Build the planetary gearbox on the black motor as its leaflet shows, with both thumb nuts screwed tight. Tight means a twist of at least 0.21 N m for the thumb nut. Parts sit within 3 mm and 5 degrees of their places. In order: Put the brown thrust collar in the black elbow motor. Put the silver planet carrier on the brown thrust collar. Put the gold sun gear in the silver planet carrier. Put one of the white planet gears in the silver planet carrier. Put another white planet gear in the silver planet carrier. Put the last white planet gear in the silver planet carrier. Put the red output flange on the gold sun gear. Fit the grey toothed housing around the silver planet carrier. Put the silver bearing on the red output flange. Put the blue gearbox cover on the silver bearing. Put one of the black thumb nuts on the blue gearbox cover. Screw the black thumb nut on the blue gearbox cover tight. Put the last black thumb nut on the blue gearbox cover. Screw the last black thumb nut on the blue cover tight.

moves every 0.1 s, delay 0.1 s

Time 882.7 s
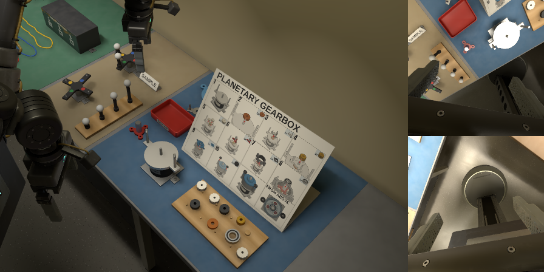C550 R436685367500600500495500400110e417606302 L464690479500600500495500400110e400617485

hold
B499500497
B498500488
B496500474
R500500498 L500499498 B495500461
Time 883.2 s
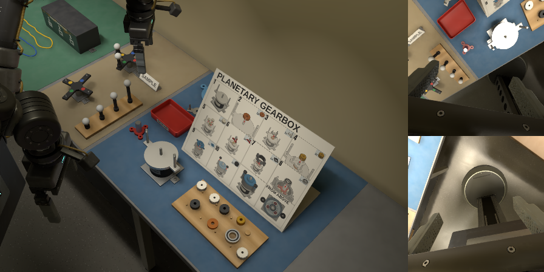C550 R435685365500600500493500400110e416606301 L466690477500600500493500400110e401617484

L501499497 B493500449
B491500440
B490501432
B489501426
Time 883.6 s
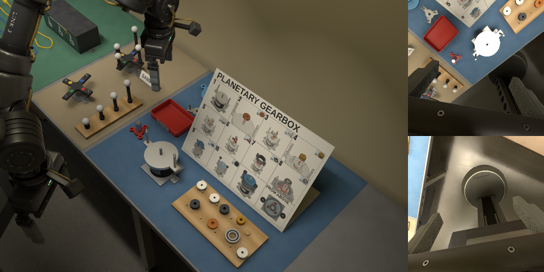C550 R432685353500600500478500402110e405606294 L479690459500600500478500402110e415617477

L500500499 B488501422
B488501421
B488501421
B489501425
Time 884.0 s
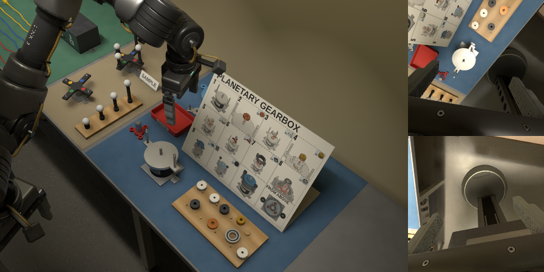C550 R424685339500600500459500409110e383606285 L492690433500600500459500409110e435617462

B489501429
L499499501 B491501436
B492501445
L500500501 B493500455
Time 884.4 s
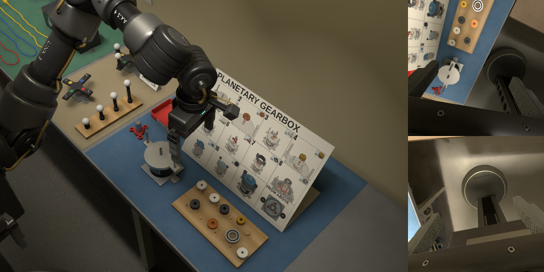C550 R412685325500600500439500421110e362606282 L499690402500600500439500420110e449617444

L500501501 B495500468
B497500481
L500500502
R501500502 L501500502
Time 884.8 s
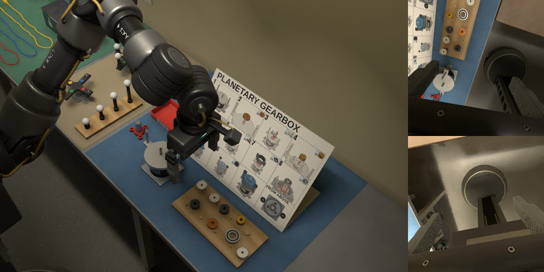C550 R407685321500600500433500426110e352606282 L500690390500600500433500426110e455617435

hold
hold
hold
L501507500500504500460
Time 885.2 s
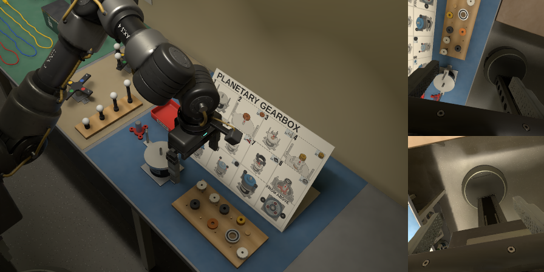C550 R407685321500600500433500426110e352606283 L500690391500600500433500426110e455617435

L503517502500509500460
L506534505500512500460
L509547507500512500460
L510557508500512500467
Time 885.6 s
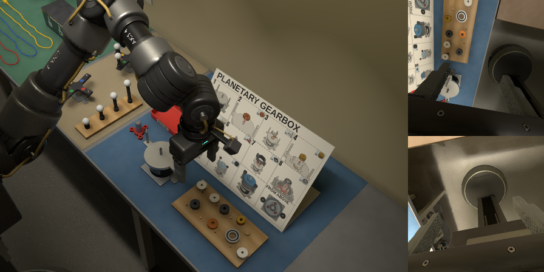C550 R407685321500600500433500426110e352606283 L502699392500600500425500434071e457620437

L511560508500512500500
L511560508500512500500
L510560508500512500500
L510559508499512499500
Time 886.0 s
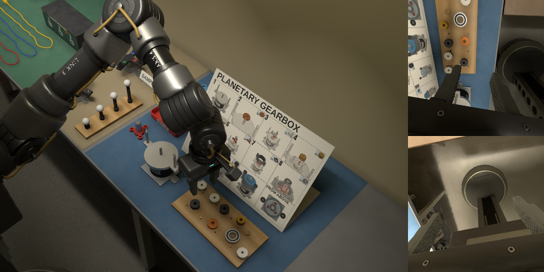C550 R407685321500600500433500426110e352606283 L506722395499600500415500447045e467632440

L510560508499513499500
L510560508500512500500
L510561508500512500500
L510559507500512499500
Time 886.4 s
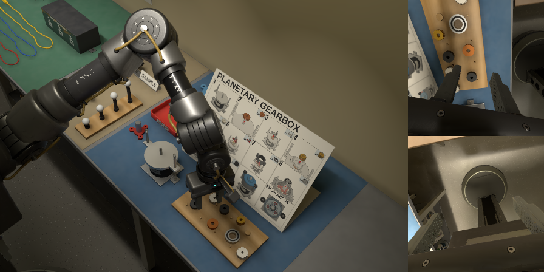C550 R407685321500600500433500426110e352606283 L510746398499600500408499462045e475644441

L508555506500513499500
L506543504500512499500
L503530502499512500500
L502517500499509499500
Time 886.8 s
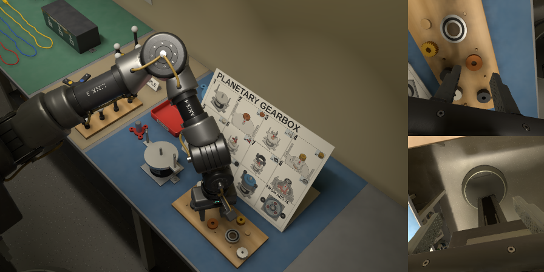C550 R407685321500600500433500426110e352606283 L513764400499600501403500476045e482655437

L500509500500507499500
hold
hold
hold
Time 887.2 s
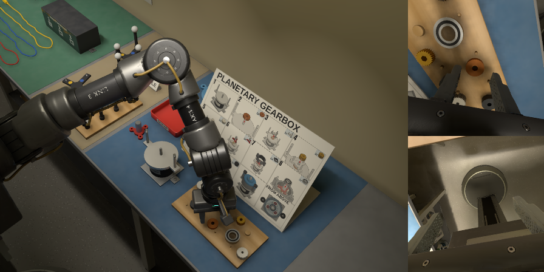C550 R407685321500600500433500426110e352606283 L513769400500600500401500486045e484658436

hold
L501504500
L501508500
L501512500
L501513500
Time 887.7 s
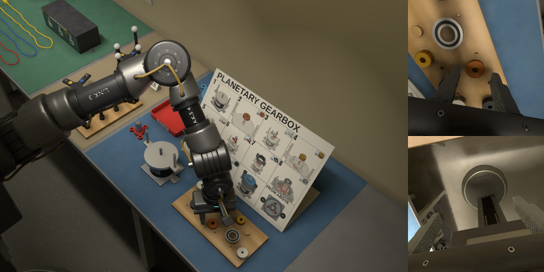C550 R407685321500600500433500426110e352606283 L513771400500600500401500486045e484659436

L501512501
L500508500
L500504500
hold
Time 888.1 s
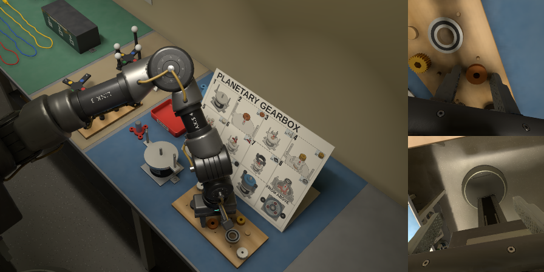C550 R407685321500600500433500426110e352606283 L514775401500600500401500486045e486661435

hold
L499500500500500500460
L499500500500500500460
L500500500500500500460
L500499500500500500460
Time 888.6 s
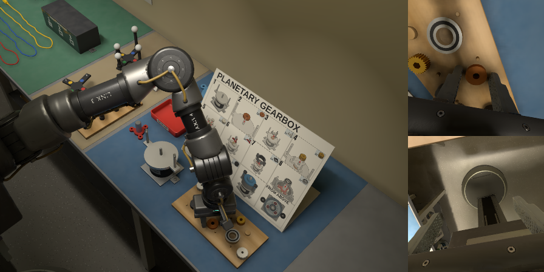C550 R407685321500600500433500426110e352606283 L514776400500600500401500486034e486662435

L500499500500500500490
L500500500500500500490
L500500500500500500490
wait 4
L499492500
L499485500
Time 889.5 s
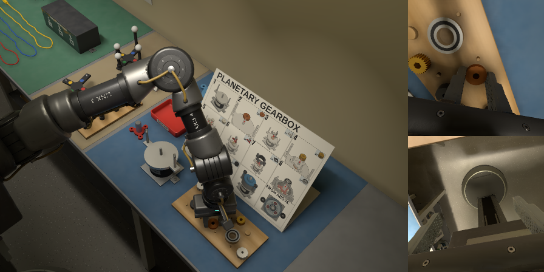C550 R407685321500600500433500426110e352606283 L514776400500600500401500486030e486662435

L497477502500498500500
L494472506500495500500
L487468516500492500500
L480466527500490501500
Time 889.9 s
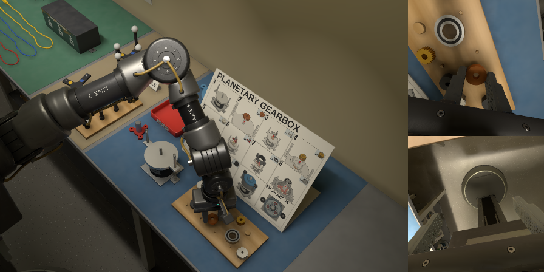C550 R407685321500600500433500426110e352606283 L513768401500600500401500483030e483657438

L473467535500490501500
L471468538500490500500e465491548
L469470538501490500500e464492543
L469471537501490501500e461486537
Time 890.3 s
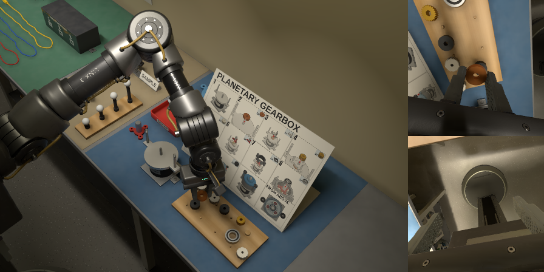C550 R407685321500600500433500426110e352606283 L505757411500600499404500472030e471654456

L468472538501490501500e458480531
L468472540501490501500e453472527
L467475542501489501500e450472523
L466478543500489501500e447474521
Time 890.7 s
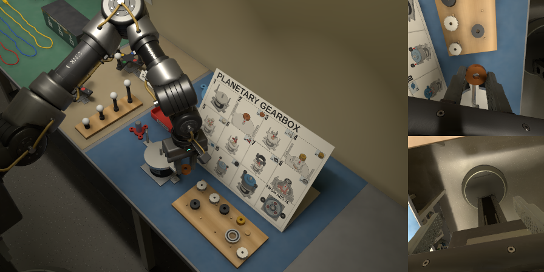C550 R407685321500600500433500426110e352606283 L492744428500600500409500458030e455647469

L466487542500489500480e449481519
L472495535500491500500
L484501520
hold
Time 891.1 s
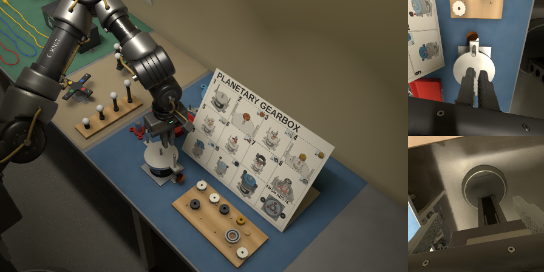C550 R407685321500600500433500426110e352606283 L480738442501600499415500447008e436639477

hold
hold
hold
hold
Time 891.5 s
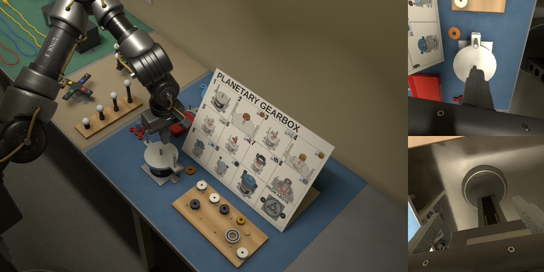C550 R407685321500600500433500426110e352606283 L478739445500600500417500445000e434639478

L500495498499507499540
L501491494497514498540
L501490488496519498540
L500492484496520499530
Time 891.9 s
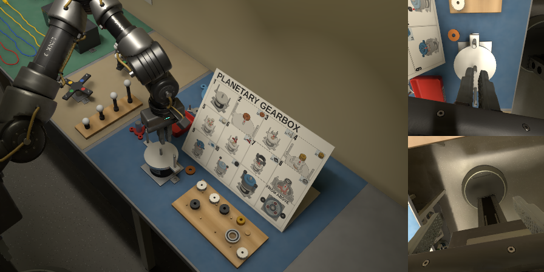C550 R407685321500600500433500426110e352606283 L478737444501600498412500452016e433638478

L501495482496520499500
L502498481496520499500
L502500481496520499500
L502501481496520499500
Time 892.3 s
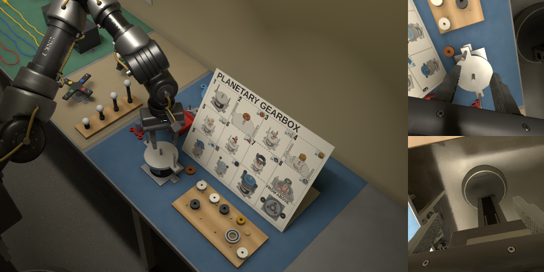C550 R407685321500600500433500426110e352606283 L479735438501600492403500477046e433639478

L501502481496520500500
L501503481496520500500
L502503481495520500500
L502504482495520500500
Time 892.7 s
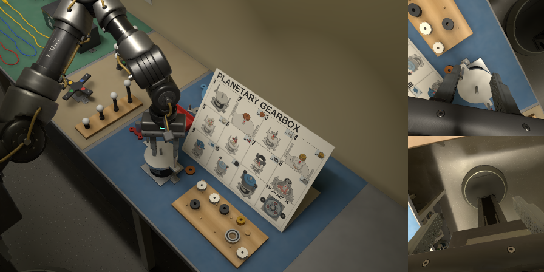C550 R407685321500600500433500426110e352606283 L479736430499599487400500505046e437641478

L502505483496520501500
L502505483496520501500
L503506483496520502500
L503507484496520502500
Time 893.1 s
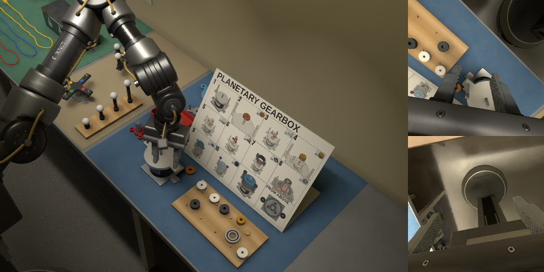C550 R407685321500600500433500426110e352606283 L480737424495598482404500529046e443644476

L504509485496520502500
L505510486496520502500
L506511488496520502500
L506512491497520503500
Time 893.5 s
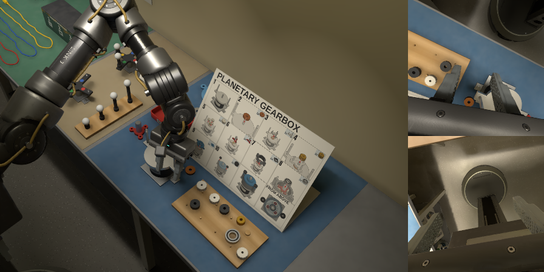C550 R407685321500600500433500426110e352606283 L482740418487597480416500554046e451649474

L507513495497520503500
L508514498497520503500
L508514503497520503500
L507513506498520503500
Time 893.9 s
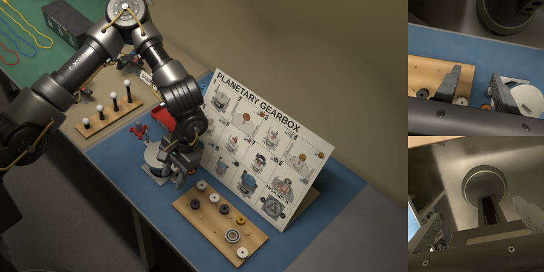C550 R407685321500600500433500426110e352606283 L485746415476595481436500577046e460654469

L507512509498520503500
L507512510498520503500
L507511511498520504500
L506510512499520504500
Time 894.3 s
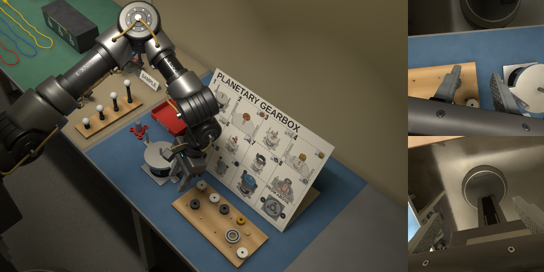C550 R407685321500600500433500426110e352606283 L487751418467593485459500591046e467656463

L506509514499520504500
L506510514499520504500
L506509515499520504500
L506509515500520504500
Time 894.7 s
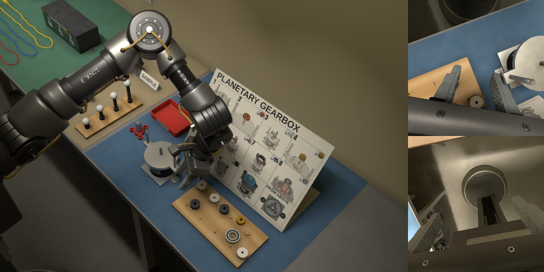C550 R407685321500600500433500426110e352606283 L490755423459591494486500599046e473654454

L506509516500520503500
L505509516501520504500
L505509517501520504500
L505509516501520504500
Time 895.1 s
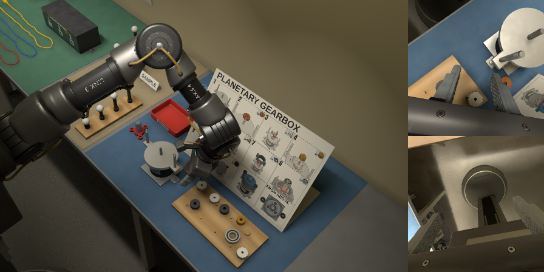C550 R407685321500600500433500426110e352606283 L492758429454589504509500600046e479653443

L506509516501520503500
L505509517502520503500
L506509517502520503500
L505510516502521504500
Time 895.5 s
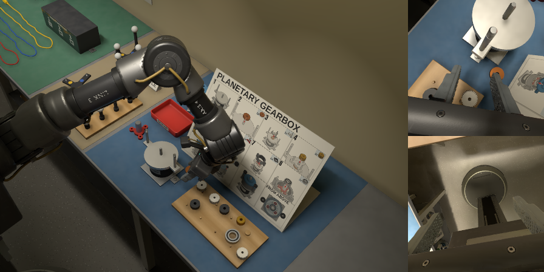C550 R407685321500600500433500426110e352606283 L494762436453586520539500592046e484655432

L506510515502521504500
L505511515503520503500
L505512513503520503500
L504513511503519502500
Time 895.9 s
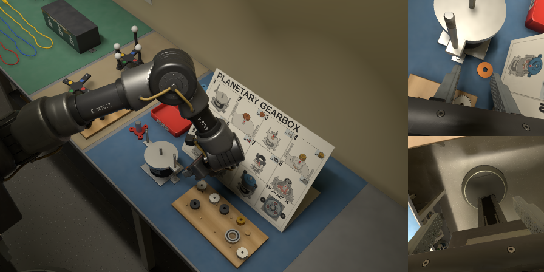C550 R407685321500600500433500426110e352606283 L497767442456582536563500578046e488657423

L503510507502516502500
L501506503502511501500
L500503501
L500501500500502500500
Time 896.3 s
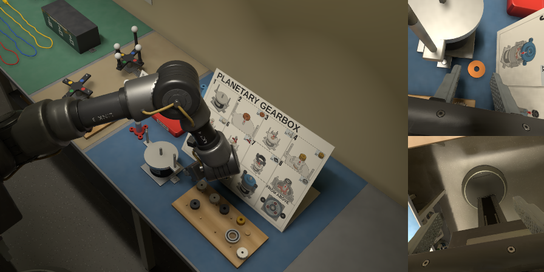C550 R407685321500600500433500426110e352606283 L498771446462580547578500562046e490660417

hold
hold
hold
L500492500
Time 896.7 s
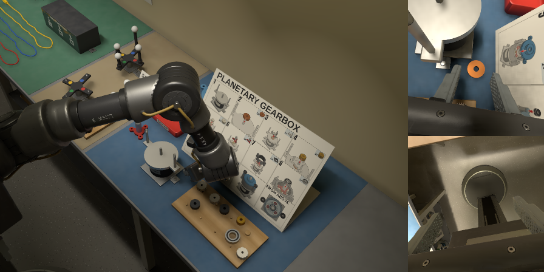C550 R407685321500600500433500426110e352606283 L498771446463580548579500561046e490660416

L500484500e495488506
L499477500500499500500e493485512
L498476500499497499500
L499480499497491498500
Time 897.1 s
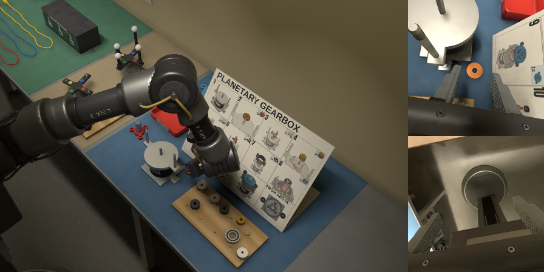C550 R407685321500600500433500426110e352606283 L498766446463580548579500561046e488657418

L499486498496485496500
L499490497495481495500
L499491497495481494500
L500491497495481494500
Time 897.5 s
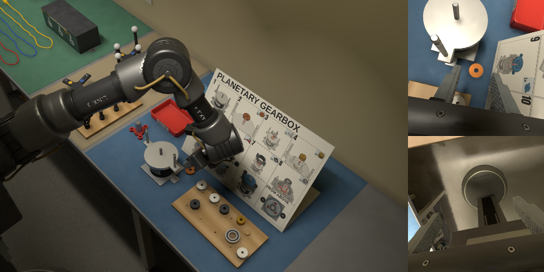C550 R407685321500600500433500426110e352606283 L498759445460585535565500576046e484652427

L500490497496481494500
L500490497496480493500
L500490497496481493500
L501491497497481492500
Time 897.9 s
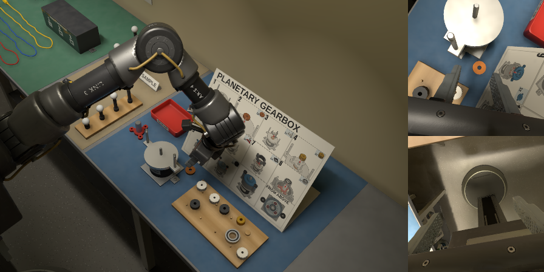C550 R407685321500600500433500426110e352606283 L498756444460589521546500589046e479649439

L501490498497481493500
L501490498498481492500
L501490498498481492500
L501490498499481492500
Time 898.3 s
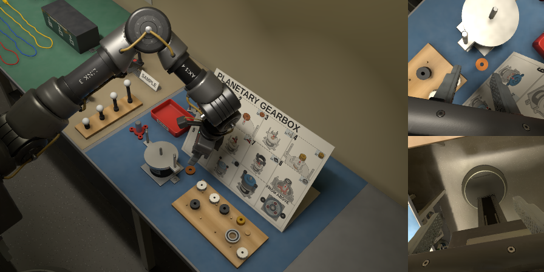C550 R407685321500600500433500426110e352606283 L498752442467594506519500598046e472648451

L501490498500481492500
L501490498500481492500
L502490499500481492500
L502489499501481492500
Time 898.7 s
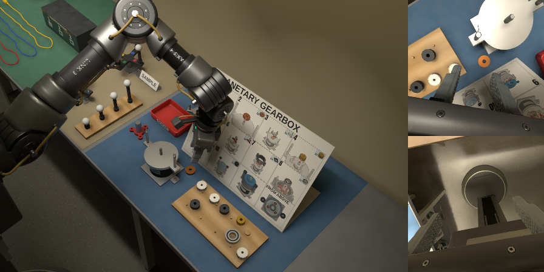C550 R407685321500600500433500426110e352606283 L499748442477597498493500600046e464648461

L502490499502481493500
L502493500502481493500
L502498500502481493500
L502504500503481492500
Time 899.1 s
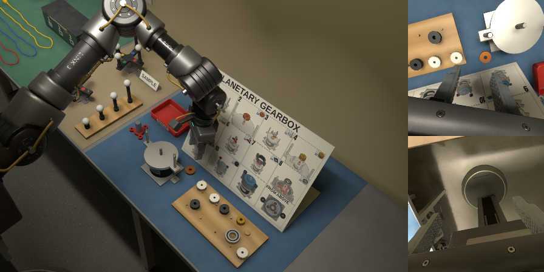C550 R407685321500600500433500426110e352606283 L500745442488599496467500594046e458647467

L502507500504482493500
L501506500502488495500
L500502500501495498500
L500500500
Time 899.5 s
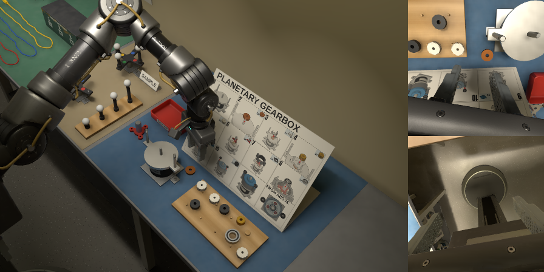C550 R407685321500600500433500426110e352606283 L500747442497600498449500586046e455649471

hold
hold
L500504500501493498500
L501508501503486495500
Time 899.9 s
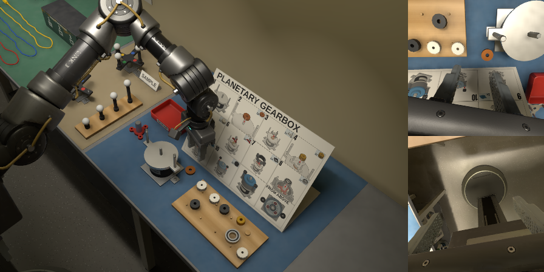C550 R407685321500600500433500426110e352606283 L500747442497600498448500586046e455649471

L501510501505481494500
L501510501506481494500
L501510501506481494500
L501510502506481494500
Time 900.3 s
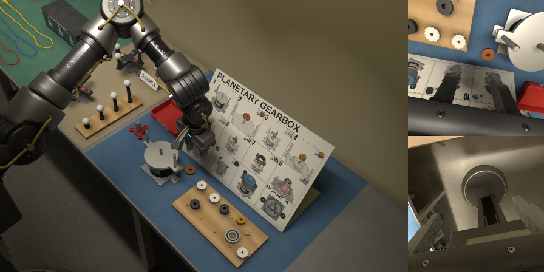C550 R407685321500600500433500426110e352606283 L501751442504600505429500570046e455651472

L501510502506481495500
L500510502506481495500
L500510502507481496500
L500510502508481496500
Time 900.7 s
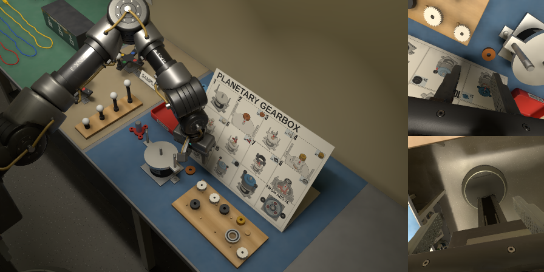C550 R407685321500600500433500426110e352606283 L501755443509598515413500549046e459654471

L500510502508481497500e519506484
L499510502508481497500e520495477
L499509502508481498500e522492472
L498509501508481498500e522498473
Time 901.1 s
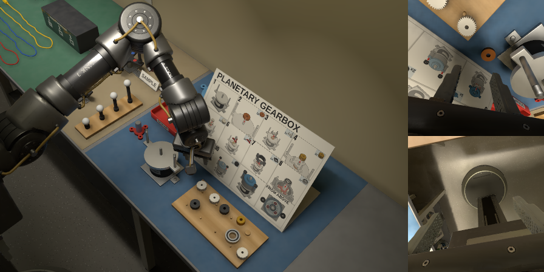C550 R407685321500600500433500426110e352606283 L501759444507596528403500525046e466657465

L499509501508481499500e522497469
L499510501507481500500e521497468
L498510501507481500500
L497510501508481500500
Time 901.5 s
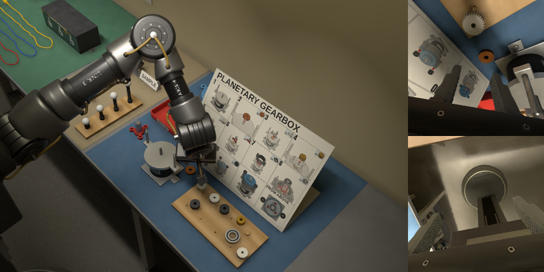C550 R407685321500600500433500426110e352606283 L501763445499592539400500499046e474655453

L497509502508481501500
L497509502508481502500
L497509501508481502500
L497509500507481502500
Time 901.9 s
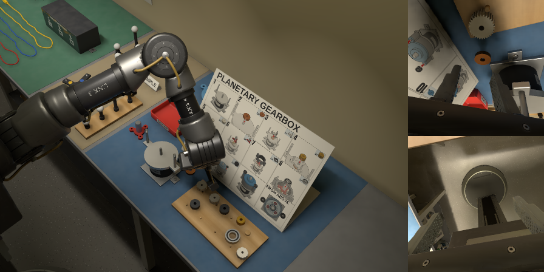C550 R407685321500600500433500426110e352606283 L500766445487587547404500474046e481659443

L497509500507481503500e514512473
L497509500507482503500e513509470
L498507500505486503500e510507474
L498505500503490502500
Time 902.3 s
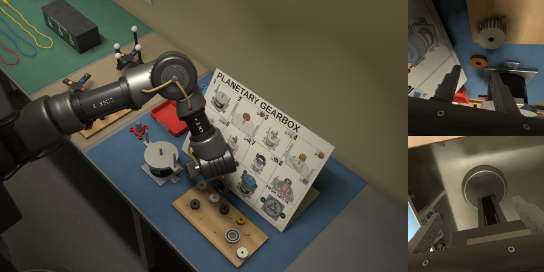C550 R407685321500600500433500426110e352606283 L498770446472581550413500450046e487663432

hold
L499501500501498500500
hold
hold
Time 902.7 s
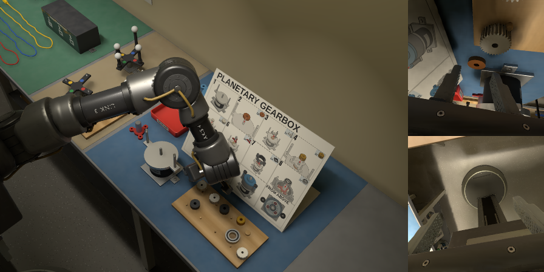C550 R407685321500600500433500426110e352606283 L498771446467580550417500445046e489665428

hold
L498503503
L495508506
L493512509
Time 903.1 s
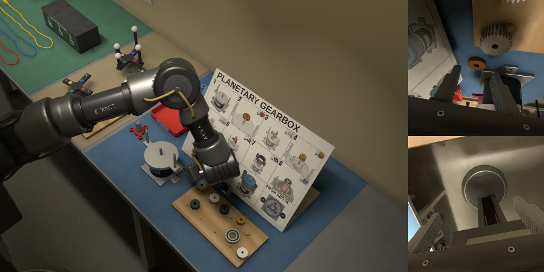C550 R407685321500600500433500426110e352606283 L498772446467580550417500445046e489665428

L494513509
L495511507
L497508505
L498504502
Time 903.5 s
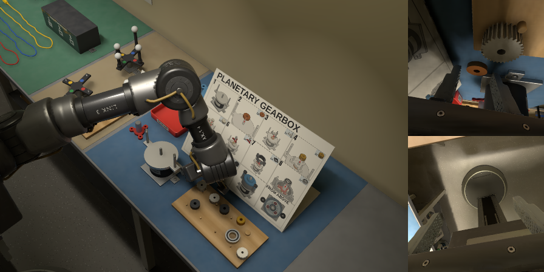C550 R407685321500600500433500426110e352606283 L496776449467580550417500445046e489668430

hold
hold
L500500500500500500460
L500500500500500500460
L500500500500500500460
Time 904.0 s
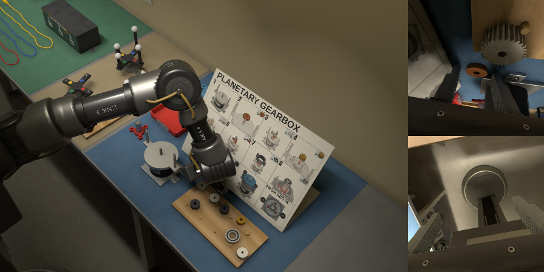C550 R407685321500600500433500426110e352606283 L495777450467580550417500445046e489669430

L500499500500500500460
L500499500500500500468
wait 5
L501497498
L502493495
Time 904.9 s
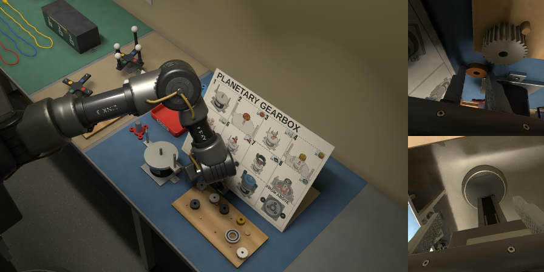C550 R407685321500600500433500426110e352606283 L495777450467580550417500445030e489669430

L504488492
L505486491
L505487492
L504490494
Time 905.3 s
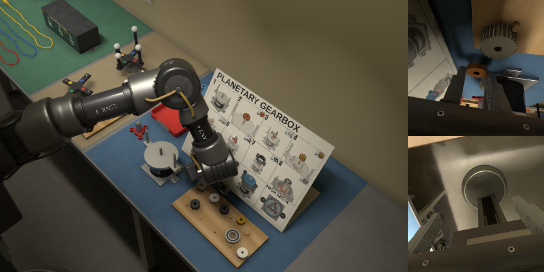C550 R407685321500600500433500426110e352606283 L497774447467580550417500445030e489667429

L502494496
hold
hold
hold
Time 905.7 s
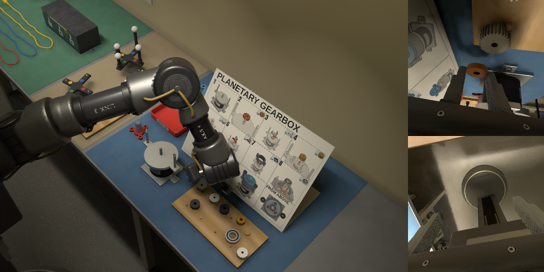C550 R407685321500600500433500426110e352606283 L498771445467580550417500445030e489665428

L500493500
L500484500
L500470500500501500500e492475501
L499458501500503501500e488463498
L496448501500509501500e482455500
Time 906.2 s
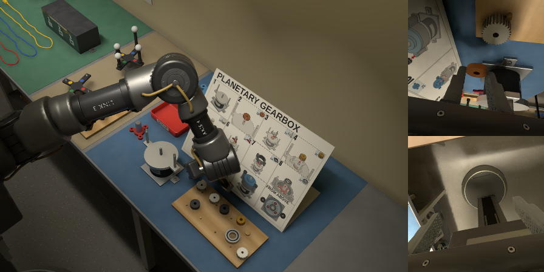C550 R407685321500600500433500426110e352606283 L498766446467580550416500445030e487661429

L492447503500514500500e477454505
L483454505501517500500
L475465507501518500500
L465480509501518501500
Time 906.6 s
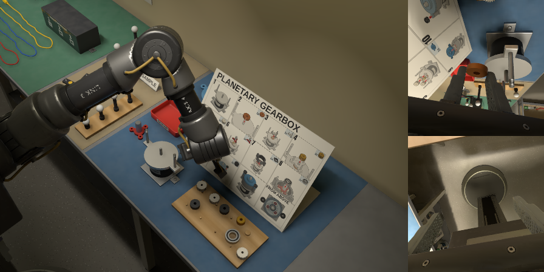C550 R407685321500600500433500426110e352606283 L495746446476580554409500459030e479643431

L458493510500518501500
L457506510500518501500e488493516
L463514508500518500500e498498501
L476517505500518500500e505503493
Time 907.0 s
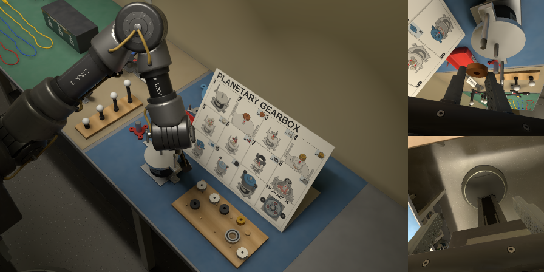C550 R407685321500600500433500426110e352606283 L480742450490580559401500484030e471636438

L488515502500517501500e508508494
L497511500500513501500e507509499
L500507500500509500500e506507500
Le503503500
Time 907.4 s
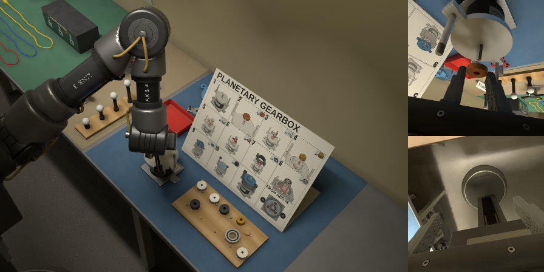C550 R407685321500600500433500426110e352606283 L474748451503580560400499506030e473638437

hold
hold
hold
hold
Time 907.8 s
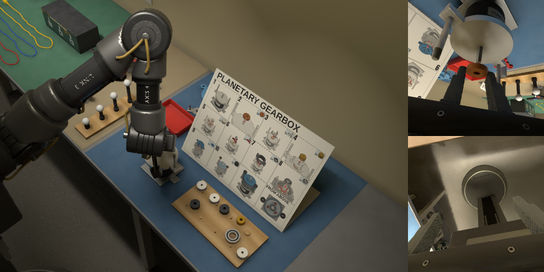C550 R407685321500600500433500426110e352606283 L474749452506580560400500510030e474639437

L500503500
L499506500
L499508499
L499509499
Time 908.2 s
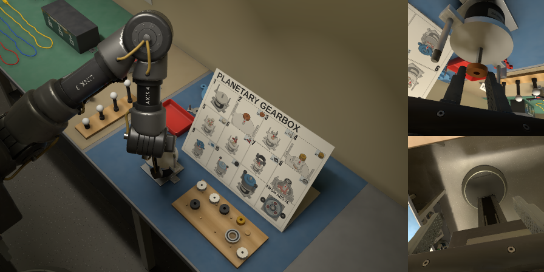C550 R407685321500600500433500426110e352606283 L474750452506580560400500510030e475640436

L500511499
L500513500
L500514500
L500513500
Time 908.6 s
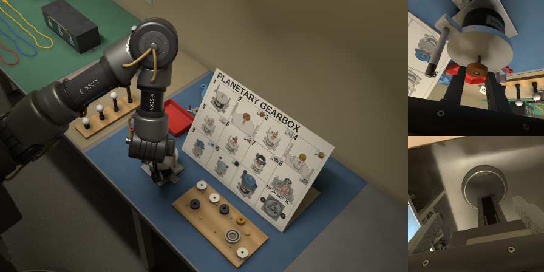C550 R407685321500600500433500426110e352606283 L474754451506580560400500510030e478644435

L499511500
L499508500
hold
hold
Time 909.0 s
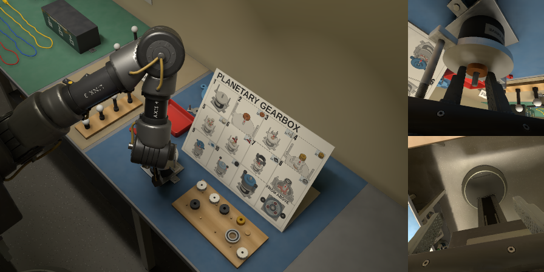C550 R407685321500600500433500426110e352606283 L474759451506580560400500510030e481649435

hold
L500500500500500500512
hold
hold
hold
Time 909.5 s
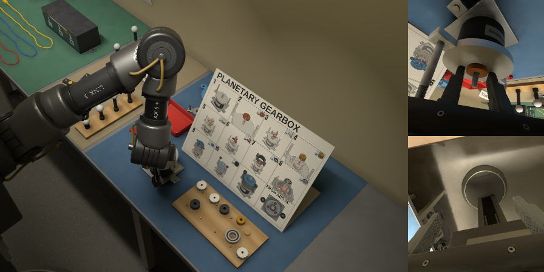C550 R407685321500600500433500426110e352606283 L474759451506580560400500510042e481649434

L500499500
L500493500499500500500
L499484500498498500500
L497469502497495500500
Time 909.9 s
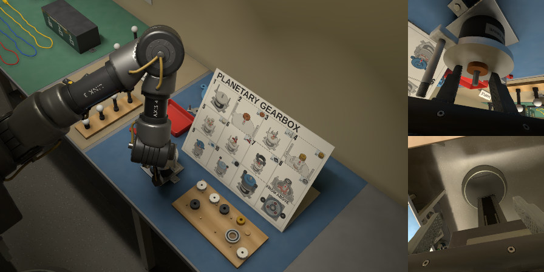C550 R407685321500600500433500426110e352606283 L474757451506580559400500509042e480648435

L493457507495493501519
L488451515494491500500e441449536
L483452523493490500500e432452537
L480456531493490500500
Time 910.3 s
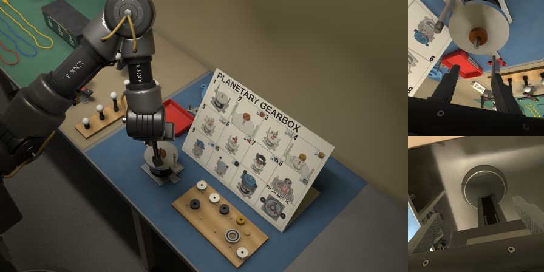C550 R407685321500600500433500426110e352606283 L471741455500584554400500500056e465633446

L479461536493490500500e424475542
L480467542493490500500e425490544
L481472546493490499500e430497537
L486477549494491499500
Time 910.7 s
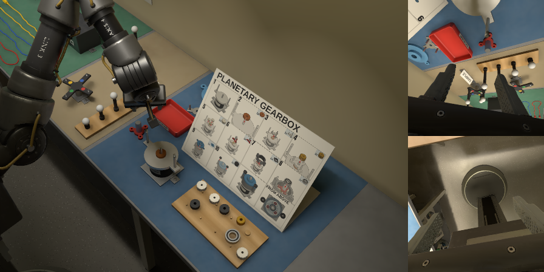C550 R407685321500600500433500426110e352606283 L464728467494589546401500488061e435622462

L491480551494491499500
L502484552494490499500
L512489552494490498500
L524495549494491498500
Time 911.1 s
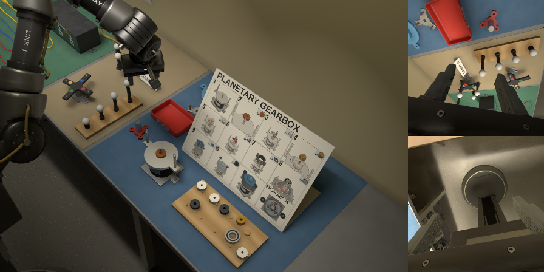C550 R407685321500600500433500426110e352606283 L461719490490593534404499474061e416622471

L534502545494491498500
L543510536495491497500
L547518529495490497500
L548527521495490497500
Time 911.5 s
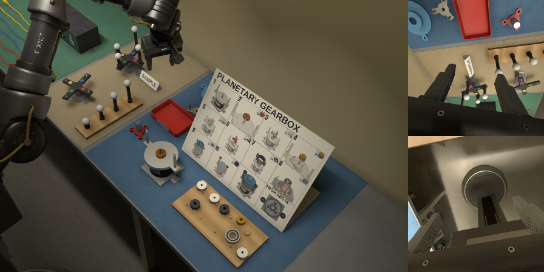C550 R407685321500600500433500426110e352606283 L471720505489596526407499463061e423629474

L546534516495491497500e548534503
L543541511495491496500e544538503
L538545508495490496500
L532551505494490496500
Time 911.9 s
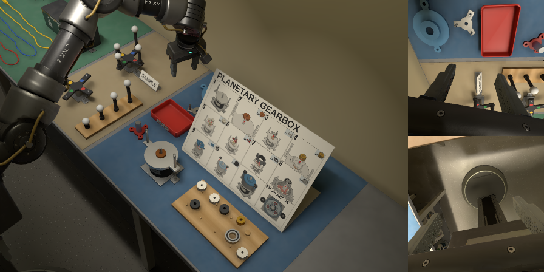C550 R407685321500600500433500426110e352606283 L490734512490598515413499450061e441642476

L526554503495491496500
L519556501495491495500
L514555500495490495500
L509546499495490495500
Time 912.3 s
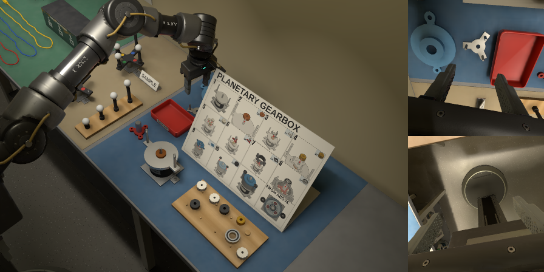C550 R407685321500600500433500426110e352606283 L499752514493599508419499441061e451660479

L505535498495491495500
L502523498496493496500
L501514498498495497500
L500507499
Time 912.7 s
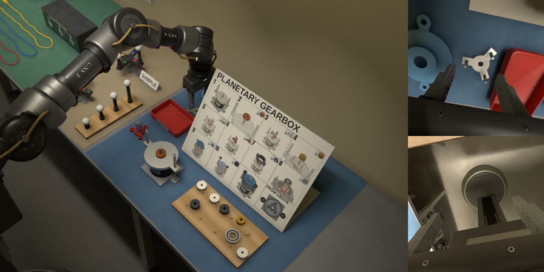C550 R407685321500600500433500426110e352606283 L501767514499600500427499432061e452671482

hold
hold
hold
L500500500499505500505
L499500500499511499500
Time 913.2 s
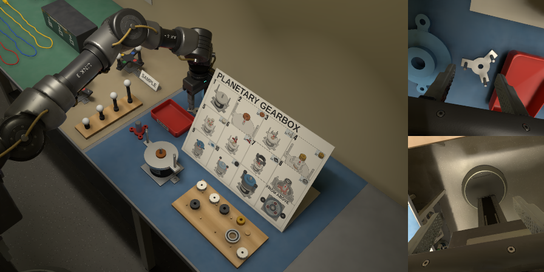C550 R407685321500600500433500426110e352606283 L502769513500600500429500430061e451672482

L498500500498516499500
L498499500498519498500
L498500500498520498500
L497500500498520499500
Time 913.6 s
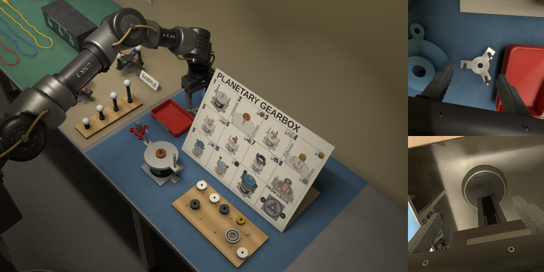C550 R407685321500600500433500426110e352606283 L501769514501600498419500442066e451671483

L497500500498520499500
L497500500497520499500
L498500500497520499500
L498500500497520499500
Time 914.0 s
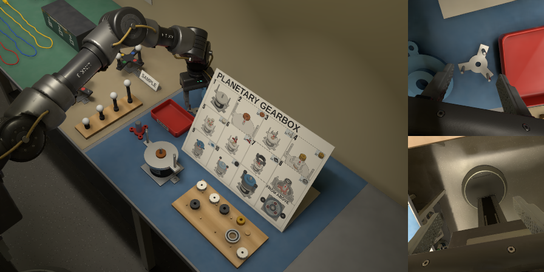C550 R407685321500600500433500426110e352606283 L500769514502600494406500466066e451670482

L497501500498520499500
L497501500498520500500
L497501500498520500500
L497502499497520500500
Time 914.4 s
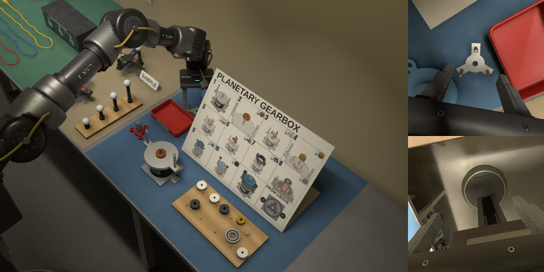C550 R407685321500600500433500426110e352606283 L499770514500600490400500496066e452670481

L497506499497519500500
L497509499497518501500
L498515498499512501500
L498518497
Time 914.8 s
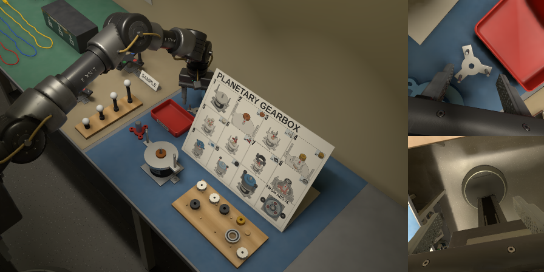C550 R407685321500600500433500426110e352606283 L498772513497599486403500523066e455672480

L499517497
L499511499
L499506499
hold
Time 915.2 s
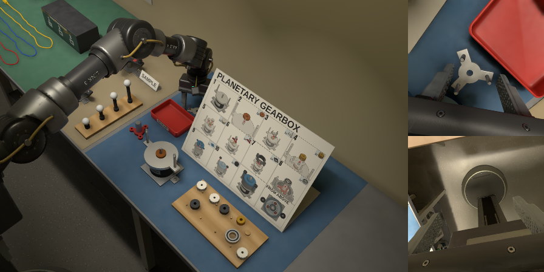C550 R407685321500600500433500426110e352606283 L498778513495599487404499527066e456676480

hold
L500499500500500499460
L500499500500500499460
L500499500500500500460
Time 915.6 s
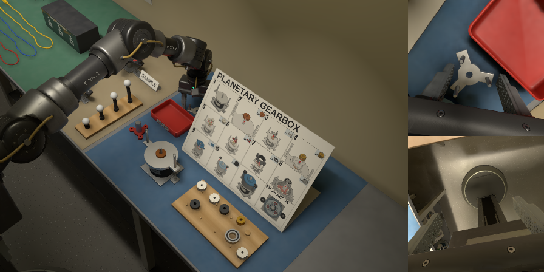C550 R407685321500600500433500426110e352606283 L498779512496599487404500527062e456676480

L500500500500500500490
L500500499500500500490
L500500500500500500490
hold
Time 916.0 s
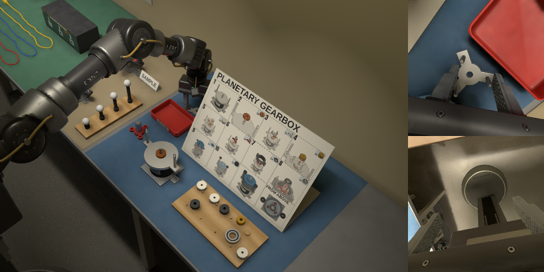C550 R407685321500600500433500426110e352606283 L498779513496599487404500527052e456676480

L500500500
hold
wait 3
L500495500
L500489501
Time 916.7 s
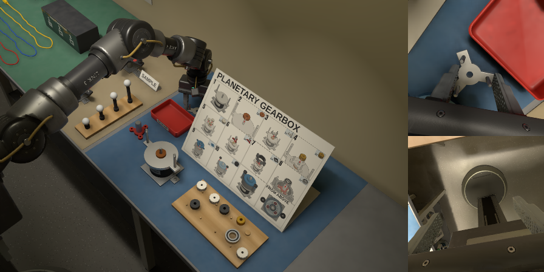C550 R407685321500600500433500426110e352606283 L498779513496599487404500527052e456676480

L500482503
L500479503
L500480502
L501484501
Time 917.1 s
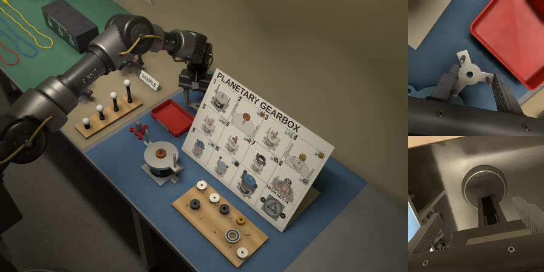C550 R407685321500600500433500426110e352606283 L498772513496599487404500527052e455672480

hold
L500496501
hold
hold
hold
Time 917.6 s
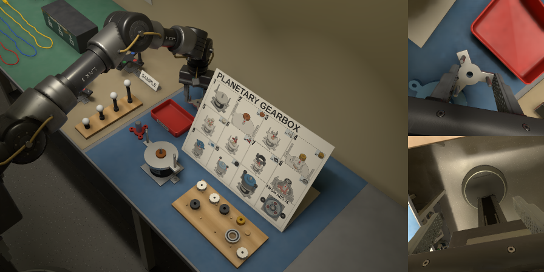C550 R407685321500600500433500426110e352606283 L498769514496599487404500527052e455670479

hold
L500492500
L500482500
L499465499
L497452498
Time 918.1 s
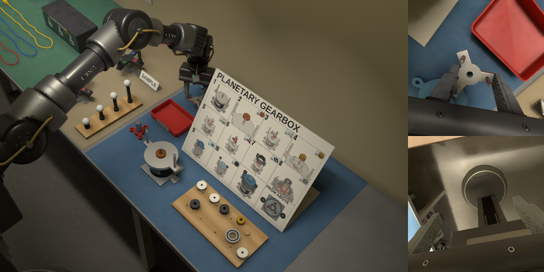C550 R407685321500600500433500426110e352606283 L498765514496599487404500527052e455668479

L493443495
L488442492
L482443487
L475448482
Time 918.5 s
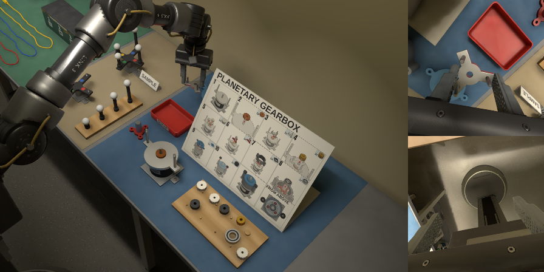C550 R407685321500600500433500426110e352606283 L496746512496599487404500527052e450652477

L468457474
L463467467
L462479459
L463489453
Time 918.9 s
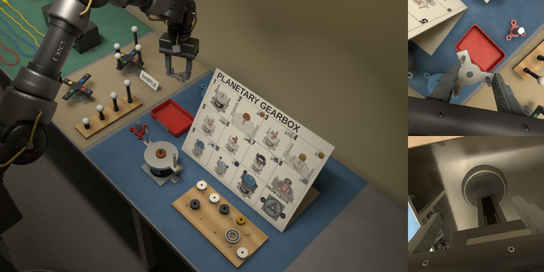C550 R407685321500600500433500426110e352606283 L483728501496599487404500527052e436634473

L469500448
L475508446
L483514443
L489518442
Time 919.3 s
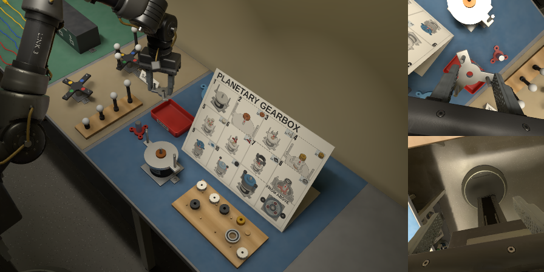C550 R407685321500600500433500426110e352606283 L472727484496599487404500527052e421625472

L495522443
L500526446
L504532453
L506536462
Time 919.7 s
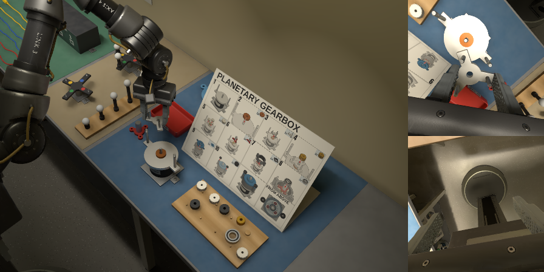C550 R407685321500600500433500426110e352606283 L470737460496599487404500527052e421627473

L505534475
L502526487
L500516496
L499508499
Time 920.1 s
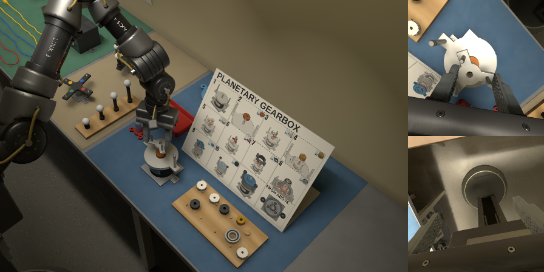C550 R408685321500600500433500426110e352606283 L471749451496599486404499527052e431635476

hold
hold
L500500499
hold
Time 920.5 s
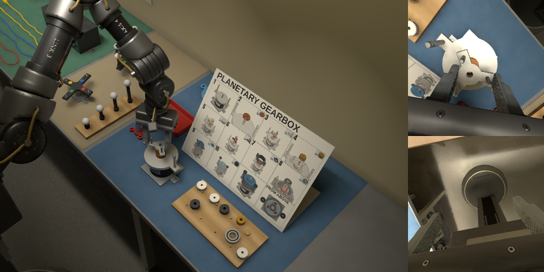C550 R407685321500600500433500426110e352606283 L471751451496599487404500527052e432636477

hold
L500502500500501500500
L500505500
L500508500
L500510500
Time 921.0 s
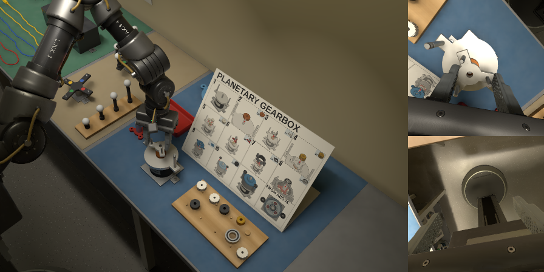C550 R407685321500600500433500426110e352606283 L471751451496599486404500528052e433637477

L500511500
L499511500
L499510500
L499507500
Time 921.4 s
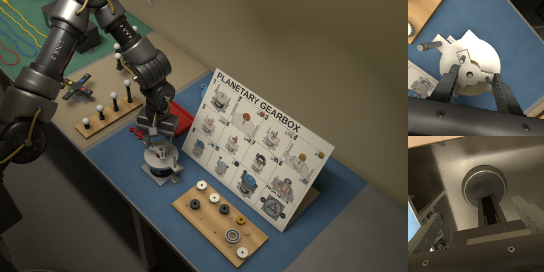C550 R407685321500600500433500426110e352606283 L472755451496599486404500528052e435640478

L500504500
hold
hold
hold
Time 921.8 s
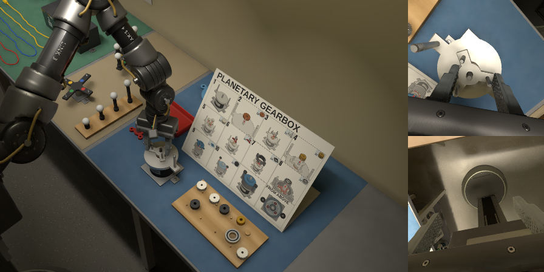C550 R407685321500600500433500426110e352606283 L471758451496599486404500528052e436641478

L500501499500500500511
hold
hold
L500500500
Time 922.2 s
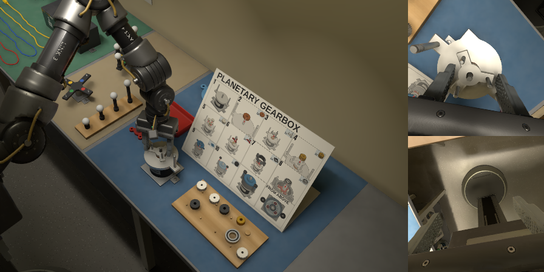C550 R407685321500600500433500426110e352606283 L471758450496599486404500528063e436641478

L500498500
L500491500500499500500
L500482500500498500500
L504469497501494500500
L509459493502489500476
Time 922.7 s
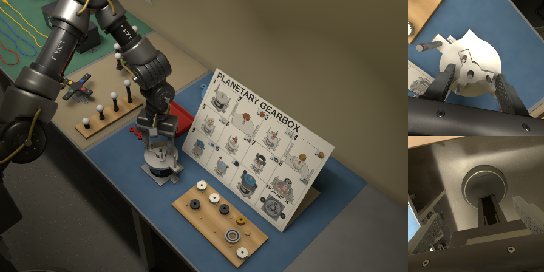C550 R407685321500600500433500426110e352606283 L472755451496599486404500527063e435639478

L519460485502486500500
L529469477502485500500e511485483
L540485469502486500500e530497482
L546499465502486500500e543508482
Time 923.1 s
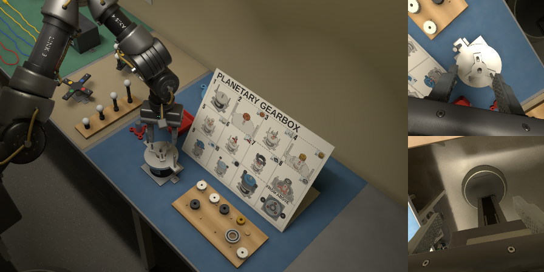C550 R407685321500600500433500426110e352606283 L478740446499599489401500510047e433631473

L548510464502486500500e549518483
L548516464502485500500e552523480
L545520465502486500500e550526478
L544522465502486499500e548527474
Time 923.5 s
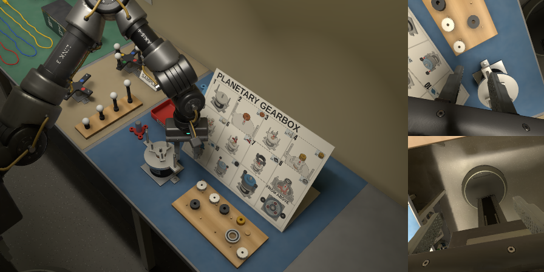C550 R407685321500600500433500426110e352606283 L496742432500600492400499491039e452637465

L544524465502486499500e546526469
L544525467502486500500e543524464
L543527467501486500500e541522458
L542528467501486500500
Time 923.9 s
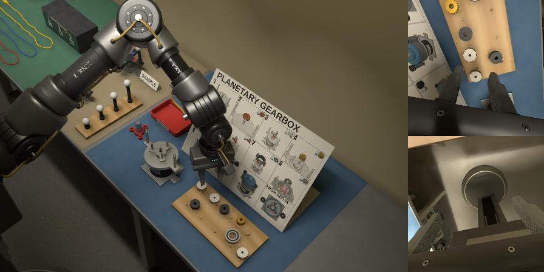C550 R407685321500600500433500426110e352606283 L513752419501600495404499472039e470647452

L540530469502486500500
L536530472502486500500
L526527479502486500500
L515520488501486500500
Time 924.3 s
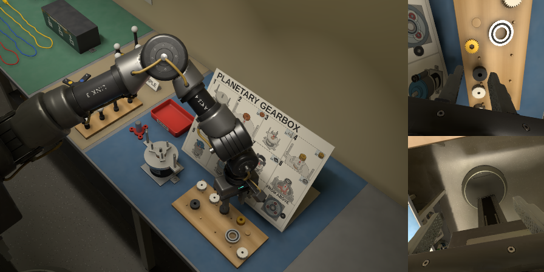C550 R407685321500600500433500426110e352606283 L529763407500600498411499454039e484656434

L507513495501489500500
L503506499501493499500
hold
L500500500500499500500
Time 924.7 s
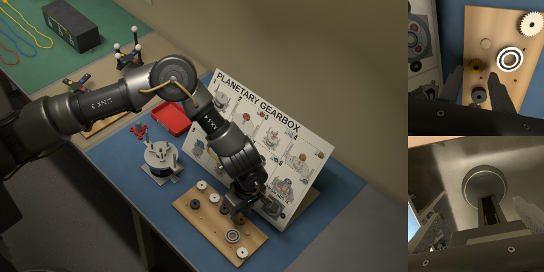C550 R407685321500600500433500426110e352606283 L533769404499600500419499441039e488661427

hold
hold
L499500500
L499502500
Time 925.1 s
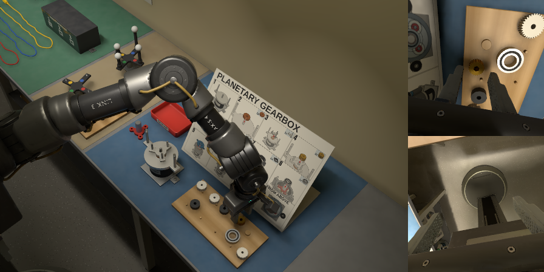C550 R407685321500600500433500426110e352606283 L533770404500600500420500440039e488661427

L499505500
L500510500
L500513500
L500513500
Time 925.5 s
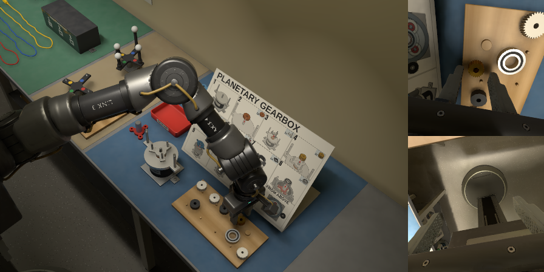C550 R407685321500600500433500426110e352606283 L533772404500600500420500440039e488662427

L500510500
L500505500
hold
hold
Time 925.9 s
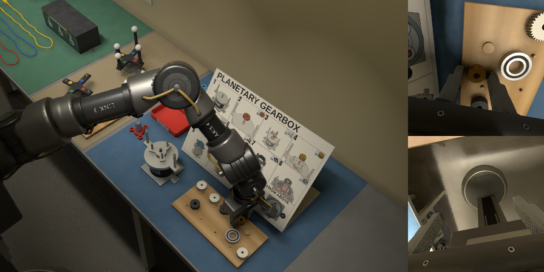C550 R407685321500600500433500426110e352606283 L533776404500600500420500440039e489665426

L500500500500500500461
hold
hold
hold
hold
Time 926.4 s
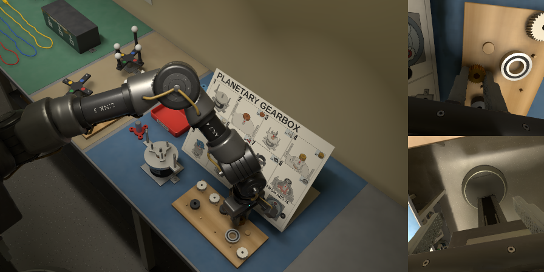C550 R407685321500600500433500426110e352606283 L533776404500600500420500440022e489665426

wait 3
L499493500
L497485501500498499500
L489476508500495499500
L479471517500492500500
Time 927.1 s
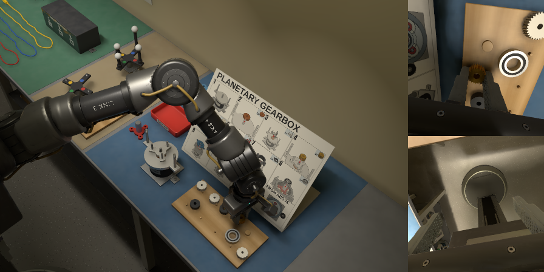C550 R407685321500600500433500426110e352606283 L533772404500600500421500439022e489663427

L470467525500490501500
L463466529500490501500
L460467531500490500500e468485551
L458469532501490500500e464487551
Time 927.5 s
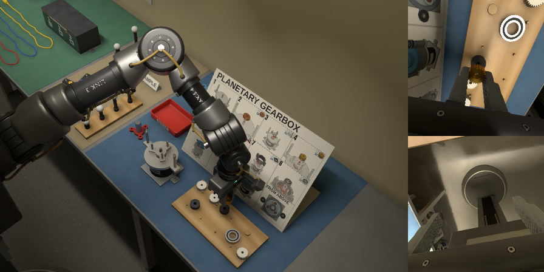C550 R407685321500600500433500426110e352606283 L523761412501600499428500430022e480656443

L457470533501490501500e462489547
L457471533501490501500e460487542
L456471534500490501500e456481536
L456472534500490501500e453475529
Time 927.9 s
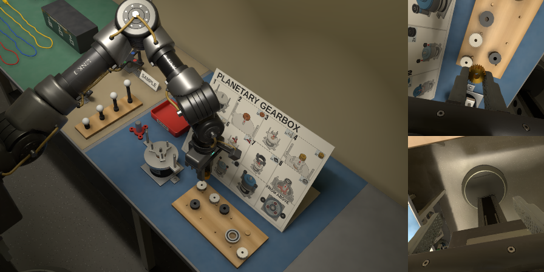C550 R407685321500600500433500426110e352606283 L505748426501600499439500420022e466652462

L454475535501490501500e450473525
L454478536501489501500e448474522
L454485536500489501500e447478520
L455494535500489501500
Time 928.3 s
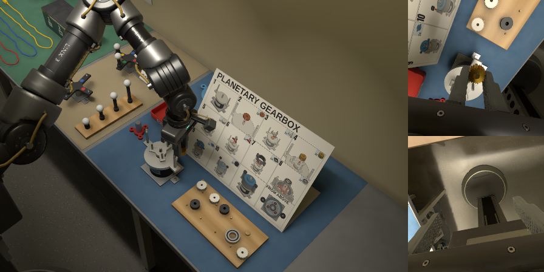C550 R407685321500600500433500426110e352606283 L490740437501600500449500414022e446642473

L462509529500490501500
L473520521500490501500
L485525512500490501500
L493523506501490500500
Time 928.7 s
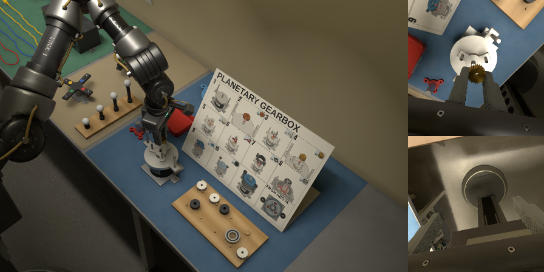C550 R407685321500600500433500426110e352606283 L475742449500600499462499408022e431639479

L498516502501493500500
L499509501500495500500
L499503500
hold
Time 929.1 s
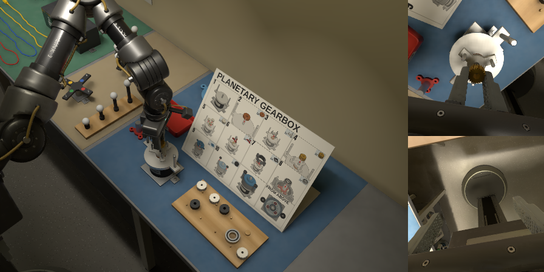C550 R407685321500600500433500426110e352606283 L473749450500600500472500404022e433643481

hold
L500500500
hold
L500502500
L500504500
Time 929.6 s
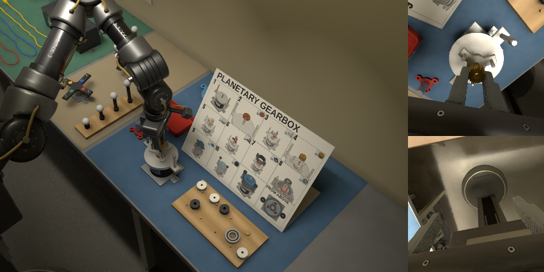C550 R407685321500600500433500426110e352606283 L473749450500600500473500404022e433643481

L500507500
L500509500
L500510500
L500509499
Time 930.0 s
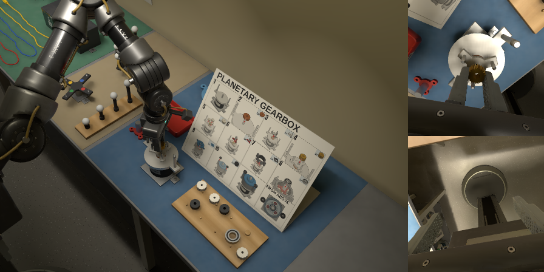C550 R407685321500600500433500426110e352606283 L473751450500600500472500404022e434645482

L499509499
L500508500
L500506500
L500503500
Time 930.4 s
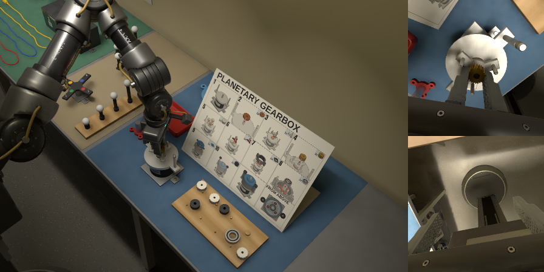C550 R407685321500600500433500426110e352606283 L473756450500600500472500404022e436647482

hold
hold
L500501500500500500500
L500501500500500500511
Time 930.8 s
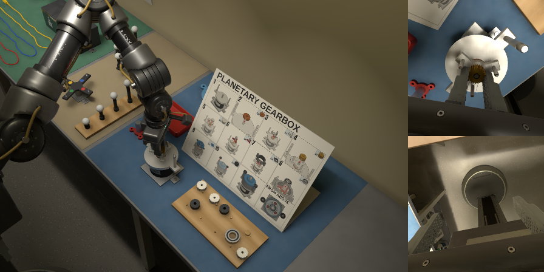C550 R407685321500600500433500426110e352606283 L473756450500600500472500404022e436648482

hold
hold
hold
L499498500
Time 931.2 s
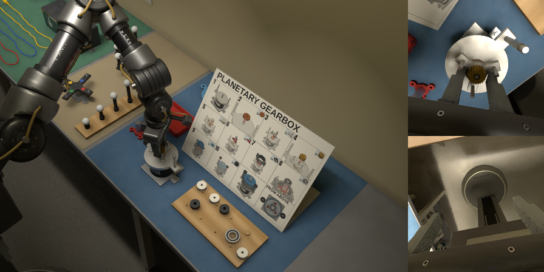C550 R407685321500600500433500426110e352606283 L473757450500600500472500404033e437648482

L499492500
L500484500500501500500
L503477501500505500500
L508474503500511500511
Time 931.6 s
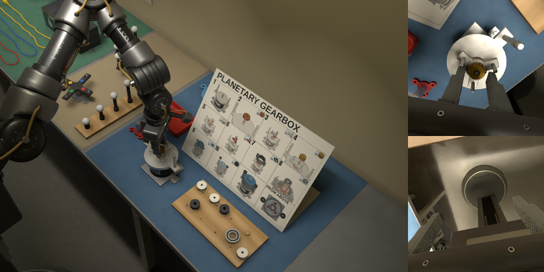C550 R407685321500600500433500426110e352606283 L473753450500600500472500404033e435646482

L519480506500516500500
L530489508500519500500
L537501507500520500500
L540509504500521500500
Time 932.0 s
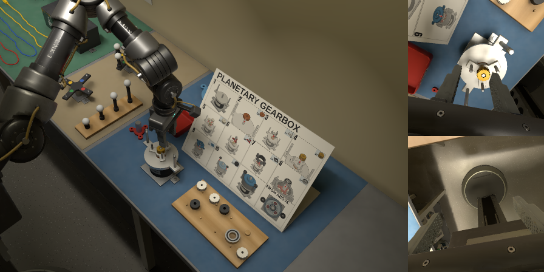C550 R407685321500600500433500426110e352606283 L481746453500600500451500413044e435642480

L538515497500520500500
L535517490500520500500
L530519482501520499500
L526521476501520499500
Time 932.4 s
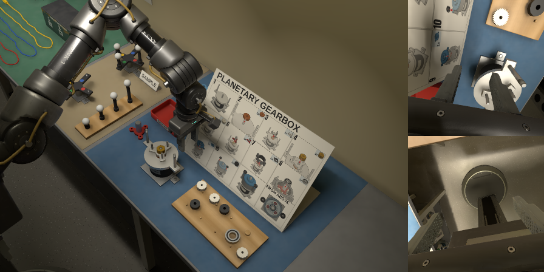C550 R407685321500600500433500426110e352606283 L496752451499600499429499429044e447649477

L520522472500520499500
L516522469500520500500
L511523469500520499500
L508524469500520499500
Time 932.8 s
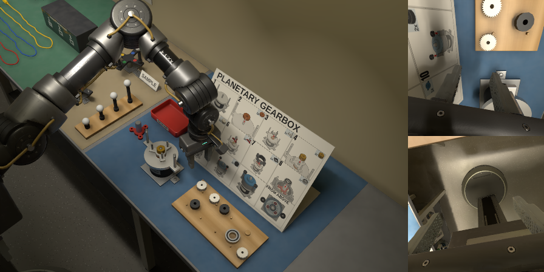C550 R407685321500600500433500426110e352606283 L503760440499600500413499451044e459659473

L505522476500520500500
L502518484500520500500
L501512492500515500500
L500507497500510499500
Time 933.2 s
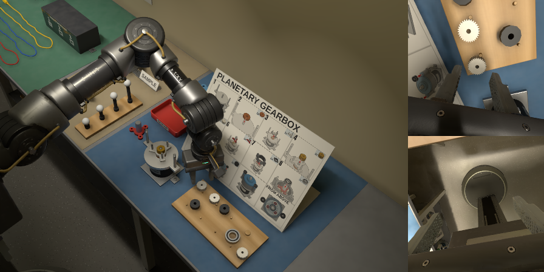C550 R407685321500600500433500426110e352606283 L505768432500600500403500476044e466671470

L500502499500505500500
hold
hold
hold
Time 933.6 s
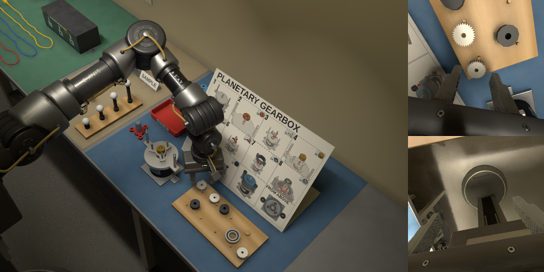C550 R407685321500600500433500426110e352606283 L505769431500600500402500483044e467674470

L499504500
L499508500
L499512500
L500513500
L500511500
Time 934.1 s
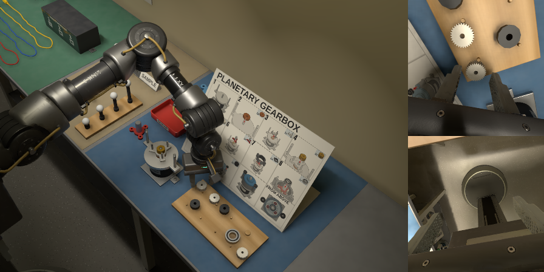C550 R407685321500600500433500426110e352606283 L505772431500600500402499483044e467676470

L500508500
L500504500
hold
hold
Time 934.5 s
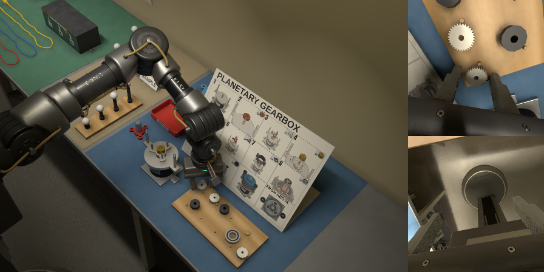C550 R407685321500600500433500426110e352606283 L505776431499600500402499482044e468678470

L500500500500500499460
L500500500500500499460
L500499500500500500460
L499499500500500500464
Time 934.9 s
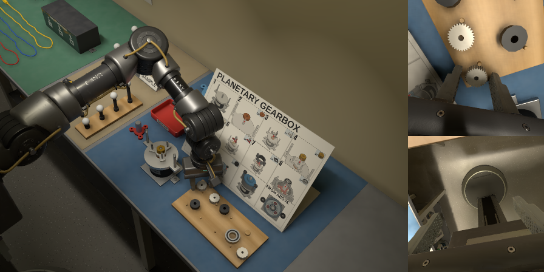C550 R407685321500600500433500426110e352606283 L505776431500600500402500482036e467678470

hold
L500500500500500500500
hold
hold
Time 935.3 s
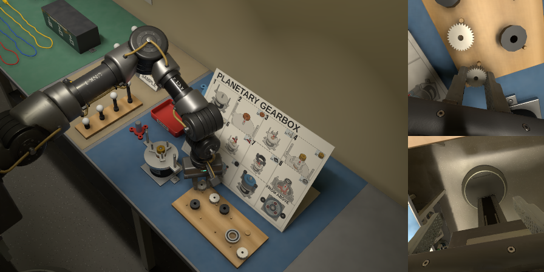C550 R407685321500600500433500426110e352606283 L505776431500600500402500482027e467678470

hold
L500491499
L499481499
L500465500500498500500
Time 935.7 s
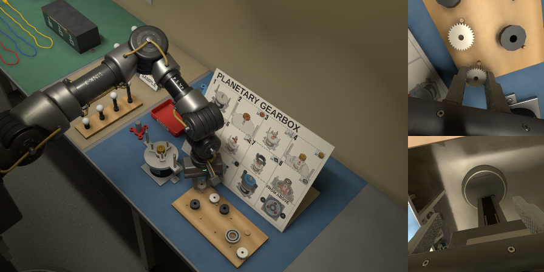C550 R407685321500600500433500426110e352606283 L505774431500600500402500482027e467678470

L498454500500494500500
L496446502500488500500
L490445505500483500500e481454500
L482450510500480501500e473450502
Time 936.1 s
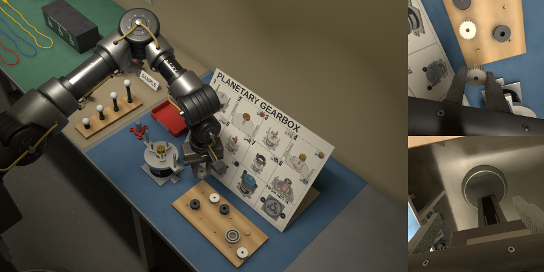C550 R407685321500600500433500426110e352606283 L504756432501600500404500472027e464665471

L472456515500479501500e465455507
L462468520500479500500e458466515
L455481524500479500500e454476519
L451494526499479501500e453483520
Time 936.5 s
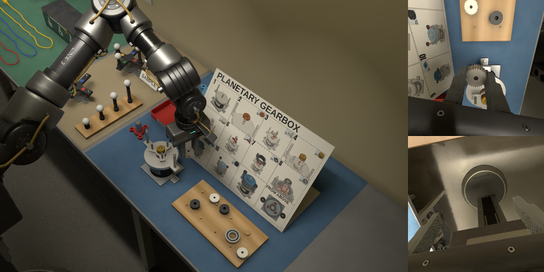C550 R407685321500600500433500426110e352606283 L493741438501600500416501446027e451648473

L451503527499479501500
L453510526500479501500
L457515523500479501500
L469516516500479500500
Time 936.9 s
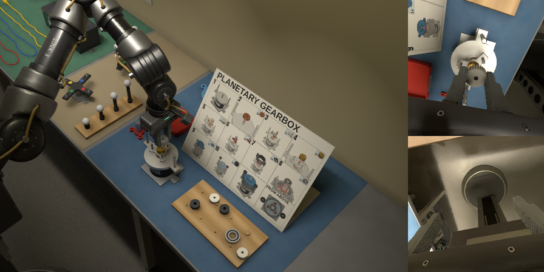C550 R407685321500600500433500426110e352606283 L476741447500600500432500427027e433643481

L481516510500480500500
L492512504500484500500
L497508502500489501500
hold
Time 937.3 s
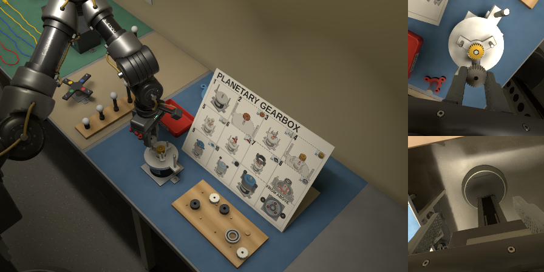C550 R407685321500600500433500426110e352606283 L467748452500600500455500411027e426644484

L500501500500498500500
hold
hold
hold
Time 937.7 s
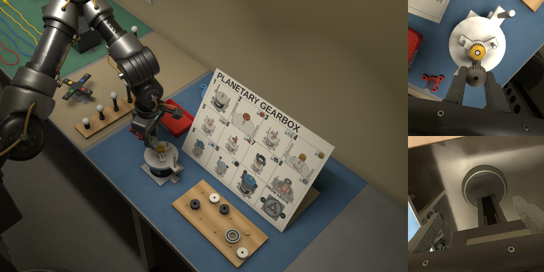C550 R407685321500600500433500426110e352606283 L467748452500600500458500409027e427644484

L500503499
L500506499500501500500
L500509499
L501510500
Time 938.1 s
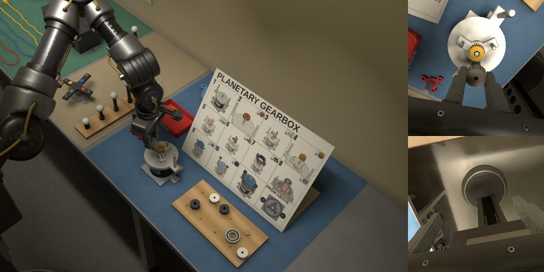C550 R407685321500600500433500426110e352606283 L467750452500600500457500410027e427645484

L501512500
L501513500
L500512500
L500508500
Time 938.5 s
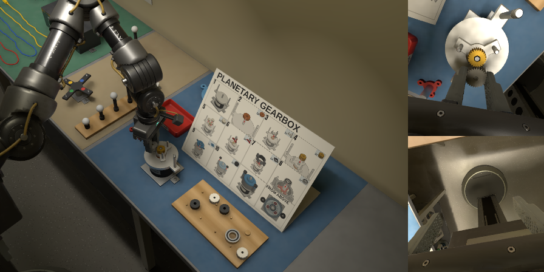C550 R407685321500600500433500426110e352606283 L467755452500600500457500410027e430648485

L500504500
hold
hold
hold
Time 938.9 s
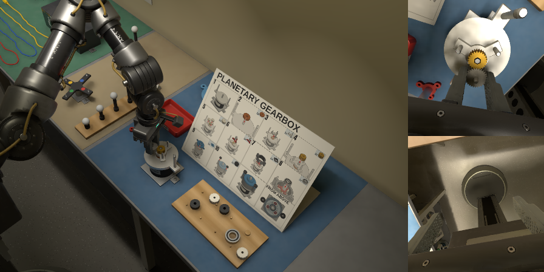C550 R407685321500600500433500426110e352606283 L467756452500600500457500410027e431649485

L500501500500499500511
hold
hold
hold
hold
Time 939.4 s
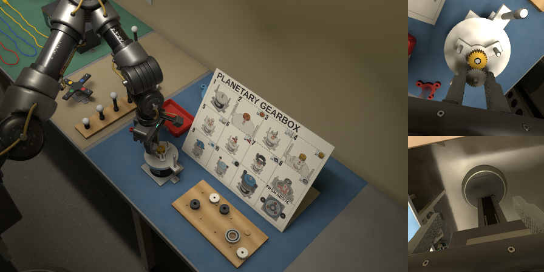C550 R407685321500600500433500426110e352606283 L467756452501600500458500409031e431649485

hold
L500498499
L499492499
L500485499500501500500
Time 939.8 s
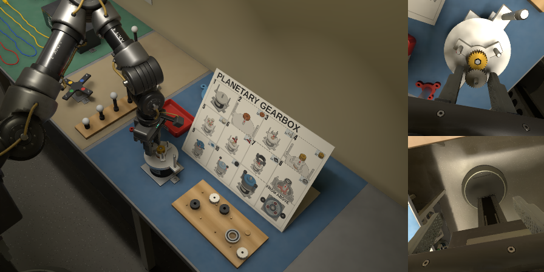C550 R407685321500600500433500426110e352606283 L468756452500600500458500409038e431649485

L504475497500506500500
L510468493500511500505
L522469486500514500500
L533477478500515500500
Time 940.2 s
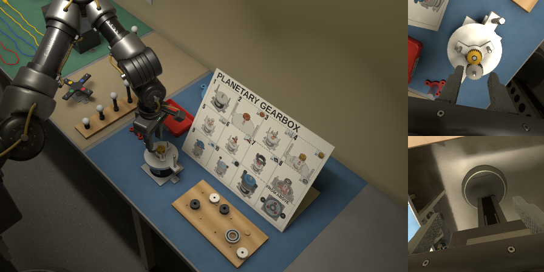C550 R407685321500600500433500426110e352606283 L470746450501600500450500414038e429645484

L542488472500515500500
L546498469500515501500
L548505468500515500500
L548509468500515500500
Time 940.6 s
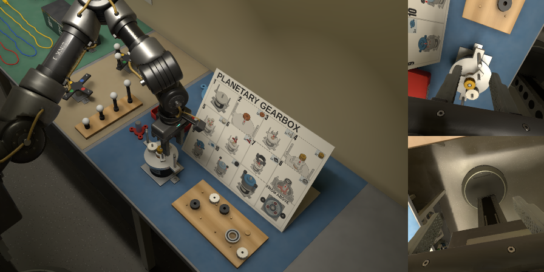C550 R407685321500600500433500426110e352606283 L486742439500600500433499426043e442645478

L546514469500515499500
L544519470500514499500
L539526474500514499500
L534531478500513500500
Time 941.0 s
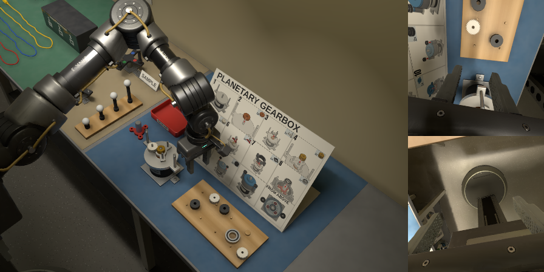C550 R407685321500600500433500426110e352606283 L504748427500600499420500440043e461656469

L526537482500513500500
L520542486500514499500
L512538491500515498500
L506529496500515499500
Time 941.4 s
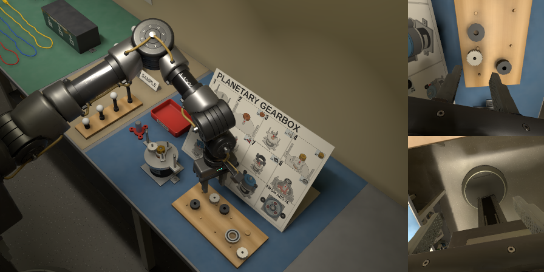C550 R407685321500600500433500426110e352606283 L513761422499600500411499454043e473664459

L502517498500512499500
L501510499500509499500
hold
L500501500
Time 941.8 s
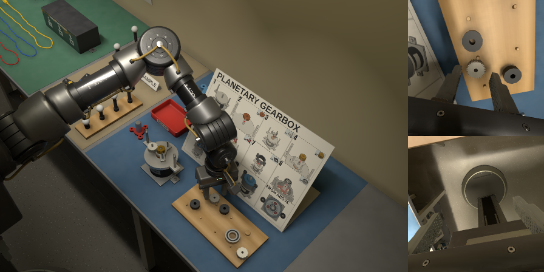C550 R407685321500600500433500426110e352606283 L515770420500600500405500470043e477666456

hold
hold
L499504501
L499508501
L499512500
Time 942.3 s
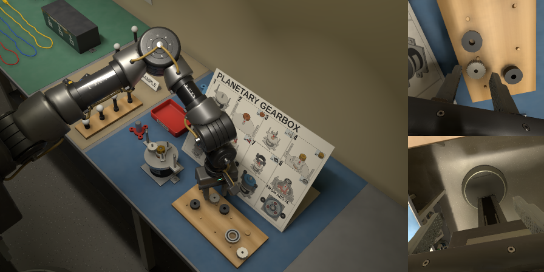C550 R407685321500600500433500426110e352606283 L515770421500600500404500470043e477667456

L500513500
L500511500
L500508500
hold
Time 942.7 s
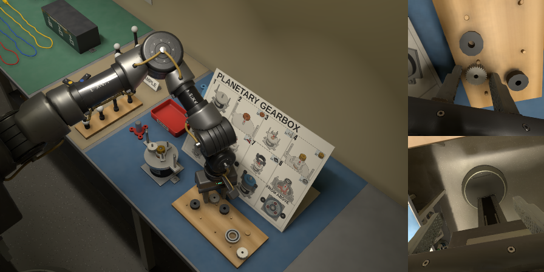C550 R407685321500600500433500426110e352606283 L515775421500600500404500470043e478669455

hold
hold
L500500499500501500460
L500500499500501500460
L500500500500500500460
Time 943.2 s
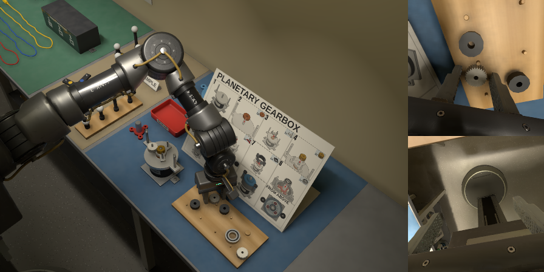C550 R407685321500600500433500426110e352606283 L515776421500600500404500471043e478669454

L500499500500500500460
hold
hold
hold
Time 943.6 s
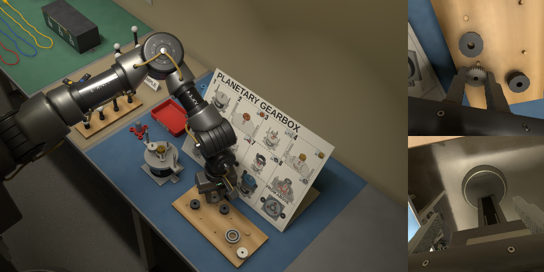C550 R407685321500600500433500426110e352606283 L515776421500600500404500471028e478669454

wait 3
L499494500500501500500
L499487503500503500500
L499478513500509500500
L498474524500516500500e482490521
L494472536500519500500e477483523
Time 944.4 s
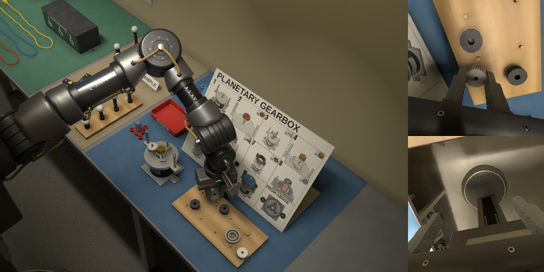C550 R407685321500600500433500426110e352606283 L515771422500600500403500476027e476668457

L490472542500520500500e474474521
L484472545501520500500e470466519
L479472542501520500500
L471473539501519500500
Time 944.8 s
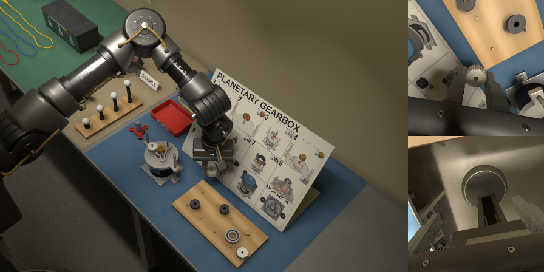C550 R407685321500600500433500426110e352606283 L511761437500600499400500503027e466659466

L466474534500520500500
L459476527500520501500
L455479521500520501500
L452483514500520501500
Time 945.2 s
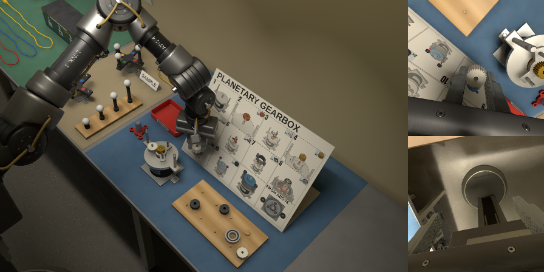C550 R407685321500600500433500426110e352606283 L499751451501600500404501529027e451644471

L454489508500519500500
L464497503500519500500
L476504501500519501500
L488507500500515501500
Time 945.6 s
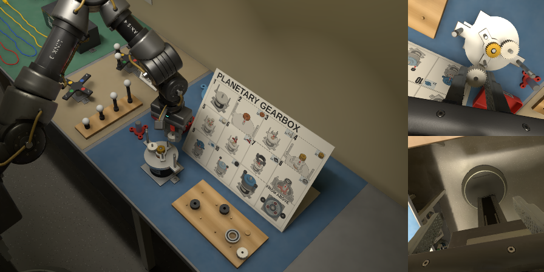C550 R407685321500600500433500426110e352606283 L483746455501600500414501551027e437635474

L496506500500510500500
L500503499500505500500
L500501500
hold
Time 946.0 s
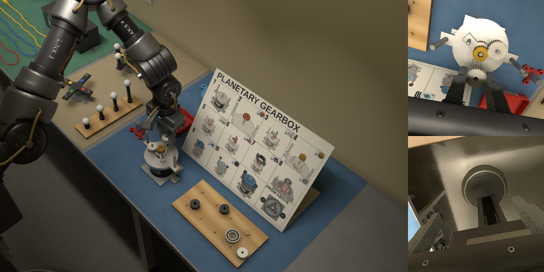C550 R407685321500600500433500426110e352606283 L478748455500600500425500566027e437635474

hold
hold
L501503500
L500506500
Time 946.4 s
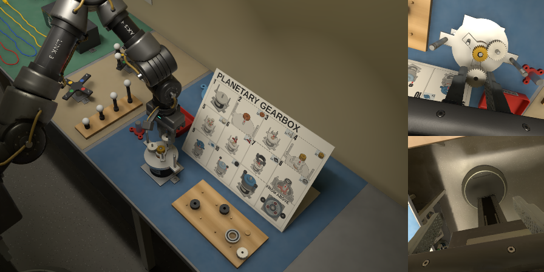C550 R407685321500600500433500426110e352606283 L478748455500600500425500566027e437635474

L500509500
L500510500
L500512499
L499513499
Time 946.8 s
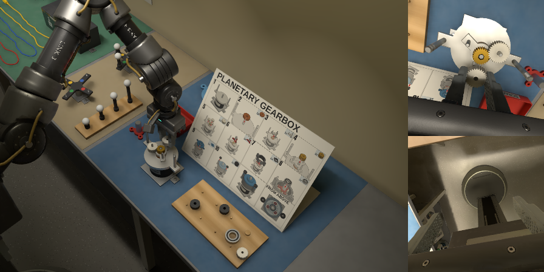C550 R407685321500600500433500426110e352606283 L479751455500600500425500566027e439638475

L499511499500501500500
L499508499
L500504500
hold
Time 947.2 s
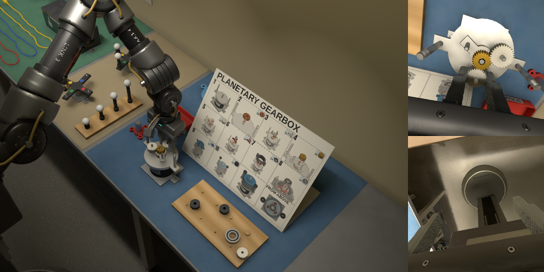C550 R407685321500600500433500426110e352606283 L478756455500600500426500567027e441641476

hold
hold
L500501500500500500511
hold
hold
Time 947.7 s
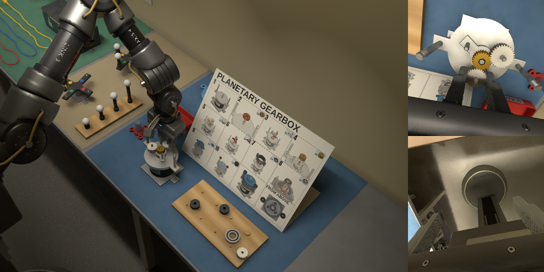C550 R407685321500600500433500426110e352606283 L478756455500600500426500567033e441641476

hold
L499495500
L499487499
L502476496500497500500
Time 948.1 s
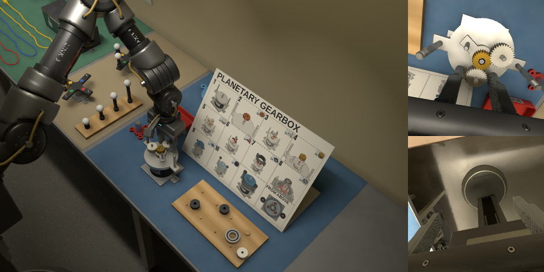C550 R407685321500600500433500426110e352606283 L478755455500600500426500567038e441641476

L506466491500493500500
L514465480500489500505
L523472468500488500500
L531483458500488500500e529497479
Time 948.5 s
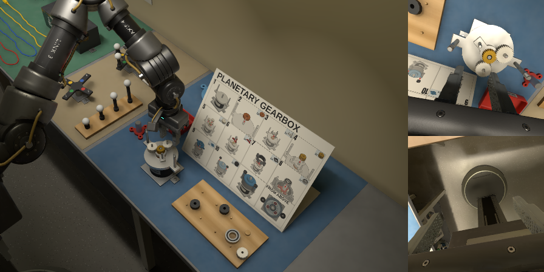C550 R407685321500600500433500426110e352606283 L482743450500600500419500559042e438634473

L535493452500488500500e539504476
L536501450500488500500e544510474
L536506449500488500500e545515472
L535510450500489500500e544515468
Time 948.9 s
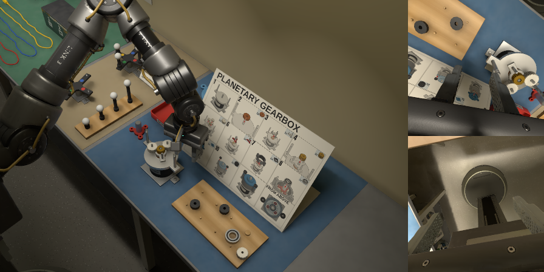C550 R407685321500600500433500426110e352606283 L495741431500600500411500545043e451635464

L535512450499489500500e542514463
L535513450499489499500
L535515450499488499500
L535517451500488499500
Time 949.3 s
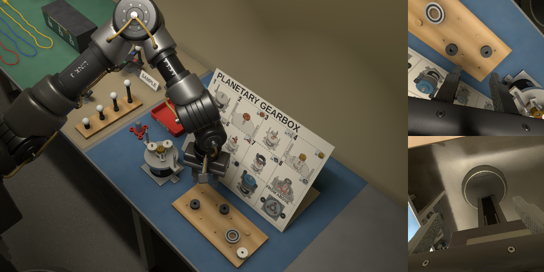C550 R407685321500600500433500426110e352606283 L509746412499600500405499531043e468640449

L535518451500488499500
L535520451500489499500
L534523453499489499500
L531527456499489499500
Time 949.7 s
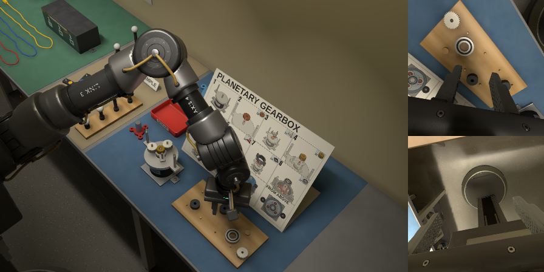C550 R407685321500600500433500426110e352606283 L522753393499600501401499515043e481646429

L528531461499489499500
L522531469499489499500
L514527481500488499500
L508519491500490499500
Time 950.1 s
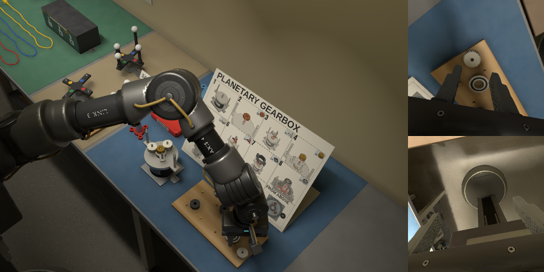C550 R407685321500600500433500426110e352606283 L532765379499600500400499499043e489657411

L504511497500493499500
L501505500499496499500
L500501500
hold
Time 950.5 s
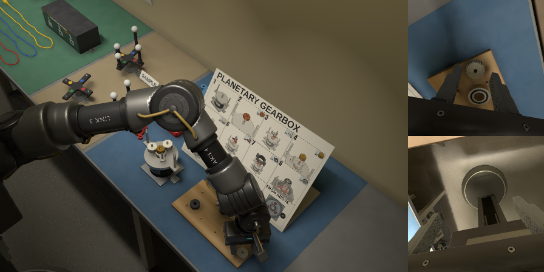C550 R407685321500600500433500426110e352606283 L533770378500600500401500490043e491662408

L500499499500500500500
hold
L500500500
L500504501
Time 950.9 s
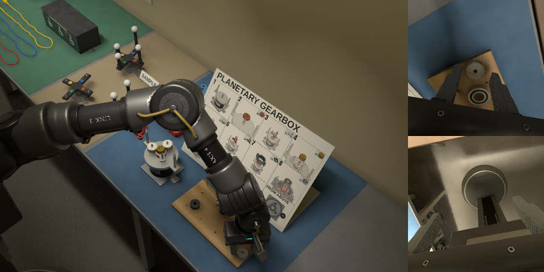C550 R407685321500600500433500426110e352606283 L534770378500600500401500489043e491662408

L500508501
L500512500
L500513500
L500511500
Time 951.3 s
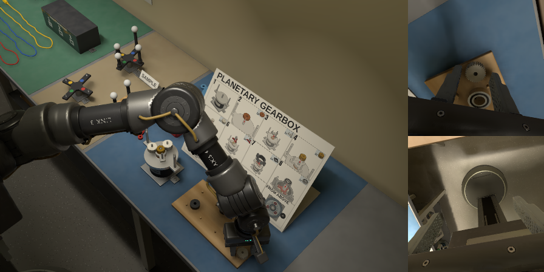C550 R407685321500600500433500426110e352606283 L534772378500600500401500489043e491664408

L500507500
L500504500
hold
hold
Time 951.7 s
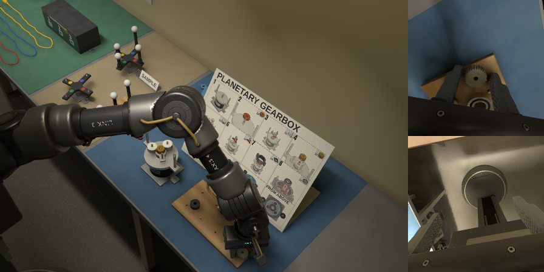C550 R407685321500600500433500426110e352606283 L534776378500600500401500489043e492666407

L500499500500500500460
L500499500500500500460
L500500500500500500460
hold
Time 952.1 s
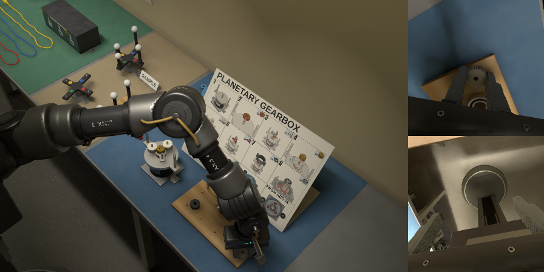C550 R407685321500600500433500426110e352606283 L534776378500600500401500489028e492666407

hold
hold
L499494500
L498487502
L492479509
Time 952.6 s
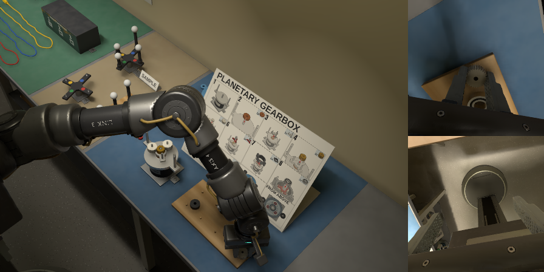C550 R407685321500600500433500426110e352606283 L534774378500600500401500489027e492666407

L484475518500499500500
L475473528
L469472535
L466473539501499501500
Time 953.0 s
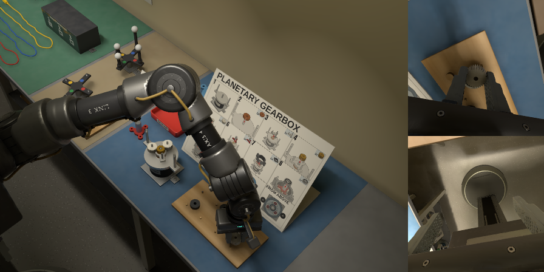C550 R407685321500600500433500426110e352606283 L528766384501600499401501489027e489658417

L465474539501498501500
L465475540
L464475540e472488553
L464476541501499501500e469491552
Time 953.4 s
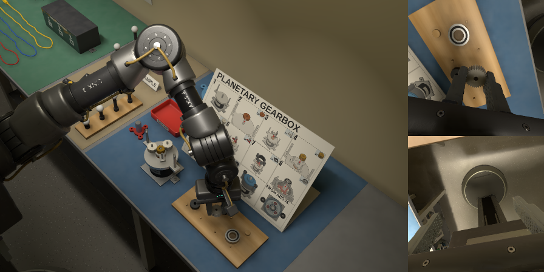C550 R407685321500600500433500426110e352606283 L513755401500600499401500487027e480651438

L464477541501498500500e466494550
L464479541e464496547
L463479541501499501500e461493543
L463481542501499501500e457488537
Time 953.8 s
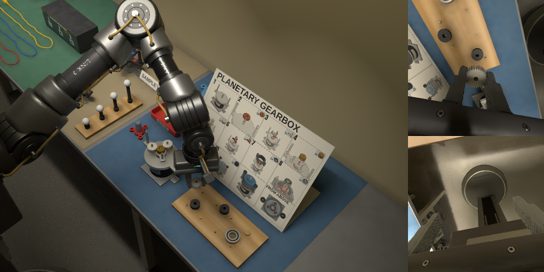C550 R407685321500600500433500426110e352606283 L501747415501600499401501485027e467648458

L462483543501498501500e453483532
L462488544e450481528
L462493543e451483524
L467504538500499501500e460491519
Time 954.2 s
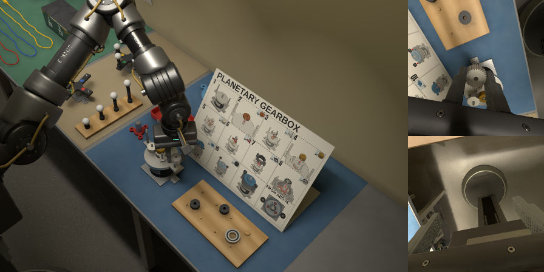C550 R407685321500600500433500426110e352606283 L485741433501600500401501484027e449643472

L474513529500498501500
L484518519
L493517509
L498513503500499500500
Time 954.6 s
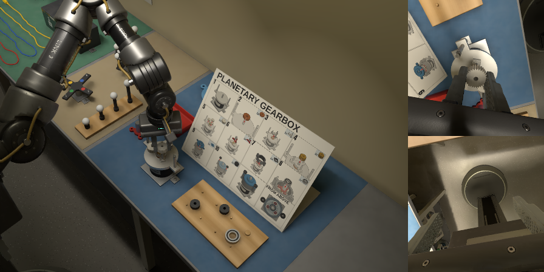C550 R407685321500600500433500426110e352606283 L476745443500600500402500482027e437642478

L499508500
hold
hold
hold
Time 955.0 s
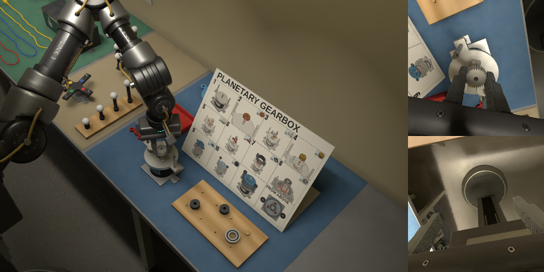C550 R407685321500600500433500426110e352606283 L475748443500600500402500481027e438644479

hold
L500503500
L500506500500501500500
L500509500
L500510500
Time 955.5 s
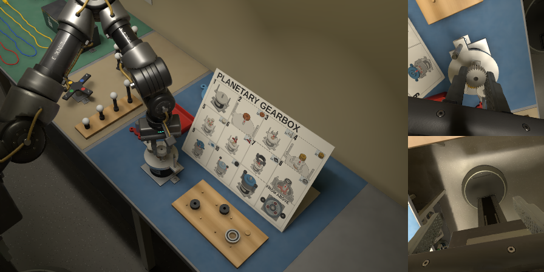C550 R407685321500600500433500426110e352606283 L475749443500600500402500482027e439644479

L499513500
L499513500
L500511501
L500508501
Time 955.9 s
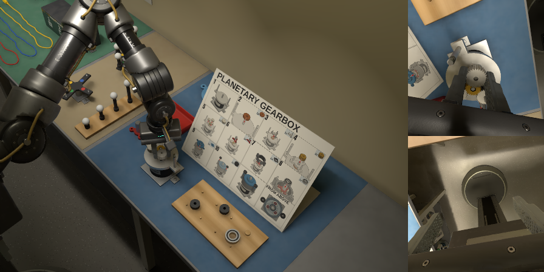C550 R407685321500600500433500426110e352606283 L475754443500600499402500482027e441647479

L500505500
hold
hold
L500501500500501500500
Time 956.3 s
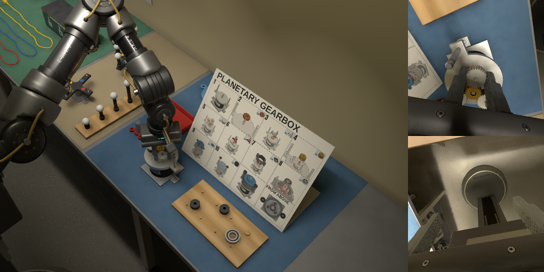C550 R407685321500600500433500426110e352606283 L475756444500600500402500482027e442649480

hold
hold
hold
L500501500500500500512
hold
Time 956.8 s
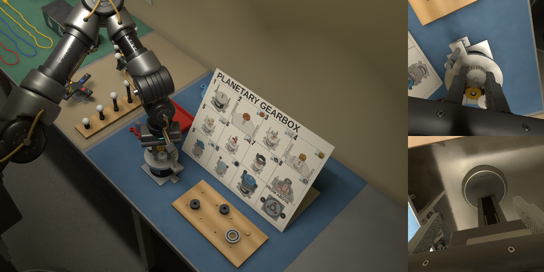C550 R407685321500600500433500426110e352606283 L475756444500600500401500483027e442649480

hold
hold
hold
L499499500
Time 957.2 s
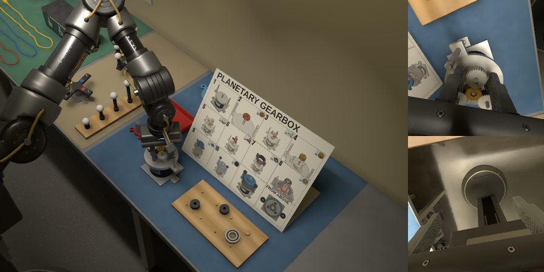C550 R407685321500600500433500426110e352606283 L476757444500600500401500483039e442649480

L499495500
L499489500
L501482503500496500500
L503478510500491500500
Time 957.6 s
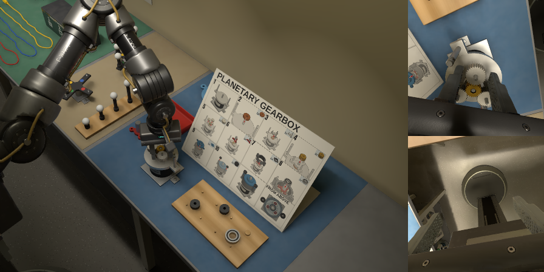C550 R407685321500600500433500426110e352606283 L475754444500600500401500483039e441648479

L504480523500487500500
L505487538500485500500
L503496550500484500500
L498503556500484500500
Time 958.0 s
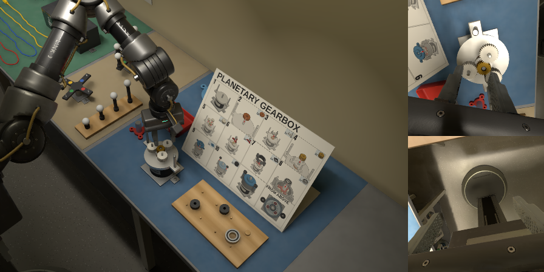C550 R407685321500600500433500426110e352606283 L477747454500600500406500466039e434642480

L489509554500485500500
L478514550500485500500
L469516544501485500500
L461518538501484500500
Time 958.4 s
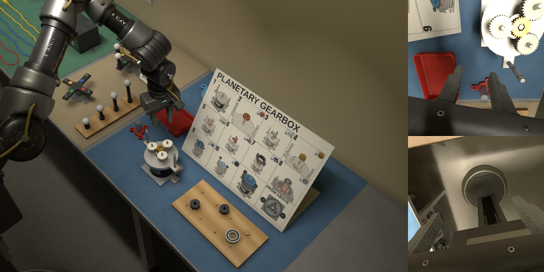C550 R407685321500600500433500426110e352606283 L472751475500600499415499447039e425643484

L458519531501484500500
L458522523500485500500
L466521515500485500500
L477518508500485500500
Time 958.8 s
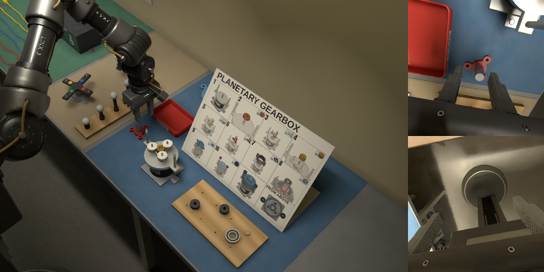C550 R407685321500600500433500426110e352606283 L456760486500600500428500430039e413645488

L488513504501486500500
L495508501500490500500
L499504500500495500500
L500502500500498500500
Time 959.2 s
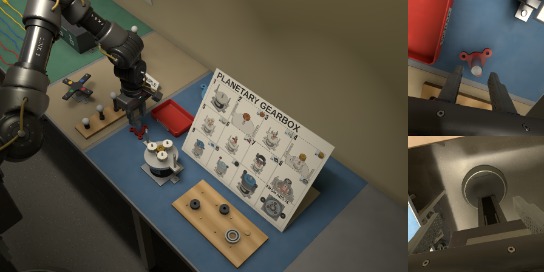C550 R407685321500600500433500426110e352606283 L451764488500600500441500419039e409648490

hold
hold
hold
L500506499
L500513499
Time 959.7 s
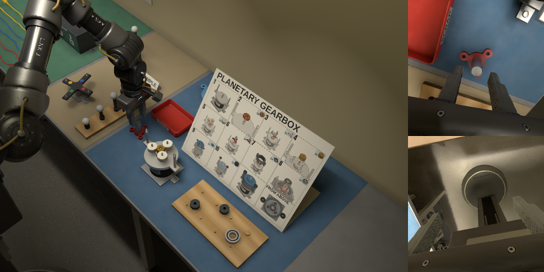C550 R407685321500600500433500426110e352606283 L451765488500600500441500419039e409649490

L500519499
L500521500
L500518499
L500512500
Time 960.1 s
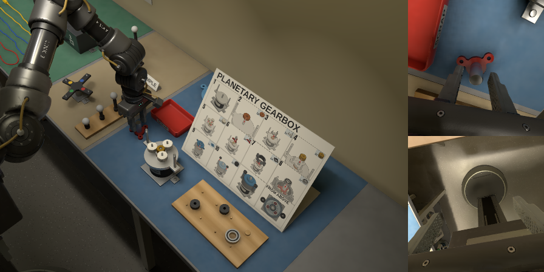C550 R407685321500600500433500426110e352606283 L451771488500600500441500419039e411653492

L499505500
hold
hold
L500500500500500500461
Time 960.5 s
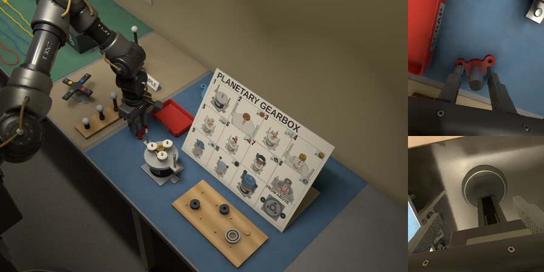C550 R407685321500600500433500426110e352606283 L451774488500600500441500419039e412656493

hold
hold
hold
hold
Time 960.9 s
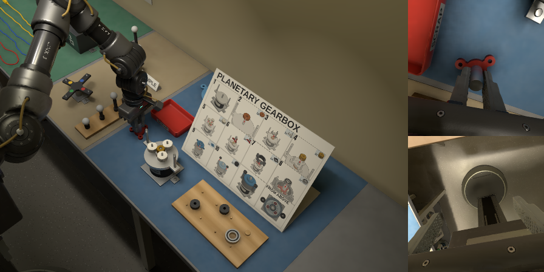C550 R407685321500600500433500426110e352606283 L451774488500600500441500419019e413656493

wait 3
L500492500
L500482499
L500465499e486477493
L499452499
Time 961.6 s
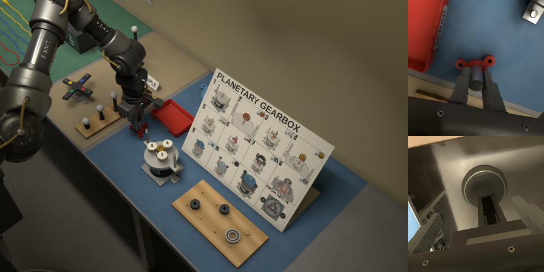C550 R407685321500600500433500426110e352606283 L452770488500600500441500419019e412654492

L502443495
L505442490
L511446480
L517452472
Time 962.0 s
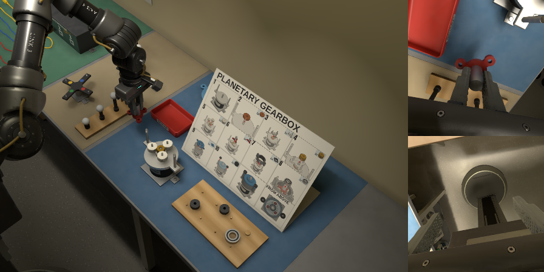C550 R407685321500600500433500426110e352606283 L453749485500600500442500419019e405640486

L523464462
L527476455
L530489450
L530498449
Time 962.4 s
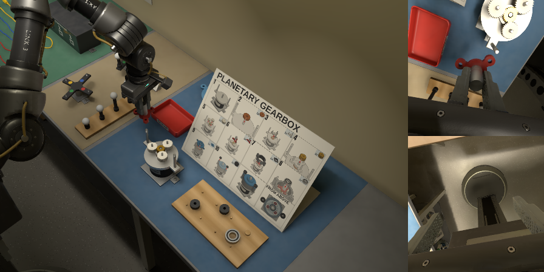C550 R407685321500600500433500426110e352606283 L462735470500600500441500419019e409630479

L528508452
L524515459
L517519472
L509518485
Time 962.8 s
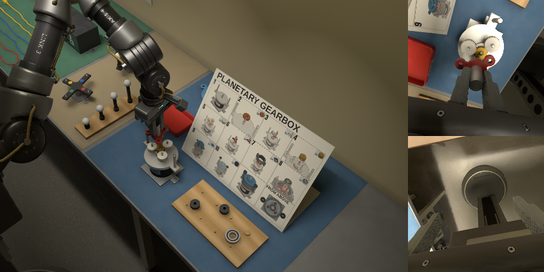C550 R407685321500600500433500426110e352606283 L472739452500600500441500419019e426631476

L503513495
L500507499
hold
hold
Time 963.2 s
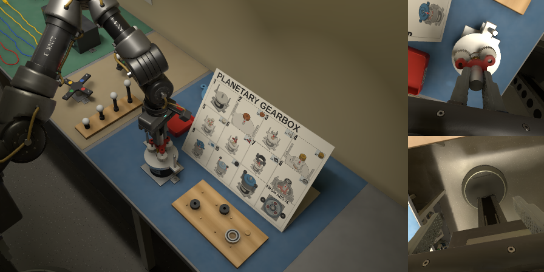C550 R407685321500600500433500426110e352606283 L474744450500600500441500419019e432635476

hold
L500500500
hold
L499501500
L499504500
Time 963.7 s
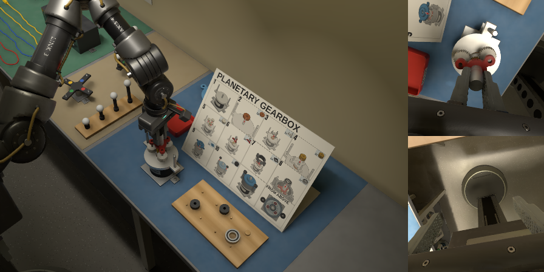C550 R407685321500600500433500426110e352606283 L474744450500600500441500419019e432635476

L499506500
L500508500
L500507500
L500507500
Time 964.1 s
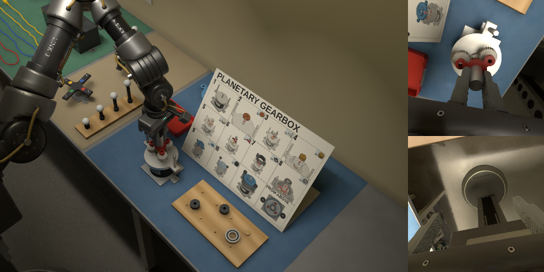C550 R407685321500600500433500426110e352606283 L474746450500600500441500419019e433637477

L499505500
hold
hold
hold
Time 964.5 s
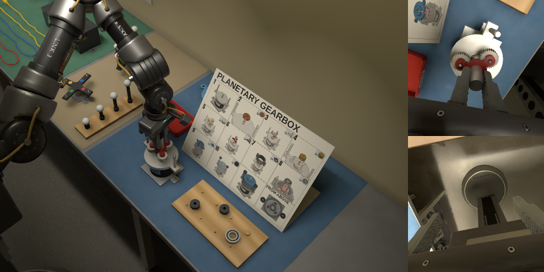C550 R407685321500600500433500426110e352606283 L474748450500600500441500419019e434638477

hold
L500501500500500500515
hold
hold
hold
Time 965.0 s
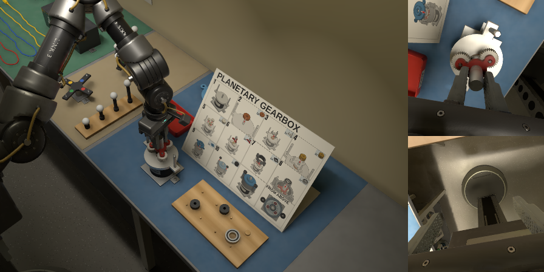C550 R407685321500600500433500426110e352606283 L474748450500600500441500419032e434638477

L500497500
L500491500
L499482500
L499471500
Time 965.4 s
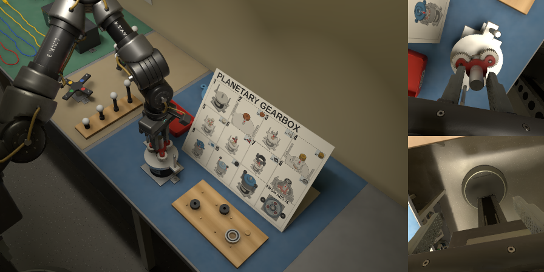C550 R407685321500600500433500426110e352606283 L474747450500600500441500419034e434638477

L498468507500498500540
L496472520500494500540
L494480532500489501540
L494487538500487501540
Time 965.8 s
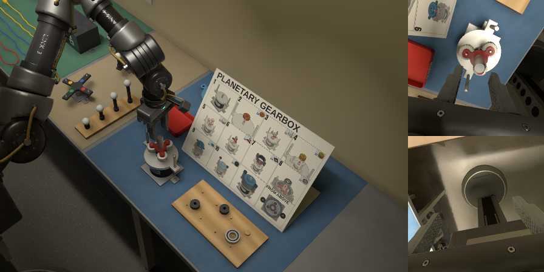C550 R407685321500600500433500426110e352606283 L473738452500600500443500418041e426631475

L495493535500488500540
L496496526500491500533
L497497515500495500500
hold
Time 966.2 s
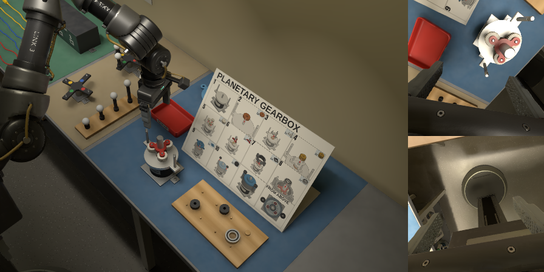C550 R407685321500600500433500426110e352606283 L471733466500600500457500410098e418629477

hold
hold
hold
B500500503
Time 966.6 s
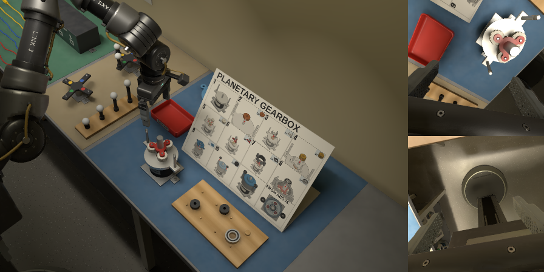C550 R407685321500600500433500426110e352606283 L471732468500600500459500409110e417629477

B500500510
B500500521
L499500501 B500500532
B500500543
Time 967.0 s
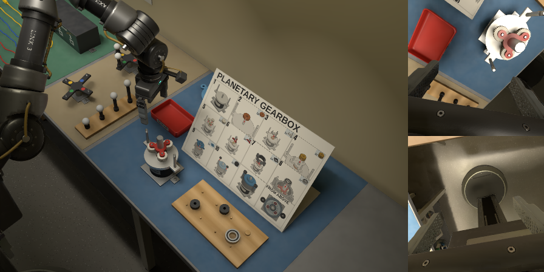C550 R408685322500600500434500425110e355606283 L469732470500600500461500408110e414629479

L499500502 B500500553
R500500501 B500500561
L499500501 B500500567
B500500574
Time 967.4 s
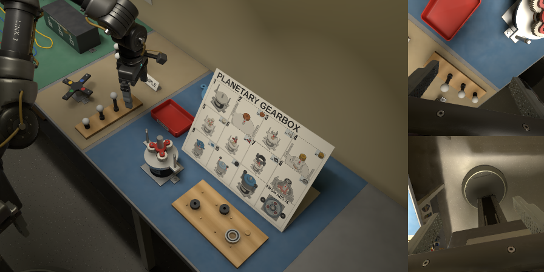C550 R414685333500600500447500415110e367606285 L451732489500600500475500403110e397629488

B501500578
L499500500 B501500582
L499500500 B500500583
B500500582
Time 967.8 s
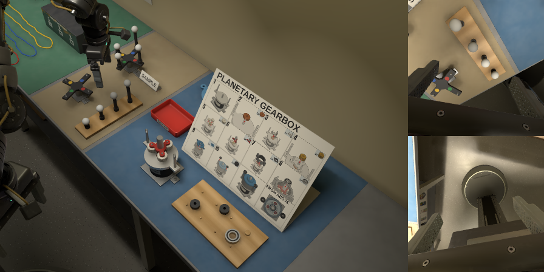C550 R420685350500600500467500406110e385606293 L421732510500600500498500400110e369629497

B501500579
B501500576
B500500571
B500500565
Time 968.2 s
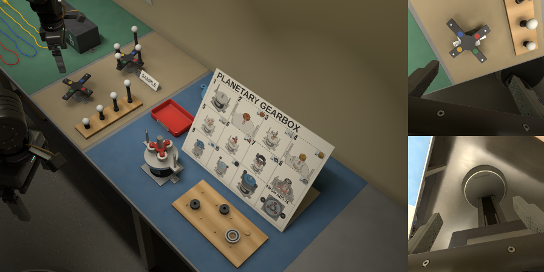C550 R422685366500600500487500401110e401606305 L390733523500600500518499402110e338629499

B501500557
B501499548
L502499499 B500499538
B500499528
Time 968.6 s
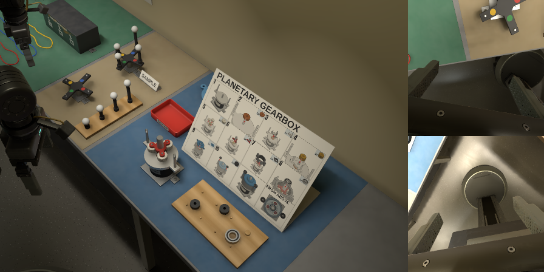C550 R421685381500600500505500400110e411606315 L361733529500600500536499407110e316629496

B500499516
L502500499 B502499505
B507499491
L502500500 B516499477
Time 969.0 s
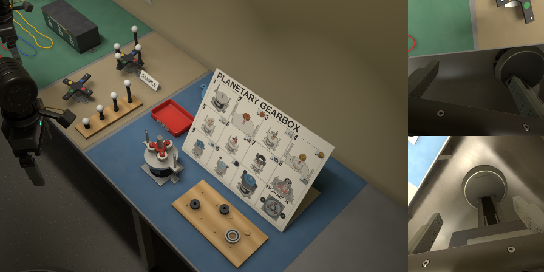C550 R420685386500600500513500401110e414606319 L350732530500600500543500410110e309629495

R504501498 L504500500 B525499464
B534498453
B541498444
L503499498 B546497436
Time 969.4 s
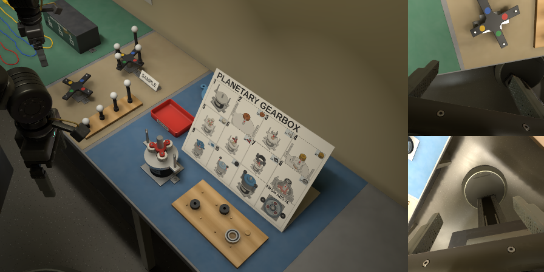C550 R431685378500600500501500400110e418606312 L378733529501600500532499405110e333629499

B549497430
L501499498 B549497428
B548497430
B544497434
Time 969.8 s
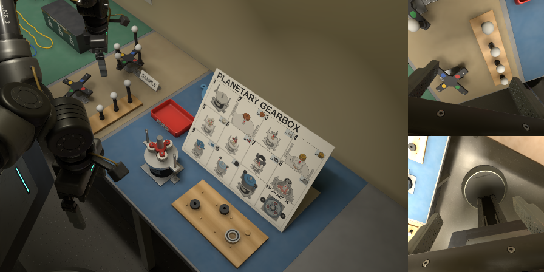C550 R452685360500600500481500402110e425606299 L431733518500600499512499401110e380629498

R498499499 B539498442
B531498454
B524499466
B514500482
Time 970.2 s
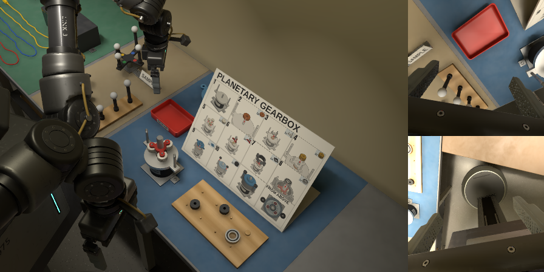C550 R466685341499600500464500407110e428606286 L474732501500600500494500400110e420629490

L496500502
R497499504 L495500503
R497499503 L496500503
hold
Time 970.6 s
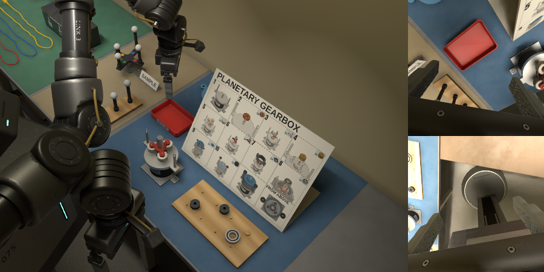C550 R468685338500600500461500408110e429606283 L480732497500600500491500400110e426629488

hold
hold
hold
hold
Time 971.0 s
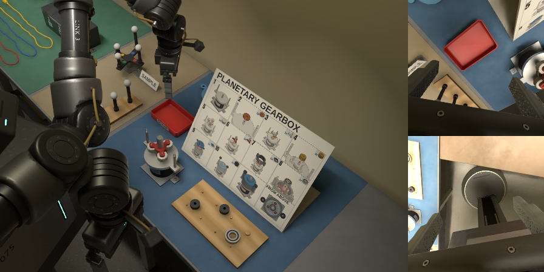C550 R468685338500600500461500408110e429606283 L480732497500600500491500400110e427629488

L503503506500497500500
L509507511500493500500
L518513521500491500500
L526519530500491500500
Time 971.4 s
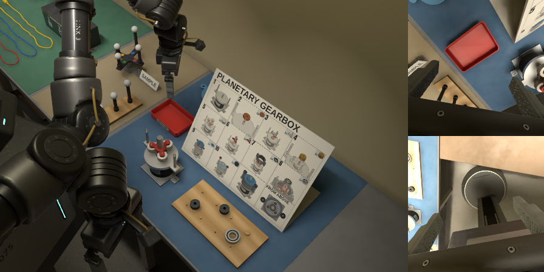C550 R468685338500600500461500408110e428606283 L481734499500600500495500400110e429630489

L532523536500492500500
L534525538500491500500
L536526538501491500500
L537526535501491500500
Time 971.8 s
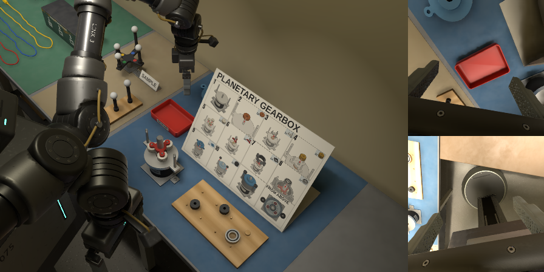C550 R468685338500600500461500408110e428606283 L493742512500600499507499400110e441639495

L540526533501492499500
L542526529501492499500
L544525522
L544524512501497500500
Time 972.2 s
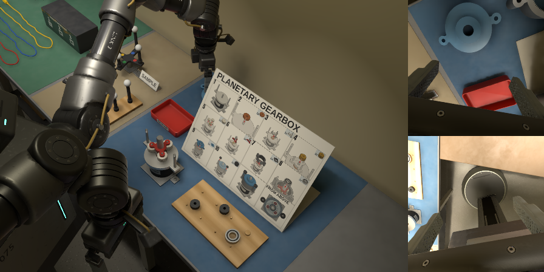C550 R468685338500600500461500408110e428606283 L508752525500600499518499402110e458653499

L542520497
L539516484
L539512474
L538510470e528515489
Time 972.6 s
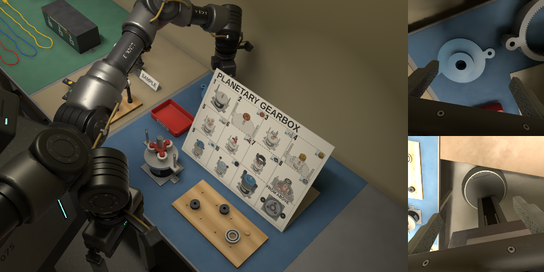C550 R468685338500600500461500408110e429606283 L524760525499600499521499402110e473665498

L538510468e530509485
L538509468e532503481
L534507471
L527505476
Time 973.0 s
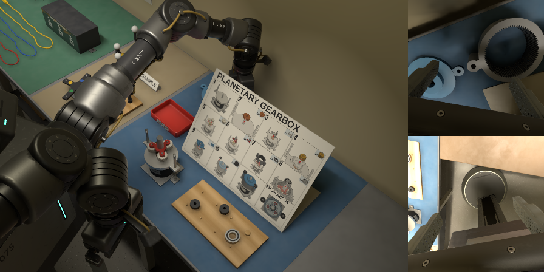C550 R468685338500600500461500408110e428606283 L537764515499600500521500402110e485670492

L518503482
L512501488
L507501493
L504500496
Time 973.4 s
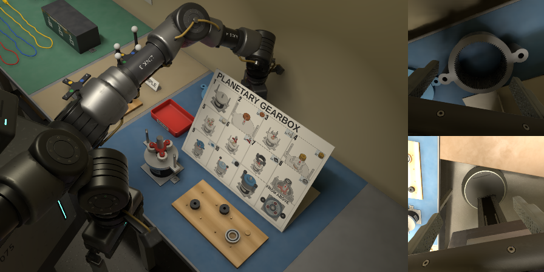C550 R468685338500600500461500408110e429606283 L547766506500600500521500402110e492669486

L503500498
hold
hold
hold
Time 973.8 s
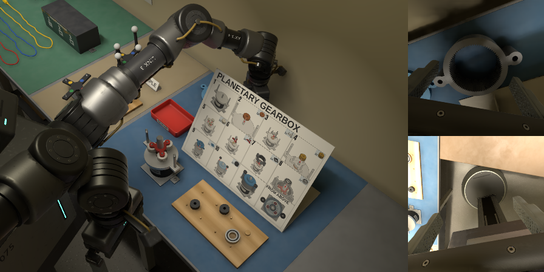C550 R468685338500600500461500408110e429606283 L548766505500600500521500402110e494669485

hold
L499500500
L499505500
L499510500
L499515500
L500517500
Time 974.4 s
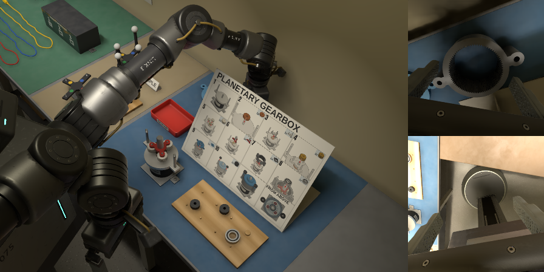C550 R468685338500600500461500408110e429606283 L548768505500600500521500402110e494670486

L500514500
L500510500
hold
hold
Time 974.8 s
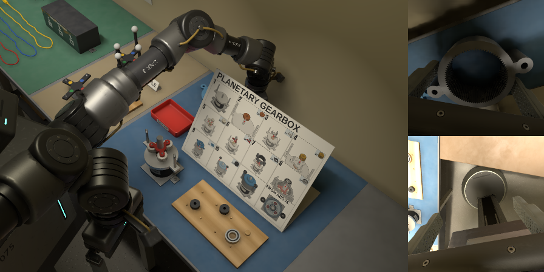C550 R468685338500600500461500408110e429606283 L548774505500600500521500402110e495673485

hold
L500500500500500500460
L500500500500500500460
L500500500500500500460
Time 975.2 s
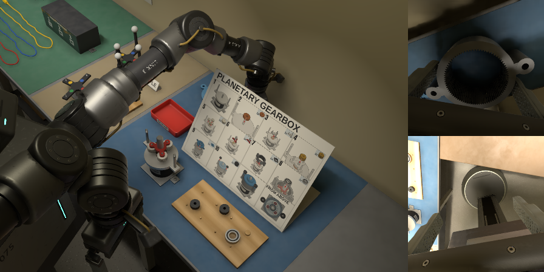C550 R468685338500600500461500408110e429606283 L548774505500600500521500402110e495674485

L500499500500500500490
L500499500500500500490
L500499500500500500490
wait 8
L498491500
L495482503
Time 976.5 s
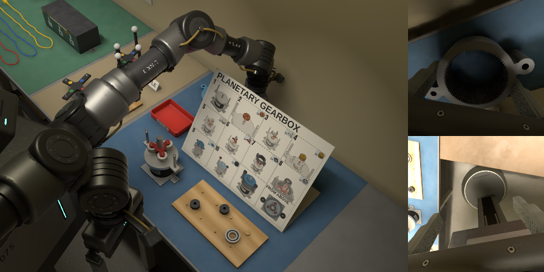C550 R468685338500600500461500408110e429606283 L548774506500600500521500402103e495674485

L486471511
L475466521
L466470528e466489521
L462477532e465491520
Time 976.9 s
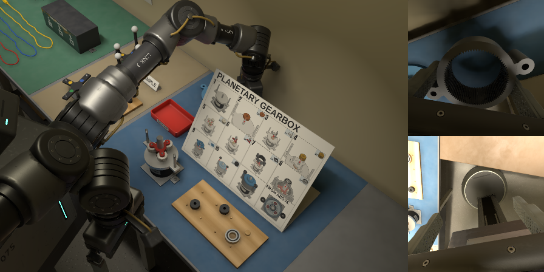C550 R468685338500600500461500408110e429606283 L542764511500600500521500402103e488670490

L459484534500500500500e465490518
L458487535e467486514
L453486533
L449482529
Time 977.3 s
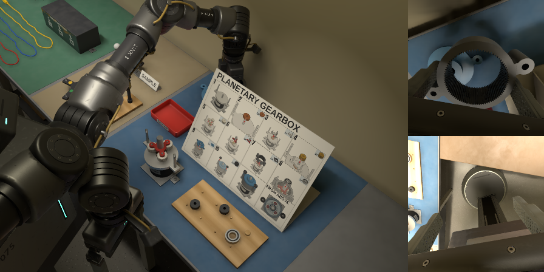C550 R468685338500600500461500408110e429606283 L528759523500600499521499402103e475666497

L447477516
L447473503
L451470486
L456467472
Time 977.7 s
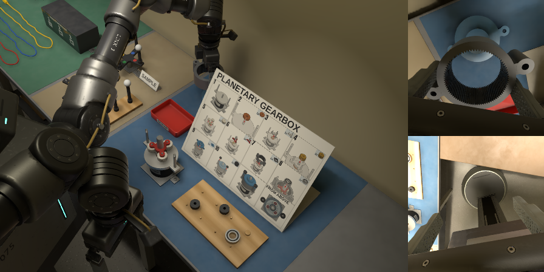C550 R468685338500600500461500408110e429606283 L506750529501600500521499402103e458655500

L462467461
L466468456e458468488
L470471454e463472486
L474474452e468475485
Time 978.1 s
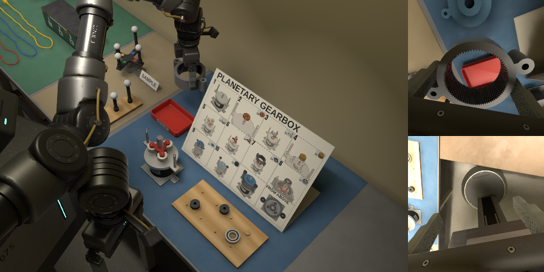C550 R468685338500600500461500408110e429606283 L491739515500600500521500402103e439643497

L479478455
L484483463
L490488473
L494492482
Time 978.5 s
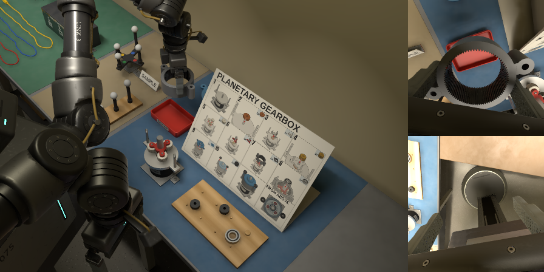C550 R468685338500600500461500408110e429606283 L484732501500600500521500402103e427635492

L497494489
L499496494
L500497496
hold
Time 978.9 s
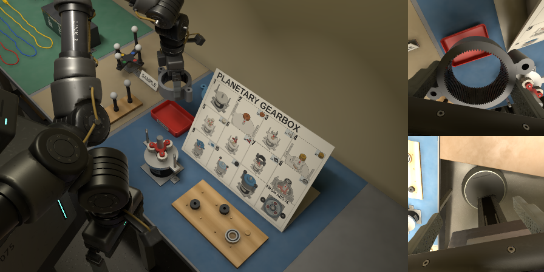C550 R468685338500600500461500408110e429606283 L482730495500600499521499402103e425633491

hold
hold
B499500501
B494500509
B485500523
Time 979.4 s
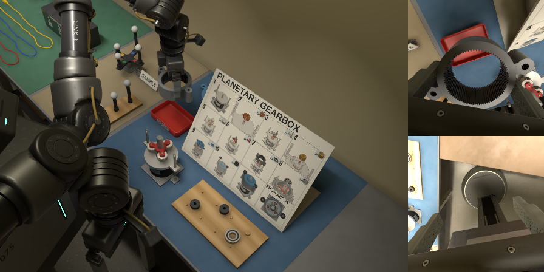C550 R468685338500600500461500408110e428606283 L482730495500600499521499402103e425633491

L497498501 B474499540
L494498503 B464498555
R494498504 B456497566
B451497571
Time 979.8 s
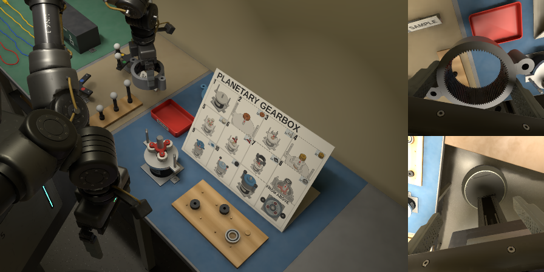C550 R460685351499600500472500404110e427606291 L454730509500600500532500405103e403633497

L497497499 B449496574
B448496576
B451496572
B454497565
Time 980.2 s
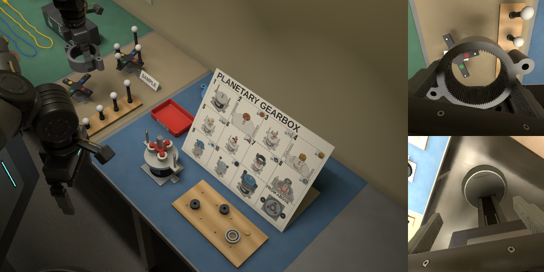C550 R439685373500600500493500400110e421606306 L400730525500600499552499414103e354633502

B461497555
B470498542
R504501497 L505498498 B480499527
B491499510
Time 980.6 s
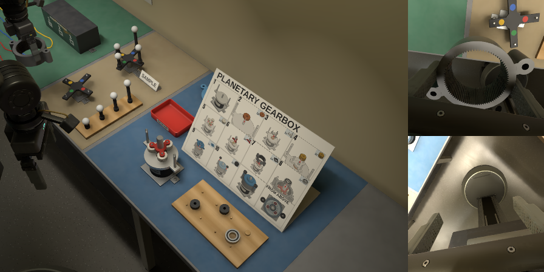C550 R421684385500600500509500400110e414606317 L359730530501600499564499423103e315633499

L507498498 B498499497
L505498499 B501499485
B500499473
R499500498 B500499461
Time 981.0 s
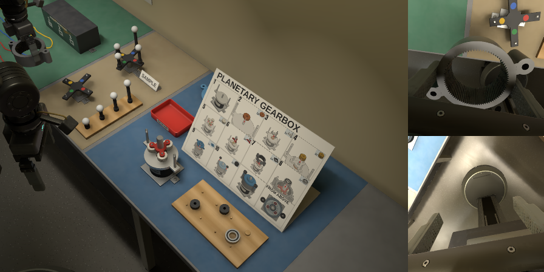C550 R422685383500600500507500400110e412606317 L363730529500600500563499422103e313633499

R498499497 L499497499 B500499450
L501497498 B500499441
L503498498 B500499434
B500499428
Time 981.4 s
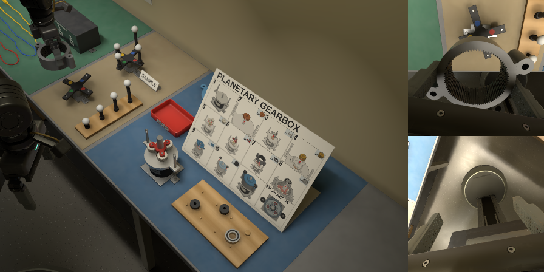C550 R422685372500600500494500400110e404606308 L383730525501600500553499415103e331633502

B500499423
B500499419
B500499418
L500497498 B500499420
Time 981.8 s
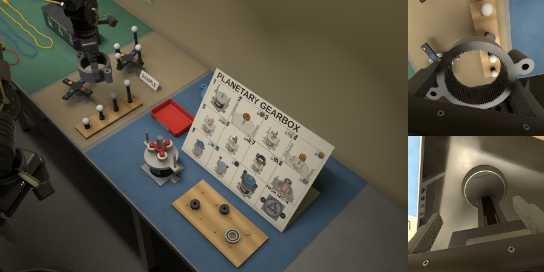C550 R421685353500600500469500405110e389606296 L421730510500600499530499405103e361633502

B499499422
R499500499 B499499427
B499499432
B500499440
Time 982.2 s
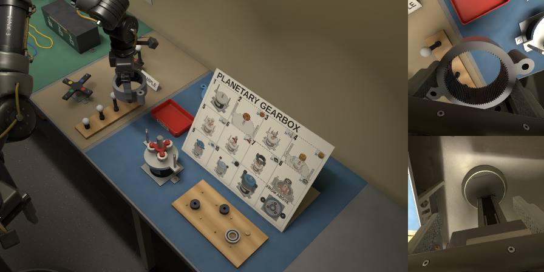C550 R417685337500600500451500413110e372606287 L448730492500600500510500401103e391633494

L499498500 B500499450
R500500500 B500499460
L499499501 B499499472
B499499484
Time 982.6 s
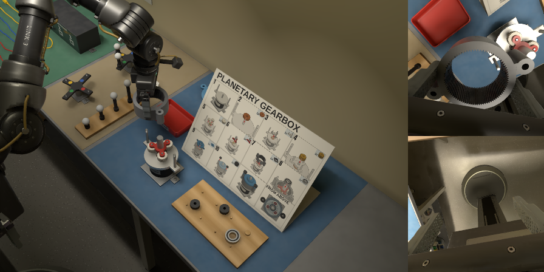C550 R411685326500600500439500421110e359606284 L465730475500600500495500400103e409633486

L497498502
L498498502
R500500500
hold
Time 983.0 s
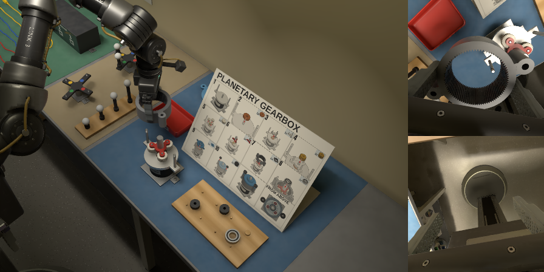C550 R410685325500600500436500423110e356606284 L468730472500600499492499400103e412633484

hold
hold
hold
L501498492500495500500 B500500500
L504499482500490500500
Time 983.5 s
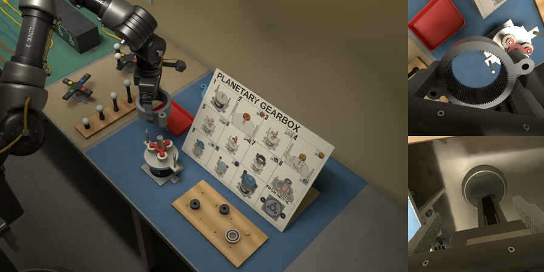C550 R410685325500600500436500423110e357606284 L468730472500600499492499400103e412633484

L508501466500488500500
L510504455500488500500
L510508455500488500500
L508512464500488500500
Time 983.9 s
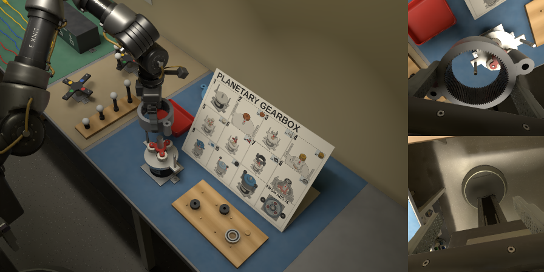C550 R410685325500600500436500423110e357606284 L470731463500600500505500400103e419634483

L505513477500491500500
L502512488499494500500
L500508495
L500504498
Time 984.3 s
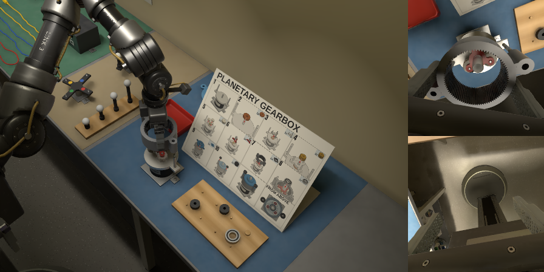C550 R410685325500600500436500423110e357606284 L473737451500600500520500402103e428637482

L499501499
hold
hold
hold
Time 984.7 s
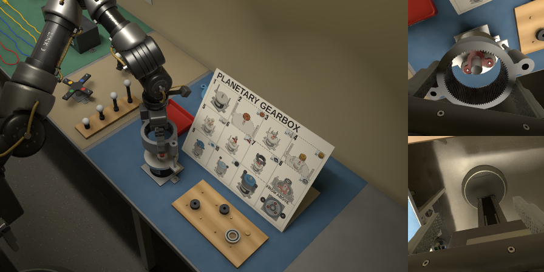C550 R410685325500600500436500423110e357606284 L473738450500600499521499402103e429638483

L500501500501499499500
L501504500
L501507499
L500507499500499500500
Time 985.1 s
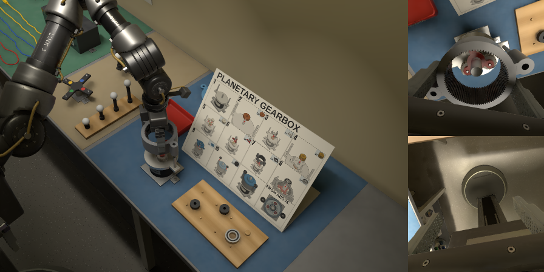C550 R410685325500600500436500423110e357606284 L473740450501600500521500402103e430639483

L500507499
L500506500
L499503500
hold
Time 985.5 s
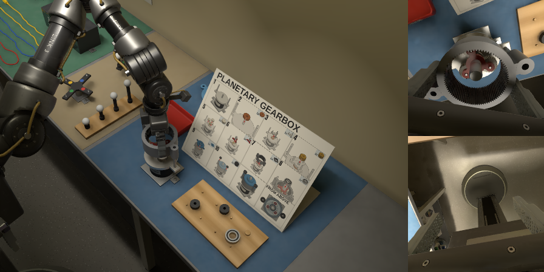C550 R410685325500600500436500423110e357606284 L473743450500600500522500402103e432641483

L499499499
L500499499
L501499499
hold
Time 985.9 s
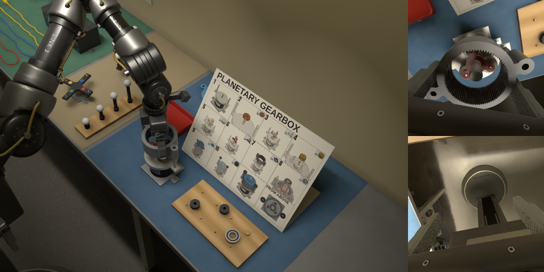C550 R410685325500600500436500423110e357606284 L473743450501600500522500402103e432641483

L501499500
L501499501
L500500501
L499500501
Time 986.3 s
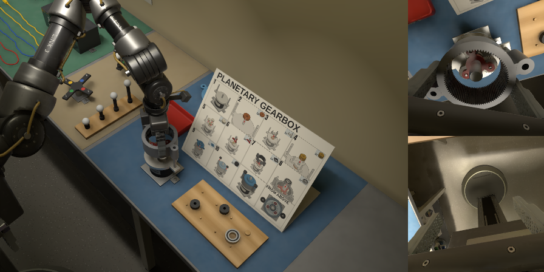C550 R410685325500600500436500423110e357606284 L473743450500600500522500402103e432641483

hold
L499500500
hold
L500501500
hold
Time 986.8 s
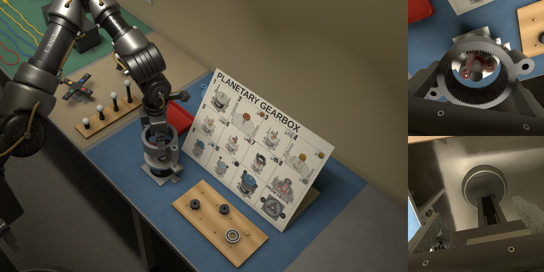C550 R410685325500600500436500423110e357606284 L473743450501600500522499402103e431641484

hold
hold
L500499500
hold
L501498501
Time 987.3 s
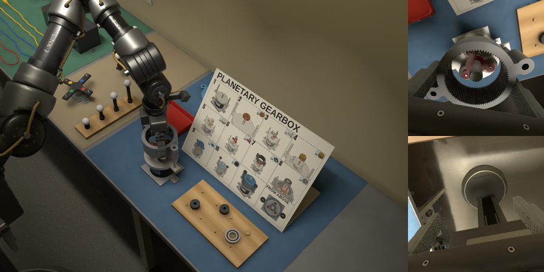C550 R410685325500600500436500423110e357606284 L473743450501600500522499402103e431641484

hold
hold
L501499500
L501499499
L500499499
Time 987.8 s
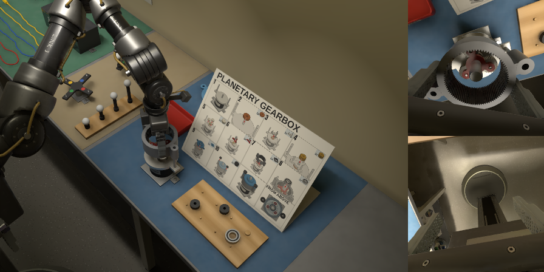C550 R410685325500600500436500423110e357606284 L473743450500600500522500402103e432641483

hold
L499499500
hold
L499500501
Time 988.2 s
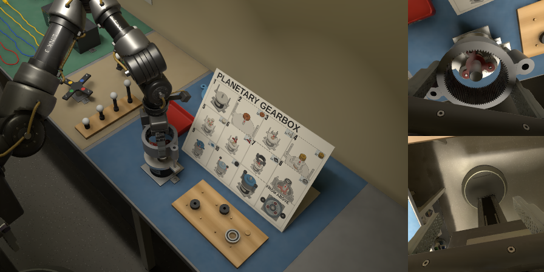C550 R410685325500600500436500423110e357606284 L473743450501600500522500402103e432641483

L500500501
L501500501
hold
L500501500
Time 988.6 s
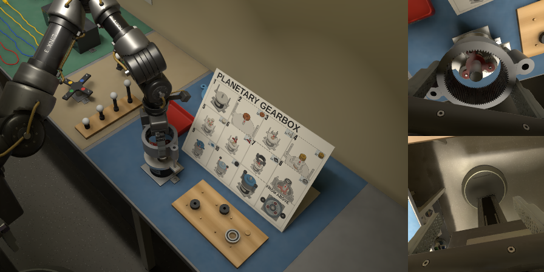C550 R410685325500600500436500423110e357606284 L473743450501600499522499402103e431641484

hold
hold
hold
L500499500
L501498500501499501500
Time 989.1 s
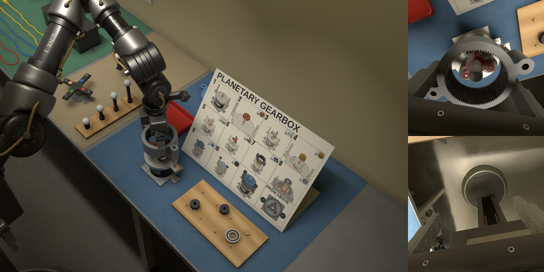C550 R410685325500600500436500423110e357606284 L473743450501600499522499402103e431642484

L501498501
hold
hold
L500499501
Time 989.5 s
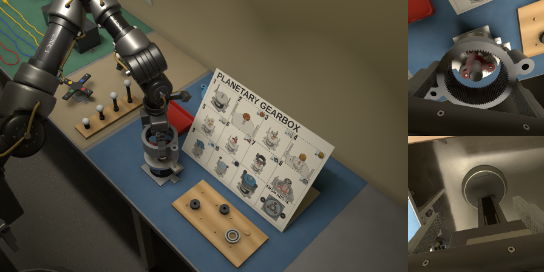C550 R410685325500600500436500423110e357606284 L473743450500600500522500402103e432641483

L499499501
L499499500
L500499499
hold
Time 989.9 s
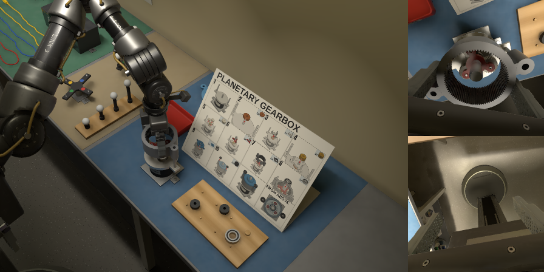C550 R410685325500600500436500423110e357606284 L473743450501600500522500402103e431641484

L501499499
L502499500
hold
L501500501
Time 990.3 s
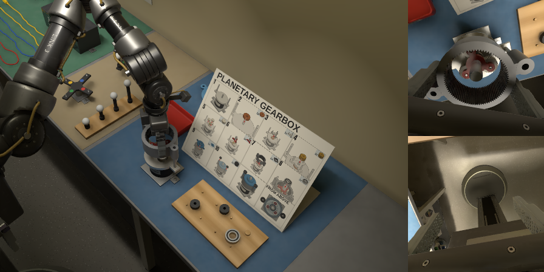C550 R410685325500600500436500423110e357606284 L473743450500600500522500402103e432641483

hold
L500501500
hold
hold
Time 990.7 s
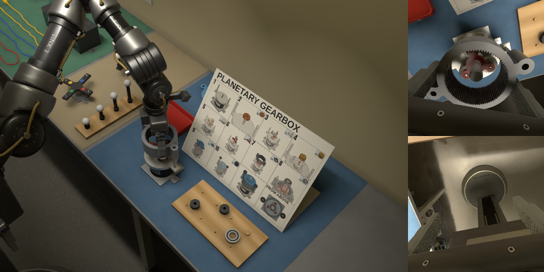C550 R409685325500600500436500423110e357606284 L473743450500600500522499402103e432641484

L501499500
L501497500
L501496500
L500494500
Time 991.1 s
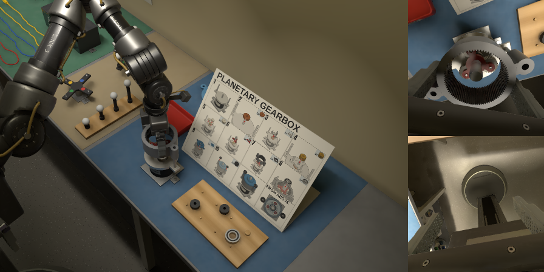C550 R410685325500600500436500423110e357606284 L473743450500600500522500402103e432641483

hold
hold
hold
hold
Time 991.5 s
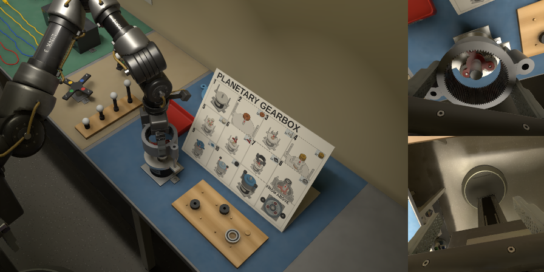C550 R410685325500600500436500423110e357606284 L473742450500600500522500403103e432641483

L500501500500500500500
L500502500
L499502500
L499500499
hold
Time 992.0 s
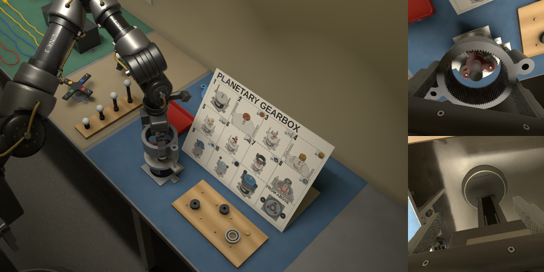C550 R410685325500600500436500423110e357606284 L473743450500600500522500402103e432641483

L500499498
L501499499
hold
L501499500
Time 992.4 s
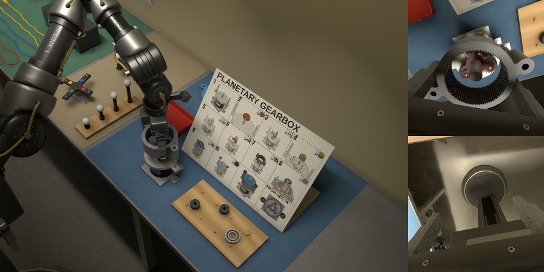C550 R410685325500600500436500423110e357606284 L473743450500600500522500402103e432641483

L501500501
L500500501
L499500501
hold
L499500500
hold
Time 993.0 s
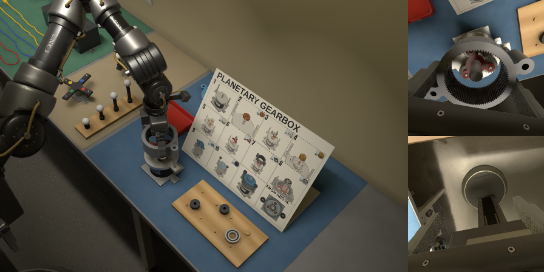C550 R410685325500600500436500423110e357606284 L473743450500600500522499402103e432641484

L500501500
hold
hold
hold
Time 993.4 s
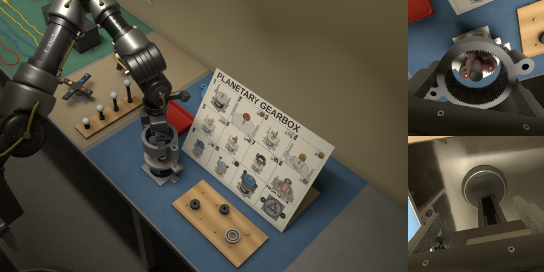C550 R410685325500600500436500423110e357606284 L473743450501600499522499402103e432641484

L500500500
L500499500
L501498500
hold
L501499501
L500499501
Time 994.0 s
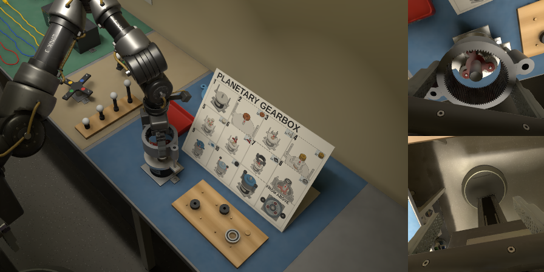C550 R410685325500600500436500423110e357606284 L473743450500600500522500402103e432641483

L499499501
L499499500
L499499499
hold
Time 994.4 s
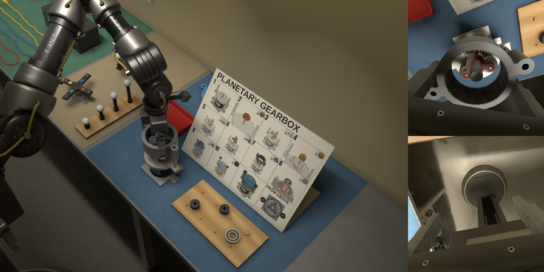C550 R410685325500600500436500423110e357606284 L473743450500600500522499402103e432641484

L500500499
L501500499
hold
L502500500
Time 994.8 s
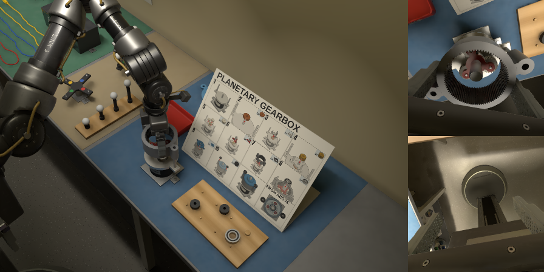C550 R410685325500600500436500423110e357606284 L473743450500600500522500402103e432641484

L501501500
L500501500
hold
hold
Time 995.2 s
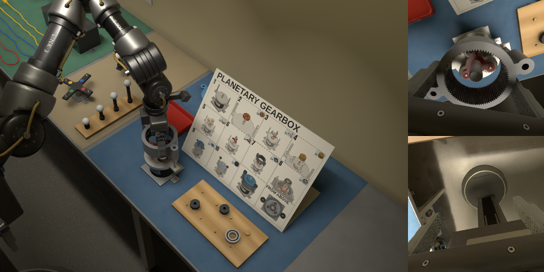C550 R409685325500600500436500423110e357606284 L473743450501600499522499402103e432642484

L500500500
L501499500
hold
L502499500
L501499499
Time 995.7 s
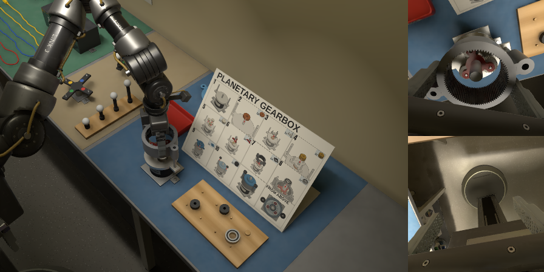C550 R410685325500600500436500423110e357606284 L473743450500600500522500402103e432641483

hold
L500499499
hold
L499499500
L499500501
L500500501
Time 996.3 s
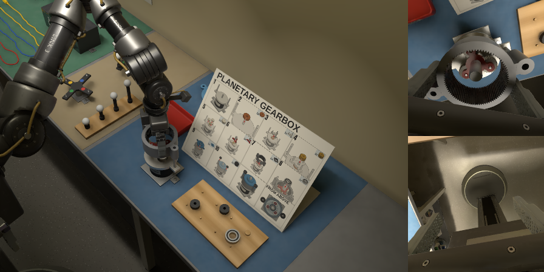C550 R410685325500600500436500423110e357606284 L473743450500600500522500402103e432641483

L501500501
hold
L502500500
L501500500
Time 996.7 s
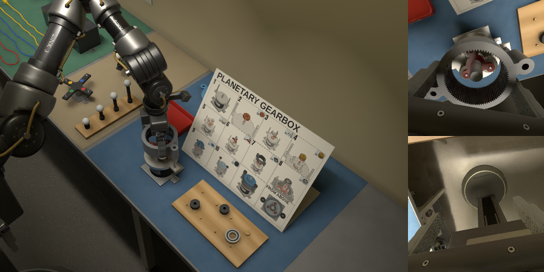C550 R409685325500600500436500423110e357606284 L473743450500600499522499402103e432641484

L501501500
hold
hold
L500499500
L500498500
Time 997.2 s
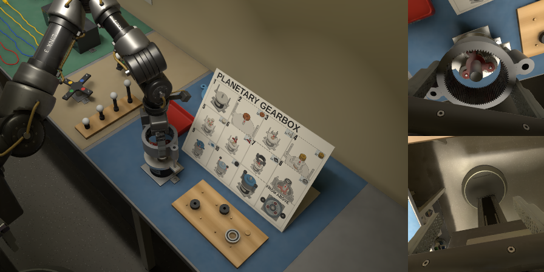C550 R409685325500600500436500423110e357606284 L473743450500600499522499402103e432642484

L500496500
L500494500
hold
hold
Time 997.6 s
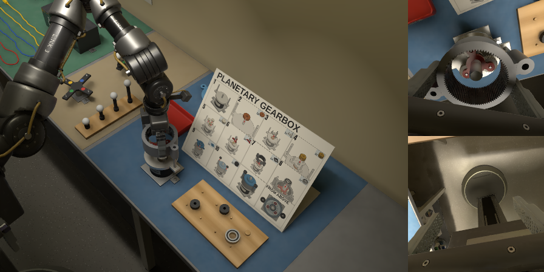C550 R410685325500600500436500423110e357606284 L473742450500600500522500402103e432641483

hold
hold
L500501500
L500503499
L499502499
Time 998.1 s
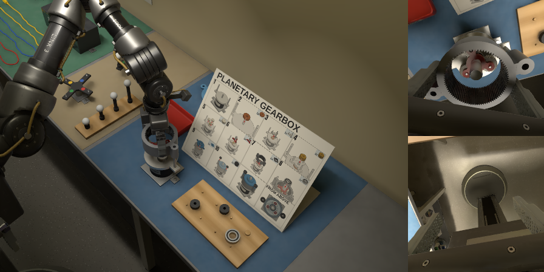C550 R410685325500600500436500423110e357606284 L473742450500600500522500402103e432641483

hold
L499499499
L500499499
L501499499
hold
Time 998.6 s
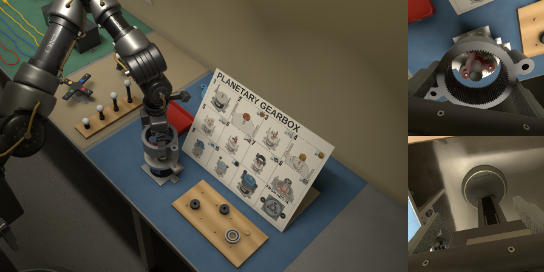C550 R410685325500600500436500423110e357606284 L473743450500600500522500402103e432641483

L501499500
L501500501
L500500501
L499500501
hold
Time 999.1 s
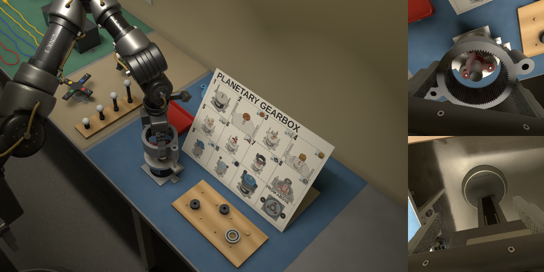C550 R410685325500600500436500423110e357606284 L473743450500600500522500402103e432641484

L499500500
hold
L500501500
hold
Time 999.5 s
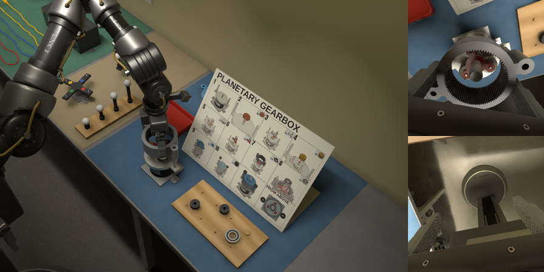C550 R410685325500600500436500423110e357606284 L473743450501600499522499402103e432641484

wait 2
L500500500
L500499500
L501498501
hold
L501499500
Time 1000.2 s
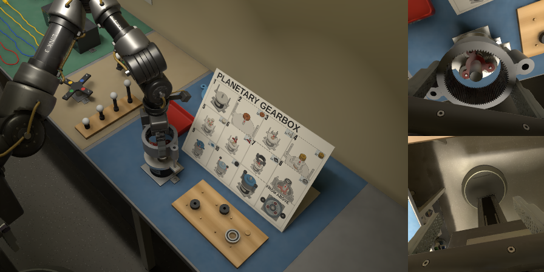C550 R410685325500600500436500423110e357606284 L473743450500600499522499402103e432641484

hold
L501499499
L500499499
hold
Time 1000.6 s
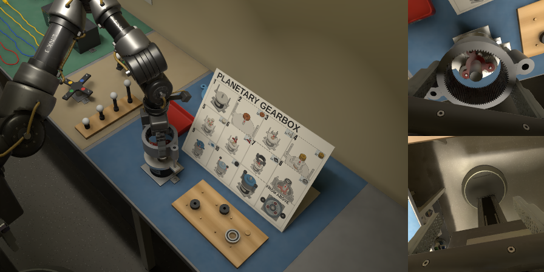C550 R410685325500600500436500423110e357606284 L473743450500600500522500402103e432641483

L499500500
hold
L499500501
L500500501
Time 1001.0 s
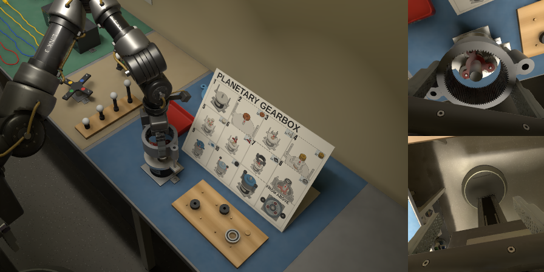C550 R410685325500600500436500423110e357606284 L473743450501600500522500402103e432641484

L501500501
hold
L500501500
hold
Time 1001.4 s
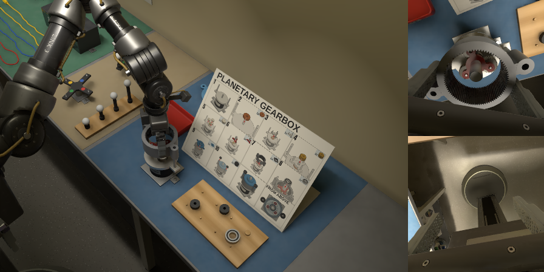C550 R409685325500600500436500423110e357606284 L473743450500600499522499402103e432642484

hold
hold
L500500500
L500499500
L501498501501499500500
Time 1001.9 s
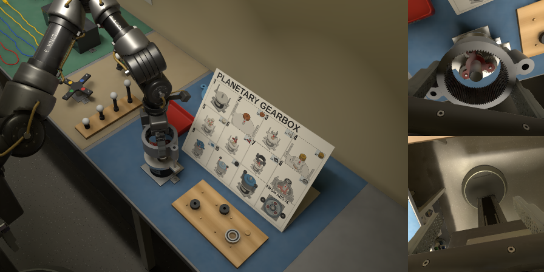C550 R410685325500600500436500423110e357606284 L473743450501600499522499402103e431642484

hold
hold
L500499501
L499499501
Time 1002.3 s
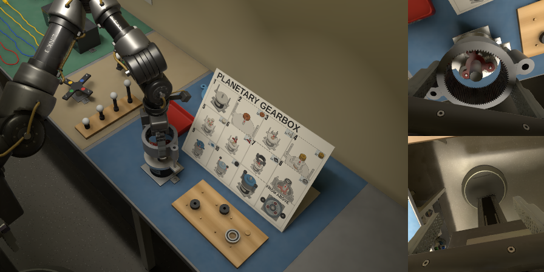C550 R410685325500600500436500423110e357606284 L473743450500600500522500402103e432641484

L499499500
L500499499
hold
L501499499
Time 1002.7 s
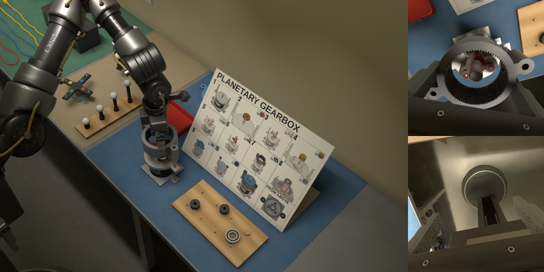C550 R410685325500600500436500423110e357606284 L473743450501600500522500402103e431641484

L502499499
L502499500
L501500501
hold
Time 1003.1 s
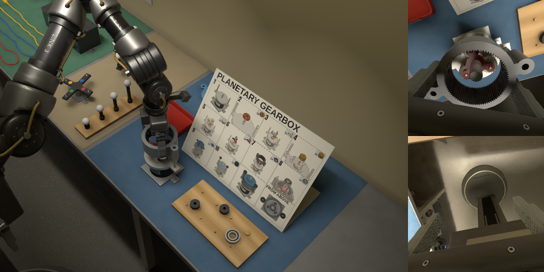C550 R410685325500600500436500423110e357606284 L473743450500600500522500402103e432641483

L500501500
hold
hold
L501499500
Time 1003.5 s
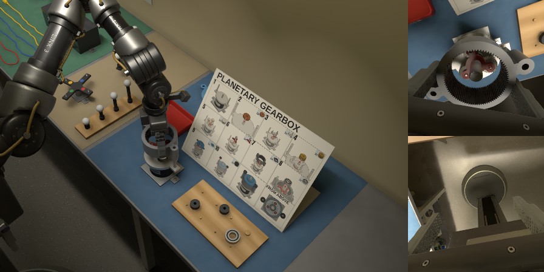C550 R409685325500600500436500423110e357606284 L473743450501600500522499402103e431641484

L501497500
L500495500
L500494500
hold
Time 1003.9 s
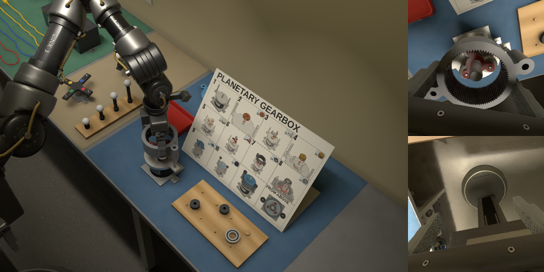C550 R410685325500600500436500423110e357606284 L473743450500600500522500403103e432641483

hold
hold
hold
L500500500500500500500
L500502500
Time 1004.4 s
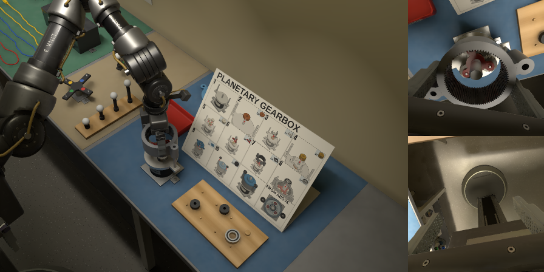C550 R410685325500600500436500423110e357606284 L473742450500600500522500403103e431641483

L499502500
L499501499
hold
L500499498
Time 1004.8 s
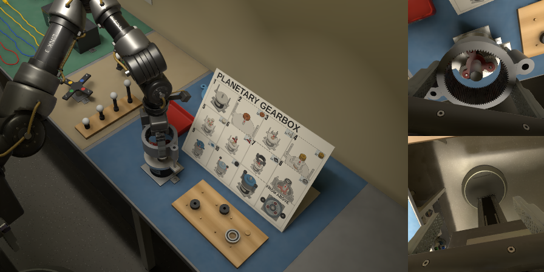C550 R410685325500600500436500423110e357606284 L473743450500600500522500403103e432641483

L501499499
hold
L501500500
L501500501
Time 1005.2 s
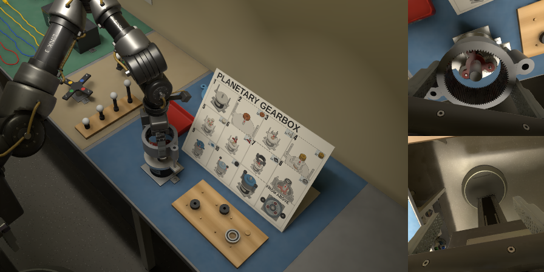C550 R410685325500600500436500423110e357606284 L473743450500600500522500402103e432641483

L500500501
L499500501
hold
L499500500
L499501499
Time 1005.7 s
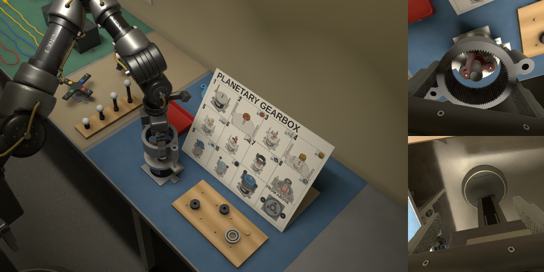C550 R410685325500600500436500423110e357606284 L473743450500600500522500402103e432641483

L500501499
hold
hold
L500499500
L500497500500501500500
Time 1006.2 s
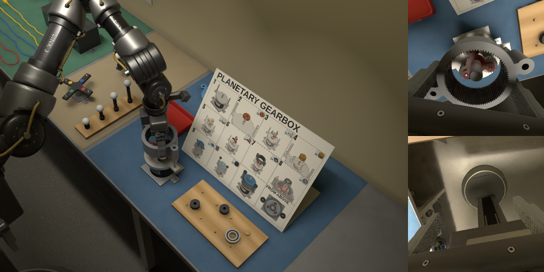C550 R410685325500600500436500423110e357606284 L473743450501600500522500403103e432641483

L500498500
L500498500500501500500
L498499500
hold
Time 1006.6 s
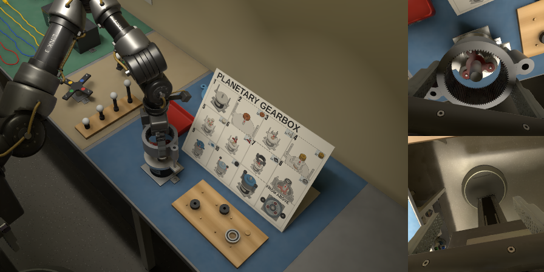C550 R410685325500600500436500423110e357606284 L474743450500600500521500402103e432641483

L499499499
L500498498
L501498499
hold
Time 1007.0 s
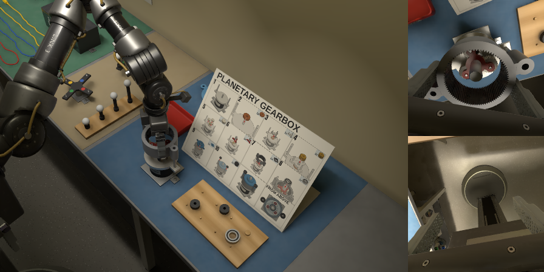C550 R410685325500600500436500423110e357606284 L473743450500600500521500402103e432641483

L501499501
L500499501
L499499501
hold
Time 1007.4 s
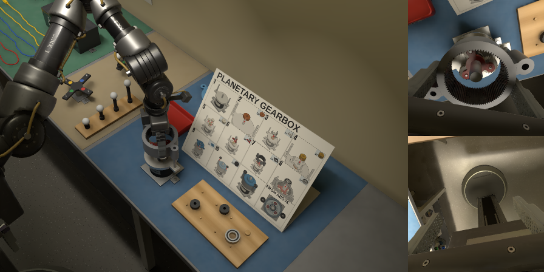C550 R410685325500600500436500423110e357606284 L474743450500600500521500402103e432641483

L498499500
hold
L499499499
L500500500
hold
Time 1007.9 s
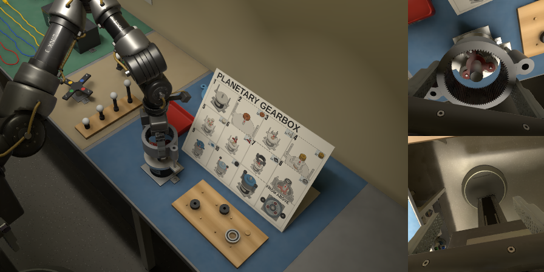C550 R410685325500600500436500423110e357606284 L473743450500600500521500402103e432641484

hold
hold
L500502500
L500505499
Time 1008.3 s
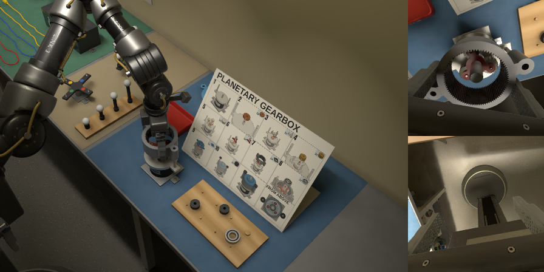C550 R410685325500600500436500423110e357606284 L473744450500600500521500402103e432642484

L500508500500501499500
L500508500
L500507500
L500505500
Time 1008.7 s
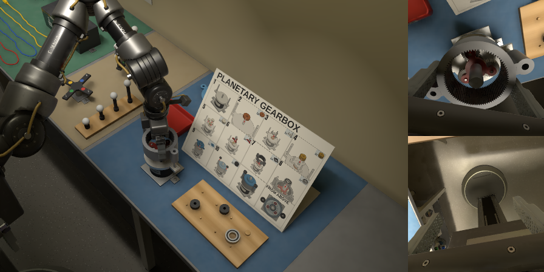C550 R410685325500600500436500423110e357606284 L473747450501600500521500402103e434644484

hold
hold
hold
L500503500
L500509500
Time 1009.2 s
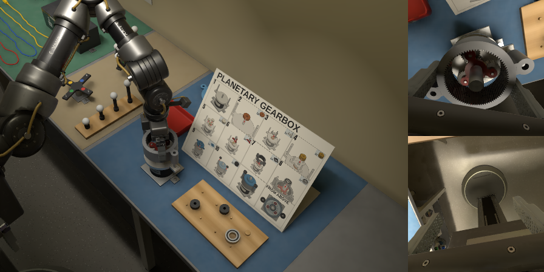C550 R410685325500600500436500423110e357606284 L473749450501600500521500402103e434645484

L500513500
L500513500
L500510500
L500507500
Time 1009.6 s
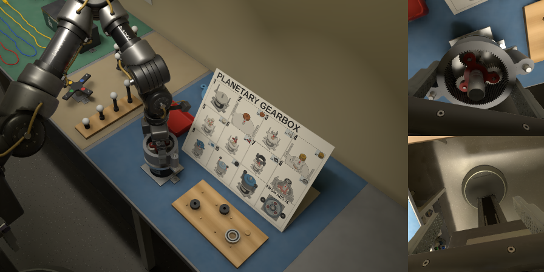C550 R410685325500600500436500423110e357606284 L473753450501600500521500402103e437648485

hold
L500500500
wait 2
L500500500500500500510
hold
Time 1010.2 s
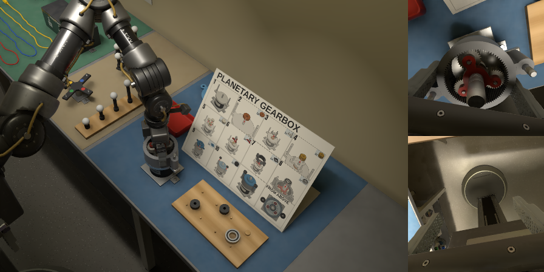C550 R410685325500600500436500423110e357606284 L473755450501600500521500402103e438649485

hold
hold
L500496500
L500489500
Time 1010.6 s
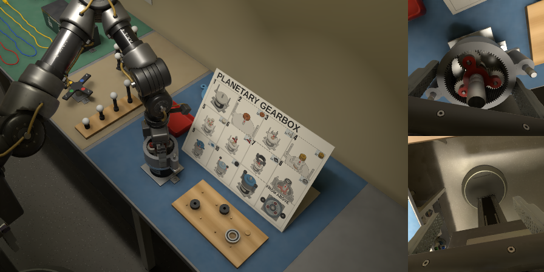C550 R410685325500600500436500423110e357606284 L473756450501600500521500402110e438649485

L500479499500503500500
L500471498500508500500
L503469494500513500460
L508470490500517500460
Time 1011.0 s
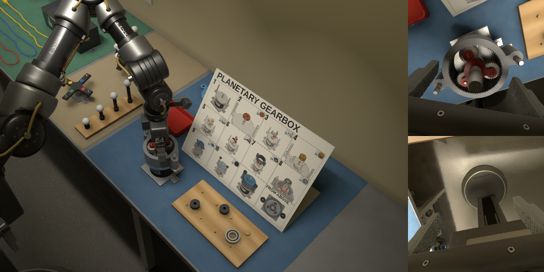C550 R410685325500600500436500423110e357606284 L474747450501600500514500401110e435645484

L514477484500520500460
L519485480500521500460
L522493476500520500470
L523498475500520500500
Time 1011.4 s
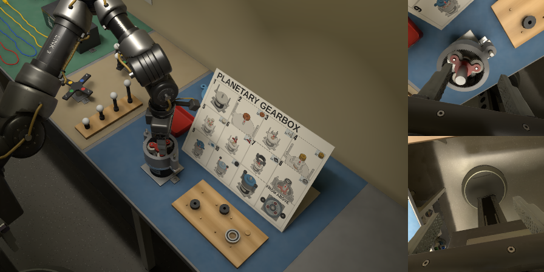C550 R410685325500600500436500423110e357606284 L479739443501600500488500401064e436641481

L523502475500521500500
L522505475500520500500
L522507475500520500500
L521509476500520500500
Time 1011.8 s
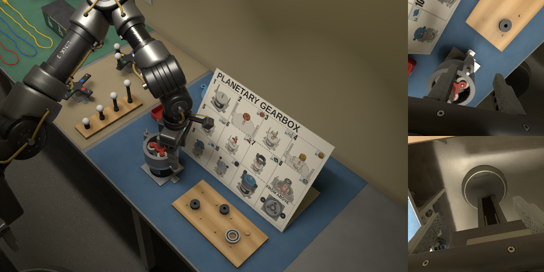C550 R410685325500600500436500423110e357606284 L488740433500600500461500408056e448644476

L522510476500520500500
L522510476500520499500
L521511476500521499500
L520512476500521500500
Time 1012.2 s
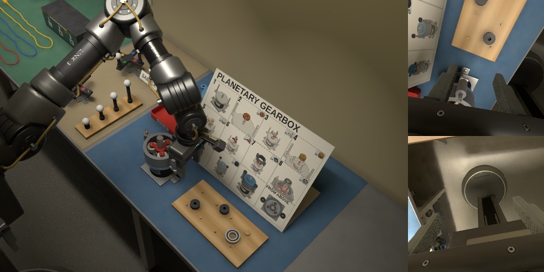C550 R410685325500600500436500423110e356606284 L496743425500600500440500420056e460647468

L521512476500520500500
L521512476499520500500
L521512476499520499500
L520513477500520499500
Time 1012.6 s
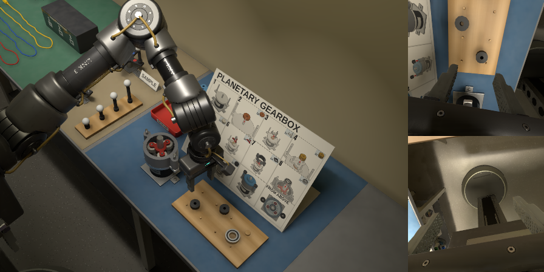C550 R410685325500600500436500423110e357606284 L504748416500600500420500439056e469648457

L520513477500520499500
L520514477500521500500
L520514477499521500500
L520514478499520500500
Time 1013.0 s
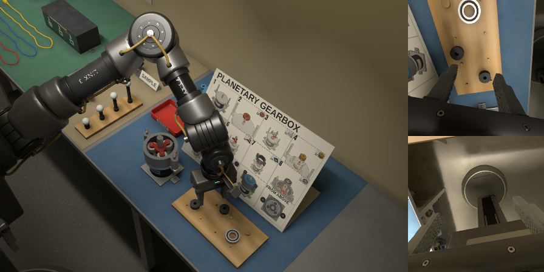C550 R410685325500600500436500423110e357606284 L512753407500600500407500464056e476648445

L520515478500520500500
L519516478500520500500
L519517478500520499500
L519518480499520499500
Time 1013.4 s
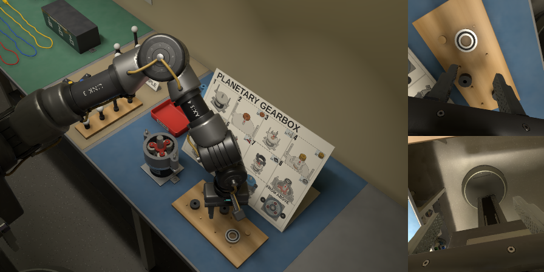C550 R410685325500600500436500423110e356606284 L521760398499600500400499494056e483651431

L516519482500520499500
L512518487500520500500
L507515492500518500500
L504509496499513499500
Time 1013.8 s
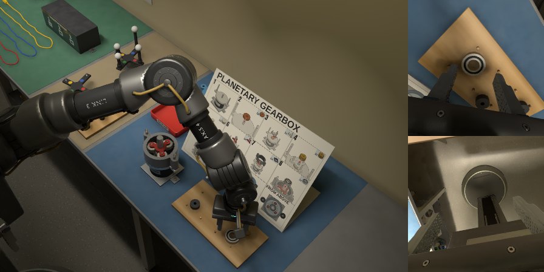C550 R410685325500600500436500423110e356606284 L527768391499600500402499521056e487656420

L501504499499508499500
hold
hold
hold
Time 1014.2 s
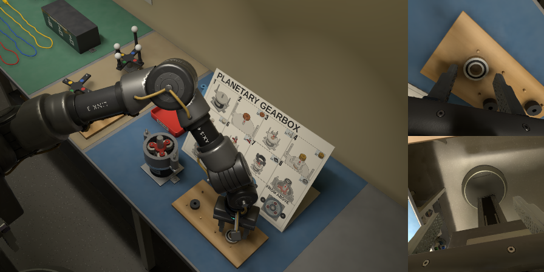C550 R410685325500600500436500423110e357606284 L527769391500600499405500531056e488657419

hold
hold
L500507500
L500513500
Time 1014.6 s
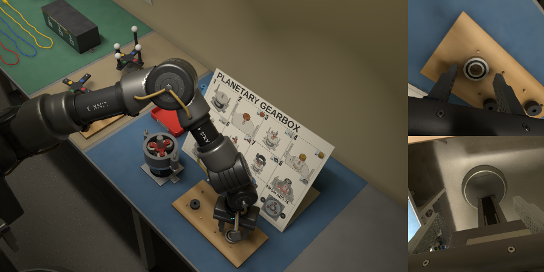C550 R410685325500600500436500423110e357606284 L527769391500600499405500531056e488657419

L500516500
L500512500
L500508500
hold
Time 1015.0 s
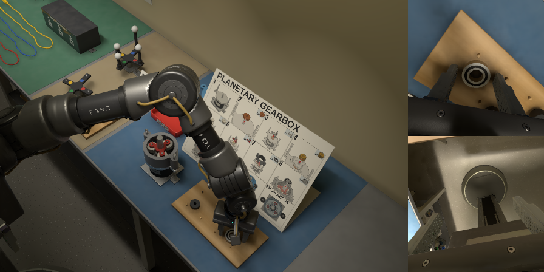C550 R410685325500600500436500423110e357606284 L528775391500600499405500531056e489661418

hold
L499499500501500500460
L499499500501500500460
L500500500500500500460
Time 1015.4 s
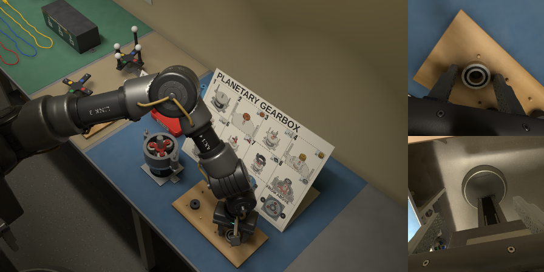C550 R410685325500600500436500423110e357606284 L527775391500600500405500531056e489661417

L500500500500500500460
L500500500500500500460
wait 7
L500501500
hold
hold
L500495500
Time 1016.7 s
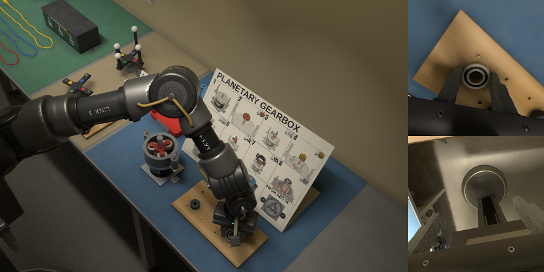C550 R410685325500600500436500423110e357606284 L527775391500600500405500531040e489661417

L498487502500501500500
L492478509500504500500
L483472518500506500500
L475468527500507500500e482470533
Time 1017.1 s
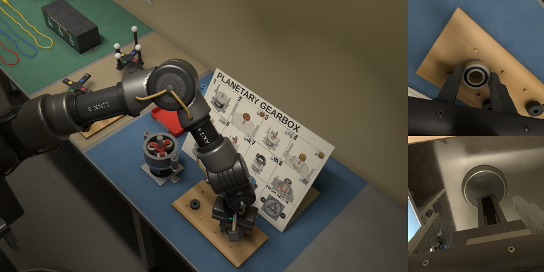C550 R410685325500600500436500423110e357606284 L526770393500600500406500534040e488658419

L469468534500507500500e478469539
L466469538500508501500
L465471539500508501500
L465472539501507501500
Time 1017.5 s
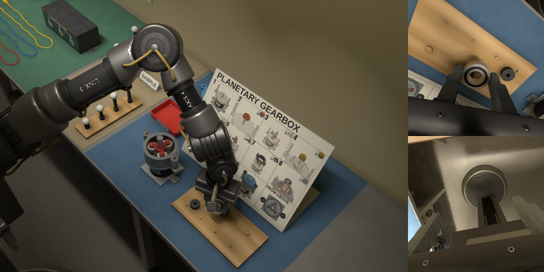C550 R410685325500600500436500423110e357606284 L514758406500600499410501543040e479646434

L465472539501507500500
L464473539501507500500e462479539
L464474540500508501500e459479537
L464474540500508501500
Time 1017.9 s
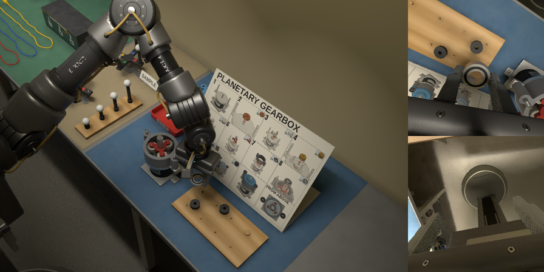C550 R410685325500600500436500423110e357606284 L500747421501600500415501552040e466638452

L464474541501507501500
L462477541501507500500
L462479542501507500500
L464485540500508500500
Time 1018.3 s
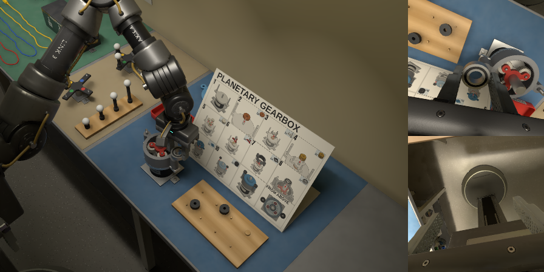C550 R410685325500600500436500423110e357606284 L486738436501600499420501561040e448630465

L467490537501507501500e458487514
L476500527501507501500e473494509
L486507516501507501500e489499505
L494509507500506500500
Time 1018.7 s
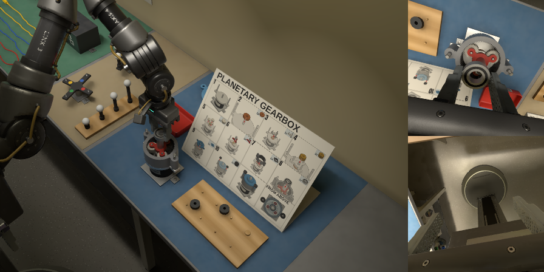C550 R409685325500600500436500423110e357606284 L474736449500600500427500568040e431626472

L498506503500504500500
hold
hold
hold
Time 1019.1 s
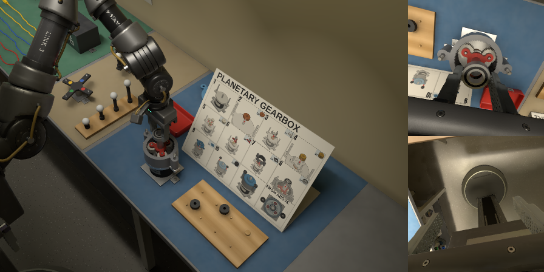C550 R410685325500600500436500423110e357606284 L474738450500600500430500572040e431627473

L500500499
hold
L500502500
L500504500
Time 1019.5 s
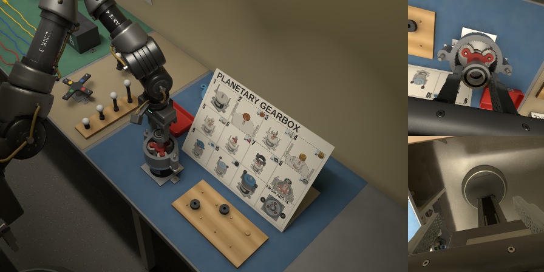C550 R410685325500600500436500423110e357606284 L474738450500600500430500572040e431627473

L500508500
L500510499
L500513500
L500516500
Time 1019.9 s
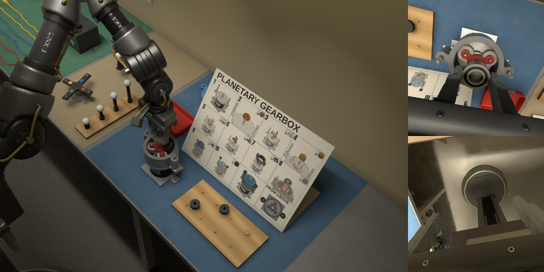C550 R410685325500600500436500423110e357606284 L474741450500600500430500572040e433629474

L500518500
L500517500
L500514499
L499510500
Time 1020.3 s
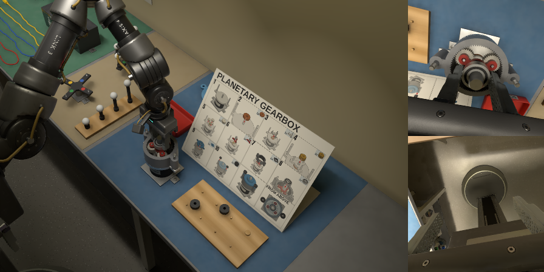C550 R410685325500600500436500423110e357606284 L474748450500600500430500572040e437634475

L499506500
hold
L500501499
hold
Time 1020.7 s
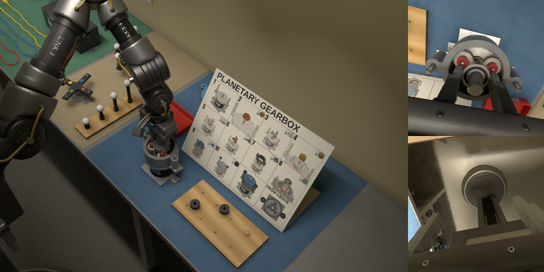C550 R410685325500600500436500423110e357606284 L474750450500600500430500572040e438636476

hold
L500501500500500500510
hold
hold
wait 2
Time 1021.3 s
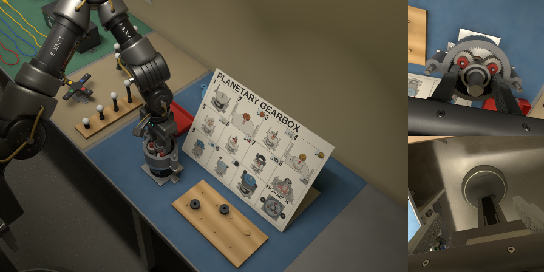C550 R410685325500600500436500423110e357606284 L474750450500600500430500572050e439636476

hold
L500495499
L500488500
L500477503
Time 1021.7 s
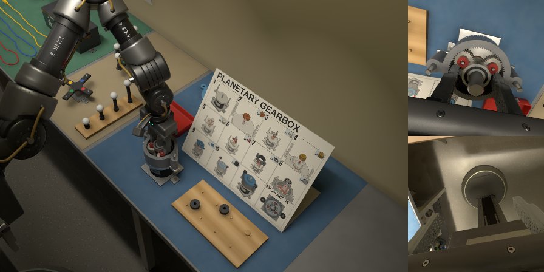C550 R410685325500600500436500423110e357606284 L474750450500600500430500572050e439636476

L500465509501500499500
L500460521502500498517
L501463534502500497500e463487505
L503476546502499498500e468499512
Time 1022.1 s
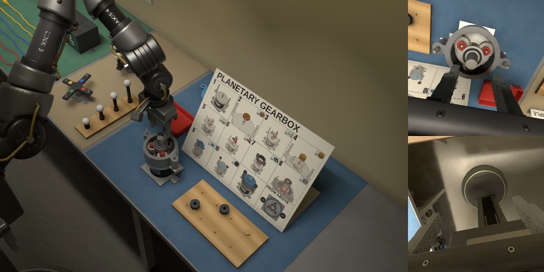C550 R410685325500600500436500423110e357606284 L474736455502600502430500572050e430627474

L506489555502499499500
L510499559502499499500
L514506558502500498500
L517511556502500498500
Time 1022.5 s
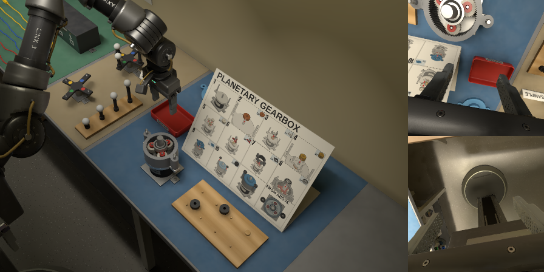C550 R410685325500600500436500423110e356606284 L476732474504600503430500571067e420628478

L519515555503500498500
L523518553503499498500
L526520552503499498500
L530522549503499498500e531524504
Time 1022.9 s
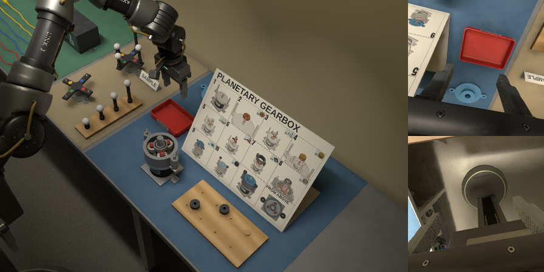C550 R409685325500600500436500423110e356606284 L484738497506600506429500571067e425635482

L532523546503500498500e534527502
L535525543503500497500e537533502
L537527540
L538530538503499497500
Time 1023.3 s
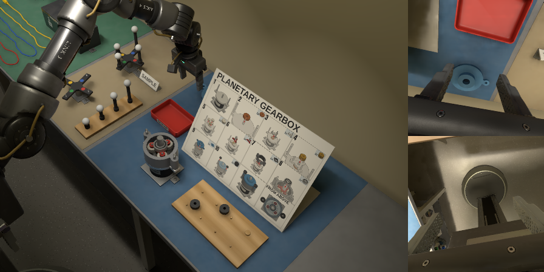C550 R410685325500600500436500423110e356606284 L495746513508599508429500570067e437645483

L539533535
L537536530503500498500
L533540524503500498500
L524538517503499497500
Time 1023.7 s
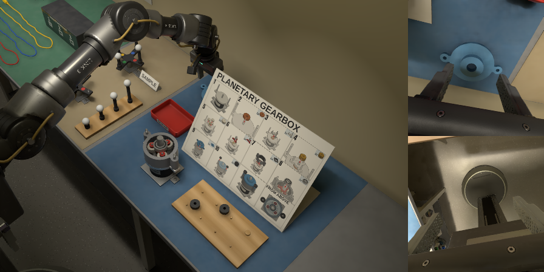C550 R410685325500600500436500423110e356606284 L511759529511599511429500570067e453665482

L515532510503499497500
L507521505
L503513501502500498500
L501506500
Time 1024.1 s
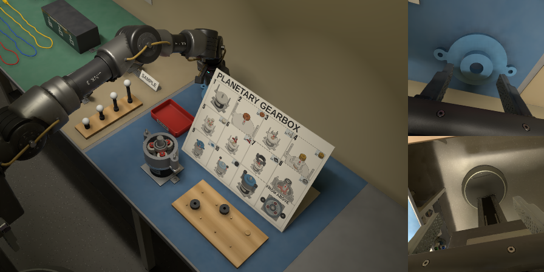C550 R410685325500600500436500423110e356606284 L516770533513598514428500569067e460680480

hold
hold
hold
hold
L500505500
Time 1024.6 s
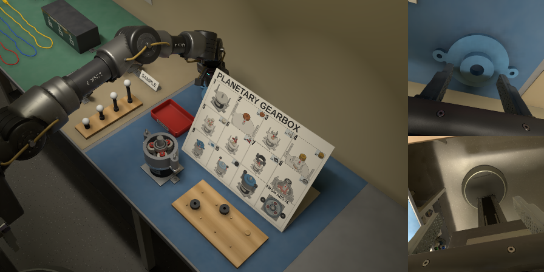C550 R410685325500600500436500423110e356606284 L517772532514598515428500569067e459681481

L500510500
L500512500
L500509501
hold
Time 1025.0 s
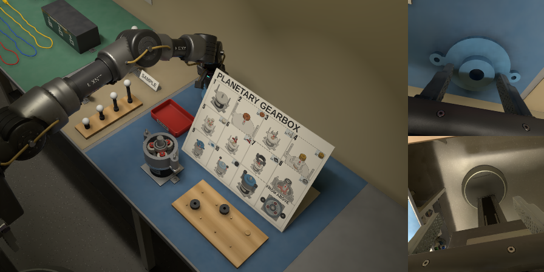C550 R410685325500600500436500423110e356606284 L517775533514598515428500569067e460684480

hold
hold
L500500499500500500460
L500500500500500500460
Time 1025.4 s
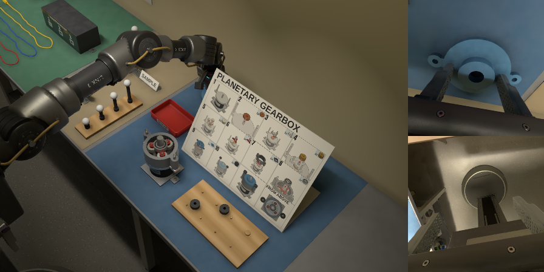C550 R410685325500600500436500423110e356606284 L517776533514598515428500570067e460685480

L500500500500500500460
L500500500500500500460
L500500499500500500460
L500500499500500500490
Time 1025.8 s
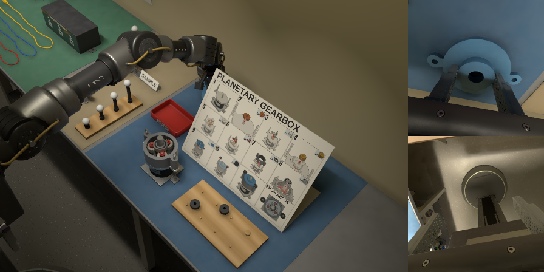C550 R410685325500600500436500423110e356606284 L517776533514598515428500569053e460685480

L500500499500500500490
L500500500500500500490
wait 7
L499493499
L497487499
L487479497
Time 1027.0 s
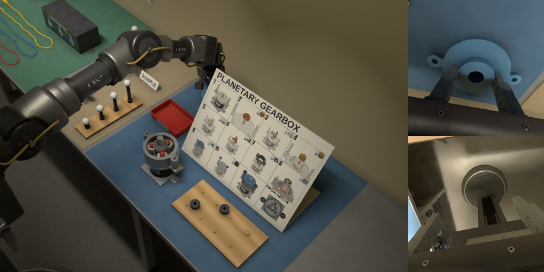C550 R410685325500600500436500423110e356606284 L517775532514598515428500569053e460685480

L473476493
L458472488
L448472483
L445473479
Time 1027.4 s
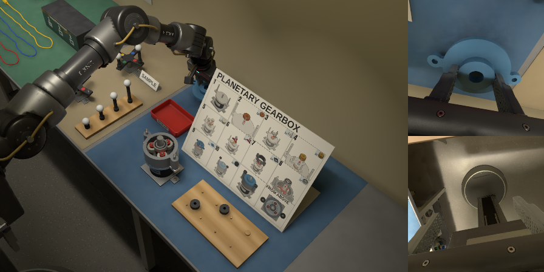C550 R410685325500600500436500423110e356606284 L508768530514598515428500569053e452669484

L447474476
L451474472
L454473468
L457473463
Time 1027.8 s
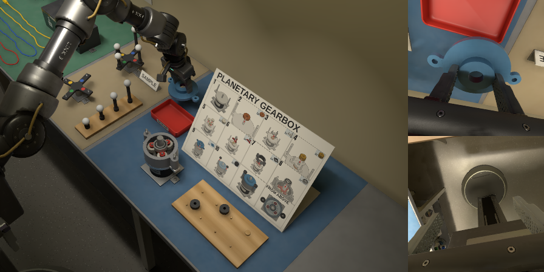C550 R410685325500600500436500423110e357606284 L485757520515598515428500569053e434648486

L461473459
L467473454
L474473451
L481474447
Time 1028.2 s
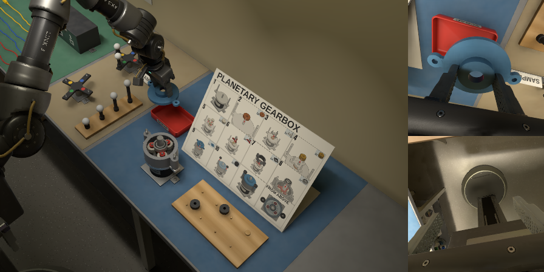C550 R410685325500600500436500423110e356606284 L471747504515598515428500569053e420634482

L488475445
L495477442
L500479441e501484484
L506483440e505496495
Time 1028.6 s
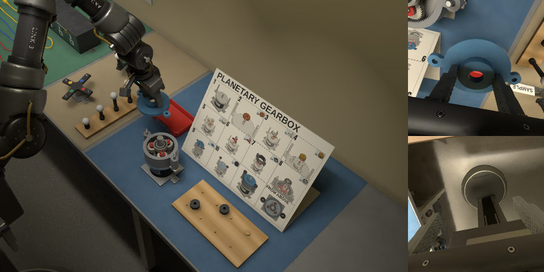C550 R410685325500600500436500423110e356606284 L466738485515598515428500569053e415622474

L511486441e511507504
L515491443e523516509
L517496448e532522510
L515502460e533523509
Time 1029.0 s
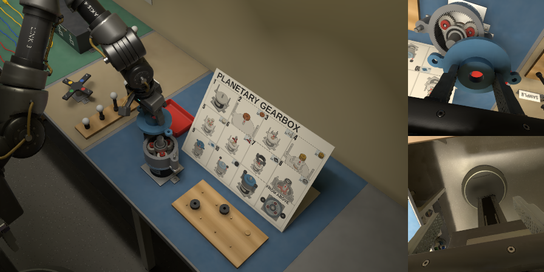C550 R410685325500600500436500423110e357606284 L470733460514598515428500569053e419623474

L510507474e528518504
L505507487
L501505495
hold
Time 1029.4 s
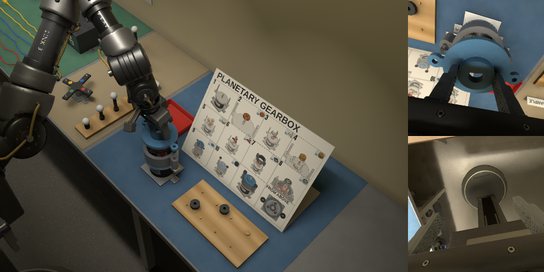C550 R410685325500600500436500423110e357606284 L474735450514598515428500569053e430630476

hold
L500499499
hold
hold
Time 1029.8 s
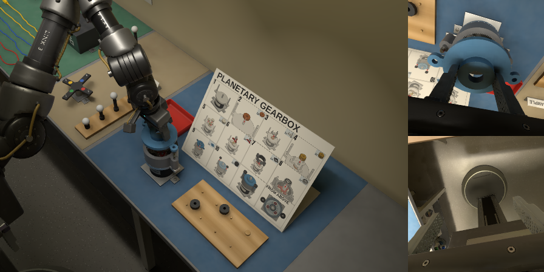C550 R410685325500600500436500423110e357606284 L474736450514598515428500569053e431631476

L500502500
L500506500
L500510500
L500512500
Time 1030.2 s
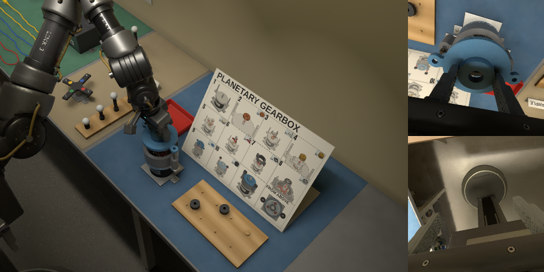C550 R410685325500600500436500423110e357606284 L474737450514598515428500569053e432631476

L500514500
L499514500
L499512500
L500508499501500499500
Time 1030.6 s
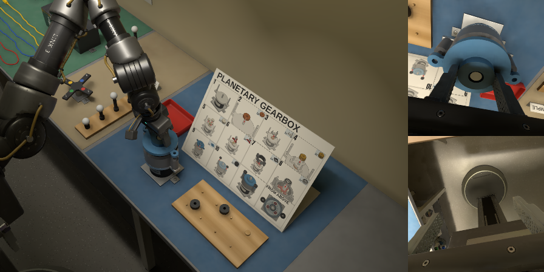C550 R410685325500600500436500423110e357606284 L474743450514598515428500569053e435635478

L500504500
L500501500
L499500501
hold
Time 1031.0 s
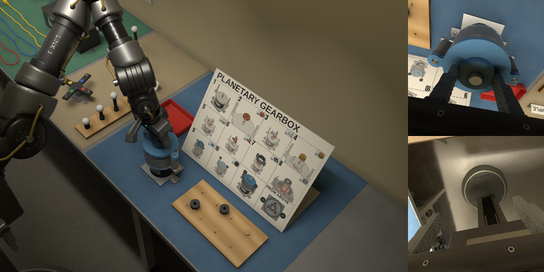C550 R410685325500600500436500423110e357606284 L474745450515598516428500569053e437637478

L498500500
L498500499
L499500498
L500499498
L501499498
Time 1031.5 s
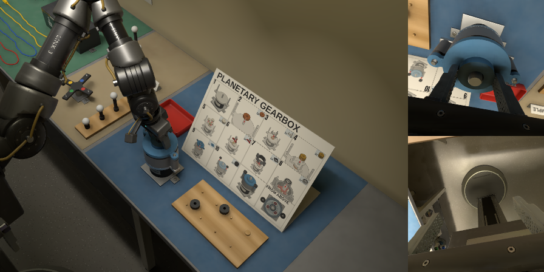C550 R410685325500600500436500423110e357606284 L474745450515598516428500569053e437637478

L501499499
L501499500
L501499501
L500500500
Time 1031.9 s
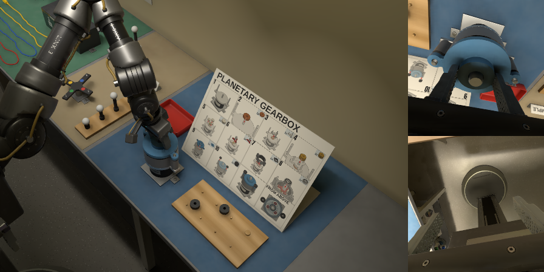C550 R410685325500600500436500423110e357606284 L474745450515598516428499569053e438637478

hold
hold
hold
L499502500
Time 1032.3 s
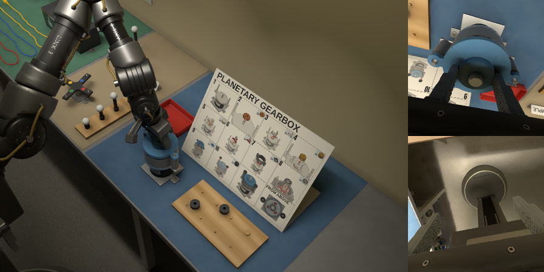C550 R410685325500600500436500423110e357606284 L474745450515598516428500569053e438638478

L499505500
L500504499501500500500
hold
hold
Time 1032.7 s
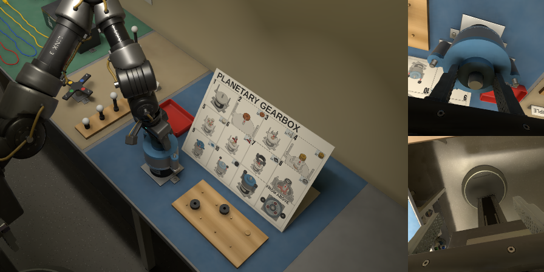C550 R410685325500600500436500423110e357606284 L474747450515598516428500569053e439639478

hold
L500501500500500500512
hold
hold
hold
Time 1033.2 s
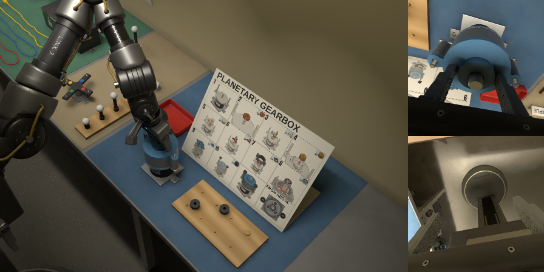C550 R410685325500600500436500423110e357606284 L474747450515598516428500569065e439639478

L500496500
L499488500500501500500
L501479497499503501500
L504470492498506502500
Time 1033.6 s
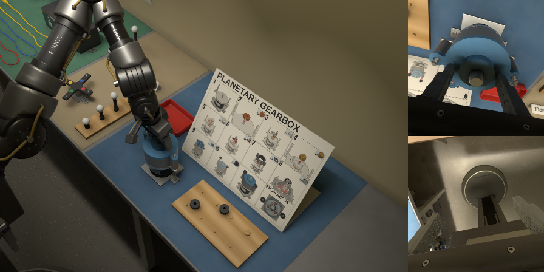C550 R410685325500600500436500423110e357606284 L474744450515598516429500570065e438637478

L512472483498507503478
L520481473497508503500
L528496463497509503500
L534509458497509503500
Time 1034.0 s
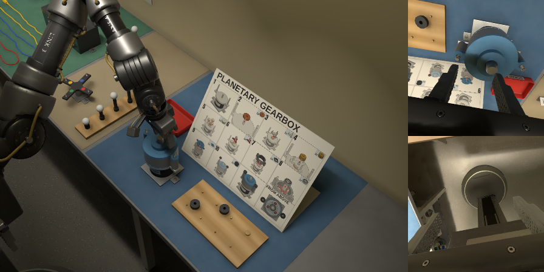C550 R409685325500600500436500423110e357606284 L479735443513599511436500577047e436632474

L535520457497509504500e552517474
L533527457497509504500
L529533460497509503500
L525540464497509503500
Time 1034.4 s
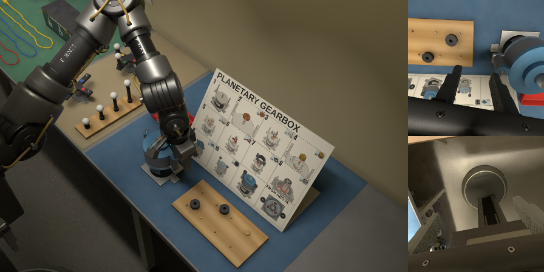C550 R410685325500600500436500423110e357606284 L493743426508599507446499584043e455638465

L521546472497509503500
L515550480497509503500
L509546488498509503500
L504535494498509503500
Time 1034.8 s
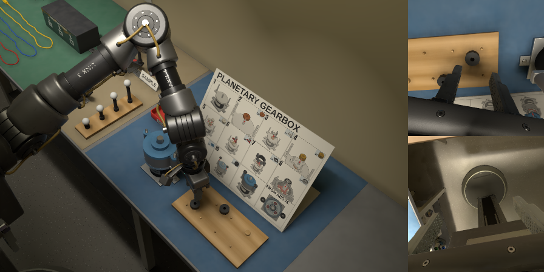C550 R410685325500600500436500423110e357606284 L500761416504600503456499590043e471650455

L501522497498508503500
L499512499498506502500
L499506499499504501500
hold
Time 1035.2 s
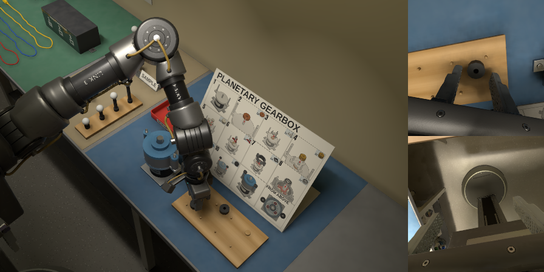C550 R410685325500600500436500423110e357606284 L500769415500600500465500594043e476656452

hold
hold
hold
L500503500
L500507500
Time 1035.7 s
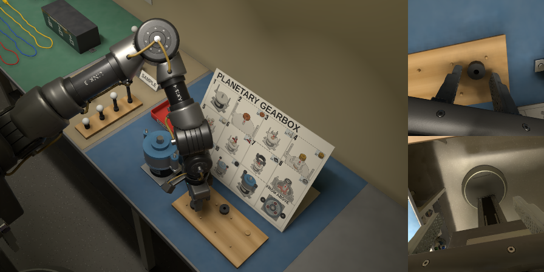C550 R410685325500600500436500423110e357606284 L501770415500600500466500594043e477657452

L500512500500501500500
L500513500
L500511500
L500507500
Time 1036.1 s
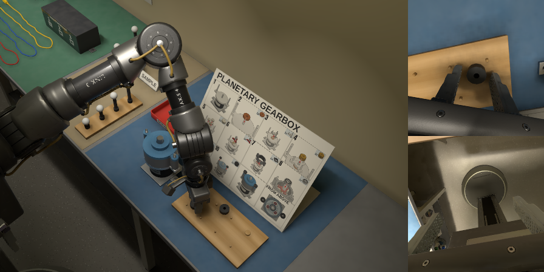C550 R410685325500600500436500423110e357606284 L501774415500600500467500594043e478659451

L500504500
hold
L500500500
L500499500500500500460
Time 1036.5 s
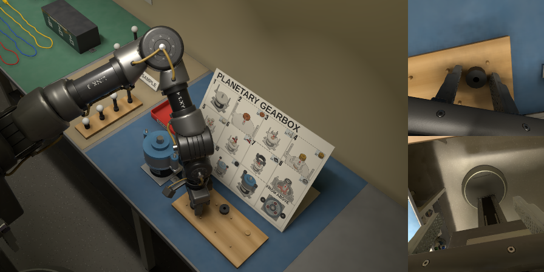C550 R410685325500600500436500423110e357606284 L501776415500600500467500594043e479661451

L500499500500500500460
L500500500500500500460
L500500499500500500471
hold
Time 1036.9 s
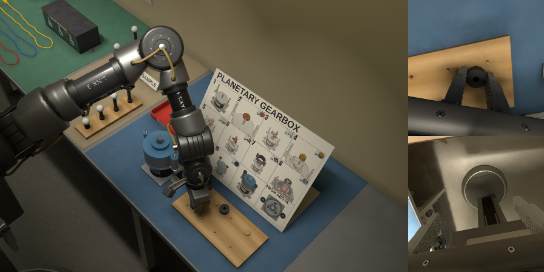C550 R410685325500600500436500423110e357606284 L501776415500600500467500594028e479660451

hold
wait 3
L499492500500499500500
L499482501500496500500
L498466502500491500500
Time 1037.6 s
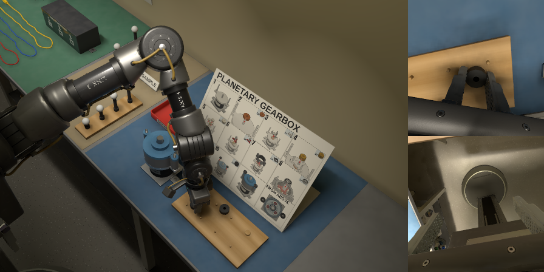C550 R410685325500600500436500423110e357606284 L501775415500600500467500594028e479660451

L496453505500487500500
L492445509500485500500e473469519
L487444515500484500500
L481449523501483500500
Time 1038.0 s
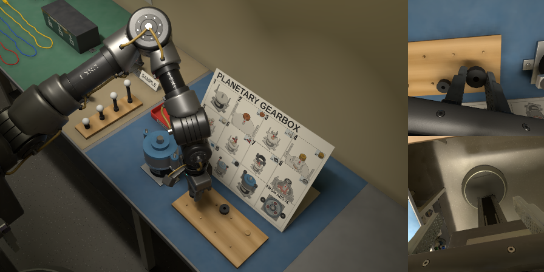C550 R410685325500600500436500423110e357606284 L500759416500600499453501588028e471651457

L476455531501483501500
L470464538501483501500
L466472542500484501500e449480530
L462481546500484501500
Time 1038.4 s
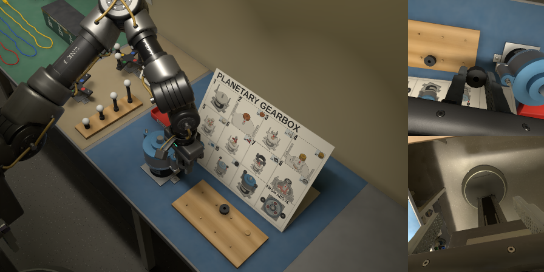C550 R410685325500600500436500423110e357606284 L491741427501600499434501575028e455642469

L461488548501483501500
L460494548501483501500
L461498548501483500500
L464505545500483500500
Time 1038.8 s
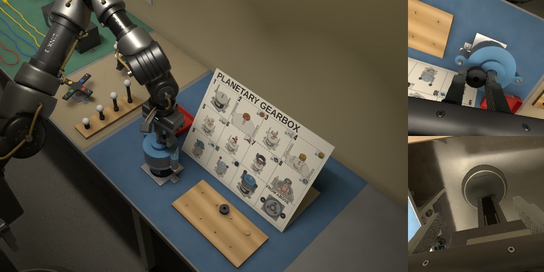C550 R410685325500600500436500423110e357606284 L476735445500600500419500559028e434636479

L467511540500483501500
L477516528500484501500
L487517516501485500500
L495513506501488500500
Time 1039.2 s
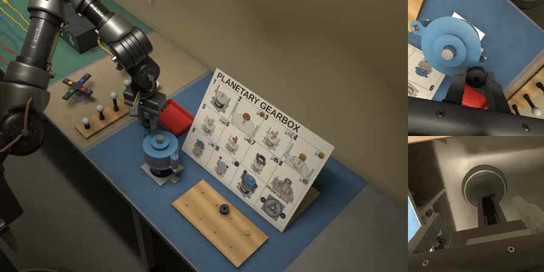C550 R409685325500600500436500423110e357606284 L464739460500600499408500539028e417637486

L499508502501491500500
L500503500500495500500
hold
hold
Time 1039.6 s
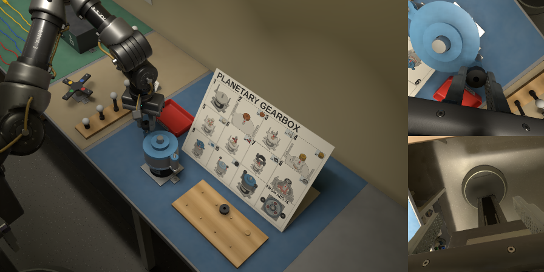C550 R410685325500600500436500423110e357606284 L463743462500600500404500527028e417639487

hold
hold
L500502500
L500504500
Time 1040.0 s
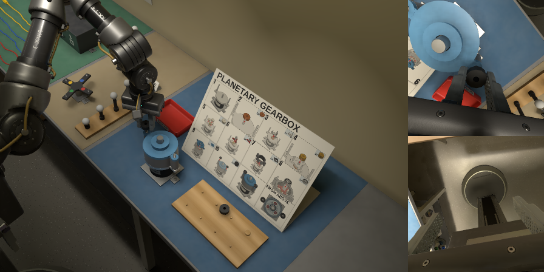C550 R410685325500600500436500423110e357606284 L463743462500600500404500527028e417639487

L500506500
L500507500
L500507500
L500506500
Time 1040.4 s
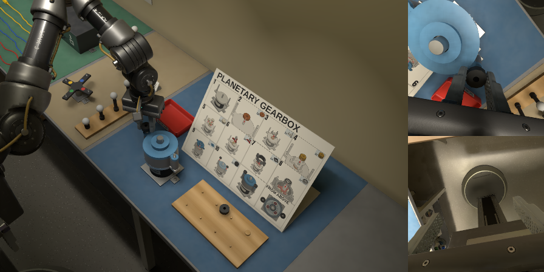C550 R410685325500600500436500423110e357606284 L463745462500600500404500527028e418640487

hold
L500502500
hold
hold
L500502500500522500500
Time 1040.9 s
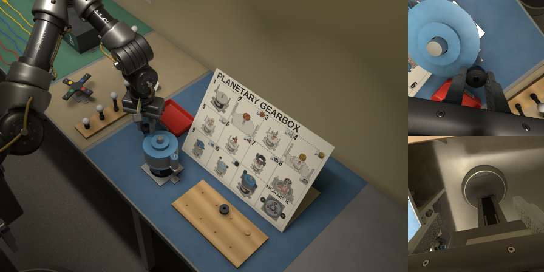C550 R409685325500600500436500423110e357606284 L463746462500600500404500527028e419641488

L500502500500543500500
L500502500500557500500
L500502500500558500500
L500502500500558500500
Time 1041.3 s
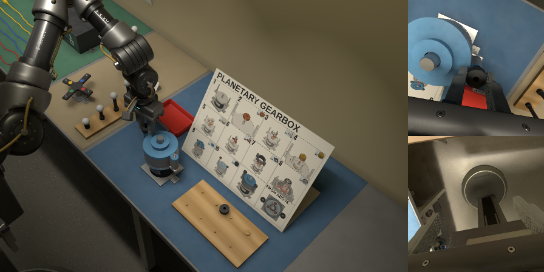C550 R410685325500600500436500423110e357606284 L463746462500600500419500559028e419641488

L500502500500558500500
L500502500500559500500
L500502500500558500500
L500502500500559500500
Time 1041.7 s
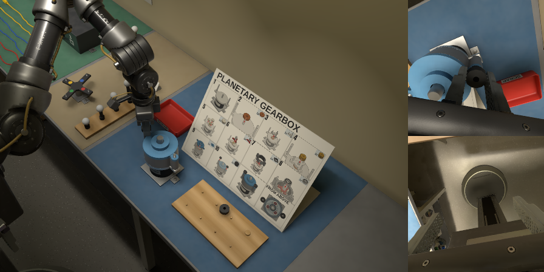C550 R410685325500600500436500423110e357606284 L463746462500600500493500600028e420641488

L500502500500558500500
L500502500500559500500
L500502500500559500500
L500502500500559500500e498504503
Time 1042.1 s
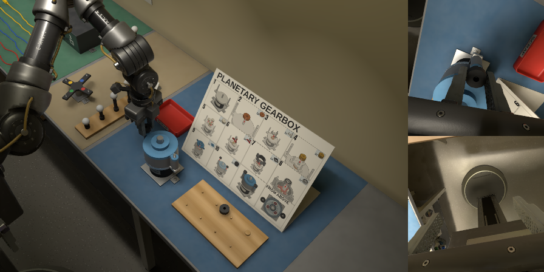C550 R409685325500600500436500423110e357606284 L463746461500600500558500582028e420641488

L500502500500558500500
L500502500500558500500
L500502500500559500500
L500502500500559500500
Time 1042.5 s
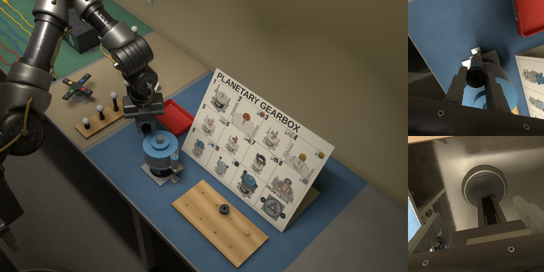C550 R409685325500600500436500423110e356606284 L463746461500600500600500508028e419642488

L500502500500554500500
L500502500500536500500
L500502500500517500500
hold
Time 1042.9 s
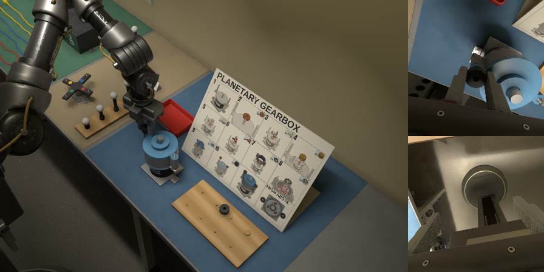C550 R409685325500600500436500423110e356606284 L462746461500600500582500443028e419642488

hold
hold
L500502500500500500510
hold
hold
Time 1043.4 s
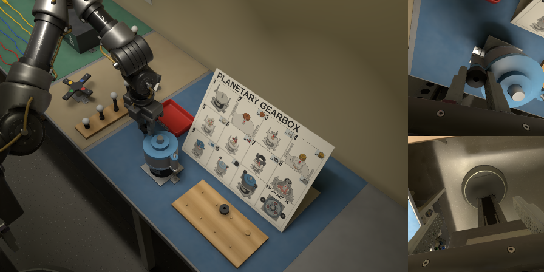C550 R409685325500600500436500423110e356606284 L462746461500600500580500440028e419642488

hold
L500499500500488500500
L499499500500466500500
L500499500500448500500
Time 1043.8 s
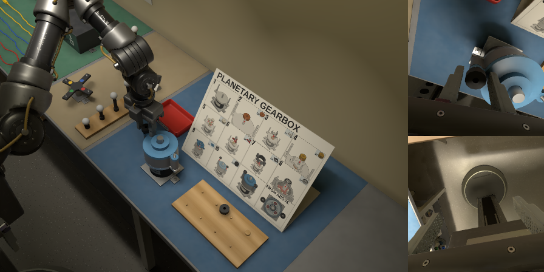C550 R410685325500600500436500423110e356606284 L463747461500600500583500444038e419642488

L500500500500440500500
L500500500500439500500
L500500500500439500500
L500499500500439500500e498501502
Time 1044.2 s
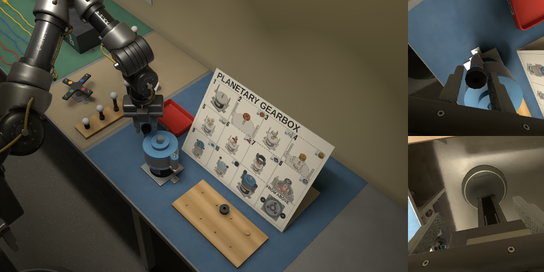C550 R410685325500600500436500423110e356606284 L463747461500600500599500515038e420641488

L500499500500439500500
L499499500500439500500
L499500500500439500500
L500500500500439500500
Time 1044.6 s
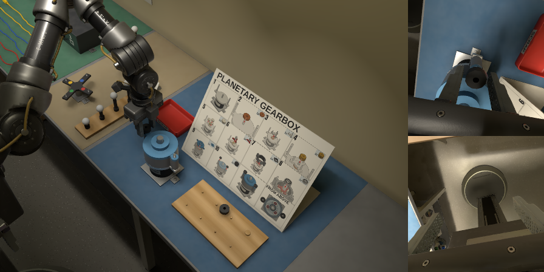C550 R410685325500600500436500423110e356606284 L463747462500600500556500583038e419642488

L500500499500439500500
L500499500500439500500
L500499500501439500500
L500500500501439500500
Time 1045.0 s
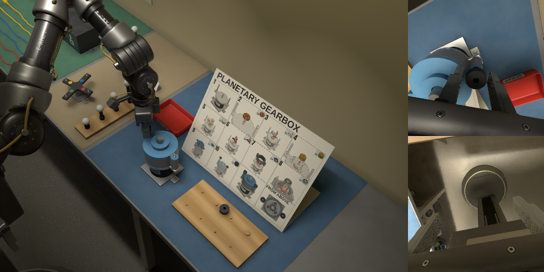C550 R410685325500600500436500423110e356606284 L463747461500600499478500597038e419641488

L500500499500439500500
L500500500500439500500
L500499500500440500500
L499500500500440500500e499501501
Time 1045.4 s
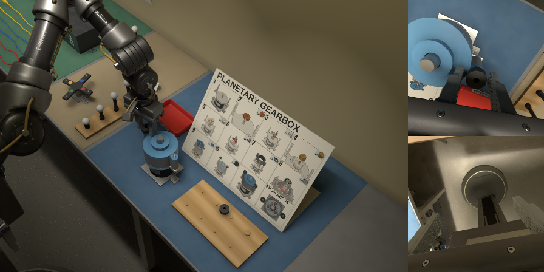C550 R410685325500600500436500423110e356606284 L463747461500600500413500549038e420640487

L499500500500440500500
L500500500500439500500
L500499500500438500500
L500499500500439500500
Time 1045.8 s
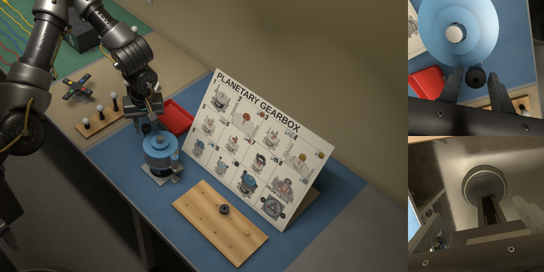C550 R410685325500600500436500423110e356606284 L462747462500600500404500471038e419640487

L500500500500439500500
L500500500500440500500
L500500500500439500500
L500499500500439500500
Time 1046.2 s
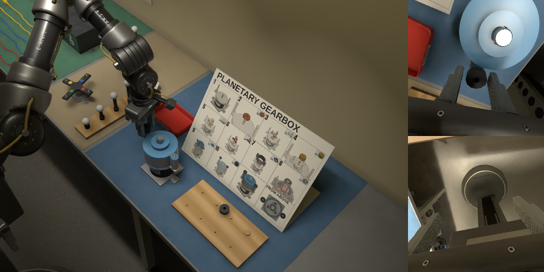C550 R410685325500600500436500423110e356606284 L463747462500600500456500410038e420639487

L500499499500439500500
L500500499500452500500
L499500500500473500500e498503503
hold
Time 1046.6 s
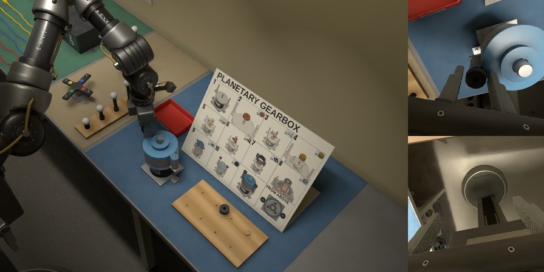C550 R410685325500600500436500423110e356606284 L463746461500600500532500405038e420639486

hold
L500500499500500500462
L500500499
hold
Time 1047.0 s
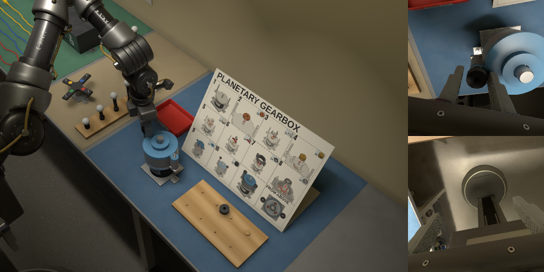C550 R410685325500600500436500423110e357606284 L463746462500600500540500408038e420640487

hold
hold
hold
L500500500500523500500
L500500500500546500500
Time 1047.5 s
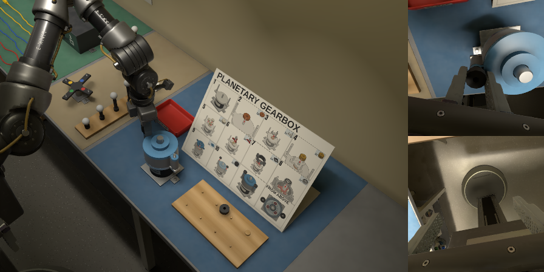C550 R410685325500600500436500423110e357606284 L463746462500600500538500408028e420640487

L500500500500560500500
L500500500500561500500
L500500500500561500500
L500500500500561500500
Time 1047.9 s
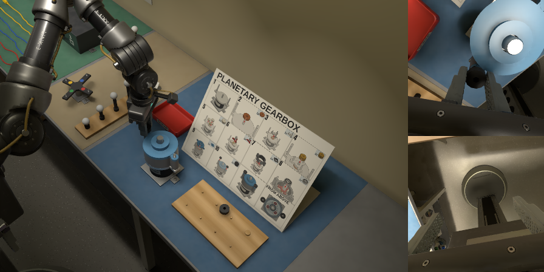C550 R410685325500600500436500423110e357606284 L463746462500600500462500407028e420640487

L500500500500561500500
L500500500500562500500
L500500500500562500500
L500500500500561500500
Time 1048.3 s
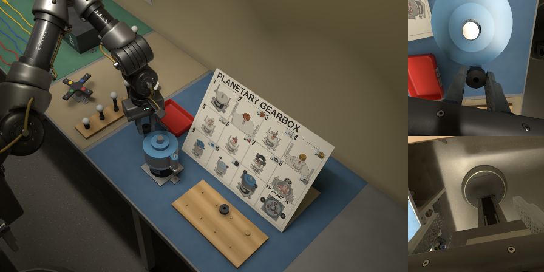C550 R410685325500600500436500423110e357606284 L463746462500600500406500465028e419640487

L500500500500561500500
L500500500500561500500
L500500500500561500500
L500500500500561500500
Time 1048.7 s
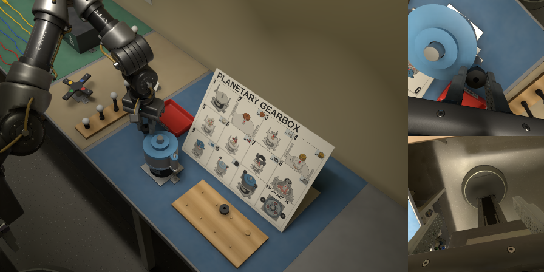C550 R410685325500600500436500423110e357606284 L463747462500600500411500545028e419640487

L500500500500561500500e499504502
L500500500500561500500
L500500500500561500500
L500500500500561500500
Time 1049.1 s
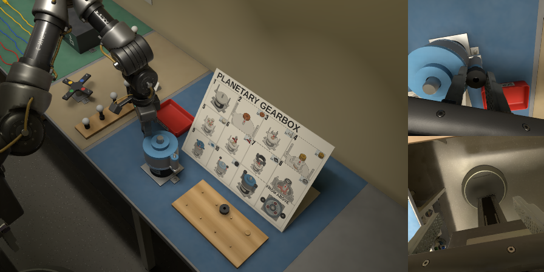C550 R410685325500600500436500423110e356606284 L463747462500600500472500596028e419641488

L500500500500562500500
L500500500500561500500
L500500500500561500500
L500500500500561500500
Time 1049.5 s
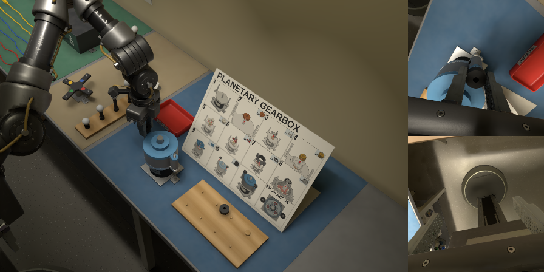C550 R410685325500600500436500423110e356606284 L463747462500600500552500586028e419641488

L500500500500561500500
L500500500500562500500
L500500500500562500500
L500500500500561500500e499503503
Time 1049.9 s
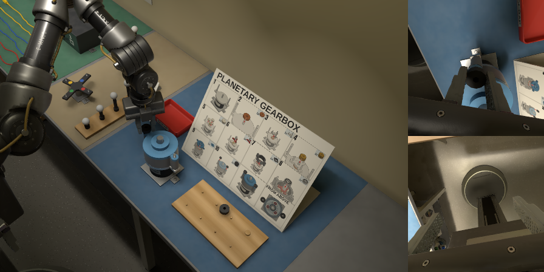C550 R410685325500600500436500423110e356606284 L463747462500600500598500520028e419641488

L500500500500561500500
L500500500500557500500
L500500500500539500500
hold
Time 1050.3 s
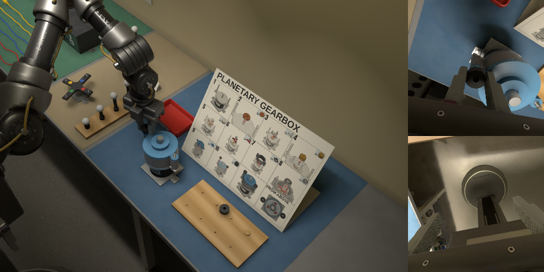C550 R410685325500600500436500423110e357606284 L463747462500600500583500445028e419642488

hold
hold
L500500500500500500510
hold
hold
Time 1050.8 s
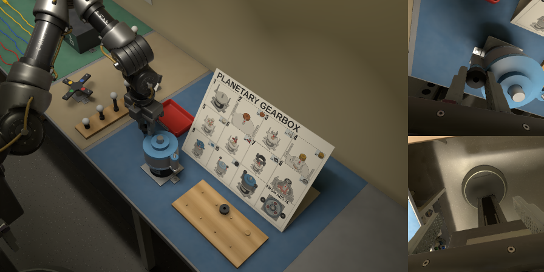C550 R410685325500600500436500423110e357606284 L463747462500600500579500439028e419642488

hold
L500500500500496500500
L500499500500477500500
L499499500500456500500
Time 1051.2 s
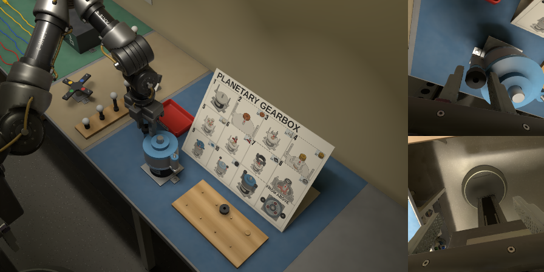C550 R410685325500600500436500423110e357606284 L463747462500600500582500442038e419642488

L499500500500443500500
L500500499500440500500
L500500499500439499500
L500500500500439499500
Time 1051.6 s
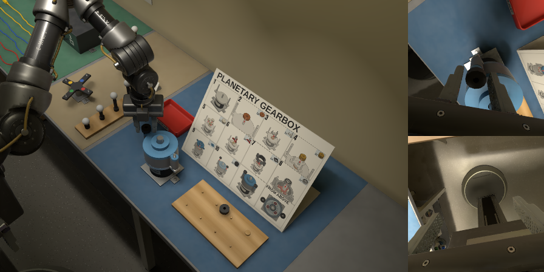C550 R410685325500600500436500423110e357606284 L463747462500600500599500513038e419641488

L499500500500438500500
L500499500500439500500
L500499500500439500500e500501501
L500500500500439500500
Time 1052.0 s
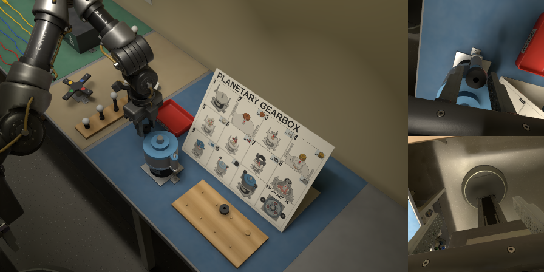C550 R410685325500600500436500423110e357606284 L463747462500600500558500582038e419641487

L500500500500438500500
L500500500500439500500
L500499500500440500500
L500500500500439500500
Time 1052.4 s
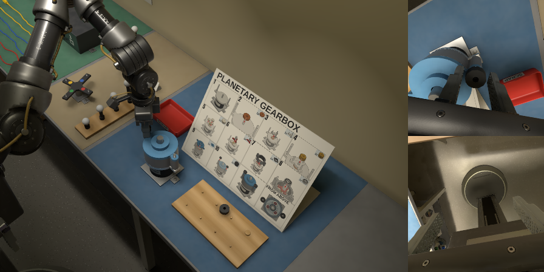C550 R410685325500600500436500423110e357606284 L463747462500600500479500598038e419641488

L500500499500439500500
L500500499500439500500
L500500500500439500500
L500500500500440500500
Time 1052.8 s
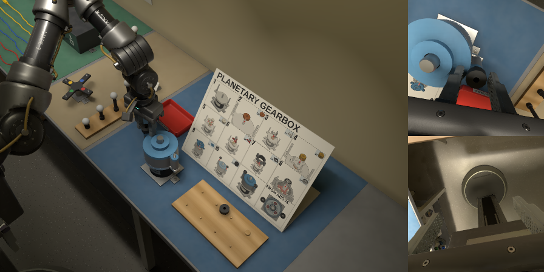C550 R410685325500600500436500423110e357606284 L463747461500600500414500551038e420640487

L499499500500439500500e499502501
L499499500500439500500
L500500500500439500500
L500500500500439500500
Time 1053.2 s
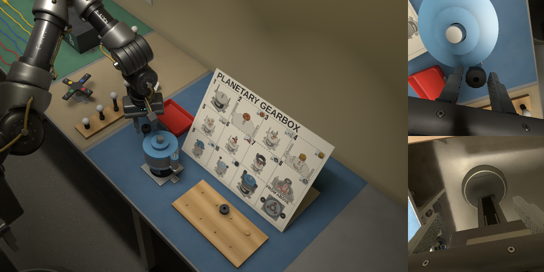C550 R410685325500600500436500423110e357606284 L463747462500600500404500472038e419640487

L500500499500439500500
L500500500500439500500
L500500500500440500500
L500500500500440500500
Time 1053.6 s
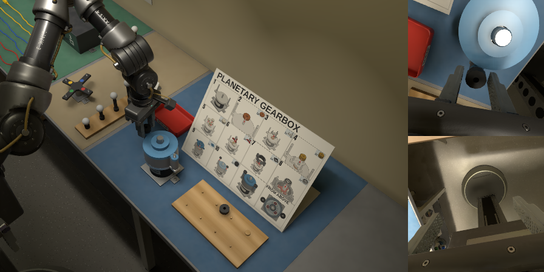C550 R410685325500600500436500423110e357606284 L463747462500600500456500410038e420640487

L500499500500439500500
L500499500500443500500
L500500500500462500500
L499500499500483500500
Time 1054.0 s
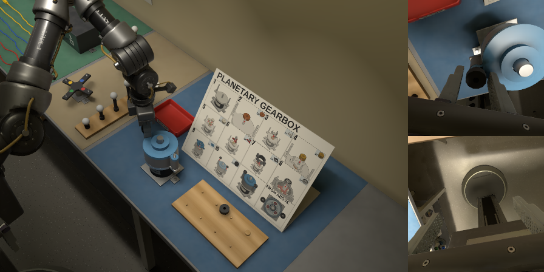C550 R410685325500600500436500423110e357606284 L463747462500600500532500405038e420639486

hold
L499500500500500500462
hold
L500500500
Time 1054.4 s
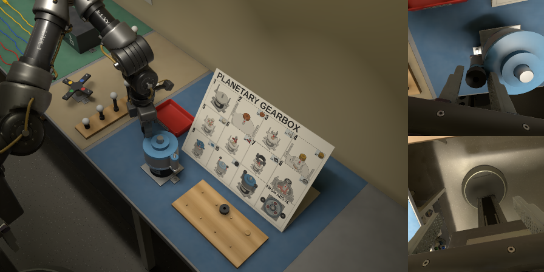C550 R410685325500600500436500423110e357606284 L463747462500600500538500408038e420639486

hold
hold
hold
L500499500500523500500
L500500500500546500500
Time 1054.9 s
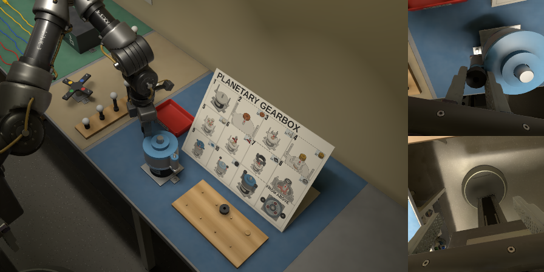C550 R410685325500600500436500423110e357606284 L462747462500600500537500407028e420639486

L500500500500559500500e497504503
L500500500500560500500
L500500500500561500500
L500500500500561500500
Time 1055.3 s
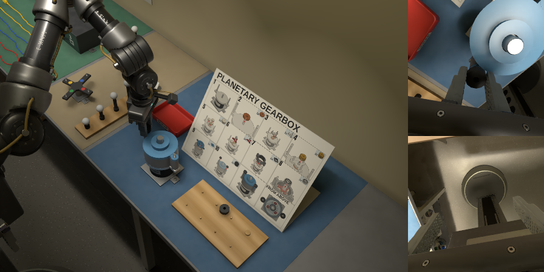C550 R410685325500600500436500423110e357606284 L463747462500600500461500408028e420640487

L500500500500561500500
L500500500500561500500
L500500500500561500500
L500500500500561500500
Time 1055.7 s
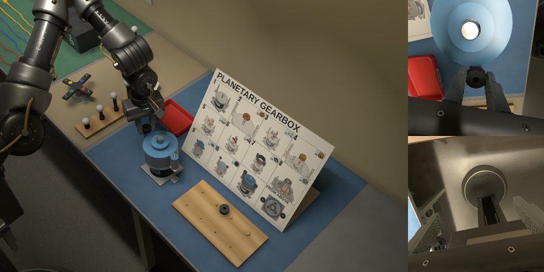C550 R410685325500600500436500423110e356606284 L463747462500600500410500457028e419640487

L500500500500561500500
L500500500500560500500
L500500500500560500500
L500500500500561500500
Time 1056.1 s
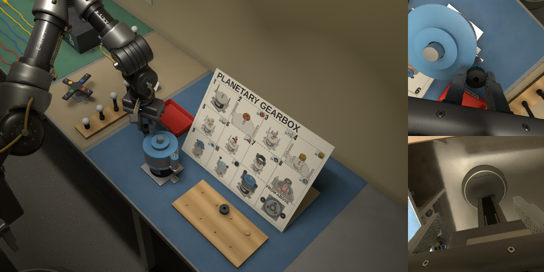C550 R410685325500600500436500423110e356606284 L463747462500600500411500545028e419641487

L500500500500561500500
L500500500500561500500
L500500500500561500500e500503502
L500500500501561500500
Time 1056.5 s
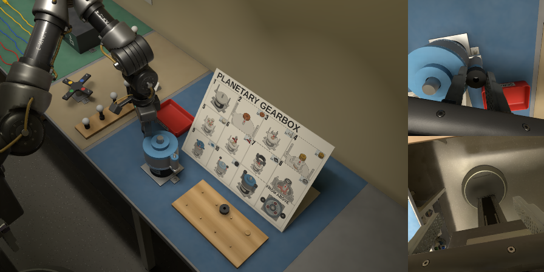C550 R410685325500600500436500423110e356606284 L463747462500600500473500596028e419641487

L500500500500561500500
L500500500500561500500
L500500500500561500500
L500500500500561500500
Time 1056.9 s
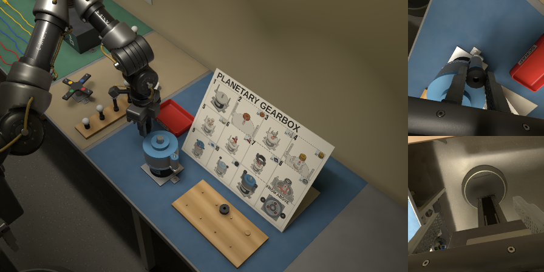C550 R410685325500600500436500423110e357606284 L463747461500600500552500586028e419641488

L500500500500562500500
L500500500500561499500
L500500500500560499500
L500500500500560500500e498503503
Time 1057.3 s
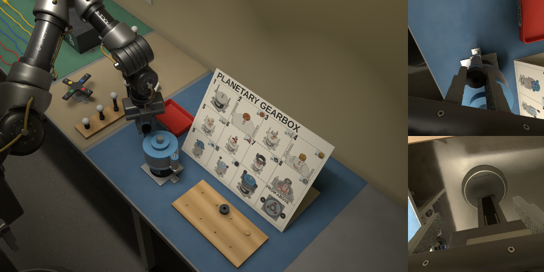C550 R410685325500600500436500423110e357606284 L463747461500600500598500520028e420641488

L500500500500561500500
L500500500500557499500
L500499500500538499500
L500499500500517500500
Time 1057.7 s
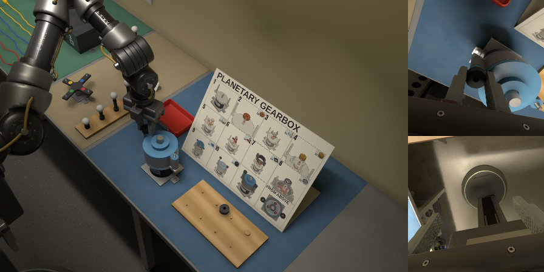C550 R410685325500600500436500423110e357606284 L463747461500600500584500445028e419642488

hold
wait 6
L500498500500500499510
hold
hold
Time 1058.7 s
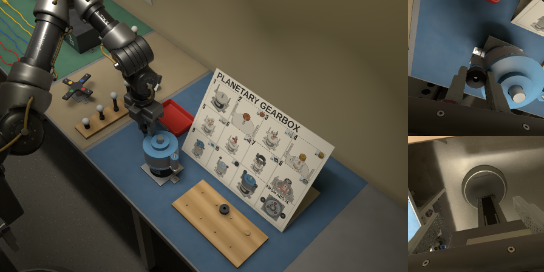C550 R410685325500600500436500423110e356606284 L463747461500600500579500439028e419642488

hold
hold
hold
L500501500500488500500
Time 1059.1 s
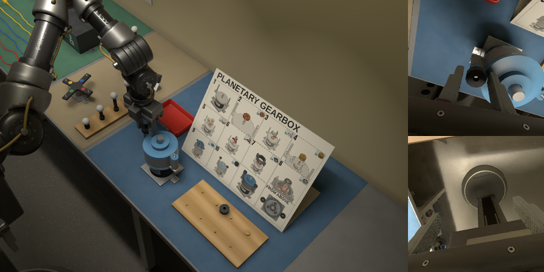C550 R410685325500600500436500423110e357606284 L463747461500600500579500439038e419642488

L500500500500466500500
L500500500500448500500
L500499500500440500500
L500500500500439500500
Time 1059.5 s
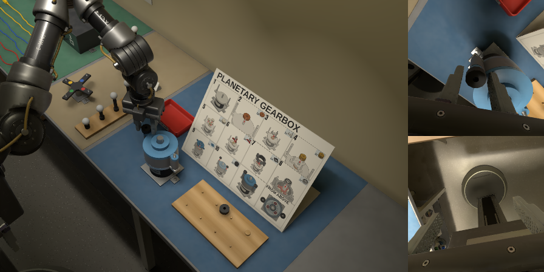C550 R410685325500600500436500423110e357606284 L463747462500600500599500483038e419642488

L500500500500439500500
L500500500500439500500
L499500500500440500500
L499499500500439500500e498502502
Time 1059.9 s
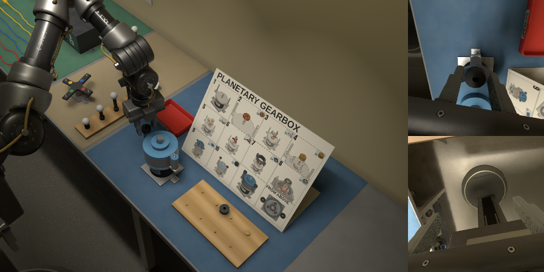C550 R410685325500600500436500423110e357606284 L463747462500600500579500561038e420641487

L499500500500439500500
L500500499500439499500
L500500500500439499500
L500499500500440500500
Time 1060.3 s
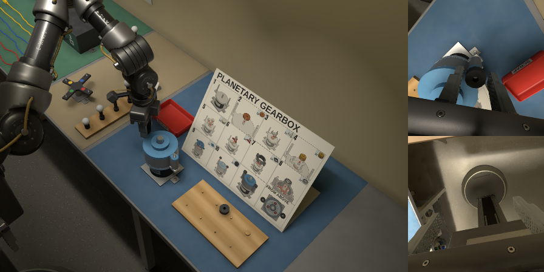C550 R410685325500600500436500423110e357606284 L463747462500600500509500600038e419641488

L500499500500440500500
L500500499500439500500
L500500500500439500500
L500500500500439500500
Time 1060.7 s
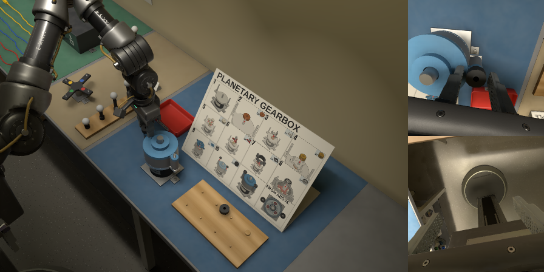C550 R410685325500600500436500423110e357606284 L463747462500600500433500575038e419641487

L500500500500439500500
L499500499500439500500
L499500500500440500500
L500499500500439500500
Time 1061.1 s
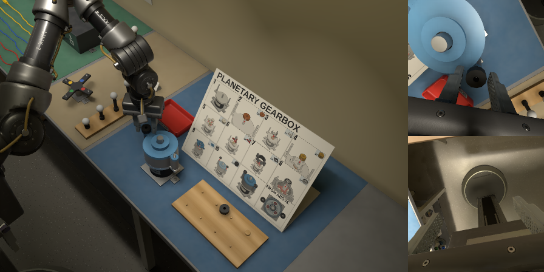C550 R410685325500600500436500423110e357606284 L463747462500600500400500502038e420640487

L500499500500439500500e499502501
L500500500500439500500
L500500499500439500500
L500500500500439500500
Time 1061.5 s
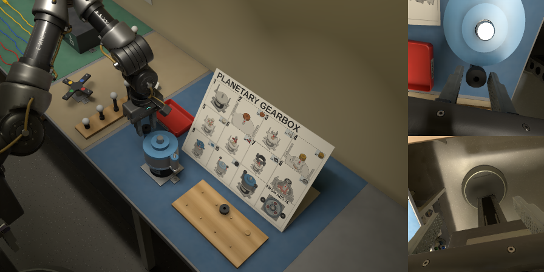C550 R410685325500600500436500423110e356606284 L463747462500600500424500436038e419640487

L500500500500439500500
L499500500500439500500
L500500500500439500500
L500500500500451500500
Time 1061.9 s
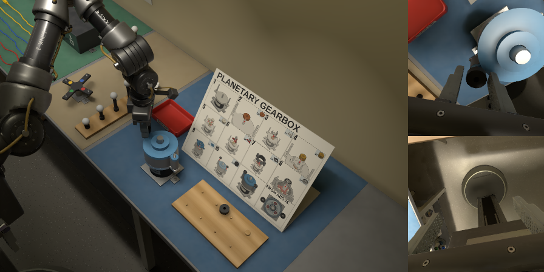C550 R410685325500600500436500423110e356606284 L463747462500600500506500400038e420640487

L500500500500473500500
hold
hold
L500499499500500499462
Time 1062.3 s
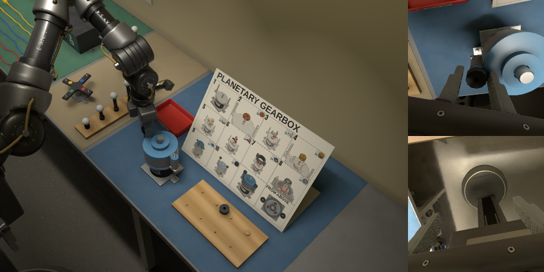C550 R410685325500600500436500423110e356606284 L463747462500600500539500408038e420639486

hold
hold
L500500500
hold
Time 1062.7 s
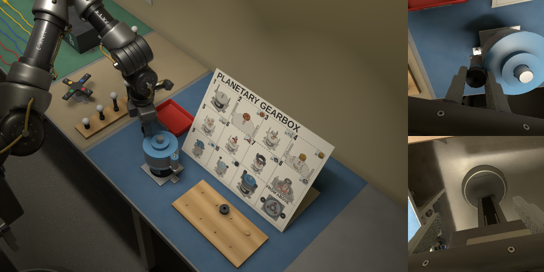C550 R410685325500600500436500423110e356606284 L463747462500600500539500408028e420639486

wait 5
L500501500
hold
hold
L500501500500523500500
L500501500500546500500
L500501500500560500500
L500501500500561500500
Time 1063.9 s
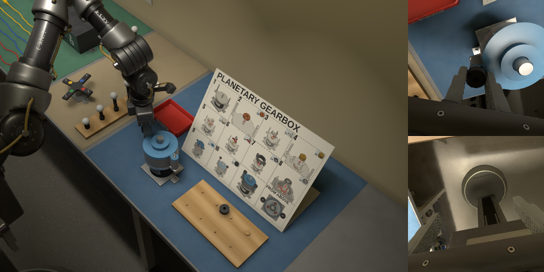C550 R410685325500600500436500423110e356606284 L463747462500600500512500401028e420639487

L500501500500562500500
L500501500500562500500
L500501500500562500500
L500501500500562500500e501504502
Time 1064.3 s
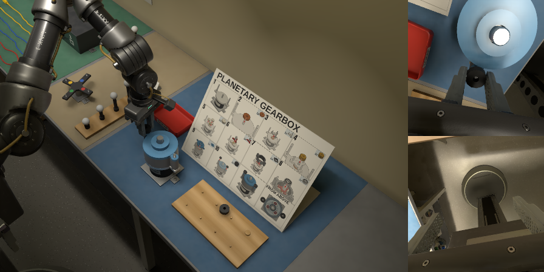C550 R410685325500600500436500423110e356606284 L463747461500600500436500423028e419640487

L500501500501562500500
L500501500501562500500
L500501501501561500500
L500501501501561500500
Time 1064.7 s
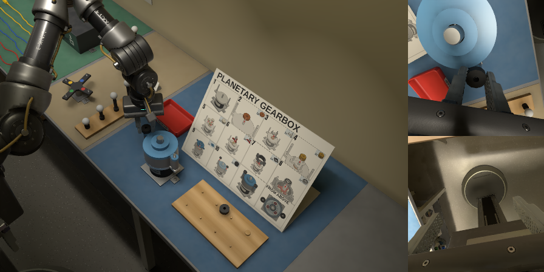C550 R410685325500600500436500423110e357606284 L463747461500600500400500495028e419640487

L500501501501562500500
L500501501500562500500
L500501500500561500500
L500501500500561500500
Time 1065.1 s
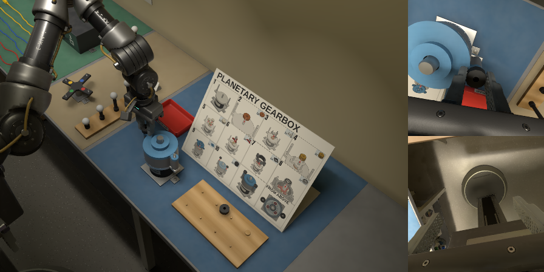C550 R410685325500600500436500423110e357606284 L463747461500600500429500570028e419640487

L500501500500561500500e500504502
L500501500500562499500
L500501500500562499500
L500501500500561500500
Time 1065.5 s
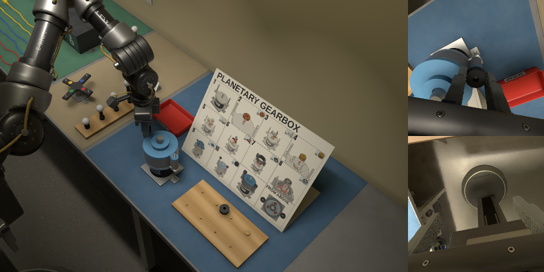C550 R410685325500600500436500423110e357606284 L462747462500600500503500600028e419641488

L500501500500561500500
L500501500500561500500
L500501500500561500500
L500501500500561500500
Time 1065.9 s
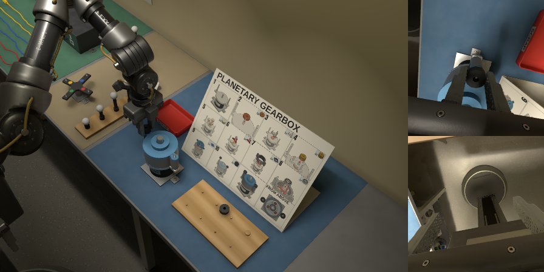C550 R410685325500600500436500423110e356606284 L463747462500600500568500573028e419641488

L500501500500561500500
L500501500500561500500
L500501500500561500500
L500501500500558500500
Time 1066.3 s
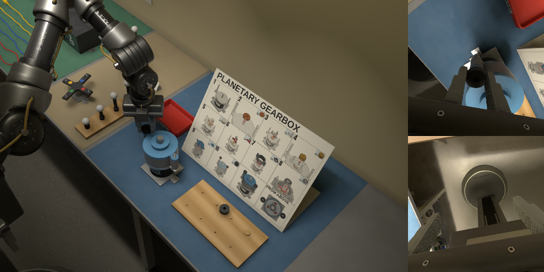C550 R410685325500600500436500423110e356606284 L463747462500600500600500500028e419641488

L500501500500538500500
L500501500500518500500
hold
hold
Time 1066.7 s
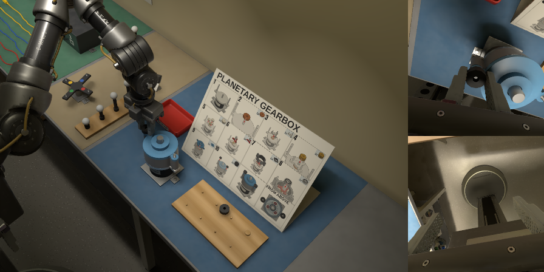C550 R410685325500600500436500423110e356606284 L463747462500600500580500439028e419641488

hold
L500501500500499500510
hold
hold
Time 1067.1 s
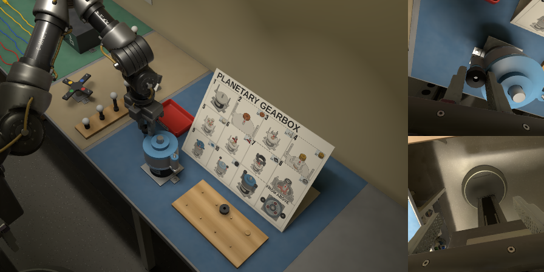C550 R410685325500600500436500423110e356606284 L463747462500600500579500439037e419641488

hold
L500500500500488500500
L500499500500466500500e499503502
L499500500500448500500
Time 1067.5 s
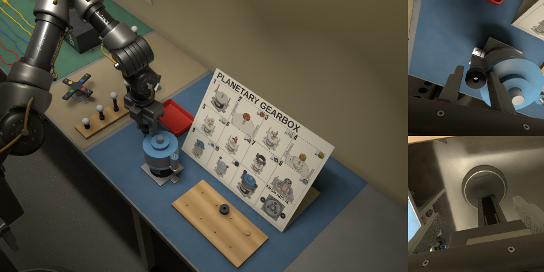C550 R410685325500600500436500423110e356606284 L463747462500600500585500448038e420642488

L500500499500440500500
L499500500500439500500
L500499500500439500500
L500500500500439500500
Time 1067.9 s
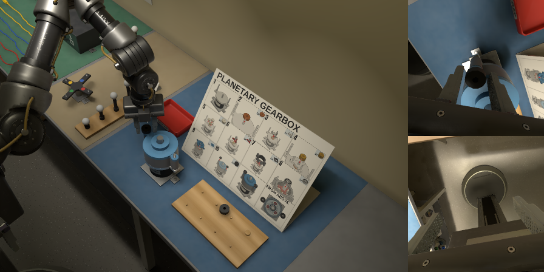C550 R410685325500600500436500423110e356606284 L463747462500600500599500514038e420642488

L500500499500439499500
L500500499500439499500
L499499500500439500500
L500500501500440500500
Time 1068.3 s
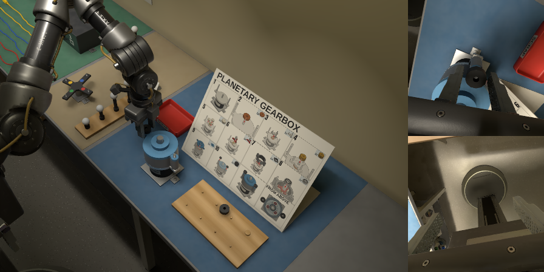C550 R410685325500600500436500423110e356606284 L463747461500600500548500588038e419641488

L500500500500439500500
L500500500500440500500
L500499500500440500500
L500499500500439500500e500501501
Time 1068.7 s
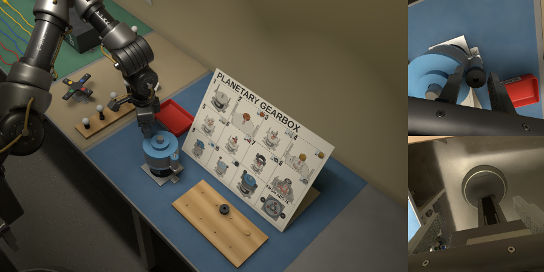C550 R410685325500600500436500423110e356606284 L463747462500600500469500595038e420641487

L500500499500439500500
L499500499500439500500
L499500500500439500500
L500500500500440500500
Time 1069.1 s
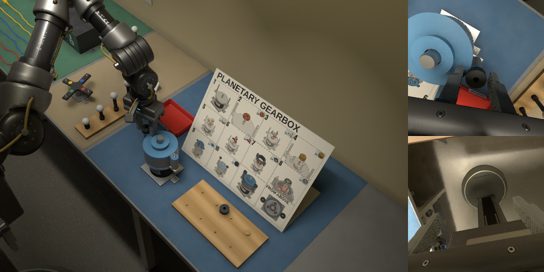C550 R410685325500600500436500423110e357606284 L463747462500600500409500541038e420641488

L500500500500440500500
L500500500500439500500
L500500500500439500500
L500500500500439500500
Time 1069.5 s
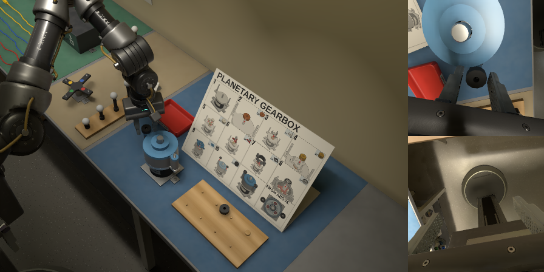C550 R410685325500600500436500423110e357606284 L463747462500600500408500462038e420640487

L500499500500439500500e499502501
L500499500500439500500
L500500500500440500500
L499500500500440500500
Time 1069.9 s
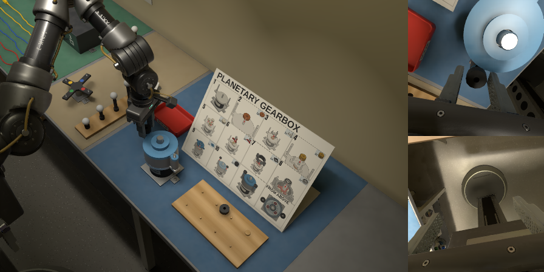C550 R410685325500600500436500423110e357606284 L463747462500600500456500410038e420641487

L500500499500439500500
L500500499500451500500
L500500500500473500500
hold
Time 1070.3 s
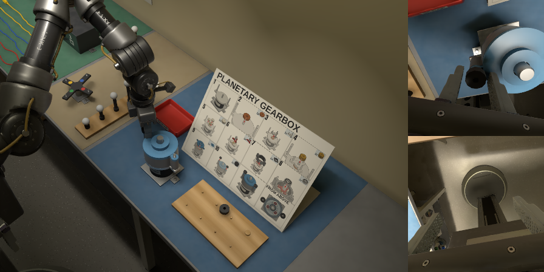C550 R410685325500600500436500423110e357606284 L463747462500600500531500405038e420640487

hold
L500500500500501500462
hold
hold
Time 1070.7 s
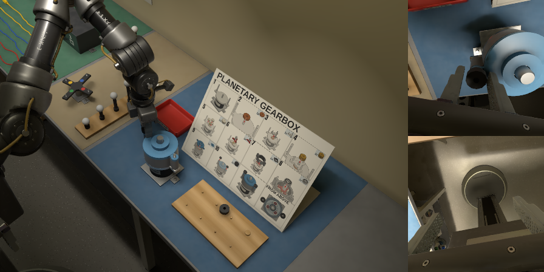C550 R410685325500600500436500423110e356606284 L463747462500600500538500408029e420640487

L499499500
L499499500500500500500
hold
hold
L499499500500522500500
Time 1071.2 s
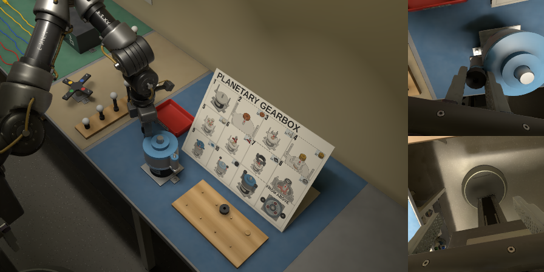C550 R410685325500600500436500423110e356606284 L463747462500600500538500408028e420640487

L499499500500544500500
L499499500500557500500
L499499500500558500500
L499499500500559500500
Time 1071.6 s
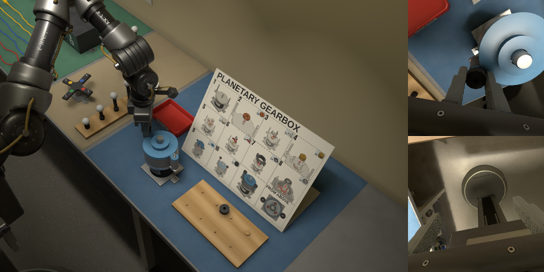C550 R410685325500600500436500423110e356606284 L463747462500600500493500400028e420640487

L499499500500559500500
L499499500500559500500
L499499501500559500500
L500499501500559500500
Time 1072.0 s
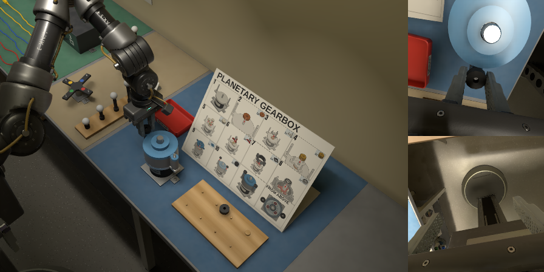C550 R410685325500600500436500423110e356606284 L463747461500600500424500435028e420640487

L500499501500559500500e499503502
L500499501500559500500
L500499501500559500500
L500499501500559500500
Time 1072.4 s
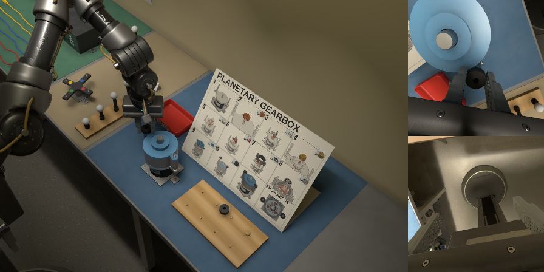C550 R410685325500600500436500423110e357606284 L463747461500600500400500509028e420641488

L500499501500559500500
L500499501500559500500
L500499501501559500500
L501499501501558500500
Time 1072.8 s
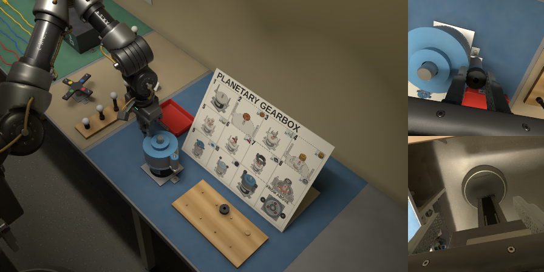C550 R410685325500600500436500423110e357606284 L462747461500600500429500571028e419641488

L501499501501559500500
L501499501501559500500
L501499500501559500500e499503503
L501499500500559500500
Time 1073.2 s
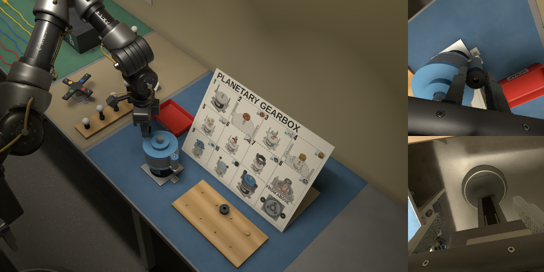C550 R410685325500600500436500423110e357606284 L462747462500600500510500599028e420641488

L501499500500559499500
L501499500500559499500
L501499500500558499500
L501499500500558499500
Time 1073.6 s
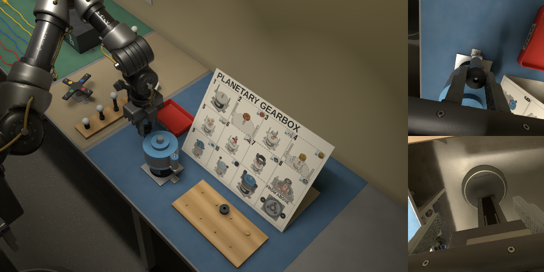C550 R410685325500600500436500423110e357606284 L462748462499600500578501562028e419642488

L500499500500559499500
L500499500500560500500
L500499499500556500500
L500499499500538500500
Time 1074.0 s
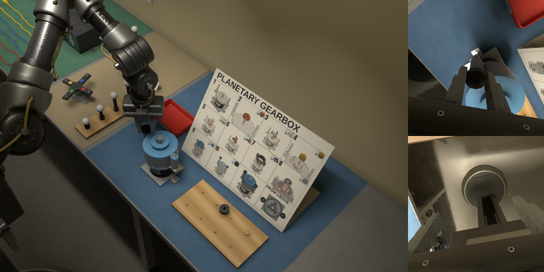C550 R410685325500600500436500423110e357606284 L463748462500600500599500489028e419642488

L500499499500518500500
hold
hold
hold
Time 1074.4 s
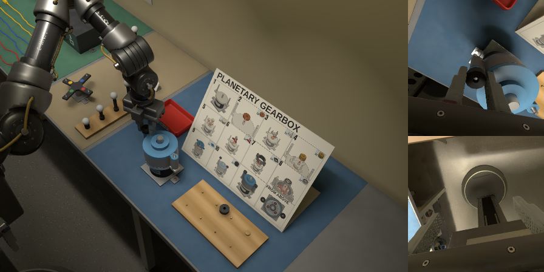C550 R410685325500600500436500423110e357606284 L463748462500600500591500458028e420642488

hold
L500499500500514500500
L500499500500524500500
L500499500500522500500
hold
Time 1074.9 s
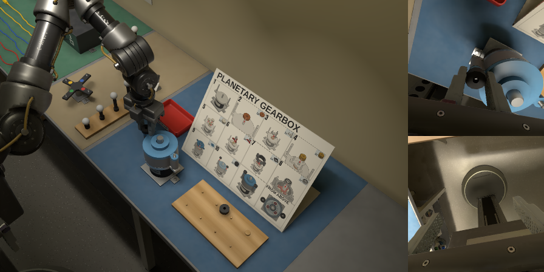C550 R410685325500600500436500423110e357606284 L463748462500600500584500446029e419642488

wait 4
L499499499
hold
hold
L499499499500501500510
L499499499500501500509
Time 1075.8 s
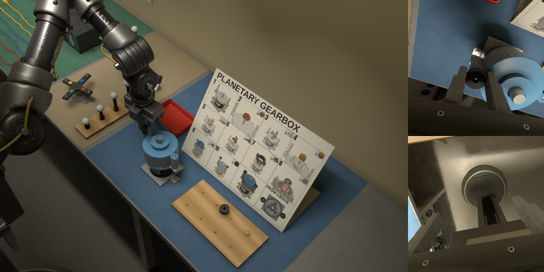C550 R410685325500600500436500423110e357606284 L463748462500600500579500439028e419642488

hold
hold
L500496500
L500489500
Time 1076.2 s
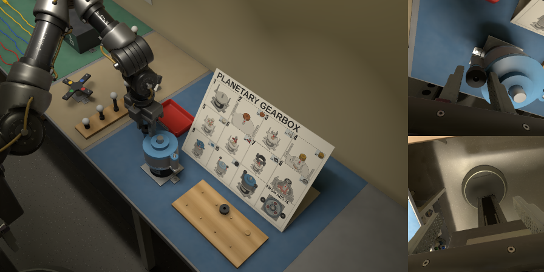C550 R410685325500600500436500423110e357606284 L462747461500600500579500439037e419642488

L501479498500497500500
L503468496500492500500
L511466490500487500505
L521471482500484500500
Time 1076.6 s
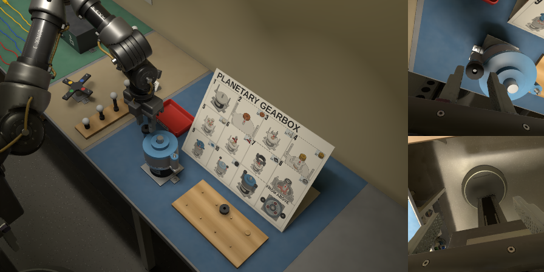C550 R410685325500600500436500423110e357606284 L463740461500600500581500442037e417638486

L531484474500483500500
L539496468500483500500
L542506465499483500500
L543513463499483500500
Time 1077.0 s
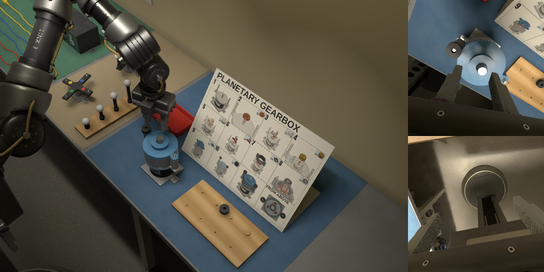C550 R409685325500600500436500423110e357606284 L474732452500600501592500461042e426634481

L542517464500483500500
L541520464500483500500
L540522465500483499500
L540523465500483499500
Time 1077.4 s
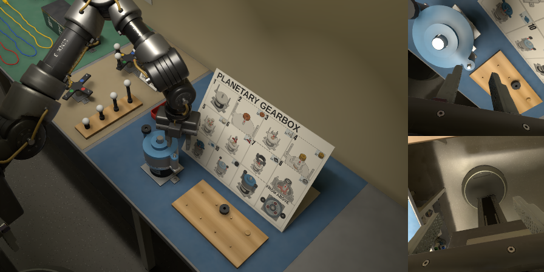C550 R410685325500600500436500423110e356606284 L490738438499600500599501483042e448642474

L540524467500484499500
L539526467500484499500
L538529468500484499500
L537531468500483499500
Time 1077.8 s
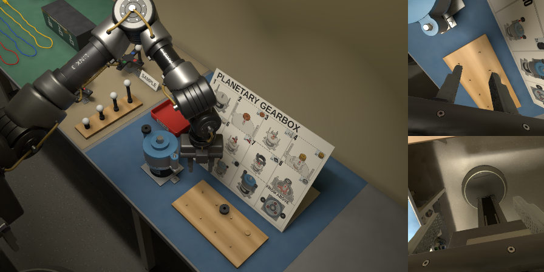C550 R410685325500600500436500423110e357606284 L506748425499600500600501506042e466650463

L534534471499483499500
L528536475499483499500
L520533482499484499500
L512526489500484499500
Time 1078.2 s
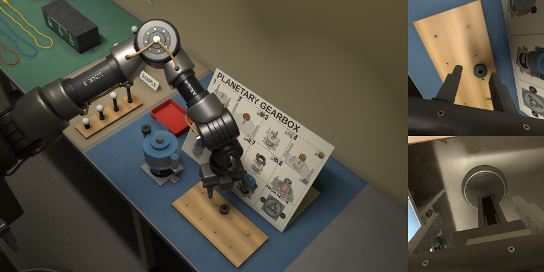C550 R410685325500600500436500423110e357606284 L519761414499600500596501530042e479656447

L506517495500486499500
L502509498500490499500
L500504500500494499500
hold
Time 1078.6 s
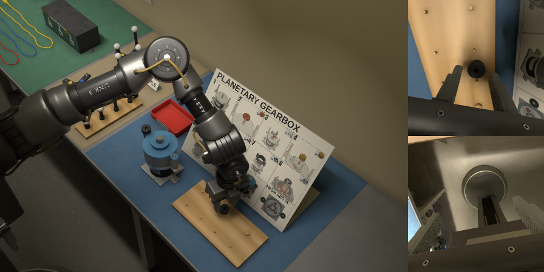C550 R410685325500600500436500423110e357606284 L522769411499600500588501547042e483661442

hold
L500500500
hold
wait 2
L500500500500495500500
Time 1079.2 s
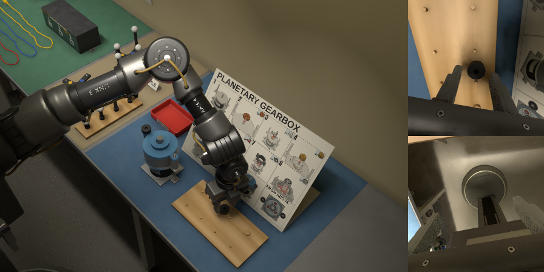C550 R410685325500600500436500423110e357606284 L522770411500600500587500549042e483662442

L500500500500490500500
L500500500500485500500
L500500500500483500500
L500501499499482500500
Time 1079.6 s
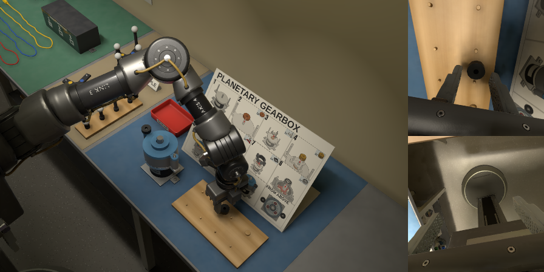C550 R410685325500600500436500423110e357606284 L522770411500600500581500559042e483662442

L500501499500482500500
L500502500500482500500
L500503500500483500500
L500508500500486500500
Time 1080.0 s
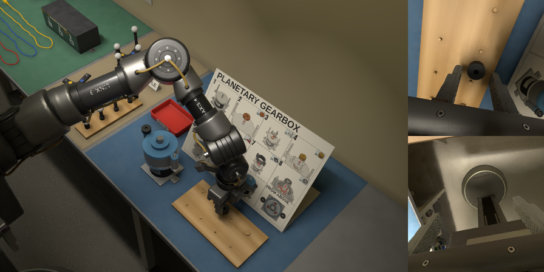C550 R410685325500600500436500423110e357606284 L522770411500600500564500577042e483663443

L500512500500490500500
L500513500
L500510500
L500505499500500499500
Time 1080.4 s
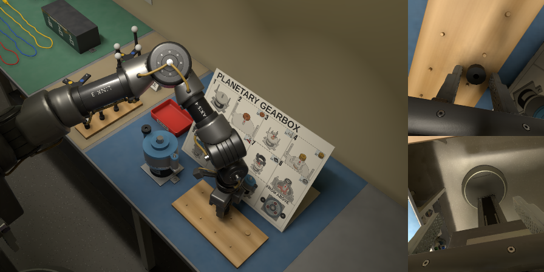C550 R410685325500600500436500423110e357606284 L522773411499600500552500585042e484666443

hold
hold
L499500500500500500460
L499500500500500500460
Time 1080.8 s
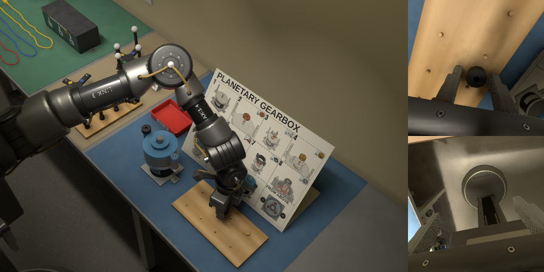C550 R410685325500600500436500423110e357606284 L522775411500600500552500585042e484667442

L500500500500500500460
L500499500500500500464
hold
hold
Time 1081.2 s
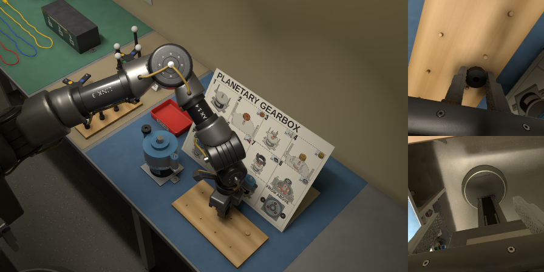C550 R410685325500600500436500423110e357606284 L522776411500600500552500585028e484667443

hold
L500500500
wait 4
L499493500500498500500
L498485501500496500500
L494477505500489500500
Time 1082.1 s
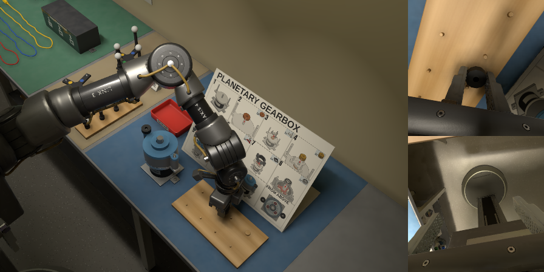C550 R410685325500600500436500423110e357606284 L522775411500600500551500586028e484667443

L489475508500484500500
L484475511500480500500e486497527
L482477513500480501500
L481478514500479501500
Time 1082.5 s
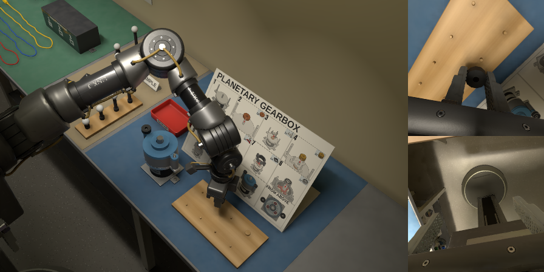C550 R410685325500600500436500423110e357606284 L517765414501600500531500595028e480664450

L481478514500479501500
L481479514501479500500
L481479515501480500500e483497522
L480480515501479500500e482491519
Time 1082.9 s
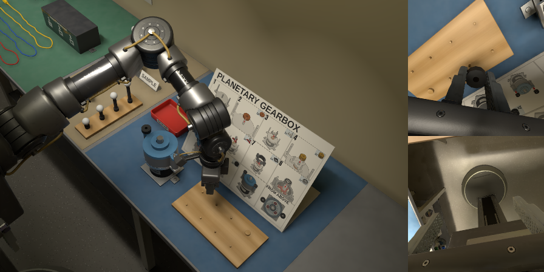C550 R410685325500600500436500423110e357606284 L511757419500600499507501600028e473665462

L479480515500479501500e481486517
L479480515500479501500e480482515
L479480516500480501500e478476512
L478481516501480501500e477471509
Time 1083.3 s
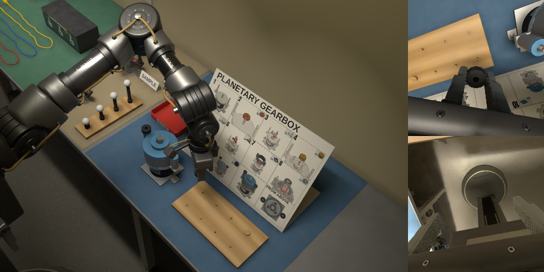C550 R410685325500600500436500423110e357606284 L502748426500600499475501597028e466661469

L478481517501479500500e475473510
L478482517500479500500e474480513
L478484517500479500500
L476488517500480501500
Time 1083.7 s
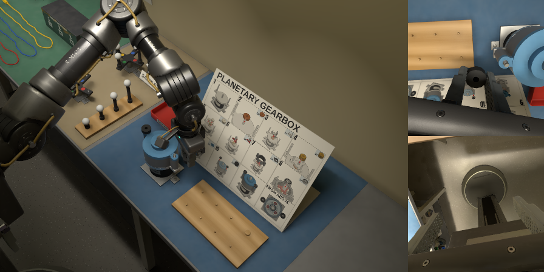C550 R410685325500600500436500423110e357606284 L494741432501600500449501586028e456651474

L477493517500480501500
L482501513500480500500
L488508509500480500500
L494510504500484500500
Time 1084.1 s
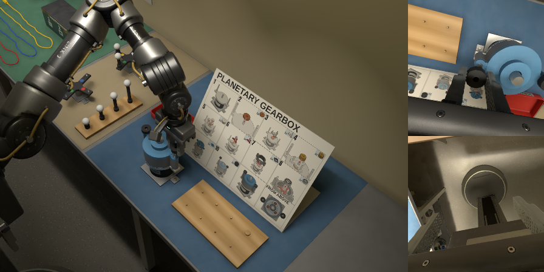C550 R410685325500600500436500423110e357606284 L486739438500600500430501571028e446648479

L498507501500489501500
L500503500
L500501500
hold
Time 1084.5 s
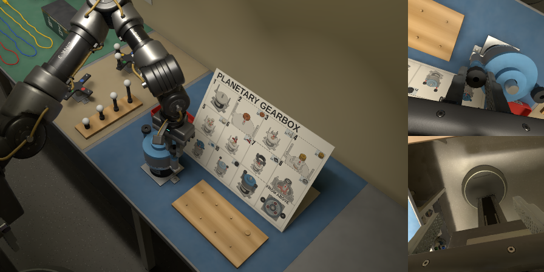C550 R410685325500600500436500423110e357606284 L485742439500600500419500559028e446650480

hold
hold
L500502500
L500505500
L500507500
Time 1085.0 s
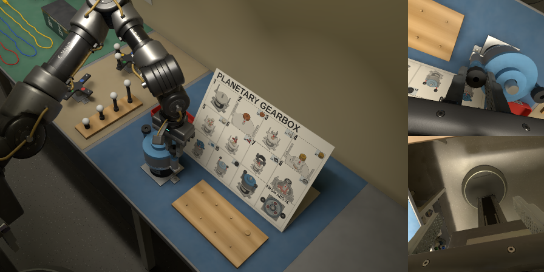C550 R410685325500600500436500423110e357606284 L485742439500600500419500559028e446650480

L500507500
L500507500
L500506500
hold
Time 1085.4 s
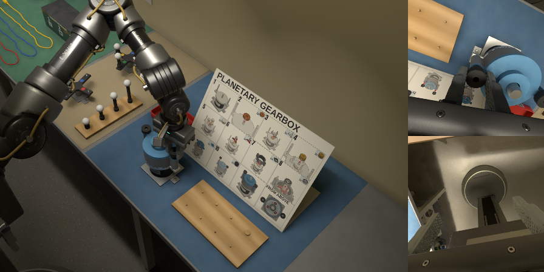C550 R410685325500600500436500423110e357606284 L485745439500600500419500559028e447652481

hold
hold
hold
L500500500500520500500
L500501500500541500500
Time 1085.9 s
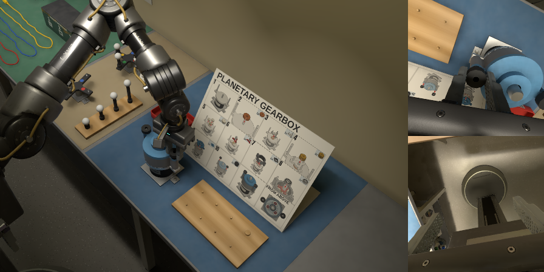C550 R410685325500600500436500423110e357606284 L485746439500600500419500559028e448652481

L500501500500555500500
L500501500500556499500
L500501500500557500500
L500501500500556500500
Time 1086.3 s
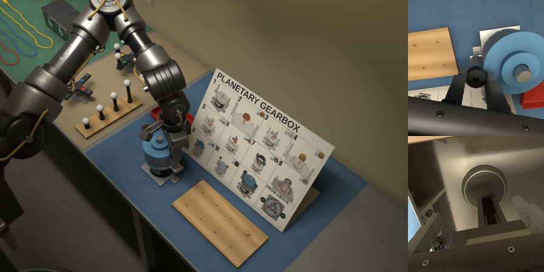C550 R410685325500600500436500423110e357606284 L485746439500600500469500595028e448651480

L500501500500556500500
L499501500500556500500
L499501500500556500500
L499501500500556500500
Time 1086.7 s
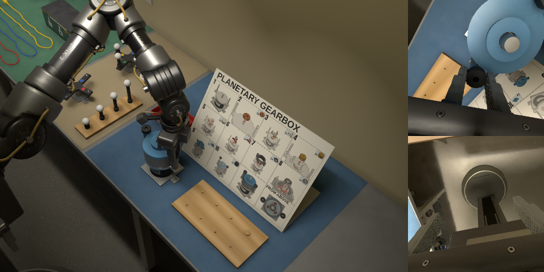C550 R410685325500600500436500423110e357606284 L485746439500600500543500590028e448650480

L499501500500556500500
L499501500500556500500
L499501500500556500500
L499501500500556500500
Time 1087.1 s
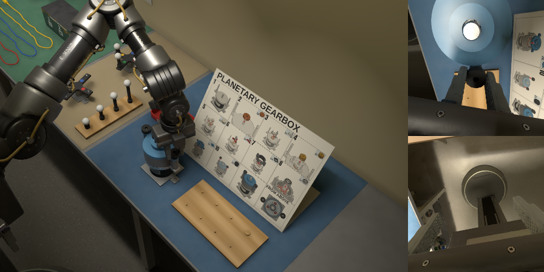C550 R410685325500600500436500423110e357606284 L485746439500600500593500536028e448649479

L499501500500556500500
L499501500500556500500
L499501500500556500500
L499501500500553500500
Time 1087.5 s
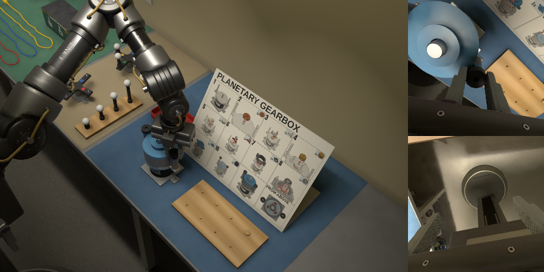C550 R410685325500600500436500423110e357606284 L485746439500600500596500471028e448648479

L500501500500535500500
L500500500500515500500
L500500500500503500500
hold
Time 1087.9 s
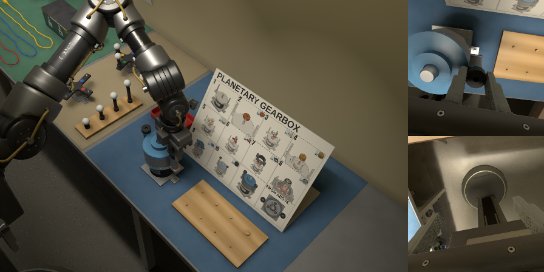C550 R410685325500600500436500423110e357606284 L485746439500600500563500422028e448647478

hold
L500501500500500500510
hold
hold
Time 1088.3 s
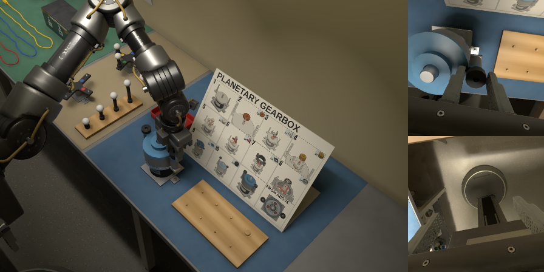C550 R410685325500600500436500423110e357606284 L485747439500600500563500422038e448647478

hold
L499499500500488500500
L499499500500466500500
L499499500500447500500
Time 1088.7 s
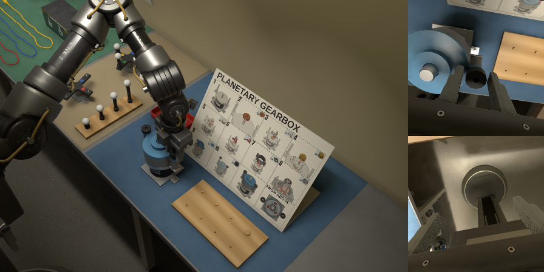C550 R410685325500600500436500423110e357606284 L485747439500600500566500425038e448647478

L500500499500440500500
L500500499500439500500
L500500500500440500500
L500499500500439500500
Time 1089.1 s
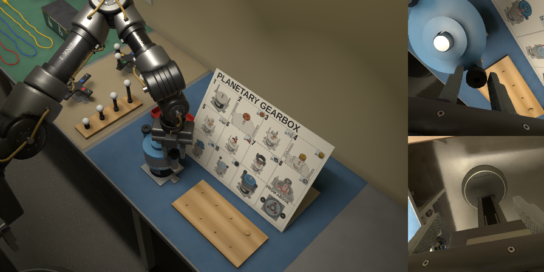C550 R410685325500600500436500423110e357606284 L485747439500600500600500500038e448649479

L500499500500439500500
L500500500500439500500
L500500500500439500500
L500500500500439500500
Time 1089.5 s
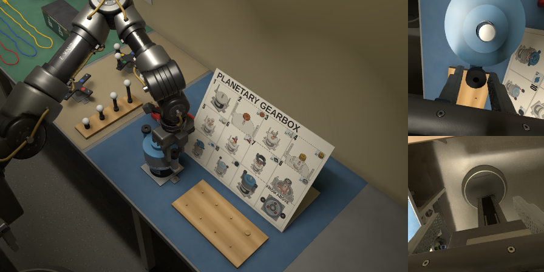C550 R410685325500600500436500423110e357606284 L485746439500600500568500573038e448650479

L500500499500439500500
L499500500500439500500
L499499500501439500500
L500499500501439500500
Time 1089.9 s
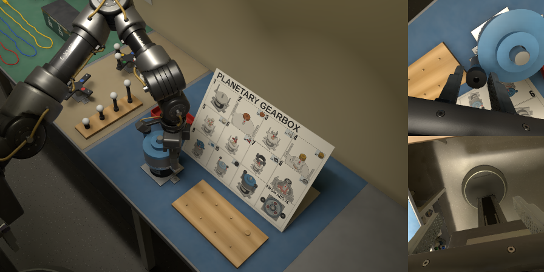C550 R410685325500600500436500423110e357606284 L485746439500600499492500600038e448651480

L500500500500440500500
L500500500500440500500
L500500500500439500500
L500500500500439500500
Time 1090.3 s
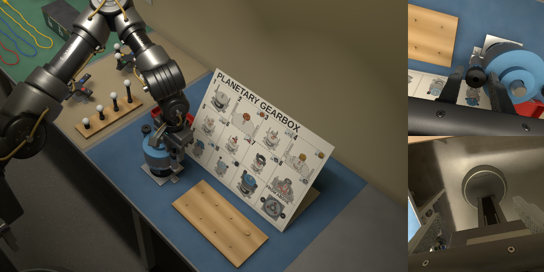C550 R410685325500600500436500423110e357606284 L485746439500600500429500570038e448652481

L500500500500439500500
L499499499500440500500
L499499499500439500500
L500500500500439500500
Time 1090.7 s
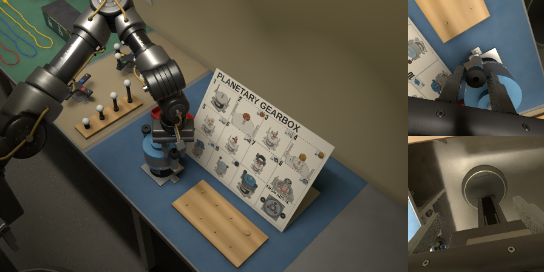C550 R410685325500600500436500423110e357606284 L485746439500600500401500485038e448653481

L500500500500438500500
L500500500500439500500
L500500500500439500500
L500500500500439500500
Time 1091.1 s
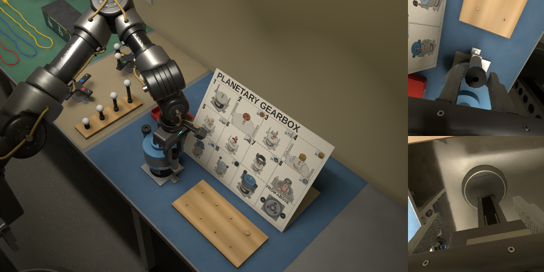C550 R410685325500600500436500423110e357606284 L485746439500600500444500417038e448654482

L500499500500439500500
L500499499500451500500
L499500500500473500500
L499500500
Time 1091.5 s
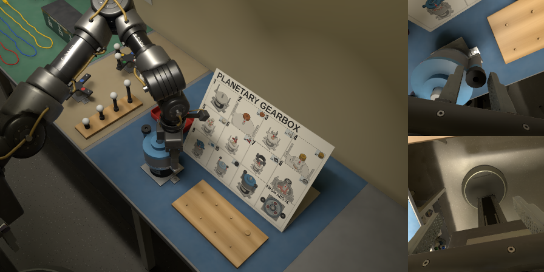C550 R410685325500600500436500423110e357606284 L485746439500600500513500401038e448655482

hold
L500500500500500500462
L500500500
hold
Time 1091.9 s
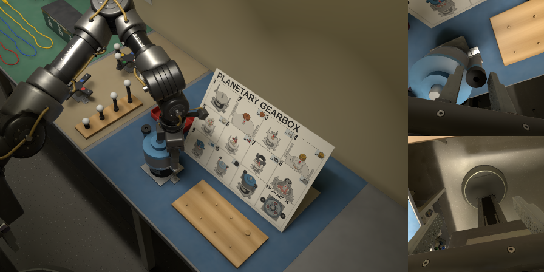C550 R410685325500600500436500423110e357606284 L485746439500600500516500401038e448655482

hold
hold
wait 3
L500500500500523500500
L500500500500546500500
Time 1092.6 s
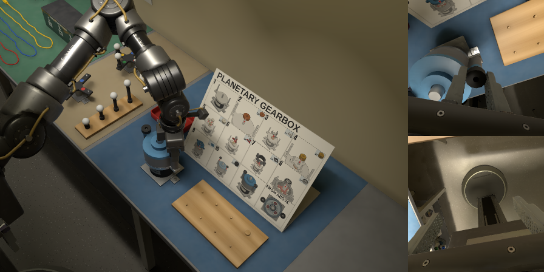C550 R410685325500600500436500423110e357606284 L485746439500600500516500401028e448655482

L500500500500560500500
L500500500500561500500
L500500500500561500500
L500500500500561500500
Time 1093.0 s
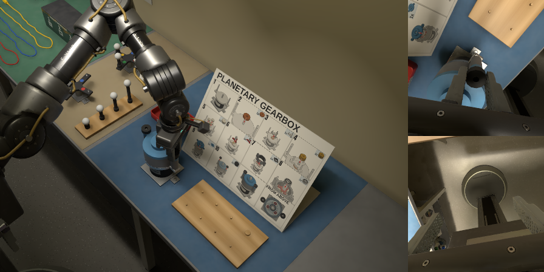C550 R410685325500600500436500423110e357606284 L485746439500600500449500414028e448654482

L500500500500561500500
L500500500500561500500
L500500500500561500500
L500500500500561500500
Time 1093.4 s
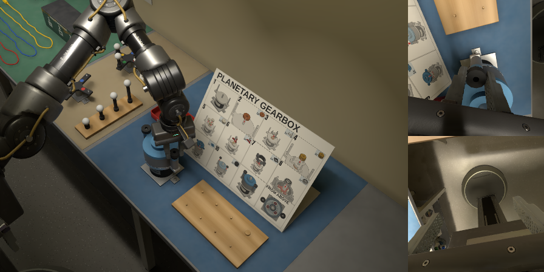C550 R410685325500600500436500423110e357606284 L485746439500600500402500480028e448653481

L500500500500562500500
L499500500500561500500
L499500500500560500500
L499500500501561500500
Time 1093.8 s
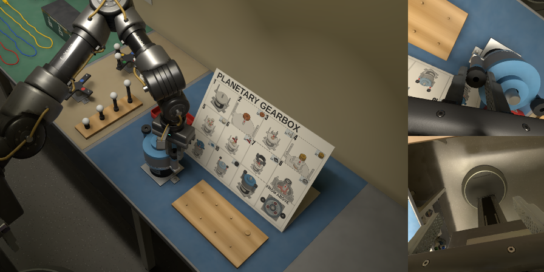C550 R410685325500600500436500423110e357606284 L485746439500600500413500549028e448652481

L499500500500561500500
L499500500500561500500
L499500500500562500500
L499500500500561500500
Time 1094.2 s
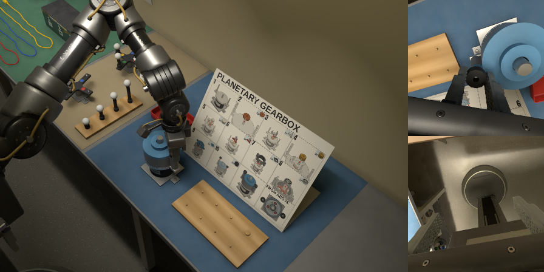C550 R410685325500600500436500423110e357606284 L485746439500600500477500597028e448651480

L499500500500561500500
L499500500500561500500
L499500500500561500500
L499500500500561500500
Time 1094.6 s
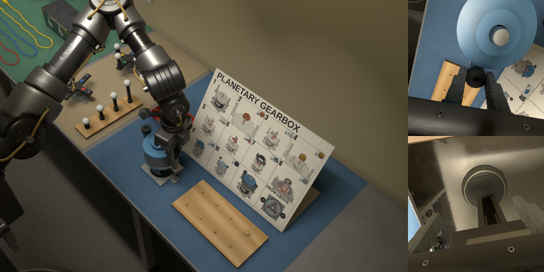C550 R410685325500600500436500423110e357606284 L485746439500600500564500577028e448650480

L499500500500561500500
L500500500500561500500
L500500500500561500500
L500500500500561500500
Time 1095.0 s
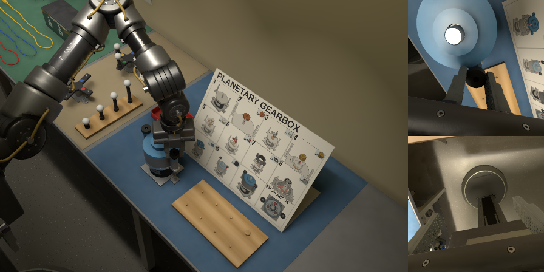C550 R410685325500600500436500423110e357606284 L485746439500600500599500515028e448649479

L500500500500561500500
L500500500500557500500
L500500500500538500500
L500500500500517500500
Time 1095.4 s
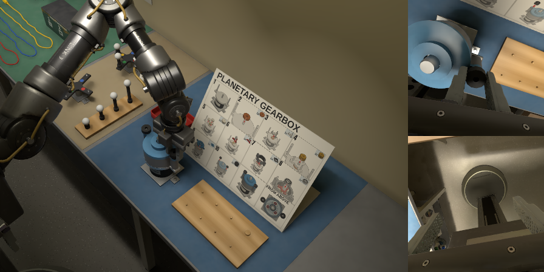C550 R410685325500600500436500423110e357606284 L485747439500600500573500431028e448647478

hold
hold
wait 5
L500500500500500500510
hold
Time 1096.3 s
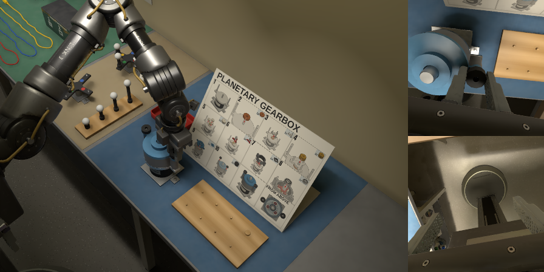C550 R410685325500600500436500423110e357606284 L485747439500600500561500421028e448647478

hold
hold
L500500500500488500500
L500500500500466500500
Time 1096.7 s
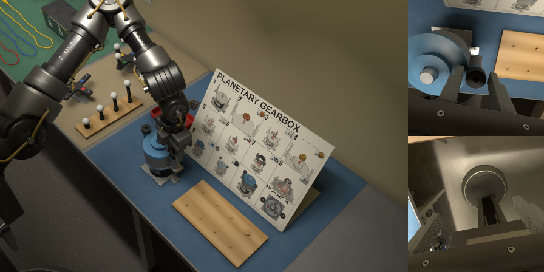C550 R410685325500600500436500423110e357606284 L485747439500600500561500421038e448647478

L500500500500448500500
L500500500500440500500
L499500500500439500500
L499500500500439500500
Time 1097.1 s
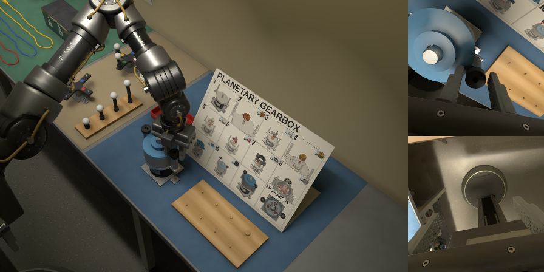C550 R410685325500600500436500423110e357606284 L485747439500600500595500468038e448648478

L499500499500440500500
L500500499500440500500
L500500500500439500500
L500500500500439500500
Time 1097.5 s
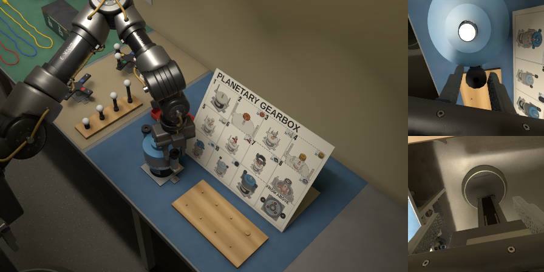C550 R410685325500600500436500423110e357606284 L485747439500600500592501539038e448650479

L500500500500439500500
L500499500501439500500
L500499500501439500500
L500500500500439500500
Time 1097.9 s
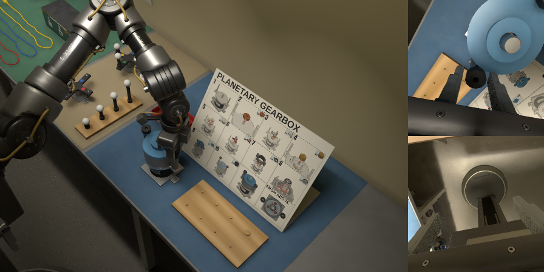C550 R410685325500600500436500423110e357606284 L485747439500600500524500597038e448651480

L500500500500439500500
L500500500500439500500
L499500500500439500500
L499500499500439500500
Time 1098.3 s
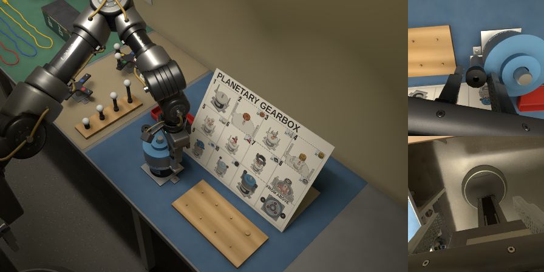C550 R410685325500600500436500423110e357606284 L485747439500600500446500584038e448652480

L499500500500440500500
L500499500500439500500
L500500500500439500500
L500500500500439500500
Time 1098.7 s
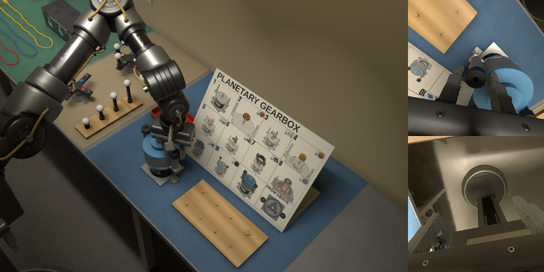C550 R410685325500600500436500423110e357606284 L485747439500600500402500517038e448653481

L500500500500439500500
L500499500500440500500
L500499499500439500500
L499500500500439500500
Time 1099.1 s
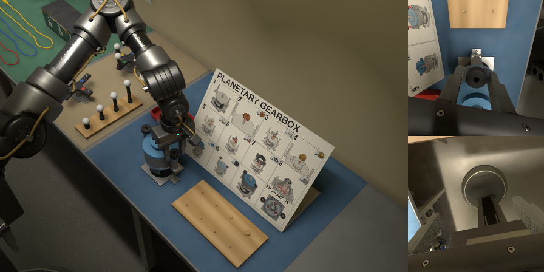C550 R410685325500600500436500423110e357606284 L485747439500600500420500440038e448654482

L499500500500439500500
L500500500500439500500
L500500499500452500500
L500500500500473500500
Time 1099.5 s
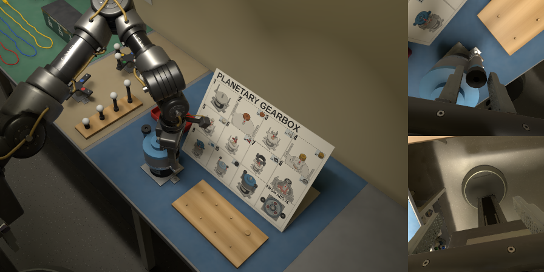C550 R410685325500600500436500423110e357606284 L485747439500600500490500400038e448655482

hold
hold
L500500500500500500462
hold
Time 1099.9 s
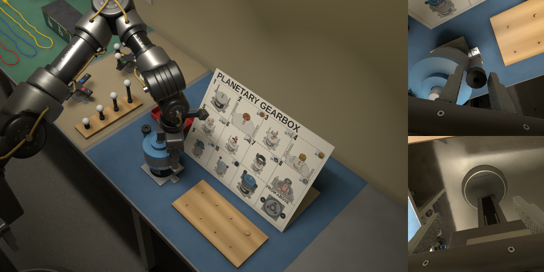C550 R410685325500600500436500423110e357606284 L485747439500600500514500401038e448655482

L500500499
hold
hold
hold
hold
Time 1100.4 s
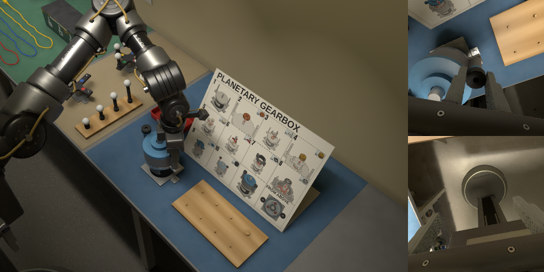C550 R410685325500600500436500423110e357606284 L485747439500600500514500401028e448655482

hold
L499500500500523500500
L499500500500546500500
L499500500500559500500
L499500500500561500500
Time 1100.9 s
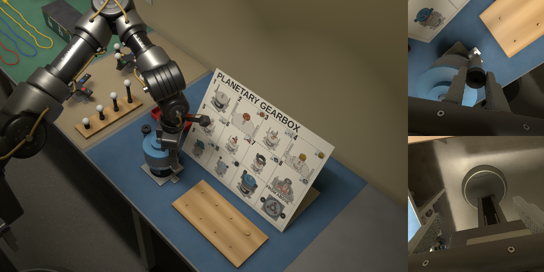C550 R410685325500600500436500423110e357606284 L485747439500600500476500403028e448655482

L499500500500561500500
L499500500500561501500
L500500500500561500500
L500500500500561500500
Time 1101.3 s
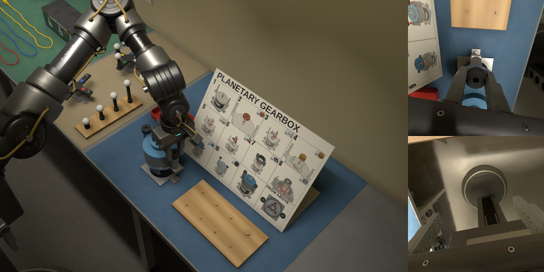C550 R410685325500600500436500423110e357606284 L485747439500600500413500452028e448654481

L500500500500561500500
L500500500500560500500
L500500501501561500500
L500500501501561500500
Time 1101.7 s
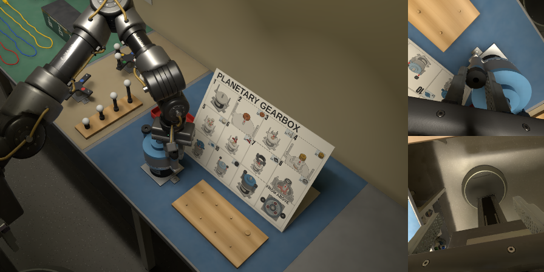C550 R410685325500600500436500423110e357606284 L485747439500600500405500531028e448653481

L500500501500561500500
L500500500500560500500
L500500500501561500500
L500500500500561500500
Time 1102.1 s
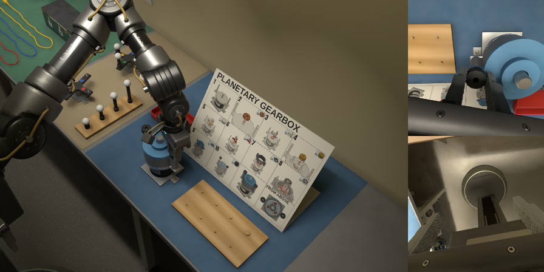C550 R410685325500600500436500423110e357606284 L485747439500600500458500591028e448652481

L500500500500561500500
L500500500500561500500
L500500500500561499500
L500500500500561499500
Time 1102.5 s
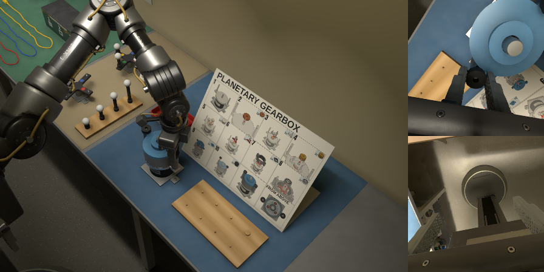C550 R410685325500600500436500423110e357606284 L485747439500600500538500592028e448651480

L500500500500561500500
L500500500500561500500
L500500500500561500500
L500500499500561500500
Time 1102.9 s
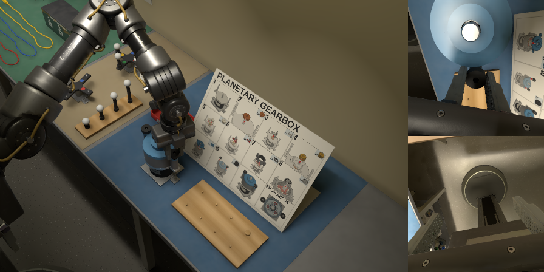C550 R410685325500600500436500423110e357606284 L485747439500600500594500535028e448649479

L500500499500561500500
L500500499500561500500
L500500499500561500500
L500500499500557500500
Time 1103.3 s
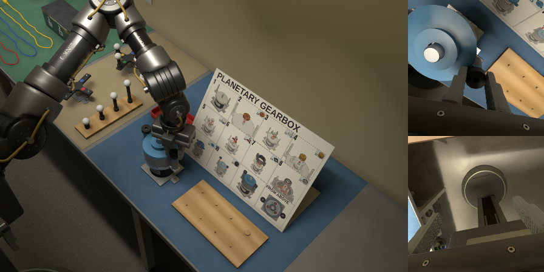C550 R410685325500600500436500423110e357606284 L485747439500600500593500464028e448648478

L500500500500539500500
hold
hold
hold
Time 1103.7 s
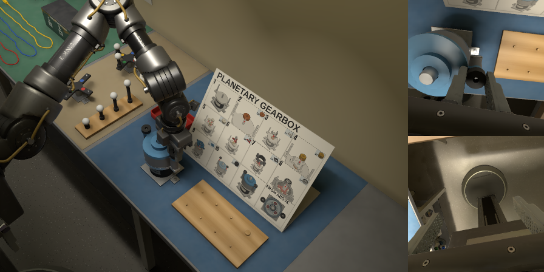C550 R410685325500600500436500423110e357606284 L485747439500600500561500421028e448648478

L500499500500500500510
hold
hold
L499500499
L499500499500496500500
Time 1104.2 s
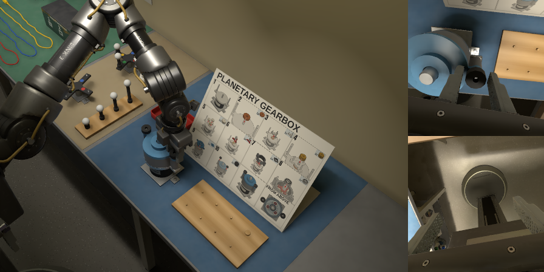C550 R410685325500600500436500423110e357606284 L485747439500600500561500421038e448647478

L500500500500477500500
L500500500500456500500
L500500500500443500500
L500500500500440499500
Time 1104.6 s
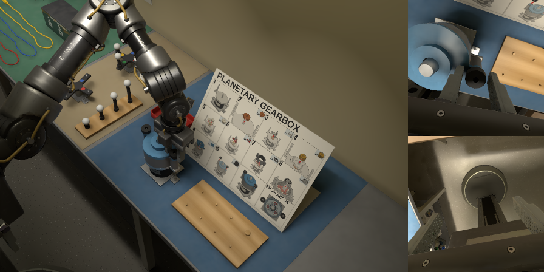C550 R410685325500600500436500423110e357606284 L485747439500600500581501442038e448648478

L500500500500439499500
L499500500500439500500
L499500500500439500500
L500500500500439500500
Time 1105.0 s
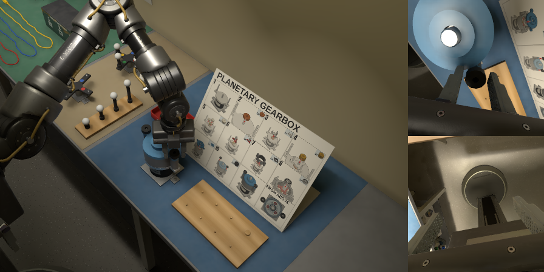C550 R410685325500600500436500423110e357606284 L485747439500600500598500519038e448649479

L500500499500439500500
L500500499500439500500
L500499500500439500500
L500499500500439500500
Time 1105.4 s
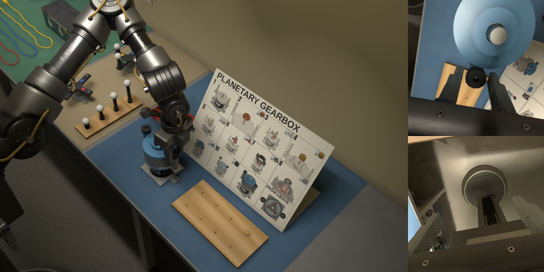C550 R410685325500600500436500423110e357606284 L485747439500600500553500585038e448650480

L499500500500440500500
L499500500500440500500
L500500500500440500500
L500500500500439500500
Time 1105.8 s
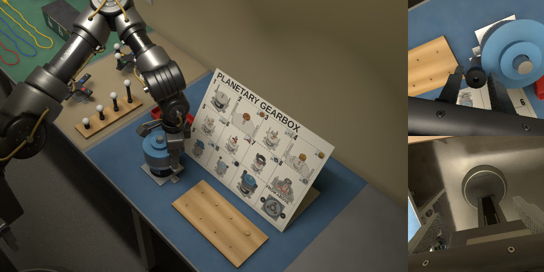C550 R410685325500600500436500423110e357606284 L485747439500600500473500596038e448651480

L500500500500439500500
L500500500500439500500
L500500500500440500500
L499500500500440500500
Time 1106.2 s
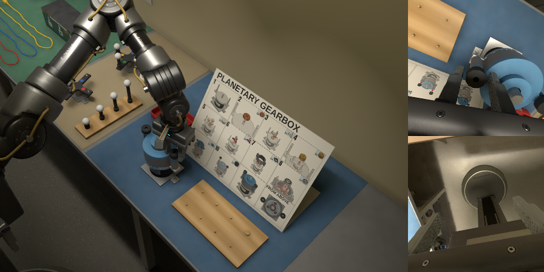C550 R410685325500600500436500423110e357606284 L485747439500600500411500546038e448653481

L499499500500440500500
L500499500500439500500
L500500499500439500500
L500500499500439500500
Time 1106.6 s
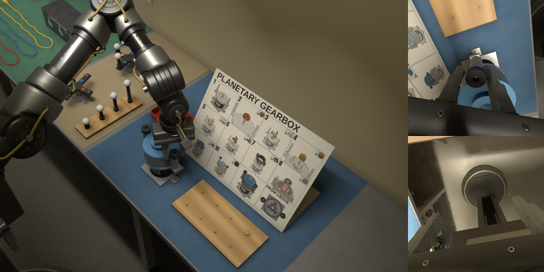C550 R410685325500600500436500423110e357606284 L485747439500600500406500467038e448653481

L500500500500440501500
L500500501500440500500
L500500500500439500500
L499500499500443500500
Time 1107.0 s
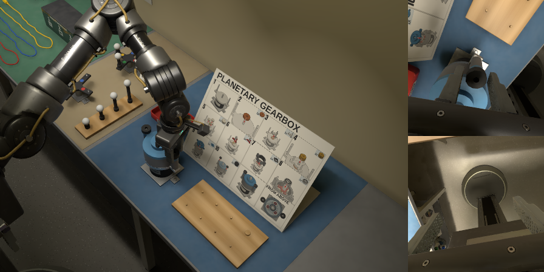C550 R410685325500600500436500423110e357606284 L485747439500600500451500413038e448655482

L500499499500462500500
L500500500500483500500
hold
L499500500500500500462
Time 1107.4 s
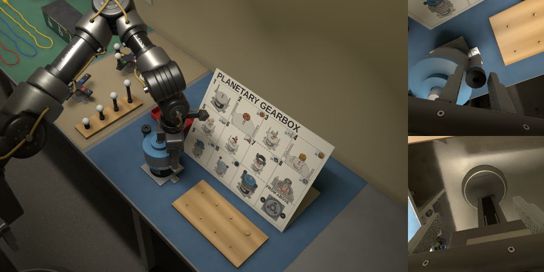C550 R410685325500600500436500423110e357606284 L485747439500600500513500401038e448655482

hold
hold
hold
hold
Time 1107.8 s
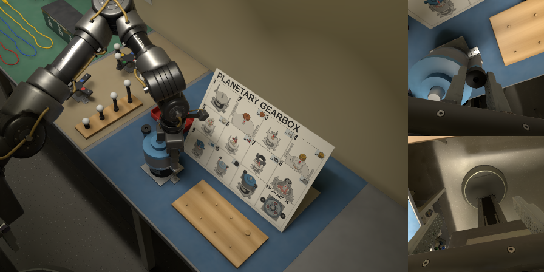C550 R410685325500600500436500423110e357606284 L485747439500600500514500401028e448655482

hold
L500500500500523500500
L500500500500546500500
L500500500500559500500
L500500500500560500500
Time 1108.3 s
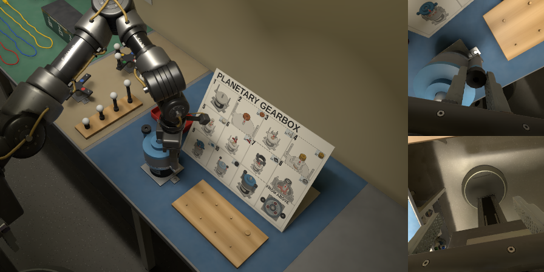C550 R410685325500600500436500423110e357606284 L485747439500600500486500401028e448655482

L500500500500560500500
L500500500500561500500
L500500500500561500500
L500500500500562500500
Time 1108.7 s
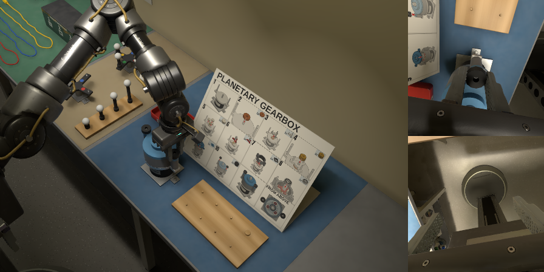C550 R410685325500600500436500423110e357606284 L485747439500600500418500442028e448654481

L500500500500561500500
L500500500500561500500
L500500500500560500500
L500500500500561500500
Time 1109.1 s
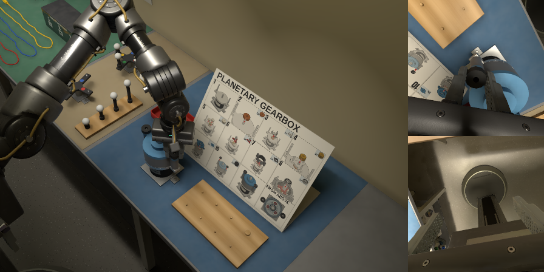C550 R410685325500600500436500423110e357606284 L485747439500600500402500521028e448653481

L500500500500561500500
L500500500500561500500
L500500500500560500500
L500500500500560500500
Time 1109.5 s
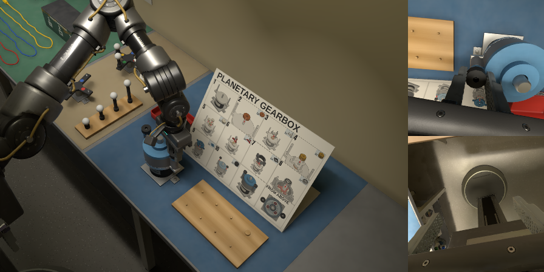C550 R410685325500600500436500423110e357606284 L485747439500600500449500586028e448652480

L500500500500561500500
L500500500500561500500
L500500500500561500500
L500500500500560500500
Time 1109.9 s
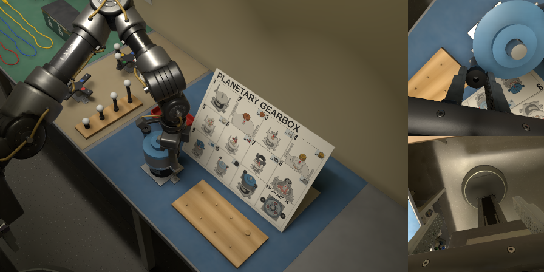C550 R410685325500600500436500423110e357606284 L485747439500600500529500596028e448651480

L500500500500560500500
L500500500500561499500
L500500500500561499500
L500500500500561500500
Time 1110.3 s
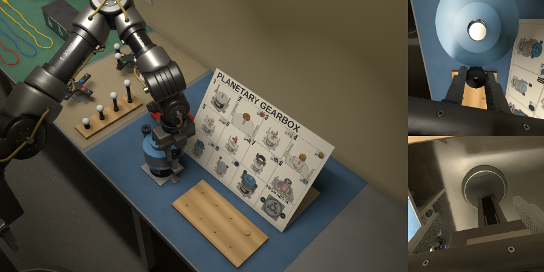C550 R410685325500600500436500423110e357606284 L485747439500600500589500545028e448649479

L500500500500561500500
L500500500500562500500
L500500500500561500500
L500500500500558500500
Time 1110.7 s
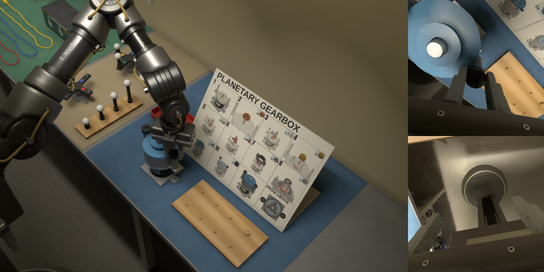C550 R410685325500600500436500423110e357606284 L485747439500600500597500475028e448648478

L500500500500538500500
L500500500500517500500
hold
hold
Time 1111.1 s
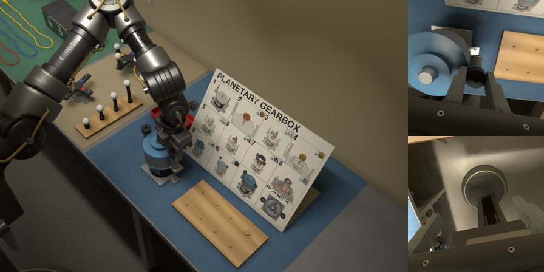C550 R410685325500600500436500423110e357606284 L485747439500600500562500422028e448648478

L500500500500500500510
hold
hold
hold
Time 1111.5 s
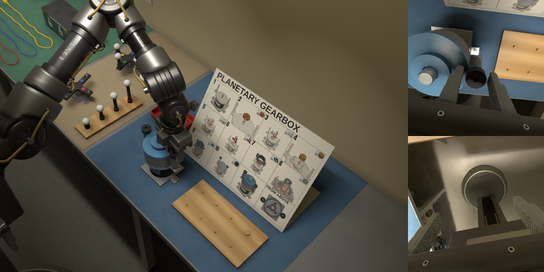C550 R410685325500600500436500423110e357606284 L485747439500600500562500422038e448648478

L500499500500496500500
L500499500500477500500
L500499500500456500500
L500500500500443500500
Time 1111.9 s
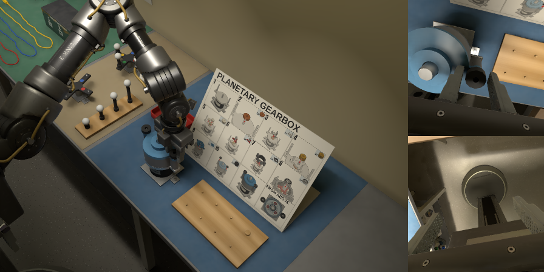C550 R410685325500600500436500423110e357606284 L485747439500600500570500428038e448648478

L500500500500440500500
L499500500500439500500
L499500500500439500500
L499500499500439500500
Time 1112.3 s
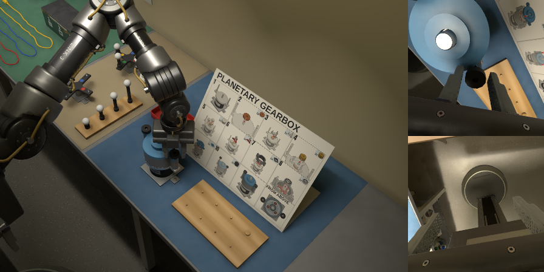C550 R410685325500600500436500423110e357606284 L485747439500600500600500510038e448649479

L500500499500440499500
L500500500500439499500
L500500500500439500500
L500500500500439500500
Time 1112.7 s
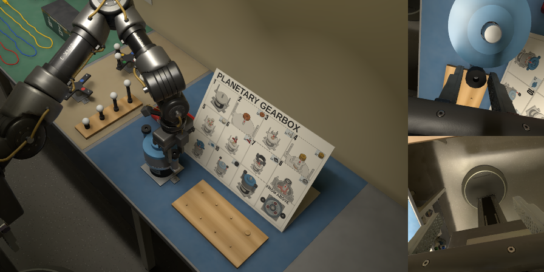C550 R410685325500600500436500423110e357606284 L485747439500600500561500579038e448650480

L500500500500439500500
L500500500500439500500
L500499500500440500500
L500499500500439500500
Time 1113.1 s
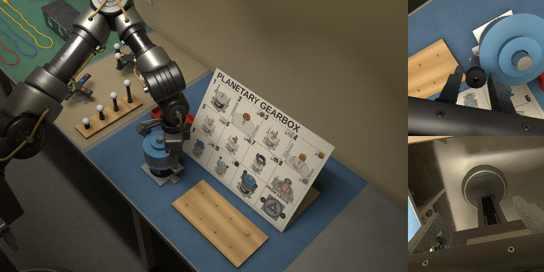C550 R410685325500600500436500423110e357606284 L485747439500600500483500599038e448651480

L499500500500439500500
L499500500500439500500
L500500500500439500500
L500500500500439500500
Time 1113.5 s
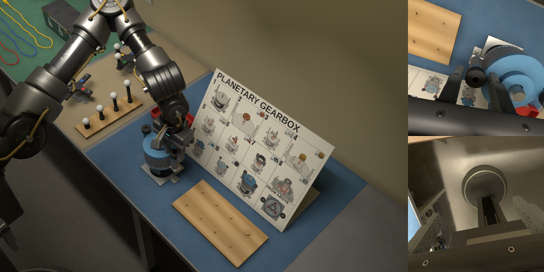C550 R410685325500600500436500423110e357606284 L485747439500600500422500563038e448652481

L500500499500440500500
L500500500500439500500
L500499500500439500500
L500500500500439500500
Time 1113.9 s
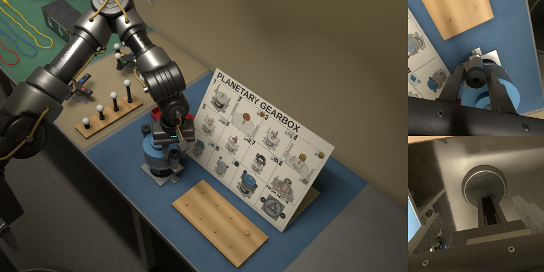C550 R410685325500600500436500423110e357606284 L485747439500600500403500476038e448653481

L499500499500439500500
L499500500500439500500
L500499500500439500500
L500500500500440500500
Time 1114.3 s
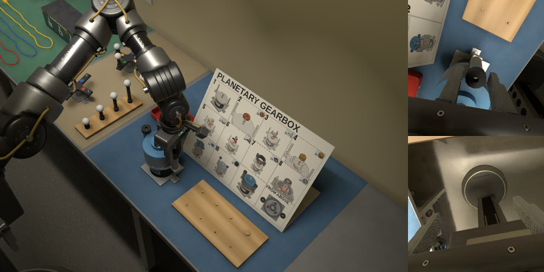C550 R410685325500600500436500423110e357606284 L485747439500600500452500412038e448654481

L500500500499443500500
L500500500499462500500
L500499500500483500500
hold
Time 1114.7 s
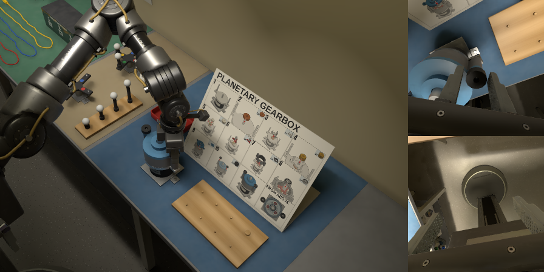C550 R410685325500600500436500423110e357606284 L485747439500600500512500401038e448655482

L499500499500500500462
hold
hold
L500500500
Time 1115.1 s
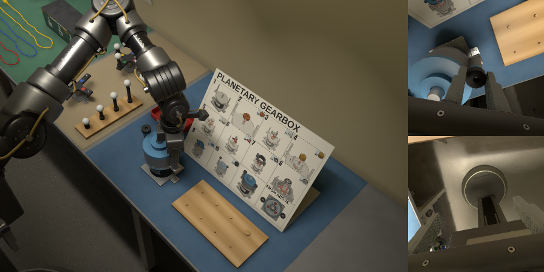C550 R410685325500600500436500423110e357606284 L485747439500600500515500401028e448655482

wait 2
L500500500500523500500
L500500500500545500500
L500500500500559500500
L500500500500560500500
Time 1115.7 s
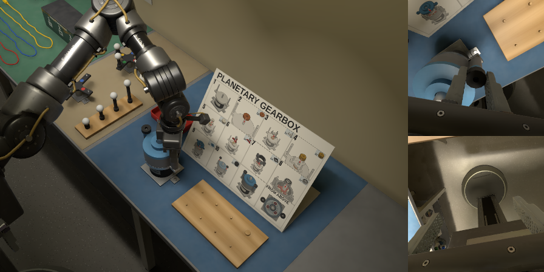C550 R410685325500600500436500423110e357606284 L485747439500600500497500400028e448655482

L500500500500560500500
L500500500500559500500
L500500500500560500500
L500500500500560500500
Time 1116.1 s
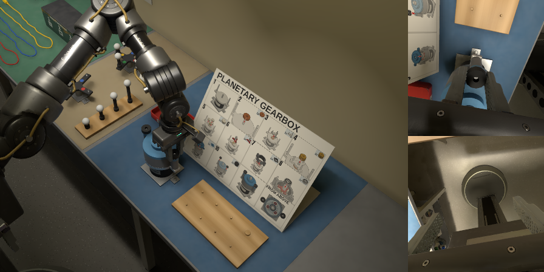C550 R410685325500600500436500423110e357606284 L485747439500600500426500433028e448654481

L500500500500560500500
L500500500500560500500
L500500500500561500500
L500500500500561500500
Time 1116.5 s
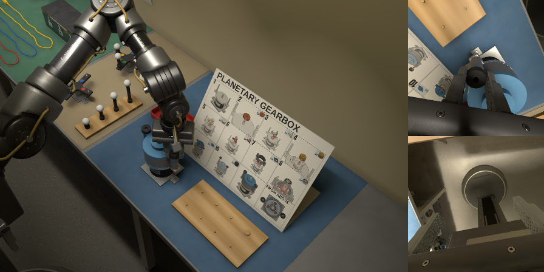C550 R410685325500600500436500423110e357606284 L485747439500600500401500517028e448653481

L500500500500560500500
L500500500500560500500
L500500500500560500500
L500500500500561500500
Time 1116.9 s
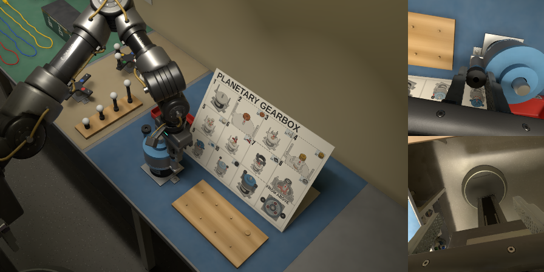C550 R410685325500600500436500423110e357606284 L485747439500600500436500577028e448652480

L500500500500560500500
L500500500500560500500
L500500500500560500500
L500500500500560500500
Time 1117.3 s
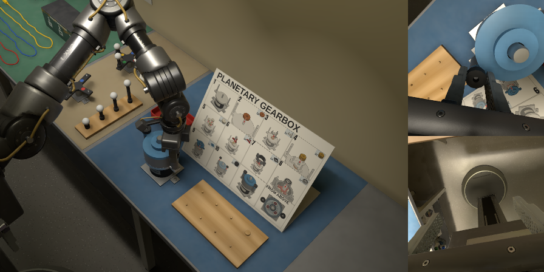C550 R410685325500600500436500423110e357606284 L485747439500600500521500598028e448651480

L500500500500561500500
L500500500500560500500
L500500500500560500500
L500500500500560500500
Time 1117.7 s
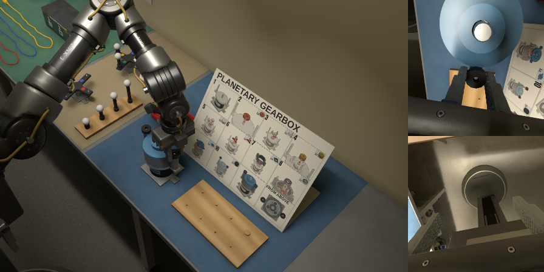C550 R410685325500600500436500423110e357606284 L485747439500600500585500552028e448650479

L500500500500561500500
L500500500500562500500
L500500500500562500500
L500500500500558500500
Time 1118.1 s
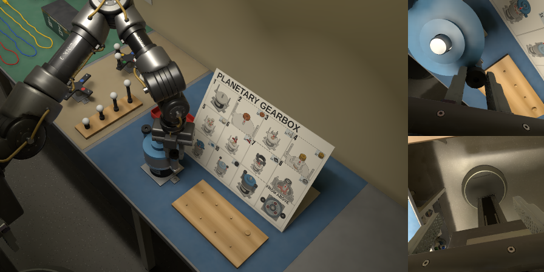C550 R410685325500600500436500423110e357606284 L485747439500600500599500486029e448648478

L500500500500540500500
hold
hold
hold
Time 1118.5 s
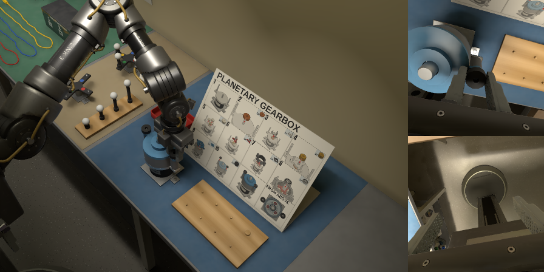C550 R410685325500600500436500423110e357606284 L485748439500600500571500430029e448648478

L499500499500502500510
hold
hold
L500499500
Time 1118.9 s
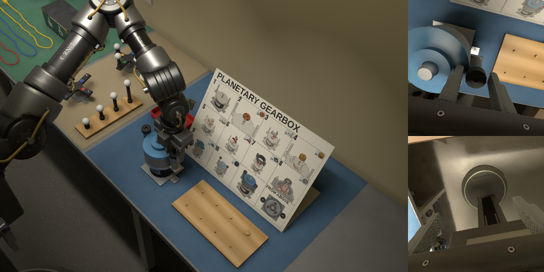C550 R410685325500600500436500423110e357606284 L485748439500600500570500429038e448648478

L500498500
L500492500
L500484500
L498471497
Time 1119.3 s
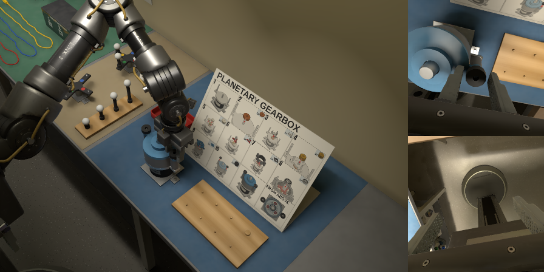C550 R410685325500600500436500423110e357606284 L485746439500600500570500428038e448647478

L495463492
L487467479
L479478466500500500540
L475486458500500501540
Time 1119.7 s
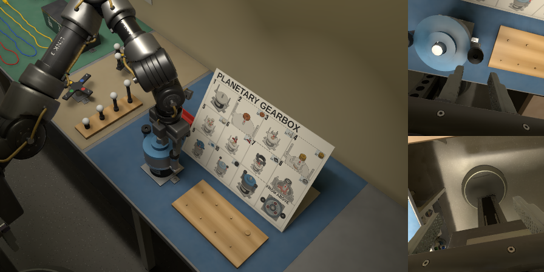C550 R410685325500600500436500423110e357606284 L483734435500600500570500428038e443639476

L476488458500500501540
L481491467500500500540
L486494477500500500540
L492497488499500500540
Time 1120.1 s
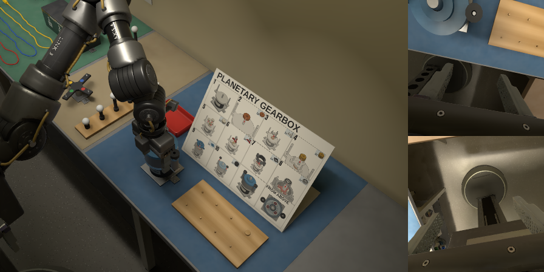C550 R410685325500600500436500423110e357606284 L474729419500600501570500428077e446634470

hold
hold
hold
hold
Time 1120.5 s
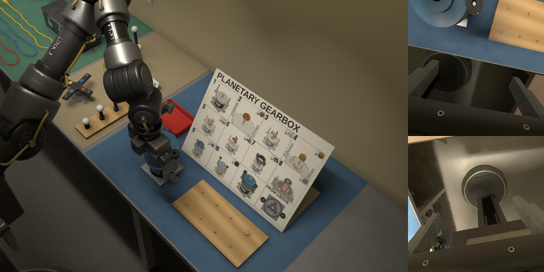C550 R410685325500600500436500423110e357606284 L472729417500600500570500428110e447633468

hold
hold
hold
hold
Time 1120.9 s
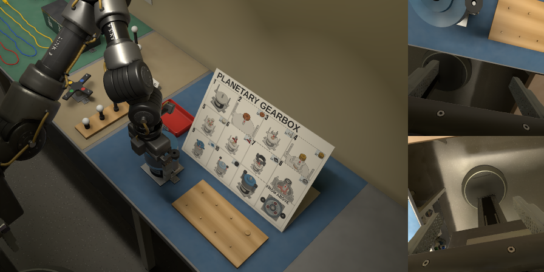C550 R410685325500600500436500423110e357606284 L472729417500600500570500428110e447633468

hold
hold
hold
hold
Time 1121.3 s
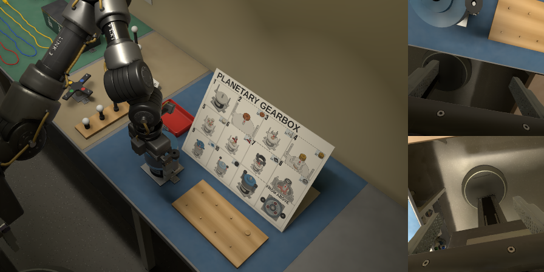C550 R410685325500600500436500423110e357606284 L472729417500600500570500428110e447633468

hold
hold
hold
hold
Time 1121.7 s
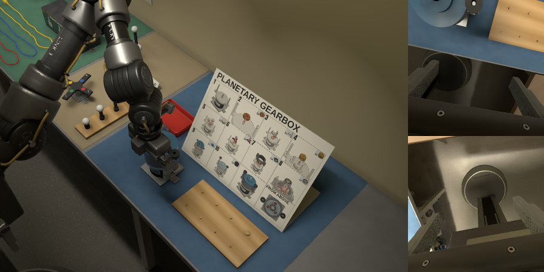C550 R410685325500600500436500423110e357606284 L472729417500600500570500428110e447633468

done
